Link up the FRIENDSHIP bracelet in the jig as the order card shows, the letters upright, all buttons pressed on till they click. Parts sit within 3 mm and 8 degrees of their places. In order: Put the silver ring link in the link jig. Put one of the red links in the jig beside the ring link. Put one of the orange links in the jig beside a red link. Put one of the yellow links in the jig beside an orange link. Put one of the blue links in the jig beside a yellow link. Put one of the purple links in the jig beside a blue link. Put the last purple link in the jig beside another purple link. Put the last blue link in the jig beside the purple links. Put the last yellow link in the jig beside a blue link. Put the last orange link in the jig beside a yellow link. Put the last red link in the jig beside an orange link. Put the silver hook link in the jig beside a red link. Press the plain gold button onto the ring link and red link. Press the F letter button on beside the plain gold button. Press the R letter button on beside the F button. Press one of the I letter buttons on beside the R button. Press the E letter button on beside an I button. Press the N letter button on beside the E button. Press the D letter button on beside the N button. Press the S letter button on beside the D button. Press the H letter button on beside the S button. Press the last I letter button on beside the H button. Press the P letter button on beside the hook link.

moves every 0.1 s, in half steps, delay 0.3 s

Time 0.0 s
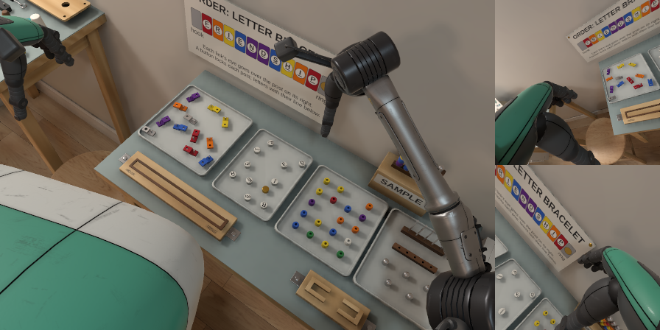C557 R544631369500600501531499595096t515488623i521606624m504606625r487607622l472604602e576620279 L428612358500600500470500405096t515512623i521394624m504394625r487393622l472396602e353613318

hold
Rm500498500
Ri498500500m500481499r500489501l500498501
Ri496500500m500456485r500458494l502476507
Ri495500500m502445462r502437467l506446496
Rm502459456r503450448l507439468
Ri498500500m502483469r502477457l505462455
Rl501489465
Rm500499494l500500486
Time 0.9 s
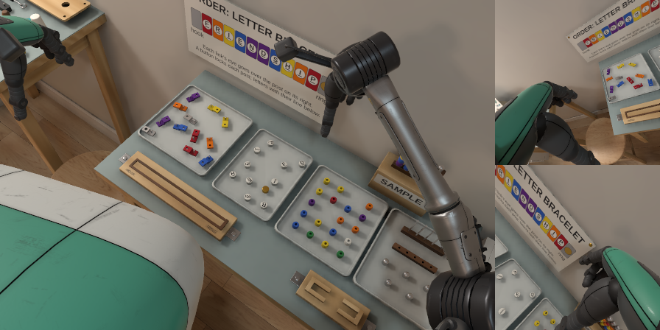C557 R544631369500600501531499595076t515488623i517605624m505552599r488550602l476562605e576620279 L428612358500600500470500405096t515512623i521394624m504394625r487393622l472396602e353613318

Rm500500496r500500498l500502495
Rm500500497r500500498l500501497 Lm500502500
Rr500500498 Li498500500m500519499r500511501l500502501
Rr500500498l501500499 Li496500500m500544485r500542494l502524507
Rl501500499 Li495500500m502555462r502563467l506554496
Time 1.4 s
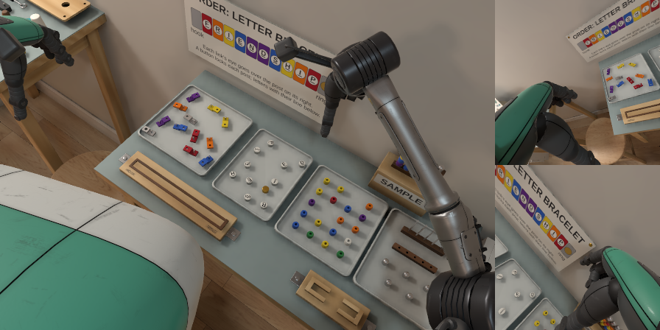C557 R544631369500600501531499595072t515488623i515605624m506544575r490539570l478539562e576620279 L428612358500600500470500405096t515512623i521394624m504394625r487393622l472396602e353613318

Lm502541456r503551448l507561468
Rr500501499 Li498500500m502517469r502523457l505538455
Ll501511465
Rr500501499 Lm500501494l500500486
Li500501500m500500496r500499495l500499494
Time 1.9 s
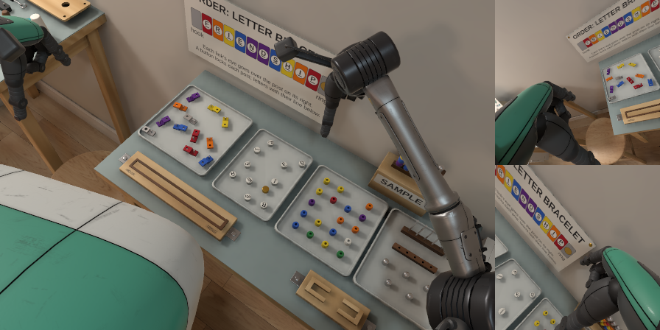C557 R544631369500600501531499595072t515488623i515605624m506544575r490539567l479539560e576620279 L428612358500600500470500405072t515512623i516396624m506455585r490460580l478459586e353613318

R503500492t500506501i500495501 L503506505500502500500t500494501i500506501
R506502481t500511501i500489501 L506516513500506500500t500489501i500511501
R513504460500498500500t500512501i500488501 L513532527500510500500t500488501i500514498
R520506441t500511499i500487495 L521550541500514500500t500489499i500514492
R528510419498498501500t500511494i500487487 L528570555500520500500t500489493i500514484
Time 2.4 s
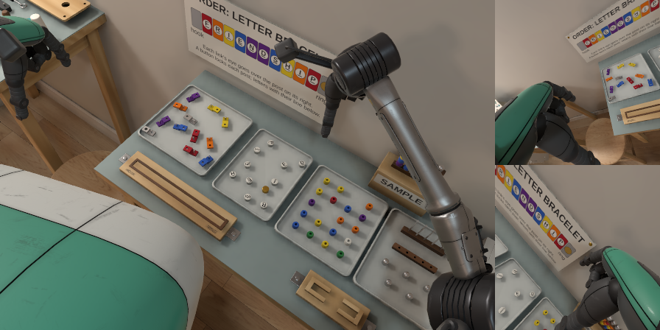C557 R544631368500600501531499595066t515491624i515602625m506544575r490540567l479539560e576620278 L429613359500600500469500405066t515509624i516399625m506456575r490460567l478461560e353613318

R534516402498498501500t500512485i500487483 L535586570502524499500t500488485i500511485
R535520400498498501500t501510484i501490488 L540598579502526499500t501489484i501510491
R529522411498498501500t500509488i501490495 L540604580502530499500t501491489i502510498
R521522436t501511495i501490499 L539606581502530499500t501488495i501511500
R513522460498498501500t501510498i502488500 L538606580502528499500t501490498i501510500
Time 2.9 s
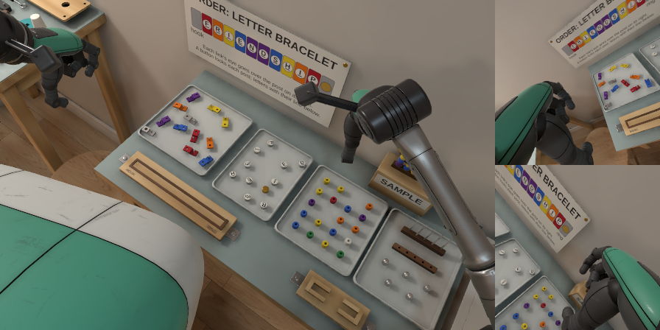C557 R551634349500600501529499596034t516512615i516579610m506544575r490540567l479539560e584620262 L435629372500600500454500411034t516488614i516423609m506456575r490460566l478461560e354619319

R506516481t502511500i501495500 L536598571502524499500t501489500i500505500
R503508492t501507500i501495500 L530584559502520499500t501493500i501503500
Rt500505500 L522564543502516499500i500502500
Rt499499499i500497499 L512546528502512499500t500503499i501505498m500500499l501500499
R500498500t500505497i501489495m500500497r500500497l500500498 L506526513502508499500t500495496i502512494m500500497r500500497l501500497
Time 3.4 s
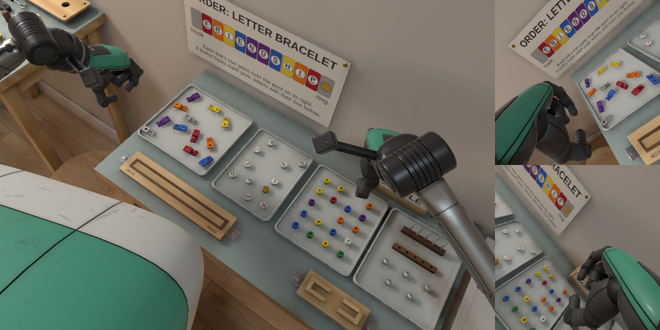C557 R555639337500600500528500596012t517527607i518565608m506544574r490540567l479539560e588617243 L445655392500600499434499425012t517473607i517436608m506456574r490460566l478461560e364631324

Rt500501500i499500500m501500500r500500499l500499500 Lt500498500i500499500m501500500r501500500l501500500
Rt501505499i501496499m500500499r500500499l500500499 Lt500494498i500503499m500500499r500500499l500500499
Rt500499501i499505502m500500502r500500501l500500501 Lt500501502i499494503m500500502r500500501l500500501
Ll500500501
Rm500500501 Lr500500501
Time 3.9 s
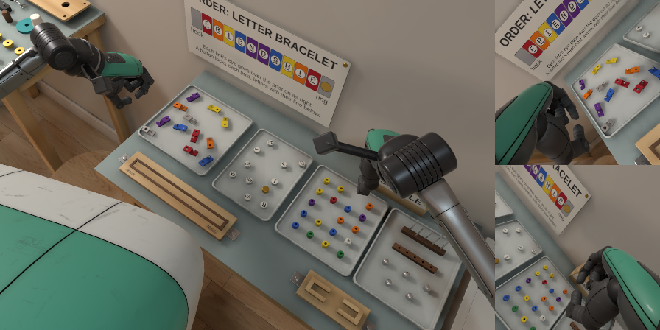C557 R555639337500600500528500596004t517532606i518559606m507544573r490540565l479539559e588617242 L447663397500600500428500430004t518468605i519442606m507456573r490460565l479461559e368635326

L500502500
L500512500500494500500
L501526502499486503500
L503546501496478506500
L504562503496472506500
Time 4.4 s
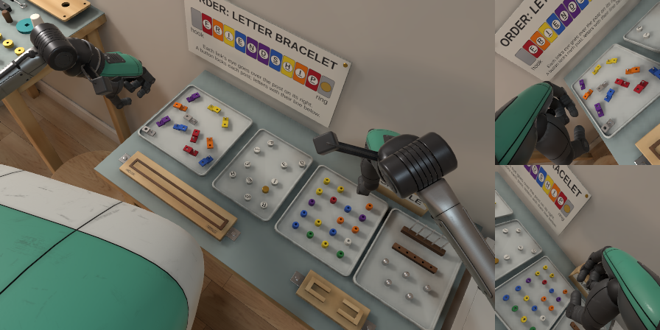C557 R555639337500600500528500596006t517531606i518562607m506544574r490540566l478539559e588617242 L447663397500600500429500430006t518469607i518438608m506456574r490460566l479461560e368635326

L505572502496470506500e513518500
L504568503496470506500
L504552503496476504500
L501534502497484504500
L500516500499492503500
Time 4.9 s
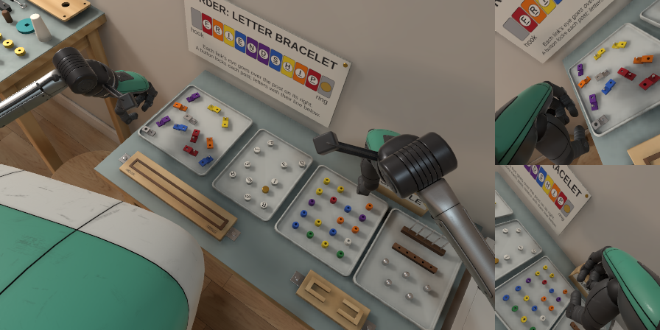C557 R555639337500600500528500596006t517531606i518562607m506544574r490540566l478539559e588617242 L447677397496600496445495416006t518469607i518438608m506456574r490460566l479461560e370639326

hold
hold
hold
L503504496499500498500
L507510492497498499500
L507516492
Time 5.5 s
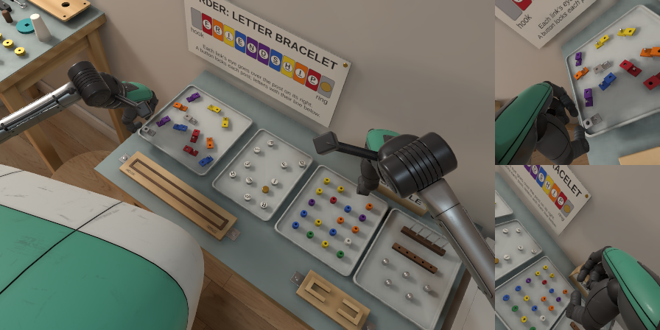C557 R555639337500600500528500596006t517531606i518562607m506544574r490540566l478539559e588617242 L448684398494600494454492411006t518469607i518438608m506456574r490460566l479461560e373642326

L504518496
L502516499
L500510500
L500504500
hold
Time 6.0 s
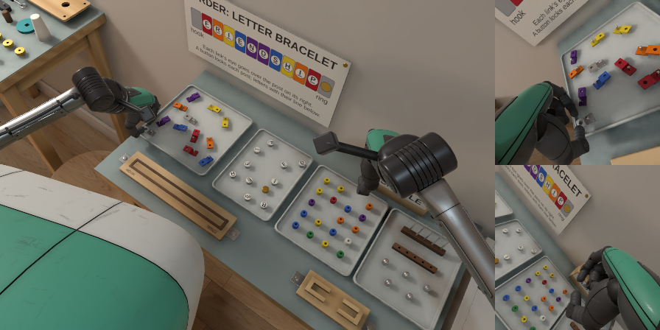C557 R555639337500600500528500596006t517531606i518562607m506544574r490540566l478539559e588617242 L449687396494600493455491411006t518469607i518438608m506456574r490460566l479461560e373643326

hold
Lt500497500i500503500
Lt500495500i500505500
hold
Li501505500
Lt500500499i500502499m500500499
Lt500499498i500503498m500500497r500500497l500500498
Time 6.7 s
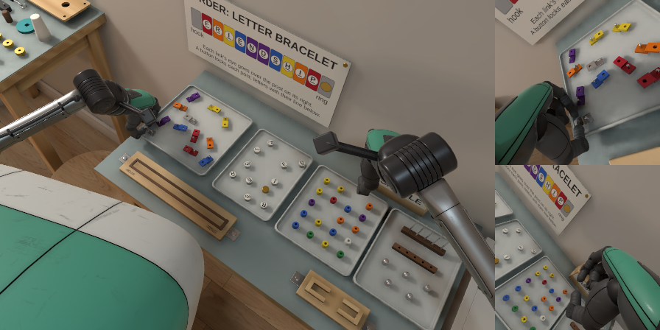C557 R555639337500600500528500596006t517531606i518562607m506544574r490540566l478539559e588617242 L449688396494600493455491411003t518466607i518440608m506456574r490460566l479461560e374643325

Li500502498
Lt501496498i501503499m500500497r500500497l501500497
Lm500500497r500500497
Lm500500497r500500497l501499497
Lm500500497
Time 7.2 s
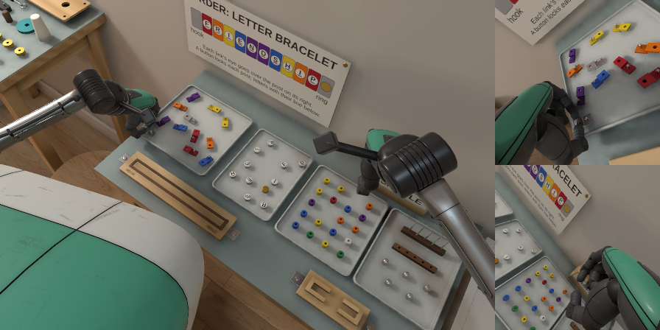C557 R555639337500600500528500596006t517531606i518562607m506544574r490540566l478539559e588617242 L449688396494600493455491411003t517467607i518442608m506456572r490460564l479461558e374643325

L499498498m500500497r500499498
L499486498i500504498l500499499
L503472496500502500500
L512466485500512500500
L524470468500524500500
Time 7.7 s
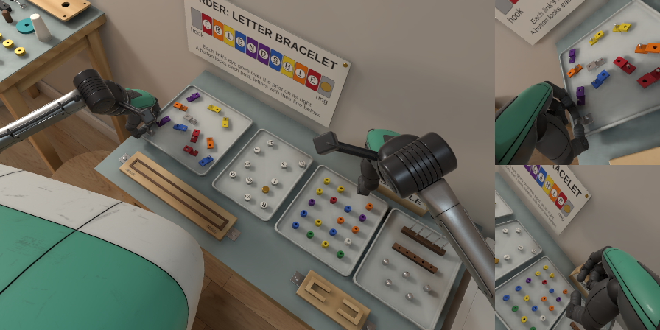C557 R555639337500600500528500596006t517531606i518562607m506544574r490540566l478539559e588617242 L449688396494600493455491411002t518466606i519442608m506456567r490460560l479460555e374643325

L532476457500540500500
L535482453500556500500
L537488453500570500500
L537490453499580498500
L537490453499586498500
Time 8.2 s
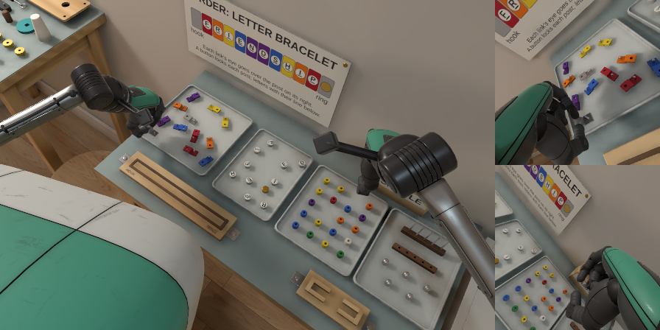C557 R555639337500600500528500596006t517531606i518562607m506544574r490540566l478539559e588617242 L453681391493600494442491419002t518466607i518442608m506456566r490459560l479459554e373642326

L537492453499586498500
L537494450499586498500
L537494450497586499500
L536496451498588501500
L536494451500588500500
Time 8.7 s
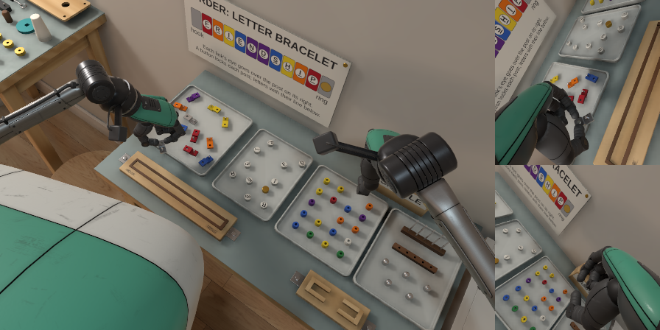C557 R555639337500600500528500596006t517531606i518562607m506544574r490540566l478539559e588617242 L462679379491600500404491475002t518466607i518442608m506456566r490459560l479459554e375641328

L537496450500586500500
L537496450500586500500
L537498453498586501500
L536498451498586501500e570488523
L536498451500586500500
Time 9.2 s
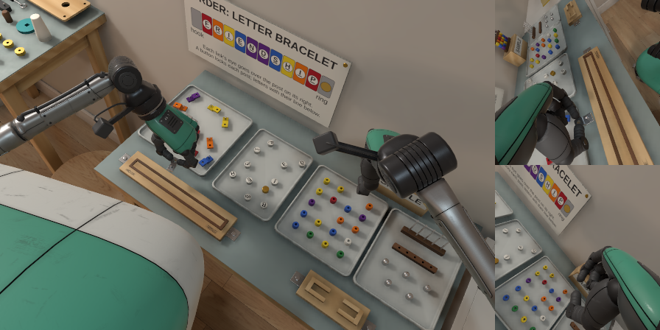C557 R555639337500600500528500596006t517531606i518562607m506544574r490540566l478539559e588617242 L472678367493600506413491548002t518466607i518442608m506456566r490459560l479459554e387642333

L536498451500586500500
L536500451500586500500e570466519
L536502451500586500500e566440525
L535502453500584500500e565428523
L536504451498580501500e570438514
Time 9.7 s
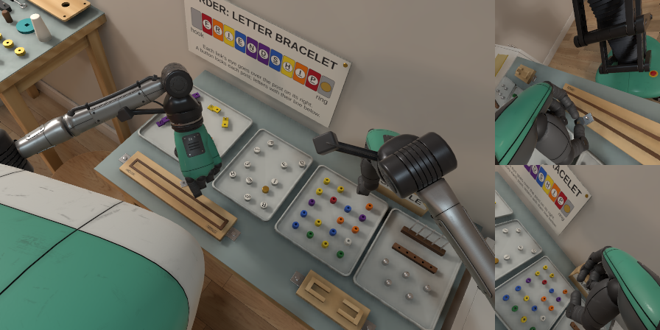C557 R555639337500600500528500596006t517531606i518562607m506544574r490540566l478539559e588617243 L481677355498600509471491595002t518466607i518442608m506456566r490459560l479459554e405640339

L537506453500570500500e565448505
L533510454500556500500e558460500
L527514464500538500500e543478496
L517518476500522500500t500497499r499499499e529498495
L508514489499510498500e513504495
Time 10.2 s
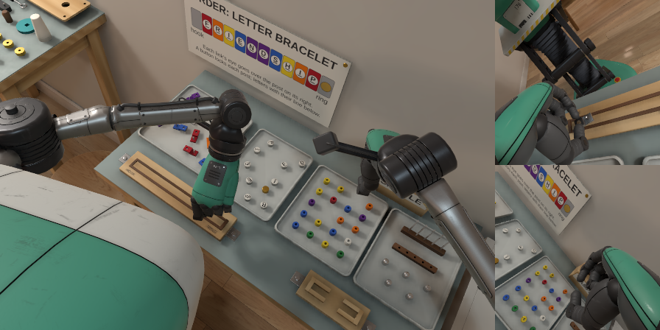C557 R555639337500600500528500596006t517531606i518562607m506544574r490540566l478539559e588617242 L491679343504600508540491591002t518466607i518442608m506456566r490459560l479459554e422625343

hold
L499500498
hold
L500498500
hold
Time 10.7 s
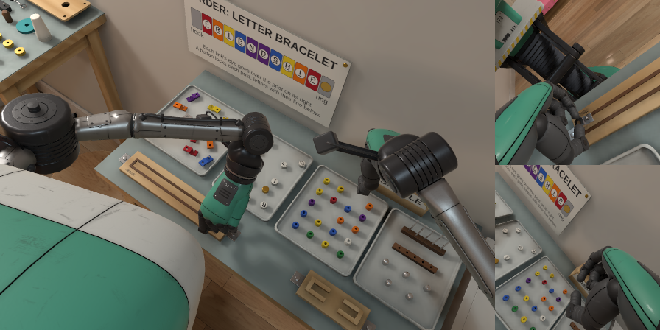C557 R555639337500600500528500596006t517531606i518562607m506544574r490540566l478539559e588617242 L495682337506600507557491582002t518467607i518442608m506456566r490458559l479459554e429623342

hold
hold
L500498500
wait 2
L500500500501498502500
L500500500502496504500
L501502502502496504500
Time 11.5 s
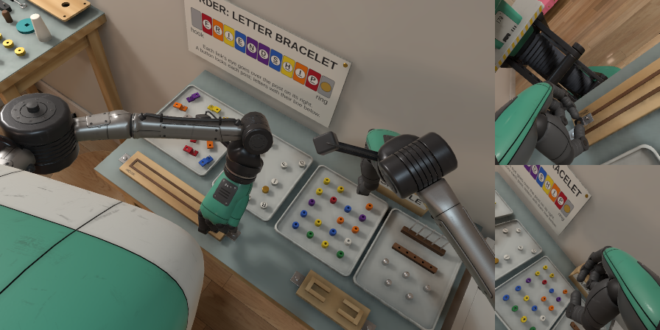C557 R555639337500600500528500596006t517531606i518562607m506544574r490540566l478539559e588617242 L495682337506600507557491582002t518467607i518442608m506456566r490458559l479459554e429623342

L500506500
L500510500501500502500
L500510500
L500510500
L499510498
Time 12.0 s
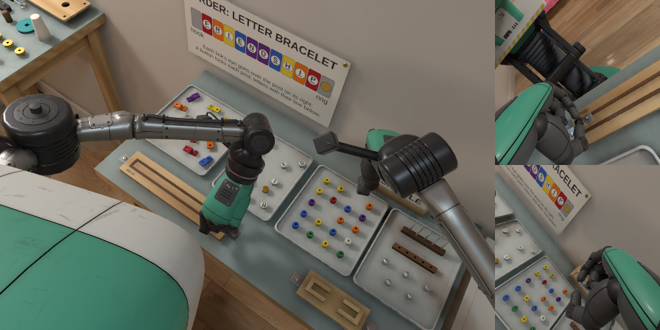C557 R555639337500600500528500596006t517531606i518562607m506544574r490540566l478539559e588617242 L495683337504600508555491583002t518467607i518442608m506456566r490458559l479459554e429623342

L499510498
L499508498
L500506500
hold
hold
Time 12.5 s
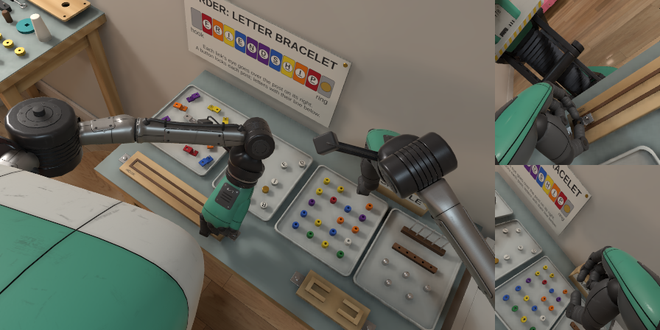C557 R555639337500600500528500596006t517531606i518562607m506544574r490540566l478539559e588617242 L495685337503600508556491583002t518467607i518442608m506456566r490458559l479459554e430624341

hold
Lt500498499i501502499
Lt501500500i500501500
Lt500501500i500499500
Lt500502500i500498500
Lt500503500i500497500
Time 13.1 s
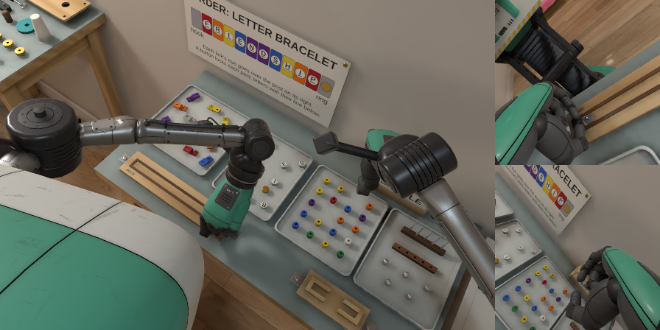C557 R555639337500600500528500596006t517531606i518562607m506544574r490540566l478539559e588617242 L495686337503600508556491583002t518467607i519442608m506456566r490458559l479459554e430625341

Lt499503500i499495500m500500504r500501503l500501502
Lt499501500m500500506r500502503l500502503
Lm500500506r500502504
L500492500m500500504r500501503l501501503
L500478500
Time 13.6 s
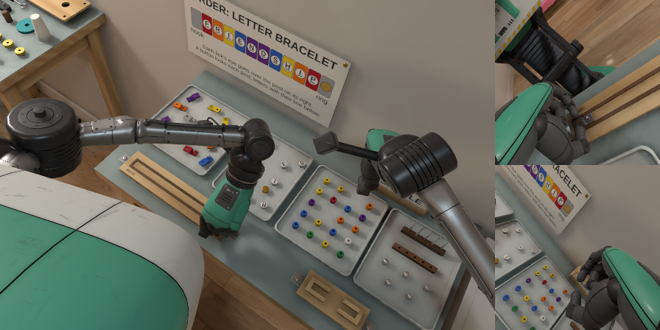C557 R555639337500600500528500596006t517531606i518562607m506544574r490540566l478539559e588617242 L495686337503600508556491583008t518470607i518438608m506457568r490459561l478460555e430625341

L498472505500494500500r500500502
L496476513500484500500l500500501
L493484521500468500500m500500501r500499501
L491488527498452501500r500499501
L492494529498436501500e460500509
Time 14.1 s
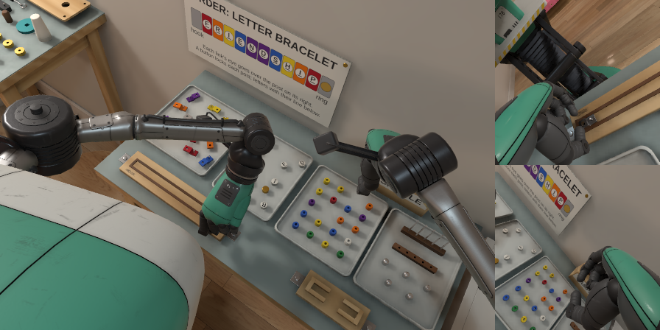C557 R555639337500600500528500596006t517531606i518562607m506544574r490540566l478539559e588617242 L495682338503600508553491584008t517470607i518436608m507457574r490461565l479461559e430623342

L492496529498424501500e449502510
L492496529498418501500e439504508
L490496530497414499500e431508506
L490496530499414498500e427506501
L490498530499414498500e426504499
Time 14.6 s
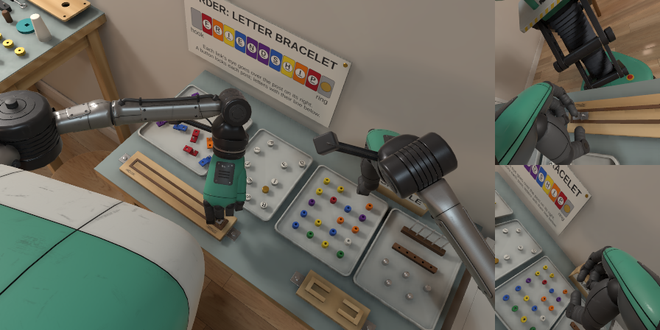C557 R555639337500600500528500596006t517531606i518562607m506544574r490540566l478539559e588617242 L493680345498600508505492600008t517470607i518436608m507457574r490460566l479461559e421623344

L492498529499414498500e427500497
L490500530499414498500e429498493
L490500530499414498500e432494489
L490500530499414498500
L489500528499414498500
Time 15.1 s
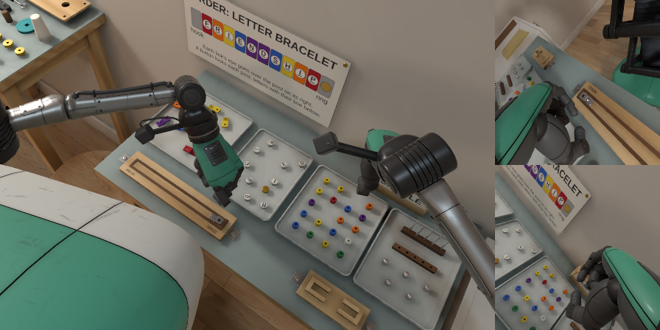C557 R555639337500600500528500596006t517531606i518562607m506544574r490540566l478539559e588617242 L490679352494600504435493576008t517470607i518436608m507457574r490460566l479461559e404624344

L489498528500414500500
L492500529500414500500
L492500529500414500500
L491500527502412499500e478484496
L489500528502412499500e487490497
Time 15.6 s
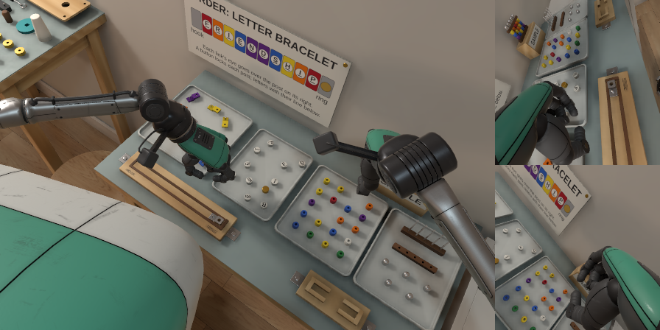C557 R555639337500600500528500596006t517531606i518562607m506544574r490540566l478539559e588617242 L488679360494600499401494510008t517470607i518436608m507457574r490460566l479461559e388622341

L490500530502414499500
L492500529500414500500
L492502529500412500500
L492502529501412502500e537510511
L490502530501412502500e547508514
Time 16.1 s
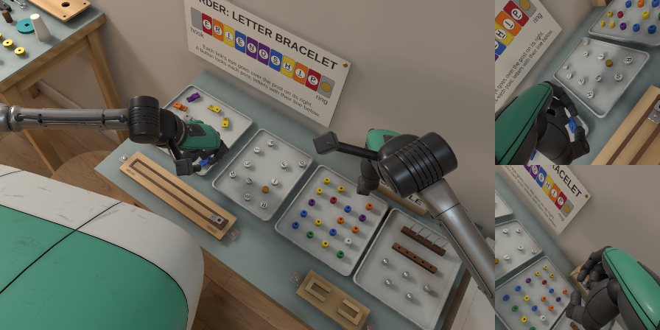C557 R555639337500600500528500596006t517531606i518562607m506544574r490540566l478539559e588617242 L485680367497600496421495439008t517470607i518436608m507457574r490460566l479461559e384620340

L490502530502412504500e556508514
L489504528502412504500e564514512
L492504529502412504500e568514511
L491506527500412504500e571516507
L489504528500412504500e573514503
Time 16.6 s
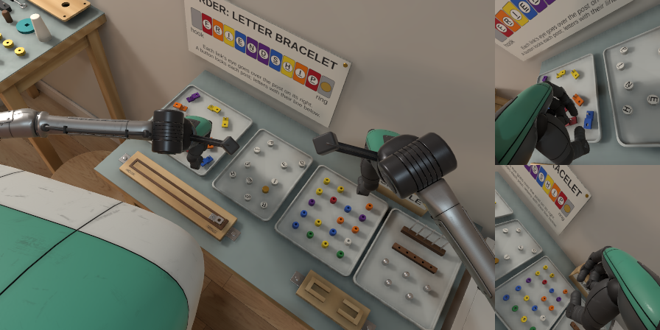C557 R555639337500600500528500596006t517531606i518562607m506544574r490540566l478539559e588617243 L483680375501600496486496401008t517470607i518436608m507457574r490460566l479461559e392623342

L489504528500412504500e575514498
L491504527499412503500e576514495
L490506525497412504500e578508494
L490508525497414504500e579488496
L491506527500420504500e574466496
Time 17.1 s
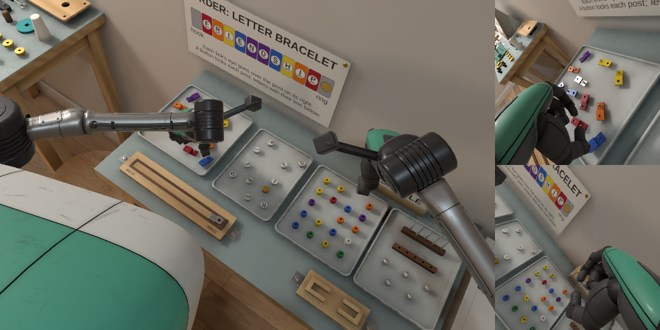C557 R555639337500600500528500596006t517531606i518562607m506544574r490540566l478539559e588617242 L480681382502600498558497419008t517470607i518436608m507457574r490460566l479461559e409627344

L491502527502428504500e570468492
L491504527501442502500e559486488
L493510521498458501500
L495510516498476501500
L497504508500490500500
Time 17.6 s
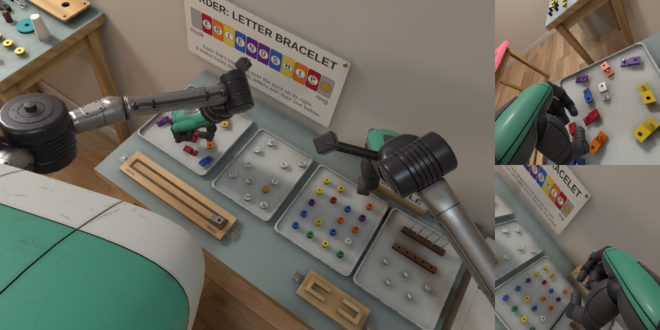C557 R555639337500600500528500596006t517531606i518562607m506544574r490540566l478539559e588617242 L478682389502600499597498476008t517470607i518436608m507457574r490460566l479461559e428623342

hold
hold
L501504502501500502500
L504508507502500504500
L504514507502500504500
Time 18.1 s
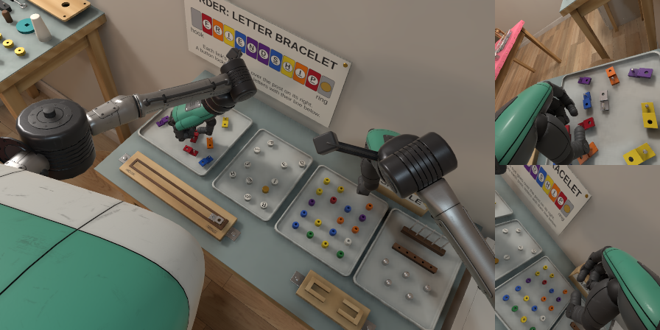C557 R555639337500600500528500596006t517531606i518562607m506544574r490540566l478539559e588617242 L477684392502600498600498491008t517470607i518436608m507457574r490460566l479461559e435623340

L502516504
L500514500
L500510500
hold
hold
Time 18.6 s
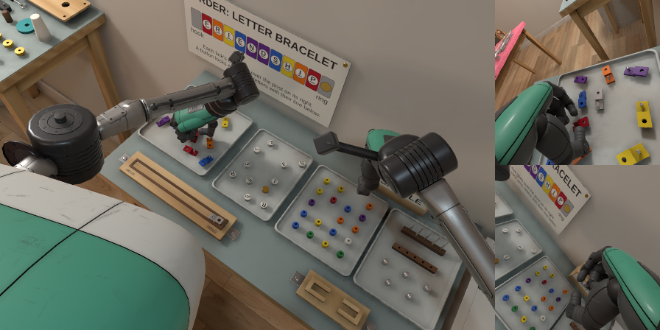C557 R555639337500600500528500596006t517531606i518562607m506544574r490540566l478539559e588617242 L478687393500600499600500491008t517470607i518436608m507457574r490460566l479461559e439624338

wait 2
Lt500497499i500504499
Lt500495499i501506499
hold
Lt500497500i501505500
Lt500502500i500501500
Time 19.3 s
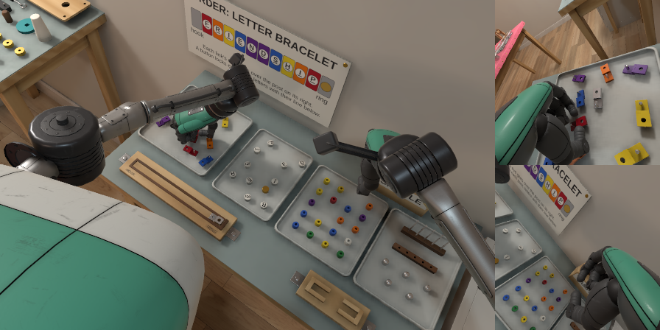C557 R555639337500600500528500596006t517531606i518562607m506544574r490540566l478539559e588617242 L478688393500600499600500491006t517468607i518438608m507457574r490460566l479461559e439625338

Lt500501499i500502499m500500498r500500499l500499499
Lt500499499i500502499m500500497r500500497l501499498
Li500502499
Lm500500497r500500497l500500498
Lr500499498
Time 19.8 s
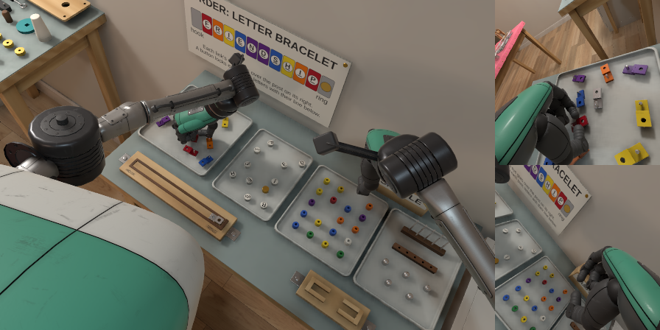C557 R555639337500600500528500596006t517531606i518562607m506544574r490540566l478539559e588617242 L478687393500600499600500491003t517467606i518442608m507457573r490460565l478461559e439625338

hold
L500498500
L500486500
L501472497500502500500
L504464480500510500500
L507464461502522499500
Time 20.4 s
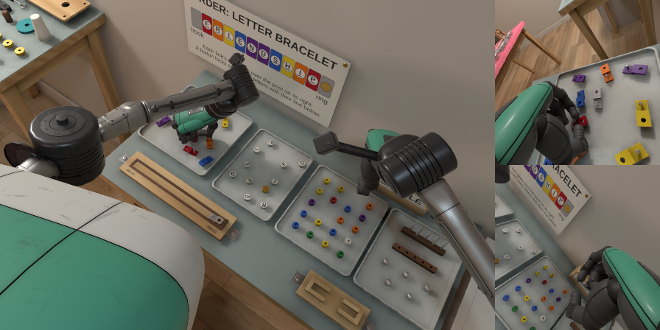C557 R555639337500600500528500596006t517531606i518562607m506544574r490540566l478539559e588617242 L478687393500600499600500491002t517467607i518442608m507457570r490459562l478461556e439625338

L512470447502540499500e441474525
L515478441500556500500e442456522
L515486436500572500500e445436521
L514490435500582500500e445440516
L512492436500584500500e447454511
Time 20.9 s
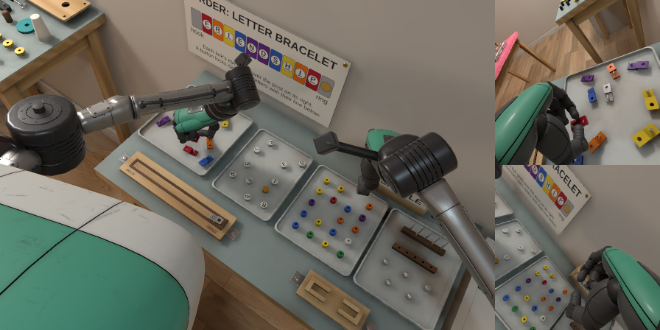C557 R555639337500600500528500596006t517531606i518562607m506544574r490540566l478539559e588617242 L480680387500600501597500476002t517467607i518442608m507457570r490459562l478461556e430621342

L512494436500586500500e447468506
L513494437500586500500e448474504
L513496437499586498500e447482502
L515496436499586498500e445492501
L515498436499586498500e445494498
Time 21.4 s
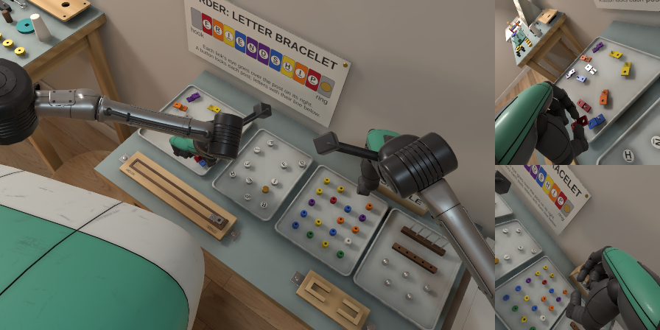C557 R555639337500600500528500596006t517531606i518562607m506544574r490540566l478539559e588617242 L483678371500600502559501420002t517467607i518442608m507457570r490459562l478461556e416609346

L513500437499584498500e446492496
L513502437499580498500e448490495
L513506437499570498500e464496496
L515510441499556498500e479500497
L511518454499538498500e490506498
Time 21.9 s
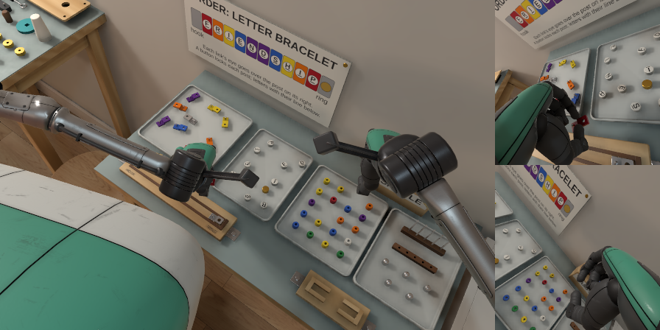C557 R555639337500600500528500596006t517531606i518562607m506544574r490540566l478539559e588617242 L487677355501600501488501401002t517467607i518442608m507457570r490459562l478461556e403606346

L508520471499522498500
L502516486499510498500
hold
hold
hold
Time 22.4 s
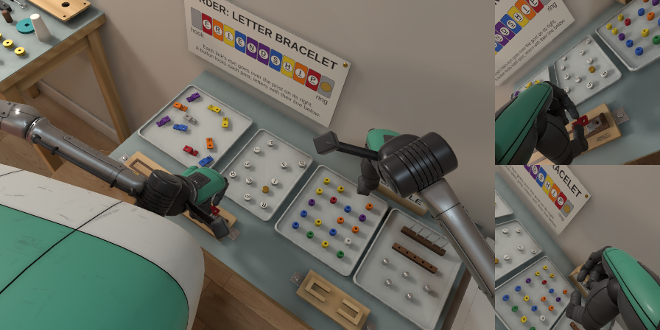C557 R555639337500600500528500596006t517531606i518562607m506544574r490540566l478539559e588617242 L490681342502600500446501416002t517467607i518442608m507457570r490459562l478461556e398606345

L496500502500496500500
L493500504500492500500
L492502506500490500500
L494502505500490500500
L495502503
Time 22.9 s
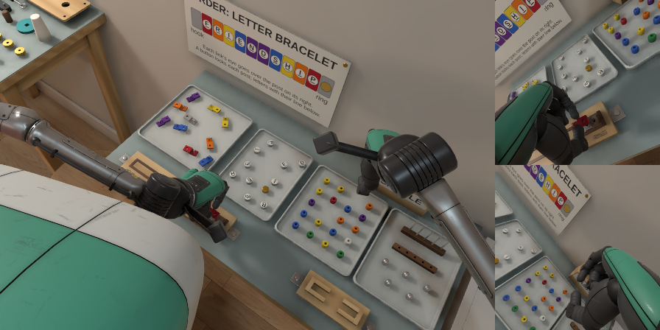C557 R555639337500600500528500596006t517531606i518562607m506544574r490540566l478539559e588617242 L490682342502600500446501416002t517467607i518442608m507457570r490459562l478461556e398607345

L498502501
L500506500
L500508500
L499510498
L500510500
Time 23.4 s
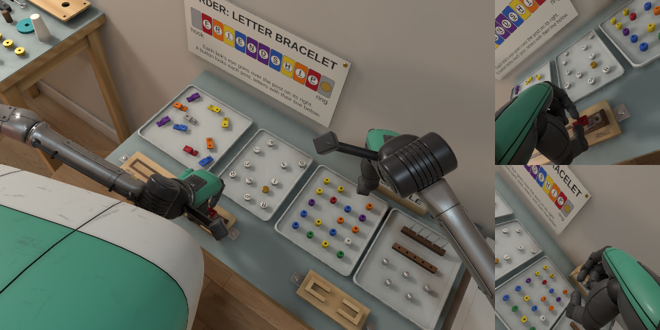C557 R555639337500600500528500596006t517531606i518562607m506544574r490540566l478539559e588617242 L489682343502600500451501413002t517467607i518442608m507457570r490459562l478461556e398607345

L500510500
L499510498
L499510498
hold
L500502500
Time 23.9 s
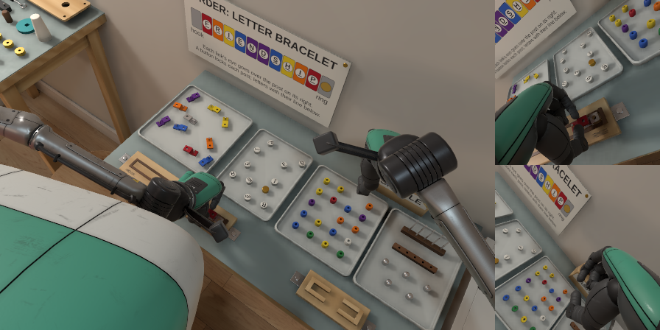C557 R555639337500600500528500596006t517531606i518562607m506544574r490540566l478539559e588617242 L489685343502600500451501413002t517467607i518442608m507457570r490459562l478461556e398609345

hold
hold
hold
L502498499
hold
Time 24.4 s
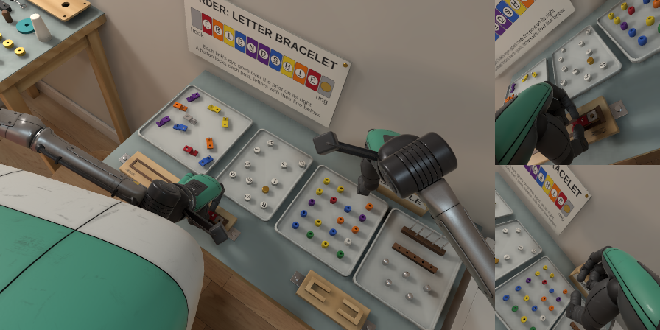C557 R555639337500600500528500596006t517531606i518562607m506544574r490540566l478539559e588617242 L489686343502600500451501413002t517467607i518442608m507457570r490459562l478461556e398610345

hold
L501500497
hold
Lt500498499
hold
hold
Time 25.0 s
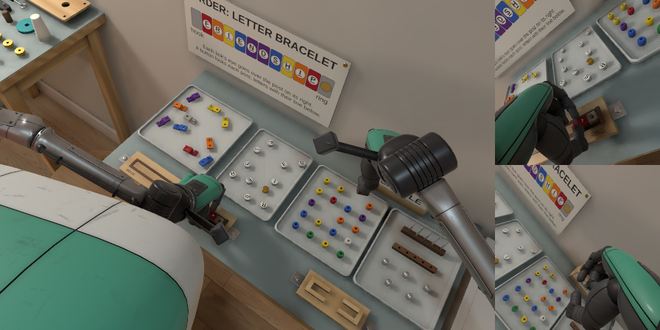C557 R555639337500600500528500596006t517531606i518562607m506544574r490540566l478539559e588617242 L489686342502600500451501413002t517467607i518442608m507457570r490459562l478461556e399610345

Lt500499500i500501500
Lt500501500i500501500
Li500499500
Lt500502500i500498500
Lt500503500i500497500
Lt500501500i499496500m500500502r500500502l500500502
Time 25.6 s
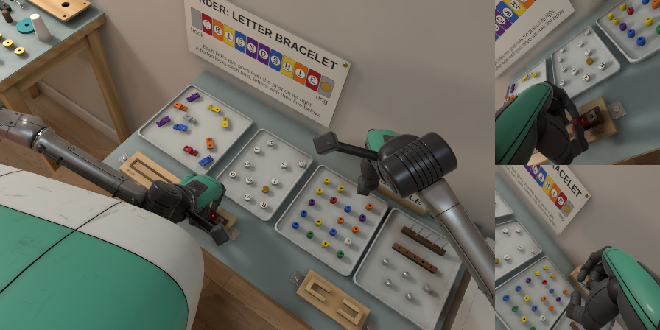C557 R555639337500600500528500596006t517531606i518562607m506544574r490540566l478539559e588617242 L489686342502600500451501413002t517467607i518442608m507457570r490459562l478461556e399610345

Lm500500503r500501503
Lm500500504r500501503
L500492500r500500502l501500501
L500478500r500500502l501500501e498482501
L500470518500506500500
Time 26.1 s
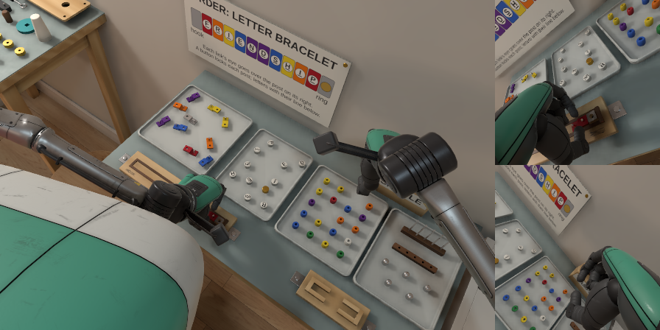C557 R555639337500600500528500596006t517531606i518562607m506544574r490540566l478539559e588617242 L489686342502600500451501413007t517469607i518438608m507457571r490459563l478461558e399610345

L499470547500516500500l500500501
L497476582499530503500
L495486610499546503500e461472488
L496496616501556502500e470474490
L498502602502554499500e493470495
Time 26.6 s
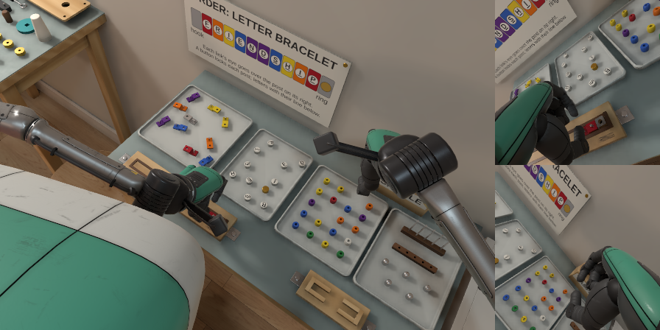C557 R555639337500600500528500596006t517531606i518562607m506544574r490540566l478539559e588617242 L489681346502600500447501415007t517469607i518437608m507457574r490460566l479461559e396606344

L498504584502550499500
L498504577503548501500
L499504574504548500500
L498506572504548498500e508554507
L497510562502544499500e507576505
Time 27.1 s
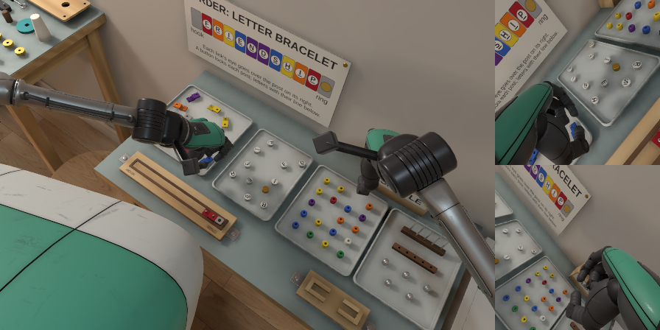C557 R555639337500600500528500596006t517531606i518562607m506544574r490540566l478539559e588617242 L488680371499600499416499446007t517469607i518437608m507457574r490460566l478461560e391599343

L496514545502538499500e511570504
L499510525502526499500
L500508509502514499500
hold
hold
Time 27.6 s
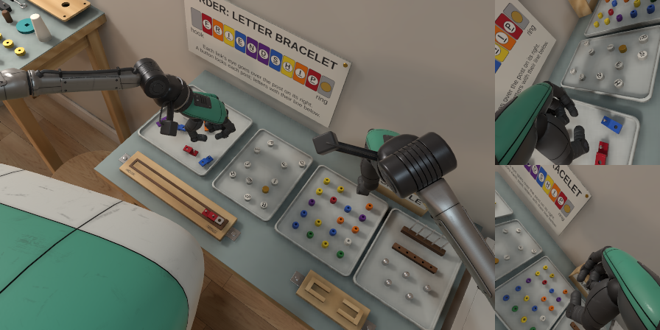C557 R555639337500600500528500596006t517531606i518562607m506544574r490540566l478539559e588617242 L488682388499600501402500481007t517469607i518437608m507457574r490460566l478461560e395611344

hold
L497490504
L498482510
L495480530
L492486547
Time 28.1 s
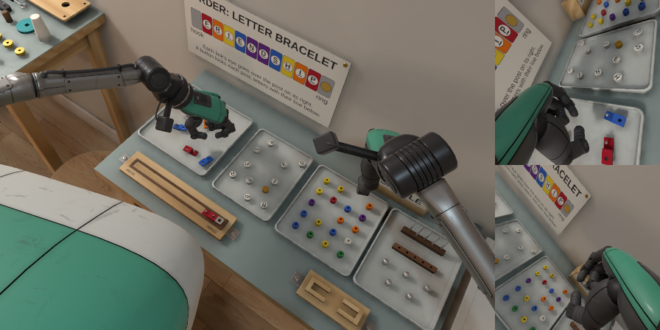C557 R555639337500600500528500596006t517531606i518562607m506544574r490540566l478539559e588617242 L488683389500600502401500487007t517469607i518437608m507457574r490460566l478461560e396613344

L489494559
L489502559
L491508545503500501500
L494510528
L497506513
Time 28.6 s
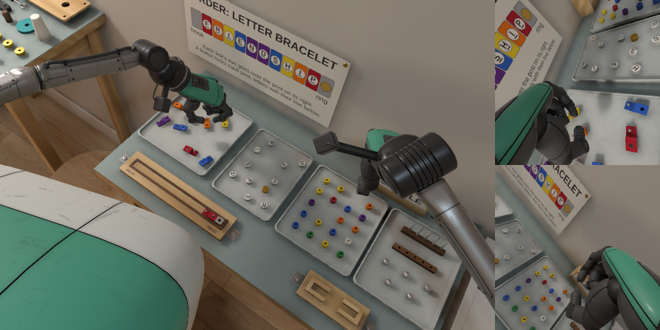C557 R555639337500600500528500596006t517531606i518562607m506544574r490540566l478539559e588617242 L486680399500600502401500487007t517469607i518437608m507457574r490460566l478461560e399615345

hold
hold
L500506496500498500500
L500514491
L499524489
L499528494
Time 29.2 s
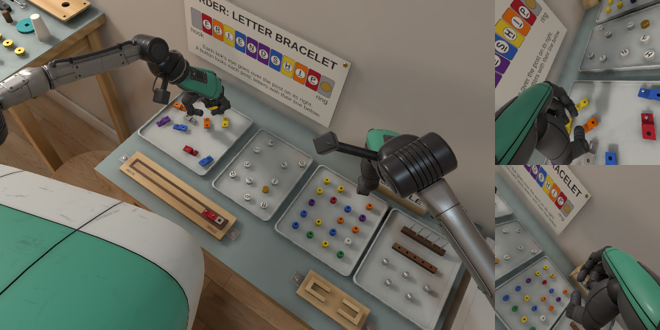C557 R555639337500600500528500596006t517531606i518562607m506544574r490540566l478539559e588617242 L485681404499600503401500488007t517469607i518437608m507457574r490460566l478461560e403617345

L500524496
L502516499e506502499
hold
hold
L499500498
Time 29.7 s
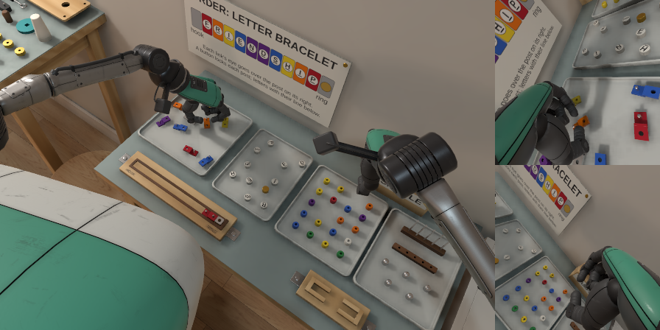C557 R555639337500600500528500596006t517531606i518562607m506544574r490540566l478539559e588617242 L485687403499600503401500487007t517469607i518437608m507457574r490460566l478461560e402620345

hold
Lt500497500i500503500
Lt500495500i500505500
Li501505500
Li501506500
Lt500501499i500502499
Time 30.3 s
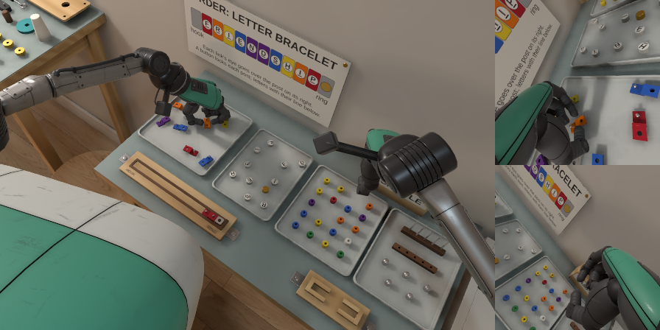C557 R555639337500600500528500596006t517531606i518562607m506544574r490540566l478539559e588617242 L485688403499600503401500487006t517468606i518438608m507457574r490460566l478461560e403619345

Li500502498m500500498r500500498l501500498
Lt501498498i501503498m500500497r500500497
Ll500500497
L499496498i500502499m500500498r500500497
L499486498m500500498r500499498
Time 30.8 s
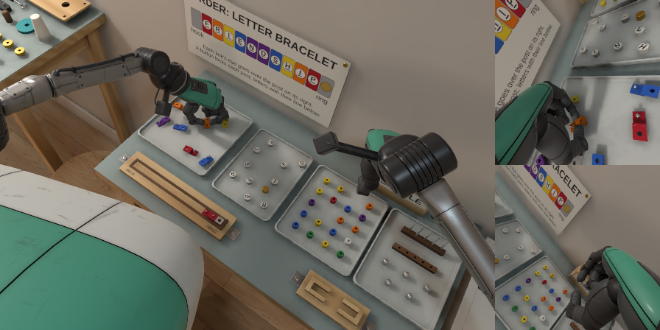C557 R555639337500600500528500596006t517531606i518562607m506544574r490540566l478539559e588617242 L485688402499600503401500487003t517467607i518442608m507457573r490460566l479461559e403619345

L500472496
L500462473500492500500
L499460445498484501500
L501468412498472501500e440438492
L502476392497464499500e445428489
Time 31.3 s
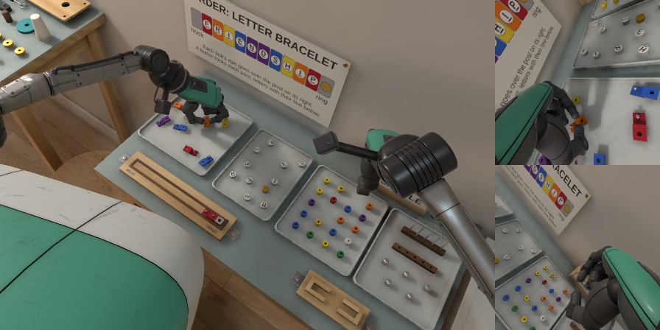C557 R555639337500600500528500596006t517531606i518562607m506544574r490540566l478539559e588617242 L485685402499600503401500487002t518467606i518442608m507457570r490459562l478461556e402618345

L502486387497458499500e458436488
L502494396496456500500e468474489
L503494404496454500500e476512492
L503500395496448500500e482530496
L502500383497440499500e501528502
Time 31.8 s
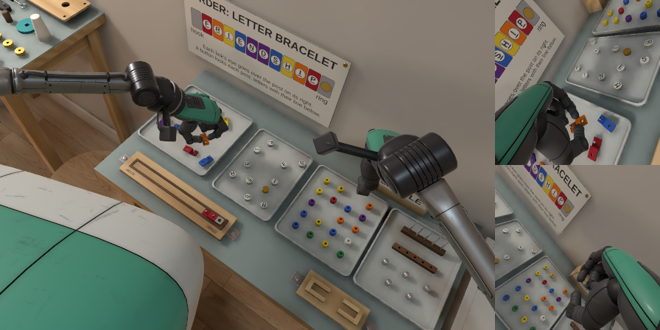C557 R555639337500600500528500596006t517531606i518562607m506544574r490540566l478539559e588617242 L485679381499600502407500462002t518467606i518442608m507457569r490459562l478461556e389604343

L503506386499444498500e520524508
L503512404499454498500e535524512
L503518436499468498500e534520510
L501524462498480501500
L499516485498490501500
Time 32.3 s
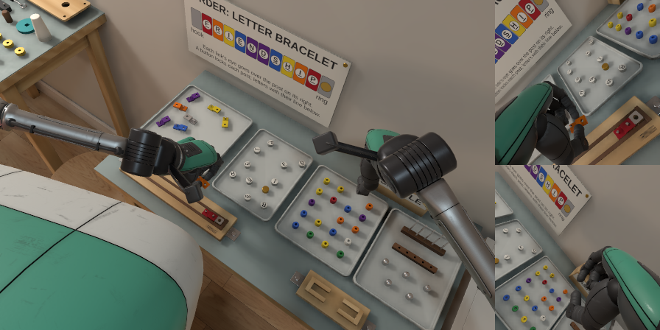C557 R555639337500600500528500596006t517531606i518562607m506544574r490540566l478539559e588617243 L485679354500600500433500425002t518467606i518442608m507457569r490459562l478461556e386608342

L499508494
hold
hold
L500500500500502500500
L500502500500506500500
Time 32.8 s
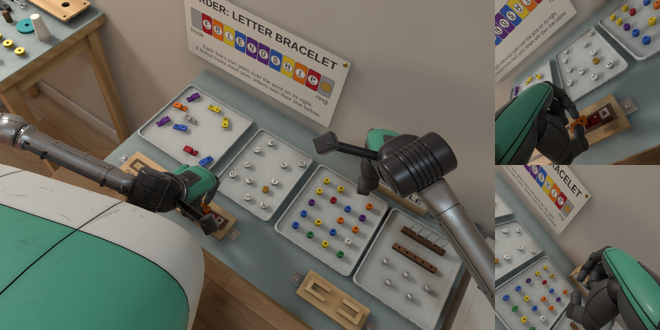C557 R555639337500600500528500596006t517531606i518562607m506544574r490540566l478539559e588617243 L486683344501600499447500415002t518467606i518442608m507457569r490459562l478461556e391612343

L500506500500510500500
L500508500
L500510500
L500510500
L500510500
L500508500
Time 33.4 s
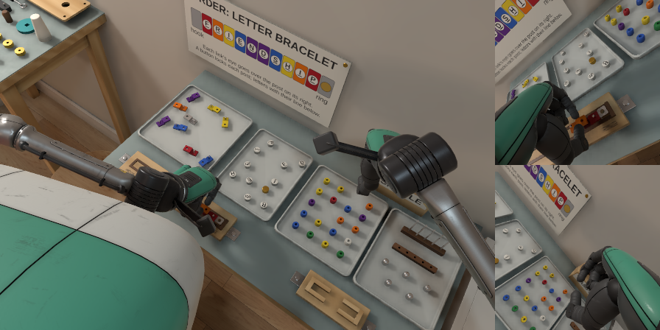C557 R555639337500600500528500596006t517531606i518562607m506544574r490540566l478539559e588617242 L486684344501600499443500418002t518467606i518442608m507457569r490459562l478461556e391612343

L500508500
hold
hold
hold
Lt499499499i500502499
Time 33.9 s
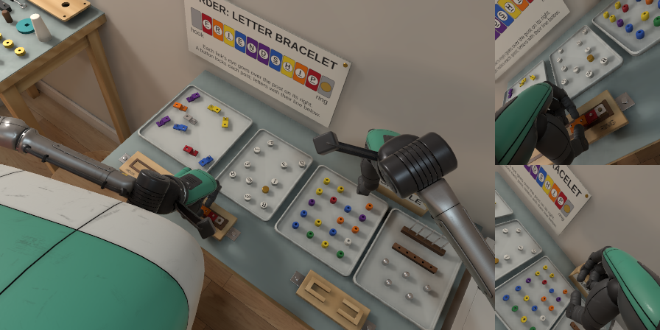C557 R555639337500600500528500596006t517531606i518562607m506544574r490540566l478539559e588617242 L486686345501600499443500418002t518467606i518442608m507457569r490459562l478461556e391614343

Lt500499500i500501500
Lt500501500i500499500
Lt500502500i500498500
Lt500503500i499497500
Lt500502500i499496500m500500502r500500502l500500501
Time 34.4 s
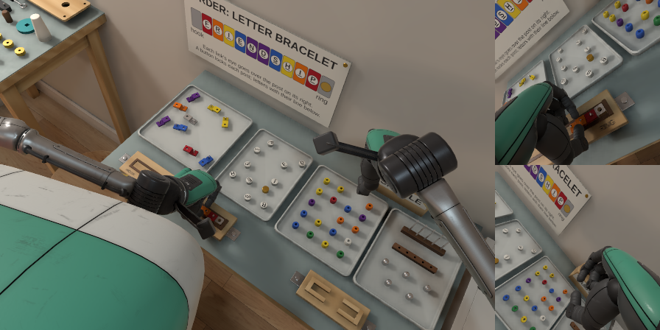C557 R555639337500600500528500596006t517531606i518562607m506544574r490540566l478539559e588617242 L486687345501600499443500418002t518467606i518442608m507457569r490459562l478461556e391614343

Ll500500502
Lm500500502r500501503
L500494500t500499500m499500503r500500502l501500502
L500482500r500500502
L499472512r500500501
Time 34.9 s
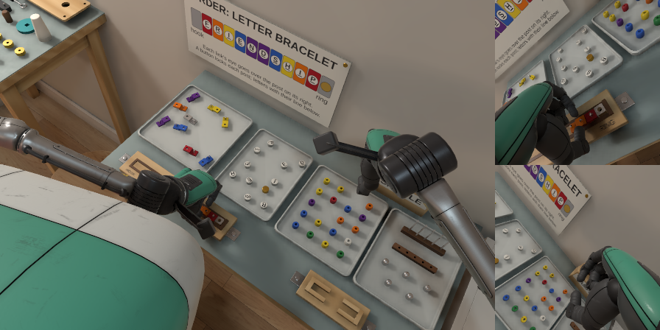C557 R555639337500600500528500596006t517531606i518562607m506544574r490540566l478539559e588617242 L486687345501600499443500418007t518469606i518438608m507457571r490459563l478461557e391614343

L500470536
L503476568501500502500e493476499
L505484598e496478500
L504490619e503484501
L505496630503500501500e508494503
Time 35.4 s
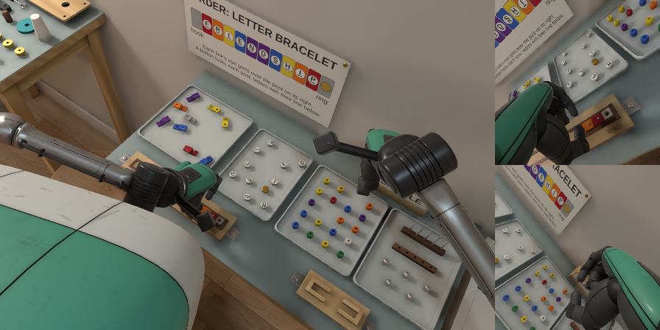C557 R555639337500600500528500596006t517531606i518562607m506544574r490540566l478539559e588617242 L486682347501600499443500418007t518469606i518437608m506457573r490459566l479461559e390612343

L504498632e521498505
L504502632503498501500e530502507
L504504632e538506508
L504506628503500501500e547512510
L504508619e551516508
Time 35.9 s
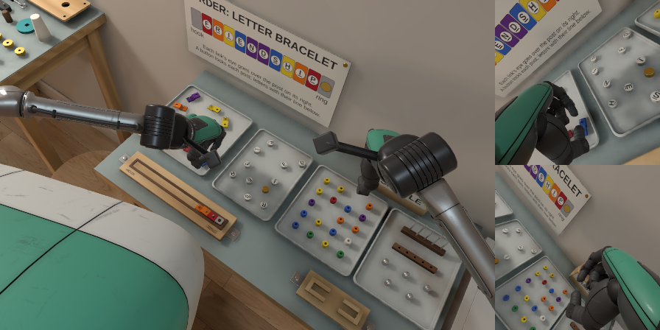C557 R555639337500600500528500596006t517531606i518562607m506544574r490540566l478539559e588617242 L487680377499600500443499418007t518468606i518437608m506457574r490459566l479461559e392608343

L505510603503500501500e552518505
L502512580
L502512553
L502510530504498500500
L500506513
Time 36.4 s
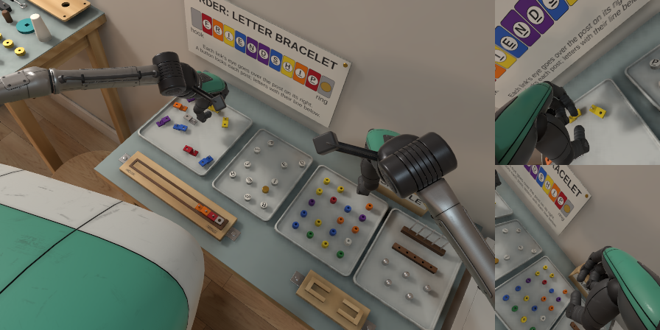C557 R555639337500600500528500596006t517531606i518562607m506544574r490540566l478539559e588617242 L487681408498600500443499418007t518468606i518437608m506457574r490459566l479461559e403611346

hold
L500500500500500500500
hold
hold
L502506495
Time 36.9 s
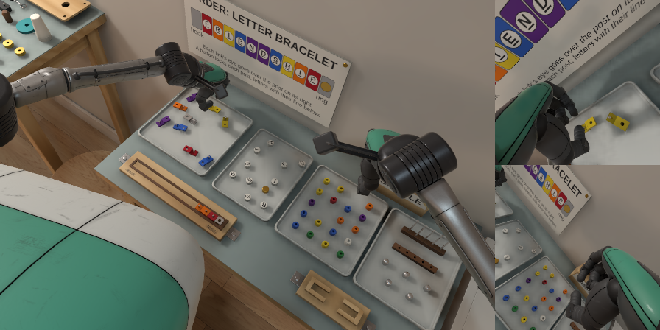C557 R555639337500600500528500596006t517531606i518562607m506544574r490540566l478539559e588617242 L487683416498600502444500417007t518468606i518437608m506457574r490459566l479461559e409614346

L504512491
L504518491
L504518494
L503516496
L502510499
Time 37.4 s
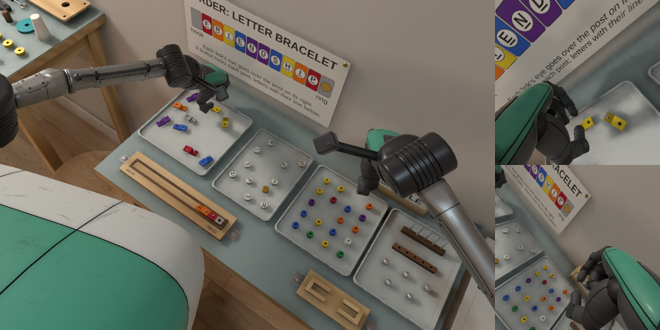C557 R555639337500600500528500596006t517531606i518562607m506544574r490540566l478539559e588617242 L488684415498600502444500417007t518468606i518437608m506457574r490459566l479461559e409614346

hold
hold
L500500500
hold
Lt500498500i501504499
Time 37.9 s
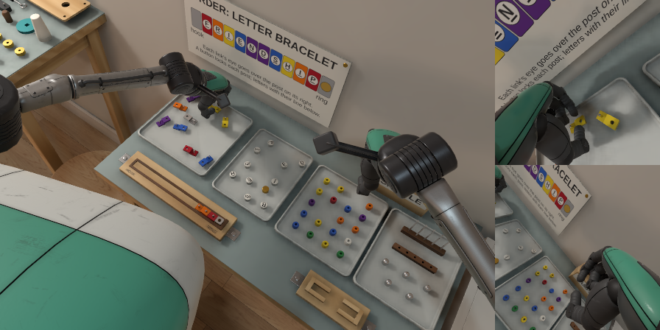C557 R555639337500600500528500596006t517531606i518562607m506544574r490540566l478539559e588617242 L489688414498600502444500417007t518468606i518437608m506457574r490459566l479461559e410616345

Lt500496500i501506500
L498498501t500496500
Li500505500
Lt500501499i500502498
Li500502498m500499499r500500498l500500499
Lt500498498i500503498m500500498r500500497l500500498
Lm500500497
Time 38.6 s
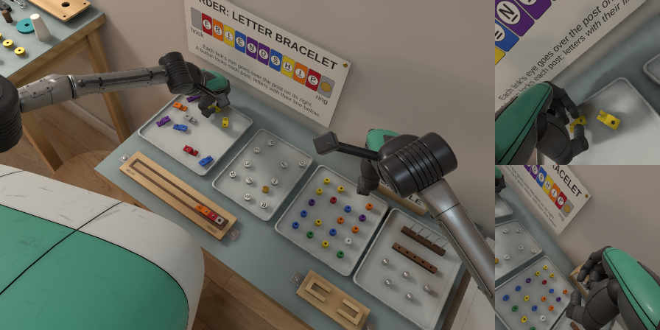C557 R555639337500600500528500596006t517531606i518562607m506544574r490540566l478539559e588617242 L489688414498600502443500417002t518466607i518441609m506457574r490459566l479461559e410616345

Lr500500498l500499498
Lt500498499m500500498
hold
L500498500r500500499
L500488500
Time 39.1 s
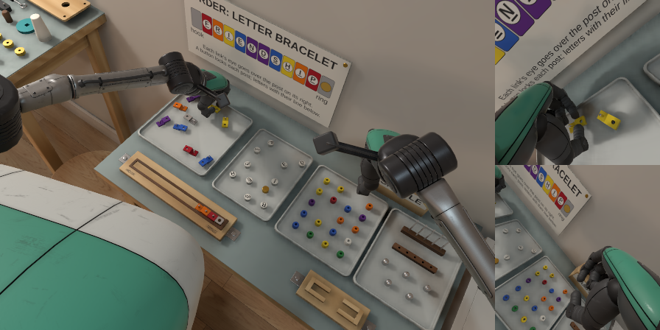C557 R555639337500600500528500596006t517531606i518562607m506544574r490540566l478539559e588617242 L489688414498600502444500417002t517467606i518442608m506457570r490459563l479460557e410616345

L500474496
L498464474499500498500
L494462447e458466501
L491470415497500499500e445464497
L488476392e438470493
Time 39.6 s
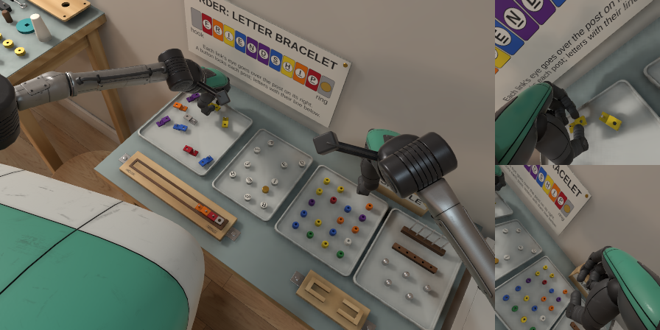C557 R555639337500600500528500596006t517531606i518562607m506544574r490540566l478539559e588617242 L489685414498600502444500417002t517467606i518442608m506457570r490459562l479460556e409615346

L486484375497500499500e439480490
L486488370497498499500e445486488
L485494369496498497500e453492488
L487496368e463498489
L485504369496500500500e471504492
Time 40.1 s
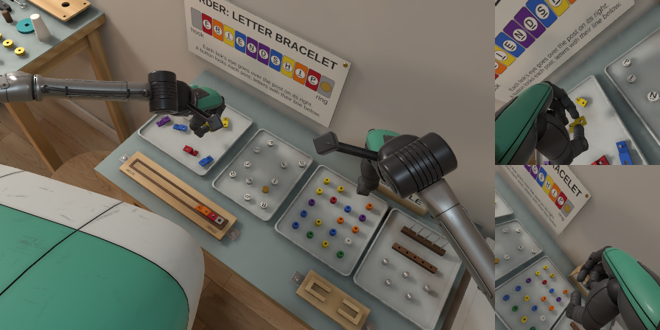C557 R555639337500600500528500596006t517531606i518562607m506544574r490540566l478539559e588617243 L486678389500600501444501417002t517467606i518442608m506457570r490459562l479460556e395608344

L487506377496500500500e479506495
L489512394495498498500e492508497
L491516415
L494518443
L497520468
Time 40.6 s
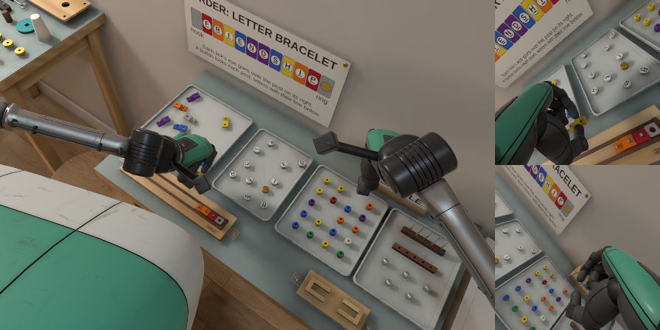C557 R555639337500600500528500596006t517531606i518562607m506544574r490540566l478539559e588617242 L483679357502600499445500417002t517467606i518442608m506457570r490459562l479460556e386608342

L500514487
hold
hold
hold
L498500501
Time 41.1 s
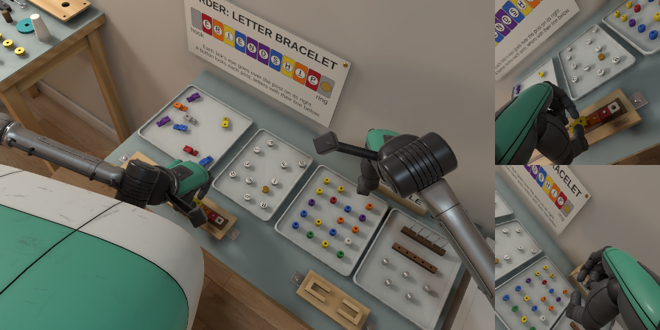C557 R555639337500600500528500596006t517531606i518562607m506544574r490540566l478539559e588617242 L482683347502600498446500416002t517467606i518442608m506457570r490459562l479460556e386611342

L498504501500498500500
L498508501500496500500
L500510500
L500510500
L500510500
L500508500
L500508500
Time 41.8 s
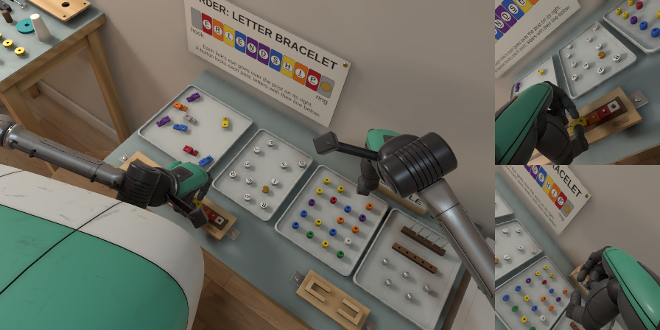C557 R555639337500600500528500596006t517531606i518562607m506544574r490540566l478539559e588617242 L482684347502600498447499415002t517467606i518442608m506457570r490459562l479460556e387612342

L500506500
L500504500
hold
hold
hold
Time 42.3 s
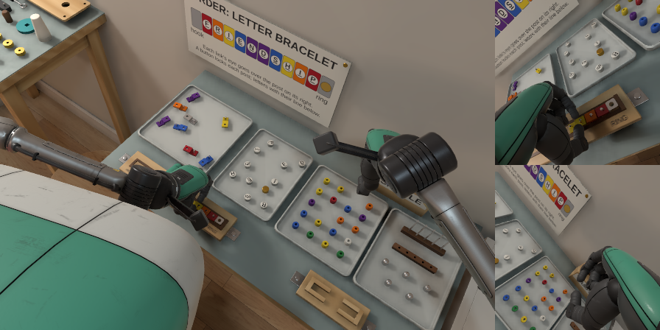C557 R555639337500600500528500596006t517531606i518562607m506544574r490540566l478539559e588617242 L482687347502600498447499415002t517467606i518442608m506457570r490459562l479460556e387613342

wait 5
Lt500499500i500501500
Lt500500499i500501500
Lt500501500i500499500
Lt500502500i500498500
Lt500503501i500497500
L500498500t500503500i499495500m500500502r500500501l500500501
Lt500501500r500500502l500500502
Lm500500502
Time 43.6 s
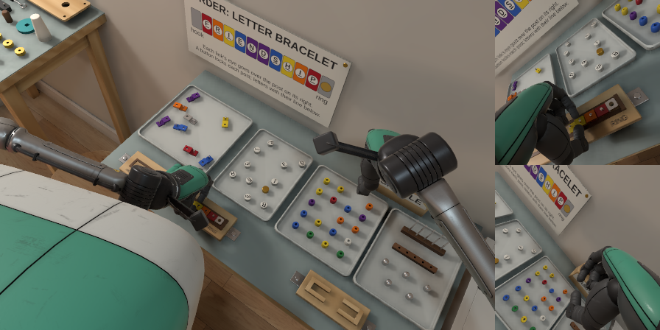C557 R555639337500600500528500596006t517531606i518562607m506544574r490540566l478539559e588617242 L482687347502600498447499415004t517468606i518441608m506457570r490459562l479460556e387613342

L500492500m500500502r500500502
L500482500m500500502r500500502l500501501
L496472513502498499500m500500502
L489470537502496499500
L481476565502490499500r500500501l501500501
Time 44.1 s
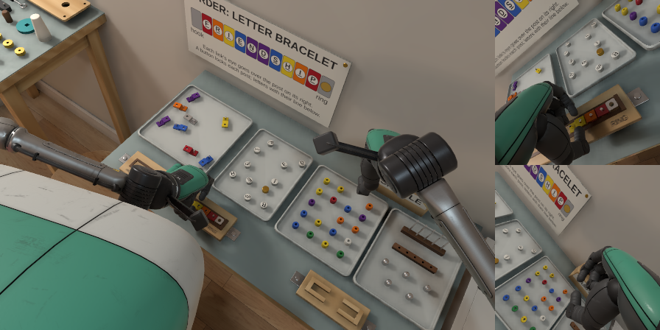C557 R555639337500600500528500596006t517531606i518562607m506544574r490540566l478539559e588617242 L482686347502600498447499415008t517470606i518436608m506457572r490460564l478460558e387613342

L475484593503486501500m500499501
L471494611504482500500e486490494
L469498621507478501500e495492498
L467502622509474500500e503498501
L468506619509472500500e513504504
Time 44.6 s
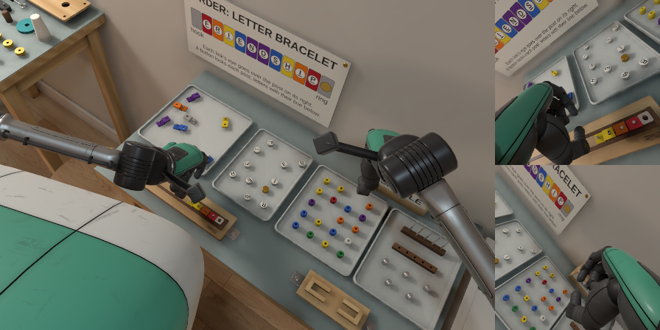C557 R555639337500600500528500596006t517531606i518562607m506544574r490540566l478539559e588617242 L479680359503600500452501412008t517470606i517436608m506457574r490460566l479461559e383610340

L472508608508474503500
L478510589508476503500
L483512564507482501500
L489514541504486500500
L496510522503492501500
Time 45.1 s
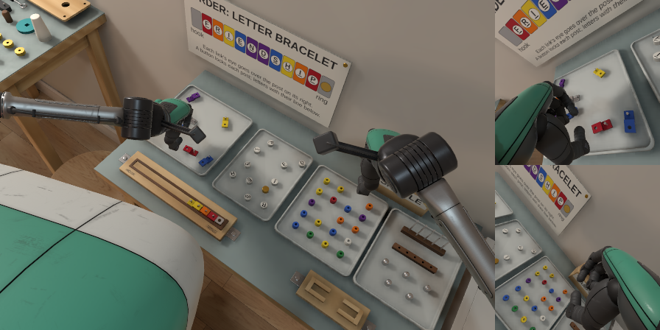C557 R555639337500600500528500596006t517531606i518562607m506544574r490540566l478539559e588617242 L471681389501600506472506404009t517470606i517436608m506456574r490460566l479461560e384610341

L498504510
hold
hold
hold
hold
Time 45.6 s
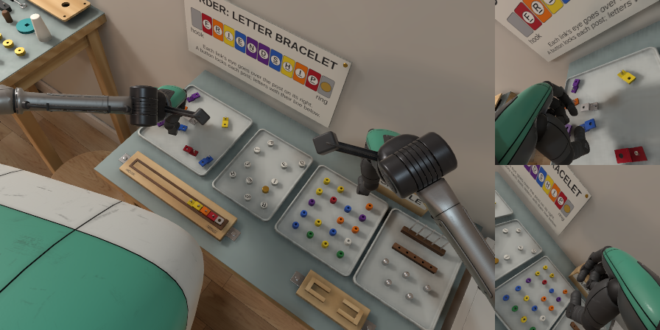C557 R555639337500600500528500596006t517531606i518562607m506544574r490540566l478539559e588617242 L468683400499600509482508402009t517470606i517436608m506456574r490460566l479461560e387612342

hold
L501500497
hold
hold
L500500500
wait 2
L504504498
L507510496502498499500
L509518496
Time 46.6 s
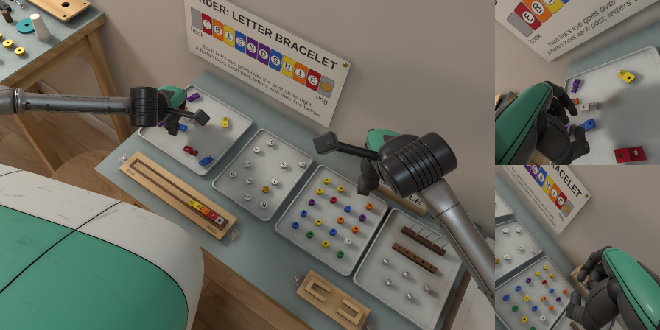C557 R555639337500600500528500596006t517531606i518562607m506544574r490540566l478539559e588617242 L468684400499600509482509402009t517470606i517436608m506456574r490460566l479461560e387612342

L505520497
L502516499
L499512498
hold
hold
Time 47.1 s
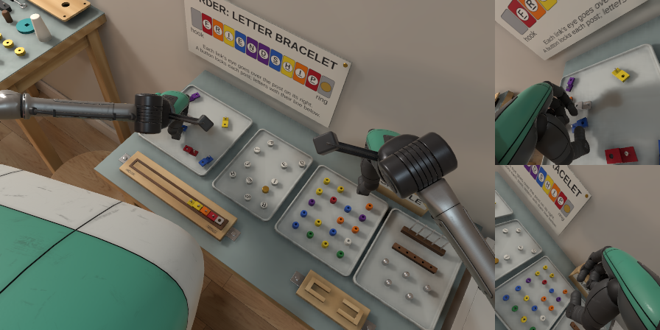C557 R555639337500600500528500596006t517531606i518562607m506544574r490540566l478539559e588617242 L469687399500600510483510402009t517470606i517436608m506456574r490460566l479461560e389614342

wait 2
Lt500497500i500504499
L498498501t500495500i501506500
hold
Li501505500
Lt500501500i500501499
L500500500t500502499i500503498m500500498r500500499l500500499
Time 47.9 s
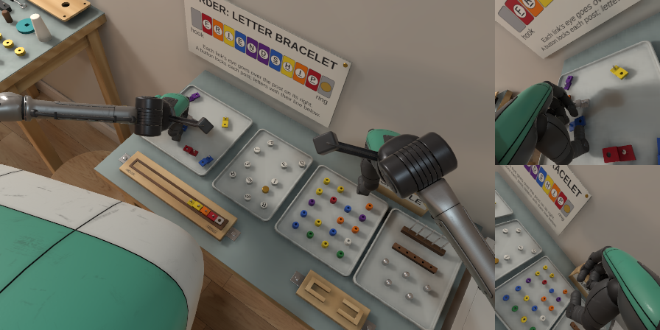C557 R555639337500600500528500596006t517531606i518562607m506544574r490540566l478539559e588617242 L469688399500600510483510402005t517467606i518439608m506456574r490460566l479461560e389615342

Lt500501499m500500497r500500497l500500498
Lt500499499i500503499m500500497l500500497
Lm500500497r499500497
hold
Ll500500499
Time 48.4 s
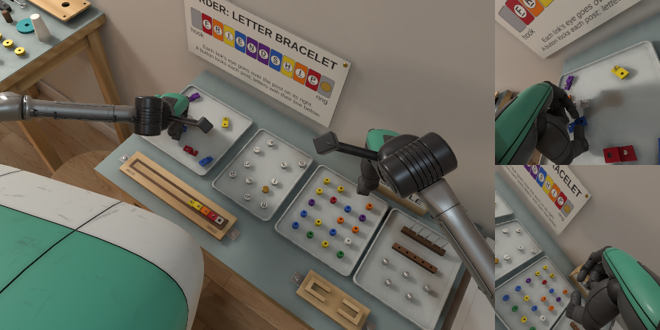C557 R555639337500600500528500596006t517531606i518562607m506544574r490540566l478539559e588617242 L469688399500600510483510402003t517468606i518442607m506456573r491460565l479461559e389615342

L500498500r500499499
L500484500e498486501
L500470496
L506460468499506498500
L512460431499512498500
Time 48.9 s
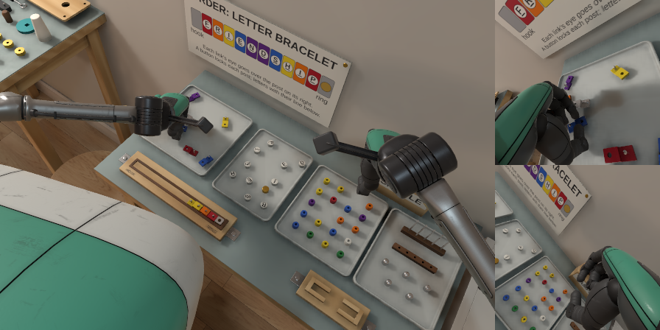C557 R555639337500600500528500596006t517531606i518562607m506544574r490540566l478539559e588617242 L469688399500600510483510402003t518467606i518442608m506456570r490460562l479460556e389614342

L517466395498520496500e468484489
L521476373498526496500e470486488
L523488359496532497500e472494489
L524496360496536496500e479502490
L522508375496532496500e487506496
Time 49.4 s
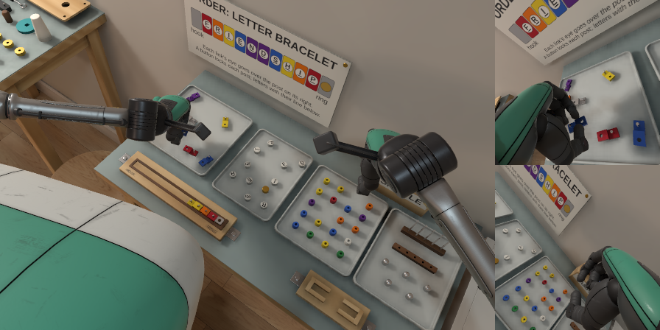C557 R555639337500600500528500596006t517531606i518562607m506544574r490540566l478539559e588617242 L472680387502600510476510403003t518467606i518442608m506456570r490459561l479461556e384610341

L518514397496528497500
L511522429497520499500
L507524461497512499500
L504516485
L502506495497502499500
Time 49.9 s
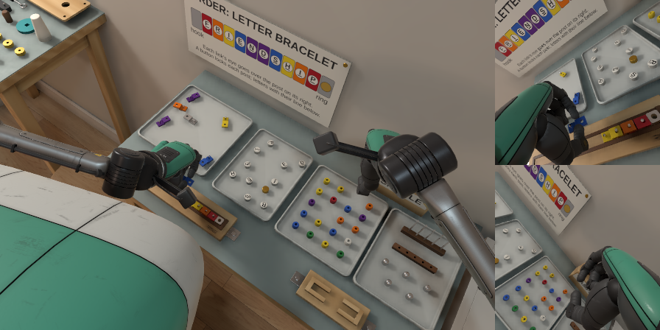C557 R555639337500600500528500596006t517531606i518562607m506544574r490540566l478539559e588617242 L477680355507600507451509413003t518467606i518442608m506456570r490459561l479461556e380611339

hold
hold
L498500501499500498500
L496500502489502488500
L495502503482504478500
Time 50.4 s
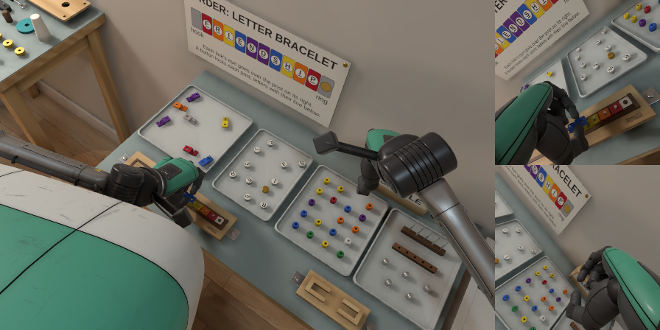C557 R555639337500600500528500596006t517531606i518562607m506544574r490540566l478539559e588617242 L479683350508600505446508416003t518467606i518442608m506456570r490459561l479461556e380613339

L495506503485504483500
L496508502494502492500
L500510500
L502510499
L500508500
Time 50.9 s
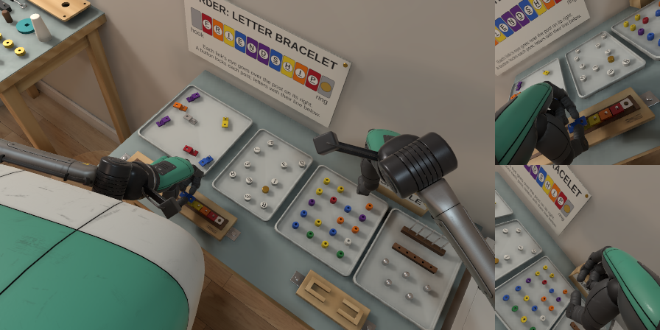C557 R555639337500600500528500596006t517531606i518562607m506544574r490540566l478539559e588617242 L478684350518598496445506417003t518467606i518442608m506456570r490459561l479461556e374614336

L499508498
hold
hold
L500500500
hold
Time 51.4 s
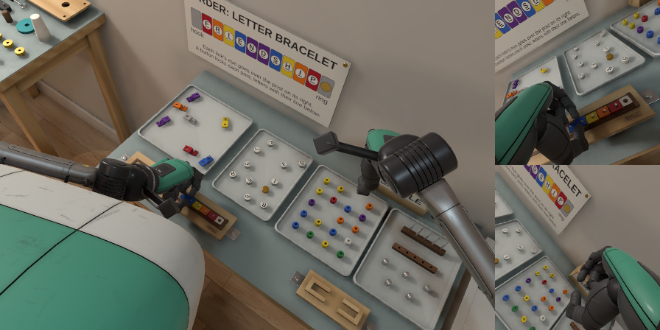C557 R555639337500600500528500596006t517531606i518562607m506544574r490540566l478539559e588617242 L478686350519598495445506417003t518467606i518442608m506456570r490459561l479461556e374615336

hold
Lt500500499i500501500
L500498500t500501500i500499500
Lt500502500i500498500
Lt500502501i500497500
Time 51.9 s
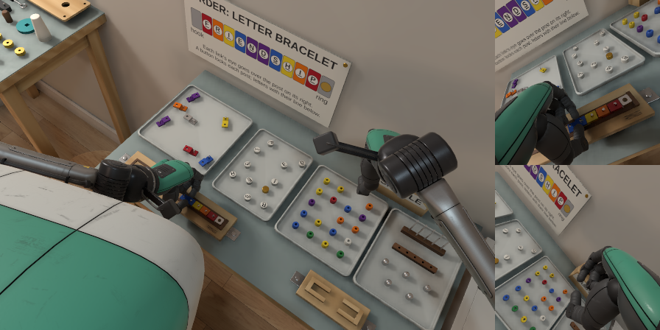C557 R555639337500600500528500596006t517531606i518562607m506544574r490540566l478539559e588617242 L478687350519598495445506417003t518467606i518442608m506456570r490459561l479461556e374615336

Lt500501500i499496500m500500502r500500502l500500502
hold
Lm500500502r500500502
L500498500m500500502r500500502l500500502
L500486500m500500502
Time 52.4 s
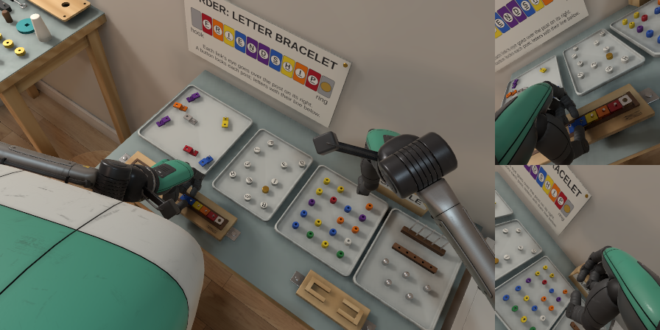C557 R555639337500600500528500596006t517531606i518562607m506544574r490540566l478539559e588617242 L478686350519598495445506417006t518469607i518439608m506456570r490459562l478461556e374615336

L498474505m500500502l501500501
L497470530501494502500r500501501e501478502
L497474560502484504500e508476507
L496482594501472506500e522482513
L494490617500462509500e534490519
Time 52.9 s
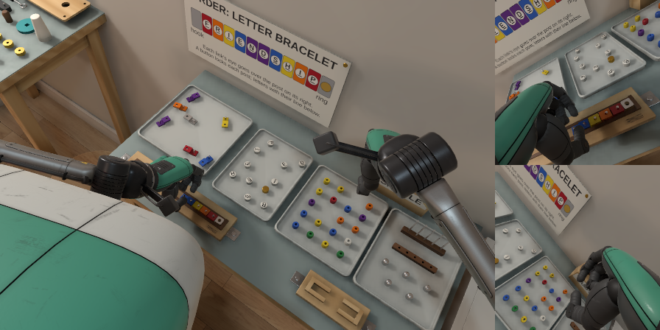C557 R555639337500600500528500596006t517531606i518562607m506544574r490540566l478539559e588617242 L478683351519598495445507416007t518469606i518437608m506457574r490459565l479461559e373614336

L494494631500450509500e553494525
L493498633501440511500e568496528
L493502633500434513500e585500531
L494504635498432514500e599506528
L496508634496432513500e610512523
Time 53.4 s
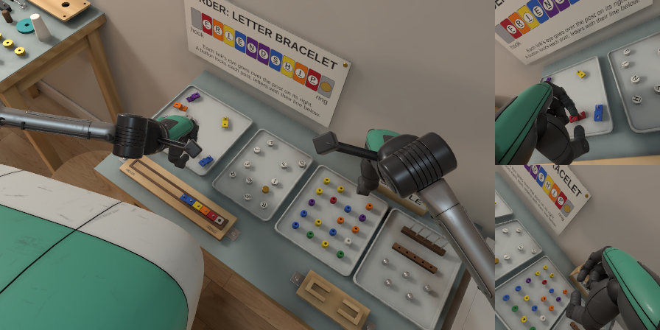C557 R555639337500600500528500596006t517531606i518562607m506544574r490540566l478539559e588617242 L476680378514599500474504403007t518469606i518437608m506457574r490460566l479461559e380610339

L494508631497434513500e620516516
L494512613496442511500e619522505
L494512590497452508500
L497512562499466507500
L497512538500476504500
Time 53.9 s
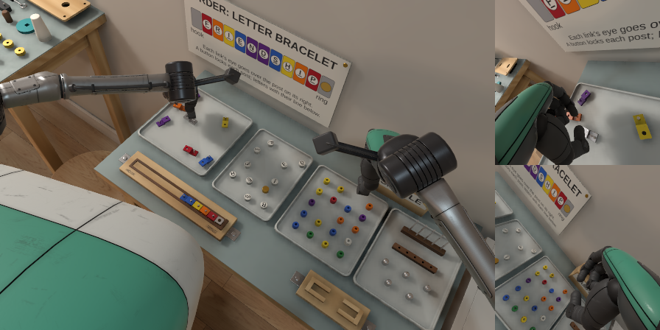C557 R555639337500600500528500596006t517531606i518562607m506544574r490540566l478539559e588617242 L474681411502600501531500405007t518469606i518437608m506457574r490460566l479461559e405612346

L498508519501488502500
L499504507501494502500
hold
hold
L506504499
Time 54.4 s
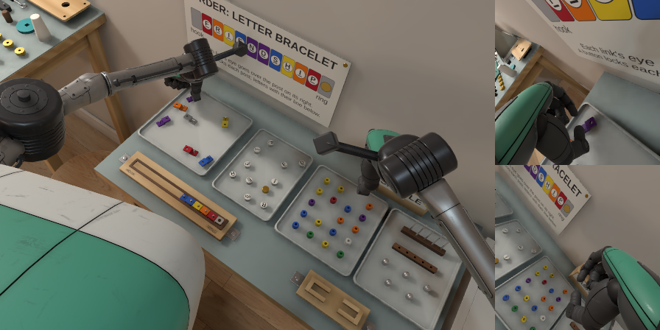C557 R555639337500600500528500596006t517531606i518562607m506544574r490540566l478539559e588617242 L473683423499600498552499415007t518469606i518437608m506457574r490460566l479461559e426617344

L511510499
L511516499
L504518500
L502516499
L500510500
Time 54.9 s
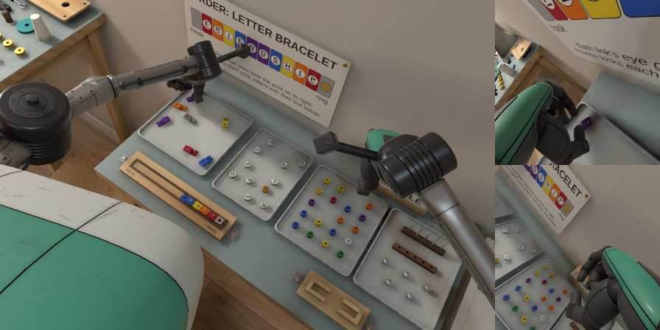C557 R555639337500600500528500596006t517531606i518562607m506544574r490540566l478539559e588617242 L474685423498600499552500415007t518469606i518437608m506457574r490460566l479461559e428618343

L500504500
hold
L500500500
hold
Lt500497500i501503499
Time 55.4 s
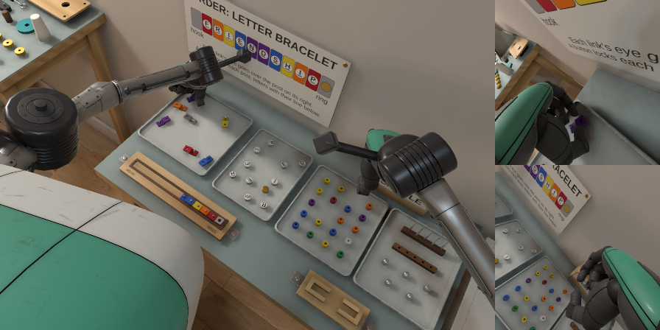C557 R555639337500600500528500596006t517531606i518562607m506544574r490540566l478539559e588617242 L475688423498600499552500415007t518469606i518437608m506457574r490460566l479461559e430620342

Lt500495500i501506499
Li501505500
Li500505500
Lt500501499i500501499
Li500501498m500500498r500500498l500500498
Lt500499499i500502499m500500497r500500497
Lm500500497l500500498
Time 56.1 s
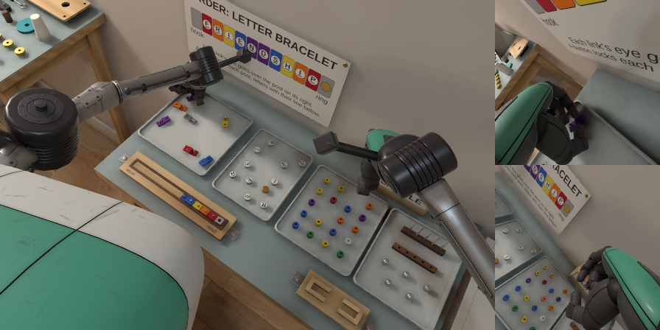C557 R555639337500600500528500596006t517531606i518562607m506544574r490540566l478539559e588617242 L475688423498600499552500415002t517466607i518441609m506457574r490460566l479461559e431620342

L500496500i500502500m500500497r500499498l500500498
L500486500t500498499
L498474496r500499499
L498464474501506497500
L498464447501516497500e419462521
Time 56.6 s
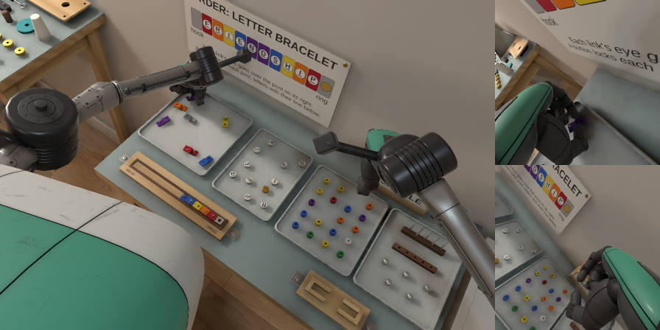C557 R555639337500600500528500596006t517531606i518562607m506544574r490540566l478539559e588617242 L475688423498600499552500415002t517466606i518442608m506456570r490460563l479460557e431620342

L498470416499526498500
L497478396499534498500
L498484380498548496500
L498488371499560494500e391476492
L496492363497568495500e396480485
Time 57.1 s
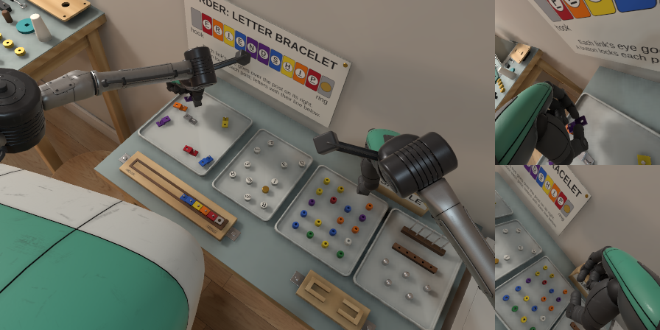C557 R555639337500600500528500596006t517531606i518562607m506544574r490540566l478539559e588617242 L475680414499600500544501410002t517466606i518442608m506456569r490459562l478461556e416613345

L495496361497572495500e404486479
L497500365497572495500e416494475
L498504367496568496500e427498474
L499510382496558496500e444504477
L497516401496548496500e461506481
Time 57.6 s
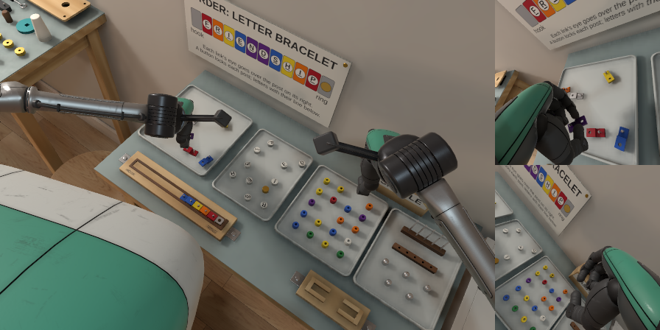C557 R555639337500600500528500596006t517531606i518562607m506544574r490540566l478539559e588617242 L475678382502600500494501400002t517466606i518442608m506456569r490459562l478461556e390608343

L499520431496534497500
L499522458497522499500
L500516482497510499500
L501508493497504499500
hold
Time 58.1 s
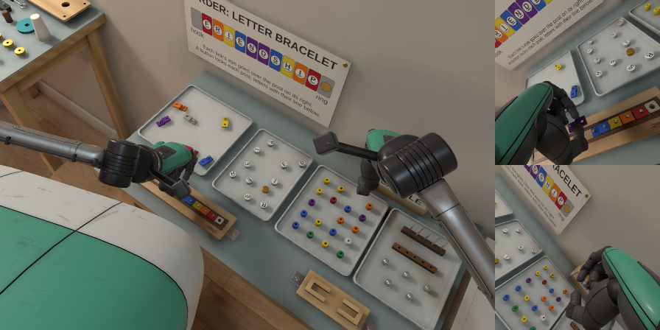C557 R555639337500600500528500596006t517531606i518562607m506544574r490540566l478539559e588617242 L474681355505600497450500413002t517466606i518442608m506456569r490459562l478461556e377609338

hold
hold
L496500502495500494500
L495504503487502484500
L495506503488502481500
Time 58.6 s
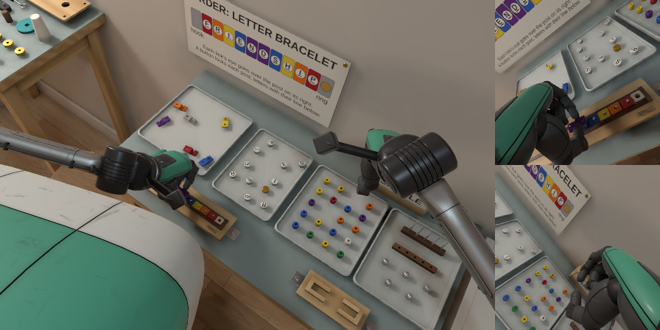C557 R555639337500600500528500596006t517531606i518562607m506544574r490540566l478539559e588617242 L475683353505600495446499416002t517466606i518442608m506456569r490459562l478461556e377610338

L496508500
L499508498
L500510500
L500510500
L500510500
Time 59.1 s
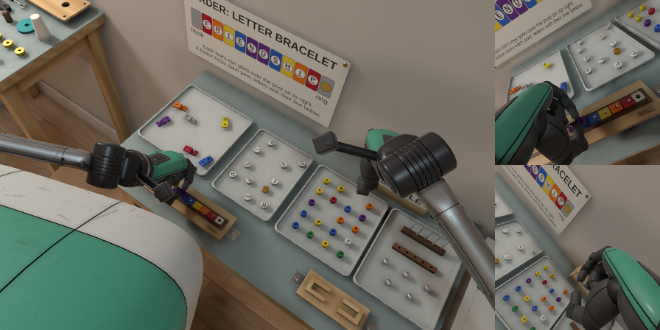C557 R555639337500600500528500596006t517531606i518562607m506544574r490540566l478539559e588617242 L474684353514598489445499417002t517466606i518442608m506456569r490459562l478461556e372612335

L500506500
hold
hold
hold
Lt501498500i501503498
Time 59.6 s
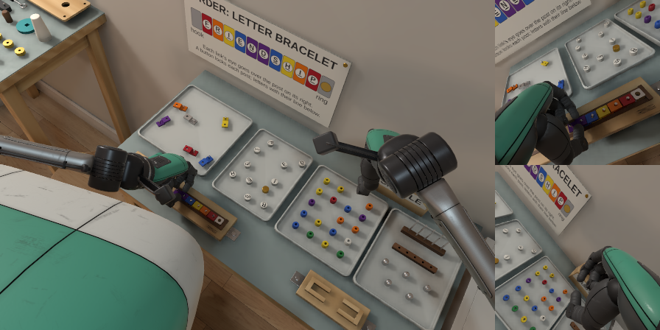C557 R555639337500600500528500596006t517531606i518562607m506544574r490540566l478539559e588617242 L474687353514598489445499417002t517466606i518442608m506456569r490459562l478461556e372613335

hold
L502498499
hold
hold
hold
hold
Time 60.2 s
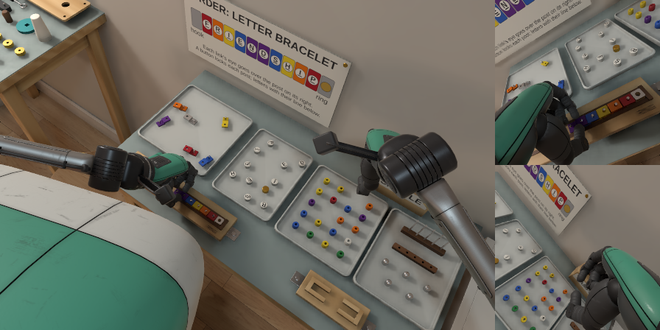C557 R555639337500600500528500596006t517531606i518562607m506544574r490540566l478539559e588617242 L474686353514598489445499417003t518467607i519442607m506456569r490459562l478461556e372613335

Lt500499499i500501499
Lt500499500i500501500
Lt500501500i500499500
Lt500502500i500498500
Lt500503500i500497500
Lt500501499i499496500m500500502r500500502l500500502
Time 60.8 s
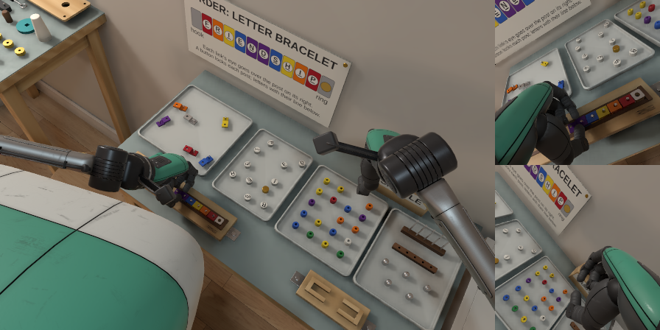C557 R555639337500600500528500596006t517531606i518562607m506544574r490540566l478539559e588617242 L474686353514598489445499417003t518467607i519442607m506456569r490459562l478461556e372613335

Lm500500504
Lr500500502
L499496498r500500502l500500502
L499484498m500500501
L497472508500498500500m500500501
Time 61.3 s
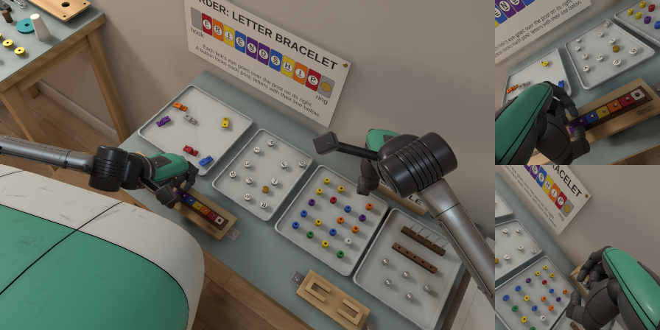C557 R555639337500600500528500596006t517531606i518562607m506544574r490540566l478539559e588617242 L474686353514598489445499417007t518469606i518438607m506457571r490459563l478461557e372613335

L489468537501488502500r500501501l501500501
L479474564502474504500e500482500
L470484587504456507500e510484506
L469492594503442510500
L469498598502430513500
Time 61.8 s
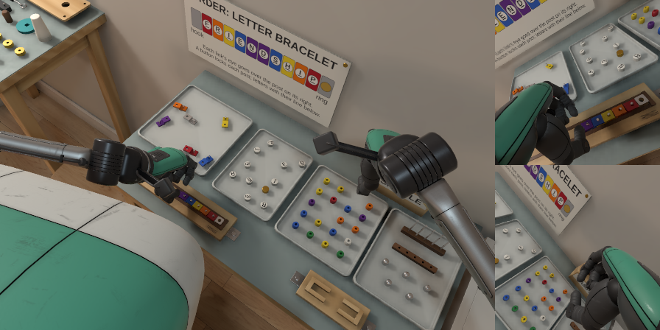C557 R555639337500600500528500596006t517531606i518562607m506544574r490540566l478539559e588617242 L474682355514598490447499415007t518469606i518437607m506457574r490459565l478461559e371611335

L469502598503420514500
L469506598502416517500e575500534
L471508598501418515500e583502532
L471510593498426514500e581506527
L473512581497438513500
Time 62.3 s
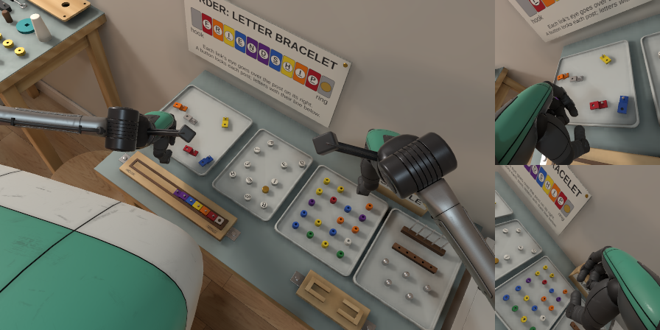C557 R555639337500600500528500596006t517531606i518562607m506544574r490540566l478539559e588617242 L465680379509600498497498400007t518469606i518437607m506457574r490460566l479461560e379610339

L480514559498454510500
L488512535500468504500
L496508513501484502500
hold
L500500500501500502500
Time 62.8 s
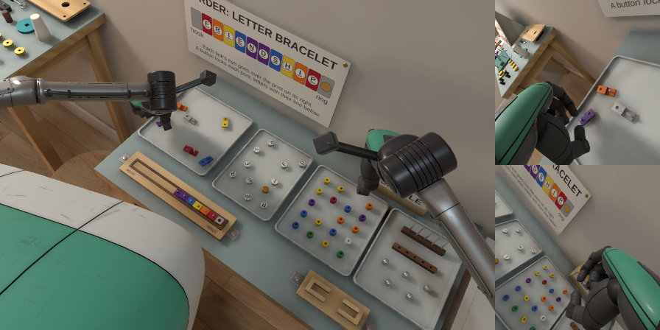C557 R555639337500600500528500596006t517531606i518562607m506544574r490540566l478539559e588617242 L458682401500600498553499415007t518469606i518437607m506457574r490460566l479461560e397612345

hold
hold
L504504503
L507510505502502499500
L507516505
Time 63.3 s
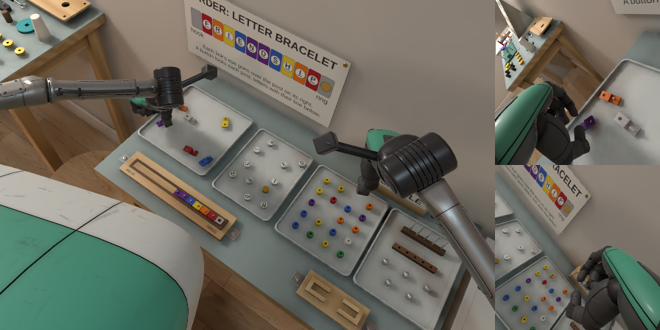C557 R555639337500600500528500596006t517531606i518562607m506544574r490540566l478539559e588617242 L457683402499600498559500420007t518469606i518437607m506457574r490460566l479461560e399613345

L504518504
L503516501
L500512500
hold
hold
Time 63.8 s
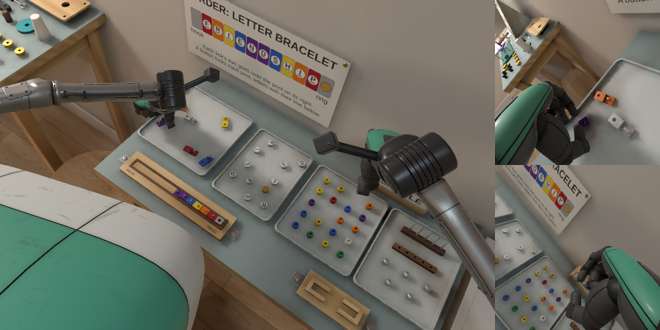C557 R555639337500600500528500596006t517531606i518562607m506544574r490540566l478539559e588617242 L458686404499600499559500419007t518469606i518437607m506457574r490460566l479461560e401614345

hold
Lt499495500i500504500
L502498499
Li501505500
Lt500499500i500502500
Lt500501499i500502499m500500499r500500499l500500499
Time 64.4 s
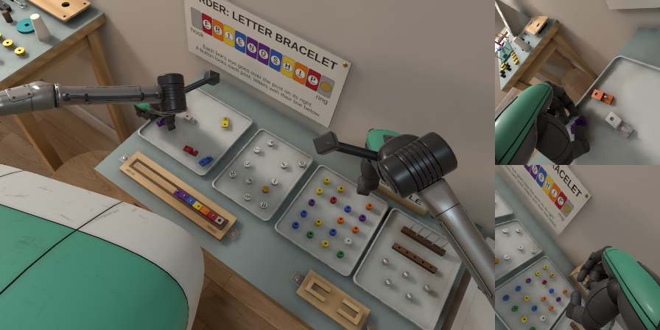C557 R555639337500600500528500596006t517531606i518562607m506544574r490540566l478539559e588617242 L458688404499600499559500419006t518468606i518438607m506457574r490460566l479461560e401615345

Lt501501499m500500498r500500498l500500498
Lt501499499i501502499m500500497r500500497l500500497
hold
Lm500500498r500499498l500500498
hold
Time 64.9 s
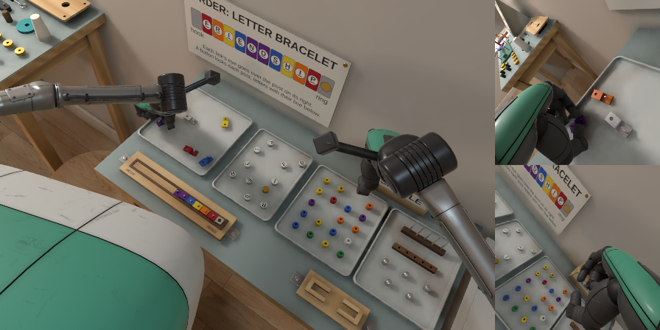C557 R555639337500600500528500596006t517531606i518562607m506544574r490540566l478539559e588617242 L459688404499600499559500419002t517466606i518441608m506457573r490460565l479461559e401615345

Lt500498499r500499499
L499492498m500500499
L499478498
L503464483502506499500
L511460454502518499500e470472497
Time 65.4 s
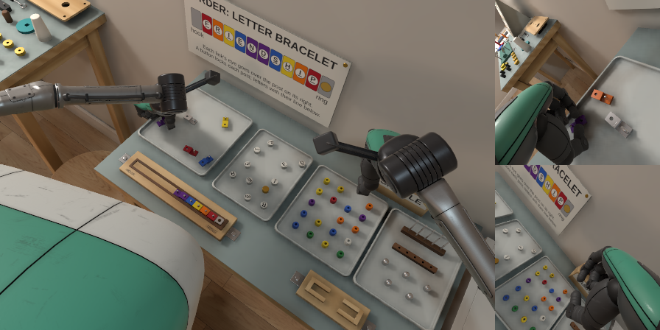C557 R555639337500600500528500596006t517531606i518562607m506544574r490540566l478539559e588617242 L459688404499600499559500419002t518466606i519441608m507457570r490459562l479461556e401615345

L517464427501534497500e454470494
L520474411501550497500e443476488
L521484404500566496500e433486482
L522490402499580494500e425488475
L522496402498586492500e427492472
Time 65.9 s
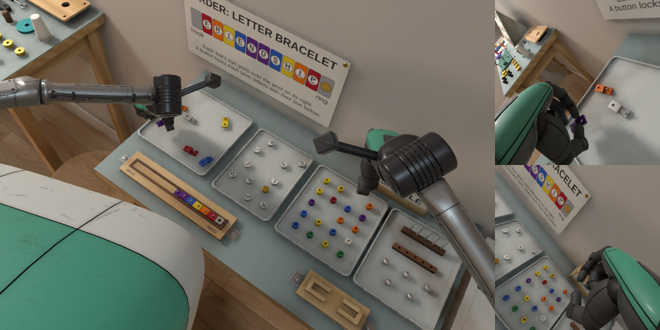C557 R555639337500600500528500596006t517531606i518562607m506544574r490540566l478539559e588617243 L461680396500600501548501413002t518466606i519441608m507457569r490459562l479461556e395610344

L522500402498588492500e428496469
L521506404496580493500
L521510409497568495500
L516518425497552495500
L512524452498534496500
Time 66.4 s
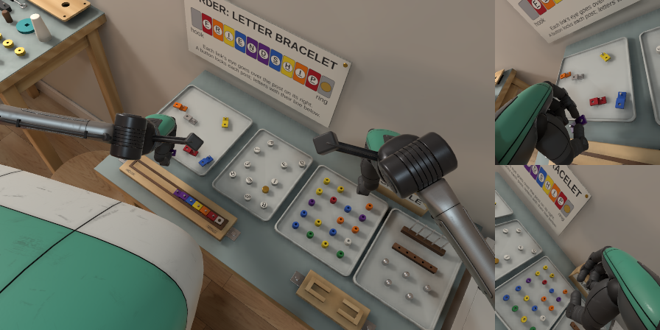C557 R555639337500600500528500596006t517531606i518562607m506544574r490540566l478539559e588617242 L467678371504600499484500401002t518466606i519441608m507457569r490459562l479461556e378608338

L506520477497518499500
L503512492
hold
L500500500499500498500
hold
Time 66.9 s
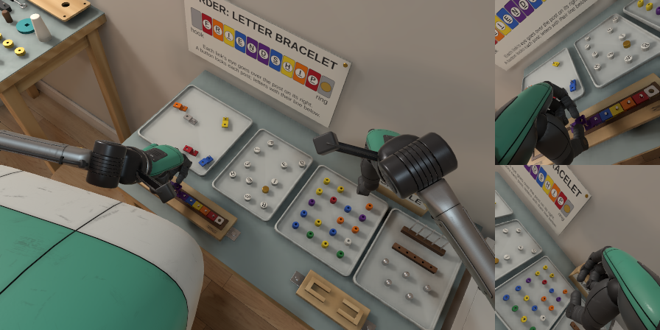C557 R555639337500600500528500596006t517531606i518562607m506544574r490540566l478539559e588617242 L471683355506600496446500416002t518466606i519441608m507457569r490459562l479461556e372610335

hold
L498500501504502504500
L498502501508504512500
L499502498509504513500
L500500500506502508500
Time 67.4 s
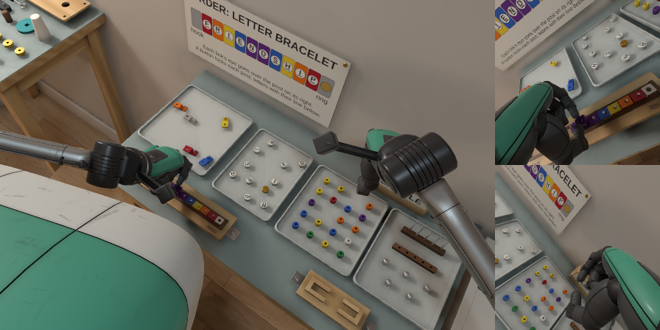C557 R555639337500600500528500596006t517531606i518562607m506544574r490540566l478539559e588617242 L471683355506600495445499416002t518466606i519441608m507457569r490459562l479461556e372610335

L500502500
L500506500e504496503
L499510498
L500508500
L499510498
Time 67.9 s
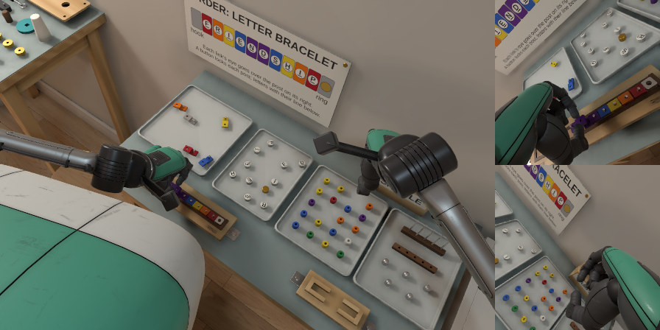C557 R555639337500600500528500596006t517531606i518562607m506544574r490540566l478539559e588617242 L470684356499600500444500417002t518466606i519441608m507457569r490459562l479461556e375610337

L499510498
L499508498
hold
hold
hold
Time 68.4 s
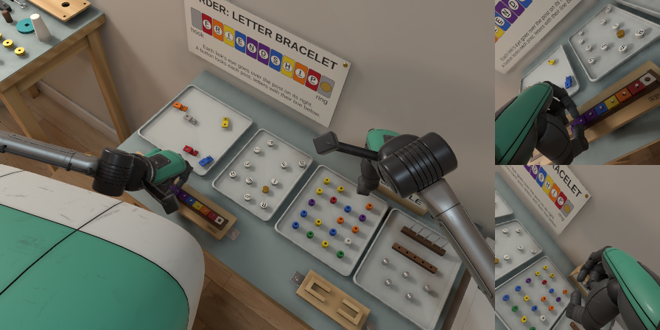C557 R555639337500600500528500596006t517531606i518562607m506544574r490540566l478539559e588617242 L470686355499600500444500417002t518466606i519441608m507457569r490459562l479461556e375610337

Lt500499500
Lt501500500i500501500
L500492500t500501500i500499500
L500480500
L508470512500502500500
L521466532501506502500i500499500m500500502r500500502l500500502
L538472557501510502500m500500504
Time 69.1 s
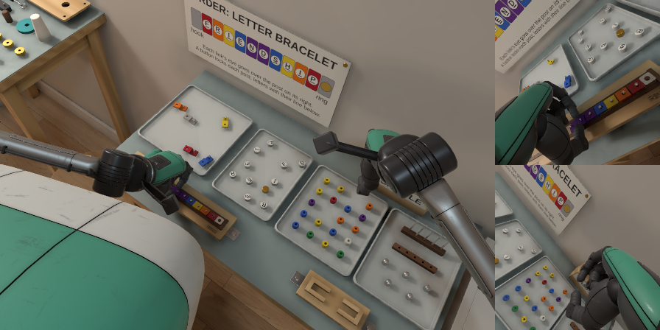C557 R555639337500600500528500596006t517531606i518562607m506544574r490540566l478539559e588617242 L470686355499600500444500417002t518466606i519441608m507457569r490459562l479461556e375610337

L554484580500512500500i499499500r500501503e549482522
L558498585500516500500m500500503r500500502l500500502e559488524
L553504579503518501500r500500502e553494520
L539510559502516499500
L524512539502512499500
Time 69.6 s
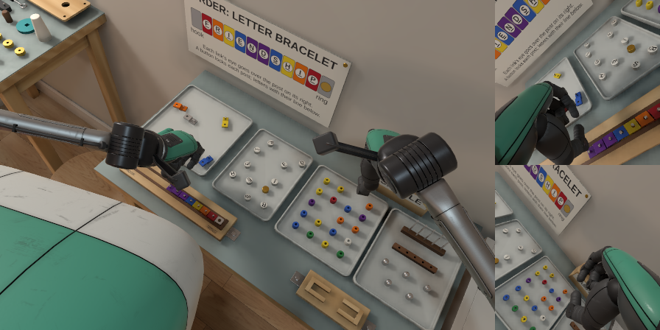C557 R555639337500600500528500596006t517531606i518562607m506544574r490540566l478539559e588617242 L477680366498600500439499421004t518467606i519440608m507457573r490459564l478461558e381607340

L513510521502508499500
L506506508
hold
hold
hold
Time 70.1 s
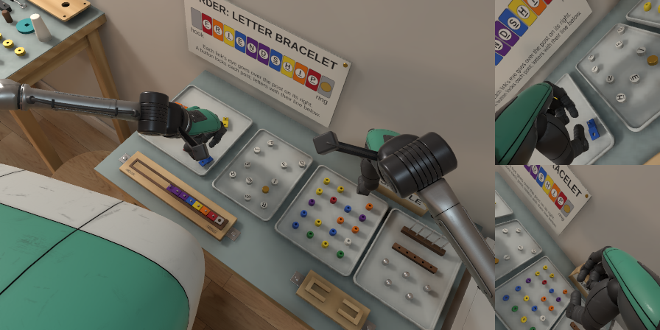C557 R555639337500600500528500596006t517531606i518562607m506544574r490540566l478539559e588617243 L486682379498600501430499429004t518467606i518439608m507457574r490459566l478461559e391607343

L500506496
L502512490
L504518489
L502520495
L501516497
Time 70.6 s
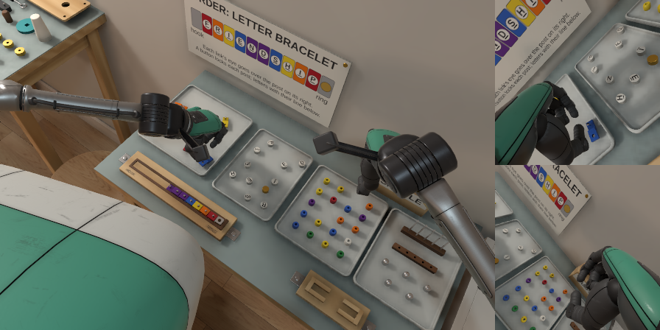C557 R555639337500600500528500596006t517531606i518562607m506544574r490540566l478539559e588617242 L486683379498600502429500429004t518467606i518439608m507457574r490459566l478461559e391607343

L499512498
hold
L500502500
hold
hold
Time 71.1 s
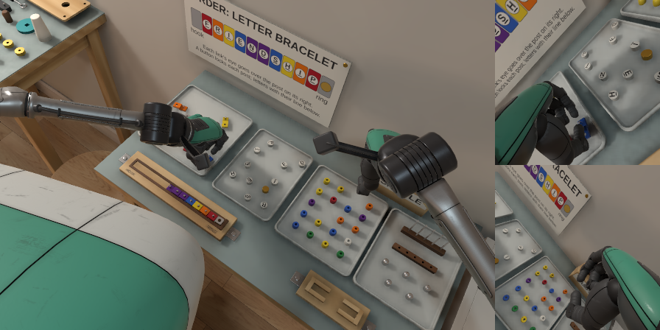C557 R555639337500600500528500596006t517531606i518562607m506544574r490540566l478539559e588617242 L486687378498600502429500429004t518467606i518439608m507457574r490459566l478461559e392610344

Lt500498500i501503500
Lt500495500i501505500
L500498500
Li500505500
Li500505500
Li500505500
Lt500498500
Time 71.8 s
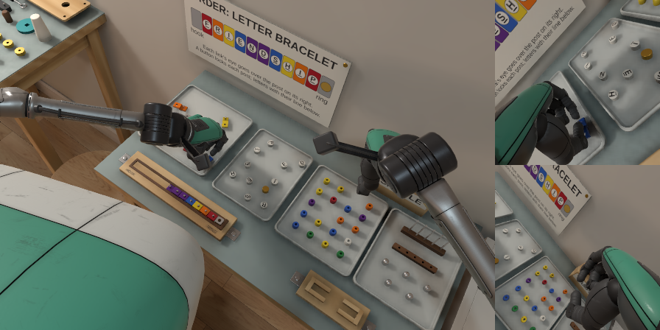C557 R555639337500600500528500596006t517531606i518562607m506544574r490540566l478539559e588617242 L487687378498600502429500429000t518463606i519443608m507457574r490459566l478461559e392610344

Lt499497500
Lt500499499i501502498
Lt500498498i501504497m500500498r500500497l501500498
Lm500500497
Lt501497498m500500497l501500497
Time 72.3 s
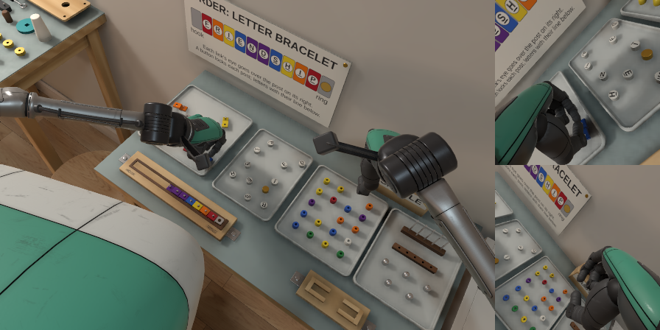C557 R555639337500600500528500596006t517531606i518562607m506544574r490540566l478539559e588617242 L487687378498600502429500429000t518462607i519448609m507457574r490459566l478461559e392610344

L500496500m500500497r499500497
L500486500m500500497l500500498
L500476500500498500500m500500497r500500497l500500498
L500470504500492500500
L500470509500484500500m500499498r500499498l500499498e503484501
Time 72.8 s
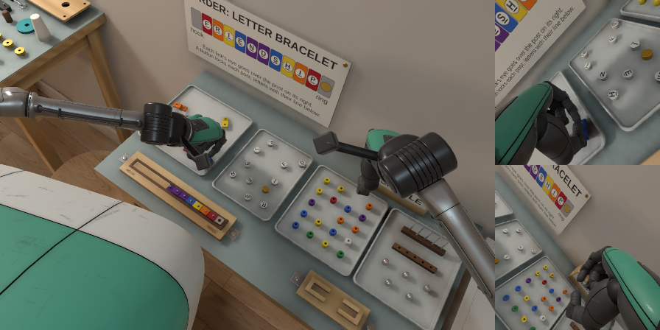C557 R555639337500600500528500596006t517531606i518562607m506544574r490540566l478539559e588617242 L487687378498600502429500429000t518462606i519448608m507457571r490459563l479461556e392610344

L499478516500472500500e513486503
L500486522500460500500
L502492526500446500500
L501498529500434500500
L501500529500428500500e556504510
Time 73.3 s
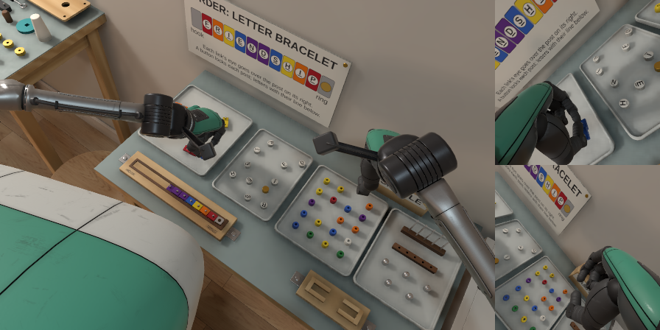C557 R555639337500600500528500596006t517531606i518562607m506544574r490540566l478539559e588617243 L486681380498600501438500422000t518462606i519448608m507456567r490459559l478460554e392607344

L501502529501426502500e564504508
L500504527501432502500e563508504
L500508527501440502500e559514502
L498514523501454502500e549514500
L500520518500466500500
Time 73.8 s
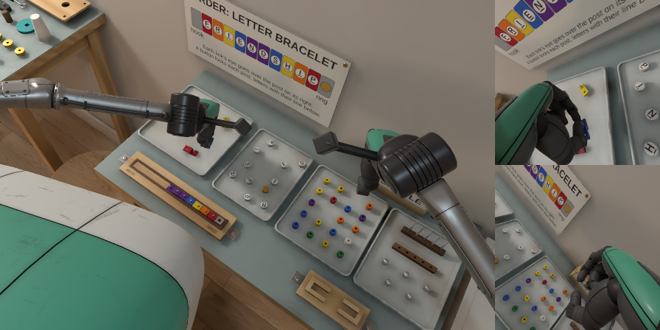C557 R555639337500600500528500596006t517531606i518562607m506544574r490540566l478539559e588617243 L486680387499600500489500401000t518462606i519448608m507456567r490459559l478460553e404608346

L499522512500482500500
L500522504500492500500
L500514500
hold
L500500500
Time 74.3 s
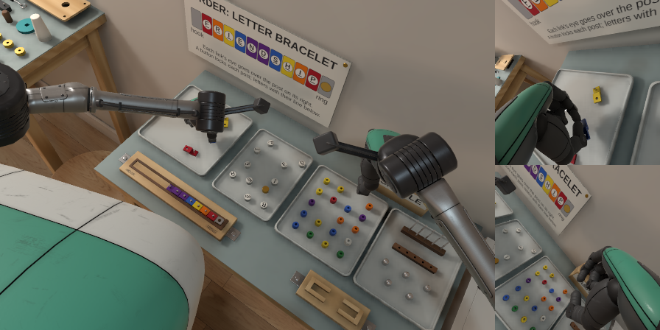C557 R555639337500600500528500596006t517531606i518562607m506544574r490540566l478539559e588617242 L487684392499600499526500403000t518462606i519448608m507456567r490459559l478460553e414612346

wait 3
L500502500
L500506500
L499508498
hold
hold
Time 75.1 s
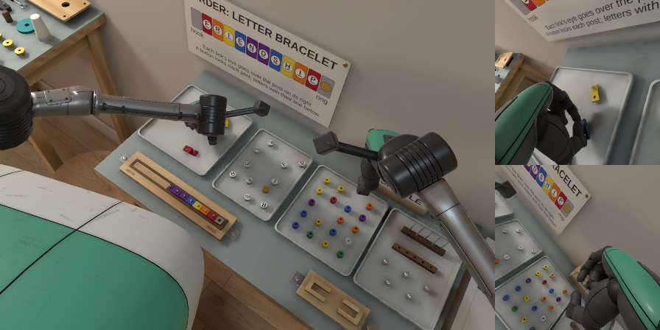C557 R555639337500600500528500596006t517531606i518562607m506544574r490540566l478539559e588617242 L486686393498600500527500404000t518462606i519448608m507456567r490459559l478460553e415613346

L500500500
hold
Lt500498499i500502499
Lt500499500i500501500
Lt500501500i500499500
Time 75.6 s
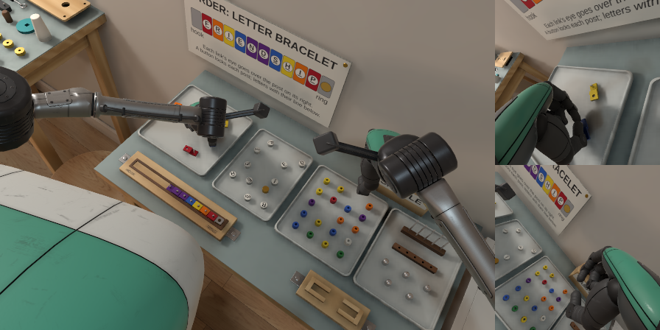C557 R555639337500600500528500596006t517531606i518562607m506544574r490540566l478539559e588617242 L486687392498600500527500404000t518462606i519448608m507456567r490459559l478460553e415614346

Lt500502500i500498500
Lt500503500i500497500
Lt500507501i499491500m500500502r500500502l500500502
Li499491500m500502504r500500503l500501504
Lt500503500m500500505r500500504
Lm499500505l501501503
Lr500500502l501501502
L500492500m500500502r500500502l500500502
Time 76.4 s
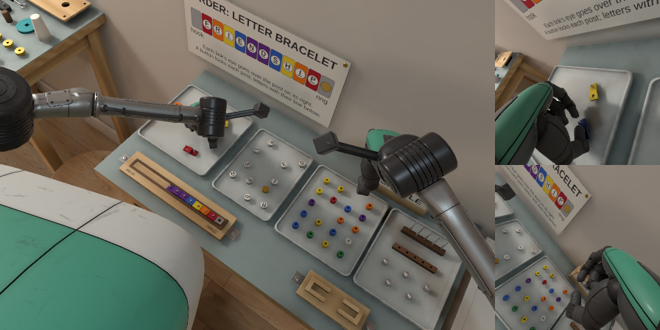C557 R555639337500600500528500596006t517531606i518562607m506544574r490540566l478539559e588617242 L486687392498600500527500404006t518469607i518439608m507457570r490459561l478460556e415614346

L500478500m500500501l500500501
L500474500500504500500r500501501l500500501
L500482500500512500500r500501501
L501494497500526500500
L502496499500538500500e470488502
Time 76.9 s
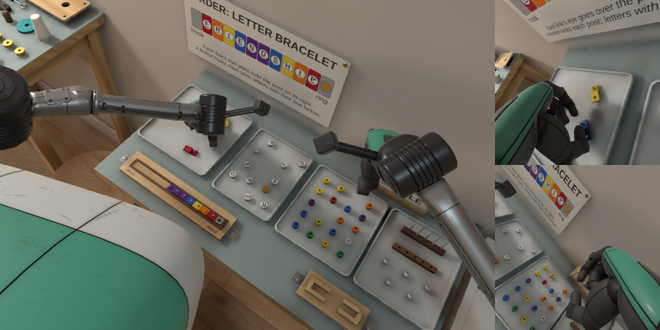C557 R555639337500600500528500596006t517531606i518562607m506544574r490540566l478539559e588617242 L487684392499600500527500404007t518469606i518437608m506456574r490459565l478461559e415613346

L501496497500552500500
L499496498500564500500
L501496497500572500500e446490496
L502496499500574500500
L502496499499576498500
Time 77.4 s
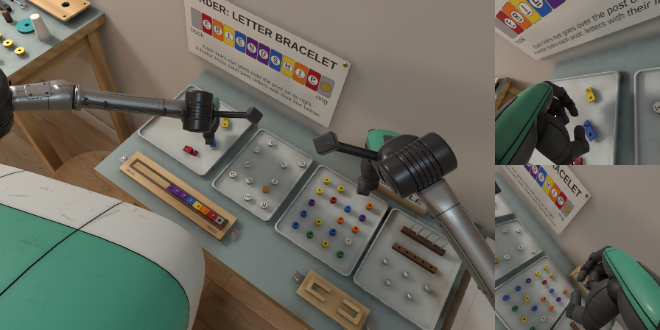C557 R555639337500600500528500596006t517531606i518562607m506544574r490540566l478539559e588617243 L487683392498600500495500400007t518469606i518437608m506456574r490460566l478461560e409610346

L501498497499578498500
L501496497499576498500e470494495
L500496500499574498500
L503494501501568497500
L503496501501560497500
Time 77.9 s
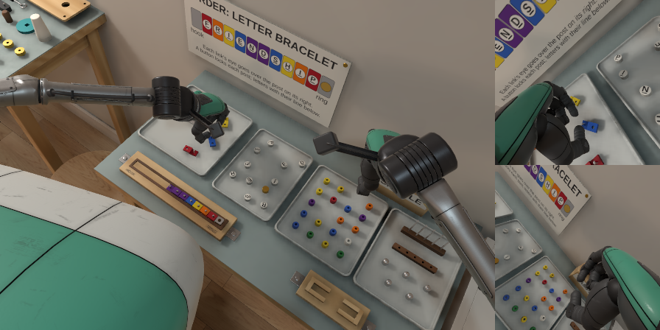C557 R555639337500600500528500596006t517531606i518562607m506544574r490540566l478539559e588617242 L487682391497600501435499424007t518469606i518437608m506456574r490460566l478461560e397609345

L502496499501548497500
L501500497499534498500
L501500497499520498500
L502498499500510500500
hold
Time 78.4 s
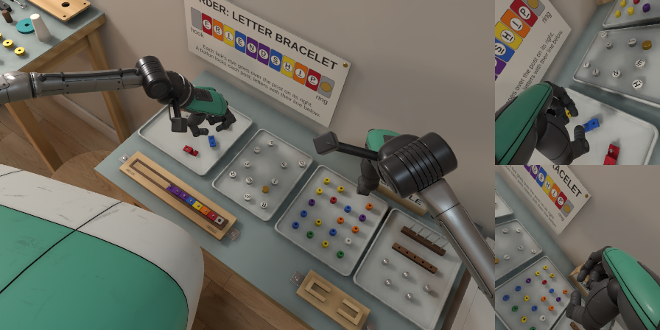C557 R555639337500600500528500596006t517531606i518562607m506544574r490540566l478539559e588617242 L488681391499600503406500467007t518469606i518437608m506456574r490460566l478461560e395612344

hold
hold
L499508494500504500500
L499516489498510501500
L499526489498510501500
L499528494
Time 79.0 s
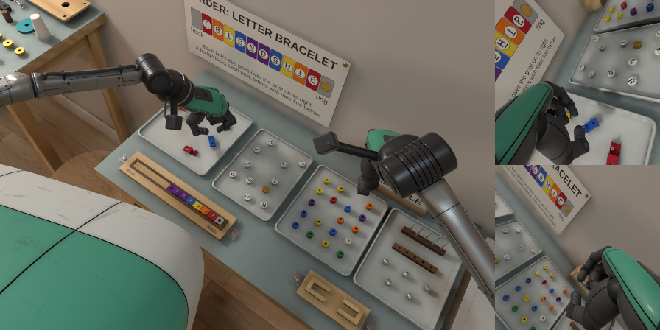C557 R555639337500600500528500596006t517531606i518562607m506544574r490540566l478539559e588617242 L488681391499600502404500473007t518469606i518437608m506456574r490460566l478461560e395614344

L498526496500502500500
L500516500
hold
L500502500
hold
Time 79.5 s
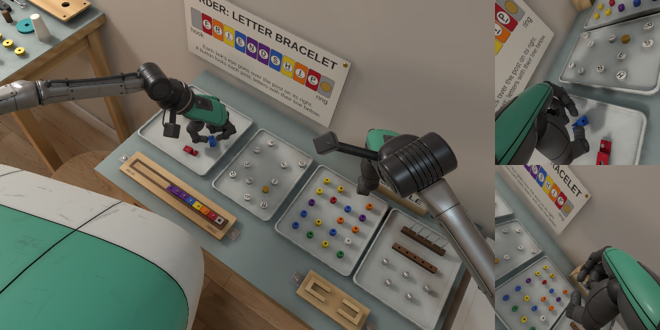C557 R555639337500600500528500596006t517531606i518562607m506544574r490540566l478539559e588617242 L488687389499600502402499479007t518469606i518437608m506456574r490460566l478461560e396617344

hold
Lt500495500i500505500
L501498497
Li501505500
Lt500501500i500501500
Lt500501498i500503498m500500499r500500499l501500499
Li500502498m500500498r500500498l501499498
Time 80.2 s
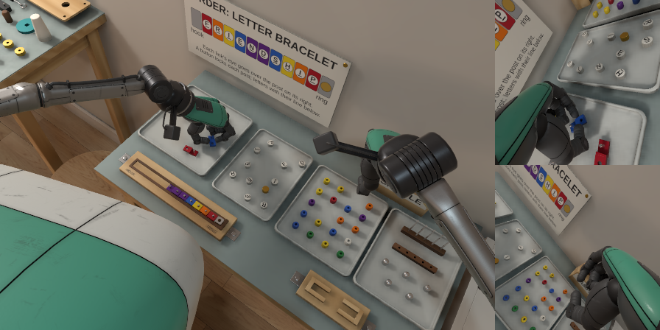C557 R555639337500600500528500596006t517531606i518562607m506544574r490540566l478539559e588617242 L488688389499600502402499479002t518466606i518440608m506456574r490460566l478461560e396618344

L500500500t500499499i500503499m500500497r500500497
Lm500500497l500500498
L500492500r500499498l500500498e501490502
L500480500
L493466490500496500500m500500499
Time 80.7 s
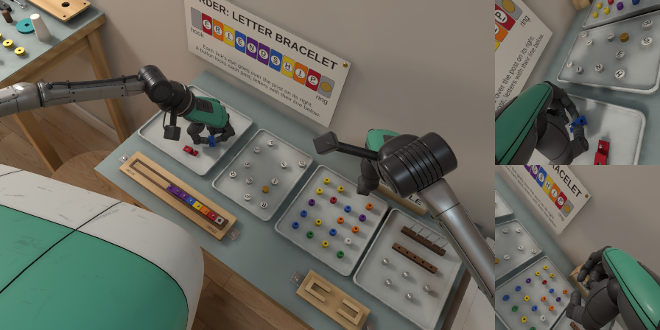C557 R555639337500600500528500596006t517531606i518562607m506544574r490540566l478539559e588617242 L488688389499600502402499479003t518467606i518442608m506456572r490460564l479460558e396618344

L478458469500486500500
L460460446498472501500
L445470427496456500500
L439484414495444498500
L437492411495432498500e421502464
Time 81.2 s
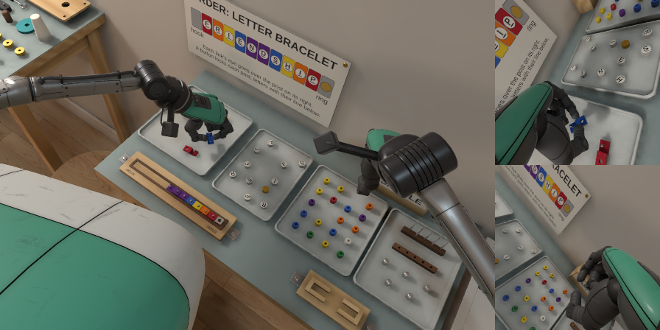C557 R555639337500600500528500596006t517531606i518562607m506544574r490540566l478539559e588617242 L487682387499600502403499475002t518467606i518442608m506456569r490459562l479460556e392613343

L442500415495432498500
L447510426496440497500
L461518444496456497500
L477524467497470499500
L488520486498484501500
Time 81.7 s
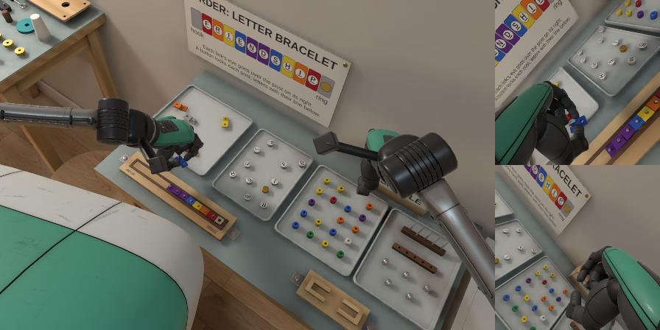C557 R555639337500600500528500596006t517531606i518562607m506544574r490540566l478539559e588617242 L472678366501600498427500432002t518467606i518442608m506456569r490459562l479460556e372609335

L497512495
L499504498
hold
hold
L498500501
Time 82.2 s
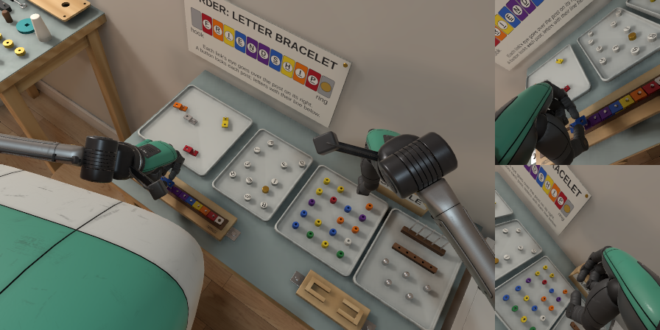C557 R555639337500600500528500596006t517531606i518562607m506544574r490540566l478539559e588617242 L467683358503600498445500417002t518467606i518442608m506456569r490459562l479460556e368613333

L498504501500498500500
L498506501
L497508499
L500508500
L500510500
L500510500
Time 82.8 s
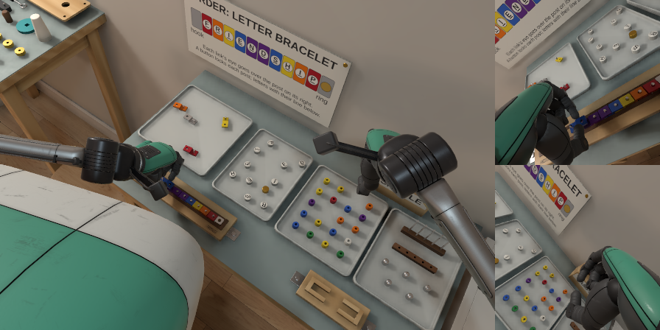C557 R555639337500600500528500596006t517531606i518562607m506544574r490540566l478539559e588617242 L466684358503600497446500416002t518467606i518442608m506456569r490459562l479460556e369613333

L499508498
L500506500
hold
hold
L500498500
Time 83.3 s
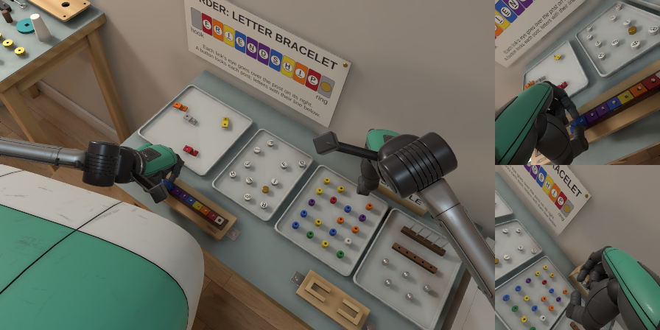C557 R555639337500600500528500596006t517531606i518562607m506544574r490540566l478539559e588617242 L466686358503600498445500416002t518466606i518442608m506456569r490459562l479460556e369614333

hold
hold
hold
hold
hold
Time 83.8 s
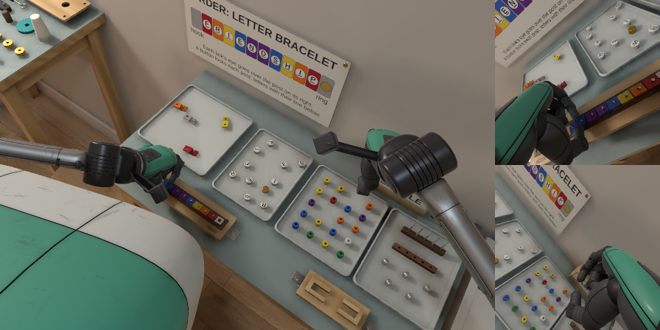C557 R555639337500600500528500596006t517531606i518562607m506544574r490540566l478539559e588617242 L466686358503600497445499416002t518466606i518442609m506456569r490459562l479460556e369615333

L499500498504500496500
L500500496514502488500
L499500494517502485500
hold
hold
Lt500499500i501503498
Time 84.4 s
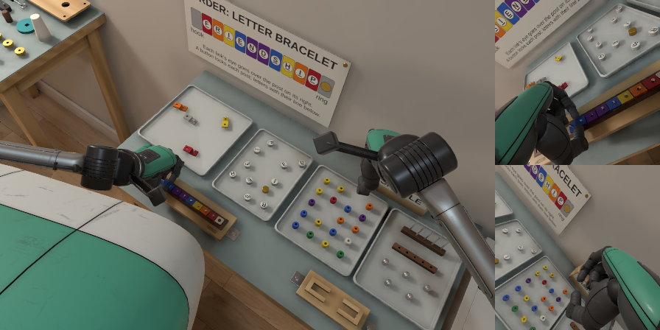C557 R555639337500600500528500596006t517531606i518562607m506544574r490540566l478539559e588617242 L466686358506600502445505417002t518466606i518442609m506456569r490459562l479460556e367616332

hold
Li500501499
Lt500500499i500500501
L500498500t500501500i499499501
Lt500502500i500498500
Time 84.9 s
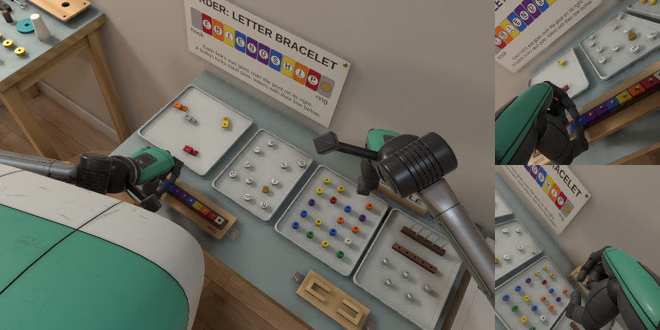C557 R555639337500600500528500596006t517531606i518562607m506544574r490540566l478539559e588617242 L466686358510599506445511417002t518467607i519442608m506456569r490459562l479460556e366617330

L500492500t500503500i499497499
L499482498t500501500i500496499m500500502r500500502l500500502
L508472512500504500500
L522468534501512502500m500501503
L539476561500524504500m500500502r500500502l500500502
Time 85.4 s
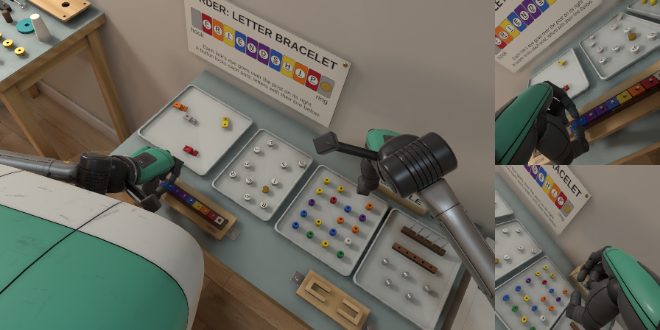C557 R555639337500600500528500596006t517531606i518562607m506544574r490540566l478539559e588617242 L466686358510599506445511417005t518468606i518440608m506456569r490459562l479460556e366617330

L554486585498538505500m500500503e552472537
L560494593498546505500e565468541
L557498590500550504500r500501501
L551500584501552506500
L549500580503552505500
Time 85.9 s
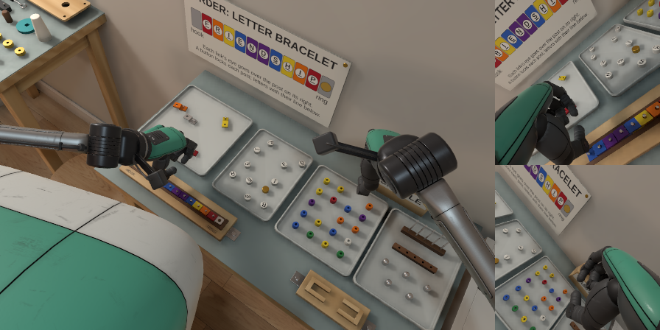C557 R555639337500600500528500596006t517531606i518562607m506544574r490540566l478539559e588617242 L473680369508600504432508427007t518469606i518437608m506457573r490459565l478461559e371612335

L549502580504552504500
L549506576503552505500e590560519
L545510571503550505500
L540514563503548505500
L531512549504540503500
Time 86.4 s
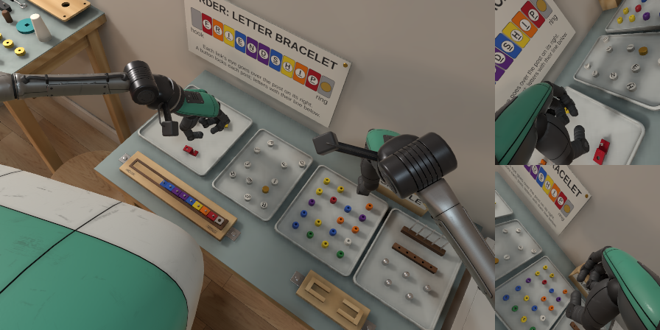C557 R555639337500600500528500596006t517531606i518562607m506544574r490540566l478539559e588617242 L486680390503600501407504464007t518469606i518437608m506457574r490460566l478460559e391610343

L522514531504530503500
L509510518504518500500
hold
hold
hold
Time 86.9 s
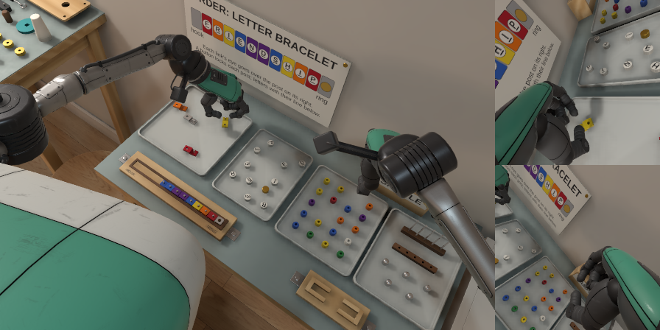C557 R555639337500600500528500596006t517531606i518562607m506544574r490540566l478539559e588617243 L496683404500600501400500501007t518469606i518437608m506457574r490460566l478460559e418622344

hold
hold
L499504494499500503500
L497510490
L497516490
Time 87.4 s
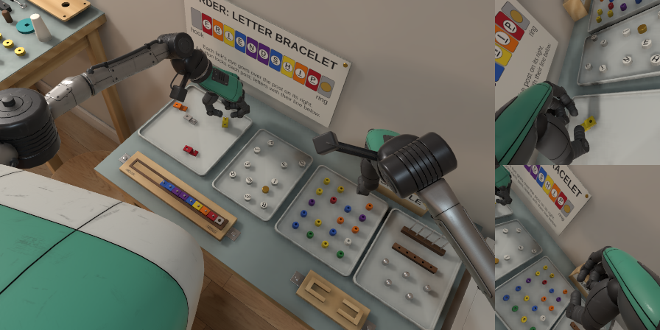C557 R555639337500600500528500596006t517531606i518562607m506544574r490540566l478539559e588617242 L496683405500600503400500504007t518469606i518437608m506457574r490460566l478460559e421622344

L497518495
L500514496
L501510497
hold
L500502500
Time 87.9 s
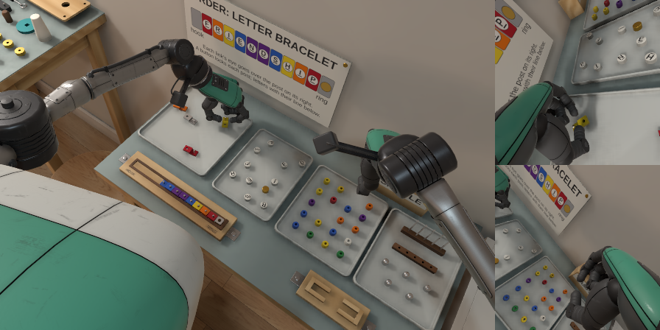C557 R555639337500600500528500596006t517531606i518562607m506544574r490540566l478539559e588617242 L496687404499600502400499504007t518469606i518437608m506457574r490460566l478460559e420623344

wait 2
Lt500497500i500503500
Lt500495500i500505500
Li500505500
L499500498i501505500
Lt500502499i500502499
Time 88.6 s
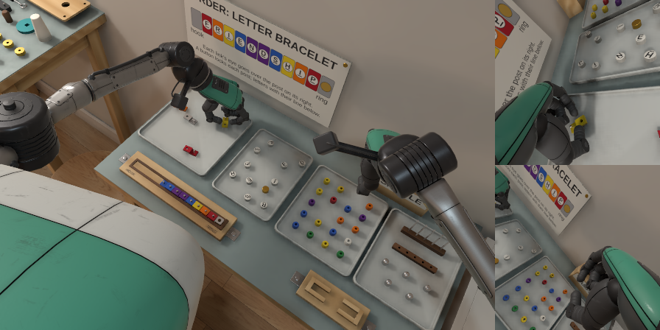C557 R555639337500600500528500596006t517531606i518562607m506544574r490540566l478539559e588617242 L496688403499600502400499504006t518468606i518437608m506457574r490460566l478460559e420624344

Lt500501498m500500498r500500498l501500499
Lt500499498i500503498m500500497r500500497l501500498
Li500502499l500500497
Lt500498500m500500497r500499498
Lr500499498
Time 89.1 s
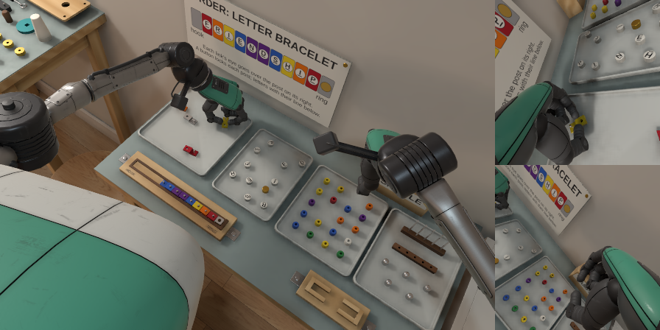C557 R555639337500600500528500596006t517531606i518562607m506544574r490540566l478539559e588617242 L496688403499600502400499504003t517467606i518442608m506457574r490460566l479460559e420624344

hold
L500496500
L500486500
L496474497498498501500
L484464481498490501500
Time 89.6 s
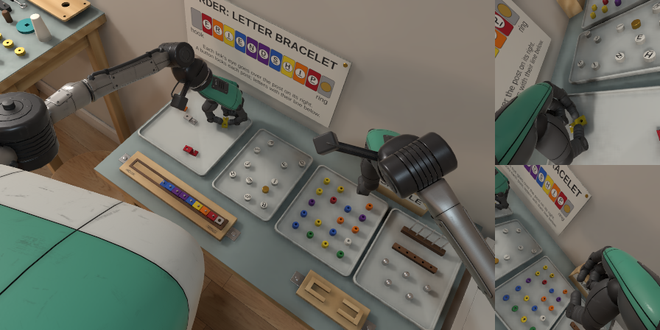C557 R555639337500600500528500596006t517531606i518562607m506544574r490540566l478539559e588617242 L496688403499600502400499504002t517466606i518442608m506457570r490459562l478460556e420624344

L467460461500480500500e400464510
L450466440500468500500e373454501
L441476427497460499500e374452490
L437486420495452498500e382452479
L437490415495442498500
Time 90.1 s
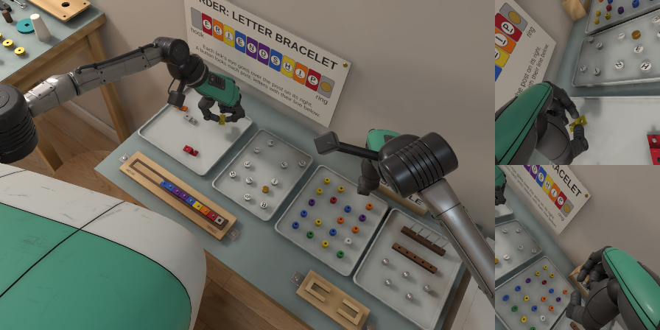C557 R555639337500600500528500596006t517531606i518562607m506544574r490540566l478539559e588617242 L493682400498600502400499497002t517466606i518442608m506457570r490459562l478460556e409620345

L437494411493436499500e403474464
L433498406495430498500e409502456
L431504407495430498500e422514456
L440508421496438497500e441514463
L452516437497452499500e460512473
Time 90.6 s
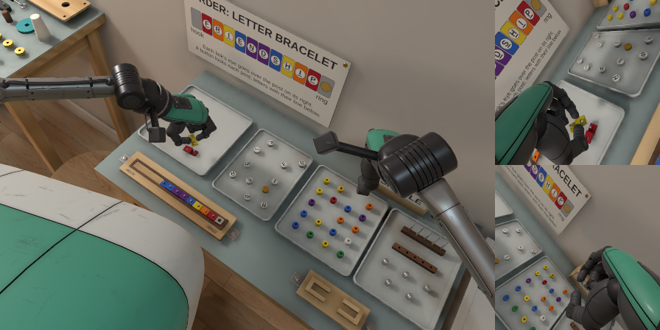C557 R555639337500600500528500596006t517531606i518562607m506544574r490540566l478539559e588617242 L477678380499600500411499454002t517466606i518442608m506457570r490459562l478460556e380609339

L470522462497468499500
L483522479498480501500
L494514492
hold
hold
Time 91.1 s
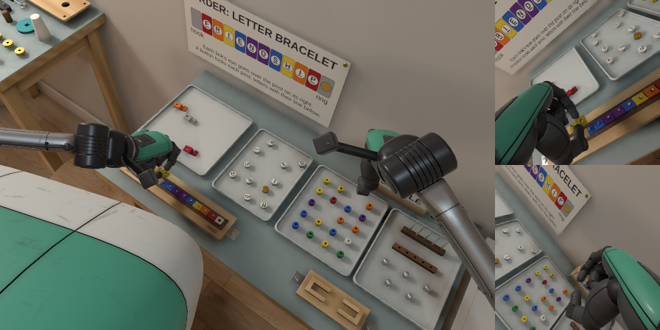C557 R555639337500600500528500596006t517531606i518562607m506544574r490540566l478539559e588617242 L463681362503600498442500418002t517466606i518442608m506457570r490459562l478460556e365612330

hold
hold
L501502502500504500500
L498506501500506500500
L498510501
L500510500
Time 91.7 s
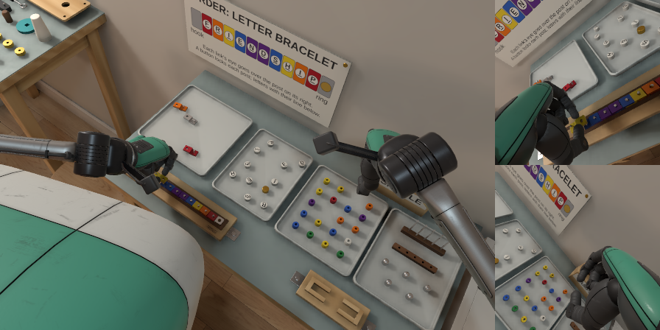C557 R555639337500600500528500596006t517531606i518562607m506544574r490540566l478539559e588617242 L463683361503600498445500416002t517466606i518442608m506457570r490459562l478460556e365613330

L500510500
L500510500t501497499l501500499
L499508498
L499508498
hold
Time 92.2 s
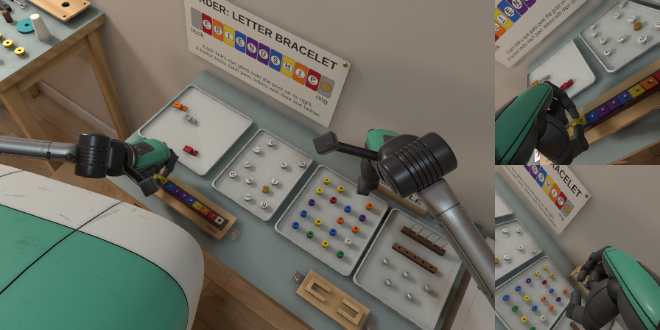C557 R555639337500600500528500596006t517531606i518562607m506544574r490540566l478539559e588617242 L463685361503600498443500418002t517466606i518442608m506457570r490459562l478460556e365614330

hold
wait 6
Lt500499499
Li500501500
Lt500501500i500499500
Lt500501500i500498500
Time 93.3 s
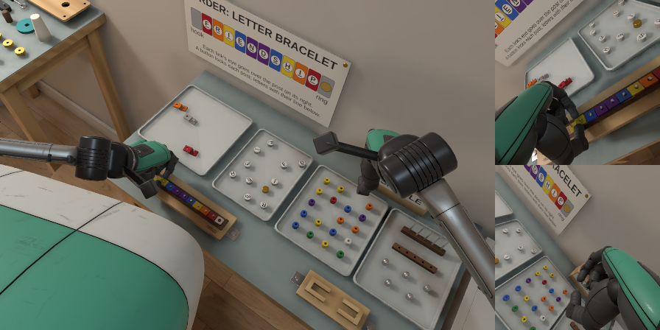C557 R555639337500600500528500596006t517531606i518562607m506544574r490540566l478539559e588617242 L463687361503600498443500418002t518466606i518441608m506457570r490459562l479461555e366615330

Lt500503501i500497500
Lt500502500i500497500m500500502r500500502l500500501
Lm500500503l500500502
Lm500500503r500501503l500500503
L500496500m500500503r499500502
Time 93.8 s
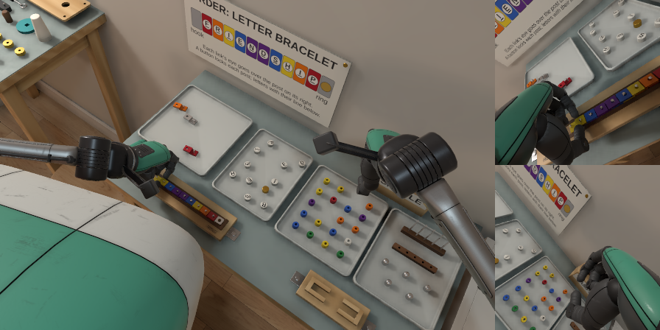C557 R555639337500600500528500596006t517531606i518562607m506544574r490540566l478539559e588617242 L462687361503600498443500418005t518468607i518439608m506457570r490459562l479461555e366615330

L500486500r499500502l500500502
L501476506
L503470528500498500500r500500501
L503472555501494502500
L506480587501492502500
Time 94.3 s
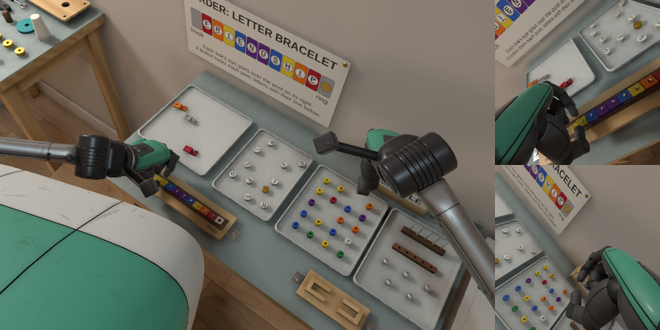C557 R555639337500600500528500596006t517531606i518562607m506544574r490540566l478539559e588617242 L462685361503600498443500418007t518469606i518438608m506457574r490459565l479461559e365614330

L506490609501488502500
L507496624502486504500e547492530
L505500630504482503500e555494533
L507504629504482503500e561498532
L505508621504482503500e564506530
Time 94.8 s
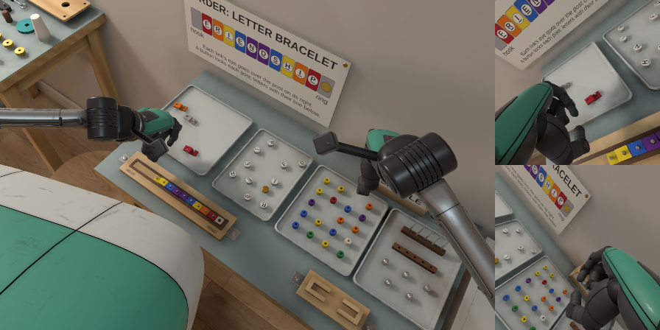C557 R555639337500600500528500596006t517531606i518562607m506544574r490540566l478539559e588617242 L463680380502600498449499414007t518469606i518438608m506457574r490460566l479461559e370612333

L506508605504484504500
L503512586504486504500
L503512559504488503500
L500512536503490501500
L499508516
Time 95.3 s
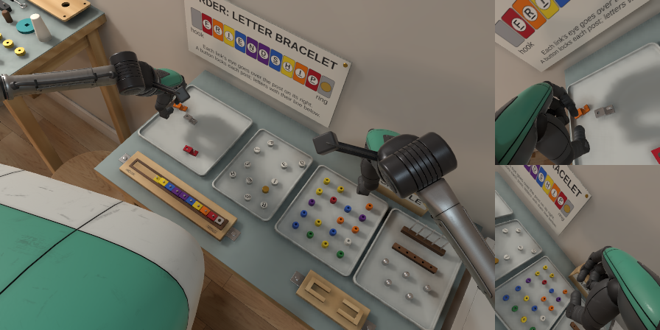C557 R555639337500600500528500596006t517531606i518562607m506544574r490540566l478539559e588617242 L464681410499600500462499407007t518469606i518438608m506457574r490459566l479461559e385612341

hold
hold
hold
L503506496
L504512494
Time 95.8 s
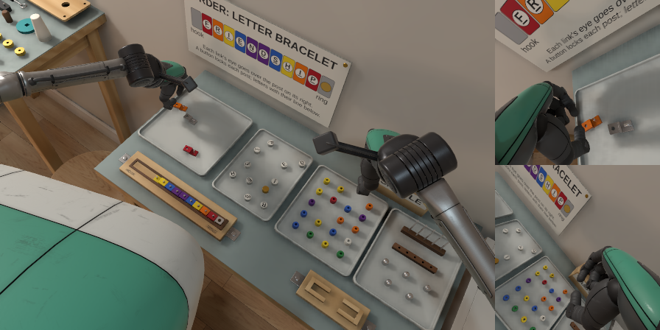C557 R555639337500600500528500596006t517531606i518562607m506544574r490540566l478539559e588617242 L465683417498600501467500406007t518469606i518438608m506457574r490459566l479461559e392614343

L504518494
L503518496
L501516497
L502512499
L500506500502498499500
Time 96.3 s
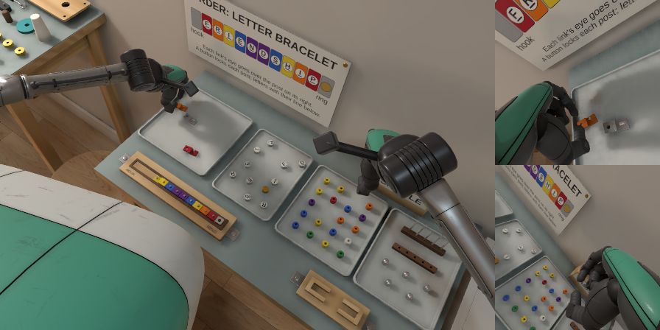C557 R555639337500600500528500596006t517531606i518562607m506544574r490540566l478539559e588617242 L465686416498600501467500406007t518469606i518438608m506457574r490459566l479461559e392615343

hold
hold
hold
Lt499495500i500505500
hold
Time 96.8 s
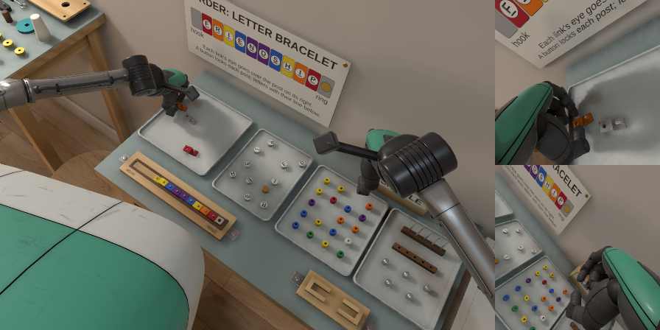C557 R555639337500600500528500596006t517531606i518562607m506544574r490540566l478539559e588617242 L465688416498600502468501405007t518469606i518438608m506457574r490459566l479461559e392617343

L499498498t500496500i500505500
Lt500502500i500501499
Lt501500499i501503498m500500499r500500499l500500499
Lm500500497r500500497l500500498
Ll500500497
Lt500498499m500500497r500500497
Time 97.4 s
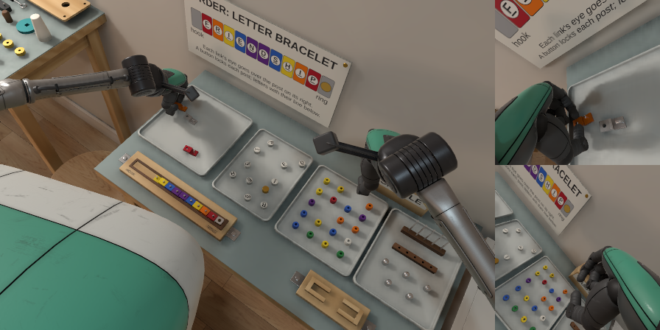C557 R555639337500600500528500596006t517531606i518562607m506544574r490540566l478539559e588617242 L465688416498600502468501405002t517467607i518441608m506457574r490459566l479461559e392617343

L502492499
L502478499m500499498
L499468494500506500500
L496468484500516500500e478480496
L495476473499530498500e470480493
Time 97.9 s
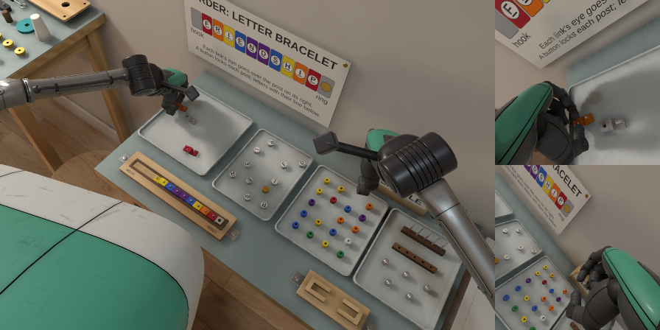C557 R555639337500600500528500596006t517531606i518562607m506544574r490540566l478539559e588617242 L465687416498600502468501405002t518467606i519442608m506457570r490460562l478461556e392616343

L496480466499544498500
L494488461497558499500
L494488461497572499500
L494492461497580499500
L495492462497582499500
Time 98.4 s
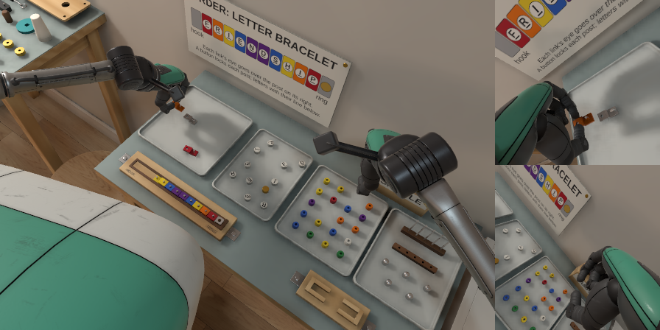C557 R555639337500600500528500596006t517531606i518562607m506544574r490540566l478539559e588617242 L465681410499600502446501416003t518467606i519442608m506456569r490460562l478461556e386612341

L495494460497582499500
L495494460496584497500
L495496458496584497500
L495496460496584500500e533514512
L495496460496584502500e541508515
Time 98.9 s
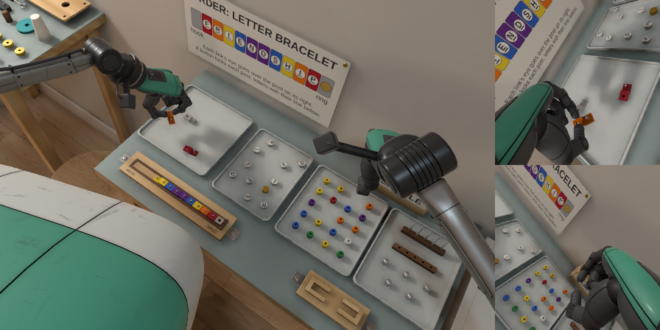C557 R555639337500600500528500596006t517531606i518562607m506544574r490540566l478539559e588617242 L464679400499600501405499470003t518467606i519442608m506456569r490460562l478461556e380615339

L497496459496584502500e548506516
L496500457496584500500e550506515
L496498457496584502500
L495500458496584502500
L495498458499584503500
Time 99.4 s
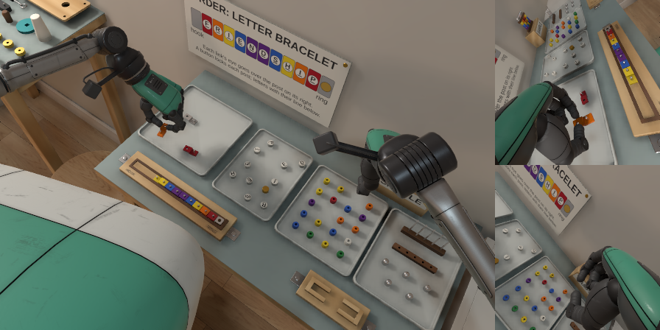C557 R555639337500600500528500596006t517531606i518562607m506544574r490540566l478539559e588617242 L463678390499600500409499541003t518467606i519442608m506456569r490460562l478461556e387619341

L495502458499584503500
L496502457499584503500e548492507
L496502457497584504500e543490505
L495500458499584503500e534490505
L494504456500584504500e526496503
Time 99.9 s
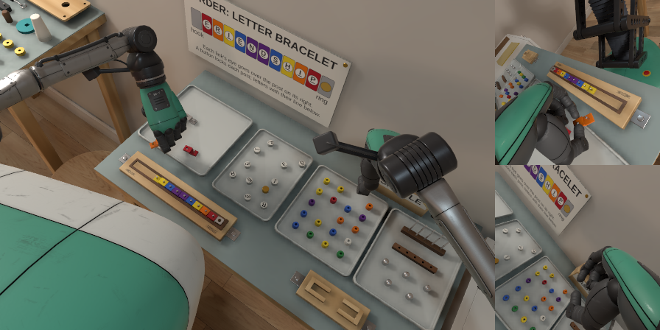C557 R555639337500600500528500596006t517531606i518562607m506544574r490540566l478539559e588617243 L461678379498600501460498592003t518467606i519442608m506456569r490460562l478461556e399620344

L496504457502582504500e519490502
L496506457501572502500e513480503
L495508458499560503500e506480504
L495512464499544503500e500490500
L495520473498528501500e500502500
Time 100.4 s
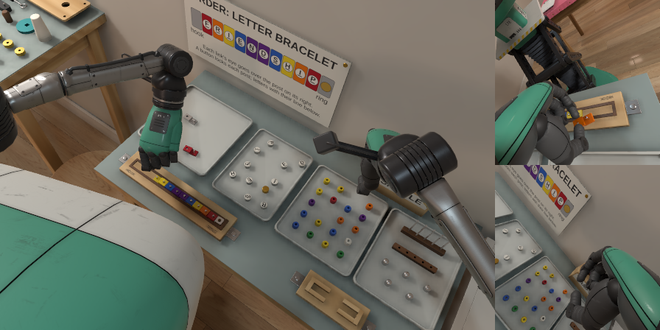C557 R555639337500600500528500596006t517531606i518562607m506544574r490540566l478539559e588617242 L460679369497600504530497595003t518467606i519442608m506456569r490460562l478461556e406618345

L497516486500514500500
L498510492
hold
hold
hold
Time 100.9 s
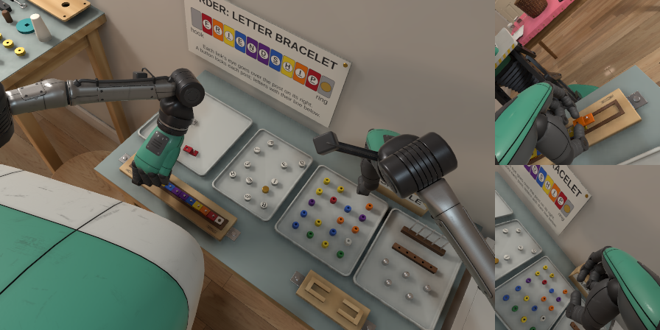C557 R555639337500600500528500596006t517531606i518562607m506544574r490540566l478539559e588617242 L459682362497600504556498583003t518467606i519442608m506456569r490460562l478461556e406615345

L502500499500498500500
L504500500500494500500
L506502499500494500500
L504504498
L500508500
L498508501
L500510500
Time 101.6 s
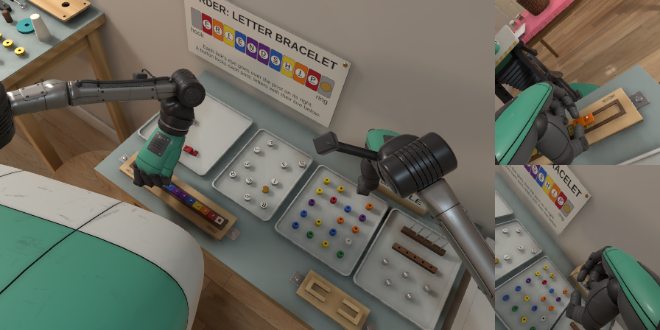C557 R555639337500600500528500596006t517531606i518562607m506544574r490540566l478539559e588617242 L460683362497600504554498584003t518467606i519442608m506456569r490460562l478461556e407616345

L499508498
L499510498
L500508500
L500508500
hold
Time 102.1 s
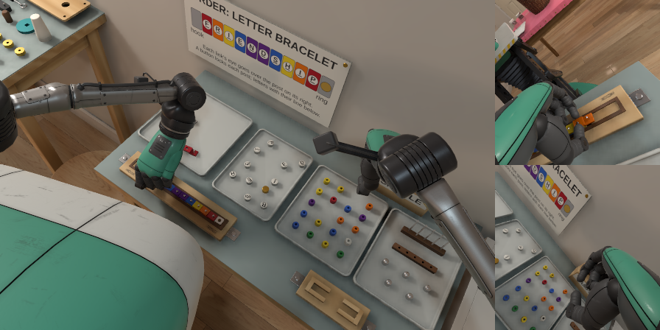C557 R555639337500600500528500596006t517531606i518562607m506544574r490540566l478539559e588617242 L460685362497600504554498584003t518467606i519442608m506456569r490460562l478461556e407617345

L500500500
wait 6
Lt500499500i500501500
Lt500501500i500499500
hold
Lt500502500i500498500
Lt500502500i499496500m500500502r500500501l500500501
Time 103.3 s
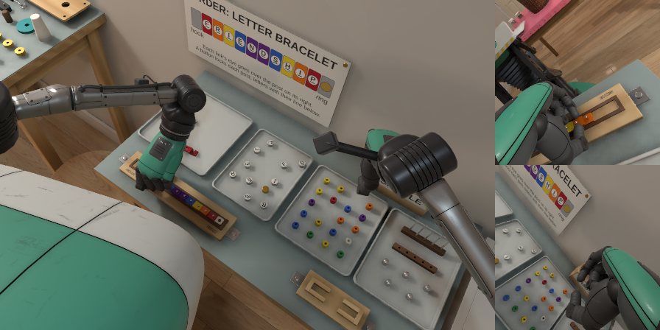C557 R555639337500600500528500596006t517531606i518562607m506544574r490540566l478539559e588617242 L460686362497600504554498584003t518467606i519442608m506456569r490460562l478461556e407618345

Lt500501500m500500503r500500502l500500502
Lm500500504
L499498498r500500502l501500502
L500488500r500500502
L500476500m500500501r500500502
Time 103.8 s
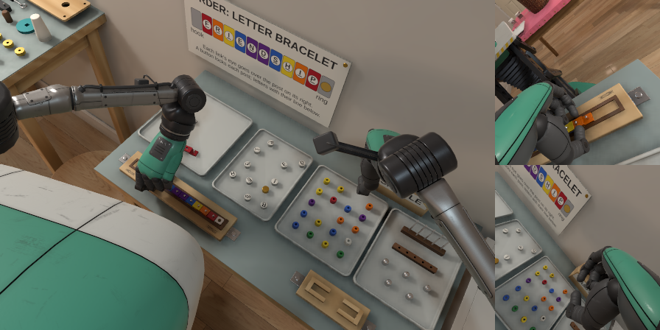C557 R555639337500600500528500596006t517531606i518562607m506544574r490540566l478539559e588617242 L460686362497600504554498584007t518469606i518438608m506456571r490460563l478461557e407618345

L501472502500494500500
L502478504500488500500
L504486509498478501500
L506490513498470501500
L507492514500458500500
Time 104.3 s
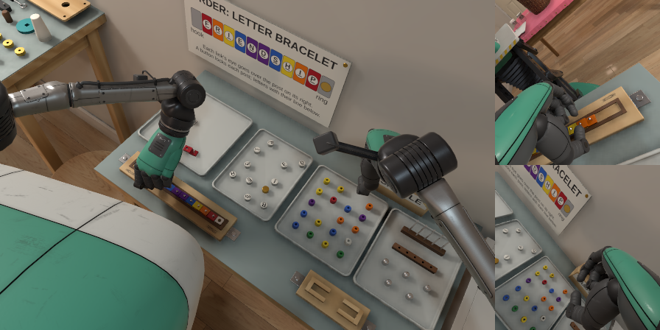C557 R555639337500600500528500596006t517531606i518562607m506544574r490540566l478539559e588617242 L460683362497600504553498585007t518469606i518437608m507456574r490460566l479461559e406616345

L506494513500450500500
L506496513499442498500e481502498
L507498514499438498500e474500497
L507496514501436497500e470500499
L507498514499436498500
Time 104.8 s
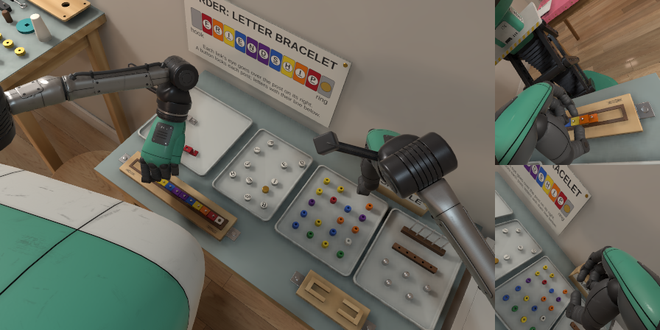C557 R555639337500600500528500596006t517531606i518562607m506544574r490540566l478539559e588617242 L462680365496600503525499597007t518469606i518437608m507456574r490460566l479461559e405617345

L507496514499436498500
L507498514500436500500
L507498514502436499500
L507500514501436497500e452496488
L507500514501436497500
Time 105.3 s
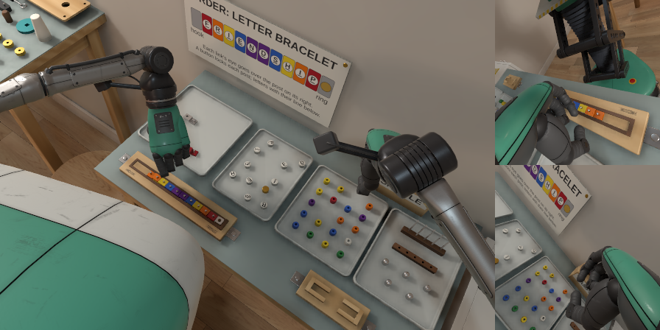C557 R555639337500600500528500596006t517531606i518562607m506544574r490540566l478539559e588617242 L464680368496600500470499595007t518469606i518437608m507456574r490460566l479461559e398618344

L507498514502436499500
L508500512502436499500
L508500512504436498500
L507500514503436496500e458488483
L507500514501436497500
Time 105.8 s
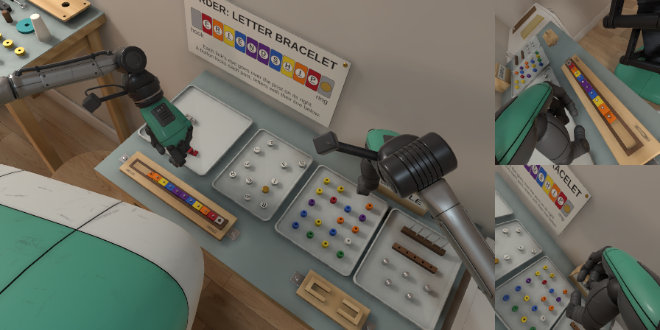C557 R555639337500600500528500596006t517531606i518562607m506544574r490540566l478539559e588617242 L466680372497600499423499564007t518469606i518437608m507456574r490460566l479461559e387618341

L507500514502436499500
L508502512502436499500
L508500512502436499500
L508500512502436499500e487476496
L509500513503436501500
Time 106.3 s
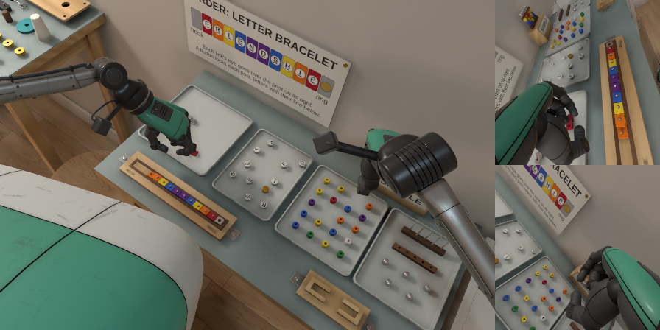C557 R555639337500600500528500596006t517531606i518562607m506544574r490540566l478539559e588617242 L468680376499600499401499513007t518469606i518437608m507456574r490460566l479461559e377615337

L509502513503436501500
L509502513502436499500
L508502512500436500500
L508504512501436502500
L509504513501440502500
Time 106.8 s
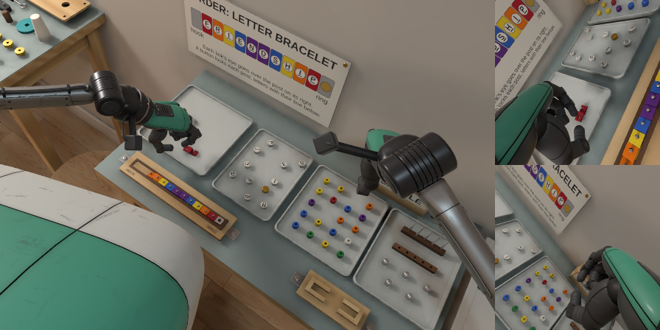C557 R555639337500600500528500596006t517531606i518562607m506544574r490540566l478539559e588617243 L470680379499600500409499458007t518469606i518437608m507456574r490460566l479461559e374611336

L509504513503448501500e530504514
L509506513501456502500
L508508512501466502500
L504510509501476502500
L503508505501488502500
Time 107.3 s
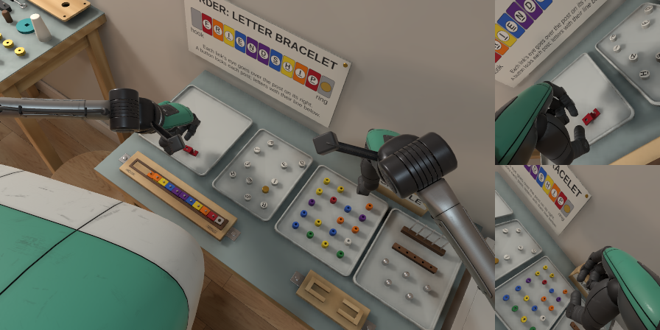C557 R555639337500600500528500596006t517531606i518562607m506544574r490540566l478539559e588617243 L472681383499600500443500418007t518469606i518437608m507456574r490460566l479461559e379612339

hold
L500500500500498500500
hold
hold
L504504496500502500500
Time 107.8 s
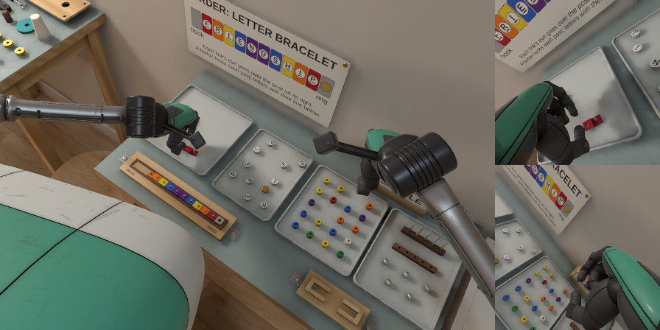C557 R555639337500600500528500596006t517531606i518562607m506544574r490540566l478539559e588617243 L473683385498600501459500409007t518469606i518437608m507456574r490460566l479461559e384613341

L507510492
L507518492
L503520496
L502518499
L500512500
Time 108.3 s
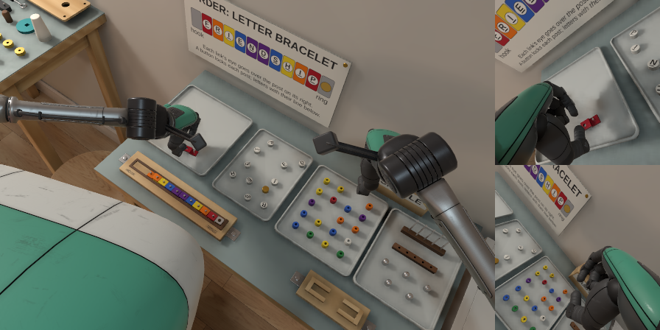C557 R555639337500600500528500596006t517531606i518562607m506544574r490540566l478539559e588617242 L474684384498600501458500409007t518469606i518437608m507456574r490460566l479461559e384614341

hold
hold
hold
Lt500495500i501505500
hold
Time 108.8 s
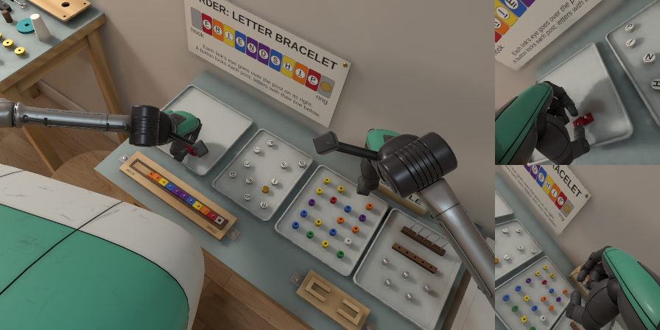C557 R555639337500600500528500596006t517531606i518562607m506544574r490540566l478539559e588617243 L474688384498600501458500409007t518469606i518437608m507456574r490460566l479461559e385616341

Li501505500
Lt500501500i500501500
Lt500501499i500502499m500500499r500500499l500500499
Li500502498m500500498r500500498l500500498
Lt500499499i500503499m500500497r500500497
Lm500500497l500500498
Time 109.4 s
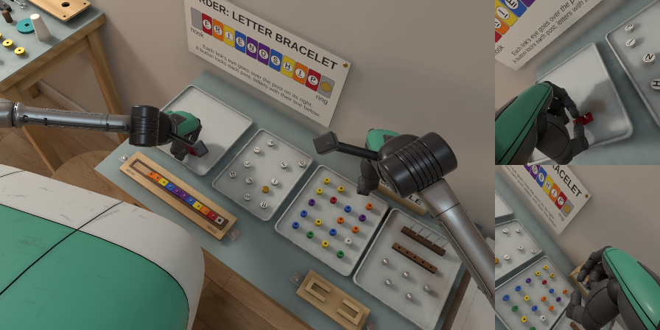C557 R555639337500600500528500596006t517531606i518562607m506544574r490540566l478539559e588617242 L474688383498600501458500409002t518466607i519441609m507456574r490460566l479461559e385615341

L502492499r500499498
L500478500
L499470498500506500500m500500499
L496472496500518500500r500500499
L492478493500534500500e472480489
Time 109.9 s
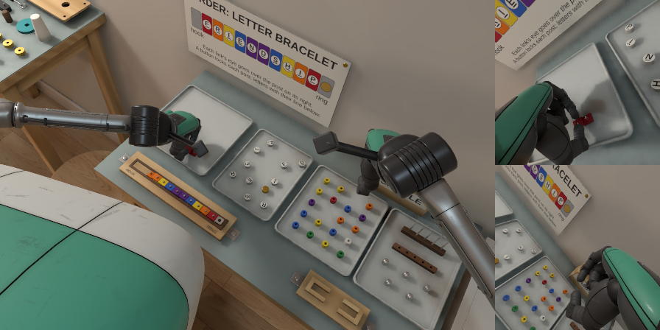C557 R555639337500600500528500596006t517531606i518562607m506544574r490540566l478539559e588617243 L474688383498600501458500409003t518467606i518442608m507456570r490460563l478461557e385615341

L488482490499548498500e463478485
L485484488499562498500
L483490484497574499500
L485490488499580498500
L486492489499578498500
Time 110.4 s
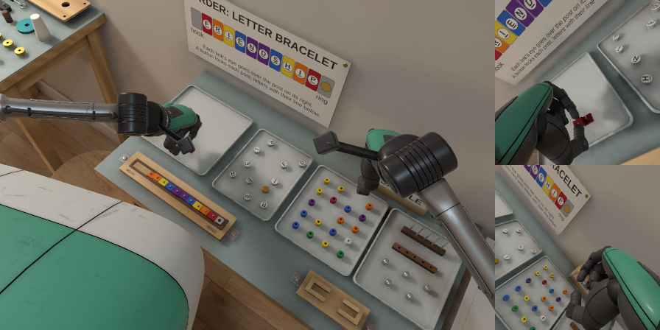C557 R555639337500600500528500596006t517531606i518562607m506544574r490540566l478539559e588617242 L473681382498600501440500420003t518467606i518442608m507456569r490459562l478461556e380611339

L486492489497576499500
L486494485497580499500
L485494483497586499500
L485496483496588500500
L485496483496588502500e541516520
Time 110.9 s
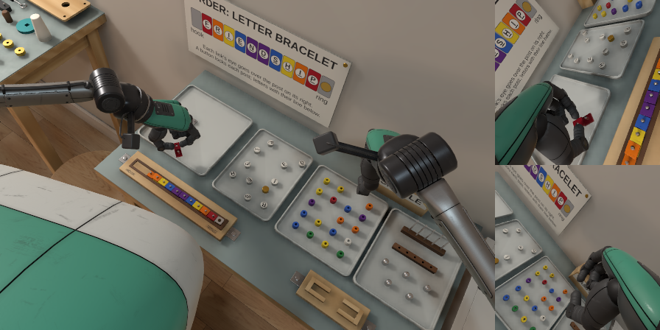C557 R555639337500600500528500596006t517531606i518562607m506544574r490540566l478539559e588617242 L469679379498600501404499474003t518467606i518442608m507456569r490459561l478461556e374610336

L484498481496588502500e549508522
L484498481496588502500e556506521
L484498481497588504500e560506521
L484500481499588503500e561504519
L482504482500588504500e560502517
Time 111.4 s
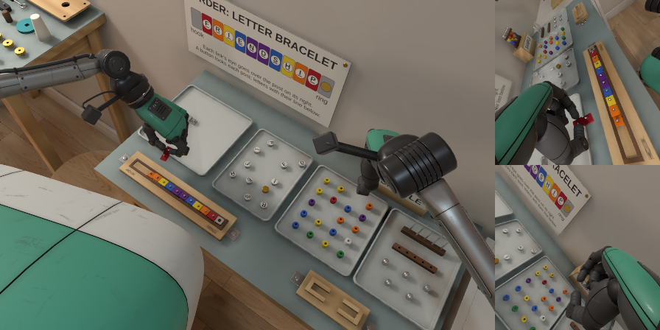C557 R555639337500600500528500596006t517531606i518562607m506544574r490540566l478539559e588617243 L466678374498600501412498547003t518467606i518442608m507456569r490459561l478461556e381615340

L483502484500588504500e558498513
L482504482500588504500e555496512
L484502481500588504500e547494508
L484504481501586506500e538494505
L484506481501582506500e531494504
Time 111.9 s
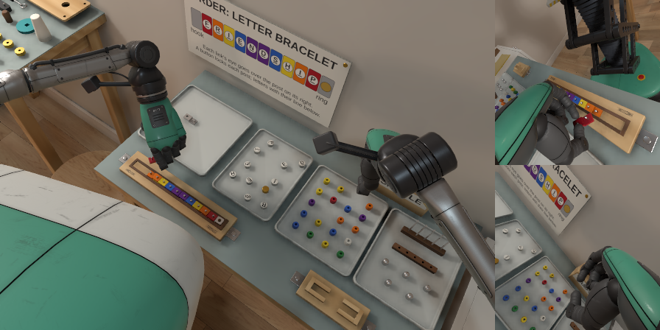C557 R555639337500600500528500596006t517531606i518562607m506544574r490540566l478539559e588617242 L461678370498600502469498595003t518467606i518442608m507456569r490459561l478461556e395616344

L483510484502570504500e517494503
L487514487502556504500e509496500
L489516492501538502500
L495516494501522502500
hold
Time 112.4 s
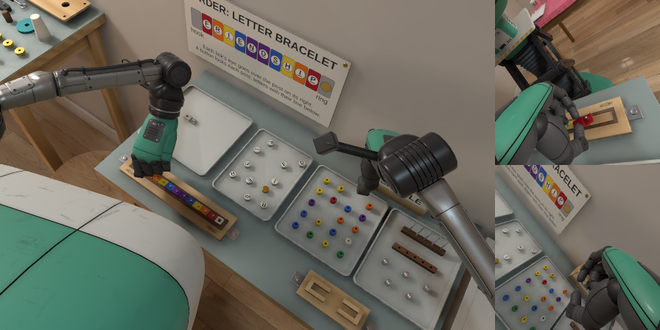C557 R555639337500600500528500596006t517531606i518562607m506544574r490540566l478539559e588617242 L458680366498600504539497592003t518467606i518442608m507456569r490459561l478461556e403614345

L499504498
hold
hold
hold
L500500500500502500500
L500502500500504500500
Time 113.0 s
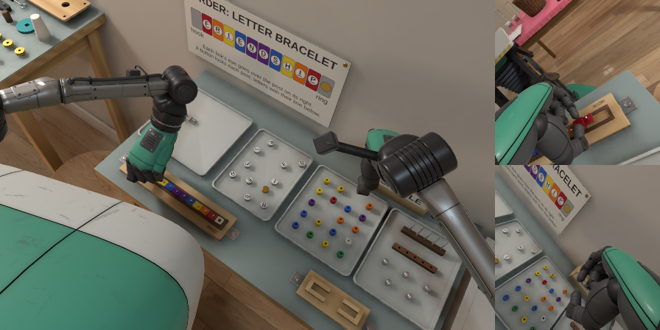C557 R555639337500600500528500596006t517531606i518562607m506544574r490540566l478539559e588617242 L456683365497600505555497583003t518467606i518442608m507456569r490459561l478461556e404615345

L500506500
L500510500
L500510500
L500510500
L499508498
L499508498
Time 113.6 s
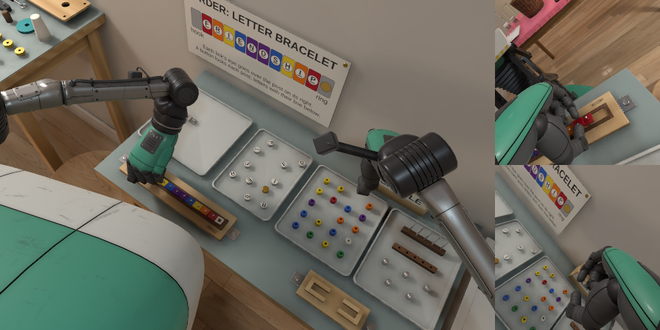C557 R555639337500600500528500596006t517531606i518562607m506544574r490540566l478539559e588617242 L456684365497600505557497582003t518467606i518442608m507456569r490459561l478461556e404616345

hold
L500498500
hold
L500498500
hold
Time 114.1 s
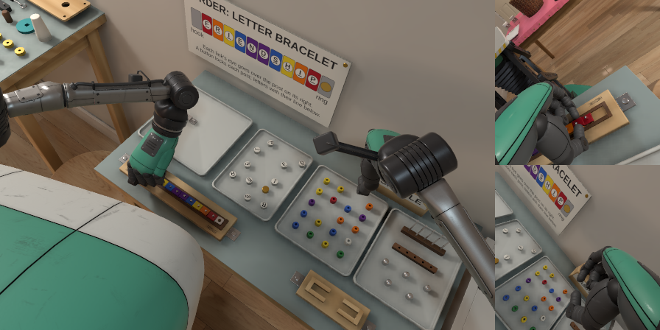C557 R555639337500600500528500596006t517531606i518562607m506544574r490540566l478539559e588617242 L456686364497600505557497582003t518467606i518442608m507456569r490459561l478461556e405617345

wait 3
Lt500499500i500501500
Lt500501500i500499500
hold
Lt500502500i500498500
Lt500502500i499496500m500500502r500500502l500500501
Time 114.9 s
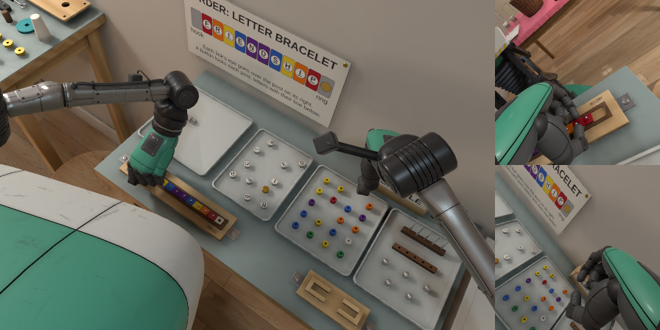C557 R555639337500600500528500596006t517531606i518562607m506544574r490540566l478539559e588617242 L456686365497600505557497582003t518467606i518442609m507456569r490459561l478461556e405616345

Lt500501500m500501503l500500502
Lm500500502r500500502
Li500499499m500500502r500500502l501500502
L498488501m500500502r500500502
L498476501
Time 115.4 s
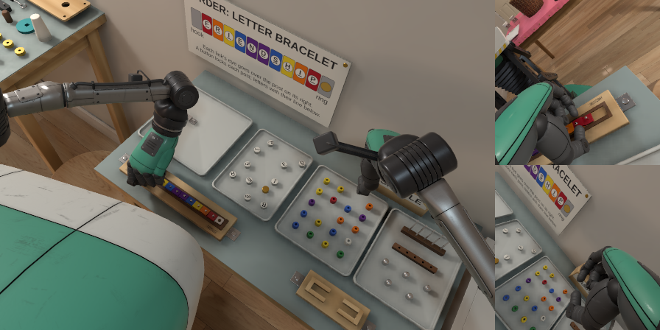C557 R555639337500600500528500596006t517531606i518562607m506544574r490540566l478539559e588617242 L456686365497600505557497582007t518469606i518437608m507457572r490459563l478461558e404616345

L503472510500492500500r500501501
L507476519500482500500
L511484526498468501500
L512490532497454499500
L513496534499440498500
L513496534499428498500e497504499
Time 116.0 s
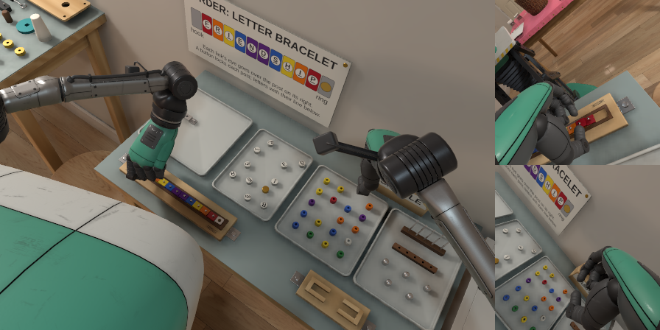C557 R555639337500600500528500596006t517531606i518562607m506544574r490540566l478539559e588617242 L457681366497600505552497585007t518469606i518437608m507457573r490460566l479461559e405615345

L511496535500422500500e490502498
L511496535501418497500e479504499
L511498535501418497500e471508496
L511500535501418497500e464506496
L511500535501418497500e460504496
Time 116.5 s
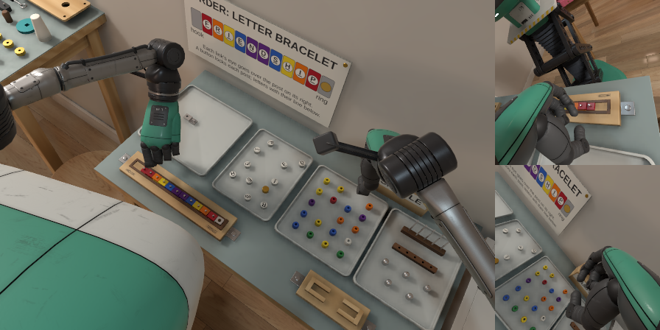C557 R555639337500600500528500596006t517531606i518562607m506544574r490540566l478539559e588617242 L460680375496600502500498600007t518469606i518437608m507457574r490460566l479461559e406617345

L511500535501418497500
L511500535501418497500
L511502535504418498500
L513502534504418498500e446494487
L512500532504418498500e449488488
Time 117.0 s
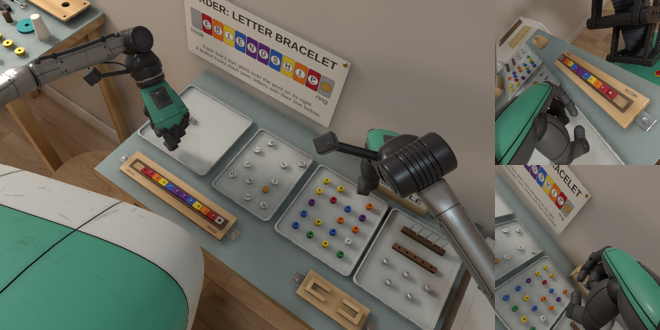C557 R555639337500600500528500596006t517531606i518562607m506544574r490540566l478539559e588617242 L463679384497600499434498575007t518469606i518437608m507457574r490460566l479461559e397618344

L512500532504418498500e453484488
L512502532504418498500e460482487
L512502532504418498500e473476491
L513502531504418500500
L513504531504420500500
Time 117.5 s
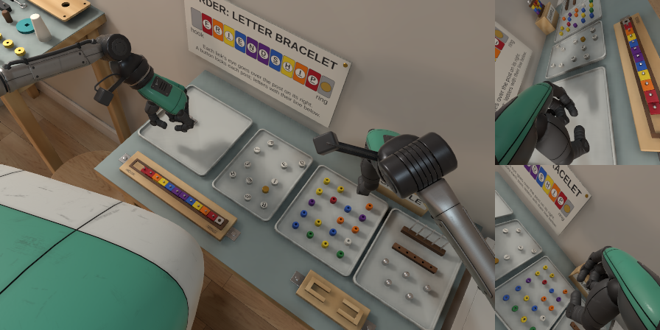C557 R555639337500600500528500596006t517531606i518562607m506544574r490540566l478539559e588617242 L466680393498600499401498513007t518469606i518437608m507457574r490460566l479461559e386617341

L515506530504422500500
L513506531504430500500
L515506530504438500500e533476512
L512508528503452501500
L510510524504464503500
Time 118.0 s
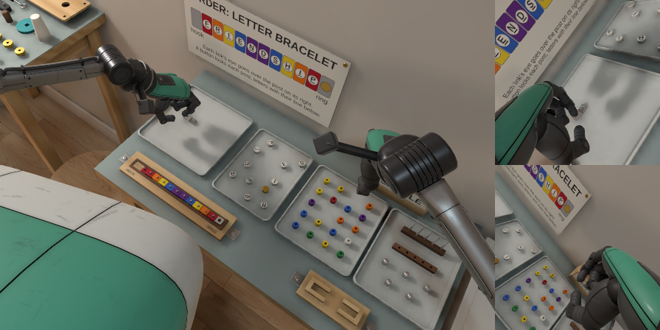C557 R555639337500600500528500596006t517531606i518562607m506544574r490540566l478539559e588617242 L468681401499600500417499444007t518469606i518437608m507457574r490460566l479461559e384610341

L505508515504480503500
L503506505503492501500
hold
hold
L504504494
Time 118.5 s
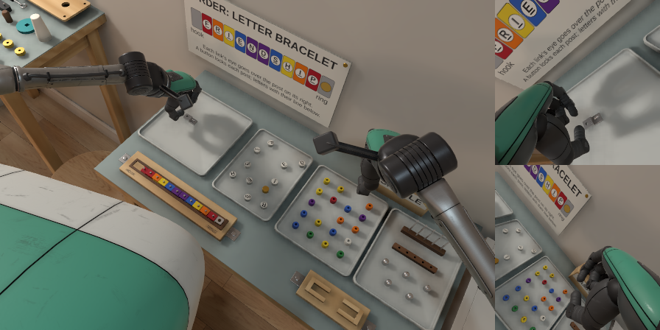C557 R555639337500600500528500596006t517531606i518562607m506544574r490540566l478539559e588617242 L471683408498600501444500417007t518469606i518437608m507457574r490460566l479461559e391607343

L509510491498500501500
L509516491
L504516496
L501514497
L499510498
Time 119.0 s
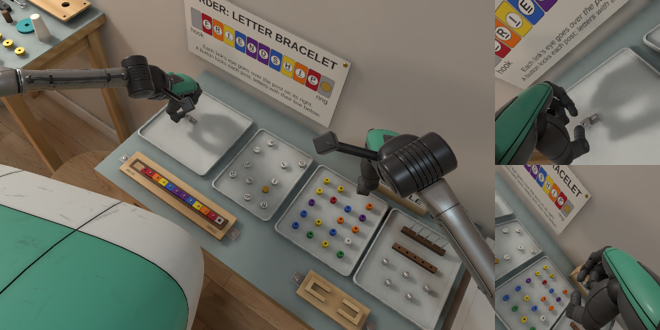C557 R555639337500600500528500596006t517531606i518562607m506544574r490540566l478539559e588617242 L472685407498600501445500417007t518469606i518437608m507457574r490460566l479461559e392608344

hold
L500502500
hold
hold
Lt500497500i500502500
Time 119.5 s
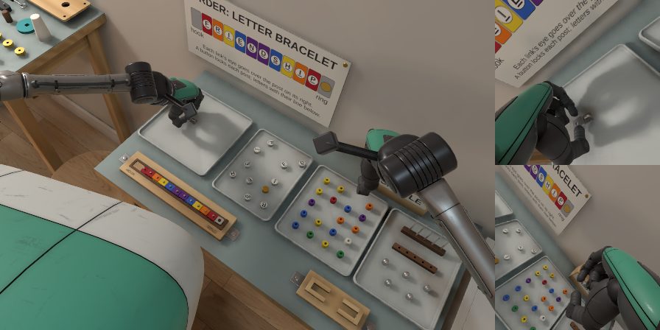C557 R555639337500600500528500596006t517531606i518562607m506544574r490540566l478539559e588617242 L472688407498600501445500416007t518469606i518437608m507457574r490460566l479461559e393609344

Lt500495500i501505500
L500498500
Li501505500
Lt500502499i500501499
Lt500500498i500502498m500500498r500499498l500500499
Lm500500497r500500497l500500498
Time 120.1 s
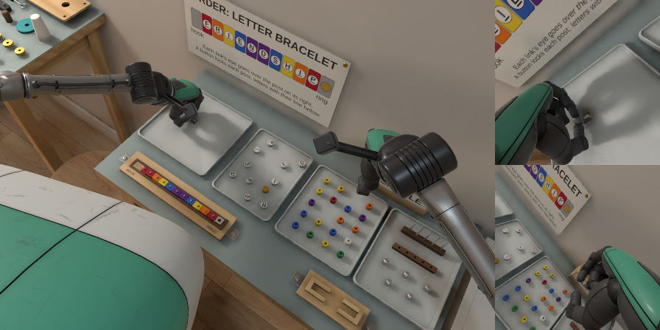C557 R555639337500600500528500596006t517531606i518562607m506544574r490540566l478539559e588617242 L473688407498600501445500416002t518465607i518440608m507457574r490460566l479461559e393610344

Lt500498499i500502500r500500497l500500497
L500496500m500500497r500500497
L500486500l500499498
L499474498t500498499r500499498
L496470491500510500500
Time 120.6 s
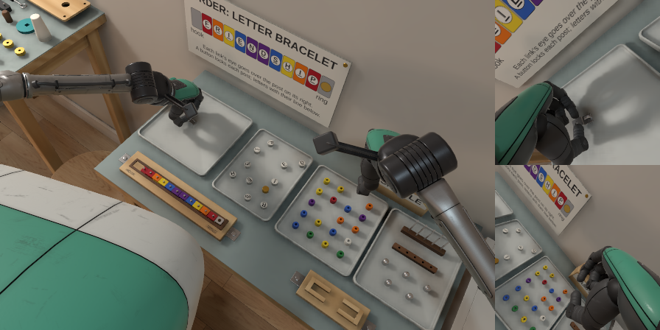C557 R555639337500600500528500596006t517531606i518562607m506544574r490540566l478539559e588617242 L473688407498600501445500416002t518466606i518441608m507457571r490460563l479461557e393609344

L492470484500522500500
L487476478499538498500
L484482472499550498500e462494488
L480490470499564498500
L482490469497574499500
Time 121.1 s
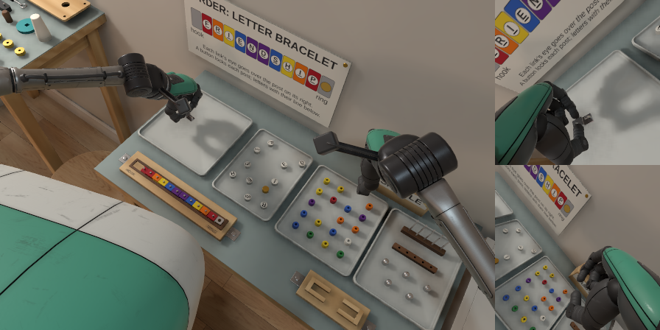C557 R555639337500600500528500596006t517531606i518562607m506544574r490540566l478539559e588617242 L472682405498600501437500422002t518466606i518441608m507457569r490459561l478460555e390607343

L483492471497580499500
L483492471497584499500
L482496469497584499500
L483496466497584499500e521522505
L483496466496584500500t500498500i500503498m500499499e535514512
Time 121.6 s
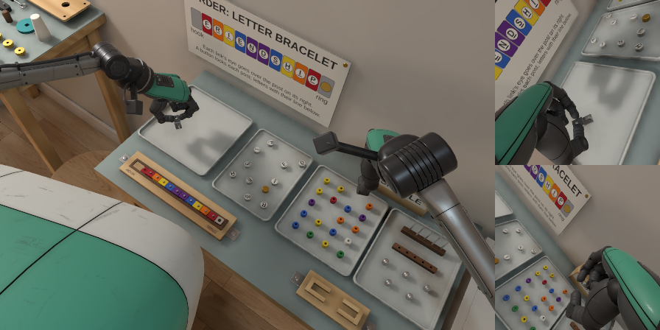C557 R555639337500600500528500596006t517531606i518562607m506544574r490540566l478539559e588617242 L467679397499600501404499472002t518466606i518441608m507457569r490459561l478460555e382610340

L483496466496586502500e545510513
L483500466496586502500e550510515
L483500466496586502500e555504515
L483500466496584502500e554502513
L483498466499584503500e550498511
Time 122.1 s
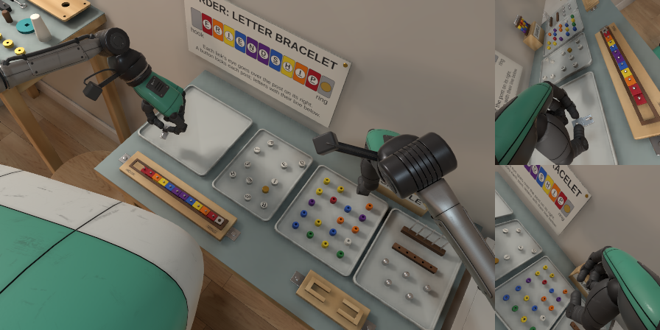C557 R555639337500600500528500596006t517531606i518562607m506544574r490540566l478539559e588617242 L463678389499600501410499544003t518467607i518442608m507456568r490459561l478460555e387616342

L482500464500586504500e547498508
L482502464500586504500e542496508
L483504466500584504500e534496505
L483504466500584504500e527494504
L483504466500584504500e519492502
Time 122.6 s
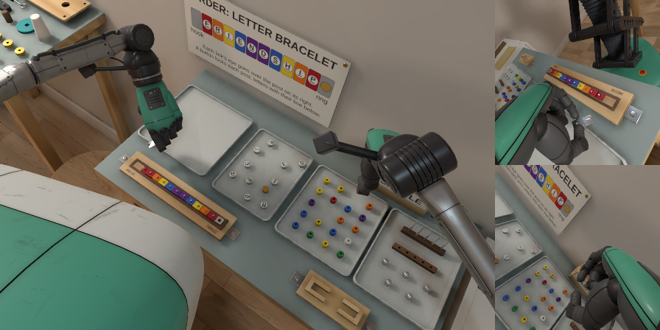C557 R555639337500600500528500596006t517531606i518562607m506544574r490540566l478539559e588617242 L459678380498600502464498593003t518467607i518442607m507456568r490459561l478460555e399616344

L480504465500580504500e510492502
L483508466500568504500e500492500
L484510468501556502500
L486516476501538502500
L490518485501522502500
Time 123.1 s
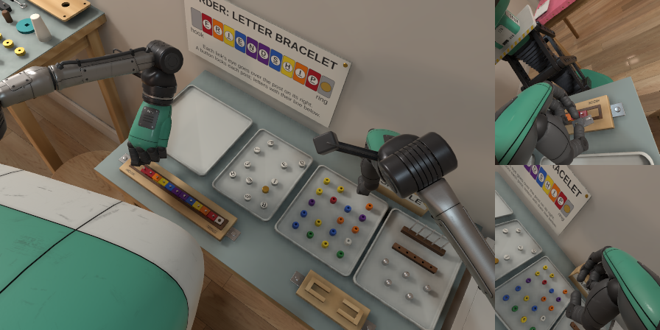C557 R555639337500600500528500596006t517531606i518562607m506544574r490540566l478539559e588617242 L455679372498600503534497594003t518467607i518442607m507456568r490459561l478460555e403614345

L496516491498510501500
hold
hold
hold
L501498497508500507500
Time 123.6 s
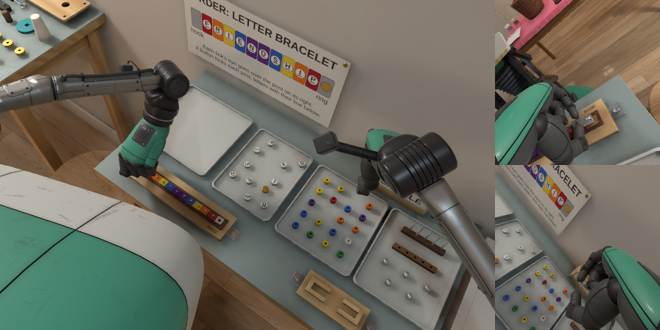C557 R555639337500600500528500596006t517531606i518562607m506544574r490540566l478539559e588617242 L452683367498600504556498583003t518467607i518442607m507456568r490459561l478460555e402615345

L503500496526498521500
L504504496530496525500e527476504
L504506498520498517500
L500508500t500497498i500502500e514486502
L498510501
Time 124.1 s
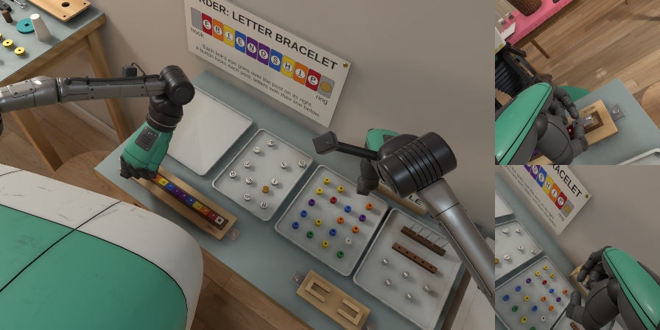C557 R555639337500600500528500596006t517531606i518562607m506544574r490540566l478539559e588617242 L452683367489598515556494583003t518467607i518442607m507456568r490459561l478460555e403614345

L500510500
L500510500
L500506500
hold
L499502498
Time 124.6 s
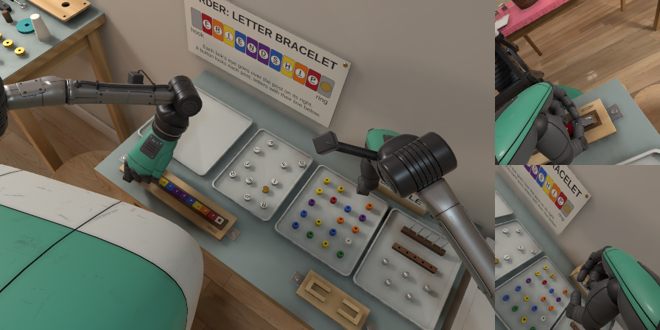C557 R555639337500600500528500596006t517531606i518562607m506544574r490540566l478539559e588617242 L452685367484597519555493583003t517466606i518441609m507456568r490459561l478460555e406611346

hold
L500500500
L500498500
hold
hold
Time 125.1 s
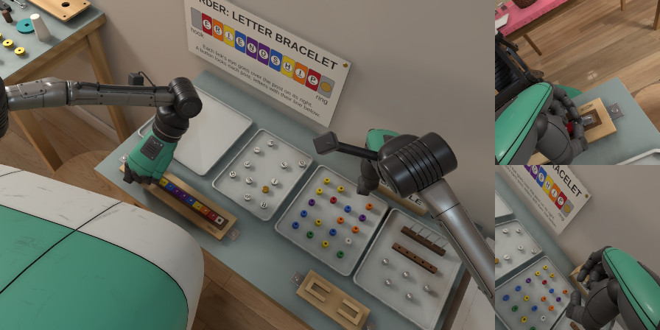C557 R555639337500600500528500596006t517531606i518562607m506544574r490540566l478539559e588617242 L452686367484597519555492583003t517466606i518441608m507456568r490459561l478460555e407612346

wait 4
L498500501
hold
L496498502
hold
hold
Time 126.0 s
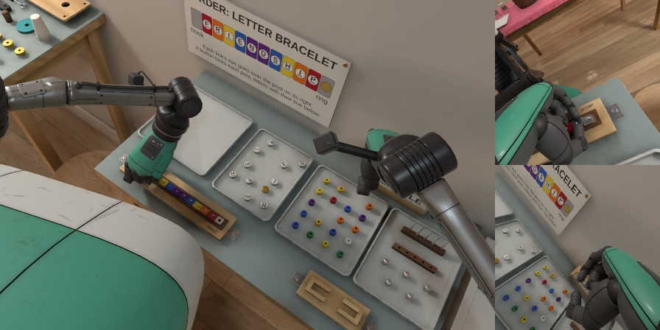C557 R555639337500600500528500596006t517531606i518562607m506544574r490540566l478539559e588617242 L452686367484597519555492583003t517466606i518441609m507456568r490459561l478460555e406612346

Lt501498500i501503498
hold
hold
Lt500499499i500501500
Lt499500499i499499501
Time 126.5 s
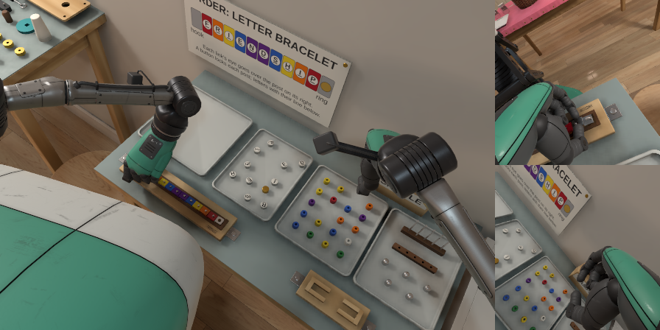C557 R555639337500600500528500596006t517531606i518562607m506544574r490540566l478539559e588617242 L452686368484597519555492583003t517466606i518441608m507456568r490459561l478460555e406612346

Lt499501499i499498500
Lt500502500i500497500
Lt500505501i499494500m500500501r500500501l500500501
Lt500509500i499490500m500501504r500500502l500501502
Lt500507500m500501505r500500503l501501503
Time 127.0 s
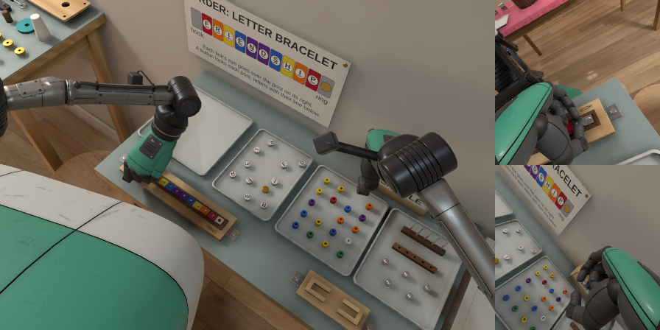C557 R555639337500600500528500596006t517531606i518562607m506544574r490540566l478539559e588617242 L452686368484597519555492583003t517467606i518441608m507456568r490459561l478460555e406612346

hold
Lm499500502r500500502l500500502
Lm499500501r500500502
L500488500m500500501l500500501
L500474500500498500500r500501501
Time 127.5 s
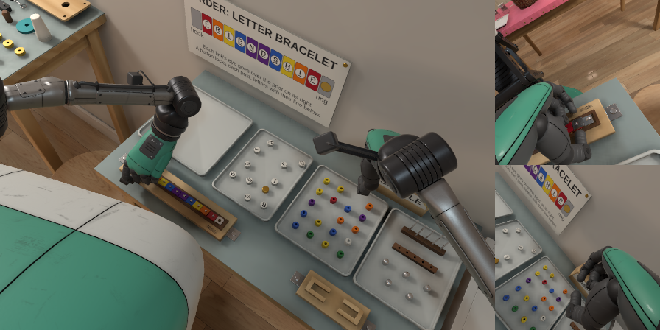C557 R555639337500600500528500596006t517531606i518562607m506544574r490540566l478539559e588617242 L452686368484597519555492583017t517476606i517430608m507457573r490459564l479461558e406612346

L496460509500490500500r500501501
L488456520499480498500
L481456530498466496500
L478460536496452497500
L476464541496436496500e487494500
L475468544497426495500e479498497
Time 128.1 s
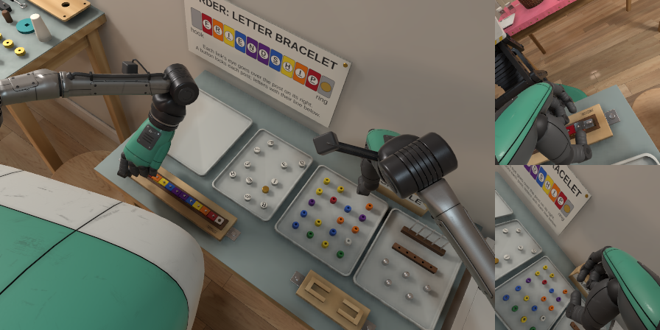C557 R555639337500600500528500596006t517531606i518562607m506544574r490540566l478539559e588617242 L451679369484597518550492586017t517476606i517430608m507457574r490460566l479461559e404609346

L473468545499420494500e471500496
L471472546498420492500e469500496
L471472546498418492500e466496495
L471472546500418491500
L471472544503420492500
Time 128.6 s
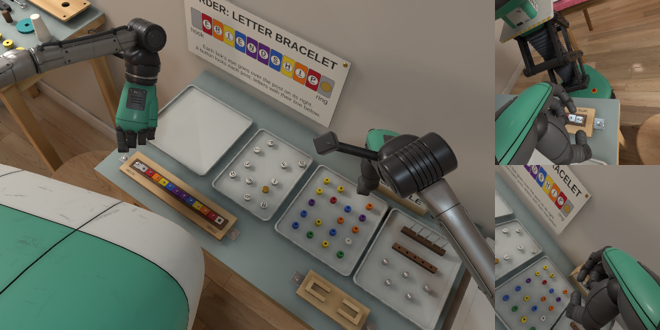C557 R555639337500600500528500596006t517531606i518562607m506544574r490540566l478539559e588617242 L445670379481598505496494600017t517476606i517430608m507457574r490460566l479461559e399609345

L469472545504420494500
L471472544505418493500e436490479
L471474544505418493500e434488475
L471474544506418495500e434488471
L471476544506420495500e433492464
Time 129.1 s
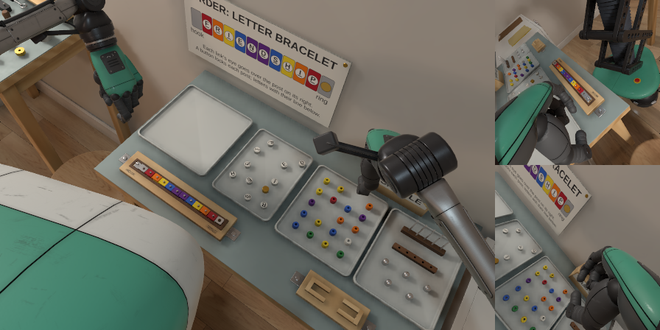C557 R555639337500600500528500596006t517531606i518562607m506544574r490540566l478539559e588617242 L438663390489599495431496572017t517476606i517430608m507457574r490460566l479461559e388608342

L471474544509420496500e435492463
L470476542510422497500e442488464
L472472543508428498500
L473476540508438498500
L476482537506454499500
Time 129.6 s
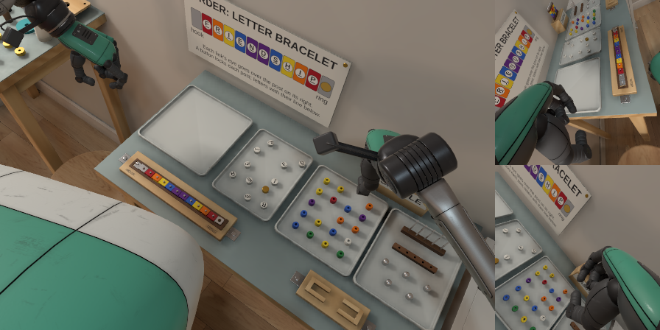C557 R555639337500600500528500596006t517531606i518562607m506544574r490540566l478539559e588617242 L430657401498600495400498508017t517476606i517430608m507457574r490460566l479461559e372606335

L481486530504468500500
L491492518503484501500
L496496506501494502500
hold
hold
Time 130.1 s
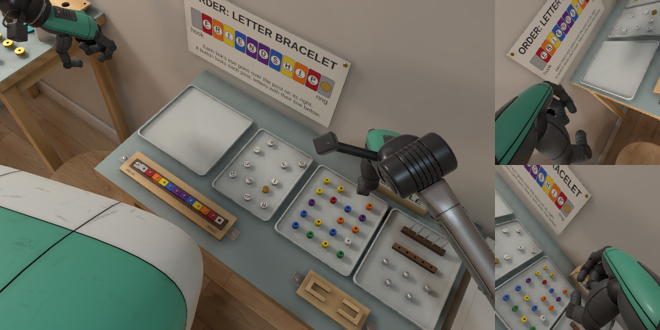C557 R555639337500600500528500596006t517531606i518562607m506544574r490540566l478539559e588617242 L424651411501600500408501460017t517476606i517430608m507457574r490460566l479461559e365603330

hold
R498500501 L500500500
R494500501500502504500
R487502500501504511500
R480504501502508517500
R472506503500510522500e502496499
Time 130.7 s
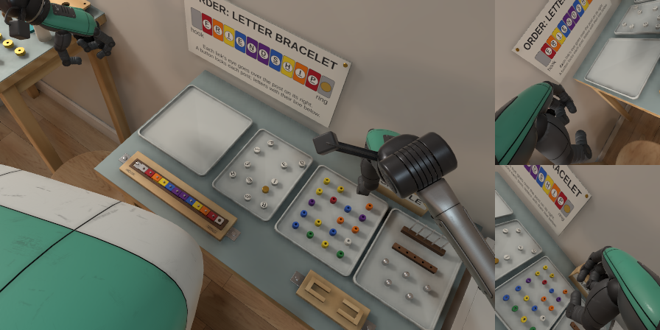C557 R555639337500600500528500596006t517531606i518562607m506544574r490540566l478539559e588617242 L424651412500600500409500458017t517476606i517430608m507457574r490460566l479461559e365603330

R466506504499514530500e501494502
R460504505499518534500e501494502
R453504504498520541500e499496503
R445502503497524547500e502494499
R443502502493528553500e500494500
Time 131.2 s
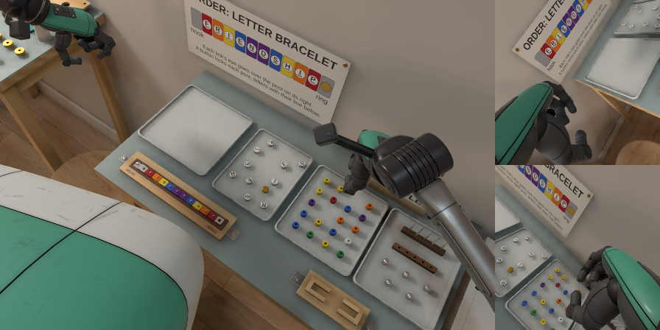C557 R549640338484599501534505594006t517531606i518562607m506544574r490540566l478539559e588617243 L424651412500600500409500458017t517476606i517430608m507457574r490460566l479461559e365603330

R441498503488532557500e501492502
R440494501484536562500e499492503
R440492501480542566500e499492503
R441486503474546569500e502492499
R444484504469548572500e501492502
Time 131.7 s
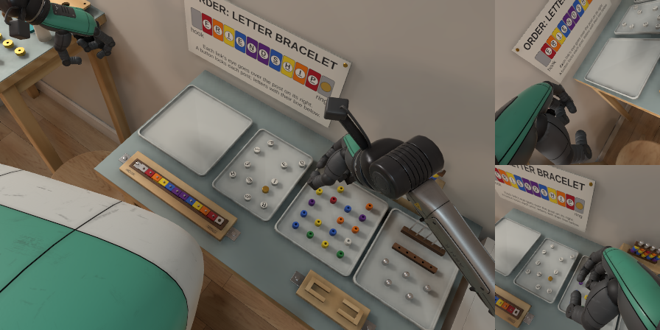C557 R533640339445584504548527584006t517531606i518562607m506544574r490540566l478539559e588615243 L424651412500600500409500458017t517476606i517430608m507457574r490460566l479461559e365603330

R445482505463552577500e502492499
R448478508456554582500e500492500
R448474513450556588500e501496502
R443466520443556596500e500498509
R436462528436558608500e499506516
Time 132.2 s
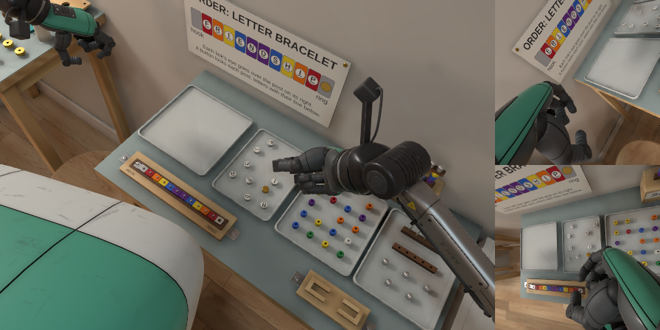C557 R517635340411540520544574551006t517531606i518562607m506544574r490540566l478539559e589613244 L424651412500600500409500458017t517476606i517430608m507457574r490460566l479461559e365603330

R437458539429558621500e496514524
R446462549422558629500e495524530
R466474557417558629500e492530533
R486498561412558627500e491534531
R503522559408558625500
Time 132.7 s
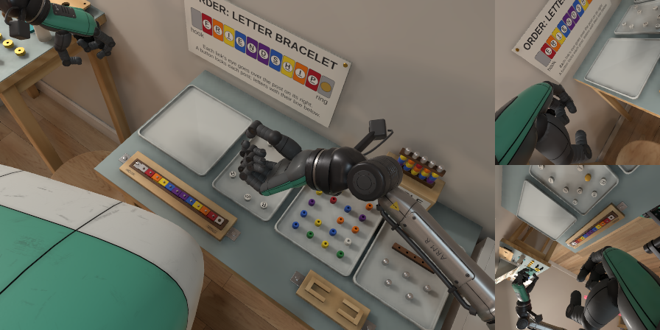C557 R502624348422481560473596494006t517531606i518562607m506544574r490540566l478539559e588614247 L424651412500600500409500458017t517476606i517430608m507457574r490460566l479461559e365603330

R516540555407558618500
R526550547410558610500
R536550540417560602500
R543548532425562591500e492504524
R546544520431562582500e494492523
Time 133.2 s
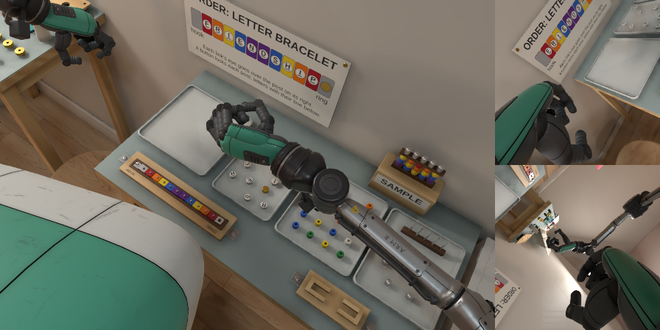C557 R502625364487497599401503487006t517531606i518562607m506544574r490540566l478539559e586621255 L424651412500600500409500458017t517476606i517430608m507457574r490460566l479461559e365603330

R545540509436562573500e496484522
R542542495440562564500e495486521
R538544483445562555500e496484520
R533546472448560548500e496484520
R527544464452556542500e495482521
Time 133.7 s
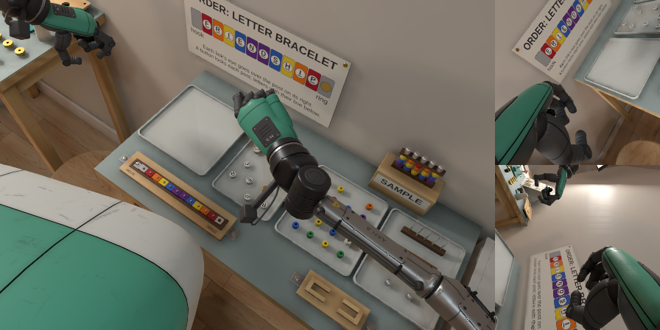C557 R513640371512562578436445554007t517531606i518562607m506544574r490540566l478539559e584622261 L424651412500600500409500458017t517476606i517430608m507457574r490460566l479461559e365603330

R524538459454554534500e496486518
R520534454458550528500e496488515
R517528453463546521500e496488515
R514524453468540516500e496486513
R512518458472534512500e496488511
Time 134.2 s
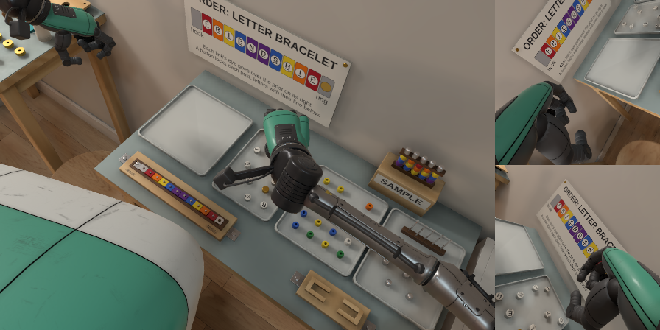C557 R521653362508593536496464593007t517531606i518562607m506544574r490540566l478539559e583618265 L424651412500600500409500458017t517476606i517430608m507457574r490460566l479461559e365603330

R510514462475530508500e496490511
R508510467479524504500e496492511
R506508472483518502500e497494508
R504504482489512501500e498496505
R504502489494508501500
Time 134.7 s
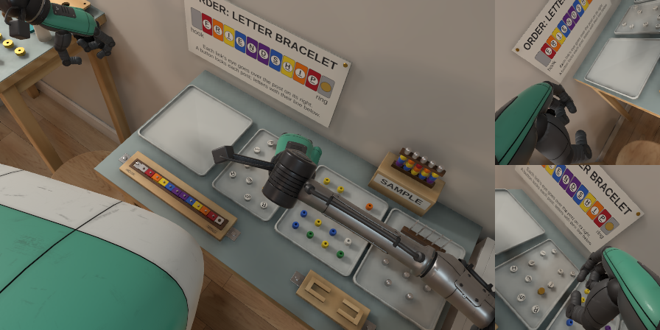C557 R525659350501600509532491594007t517531606i518562607m506544574r490540566l478539559e583615267 L424651412500600500409500458017t517476606i517430608m507457574r490460566l479461559e365603330

hold
hold
R500498500
hold
hold
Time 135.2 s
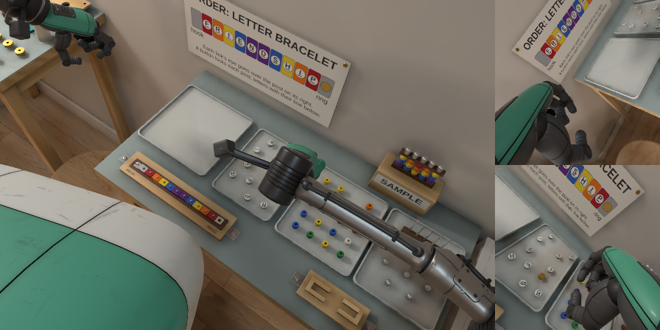C557 R526661345500600500542500591007t517531606i518562607m506544574r490540566l478539559e582614268 L424651412500600500409500458017t517476606i517430608m507457574r490460566l479461559e365603330

hold
R497508508500488500500
R494522519500476500500
R489548532500458500500
R485570541500444500500
R487584545503434501500
R488584542503436501500e496520504
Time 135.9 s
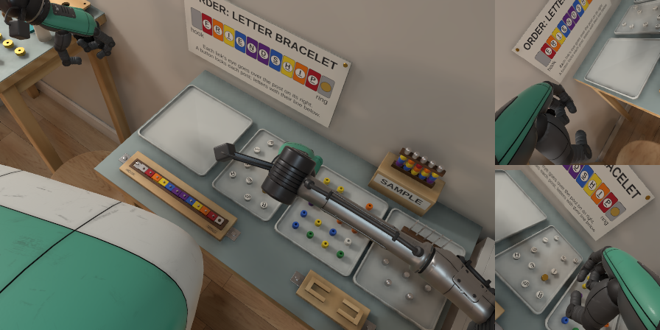C557 R525663348500600500532500595007t517531606i518562607m506544574r490540566l478539559e582615268 L424651412500600500409500458017t517476606i517430608m507457574r490460566l479461559e365603330

R491568531503448501500
R493544521503464501500
R496522509503480501500
hold
hold
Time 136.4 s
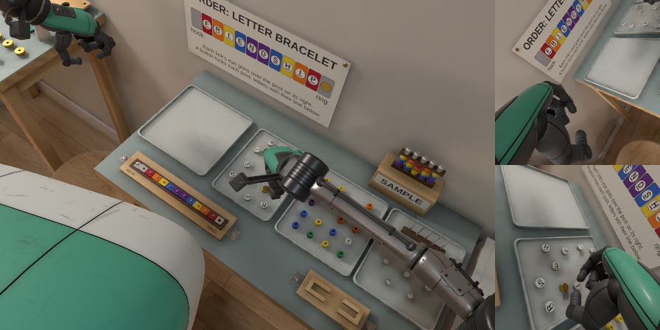C557 R522682358501600500482500598007t517531606i518562607m506544574r490540566l478539559e581620269 L424651412500600500409500458017t517476606i517430608m507457574r490460566l479461559e365603330

hold
R497506499
R492510497
R492516497
R495518498
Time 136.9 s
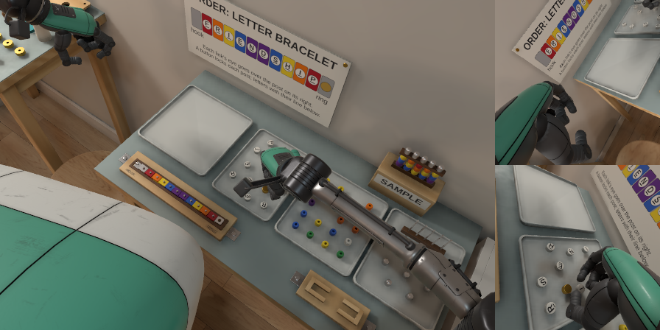C557 R521684358500600501477499597007t517531606i518562607m506544574r490540566l478539559e581621270 L424651412500600500409500458017t517476606i517430608m507457574r490460566l479461559e365603330

R497516499
R499510498
R500506500
R500502500
hold
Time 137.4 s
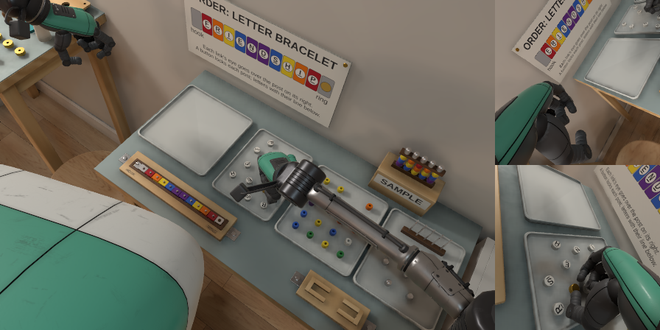C557 R520688358500600501477499597007t517531606i518562607m506544574r490540566l478539559e580623270 L424651412500600500409500458017t517476606i517430608m507457574r490460566l479461559e365603330

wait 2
Rt500502500i500498500
Rt500505500i500495500
R499498498
Ri500495500
Rt500499499i500499499
Rt501502498i501497498m500500498r500500498l500500499
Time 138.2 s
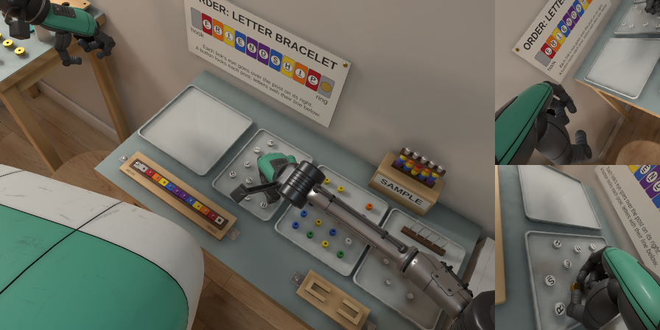C557 R520689358500600501477499597003t517534606i518560608m506543574r490540566l478539559e580623270 L424651412500600500409500458017t517476606i517430608m507457574r490460566l479461559e365603330

Rm500500497r500500497l501500497
Rt501504498i501496498m500500497
R500498500t500505498m500500497r500500497l501501497
R500484500i500495498m500500497r500500497
R496470497m500500497l500500498
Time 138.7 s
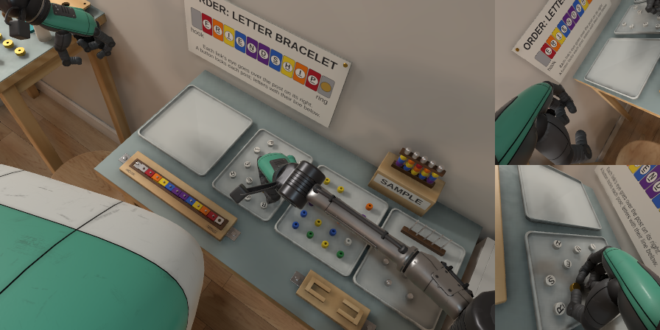C557 R520688358500600501477499597002t518534606i519559608m506544572r490540564l479539557e580623270 L424651412500600500409500458017t517476606i517430608m507457574r490460566l479461559e365603330

R476456483500506500500m500500497r500500497l500500498
R449452465500514500500m500500497l500500498
R419456447500524500500e487496527
R400468434497530499500m500500497r500501498l500501498e474502547
R401488433497532499500
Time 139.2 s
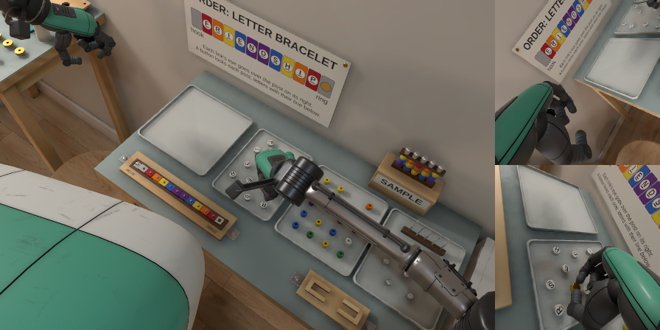C557 R517682356500600501480499598002t517534606i518558608m506544567r490540560l479540554e580622270 L424651412500600500409500458017t517476606i517430608m507457574r490460566l479461559e365603330

R416502444499530498500
R443516462500522500500m500501498r500501499l500501499
R470520479500514500500
R489518492
Rr499501499
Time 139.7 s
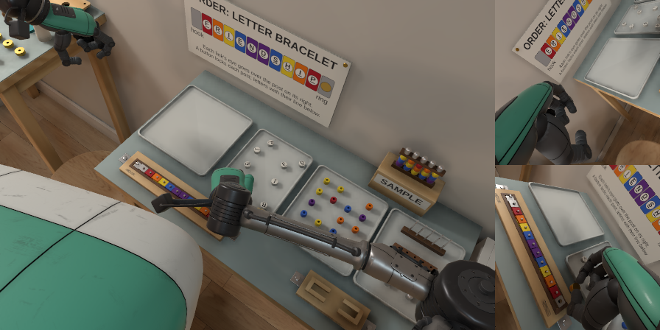C557 R495678341500600501505499600002t517534606i518558608m507544564r490541557l478541552e574624280 L423651412500600500409500458017t517476606i517430608m507457574r490460566l479461559e365603330

hold
hold
R500502500503500496500
R500506500509500491500
R499510498512500489500
R499510498
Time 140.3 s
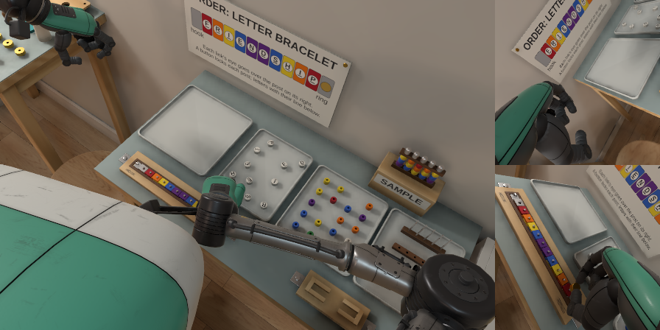C557 R493680339500600500509500600003t517534606i518558608m507545562r490542556l478542551e570628283 L424651412500600500409500458017t517476606i517430608m507457574r490460566l479461559e365603330

R500510500
R500510500
R500510500
R499510498
R500508500
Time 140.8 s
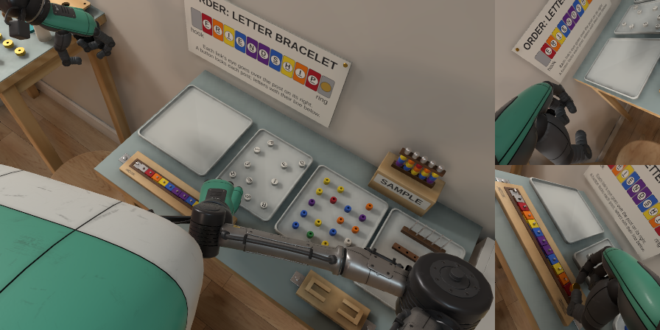C557 R493683340506600507509493599003t517534606i518558608m507545562r490542556l478542551e569629284 L423651412500600500409500458017t517476606i517430608m507457574r490460566l479461559e365603330

R501510497
R501512497
hold
hold
R500504500t501503499i501495498r500501500
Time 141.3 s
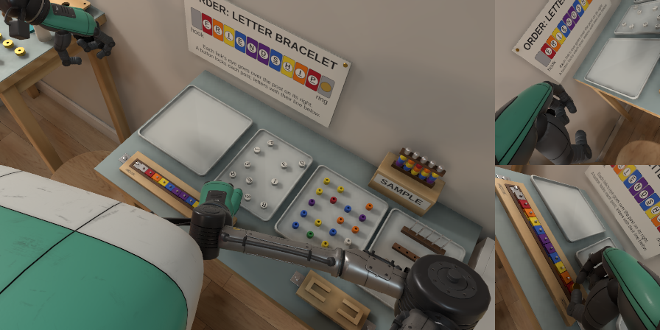C557 R493684340506600507509493599003t517534606i518559608m507545562r490542556l478542551e569630284 L423651412500600500409500458017t517476606i517430608m507457574r490460566l479461559e365603330

R500498500t500501500i500498500e500492504
R500496500t500499500i500501500r500499500
R500496500r500499500
R499486498t500498500i500503500
R504476503m500499504r500500503l501498502
R515472521500508500500m500498507r500499504l500499503
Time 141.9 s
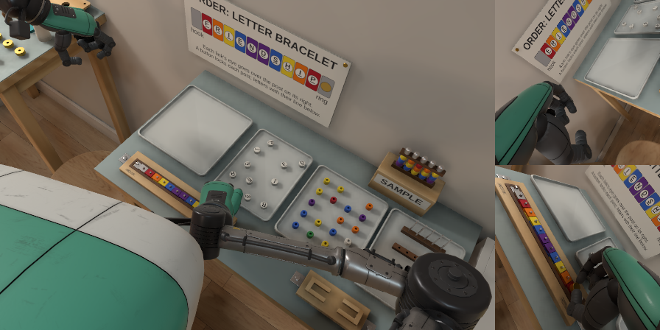C557 R493684340506600506509493599003t517534606i518559608m507545562r490542556l478542551e569629284 L424651412500600500409500458017t517476606i517430608m507457574r490460566l479461559e365603330

R529474544500518500500m500499509r500497504l501498506
R541482564498532501500r500499506
R549492576498544501500i499501500m500501504l500500503e480494523
R554500580499560503500m500501503l500500502e468500534
R555502582499570503500r500500502l500500502e455504540
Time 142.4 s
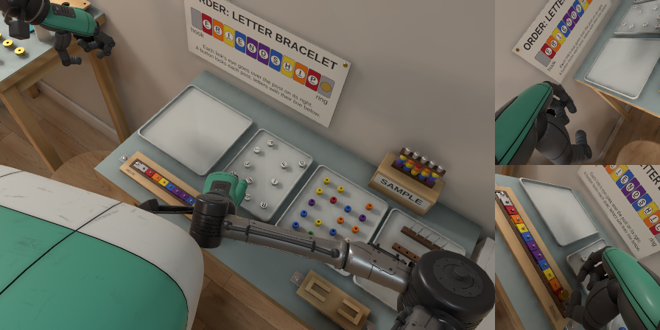C557 R495679344506600506514493599005t517532606i518562608m507543569r490540560l478540554e569627285 L424651412500600500409500458017t517476606i517430608m507457574r490460566l479461559e365603330

R554508580499576503500e446512543
R555506582499578503500r500500501e437510545
R554510580501578502500e431510546
R554510580501576502500e425504547
R550512573503568501500e422500541
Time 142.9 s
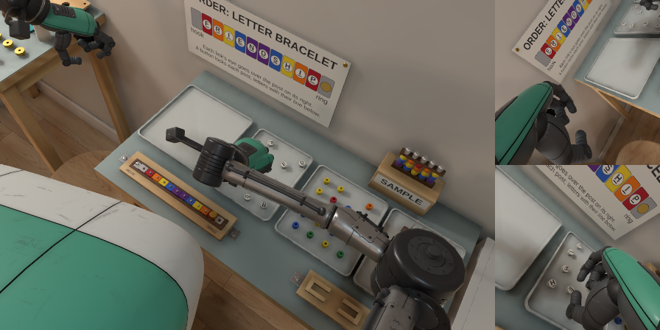C557 R509679364505600501562496579007t517532606i518563608m507544574r490540565l478539559e560628293 L424651412500600500409500458017t517476606i517430608m507457574r490460566l479461559e365603330

R545514563503558501500e424496536
R533514544503542501500
R521512528503530501500
R509506513
R503502505
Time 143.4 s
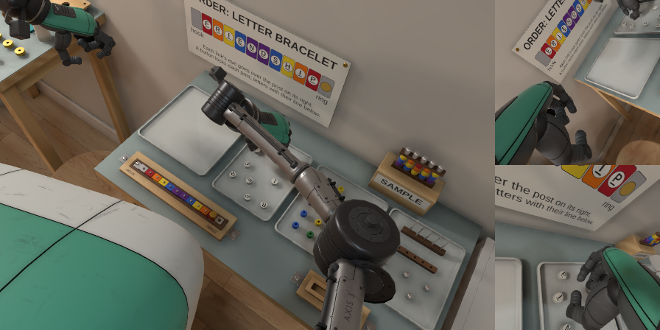C557 R521682383502600498596499528007t517532606i518563608m507544574r490540566l478540559e542628304 L424651412500600500409500458017t517476606i517430608m507457574r490460566l479461559e365603330

R502500499502500499500
R500500500
hold
R497504504
R496510506503502501500
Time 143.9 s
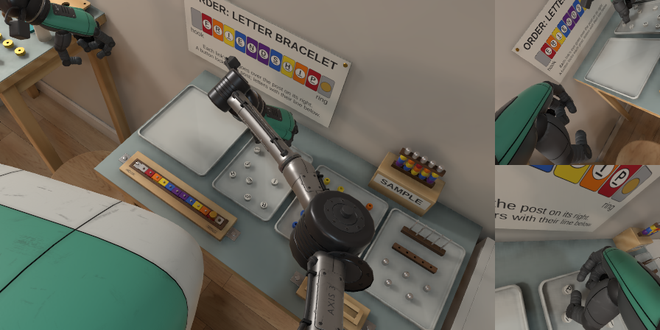C557 R524684386501600499599499515007t517532606i518563608m507544574r490540566l478540559e535628306 L424651412500600500409500458017t517476606i517430608m507457574r490460566l479461559e365603330

R498516505
R499518503501500502500
R501516502501500502500
R500512500
hold
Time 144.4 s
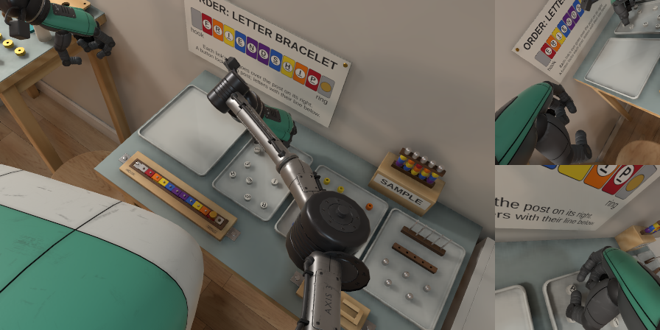C557 R524686387500600500599500514007t517532606i518563608m507544574r490540566l478540559e534629306 L423651412500600500409500458017t517476606i517430608m507457574r490460566l479461559e365603330

hold
hold
Rt500502501i500497500
R502500499t501505501i501495500
Rt500504500i501495500
Rt500503500i501495500
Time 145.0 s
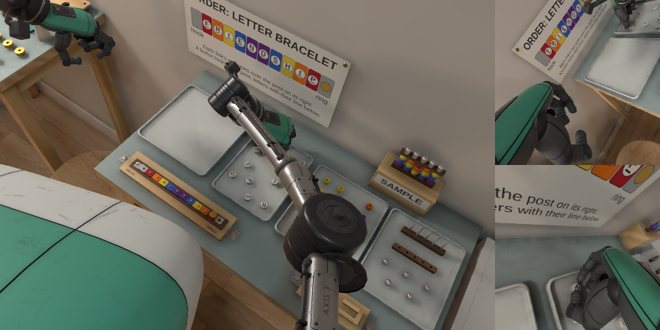C557 R523689387500600500599500514007t517532606i518563608m507544574r490540566l478540559e533630306 L424651412500600500409500458017t517476606i517430608m507457574r490460566l479461559e365603330

Rt500499499i500498499
Rt500502497i500496497m500500498r500501498l501500498
Rm500500497r500500497
Rt501505497i501496498m500500497r500500497l501500497
R500498500t501505498i501495498m500500497r500500497
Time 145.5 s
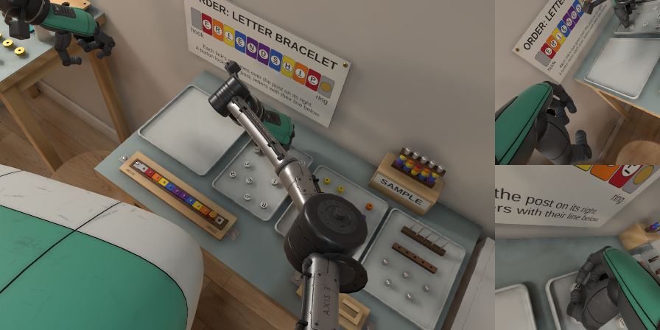C557 R524689387500600500599500514003t517533607i518559608m507544574r490540566l478540559e533630306 L424651412500600500409500458017t517476606i517430608m507457574r490460566l479461559e365603330

R500486500m500500497r500500497l500500498
R498474496500498500500m500500497r500500497l500500498
R485464479500490500500
R465462457500480500500m500500497r500501497l500501498
R444466429500464500500e569502472
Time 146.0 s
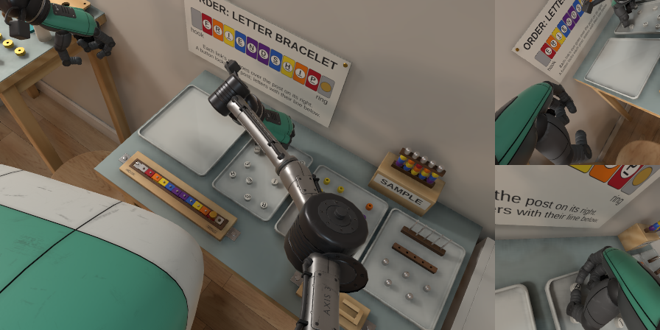C557 R524687387500600500599500514003t518533606i518558608m507544569r490540561l479540555e533630306 L424651412500600500409500458017t517476606i517430608m507457574r490460566l479461559e365603330

R429474408498448501500m500500497r500501498l500501498e572504466
R420482395497432499500e571504462
R416488390497422499500m500500497r500501498l500501498e562502462
R417496392497420499500e554500464
R421502396497422499500e543500469
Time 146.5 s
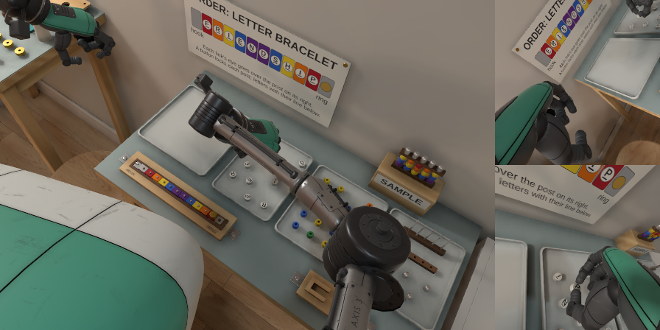C557 R512679372500600501591500542003t518533606i518558608m507544565r490541558l478541553e547630301 L424651412500600500409500458017t517476606i517430608m507457574r490460566l479461559e365603330

R430508410496432500500m500501499r499502499e530502476
R443512426496444502500e522504482
R462518452498462501500e513504487
R479522472498478501500i501496498m500500501
R490512489t500503499i500497499m500500502r500499501l501500501
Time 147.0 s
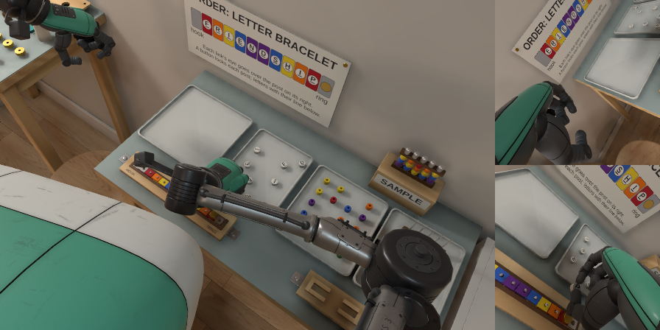C557 R493679347501600500547499588003t518533606i518558608m507545562r490543556l478542551e559630293 L424651412500600500409500458017t517476606i517430608m507457574r490460566l479461559e365603330

R497506495i500498499m500499503r500499503l501499502
Rm500499503l501499503
Rm500499503r500499503
R500500500500498500500
R500502500503496501500
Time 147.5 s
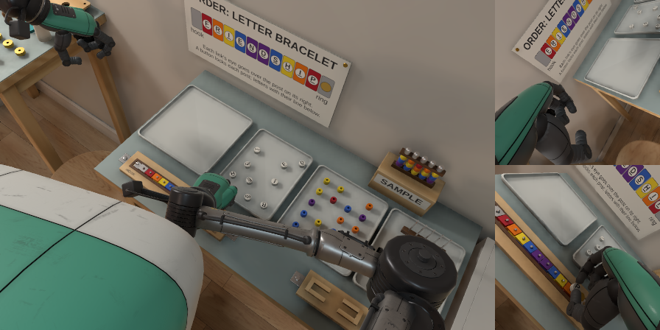C557 R489682342501600500535500594003t518534607i518558608m507544565r490542558l479541552e561631291 L423651412500600500409500458017t517476606i517430608m507457574r490460566l479461559e365603330

R500506500503494501500
R500510500
R500510500
R500508500
R498508501
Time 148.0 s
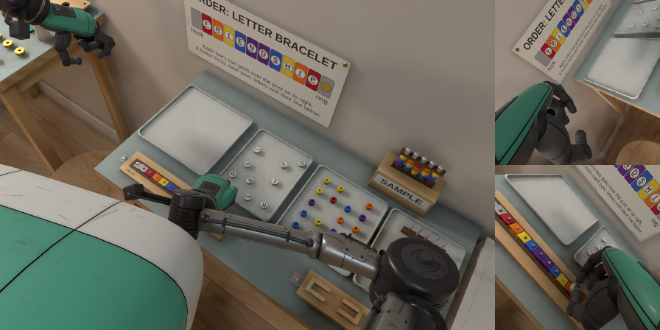C557 R489683342501600501532499595002t518534606i518559608m507544567r490541560l479541554e562631290 L424651412500600500409500458017t517476606i517430608m507457574r490460566l479461559e365603330

R500510500
R500512500i501497499m500500501
hold
Ri500496499m500500499r500500499
Rt500504499i500495499m500501498r500501498l500500499
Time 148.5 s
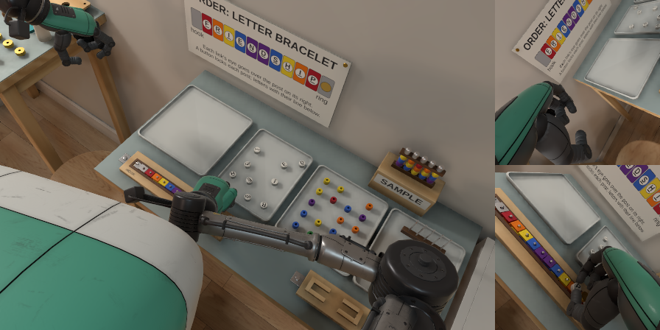C557 R489685342500600502532498595003t518534606i518559608m507544567r490541560l479541554e562632290 L423651412500600500409500458017t517476606i517430608m507457574r490460566l479461559e365603330

Ri501495498m500500497l500501498
Rt501503499i501496499l500500499
R500504500t500501500i500499500m500500501r500499500
R500498500t500499500i500501500m500500502r500499501l500500501
Rt500498500l500500501
R500496500t500497500i500502500r500500501
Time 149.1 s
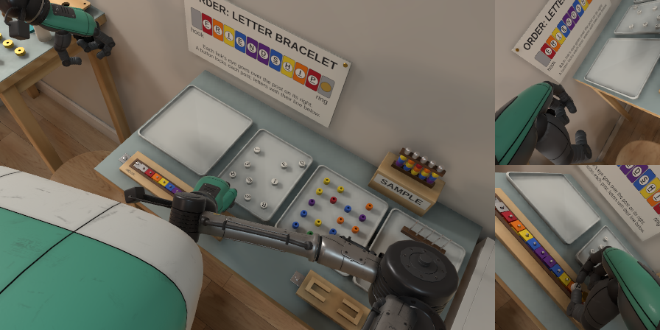C557 R489685342500600502532498595003t518534606i519559608m507544565r490542558l478541553e562632290 L424651412500600500409500458017t517476606i517430608m507457574r490460566l479461559e365603330

R500484500t500499500i499503500m500500502r500500502l500500502
R504472503502502499500m500500505r500499504
R520470526502510499500m500500505r500499505
R540476554500520500500m500500505r500499504l500500502e502480508
R560486584498534501500m500500502l501498504e493486513
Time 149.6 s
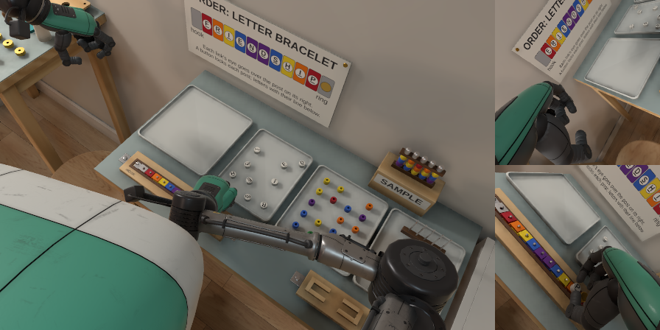C557 R489684342500600501532499595006t518531606i518561608m507544567r490541560l478541554e562632290 L424651412500600500409500458017t517476606i517430608m507457574r490460566l479461559e365603330

R573498600500548500500m499500502r500500502e481492521
R579508608500562500500e463500530
R578512606499568498500m500500501e449502537
R570514595499566498500e441504539
R557516577502558499500e441504534
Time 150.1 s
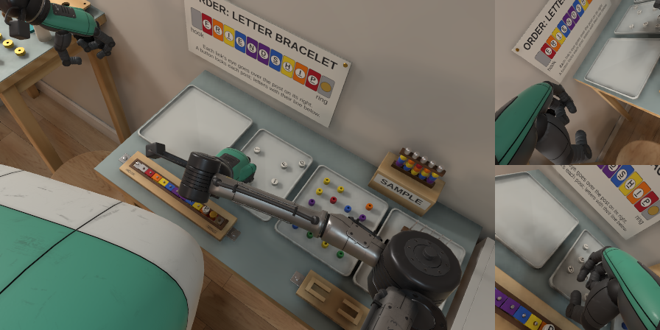C557 R500679357501600501552499585006t518532606i518563608m506544573r490540565l478539559e561629292 L424651412500600500409500458017t517476606i517430608m507457574r490460566l479461559e365603330

R539516552504544498500t500500501e453504526
R525514532502530499500
R512510514502516499500
hold
hold
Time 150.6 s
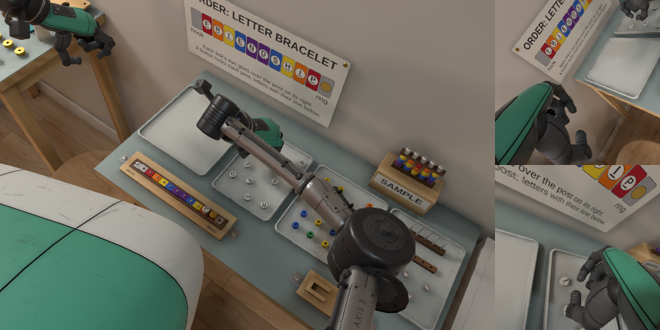C557 R516683379500600499588500548006t518532606i518563608m507543574r490540566l479539559e547629301 L423651412500600500409500458017t517476606i517430608m507457574r490460566l479461559e365603330

hold
R496506504
R493510508
R493516508501500502500
R496518504
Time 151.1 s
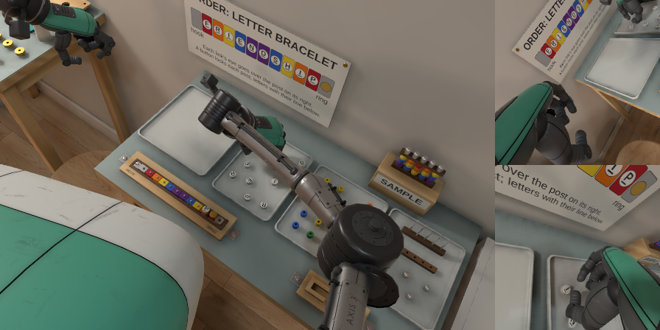C557 R517684381501600500591499542006t518532607i518563608m507543574r490540566l479539559e545630302 L424651412500600500409500458017t517476606i517430608m507457574r490460566l479461559e365603330

R498516501
R500510500
R500504500
hold
R499500498
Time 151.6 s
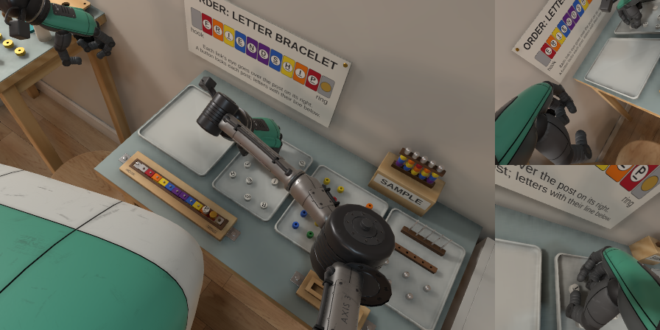C557 R516688382500600500591500542006t518532607i518563608m507543574r490540566l479539559e543631302 L424651412500600500409500458017t517476606i517430608m507457574r490460566l479461559e365603330

hold
Rt500503500i500497500
Rt500505500i501495500
hold
Ri501495500
Rt500499499i500498499
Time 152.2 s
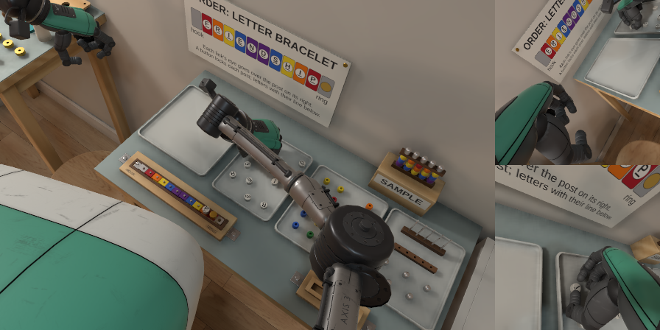C557 R516689382500600500591500542006t518532607i518562608m507543574r490540566l479539559e543632302 L424651412500600500409500458017t517476606i517430608m507457574r490460566l479461559e365603330

Rt500502497i500496497m500500498r500501498l500500498
Rm500500497r500500497
Rt501505497i501496498m500500497r500500497l501500497
R500496500m500500497r500500497
R500484500m500500497r500500497l501501498
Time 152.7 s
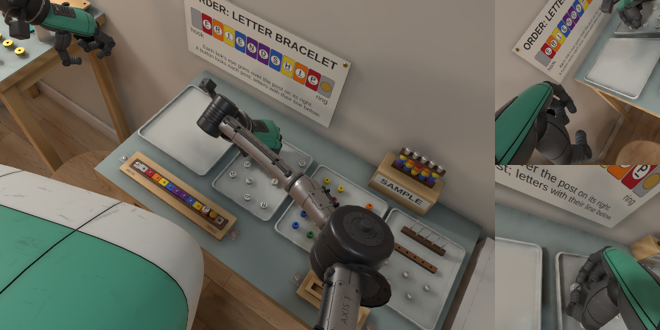C557 R516689382500600500591500542003t518533607i518559608m507543574r490540566l479539559e543632302 L424651412500600500409500458017t517476606i517430608m507457574r490460566l479461559e365603330

R496470497500496500500t500505498i501495498m500500497r500500497l501501498
R482462478500488500500
R462460456500476500500m500500497r500501497l500500498
R448468437500460500500e544490480
R441476427497446499500m500500497r500501497l500500498e550490475
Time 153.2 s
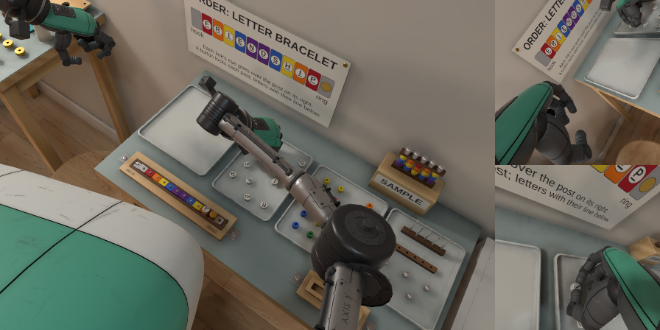C557 R515686382500600500591500542002t518534606i519559608m507544568r490540561l479540555e543631302 L424651412500600500409500458017t517476606i517430608m507457574r490460566l479461559e365603330

R439486423497430499500e554492469
R436492422498420501500m500501498r500501498l500501499e554492466
R436496422498416501500
R436500422498420501500
R438506426500430500500t501505498m500501499r499501499l500501499
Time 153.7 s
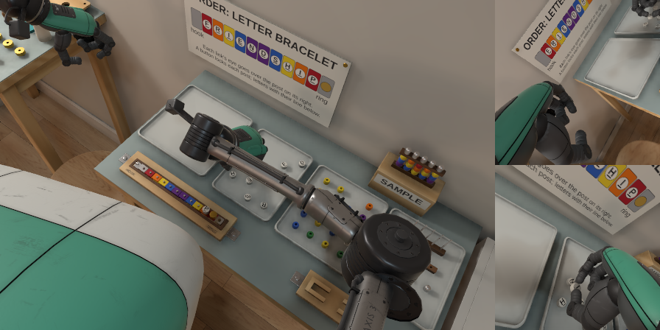C557 R503679367501600500568499573002t518534606i519559608m507544565r490541557l479540552e554629297 L423651412500600500409500458017t517476606i517430608m507457574r490460566l479461559e365603330

R444512432500442500500e521500480
R460520451498460501500
R478522473498476501500
R490516489
hold
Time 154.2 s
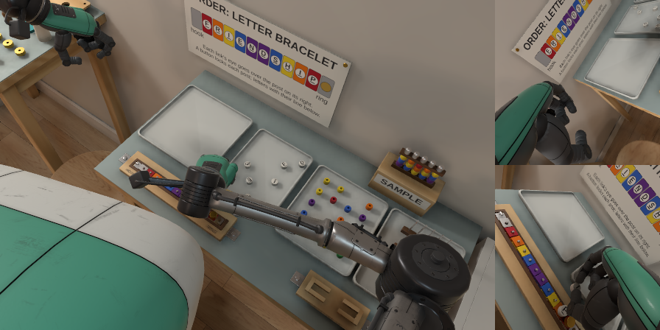C557 R488679349501600501511499599003t518534606i519559608m507545563r490542556l478542551e564628290 L424651412500600500409500458017t517476606i517430608m507457574r490460566l479461559e365603330

R499500498
hold
hold
R502502499500502500500
R502506499503504501500
R502508499
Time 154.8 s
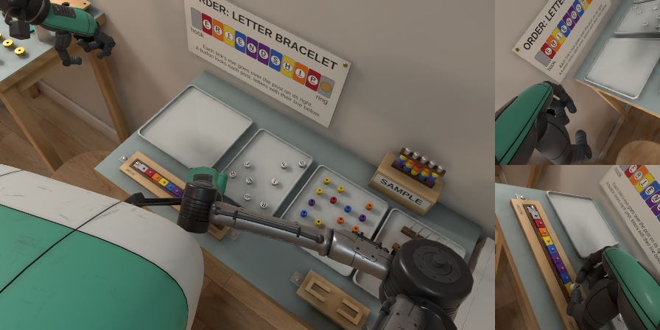C557 R485682345501600500500500600003t518534606i519559608m507545563r490543556l478542551e564629289 L424651412500600500409500458017t517476606i517430608m507457574r490460566l479461559e365603330

R500508500502502499500
R500508500
R500510500
R500510500
R500512500
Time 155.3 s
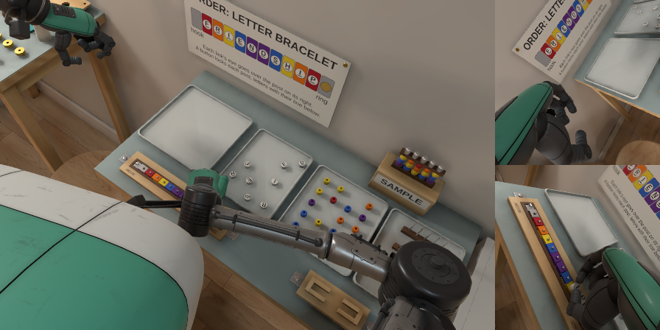C557 R485684345501600502502498600003t518534606i519559608m507545563r490543556l478542551e564630288 L424651412500600500409500458017t517476606i517430608m507457574r490460566l479461559e365603330

hold
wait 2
R499504498t500502499i500497499
R499498498t500500501i500499500
R500498500t500499500i500501500
R500496500t500498500i500502500
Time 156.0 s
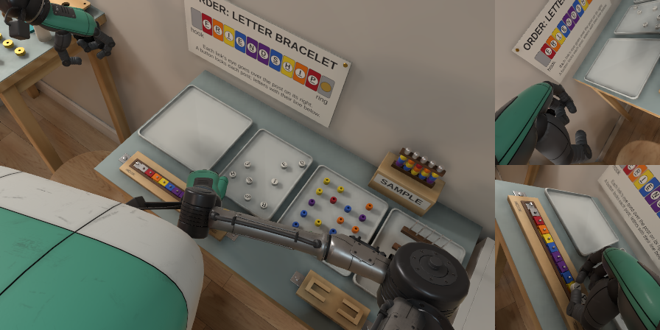C557 R485685345501600502503498600003t518534606i519559607m507545563r490543556l478542551e564631288 L424651412500600500409500458017t517476606i517430608m507457574r490460566l479461559e365603330

R502486499t500497500
R504474503t500499500i500503500m500499503r500499502l500499502
R519470520500504500500m500498507r500499503l500499503e507478501
R536474540500508500500m500498507r500498507l501498506
R556490562498512501500i499501500m500499507l501499504
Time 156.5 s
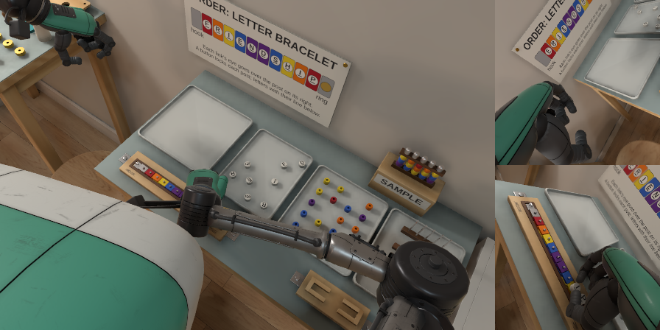C557 R485684345501600502502498600006t518532606i519560607m507545563r490543556l478542551e564630289 L424651412500600500409500458017t517476606i517430608m507457574r490460566l479461559e365603330

R568504573498514501500m500500505r500500503l500500503
R567516571498516501500r500500502l500500502
R555520560500516500500r500500502e497498504
R536520540500514500500
R523516524500512500500r500500502l501500501
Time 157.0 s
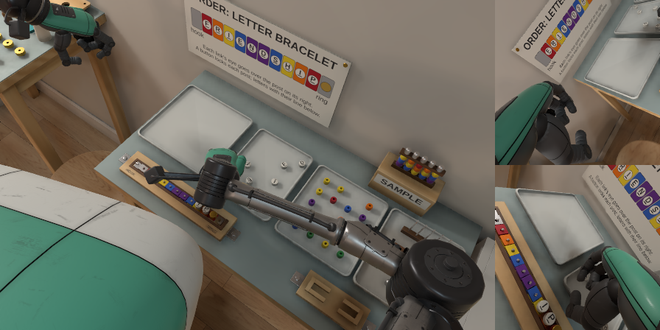C557 R495680356501600501510499600006t518532606i518563607m507543572r490540563l478540557e566627288 L423651412500600500409500458017t517476606i517430608m507457574r490460566l479461559e365603330

R510512511
R504504503502502499500
Rr500500501l500499501
hold
R500500500
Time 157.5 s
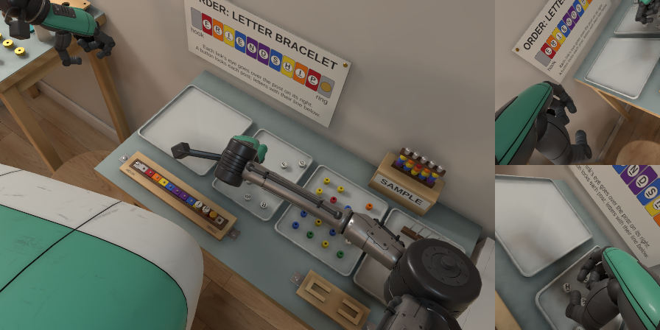C557 R504684366500600499521501598007t518531606i518563607m507543574r490540565l479540559e566627288 L424651412500600500409500458017t517476606i517430608m507457574r490460566l479461559e365603330

R494504501
R489510501501500502500
R489516501
R493518499
R497514499
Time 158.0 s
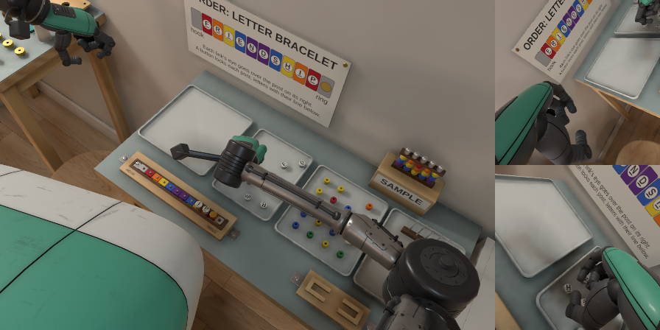C557 R503685366501600500520500598007t518531606i518563607m507543574r490540566l478539560e565628288 L424651412500600500409500458017t517476606i517430608m507457574r490460566l479461559e365603330

R499510498
R500504500
hold
hold
hold
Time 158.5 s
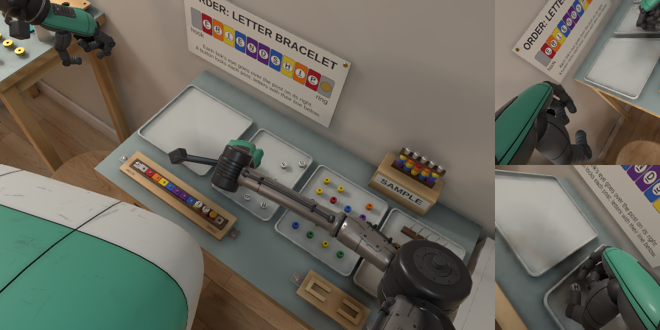C557 R502688366500600500521500598007t518531606i518563607m507543574r490540566l478539560e564630289 L424651412500600500409500458017t517476606i517430608m507457574r490460566l479461559e365603330

R500500500t499502500i500498500
Rt500505500i501495500
hold
Ri500495500
Rt500498500i500499500
Rt500500498i500497498m500500499r500500499l501501499
Rt501503497i501496497m500500497r500500497l501500497
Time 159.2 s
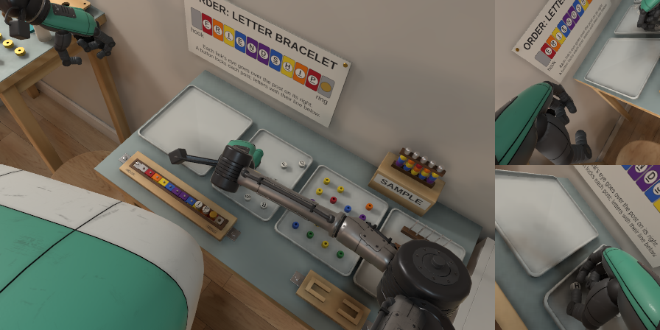C557 R502688366500600501521499598002t518535607i518560608m507543574r490540566l478539560e564630289 L424651412500600500409500458017t517476606i517430608m507457574r490460566l479461559e365603330

Rt501504498i501495498l501500497
R500496500m500500497r500500497l501500497
R500484500m500500497r500500497l501500497
R496470497500502500500m500500497
R484460486500514500500m500500497r500500497l500500498
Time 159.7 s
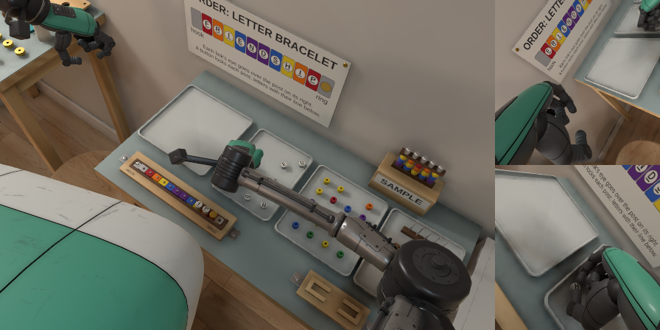C557 R502688366500600500521500598002t518534606i518559608m507543571r490540563l479539557e564630289 L424651412500600500409500458017t517476606i517430608m507457574r490460566l479461559e365603330

R469458473500526500500
R454466463500546500500m500500497r500501497l500501498e460498536
R449476456499562498500
R446486455499576498500
R445494454499582498500m500501498r500501498l500501499e406518549
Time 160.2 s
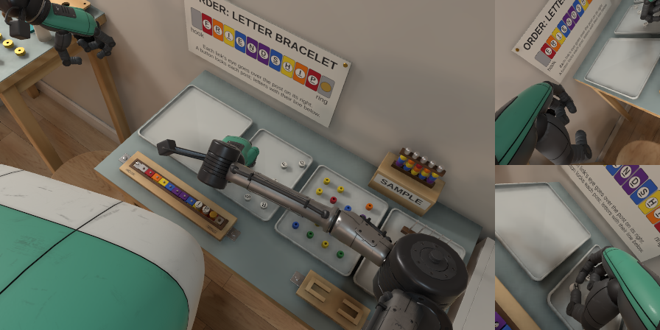C557 R498680363500600501532499595002t518534606i518558608m507543567r490540559l479539554e563628291 L424651412500600500409500458017t517476606i517430608m507457574r490460566l479461559e365603330

R445502454499576498500e410500548
R449508456499564498500e422468546
R463518467499544498500t500504498m500501499r499501499l500501499e445470532
R479522481499528498500e463484516
R491518491e482498505
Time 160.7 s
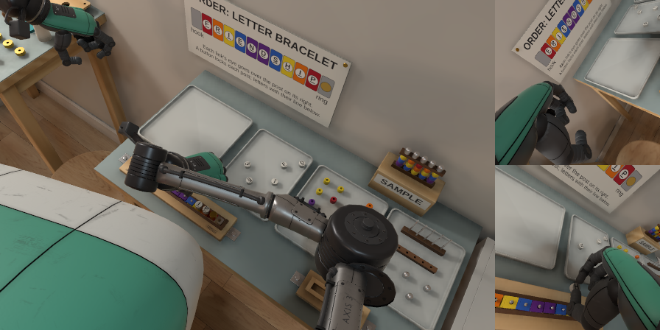C557 R485679351500600500582500557003t518534606i518558608m507544563r490541557l479541552e544631302 L423651412500600500409500458017t517476606i517430608m507457574r490460566l479461559e365603330

R496508497500504500500
R499502498
hold
hold
R503500496500506500500e501494502
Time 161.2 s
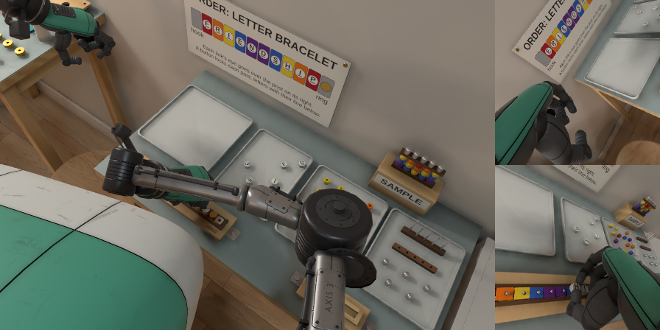C557 R481682348501600500591499542003t518534606i518558608m507545563r490542556l478542551e535627306 L424651412500600500409500458017t517476606i517430608m507457574r490460566l479461559e365603330

R504500494500510500500e498488505
R502504495e498488505
R501508497e497488504
R500510500e499488503
R500510500e497488504
R500510500e497488504
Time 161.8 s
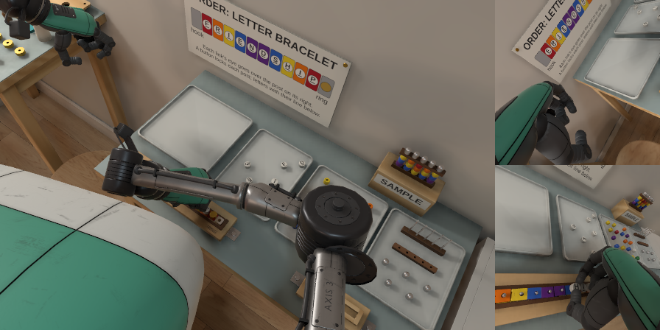C557 R481683347501600500592499538003t518534606i518558608m507545563r490542556l478542551e535626307 L424651412500600500409500458017t517476606i517430608m507457574r490460566l479461559e365603330

R500510500e496492502
R500510500e498494501
hold
hold
R502508499498500501500
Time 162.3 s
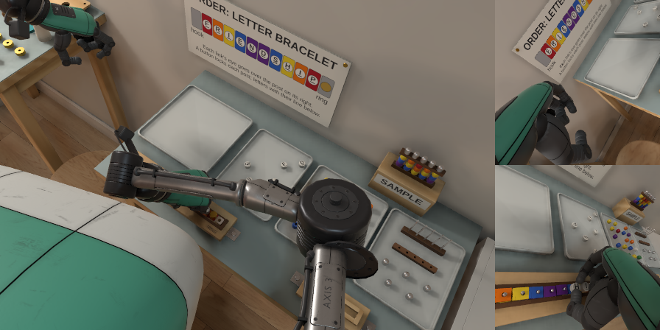C557 R481685347501600501593499538003t518534606i518559608m507545563r490542556l478542551e535622308 L423651412500600500409500458017t517476606i517430608m507457574r490460566l479461559e365603330

hold
Rt500503499i501496498r500501500
R502502499t500501500i500498500
R502496499t500499500i500501500r500499500e499486503
Rr500499500e497484504
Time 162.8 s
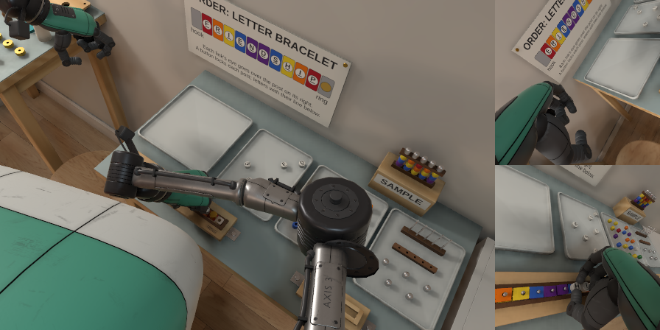C557 R481685347500600500593500538003t518534606i518559607m507545563r490542556l478542551e535622308 L423651412500600500409500458017t517476606i517430608m507457574r490460566l479461559e365603330

R500496500t500498500i500503500
R500486500m500499504r500500503l500499503e499482503
R503474501m500498507r500499503e500464504
R525470501500506500500m500498507r500499507l501498506e516452501
R554474504500512500500i500501500m499500506e538462492
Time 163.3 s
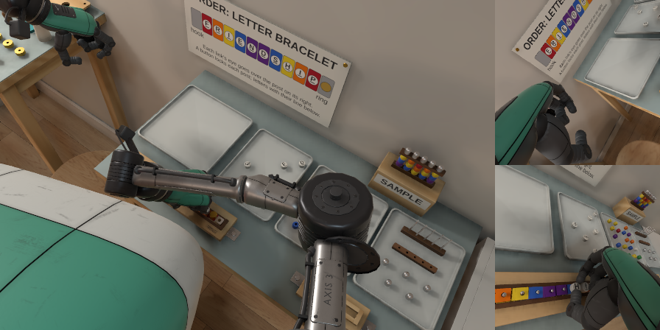C557 R481684347500600500593500538005t518533606i518560607m507545563r490542556l478542551e535620308 L424651412500600500409500458017t517476606i517430608m507457574r490460566l479461559e365603330

R587486508500520500500m499500505l500500503e560482481
R608502510498526501500r500500502l500500502e567484473
R606514510498528501500m500500502r500500502l500500502e557480476
R589518509500530500500r500500502e541486479
R561520505499524498500
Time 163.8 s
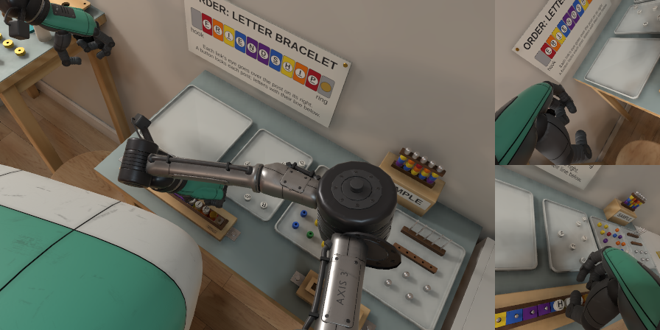C557 R490679348500600500595500531006t518531606i518562608m506543572r490541563l479540557e541611307 L423651412500600500409500458017t517476606i517430608m507457574r490460566l479461559e365603330

R538516505500518500500
R516512501500510500500
R506506499
hold
R500500500
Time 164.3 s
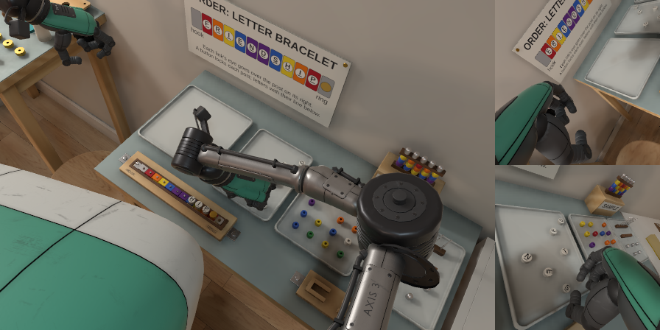C557 R510683350500600500600500509006t518531606i518563608m506543574r490541566l478540559e551610302 L423651412500600500409500458017t517476606i517430608m507457574r490460566l479461559e365603330

hold
R497504504
R493510508500498500500
R493516508
R496520504
R498518501
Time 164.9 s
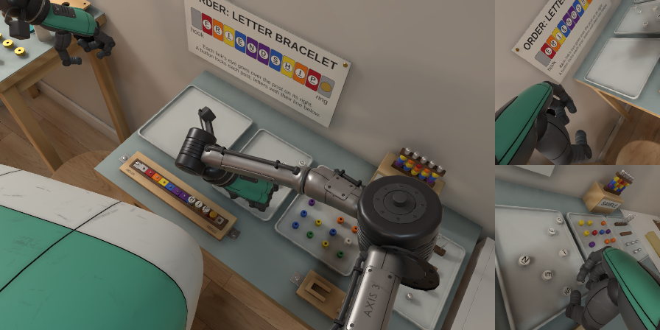C557 R511684350500600500600500508006t518531606i518563608m506543574r490541566l478540559e551611302 L424651412500600500409500458017t517476606i517430608m507457574r490460566l479461559e365603330

R500512500
hold
R500502500
hold
hold
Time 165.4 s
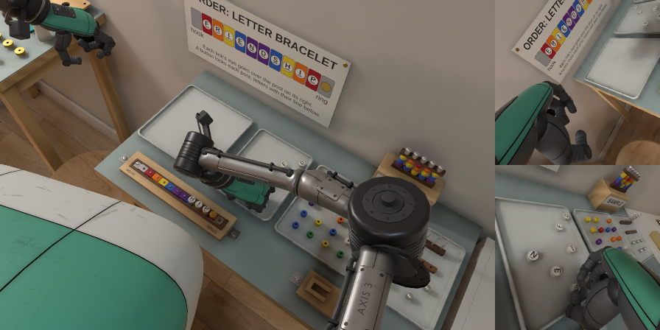C557 R510688351500600500600500508006t518531606i518563608m506543574r490541566l478540559e549613303 L424651412500600500409500458017t517476606i517430608m507457574r490460566l479461559e365603330

Rt500502500i500498500
Rt500505500i500495500
R501500497
Ri500495500
Rt500499499i500499499
Rt500501498i500497498m500500498r500500498l501500499
R500500500t501503497i501496497m500500497r500500497l501500497
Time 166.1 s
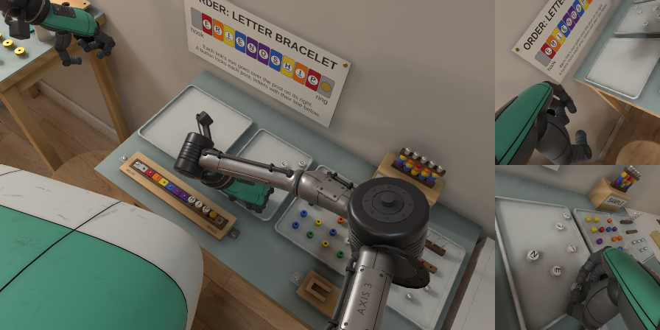C557 R510689351500600500600500508002t518534606i518560608m506543574r490541566l478540559e549613303 L423651412500600500409500458017t517476606i517430608m507457574r490460566l479461559e365603330

Rm500500497
Rt500504498i501496498m500500497r500500497
R500488500m500500497r500500497l500500498
R497474499m500500497l500500498
R484462499500490500500m500500497r500500497l500501498
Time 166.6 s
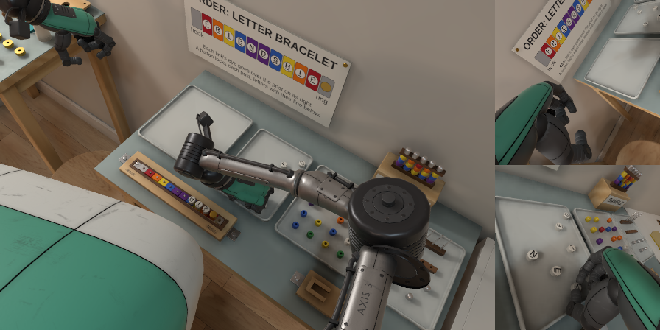C557 R510689351500600500600500508002t518534606i518559607m506543571r490540563l479540556e549613303 L424651412500600500409500458017t517476606i517430608m507457574r490460566l479461559e365603330

R466460499500478500500
R450464498500462500500m500500497r500501497l500501498e487470509
R440474497500448500500e486470507
R436484497500432500500e491472504
R434488497500422500500m500501498r500501499l500501498e494474501
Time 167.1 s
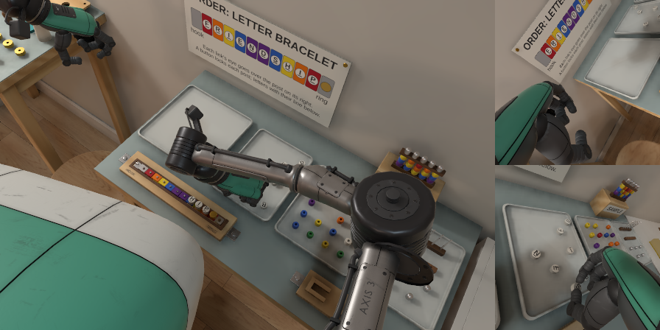C557 R505681351500600500598500518002t518534606i519559607m506543566r490540559l478541554e549610303 L424651412500600500409500458017t517476606i517430608m507457574r490460566l479461559e365603330

R435494495500418500500e504478498
R434494497500418500500e501480497
R434504497500428500500m500501499r500501499e498492501
R436510498501442502500e493496504
R453520497501460502500
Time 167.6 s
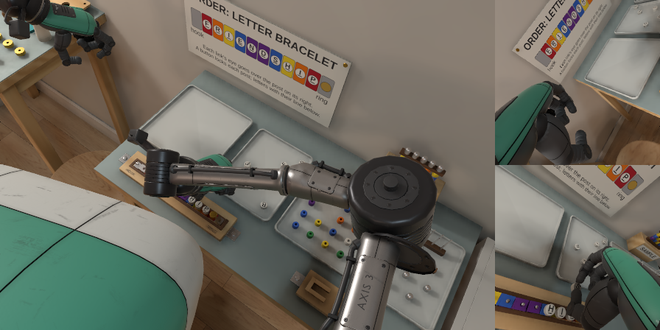C557 R489678350501600500568500573003t518534606i519559607m506544563r490542557l478542551e547603304 L424651412500600500409500458017t517476606i517430608m507457574r490460566l479461559e365603330

R472522498501476502500
R488516499
R497508499500496500500
R500500500
R500500500501500502500
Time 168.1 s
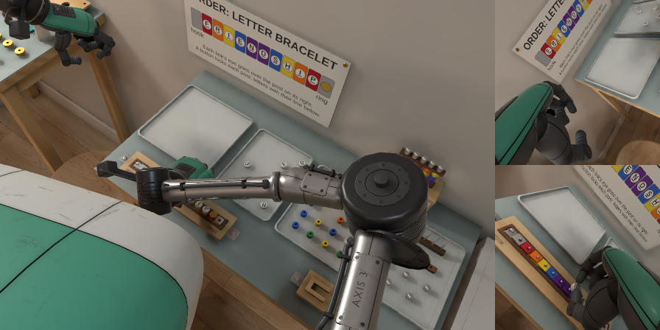C557 R477682350501600500535500594003t518534606i519559607m506545562r490543556l478542551e545603305 L423651412500600500409500458017t517476606i517430608m507457574r490460566l479461559e365603330

hold
hold
hold
R499502498
R499504498500498500500
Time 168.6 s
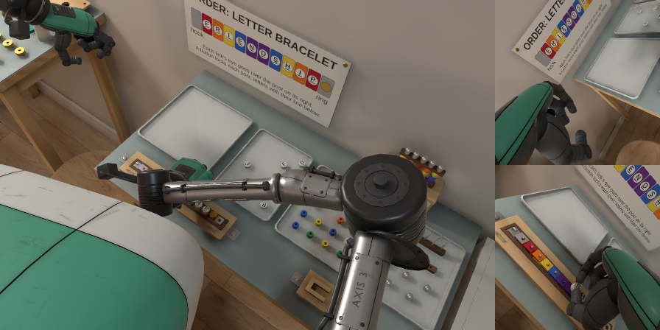C557 R477682350500600501535499594003t518534606i519559607m506545562r490543556l478542551e545604305 L424651412500600500409500458017t517476606i517430608m507457574r490460566l479461559e365603330

R499508498
R500510500
R500510500
R500508500
R500508500
R500510500
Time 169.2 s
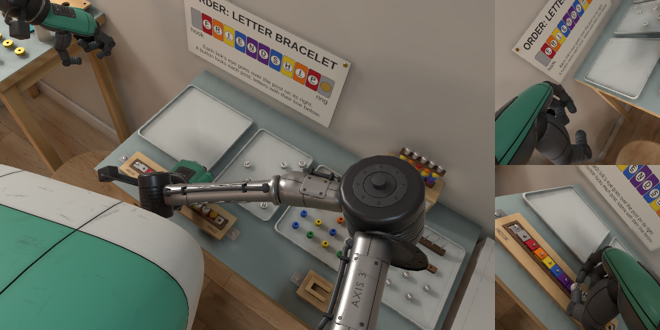C557 R477684350500600501534499594003t518534606i519559607m506545562r490543556l478542551e545604305 L424651412500600500409500458017t517476606i517430608m507457574r490460566l479461559e365603330

R500510500
R500508500499500498500
hold
hold
R502502499t500502500i500497500
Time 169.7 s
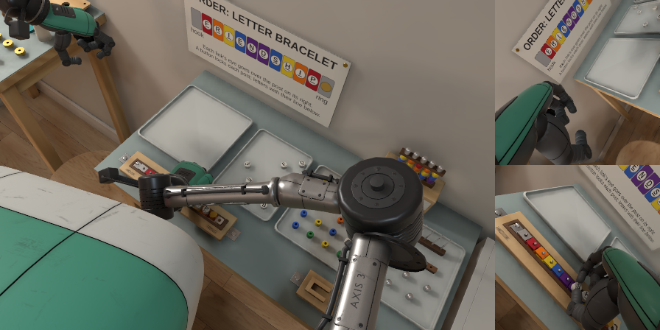C557 R477685350500600501534499594003t518534605i519559607m506545562r490543556l478542551e545605305 L424651412500600500409500458017t517476606i517430608m507457574r490460566l479461559e365603330

R502498499t500501500i500499500
Rt500499500i500501500
R500496500t500498500i500502500
R500486500i500502500
R503474501m500499502r500499502l500499501
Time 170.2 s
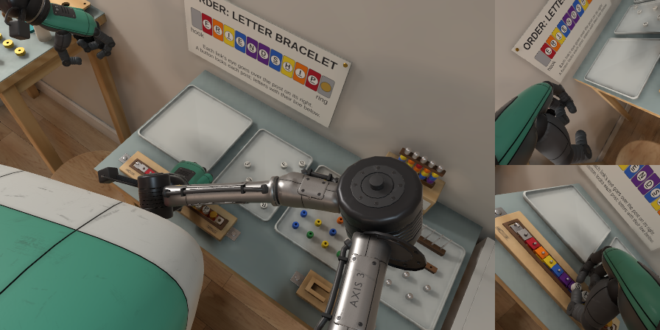C557 R477685350501600500534499594003t518534606i518559607m506545562r490543556l478542551e545605305 L423651412500600500409500458017t517476606i517430608m507457574r490460566l479461559e365603330

R527472509i500501500m500498507r500499504l500498504e522476487
R555476520500498500500m500498507l501497504e546474475
R585482531500496500500m500499507r500499506l501499505e562476462
R606492536498496501500t500499501m500500505
R621496544500496500500m500501504r500499505l500500503
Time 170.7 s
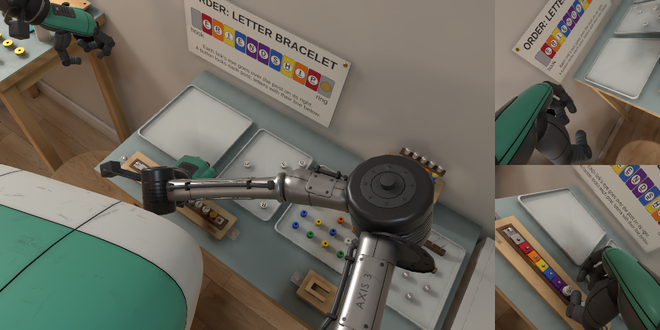C557 R480680351501600501534499594006t517532606i518562607m506543567r490542559l478540553e547603304 L423651412500600500409500458017t517476606i517430608m507457574r490460566l479461559e365603330

R624504543500494500500i499501500r500500502
R625506544500492500500r500500502l500500502e560498445
R624508545500494500500m500500501e549498451
R621510544500494500500e537502459
R616512540500494500500e531508464
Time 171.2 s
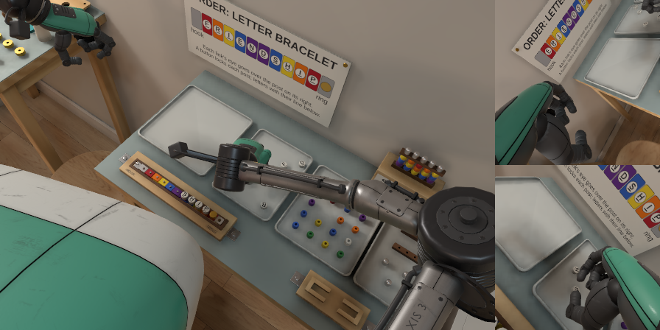C557 R508679362501600500529500596007t517531607i518563607m506544574r490540565l478539558e564600293 L424651412500600500409500458017t517476606i517430608m507457574r490460566l479461559e365603330

R600512535502494499500e522506473
R581514528502496499500
R556510521502496499500
R535510512
R518506504500498500500
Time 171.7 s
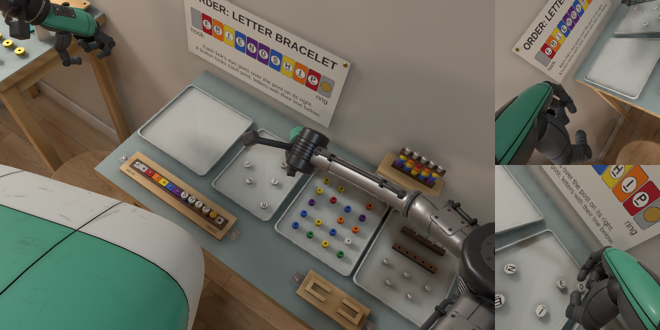C557 R536682372501600500524500597007t517531607i518563607m506544574r490541566l478539559e574601283 L424651412500600500409500458017t517476606i517430608m507457574r490460566l479461559e365603330

hold
R500500500
hold
hold
hold
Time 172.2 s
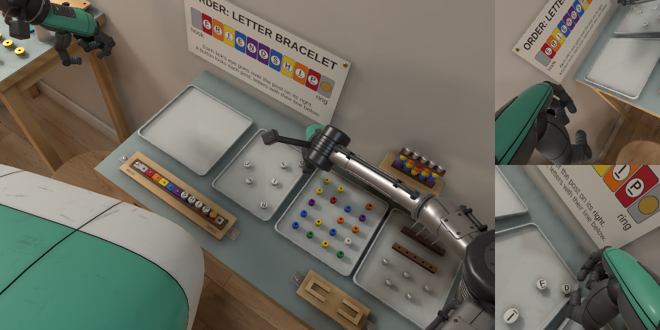C557 R543684374501600500522500598007t517531607i518563607m506544574r490541566l478539559e575602281 L424651412500600500409500458017t517476606i517430608m507457574r490460566l479461559e365603330

R493504499
R488510499
R488516499
R494518501
R497514499
R500508500
R500504500
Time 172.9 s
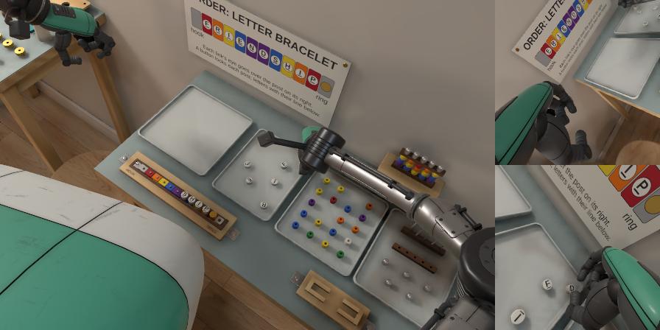C557 R541686374501600500522500598007t517531607i518563607m506544574r490541566l478539559e574603282 L424651412500600500409500458017t517476606i517430608m507457574r490460566l479461559e365603330

hold
hold
hold
Rt500505500i500495501
R499500498
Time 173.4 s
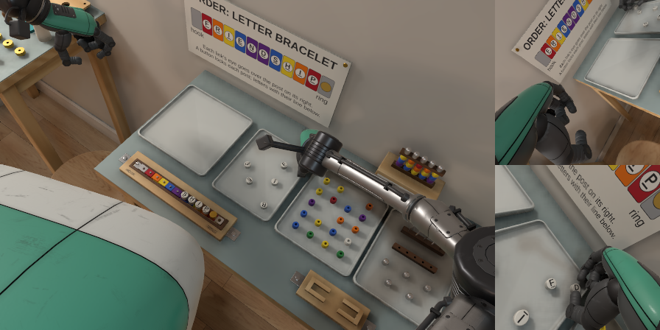C557 R541688375501600500522500598007t517531607i518563607m506544574r490541566l478539559e574605283 L424651412500600500409500458017t517476606i517430608m507457574r490460566l479461559e365603330

Ri501495500
Rt500501500i500497500
Rt501499499i501497498m500500499
Rt501502497i501495497m500500497r500500497l501500498
Rt501503497
Rt500505497i500495498m500500497l501500497
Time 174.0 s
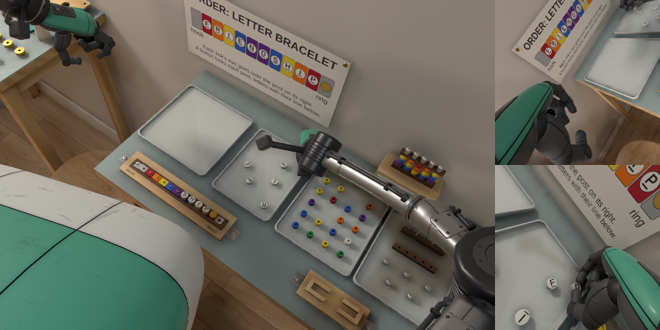C557 R541688374501600500522500598002t517534607i518559609m506543574r490541566l478539559e574605283 L424651412500600500409500458017t517476606i517430608m507457574r490460566l479461559e365603330

R500492500m500500497r500500497
R500480500t500505498i501495498m500500497l500500498
R487468496501502502500m500500497r500500497l500500498
R462462486501508502500m500500497r499500497l500500498e496480502
R427464476500518500500e484478517
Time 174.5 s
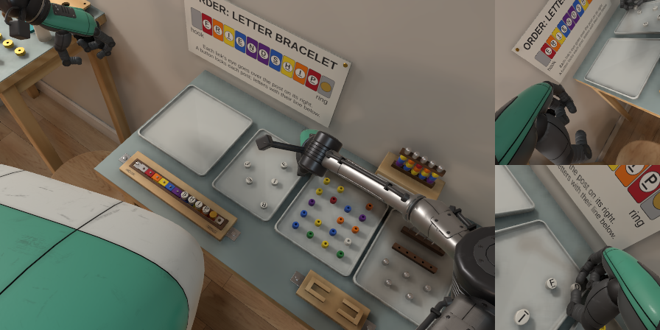C557 R541688374501600500522500598003t518533606i518559608m506544570r491540562l479540556e574604283 L424651412500600500409500458017t517476606i517430608m507457574r490460566l479461559e365603330

R399472468499528498500m500500497r500501497l500501498e469482536
R379480464500538500500e448492557
R371484462500546500500e431492568
R369490458500554500500m500501498r500501499l500501499e410502579
R369492458500560500500e393512581
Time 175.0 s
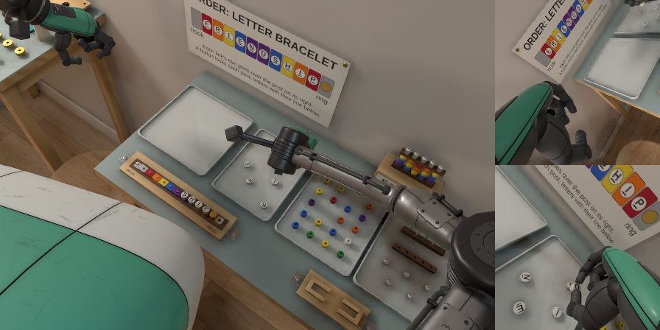C557 R525680369500600501536499593003t518533606i518558608m506544565r490541558l479540553e571600285 L424651412500600500409500458017t517476606i517430608m507457574r490460566l479461559e365603330

R369498458498562501500e381524575
R370500460497556499500r499501499l500501499e375528563
R380506462499548498500e383532548
R401512467500538500500e402538532
R427516476500528500500e430544517
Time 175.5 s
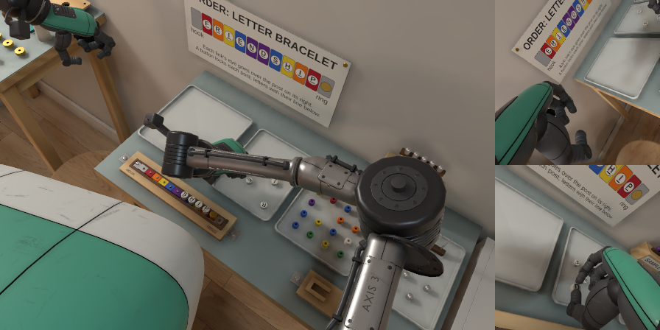C557 R493678359500600501576500565003t518533606i518558608m506545563r490542557l478541552e549602303 L424651412500600500409500458017t517476606i517430608m507457574r490460566l479461559e365603330

R457518486500518500500e456542506
R480518492500510500500e477530503
R494510496e493514499
hold
R500498500
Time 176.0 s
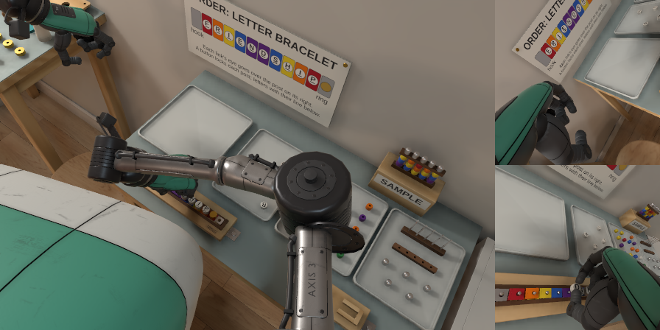C557 R473681353501600501590499543003t518533606i518558608m506545563r490543556l478542551e527611311 L423651412500600500409500458017t517476606i517430608m507457574r490460566l479461559e365603330

hold
R501500502500502500500
R501504502500504500500e498514501
R501508502500506500500e499522498
R500510500e501524497
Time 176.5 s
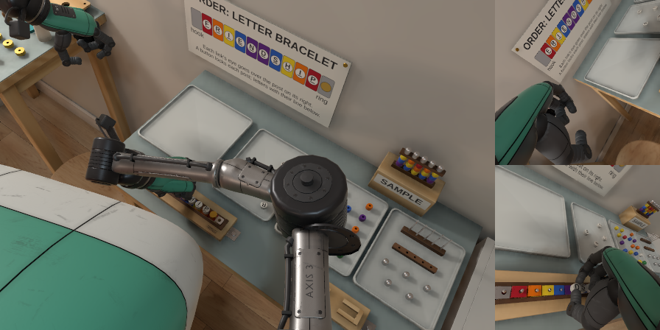C557 R473682352500600501591499542003t518533606i518558608m506545563r490543556l478542551e526613311 L423651412500600500409500458017t517476606i517430608m507457574r490460566l479461559e365603330

R500508500e501520497
R499512498e501522497
R500510500e503520496
R500510500e503520496
R502512499e503518496
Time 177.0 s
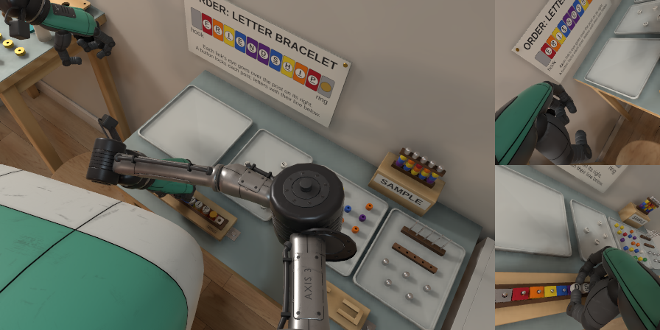C557 R473684353500600501592500539003t518533606i518558608m506545563r490543556l478542551e525618310 L424651412500600500409500458017t517476606i517430608m507457574r490460566l479461559e365603330

hold
hold
hold
R500508500
R500506500t500502499i500497499
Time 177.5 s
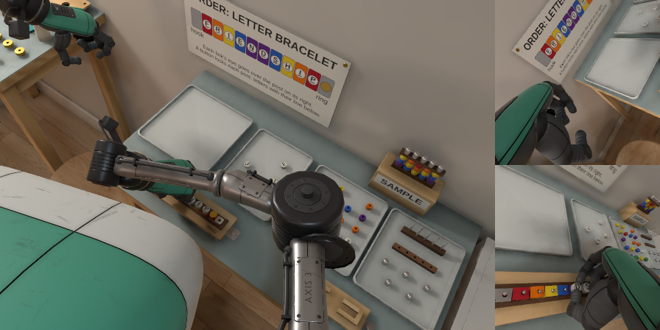C557 R473685353500600501592499539003t517534606i518559608m506545563r490543556l478542551e526621310 L423651412500600500409500458017t517476606i517430608m507457574r490460566l479461559e365603330

R500500500t500500501i500499500e501510497
R500498500t500499500i500501500e503510496
Rt500498500i500502500
R499492498t500497500i500503500
R499480498t500499500i500503500m500499503r500499502l500499502
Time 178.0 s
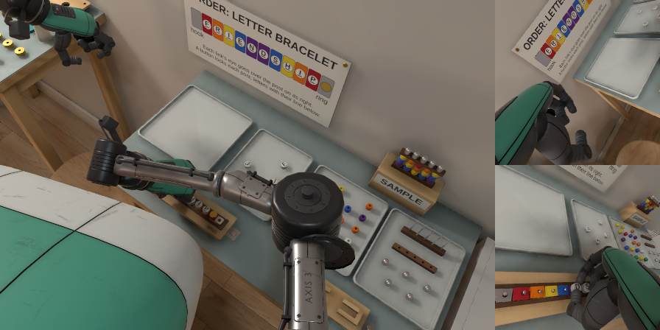C557 R473684353500600501592499539003t517533606i518559608m506545563r490543556l478542551e526622310 L423651412500600500409500458017t517476606i517430608m507457574r490460566l479461559e365603330

R512472505m500499507r500499504
R538472517m500498507r501497505l501498505e530466501
R567478531m500500506r500499506l501497504e547448499
R593490543498502501500m500500505l501498505e558454491
R607502549r500501503l500499504e563476484
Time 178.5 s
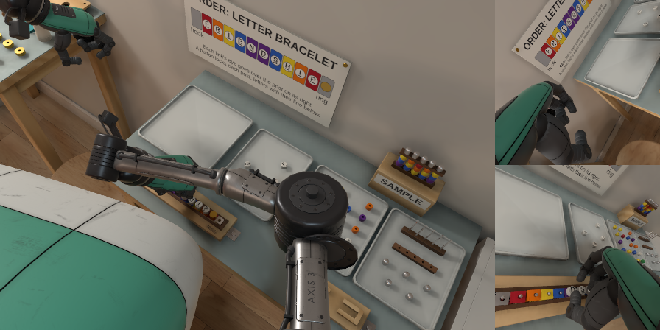C557 R474681353500600501592500539006t517531606i518562608m506543568r490541559l478541553e527621309 L423651412500600500409500458017t517476606i517430608m507457574r490460566l479461559e365603330

R612510553r500500502l500500502e562490480
R602516547r500500502l500500501e550498484
R588516541
R564516530
R541516520500502500500
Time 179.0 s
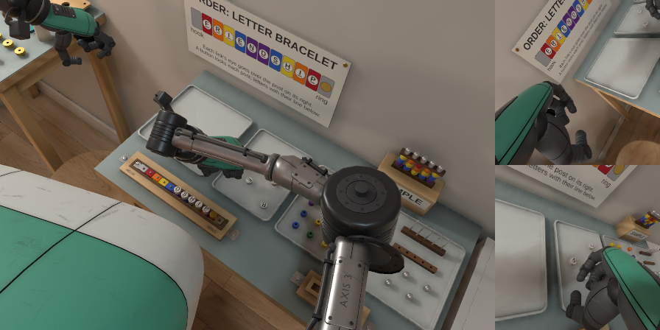C557 R499680365500600500592500539006t517531606i518563608m506543574r490540565l478539559e541613307 L424651412500600500409500458017t517476606i517430608m507457574r490460566l479461559e365603330

R522512509
hold
hold
hold
hold
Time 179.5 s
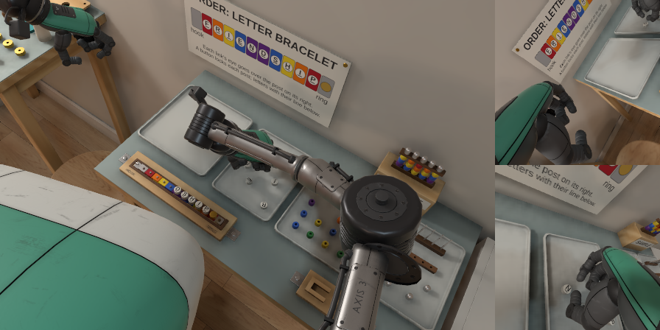C557 R511684371500600499593501538006t517531606i518563608m506543574r490540566l478539559e547614304 L424651412500600500409500458017t517476606i517430608m507457574r490460566l479461559e365603330

R496504504
R493510508502498499500
R492516506
R497520504
R500516500
R500510500
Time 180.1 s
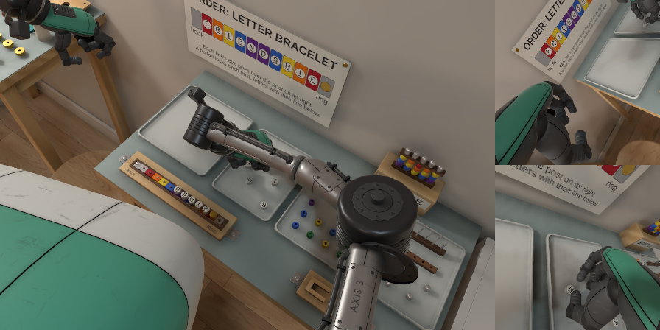C557 R510686372500600500592500538006t517531606i518563608m506543574r490540566l478539559e546615305 L424651412500600500409500458017t517476606i517430608m507457574r490460566l479461559e365603330

hold
R500502500
hold
hold
Rt500503500i500497500
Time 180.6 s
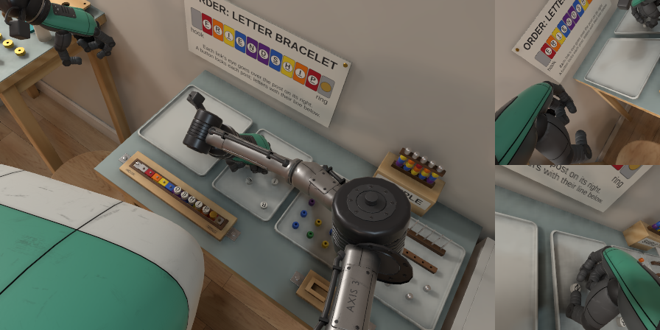C557 R510689372500600500592500539006t517531606i518563608m506543574r490540566l478539559e545617305 L424651412500600500409500458017t517476606i517430608m507457574r490460566l479461559e365603330

Rt500505500i500495500
Ri500495500
Ri500495500
Rt500500499i500498498
Rt501502498i501496497m500500498r500500497l501501498
Rt501503497i501496497m500500497
Rt501505498i501495498m500500497r500500497l501501497
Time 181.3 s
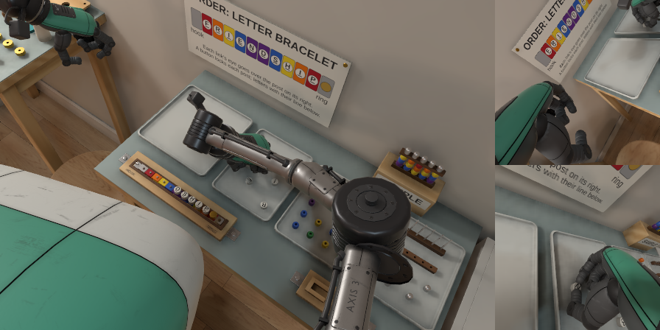C557 R510688372500600500592500539002t517534607i518559609m506543574r490540566l478539559e545617305 L423651412500600500409500458017t517476606i517430608m507457574r490460566l479461559e365603330

R500498500m500500497r500500497
R500486500m500500497l500500498
R496470497500498500500m500500497r500500497l500500498
R470458486500488500500
R440456474500474500500m500500497r500501497l500501498e496472504
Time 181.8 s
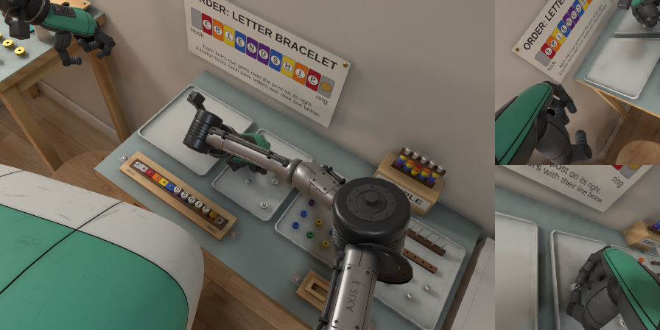C557 R510688372500600500592500539002t518533606i518558608m506543570r490541562l479540556e545617305 L424651412500600500409500458017t517476606i517430608m507457574r490460566l479461559e365603330

R410464464500456500500e491472504
R397474460500440500500m500500497r500501498l500501498e491476504
R391486456500426500500e493482504
R393494457500420500500t500505497m500501498r500501498l500501498e493486504
R399504459500426500500e489492505
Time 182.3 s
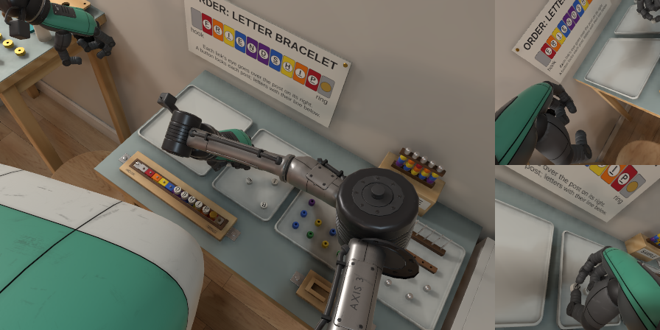C557 R497679367500600501581499558002t518533607i518558608m507543565r490541558l478541553e545611305 L423651412500600500409500458017t517476606i517430608m507457574r490460566l479461559e365603330

R410512464498440501500e481498507
R437518473498460501500
R466520486500476500500
R487518493500488500500i500496498m500501500r499501500
Rt500503499i500497499m500500501r499500501l501500501
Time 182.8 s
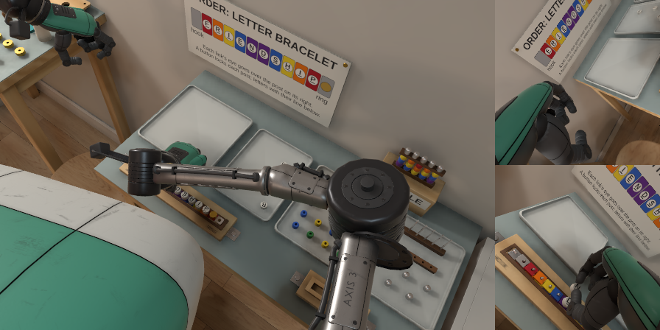C557 R472680357501600500534499594003t518534606i518558608m507544563r490542556l478542551e542609307 L424651412500600500409500458017t517476606i517430608m507457574r490460566l479461559e365603330

R500500500i500498499m500500503r500500502l501499502
Rr500499503l501499503
Rm500500503
R501500502501502502500t500502499r500499502l500499502
R501504502
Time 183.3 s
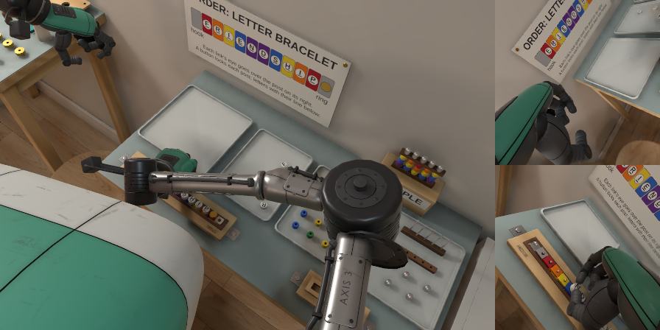C557 R469682356501600500526499596003t517534606i518559608m507544565r490542557l479541552e541610307 L424651412500600500409500458017t517476606i517430608m507457574r490460566l479461559e365603330

R501506502
R500508500
R500510500
R500510500
R502508499
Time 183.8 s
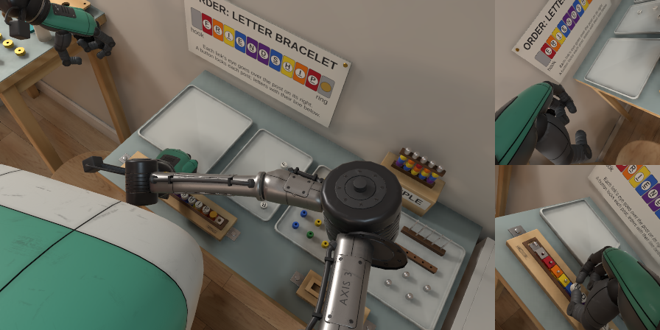C557 R469683356500600501527499596003t517534606i518559608m507544567r490541560l478540555e541610307 L424651412500600500409500458017t517476606i517430608m507457574r490460566l479461559e365603330

R502510499m500500501
Rt501503499i501497499
Rm500500499r500501499l501501499
Rt501504499i501496499m500500498r500501498
Rm500500497l500501498
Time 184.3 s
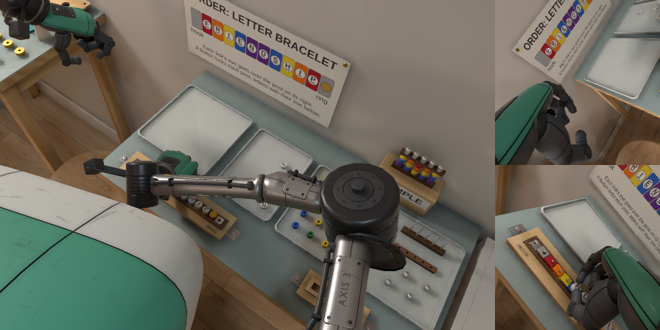C557 R469685356500600501527499596003t517534606i518559608m507544568r490541560l478540555e541611307 L423651412500600500409500458017t517476606i517430608m507457574r490460566l479461559e365603330

Rt500505498i500495498m500500497r500501498
Rr500501498l500501498
Rt500503499i500496499l500500499
R502502499t500501500i500499500m500500501r500499500l500500501
R502498499t500499500i501500500r500499501
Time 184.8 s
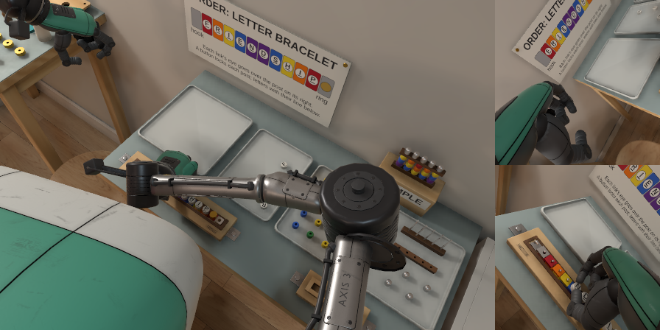C557 R469685356500600501527499596003t517534606i518559608m507544564r490542558l478541552e541611307 L423651412500600500409500458017t517476606i517430608m507457574r490460566l479461559e365603330

R502496499t500498500i500501500
R500494500t500497501i500503500
R500484500t500499500m500500502r500500502l500499501
R503474501500502500500m500499505r500500503l500500502
R519472502500510500500m500500506r500500504l501498503
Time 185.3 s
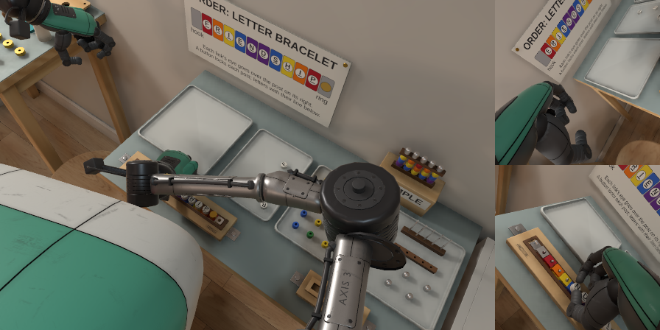C557 R469684356500600501527499596004t517532606i519559608m507544565r490542558l478541553e541611307 L424651412500600500409500458017t517476606i517430608m507457574r490460566l479461559e365603330

R535476503500520500500i499501500m500500506r500500504l501498503e515484495
R548484503499534498500m500500504r500500502l500499502e512490496
R554492504499548498500m500500503r500500502l500500502e506498499
R556498505500562500500r500500502e496510502
R556500505500574500500l501500502e487516505
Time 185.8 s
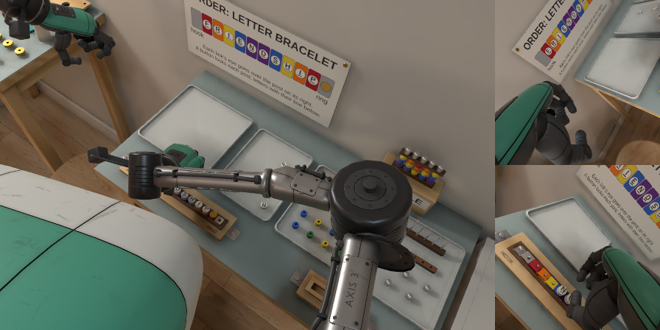C557 R474679356500600501536499593006t517532606i518562608m507544572r490542563l479539557e543609306 L424651412500600500409500458017t517476606i517430608m507457574r490460566l479461559e365603330

R556502505499580498500r500499501e481520507
R556506505499580498500r500499501e481524507
R555506506499580498500l500500501e482526505
R556506505501582497500e484520504
R555508503501580497500e482506505
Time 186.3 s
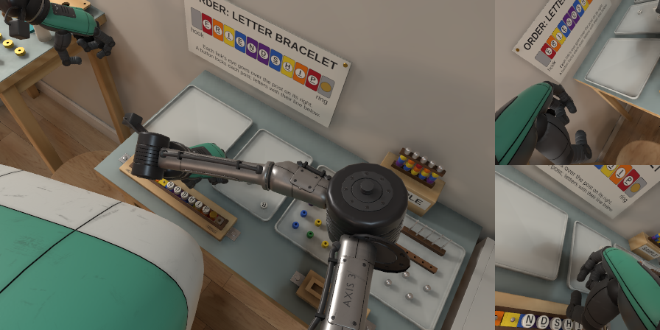C557 R488679358500600500582500557007t517532606i518563608m507544574r490541565l479539559e542611307 L424651412500600500409500458017t517476606i517430608m507457574r490460566l479461559e365603330

R555510503500578500500e487502505
R556508505500570500500e493494504
R554514504500558500500e498498501
R545514504500544500500
R532512502500530500500
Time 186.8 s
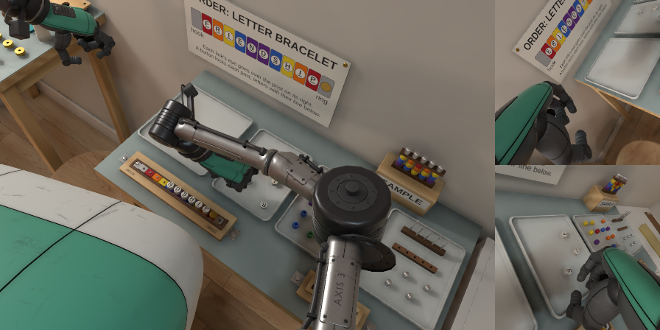C557 R502681359500600500600500490007t517532606i518563608m507544574r490541566l479539560e538614308 L423651412500600500409500458017t517476606i517430608m507457574r490460566l479461559e365603330

R515510499500516500500
hold
R500500500
hold
hold
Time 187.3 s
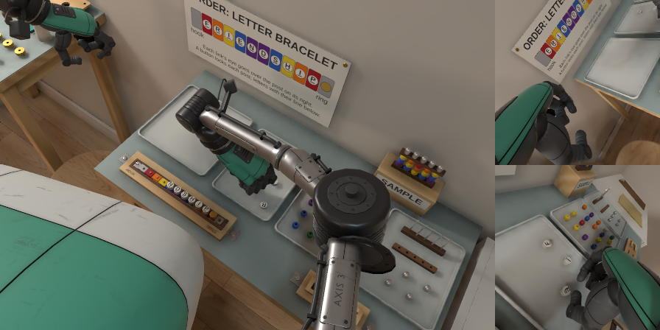C557 R511684360500600499592500462007t517532606i518563608m507544574r490541566l479539560e539616307 L424651412500600500409500458017t517476606i517430608m507457574r490460566l479461559e365603330

R500504504500498500500
R500510509501498502500
R500518509501498502500
R498520505
R499518503
R500512500
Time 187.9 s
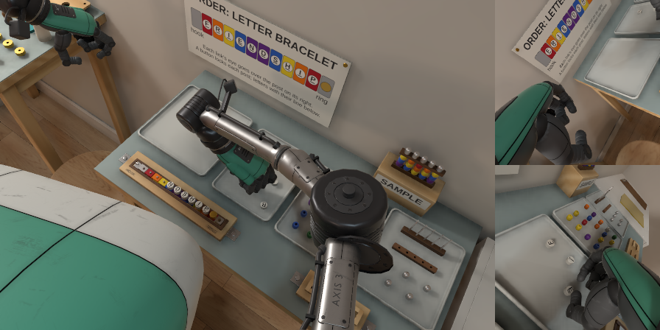C557 R511685361500600500593500462007t517532606i518563608m507544574r490541566l479539560e538616308 L424651412500600500409500458017t517476606i517430608m507457574r490460566l479461559e365603330

hold
hold
hold
Rt501505501i501495500
hold
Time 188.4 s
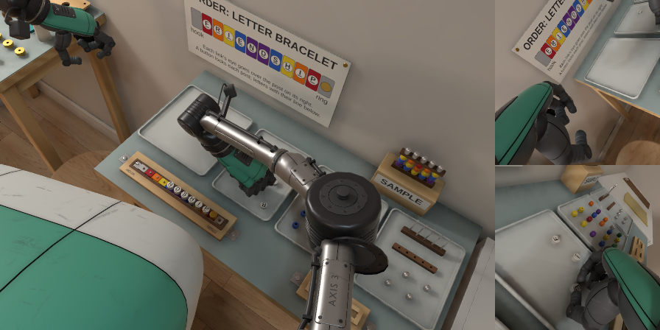C557 R511689362500600500593500463007t517532606i518563608m507544574r490541566l479539560e537618308 L424651412500600500409500458017t517476606i517430608m507457574r490460566l479461559e365603330

Rt500504500i501495500
Rt500498499i500499499
R500500500t500500498i500497498m500500499r500500499l500500499
Rt500503497i500496497m500500497r500500497l501500497
hold
Ri501496499m500500497r500500497l501500497
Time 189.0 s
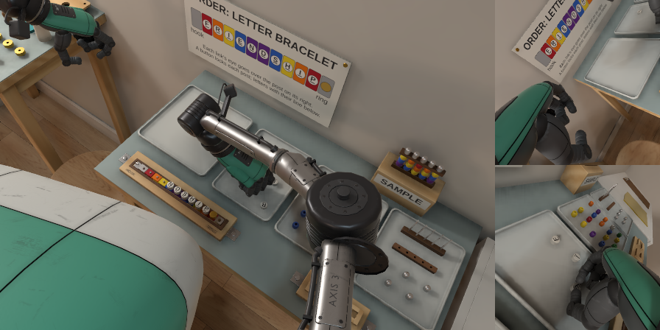C557 R511689362500600500593500463003t518534607i518559608m507544574r490541566l479539560e537618308 L424651412500600500409500458017t517476606i517430608m507457574r490460566l479461559e365603330

R500492500t500502499i500498499m500500497r500500497l500500498
R500480500m500500497l500500498
R491468500500494500500m500500497r499501498l500501498
R477464498500484500500m500500499l500501499
R461468497500472500500
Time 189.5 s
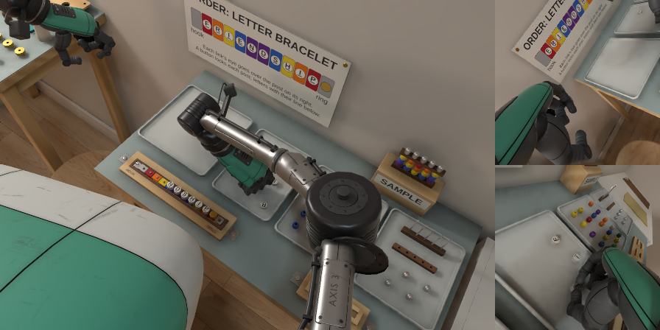C557 R510688362500600500593500463003t518534606i518559608m507544569r490540561l479539556e537618308 L424651412500600500409500458017t517476606i517430608m507457574r490460566l479461559e365603330

R451476496500458500500e494474505
R446482496500442500500e497470504
R446488496500428500500e503472501
R445488497500420500500e508472498
R444492495500418500500i500497499e510474497
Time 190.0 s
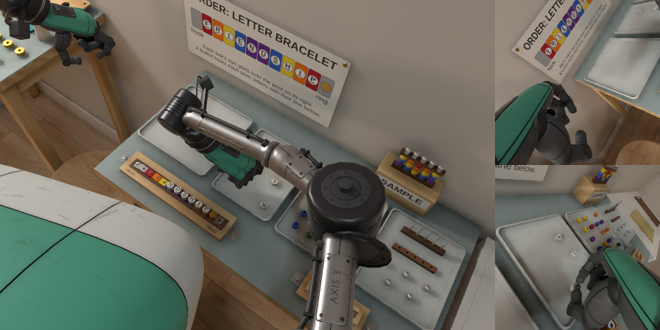C557 R502680361500600500599500486003t518534606i518559608m507544568r490541560l479540554e537613308 L424651412500600500409500458017t517476606i517430608m507457574r490460566l479461559e365603330

R444492495500418500500t501503499i501496499m500500499e512474496
R445494497500418500500m500500498r500501499l500500499e513472494
R445496497500418500500t501504498i501496498m500500497r500501498l500501498
R444498495500416500500t500505498
R445500494501418502500i501495498m500501498r500501498l500501498
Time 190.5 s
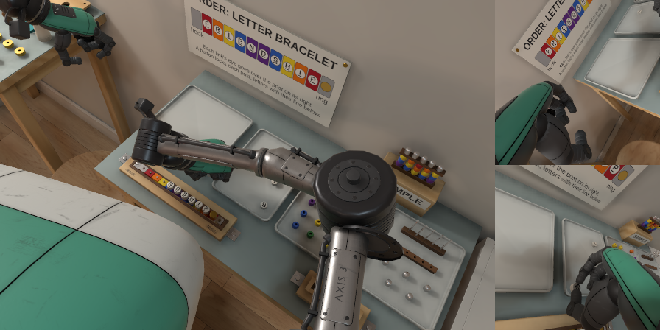C557 R488678360500600500585500553003t518534606i518559608m507544567r490541560l479540554e538606308 L424651412500600500409500458017t517476606i517430608m507457574r490460566l479461559e365603330

R445500497501420502500m500501498r500501498e519488493
R445504497501430502500e509490496
R445508497501440502500e500498500
R453514497501456502500e495506503
R468522498501472502500
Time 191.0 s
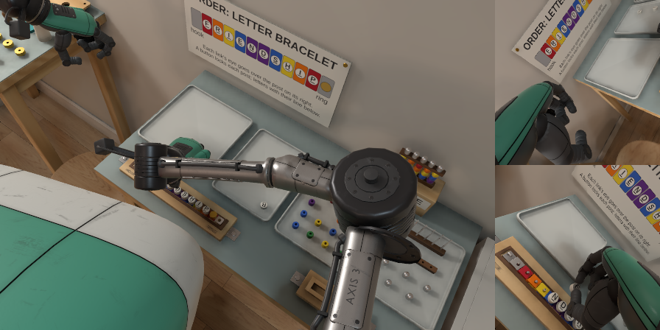C557 R474678359501600501529499596003t518534606i519558608m507545563r490543557l478542552e542602306 L424651412500600500409500458017t517476606i517430608m507457574r490460566l479461559e365603330

R484518499501486502500
R496510500t501503499i500497498m500500501r500500501
Rm500499503r500499502l501499502
Rr500499503
Rm500499503l501499502
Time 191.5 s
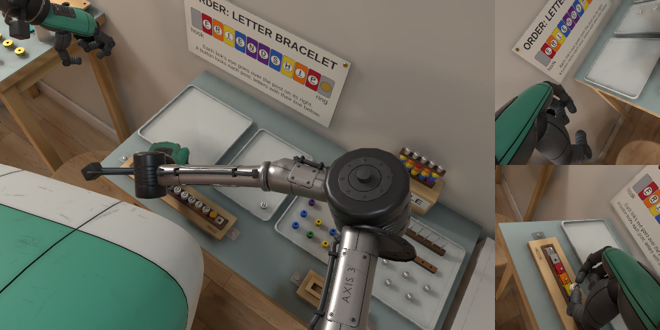C557 R465682359501600501500499600003t518534606i519558609m507545563r490543556l478542551e541603307 L424651412500600500409500458017t517476606i517430608m507457574r490460566l479461559e365603330

R500502500500500500500
R501504502500498500500
R502508504
R501508502
R500510500
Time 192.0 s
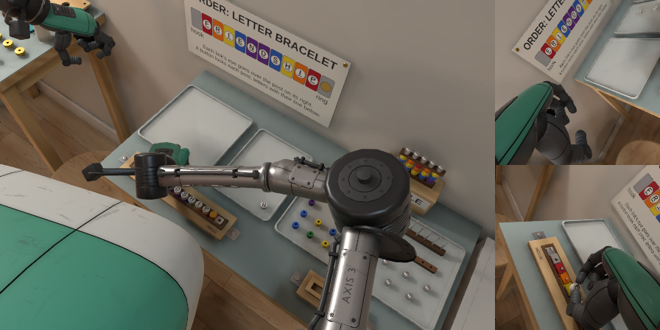C557 R465682359500600501500499600002t518533607i518558608m507544567r490542559l479540554e541604307 L423651412500600500409500458017t517476606i517430608m507457574r490460566l479461559e365603330

R499508498
R500508500
R502512499
hold
R502510499t500504499
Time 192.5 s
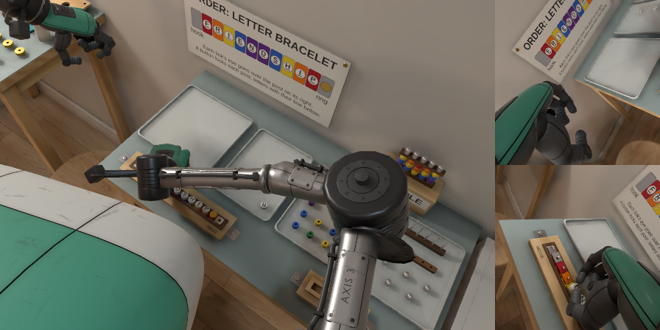C557 R465684359500600502499498600002t518533607i518558608m507544567r490542559l479540554e541605307 L424651412500600500409500458017t517476606i517430608m507457574r490460566l479461559e365603330

Ri501496499m500501499r500500499l500500499
Rt500505498i501495498m500501498r500501498l500501499
Rm500500497l500501498
Rm500500497r500501498
hold
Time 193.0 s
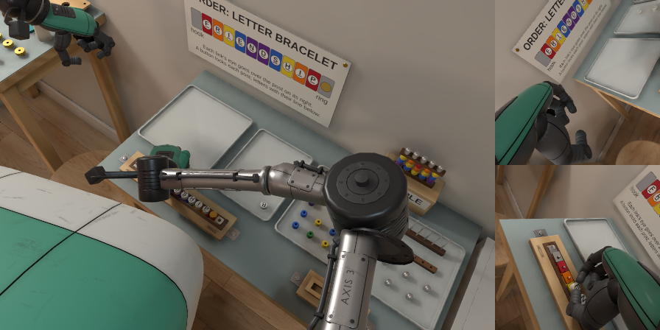C557 R465685359500600502499498600003t518533606i519559607m507544566r490542559l478540553e541605307 L423651412500600500409500458017t517476606i517430608m507457574r490460566l479461559e365603330

hold
hold
hold
R500502500t500504499i500496499r500500499l500500499
R500498500t500501500i500499500l500500499
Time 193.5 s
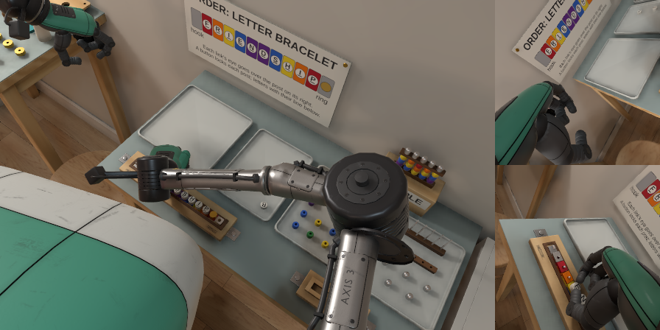C557 R465685359500600502499498600003t518533606i519559607m507544563r490543557l478541552e541605307 L424651412500600500409500458017t517476606i517430608m507457574r490460566l479461559e365603330

R500498500t500499500i500501500r500500501l500500501
R502496499t500498500i500502500r500500501l500500501
R502484499t500497500
R504472500502498499500t500499500i500503500m500499503r500499502l500500501
R521470501502488499500m500500506l501498503e525474487
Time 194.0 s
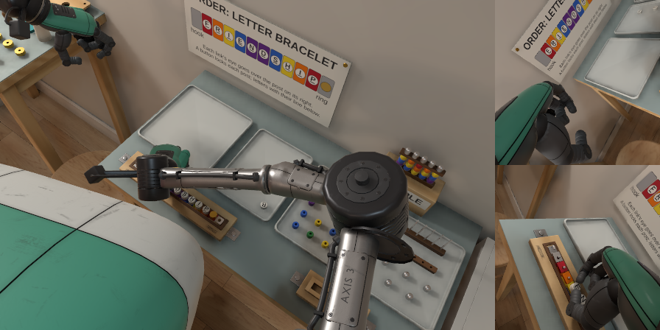C557 R465684359500600501499499600004t518533606i519559607m507544563r490543557l478541552e541605307 L424651412500600500409500458017t517476606i517430608m507457574r490460566l479461559e365603330

R541478502500476500500i499502500m500500506r500497504l501499503e548472476
R555486503498460501500t499500500m500500506r500497504l501498504
R560492503498446501500m499500505l501498503
R562498503497432499500r500500502l501499503
R559500502497424499500r500500502e547466461
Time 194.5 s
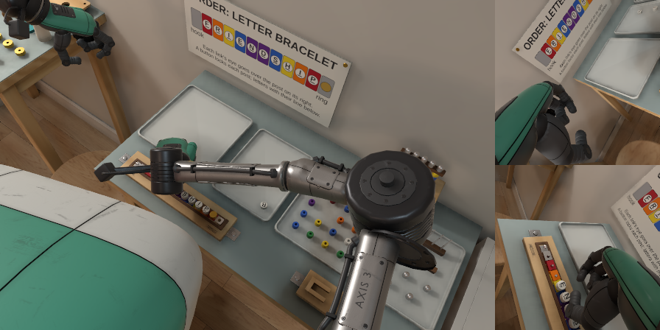C557 R471679359501600502488498599007t518531606i518562608m507544569r490540561l478540555e546601304 L423651412500600500409500458017t517476606i517430608m507457574r490460566l479461559e365603330

R551498503498430501500m500500501e528460470
R541496506501440502500m500500501r500500502l500500501e521490480
R536500504501446502500r500501501l500500501e536540478
R538502503498444501500r500501501e540586478
R546504502497438499500r500501501e532602479
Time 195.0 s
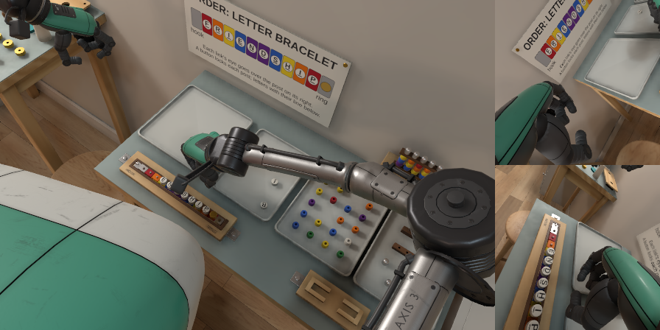C557 R485678360501600501435500576007t517531606i518563608m506544573r490539564l479539558e560594295 L424651412500600500409500458017t517476606i517430608m507457574r490460566l479461559e365603330

R550504502500430500500
R555506502500422500500
R555504503500416500500
R556506505498414501500
R558506504500412500500e449514541
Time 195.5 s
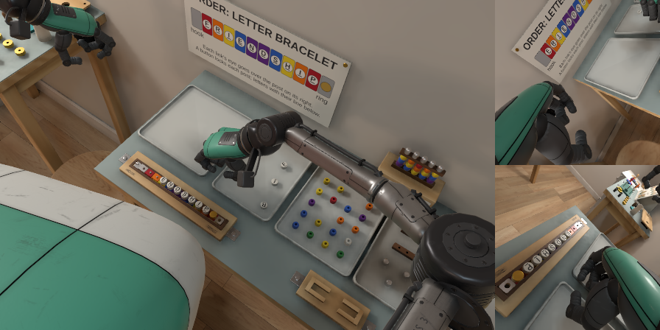C557 R496679361500600501405500532007t517531606i518563608m506543574r490540566l479539559e568611290 L424651412500600500409500458017t517476606i517430608m507457574r490460566l479461559e365603330

R558508504499412498500e438502547
R558506504501416497500e434498547
R557510503498426496500e434498542
R555510503500438496500e441494534
R547510503500454496500e453498526
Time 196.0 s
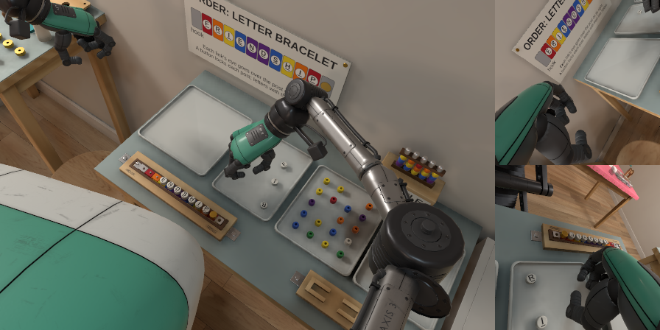C557 R511681362499600500409499459007t517531606i518563608m506543574r490540566l479539559e558618297 L424651412500600500409500458017t517476606i517430608m507457574r490460566l479461559e365603330

R533510504500468496500
hold
R505502502
hold
hold
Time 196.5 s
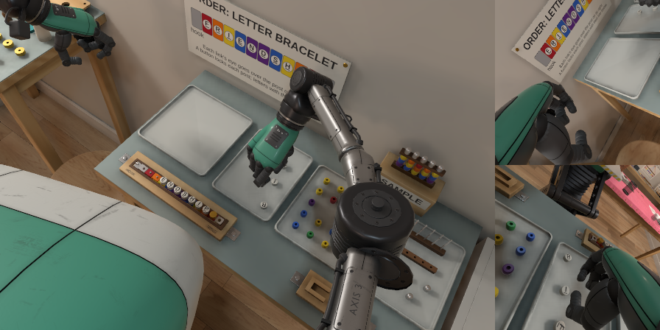C557 R522684362499600500434499425007t517531606i518563608m506543574r490540566l479539559e546619304 L424651412500600500409500458017t517476606i517430608m507457574r490460566l479461559e365603330

R504504496502500499500
R508510494504500498500
R511518495
R505520497
R502518499
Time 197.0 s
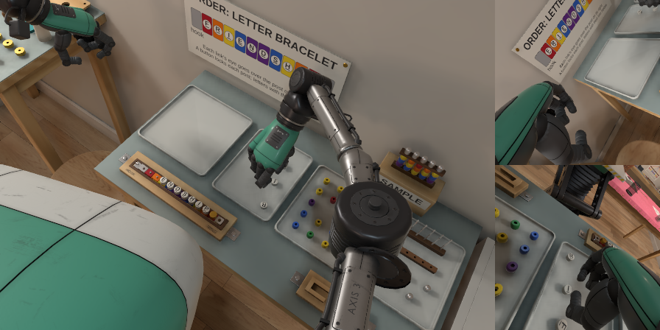C557 R523684362500600500434501425007t517531606i518563608m506543574r490540566l479539559e545619304 L423651412500600500409500458017t517476606i517430608m507457574r490460566l479461559e365603330

R500510500
hold
R499502498
hold
hold
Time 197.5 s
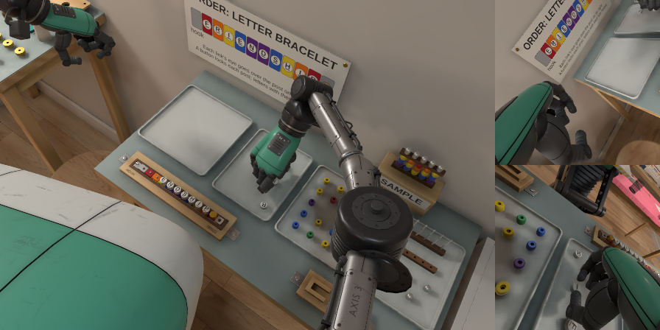C557 R524688362501600501434501425007t517531606i518563608m506543574r490540566l479539559e546621304 L423651412500600500409500458017t517476606i517430608m507457574r490460566l479461559e365603330

R500498500t500503500i500497500
Rt500505500i500495500
hold
Ri501495500
Rt500498499i500499499
Rt501500498i501496497m500500499r500500499l500501499
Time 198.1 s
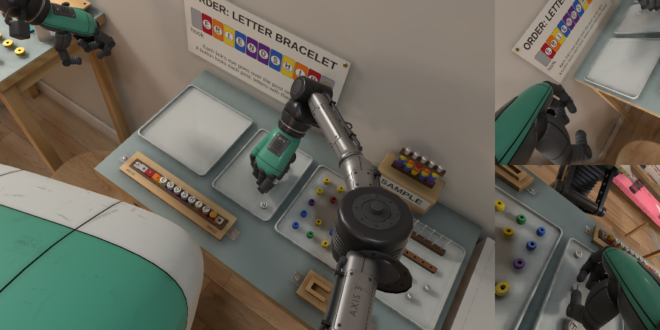C557 R524688362501600501434502425004t517534606i518561608m506543574r490540566l479539559e546621304 L424651412500600500409500458017t517476606i517430608m507457574r490460566l479461559e365603330

Rt501503498i501496497m500500497r500500497l501500497
Rl501500497
R499496498t500505498m500500497r500500497l501500497
R499486498i500496499m500500497r500500497l500500497
R497474499m500500497
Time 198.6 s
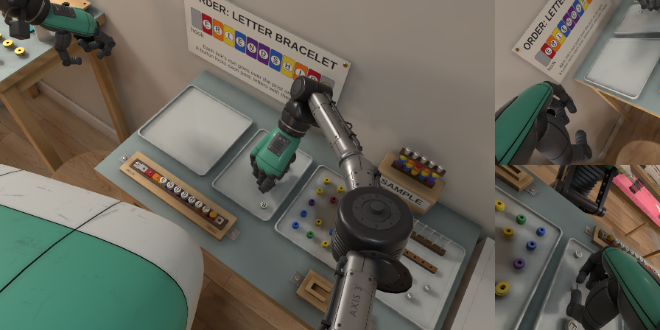C557 R524688362501600501434502425003t518533606i519559607m506544572r490540565l479539558e546621304 L424651412500600500409500458017t517476606i517430608m507457574r490460566l479461559e365603330

R485468501500510500500m500500497r499500497l500500498
R470468499500524500500
R459476498500542500500i501495497m500500497r500501497l500501498e535486485
R453484499500556500500e544488476
R451488500500570500500m500500497r500501498e553492467
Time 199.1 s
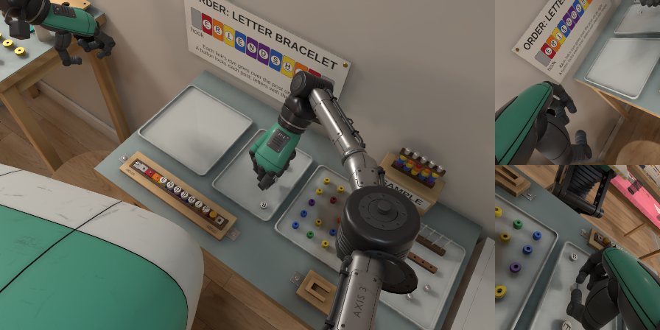C557 R523684362501600501433502426002t518534606i518559608m506544568r490540560l479539554e548619303 L424651412500600500409500458017t517476606i517430608m507457574r490460566l479461559e365603330

R451490500501582502500e560492459
R451490500501588502500i501495498m500501498r499501499l500501499e560488454
R450492498501588502500e553484458
R447494497501588502500e544476462
R448494499504586503500r500502499l500501500e532464470
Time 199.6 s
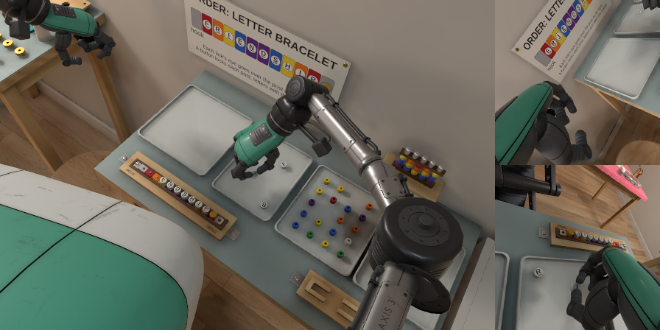C557 R511680362503600500405503469002t518534606i518559608m506544564r490541557l479540552e559616297 L424651412500600500409500458017t517476606i517430608m507457574r490460566l479461559e365603330

R453494499504580503500e515448486
R457494499503574501500e499430498
R462496499503570501500e481422512
R463496498501564502500e472430516
R465498497501558502500e477468516
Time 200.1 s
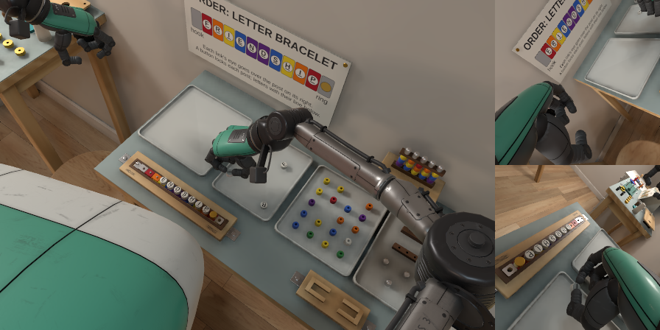C557 R498678362502600499409502542003t518534606i518559608m506545563r490543556l478542551e568608289 L424651412500600500409500458017t517476606i517430608m507457574r490460566l479461559e365603330

R461500497500564500500e486516516
R454500498500576500500e478542527
R449496501502586499500
R448496504504588498500
R446498505504590498500
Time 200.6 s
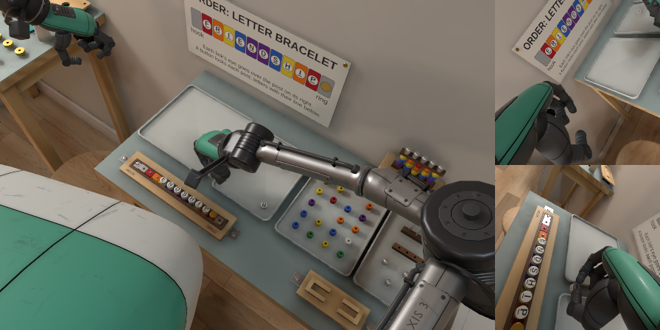C557 R489678361501600499445502584003t518534606i518559608m506545563r490543556l478542551e564597293 L423651412500600500409500458017t517476606i517430608m507457574r490460566l479461559e365603330

R447502502502590499500e402518554
R448502499502588499500e391518550
R450502498501586497500e385522542
R449508497499578498500e391542532
R447508497499566498500e402558518
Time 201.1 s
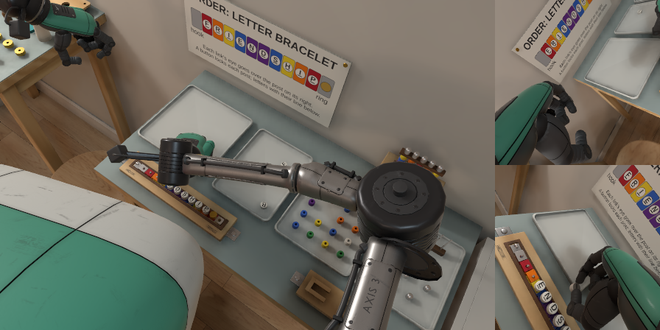C557 R476678362500600500518500598003t518534606i518559608m506545563r490543556l478542551e547605304 L423651412500600500409500458017t517476606i517430608m507457574r490460566l479461559e365603330

R455514496499548498500e419566507
R468518498499532498500e444558499
R483518497502516499500e470540497
R493510499502506499500e486522498
hold
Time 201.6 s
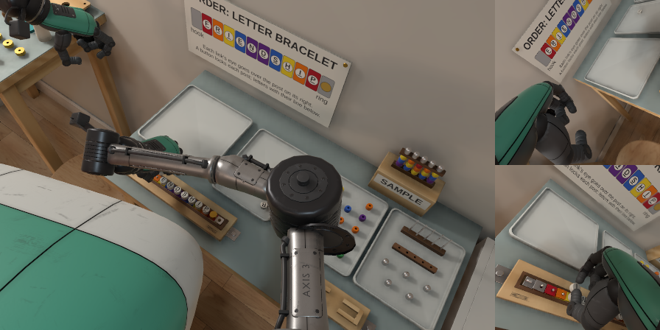C557 R463680361500600500572500570003t518534606i518559608m506545563r490543556l478542551e522616311 L423651412500600500409500458017t517476606i517430608m507457574r490460566l479461559e365603330

hold
hold
R501500497500504500500
R503502496501514502500e496522496
R503504496501516502500
R503506496
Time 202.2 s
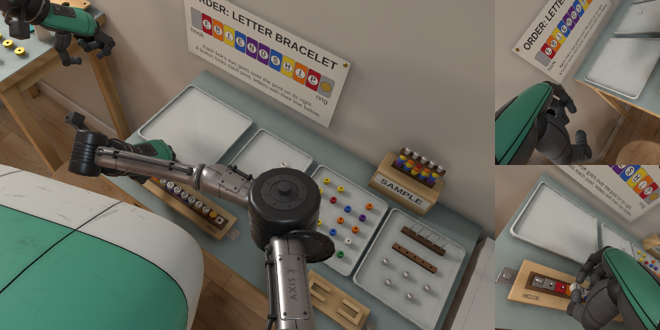C557 R461682361501600500577499564003t518534606i518559608m506545563r490543556l478542551e518621310 L423651412500600500409500458017t517476606i517430608m507457574r490460566l479461559e365603330

R502506499
R502508499
R500508500
R500508500
R499510498
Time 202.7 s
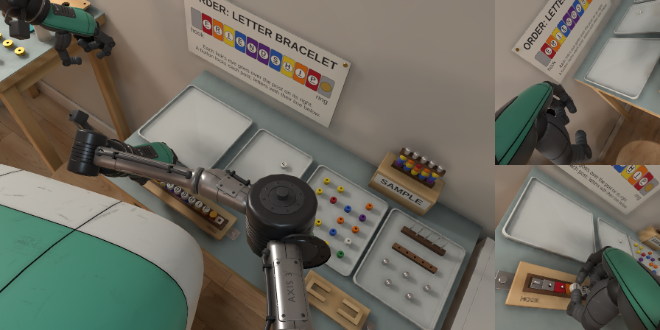C557 R461683361500600501582499558003t518534606i518559608m506545563r490543556l478542551e517624310 L423651412500600500409500458017t517476606i517430608m507457574r490460566l479461559e365603330

R499512498
R500512500
R500510500498500501500
hold
hold
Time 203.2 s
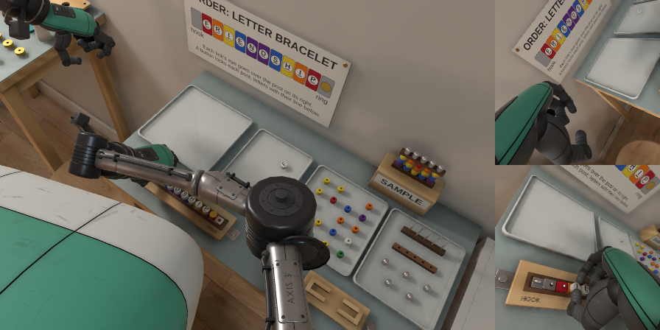C557 R462685361500600501582499558003t518534606i518559608m506545563r490543556l478542551e517625310 L424651412500600500409500458017t517476606i517430608m507457574r490460566l479461559e365603330

hold
hold
hold
hold
hold
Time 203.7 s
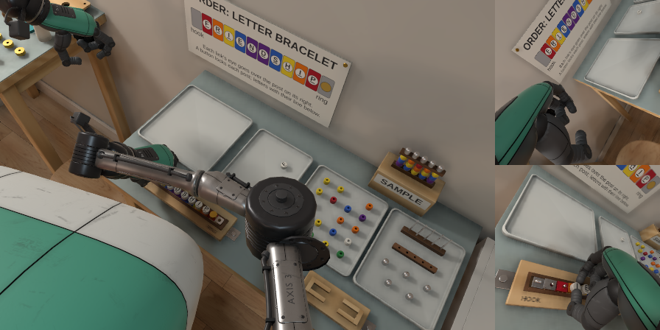C557 R462685361500600501582500558003t517534606i518559607m506545563r490543556l478542551e517625310 L424651412500600500409500458017t517476606i517430608m507457574r490460566l479461559e365603330

hold
R500504500t500502499i500497499
R500500500t500501500i500499500
R500498500t500499500i500501500
R500496500t500498500i500502500
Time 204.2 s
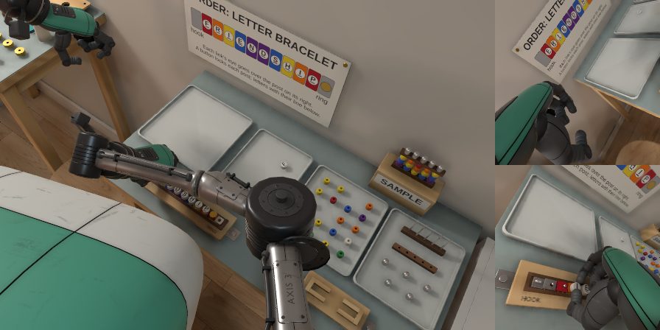C557 R462685361500600501582500558003t517534606i518559607m506545563r490543556l478542551e517625310 L424651412500600500409500458017t517476606i517430608m507457574r490460566l479461559e365603330

R500486500t500498500
R505474497i500502500m500499504r500499502l500499501
R529470492i500502500m500499506r500498506l501498505
R562476485500498500500m500500506r500499504l500499503
R596486477500496500500m500500506r500497504l501499505
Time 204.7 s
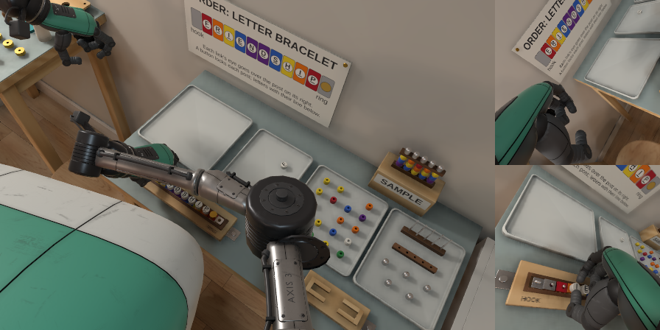C557 R462684361500600500582500558005t517532606i518561607m506545563r490543556l478542551e517625310 L424651412500600500409500458017t517476606i517430608m507457574r490460566l479461559e365603330

R617494470498496501500m500500506r500498504l501499504
R629502467497494499500l501499504e628490460
R632506465497494499500l500500502e626486448
R631510466497492499500r500500502l500500501e620486435
R626512466497494499500r500501501e609488427
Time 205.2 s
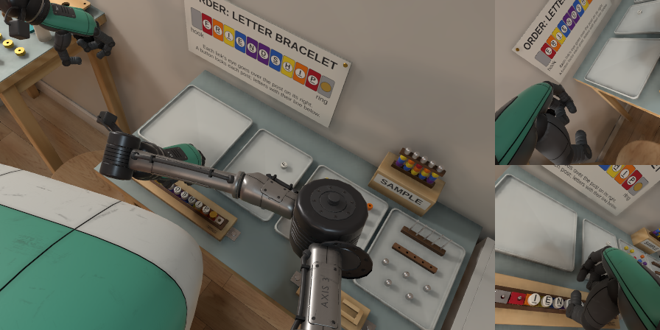C557 R479679357500600501580500560006t517532606i518563607m506543572r490540563l479539557e536623307 L424651412500600500409500458017t517476606i517430608m507457574r490460566l479461559e365603330

R610516469497494499500r500501501e587490429
R588516476500496500500e567492437
R562514485500496500500
R538512490499496498500
R518508495
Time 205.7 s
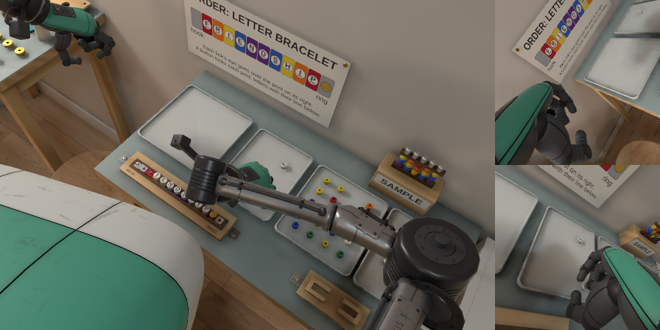C557 R511681348500600500577500564006t517532606i518563607m506544574r490540565l479539559e565620291 L424651412500600500409500458017t517476606i517430608m507457574r490460566l479461559e365603330

hold
hold
hold
R497506504501500502500
R493512508
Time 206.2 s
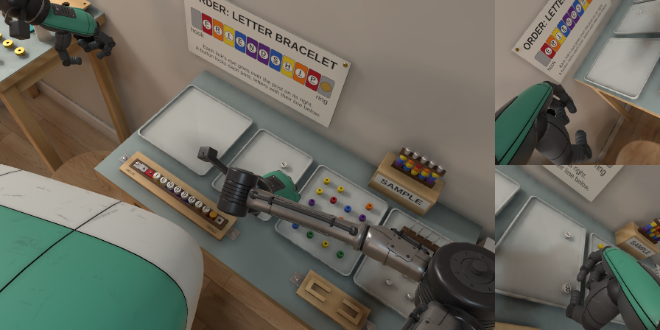C557 R520684346500600499575500566006t517532606i518563607m506544574r490540566l479539559e572620284 L424651412500600500409500458017t517476606i517430608m507457574r490460566l479461559e365603330

R492516506
R495518503
R500516500
R500512500
hold
hold
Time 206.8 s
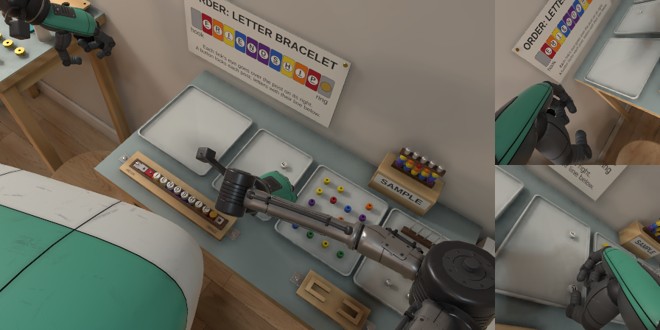C557 R519687347500600500575501566006t517532606i518563607m506544574r490540566l479539559e570621285 L424651412500600500409500458017t517476606i517430608m507457574r490460566l479461559e365603330

hold
Rt500505500i500496500
hold
Ri500495500
Rt500498500i500499500
Rt500500499i500498499m500500499r500500499
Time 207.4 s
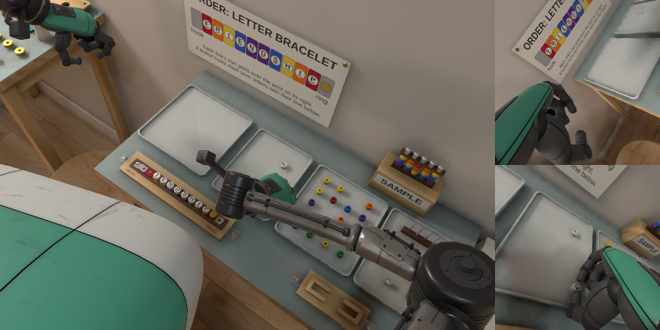C557 R519689347500600500575501566005t517533606i518562607m506544574r490540566l479539559e570622285 L424651412500600500409500458017t517476606i517430608m507457574r490460566l479461559e365603330

Rt501503498i501496498m500500497r500500497l501500497
Ri501495498
Rt501504498m500500497r500500497
R500492500m500500497r500500497l501500498
R500480500m500500497l500500498
R493470504502494499500t500505498m500500497r500500497l500500498
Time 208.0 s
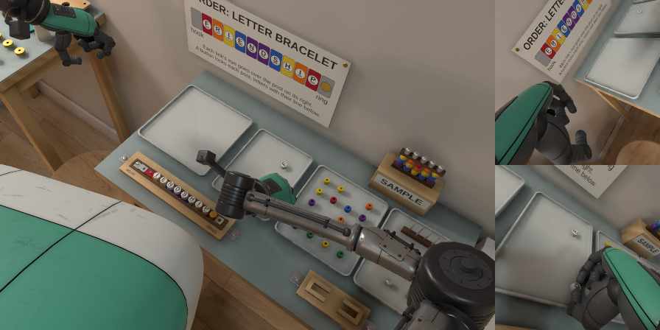C557 R519688347500600500575501566002t518534606i518559608m506544571r490540563l479539557e570622285 L424651412500600500409500458017t517476606i517430608m507457574r490460566l479461559e365603330

R476466505502486499500m500500497l500500498
R460470509500472500500m500500497r500501497l500501498e493484513
R450478512498458501500e495480512
R447484515500442500500m500501497l500501498e500480504
R447488515500430500500r500501498e507482496
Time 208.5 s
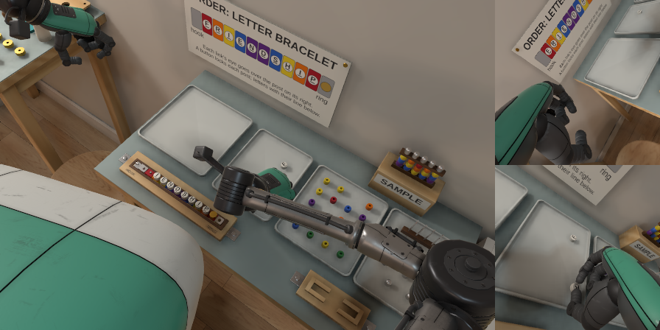C557 R517683348500600500572500570002t518534606i518559608m506544567r490540559l479539554e570620285 L424651412500600500409500458017t517476606i517430608m507457574r490460566l479461559e365603330

R446488514500422500500e511484490
R445490512501420502500e509486491
R445490514501418502500r499502499l500501499e506484495
R445494514501418502500
R445492516501418502500
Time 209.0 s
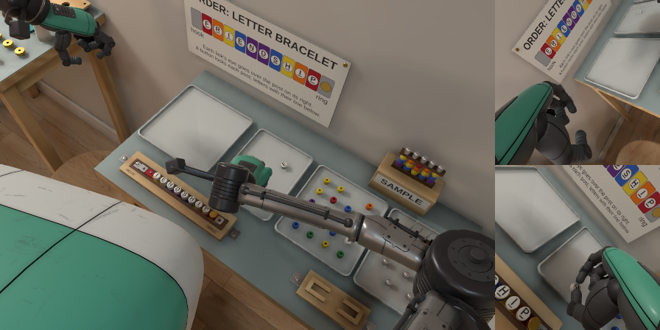C557 R504679352501600499528500596003t517534606i518559608m506545563r490541556l478541551e570616287 L424651412500600500409500458017t517476606i517430608m507457574r490460566l479461559e365603330

R446494514501418502500
R447494515501418502500
R445494516501418502500
R445496516498418501500
R445496516498418501500
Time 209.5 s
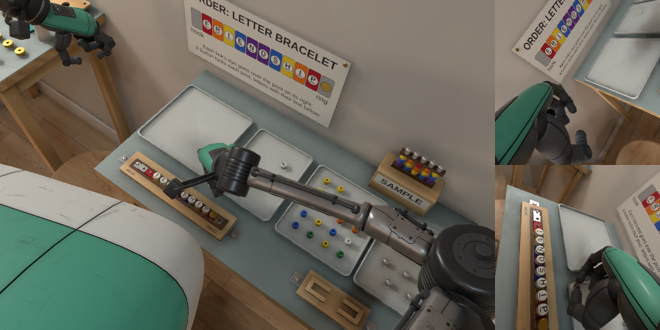C557 R490678355501600500458501591003t517534606i518559608m506545563r490543556l478542551e570612288 L424651412500600500409500458017t517476606i517430608m507457574r490460566l479461559e365603330

R444498517501418502500
R443498515501418502500
R445500514500420500500
R445502514500422500500e407526547
R445506514501430502500e401516543
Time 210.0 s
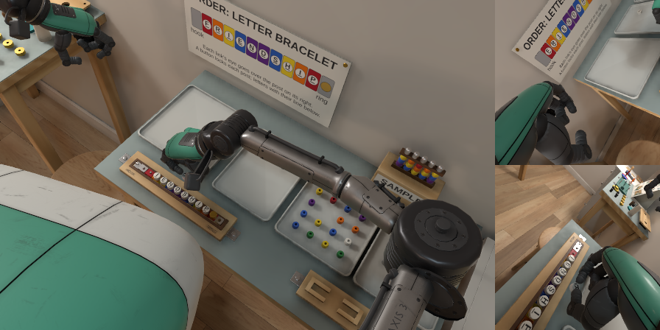C557 R476677359502600500409502541003t517534606i518559608m506545563r490543556l478542551e560614297 L424651412500600500409500458017t517476606i517430608m507457574r490460566l479461559e365603330

R445506514501442502500
R453512513502458499500
R467518510502472499500
R482516505502486499500
hold
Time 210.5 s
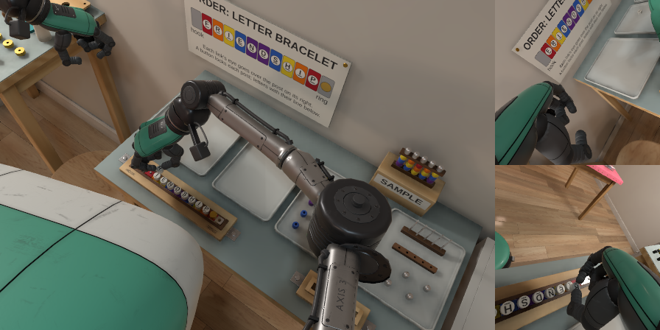C557 R461678363500600500402500479003t517534606i518559608m506545563r490543556l478542551e537621307 L423651412500600500409500458017t517476606i517430608m507457574r490460566l479461559e365603330

hold
R503500501500500500500
hold
hold
hold
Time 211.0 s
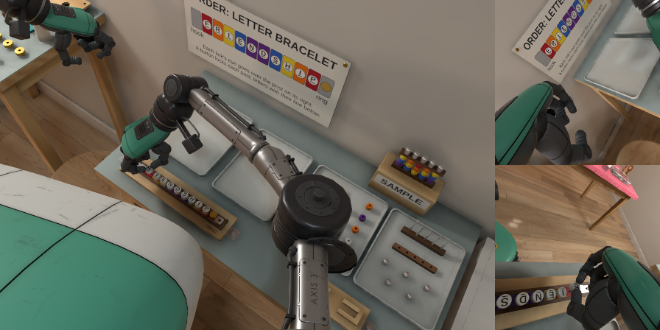C557 R457681364501600501406501466003t517534606i518559608m506545563r490543556l478542551e527623309 L424651412500600500409500458017t517476606i517430608m507457574r490460566l479461559e365603330

R500500500500502500500
R499500503496508502500
R498502505496510502500
R500504504
R500508500
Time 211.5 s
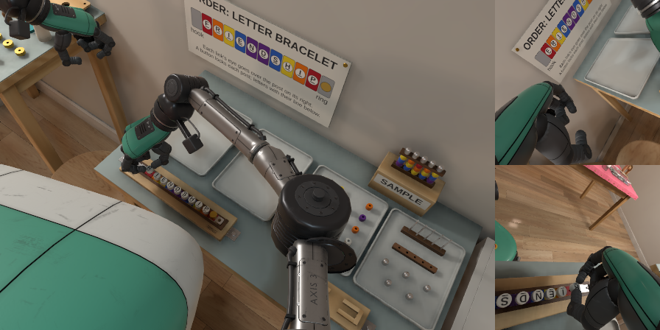C557 R457681364501600501406501466003t517534606i518559608m506545563r490543556l478542551e527623309 L424651412500600500409500458017t517476606i517430608m507457574r490460566l479461559e365603330

R499510498
R499510498
R500508500
R500508500
R500508500
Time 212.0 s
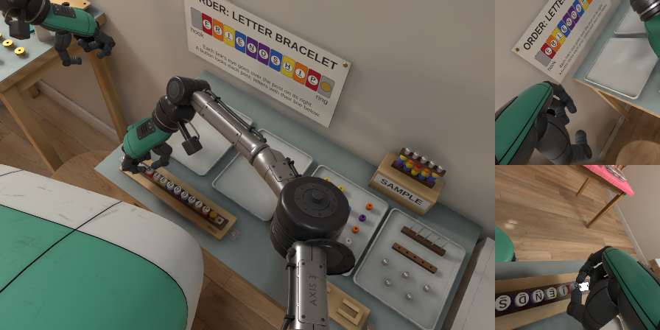C557 R456683365500600499405500470003t517534606i518559608m506545563r490543556l478542551e527624309 L424651412500600500409500458017t517476606i517430608m507457574r490460566l479461559e365603330

R500510500
R500510500
R502510499
hold
R502508499
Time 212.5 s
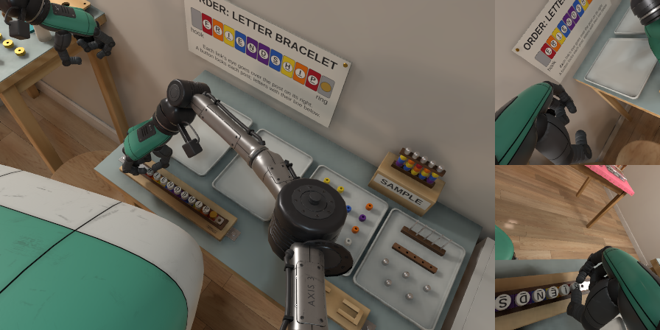C557 R456684365500600499405500470003t517534606i518559608m506545563r490543556l478542551e526625309 L424651412500600500409500458017t517476606i517430608m507457574r490460566l479461559e365603330

hold
hold
R500502500t500502499i500498499
R500498500t500501500i500499500
R500496500t500499500i500501500
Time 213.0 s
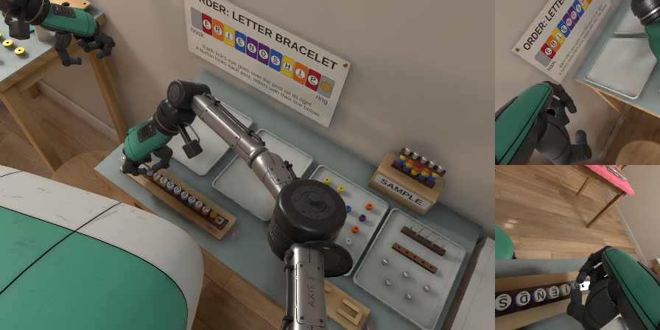C557 R456685365500600499405499470003t517534606i518559607m506545563r490543556l478542551e526625309 L424651412500600500409500458017t517476606i517430608m507457574r490460566l479461559e365603330

R502494499t500498500i500502500
R502484499t500498500
R504474500i500503500m500499505r500499502l500499501
R531472504500504500500m500500506r500498506l501498505
R563478509500510500500m500500506r500498504l500499504e554484491
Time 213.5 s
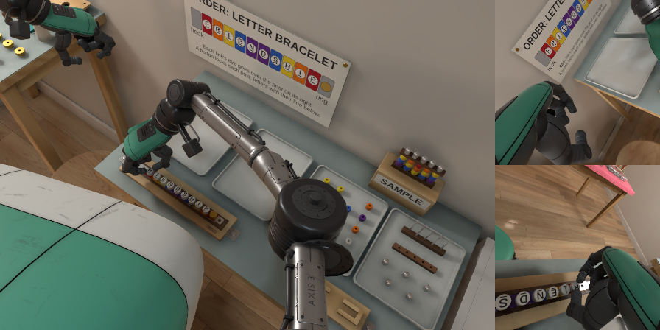C557 R457684365500600499405500470005t517532606i518560607m506545563r490543556l478542551e526625309 L424651412500600500409500458017t517476606i517430608m507457574r490460566l479461559e365603330

R598486513500516500500m500500506r500497504l501499506e576488482
R620492516500522500500m500499505r500499505e585492473
R634500518498528501500l501499504e588500465
R634504518498532501500m500500502r500501503l500500502e583500460
R634508518500538500500r500500502l500500501e580500455
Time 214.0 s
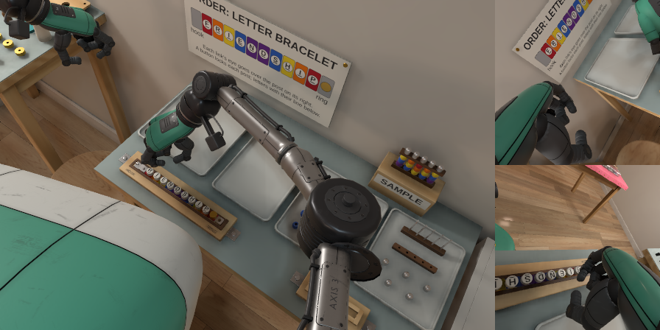C557 R471678367500600500402500478006t517532606i518563607m506544571r490540561l478539557e536622307 L423651412500600500409500458017t517476606i517430608m507457574r490460566l479461559e365603330

R635508519500542500500r500500501e573498454
R634510518500540500500e561500456
R629512516499536498500e547502461
R613512515501530497500e534502470
R592514514502526499500e524502477
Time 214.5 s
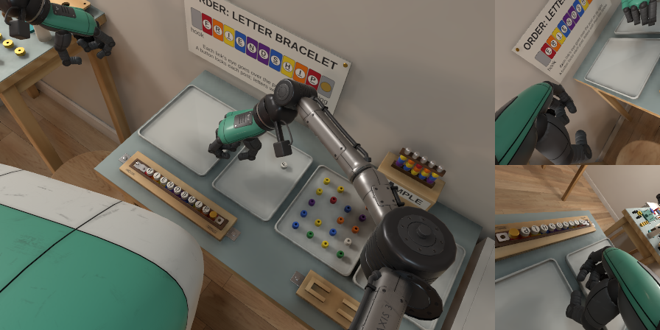C557 R505680372499600500400499510006t517532606i518563607m506544574r490540566l478539559e557622297 L424651412500600500409500458017t517476606i517430608m507457574r490460566l479461559e365603330

R563514509500518500500
R540512504500514500500
R519508502
hold
hold
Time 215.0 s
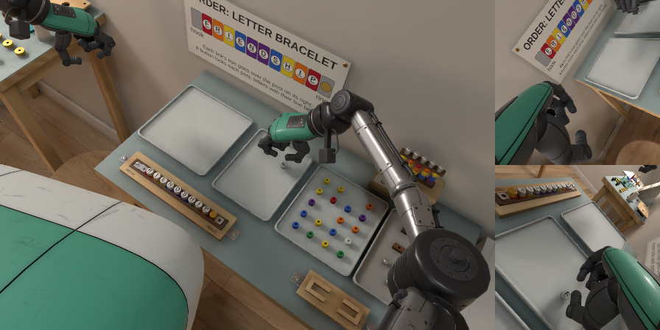C557 R529683375499600500405499532006t517532606i518563607m506544574r490540566l478539559e566622290 L424651412500600500409500458017t517476606i517430608m507457574r490460566l479461559e365603330

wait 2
R497504495499500498500
R496508488
R496514488497498499500
R498518492
R498516496
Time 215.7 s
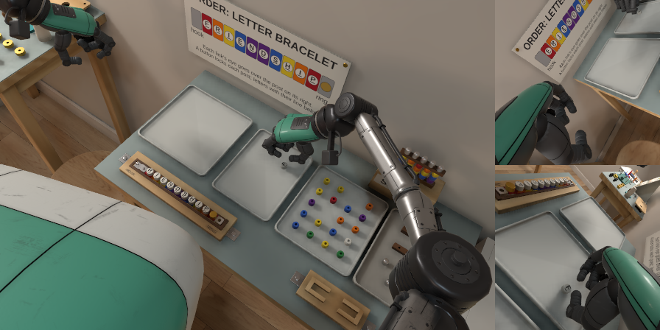C557 R530684375500600500406500534006t517532606i518563607m506544574r490540566l478539559e566623289 L424651412500600500409500458017t517476606i517430608m507457574r490460566l479461559e365603330

R499510498
R500504500
hold
hold
hold
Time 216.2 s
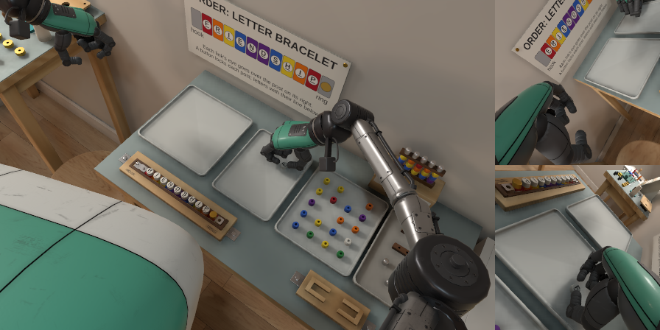C557 R530688373500600499406501533006t517532606i518563607m506544574r490540566l478539559e566624289 L424651412500600500409500458017t517476606i517430608m507457574r490460566l479461559e365603330

Rt500505501i500496501
hold
Rt500504500i500495500
R500500500t500499499i500499499
Rt500500498i500497498m500500499
Rt501503497i501495497m500500497r500500497l501500497
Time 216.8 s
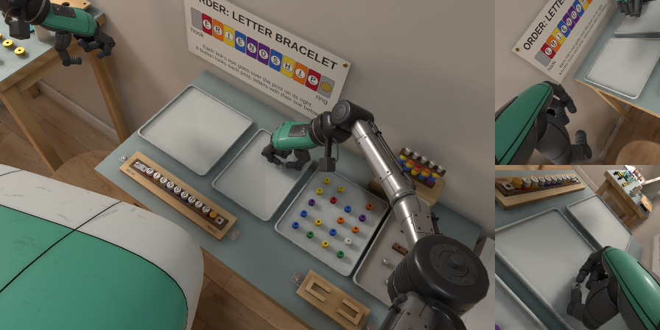C557 R530688373500600499406501533002t517535607i518560608m506544574r490540566l478539559e566624289 L424651412500600500409500458017t517476606i517430608m507457574r490460566l479461559e365603330

Ri501496498
Rt501505498i501495498m500500497r500500497
R500492500m500500497r500500497l501500498
R500478500m500500497l501501498
R483466497500506500500m500500497r500500497l500500498
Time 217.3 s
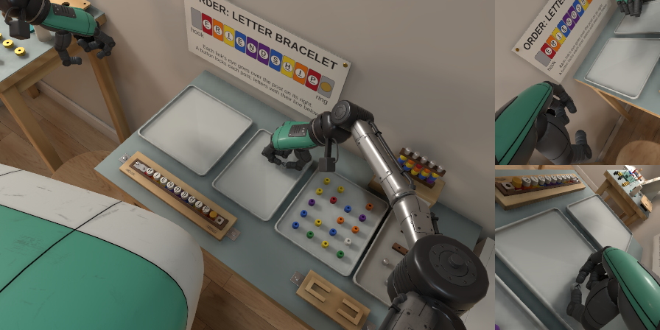C557 R530688373500600499406501533002t518534606i518559608m506544571r490540563l479539557e566625289 L424651412500600500409500458017t517476606i517430608m507457574r490460566l479461559e365603330

R453462495501514502500m500500497r500501497l500500498
R416466493500526500500e514474493
R386472492500538500500m500500497r500501498l500501498e508468498
R374480490502548499500e500464509
R380486489503556501500e490460516
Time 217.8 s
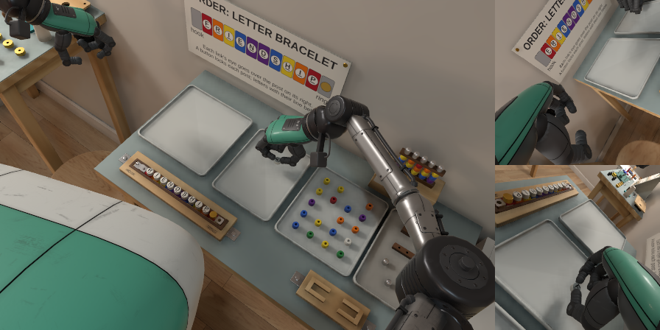C557 R524682373500600499408500539002t518534606i518559608m506544567r490540559l479539554e568622287 L424651412500600500409500458017t517476606i517430608m507457574r490460566l479461559e365603330

R386492488501558502500m500501498r500501499l500501499
R389492489501558502500e464484536
R386496488500560500500e451522540
R381498490503564501500r499501499l500501499e433536549
R371498493503568501500
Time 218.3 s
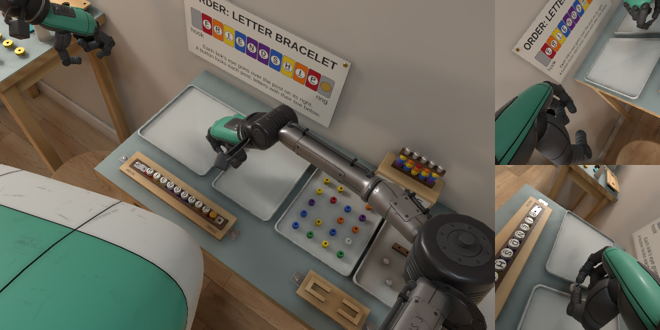C557 R494678370500600500434501575003t518534606i518559608m506544563r490541557l478541552e567613291 L424651412500600500409500458017t517476606i517430608m507457574r490460566l479461559e365603330

R373504492502566499500
R389506493502556499500
R416514493502542499500
R448518495502528499500
R474518497502516499500
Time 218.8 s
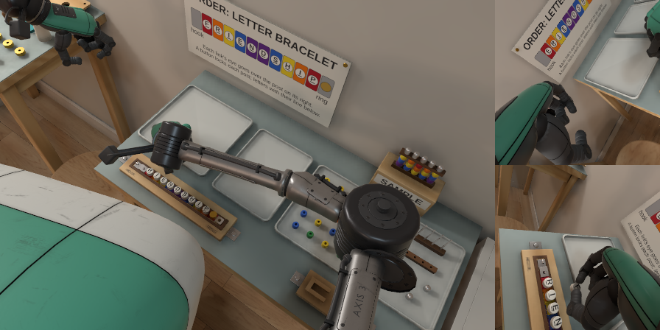C557 R463679368500600500482500598003t518534606i518559608m506545563r490542556l478542551e547619304 L424651412500600500409500458017t517476606i517430608m507457574r490460566l479461559e365603330

R491510500e484500504
R497504499500502500500
hold
hold
R502500499500498500500
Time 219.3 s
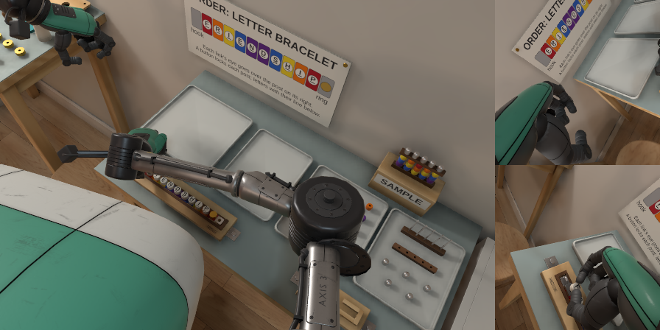C557 R453682367500600501500499600003t518534606i518559608m506545563r490542556l478542551e532622308 L424651412500600500409500458017t517476606i517430608m507457574r490460566l479461559e365603330

R504504500500494500500
R504508500500494500500
R502510499
R499508498
R499508498
R499508498
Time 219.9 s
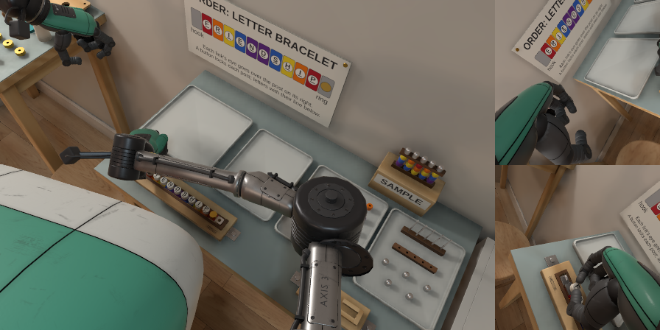C557 R454683367500600501498499600003t518534606i518559608m506545563r490542556l478542551e533622308 L424651412500600500409500458017t517476606i517430608m507457574r490460566l479461559e365603330

R502510499
R502512499
hold
hold
Rt500504499r500501500
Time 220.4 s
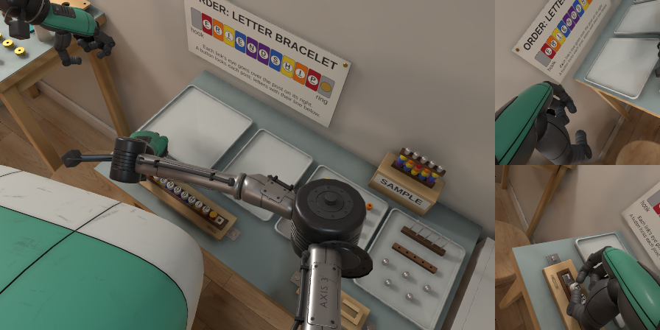C557 R454684367500600501497499600003t518534606i518559608m506545563r490542556l478542551e533623308 L424651412500600500409500458017t517476606i517430608m507457574r490460566l479461559e365603330

R500506500t500502499i500497499
R500500500t500501500i500499500r500499500
R502498499t500499500i500501500r500499500
Rt500498500i500502500
R500490500t500497500i500503500
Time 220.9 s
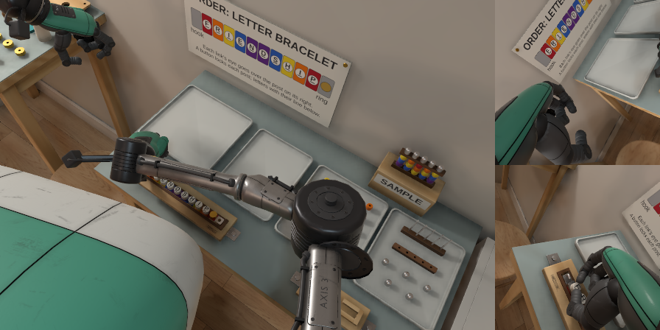C557 R454685367500600501497499600003t518534606i518559607m506545563r490543556l478542551e533623308 L424651412500600500409500458017t517476606i517430608m507457574r490460566l479461559e365603330

R499476498t500494500i499506500m500499503r500499502l500499502
R506458495t499489500i498511500m500499506r500499504l500499503
R523438488500502500500t498486501i498515500l501498506e526466498
R548422480497506499500t498489502i498513502m500500506r500499506l501499503e547456492
R573414468497510499500t499493502m500500506l501498503e571454480
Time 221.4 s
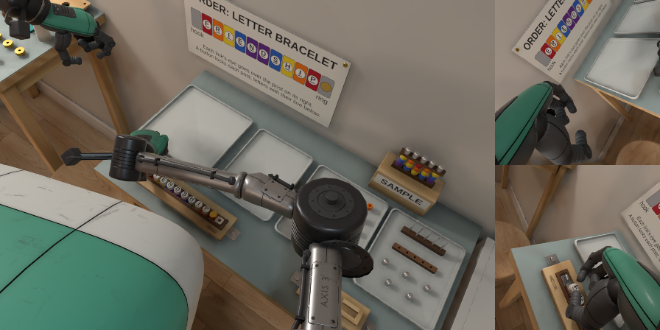C557 R454682367500600501497499600008t518530606i518562607m506544563r490542557l478542551e533623308 L424651412500600500409500458017t517476606i517430608m507457574r490460566l479461559e365603330

R587420459497510499500r500500504l501499503e581462470
R585432460498510501500i500501500r500500502e577468466
R570450465497510499500m500500501r500500502
R550466475497508499500l500500501
R530480485497506499500
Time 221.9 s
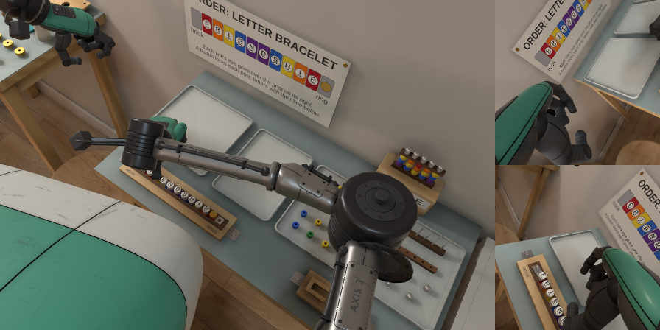C557 R467664361500600501503499600031t516515608i516579609m506544573r490540564l479539557e547613304 L423651412500600500409500458017t517476606i517430608m507457574r490460566l479461559e365603330

hold
R504498498
hold
R500498500
hold
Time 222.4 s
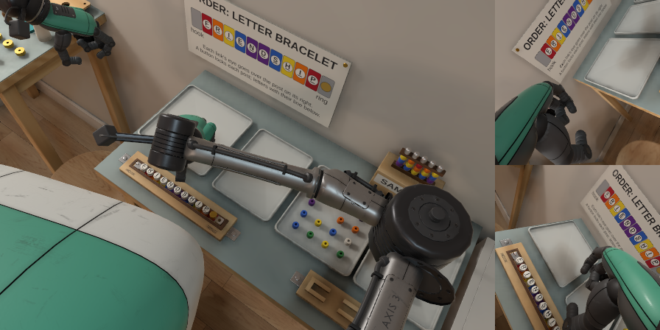C557 R479656355500600500509500600032t516515608i516579609m506543574r490540566l479539559e557610299 L424651412500600500409500458017t517476606i517430608m507457574r490460566l479461559e365603330

hold
hold
R500498500
hold
hold
hold
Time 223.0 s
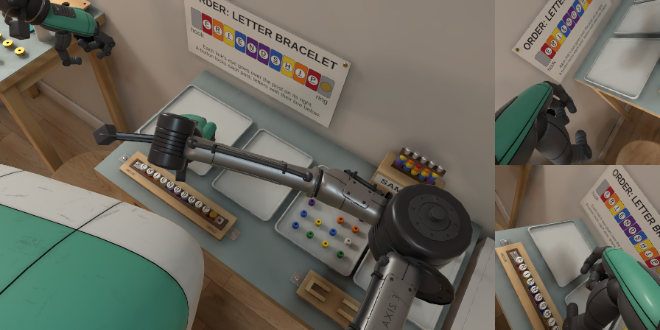C557 R479656355500600499509501600032t516515608i516579609m506543574r490540566l479539559e557610299 L424651412500600500409500458017t517476606i517430608m507457574r490460566l479461559e365603330

hold
hold
hold
hold
hold
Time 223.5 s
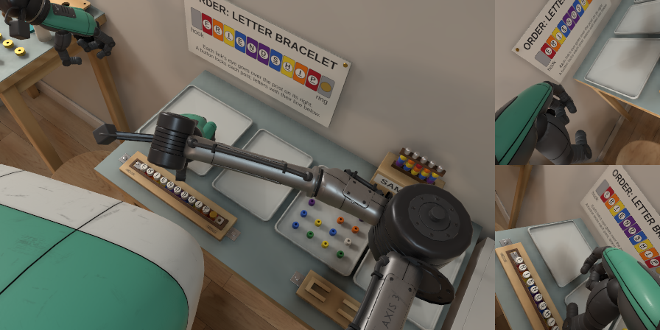C557 R479656355500600499509501600032t516515608i516579609m506543574r490540566l479539559e557610299 L424651412500600500409500458017t517476606i517430608m507457574r490460566l479461559e365603330

done
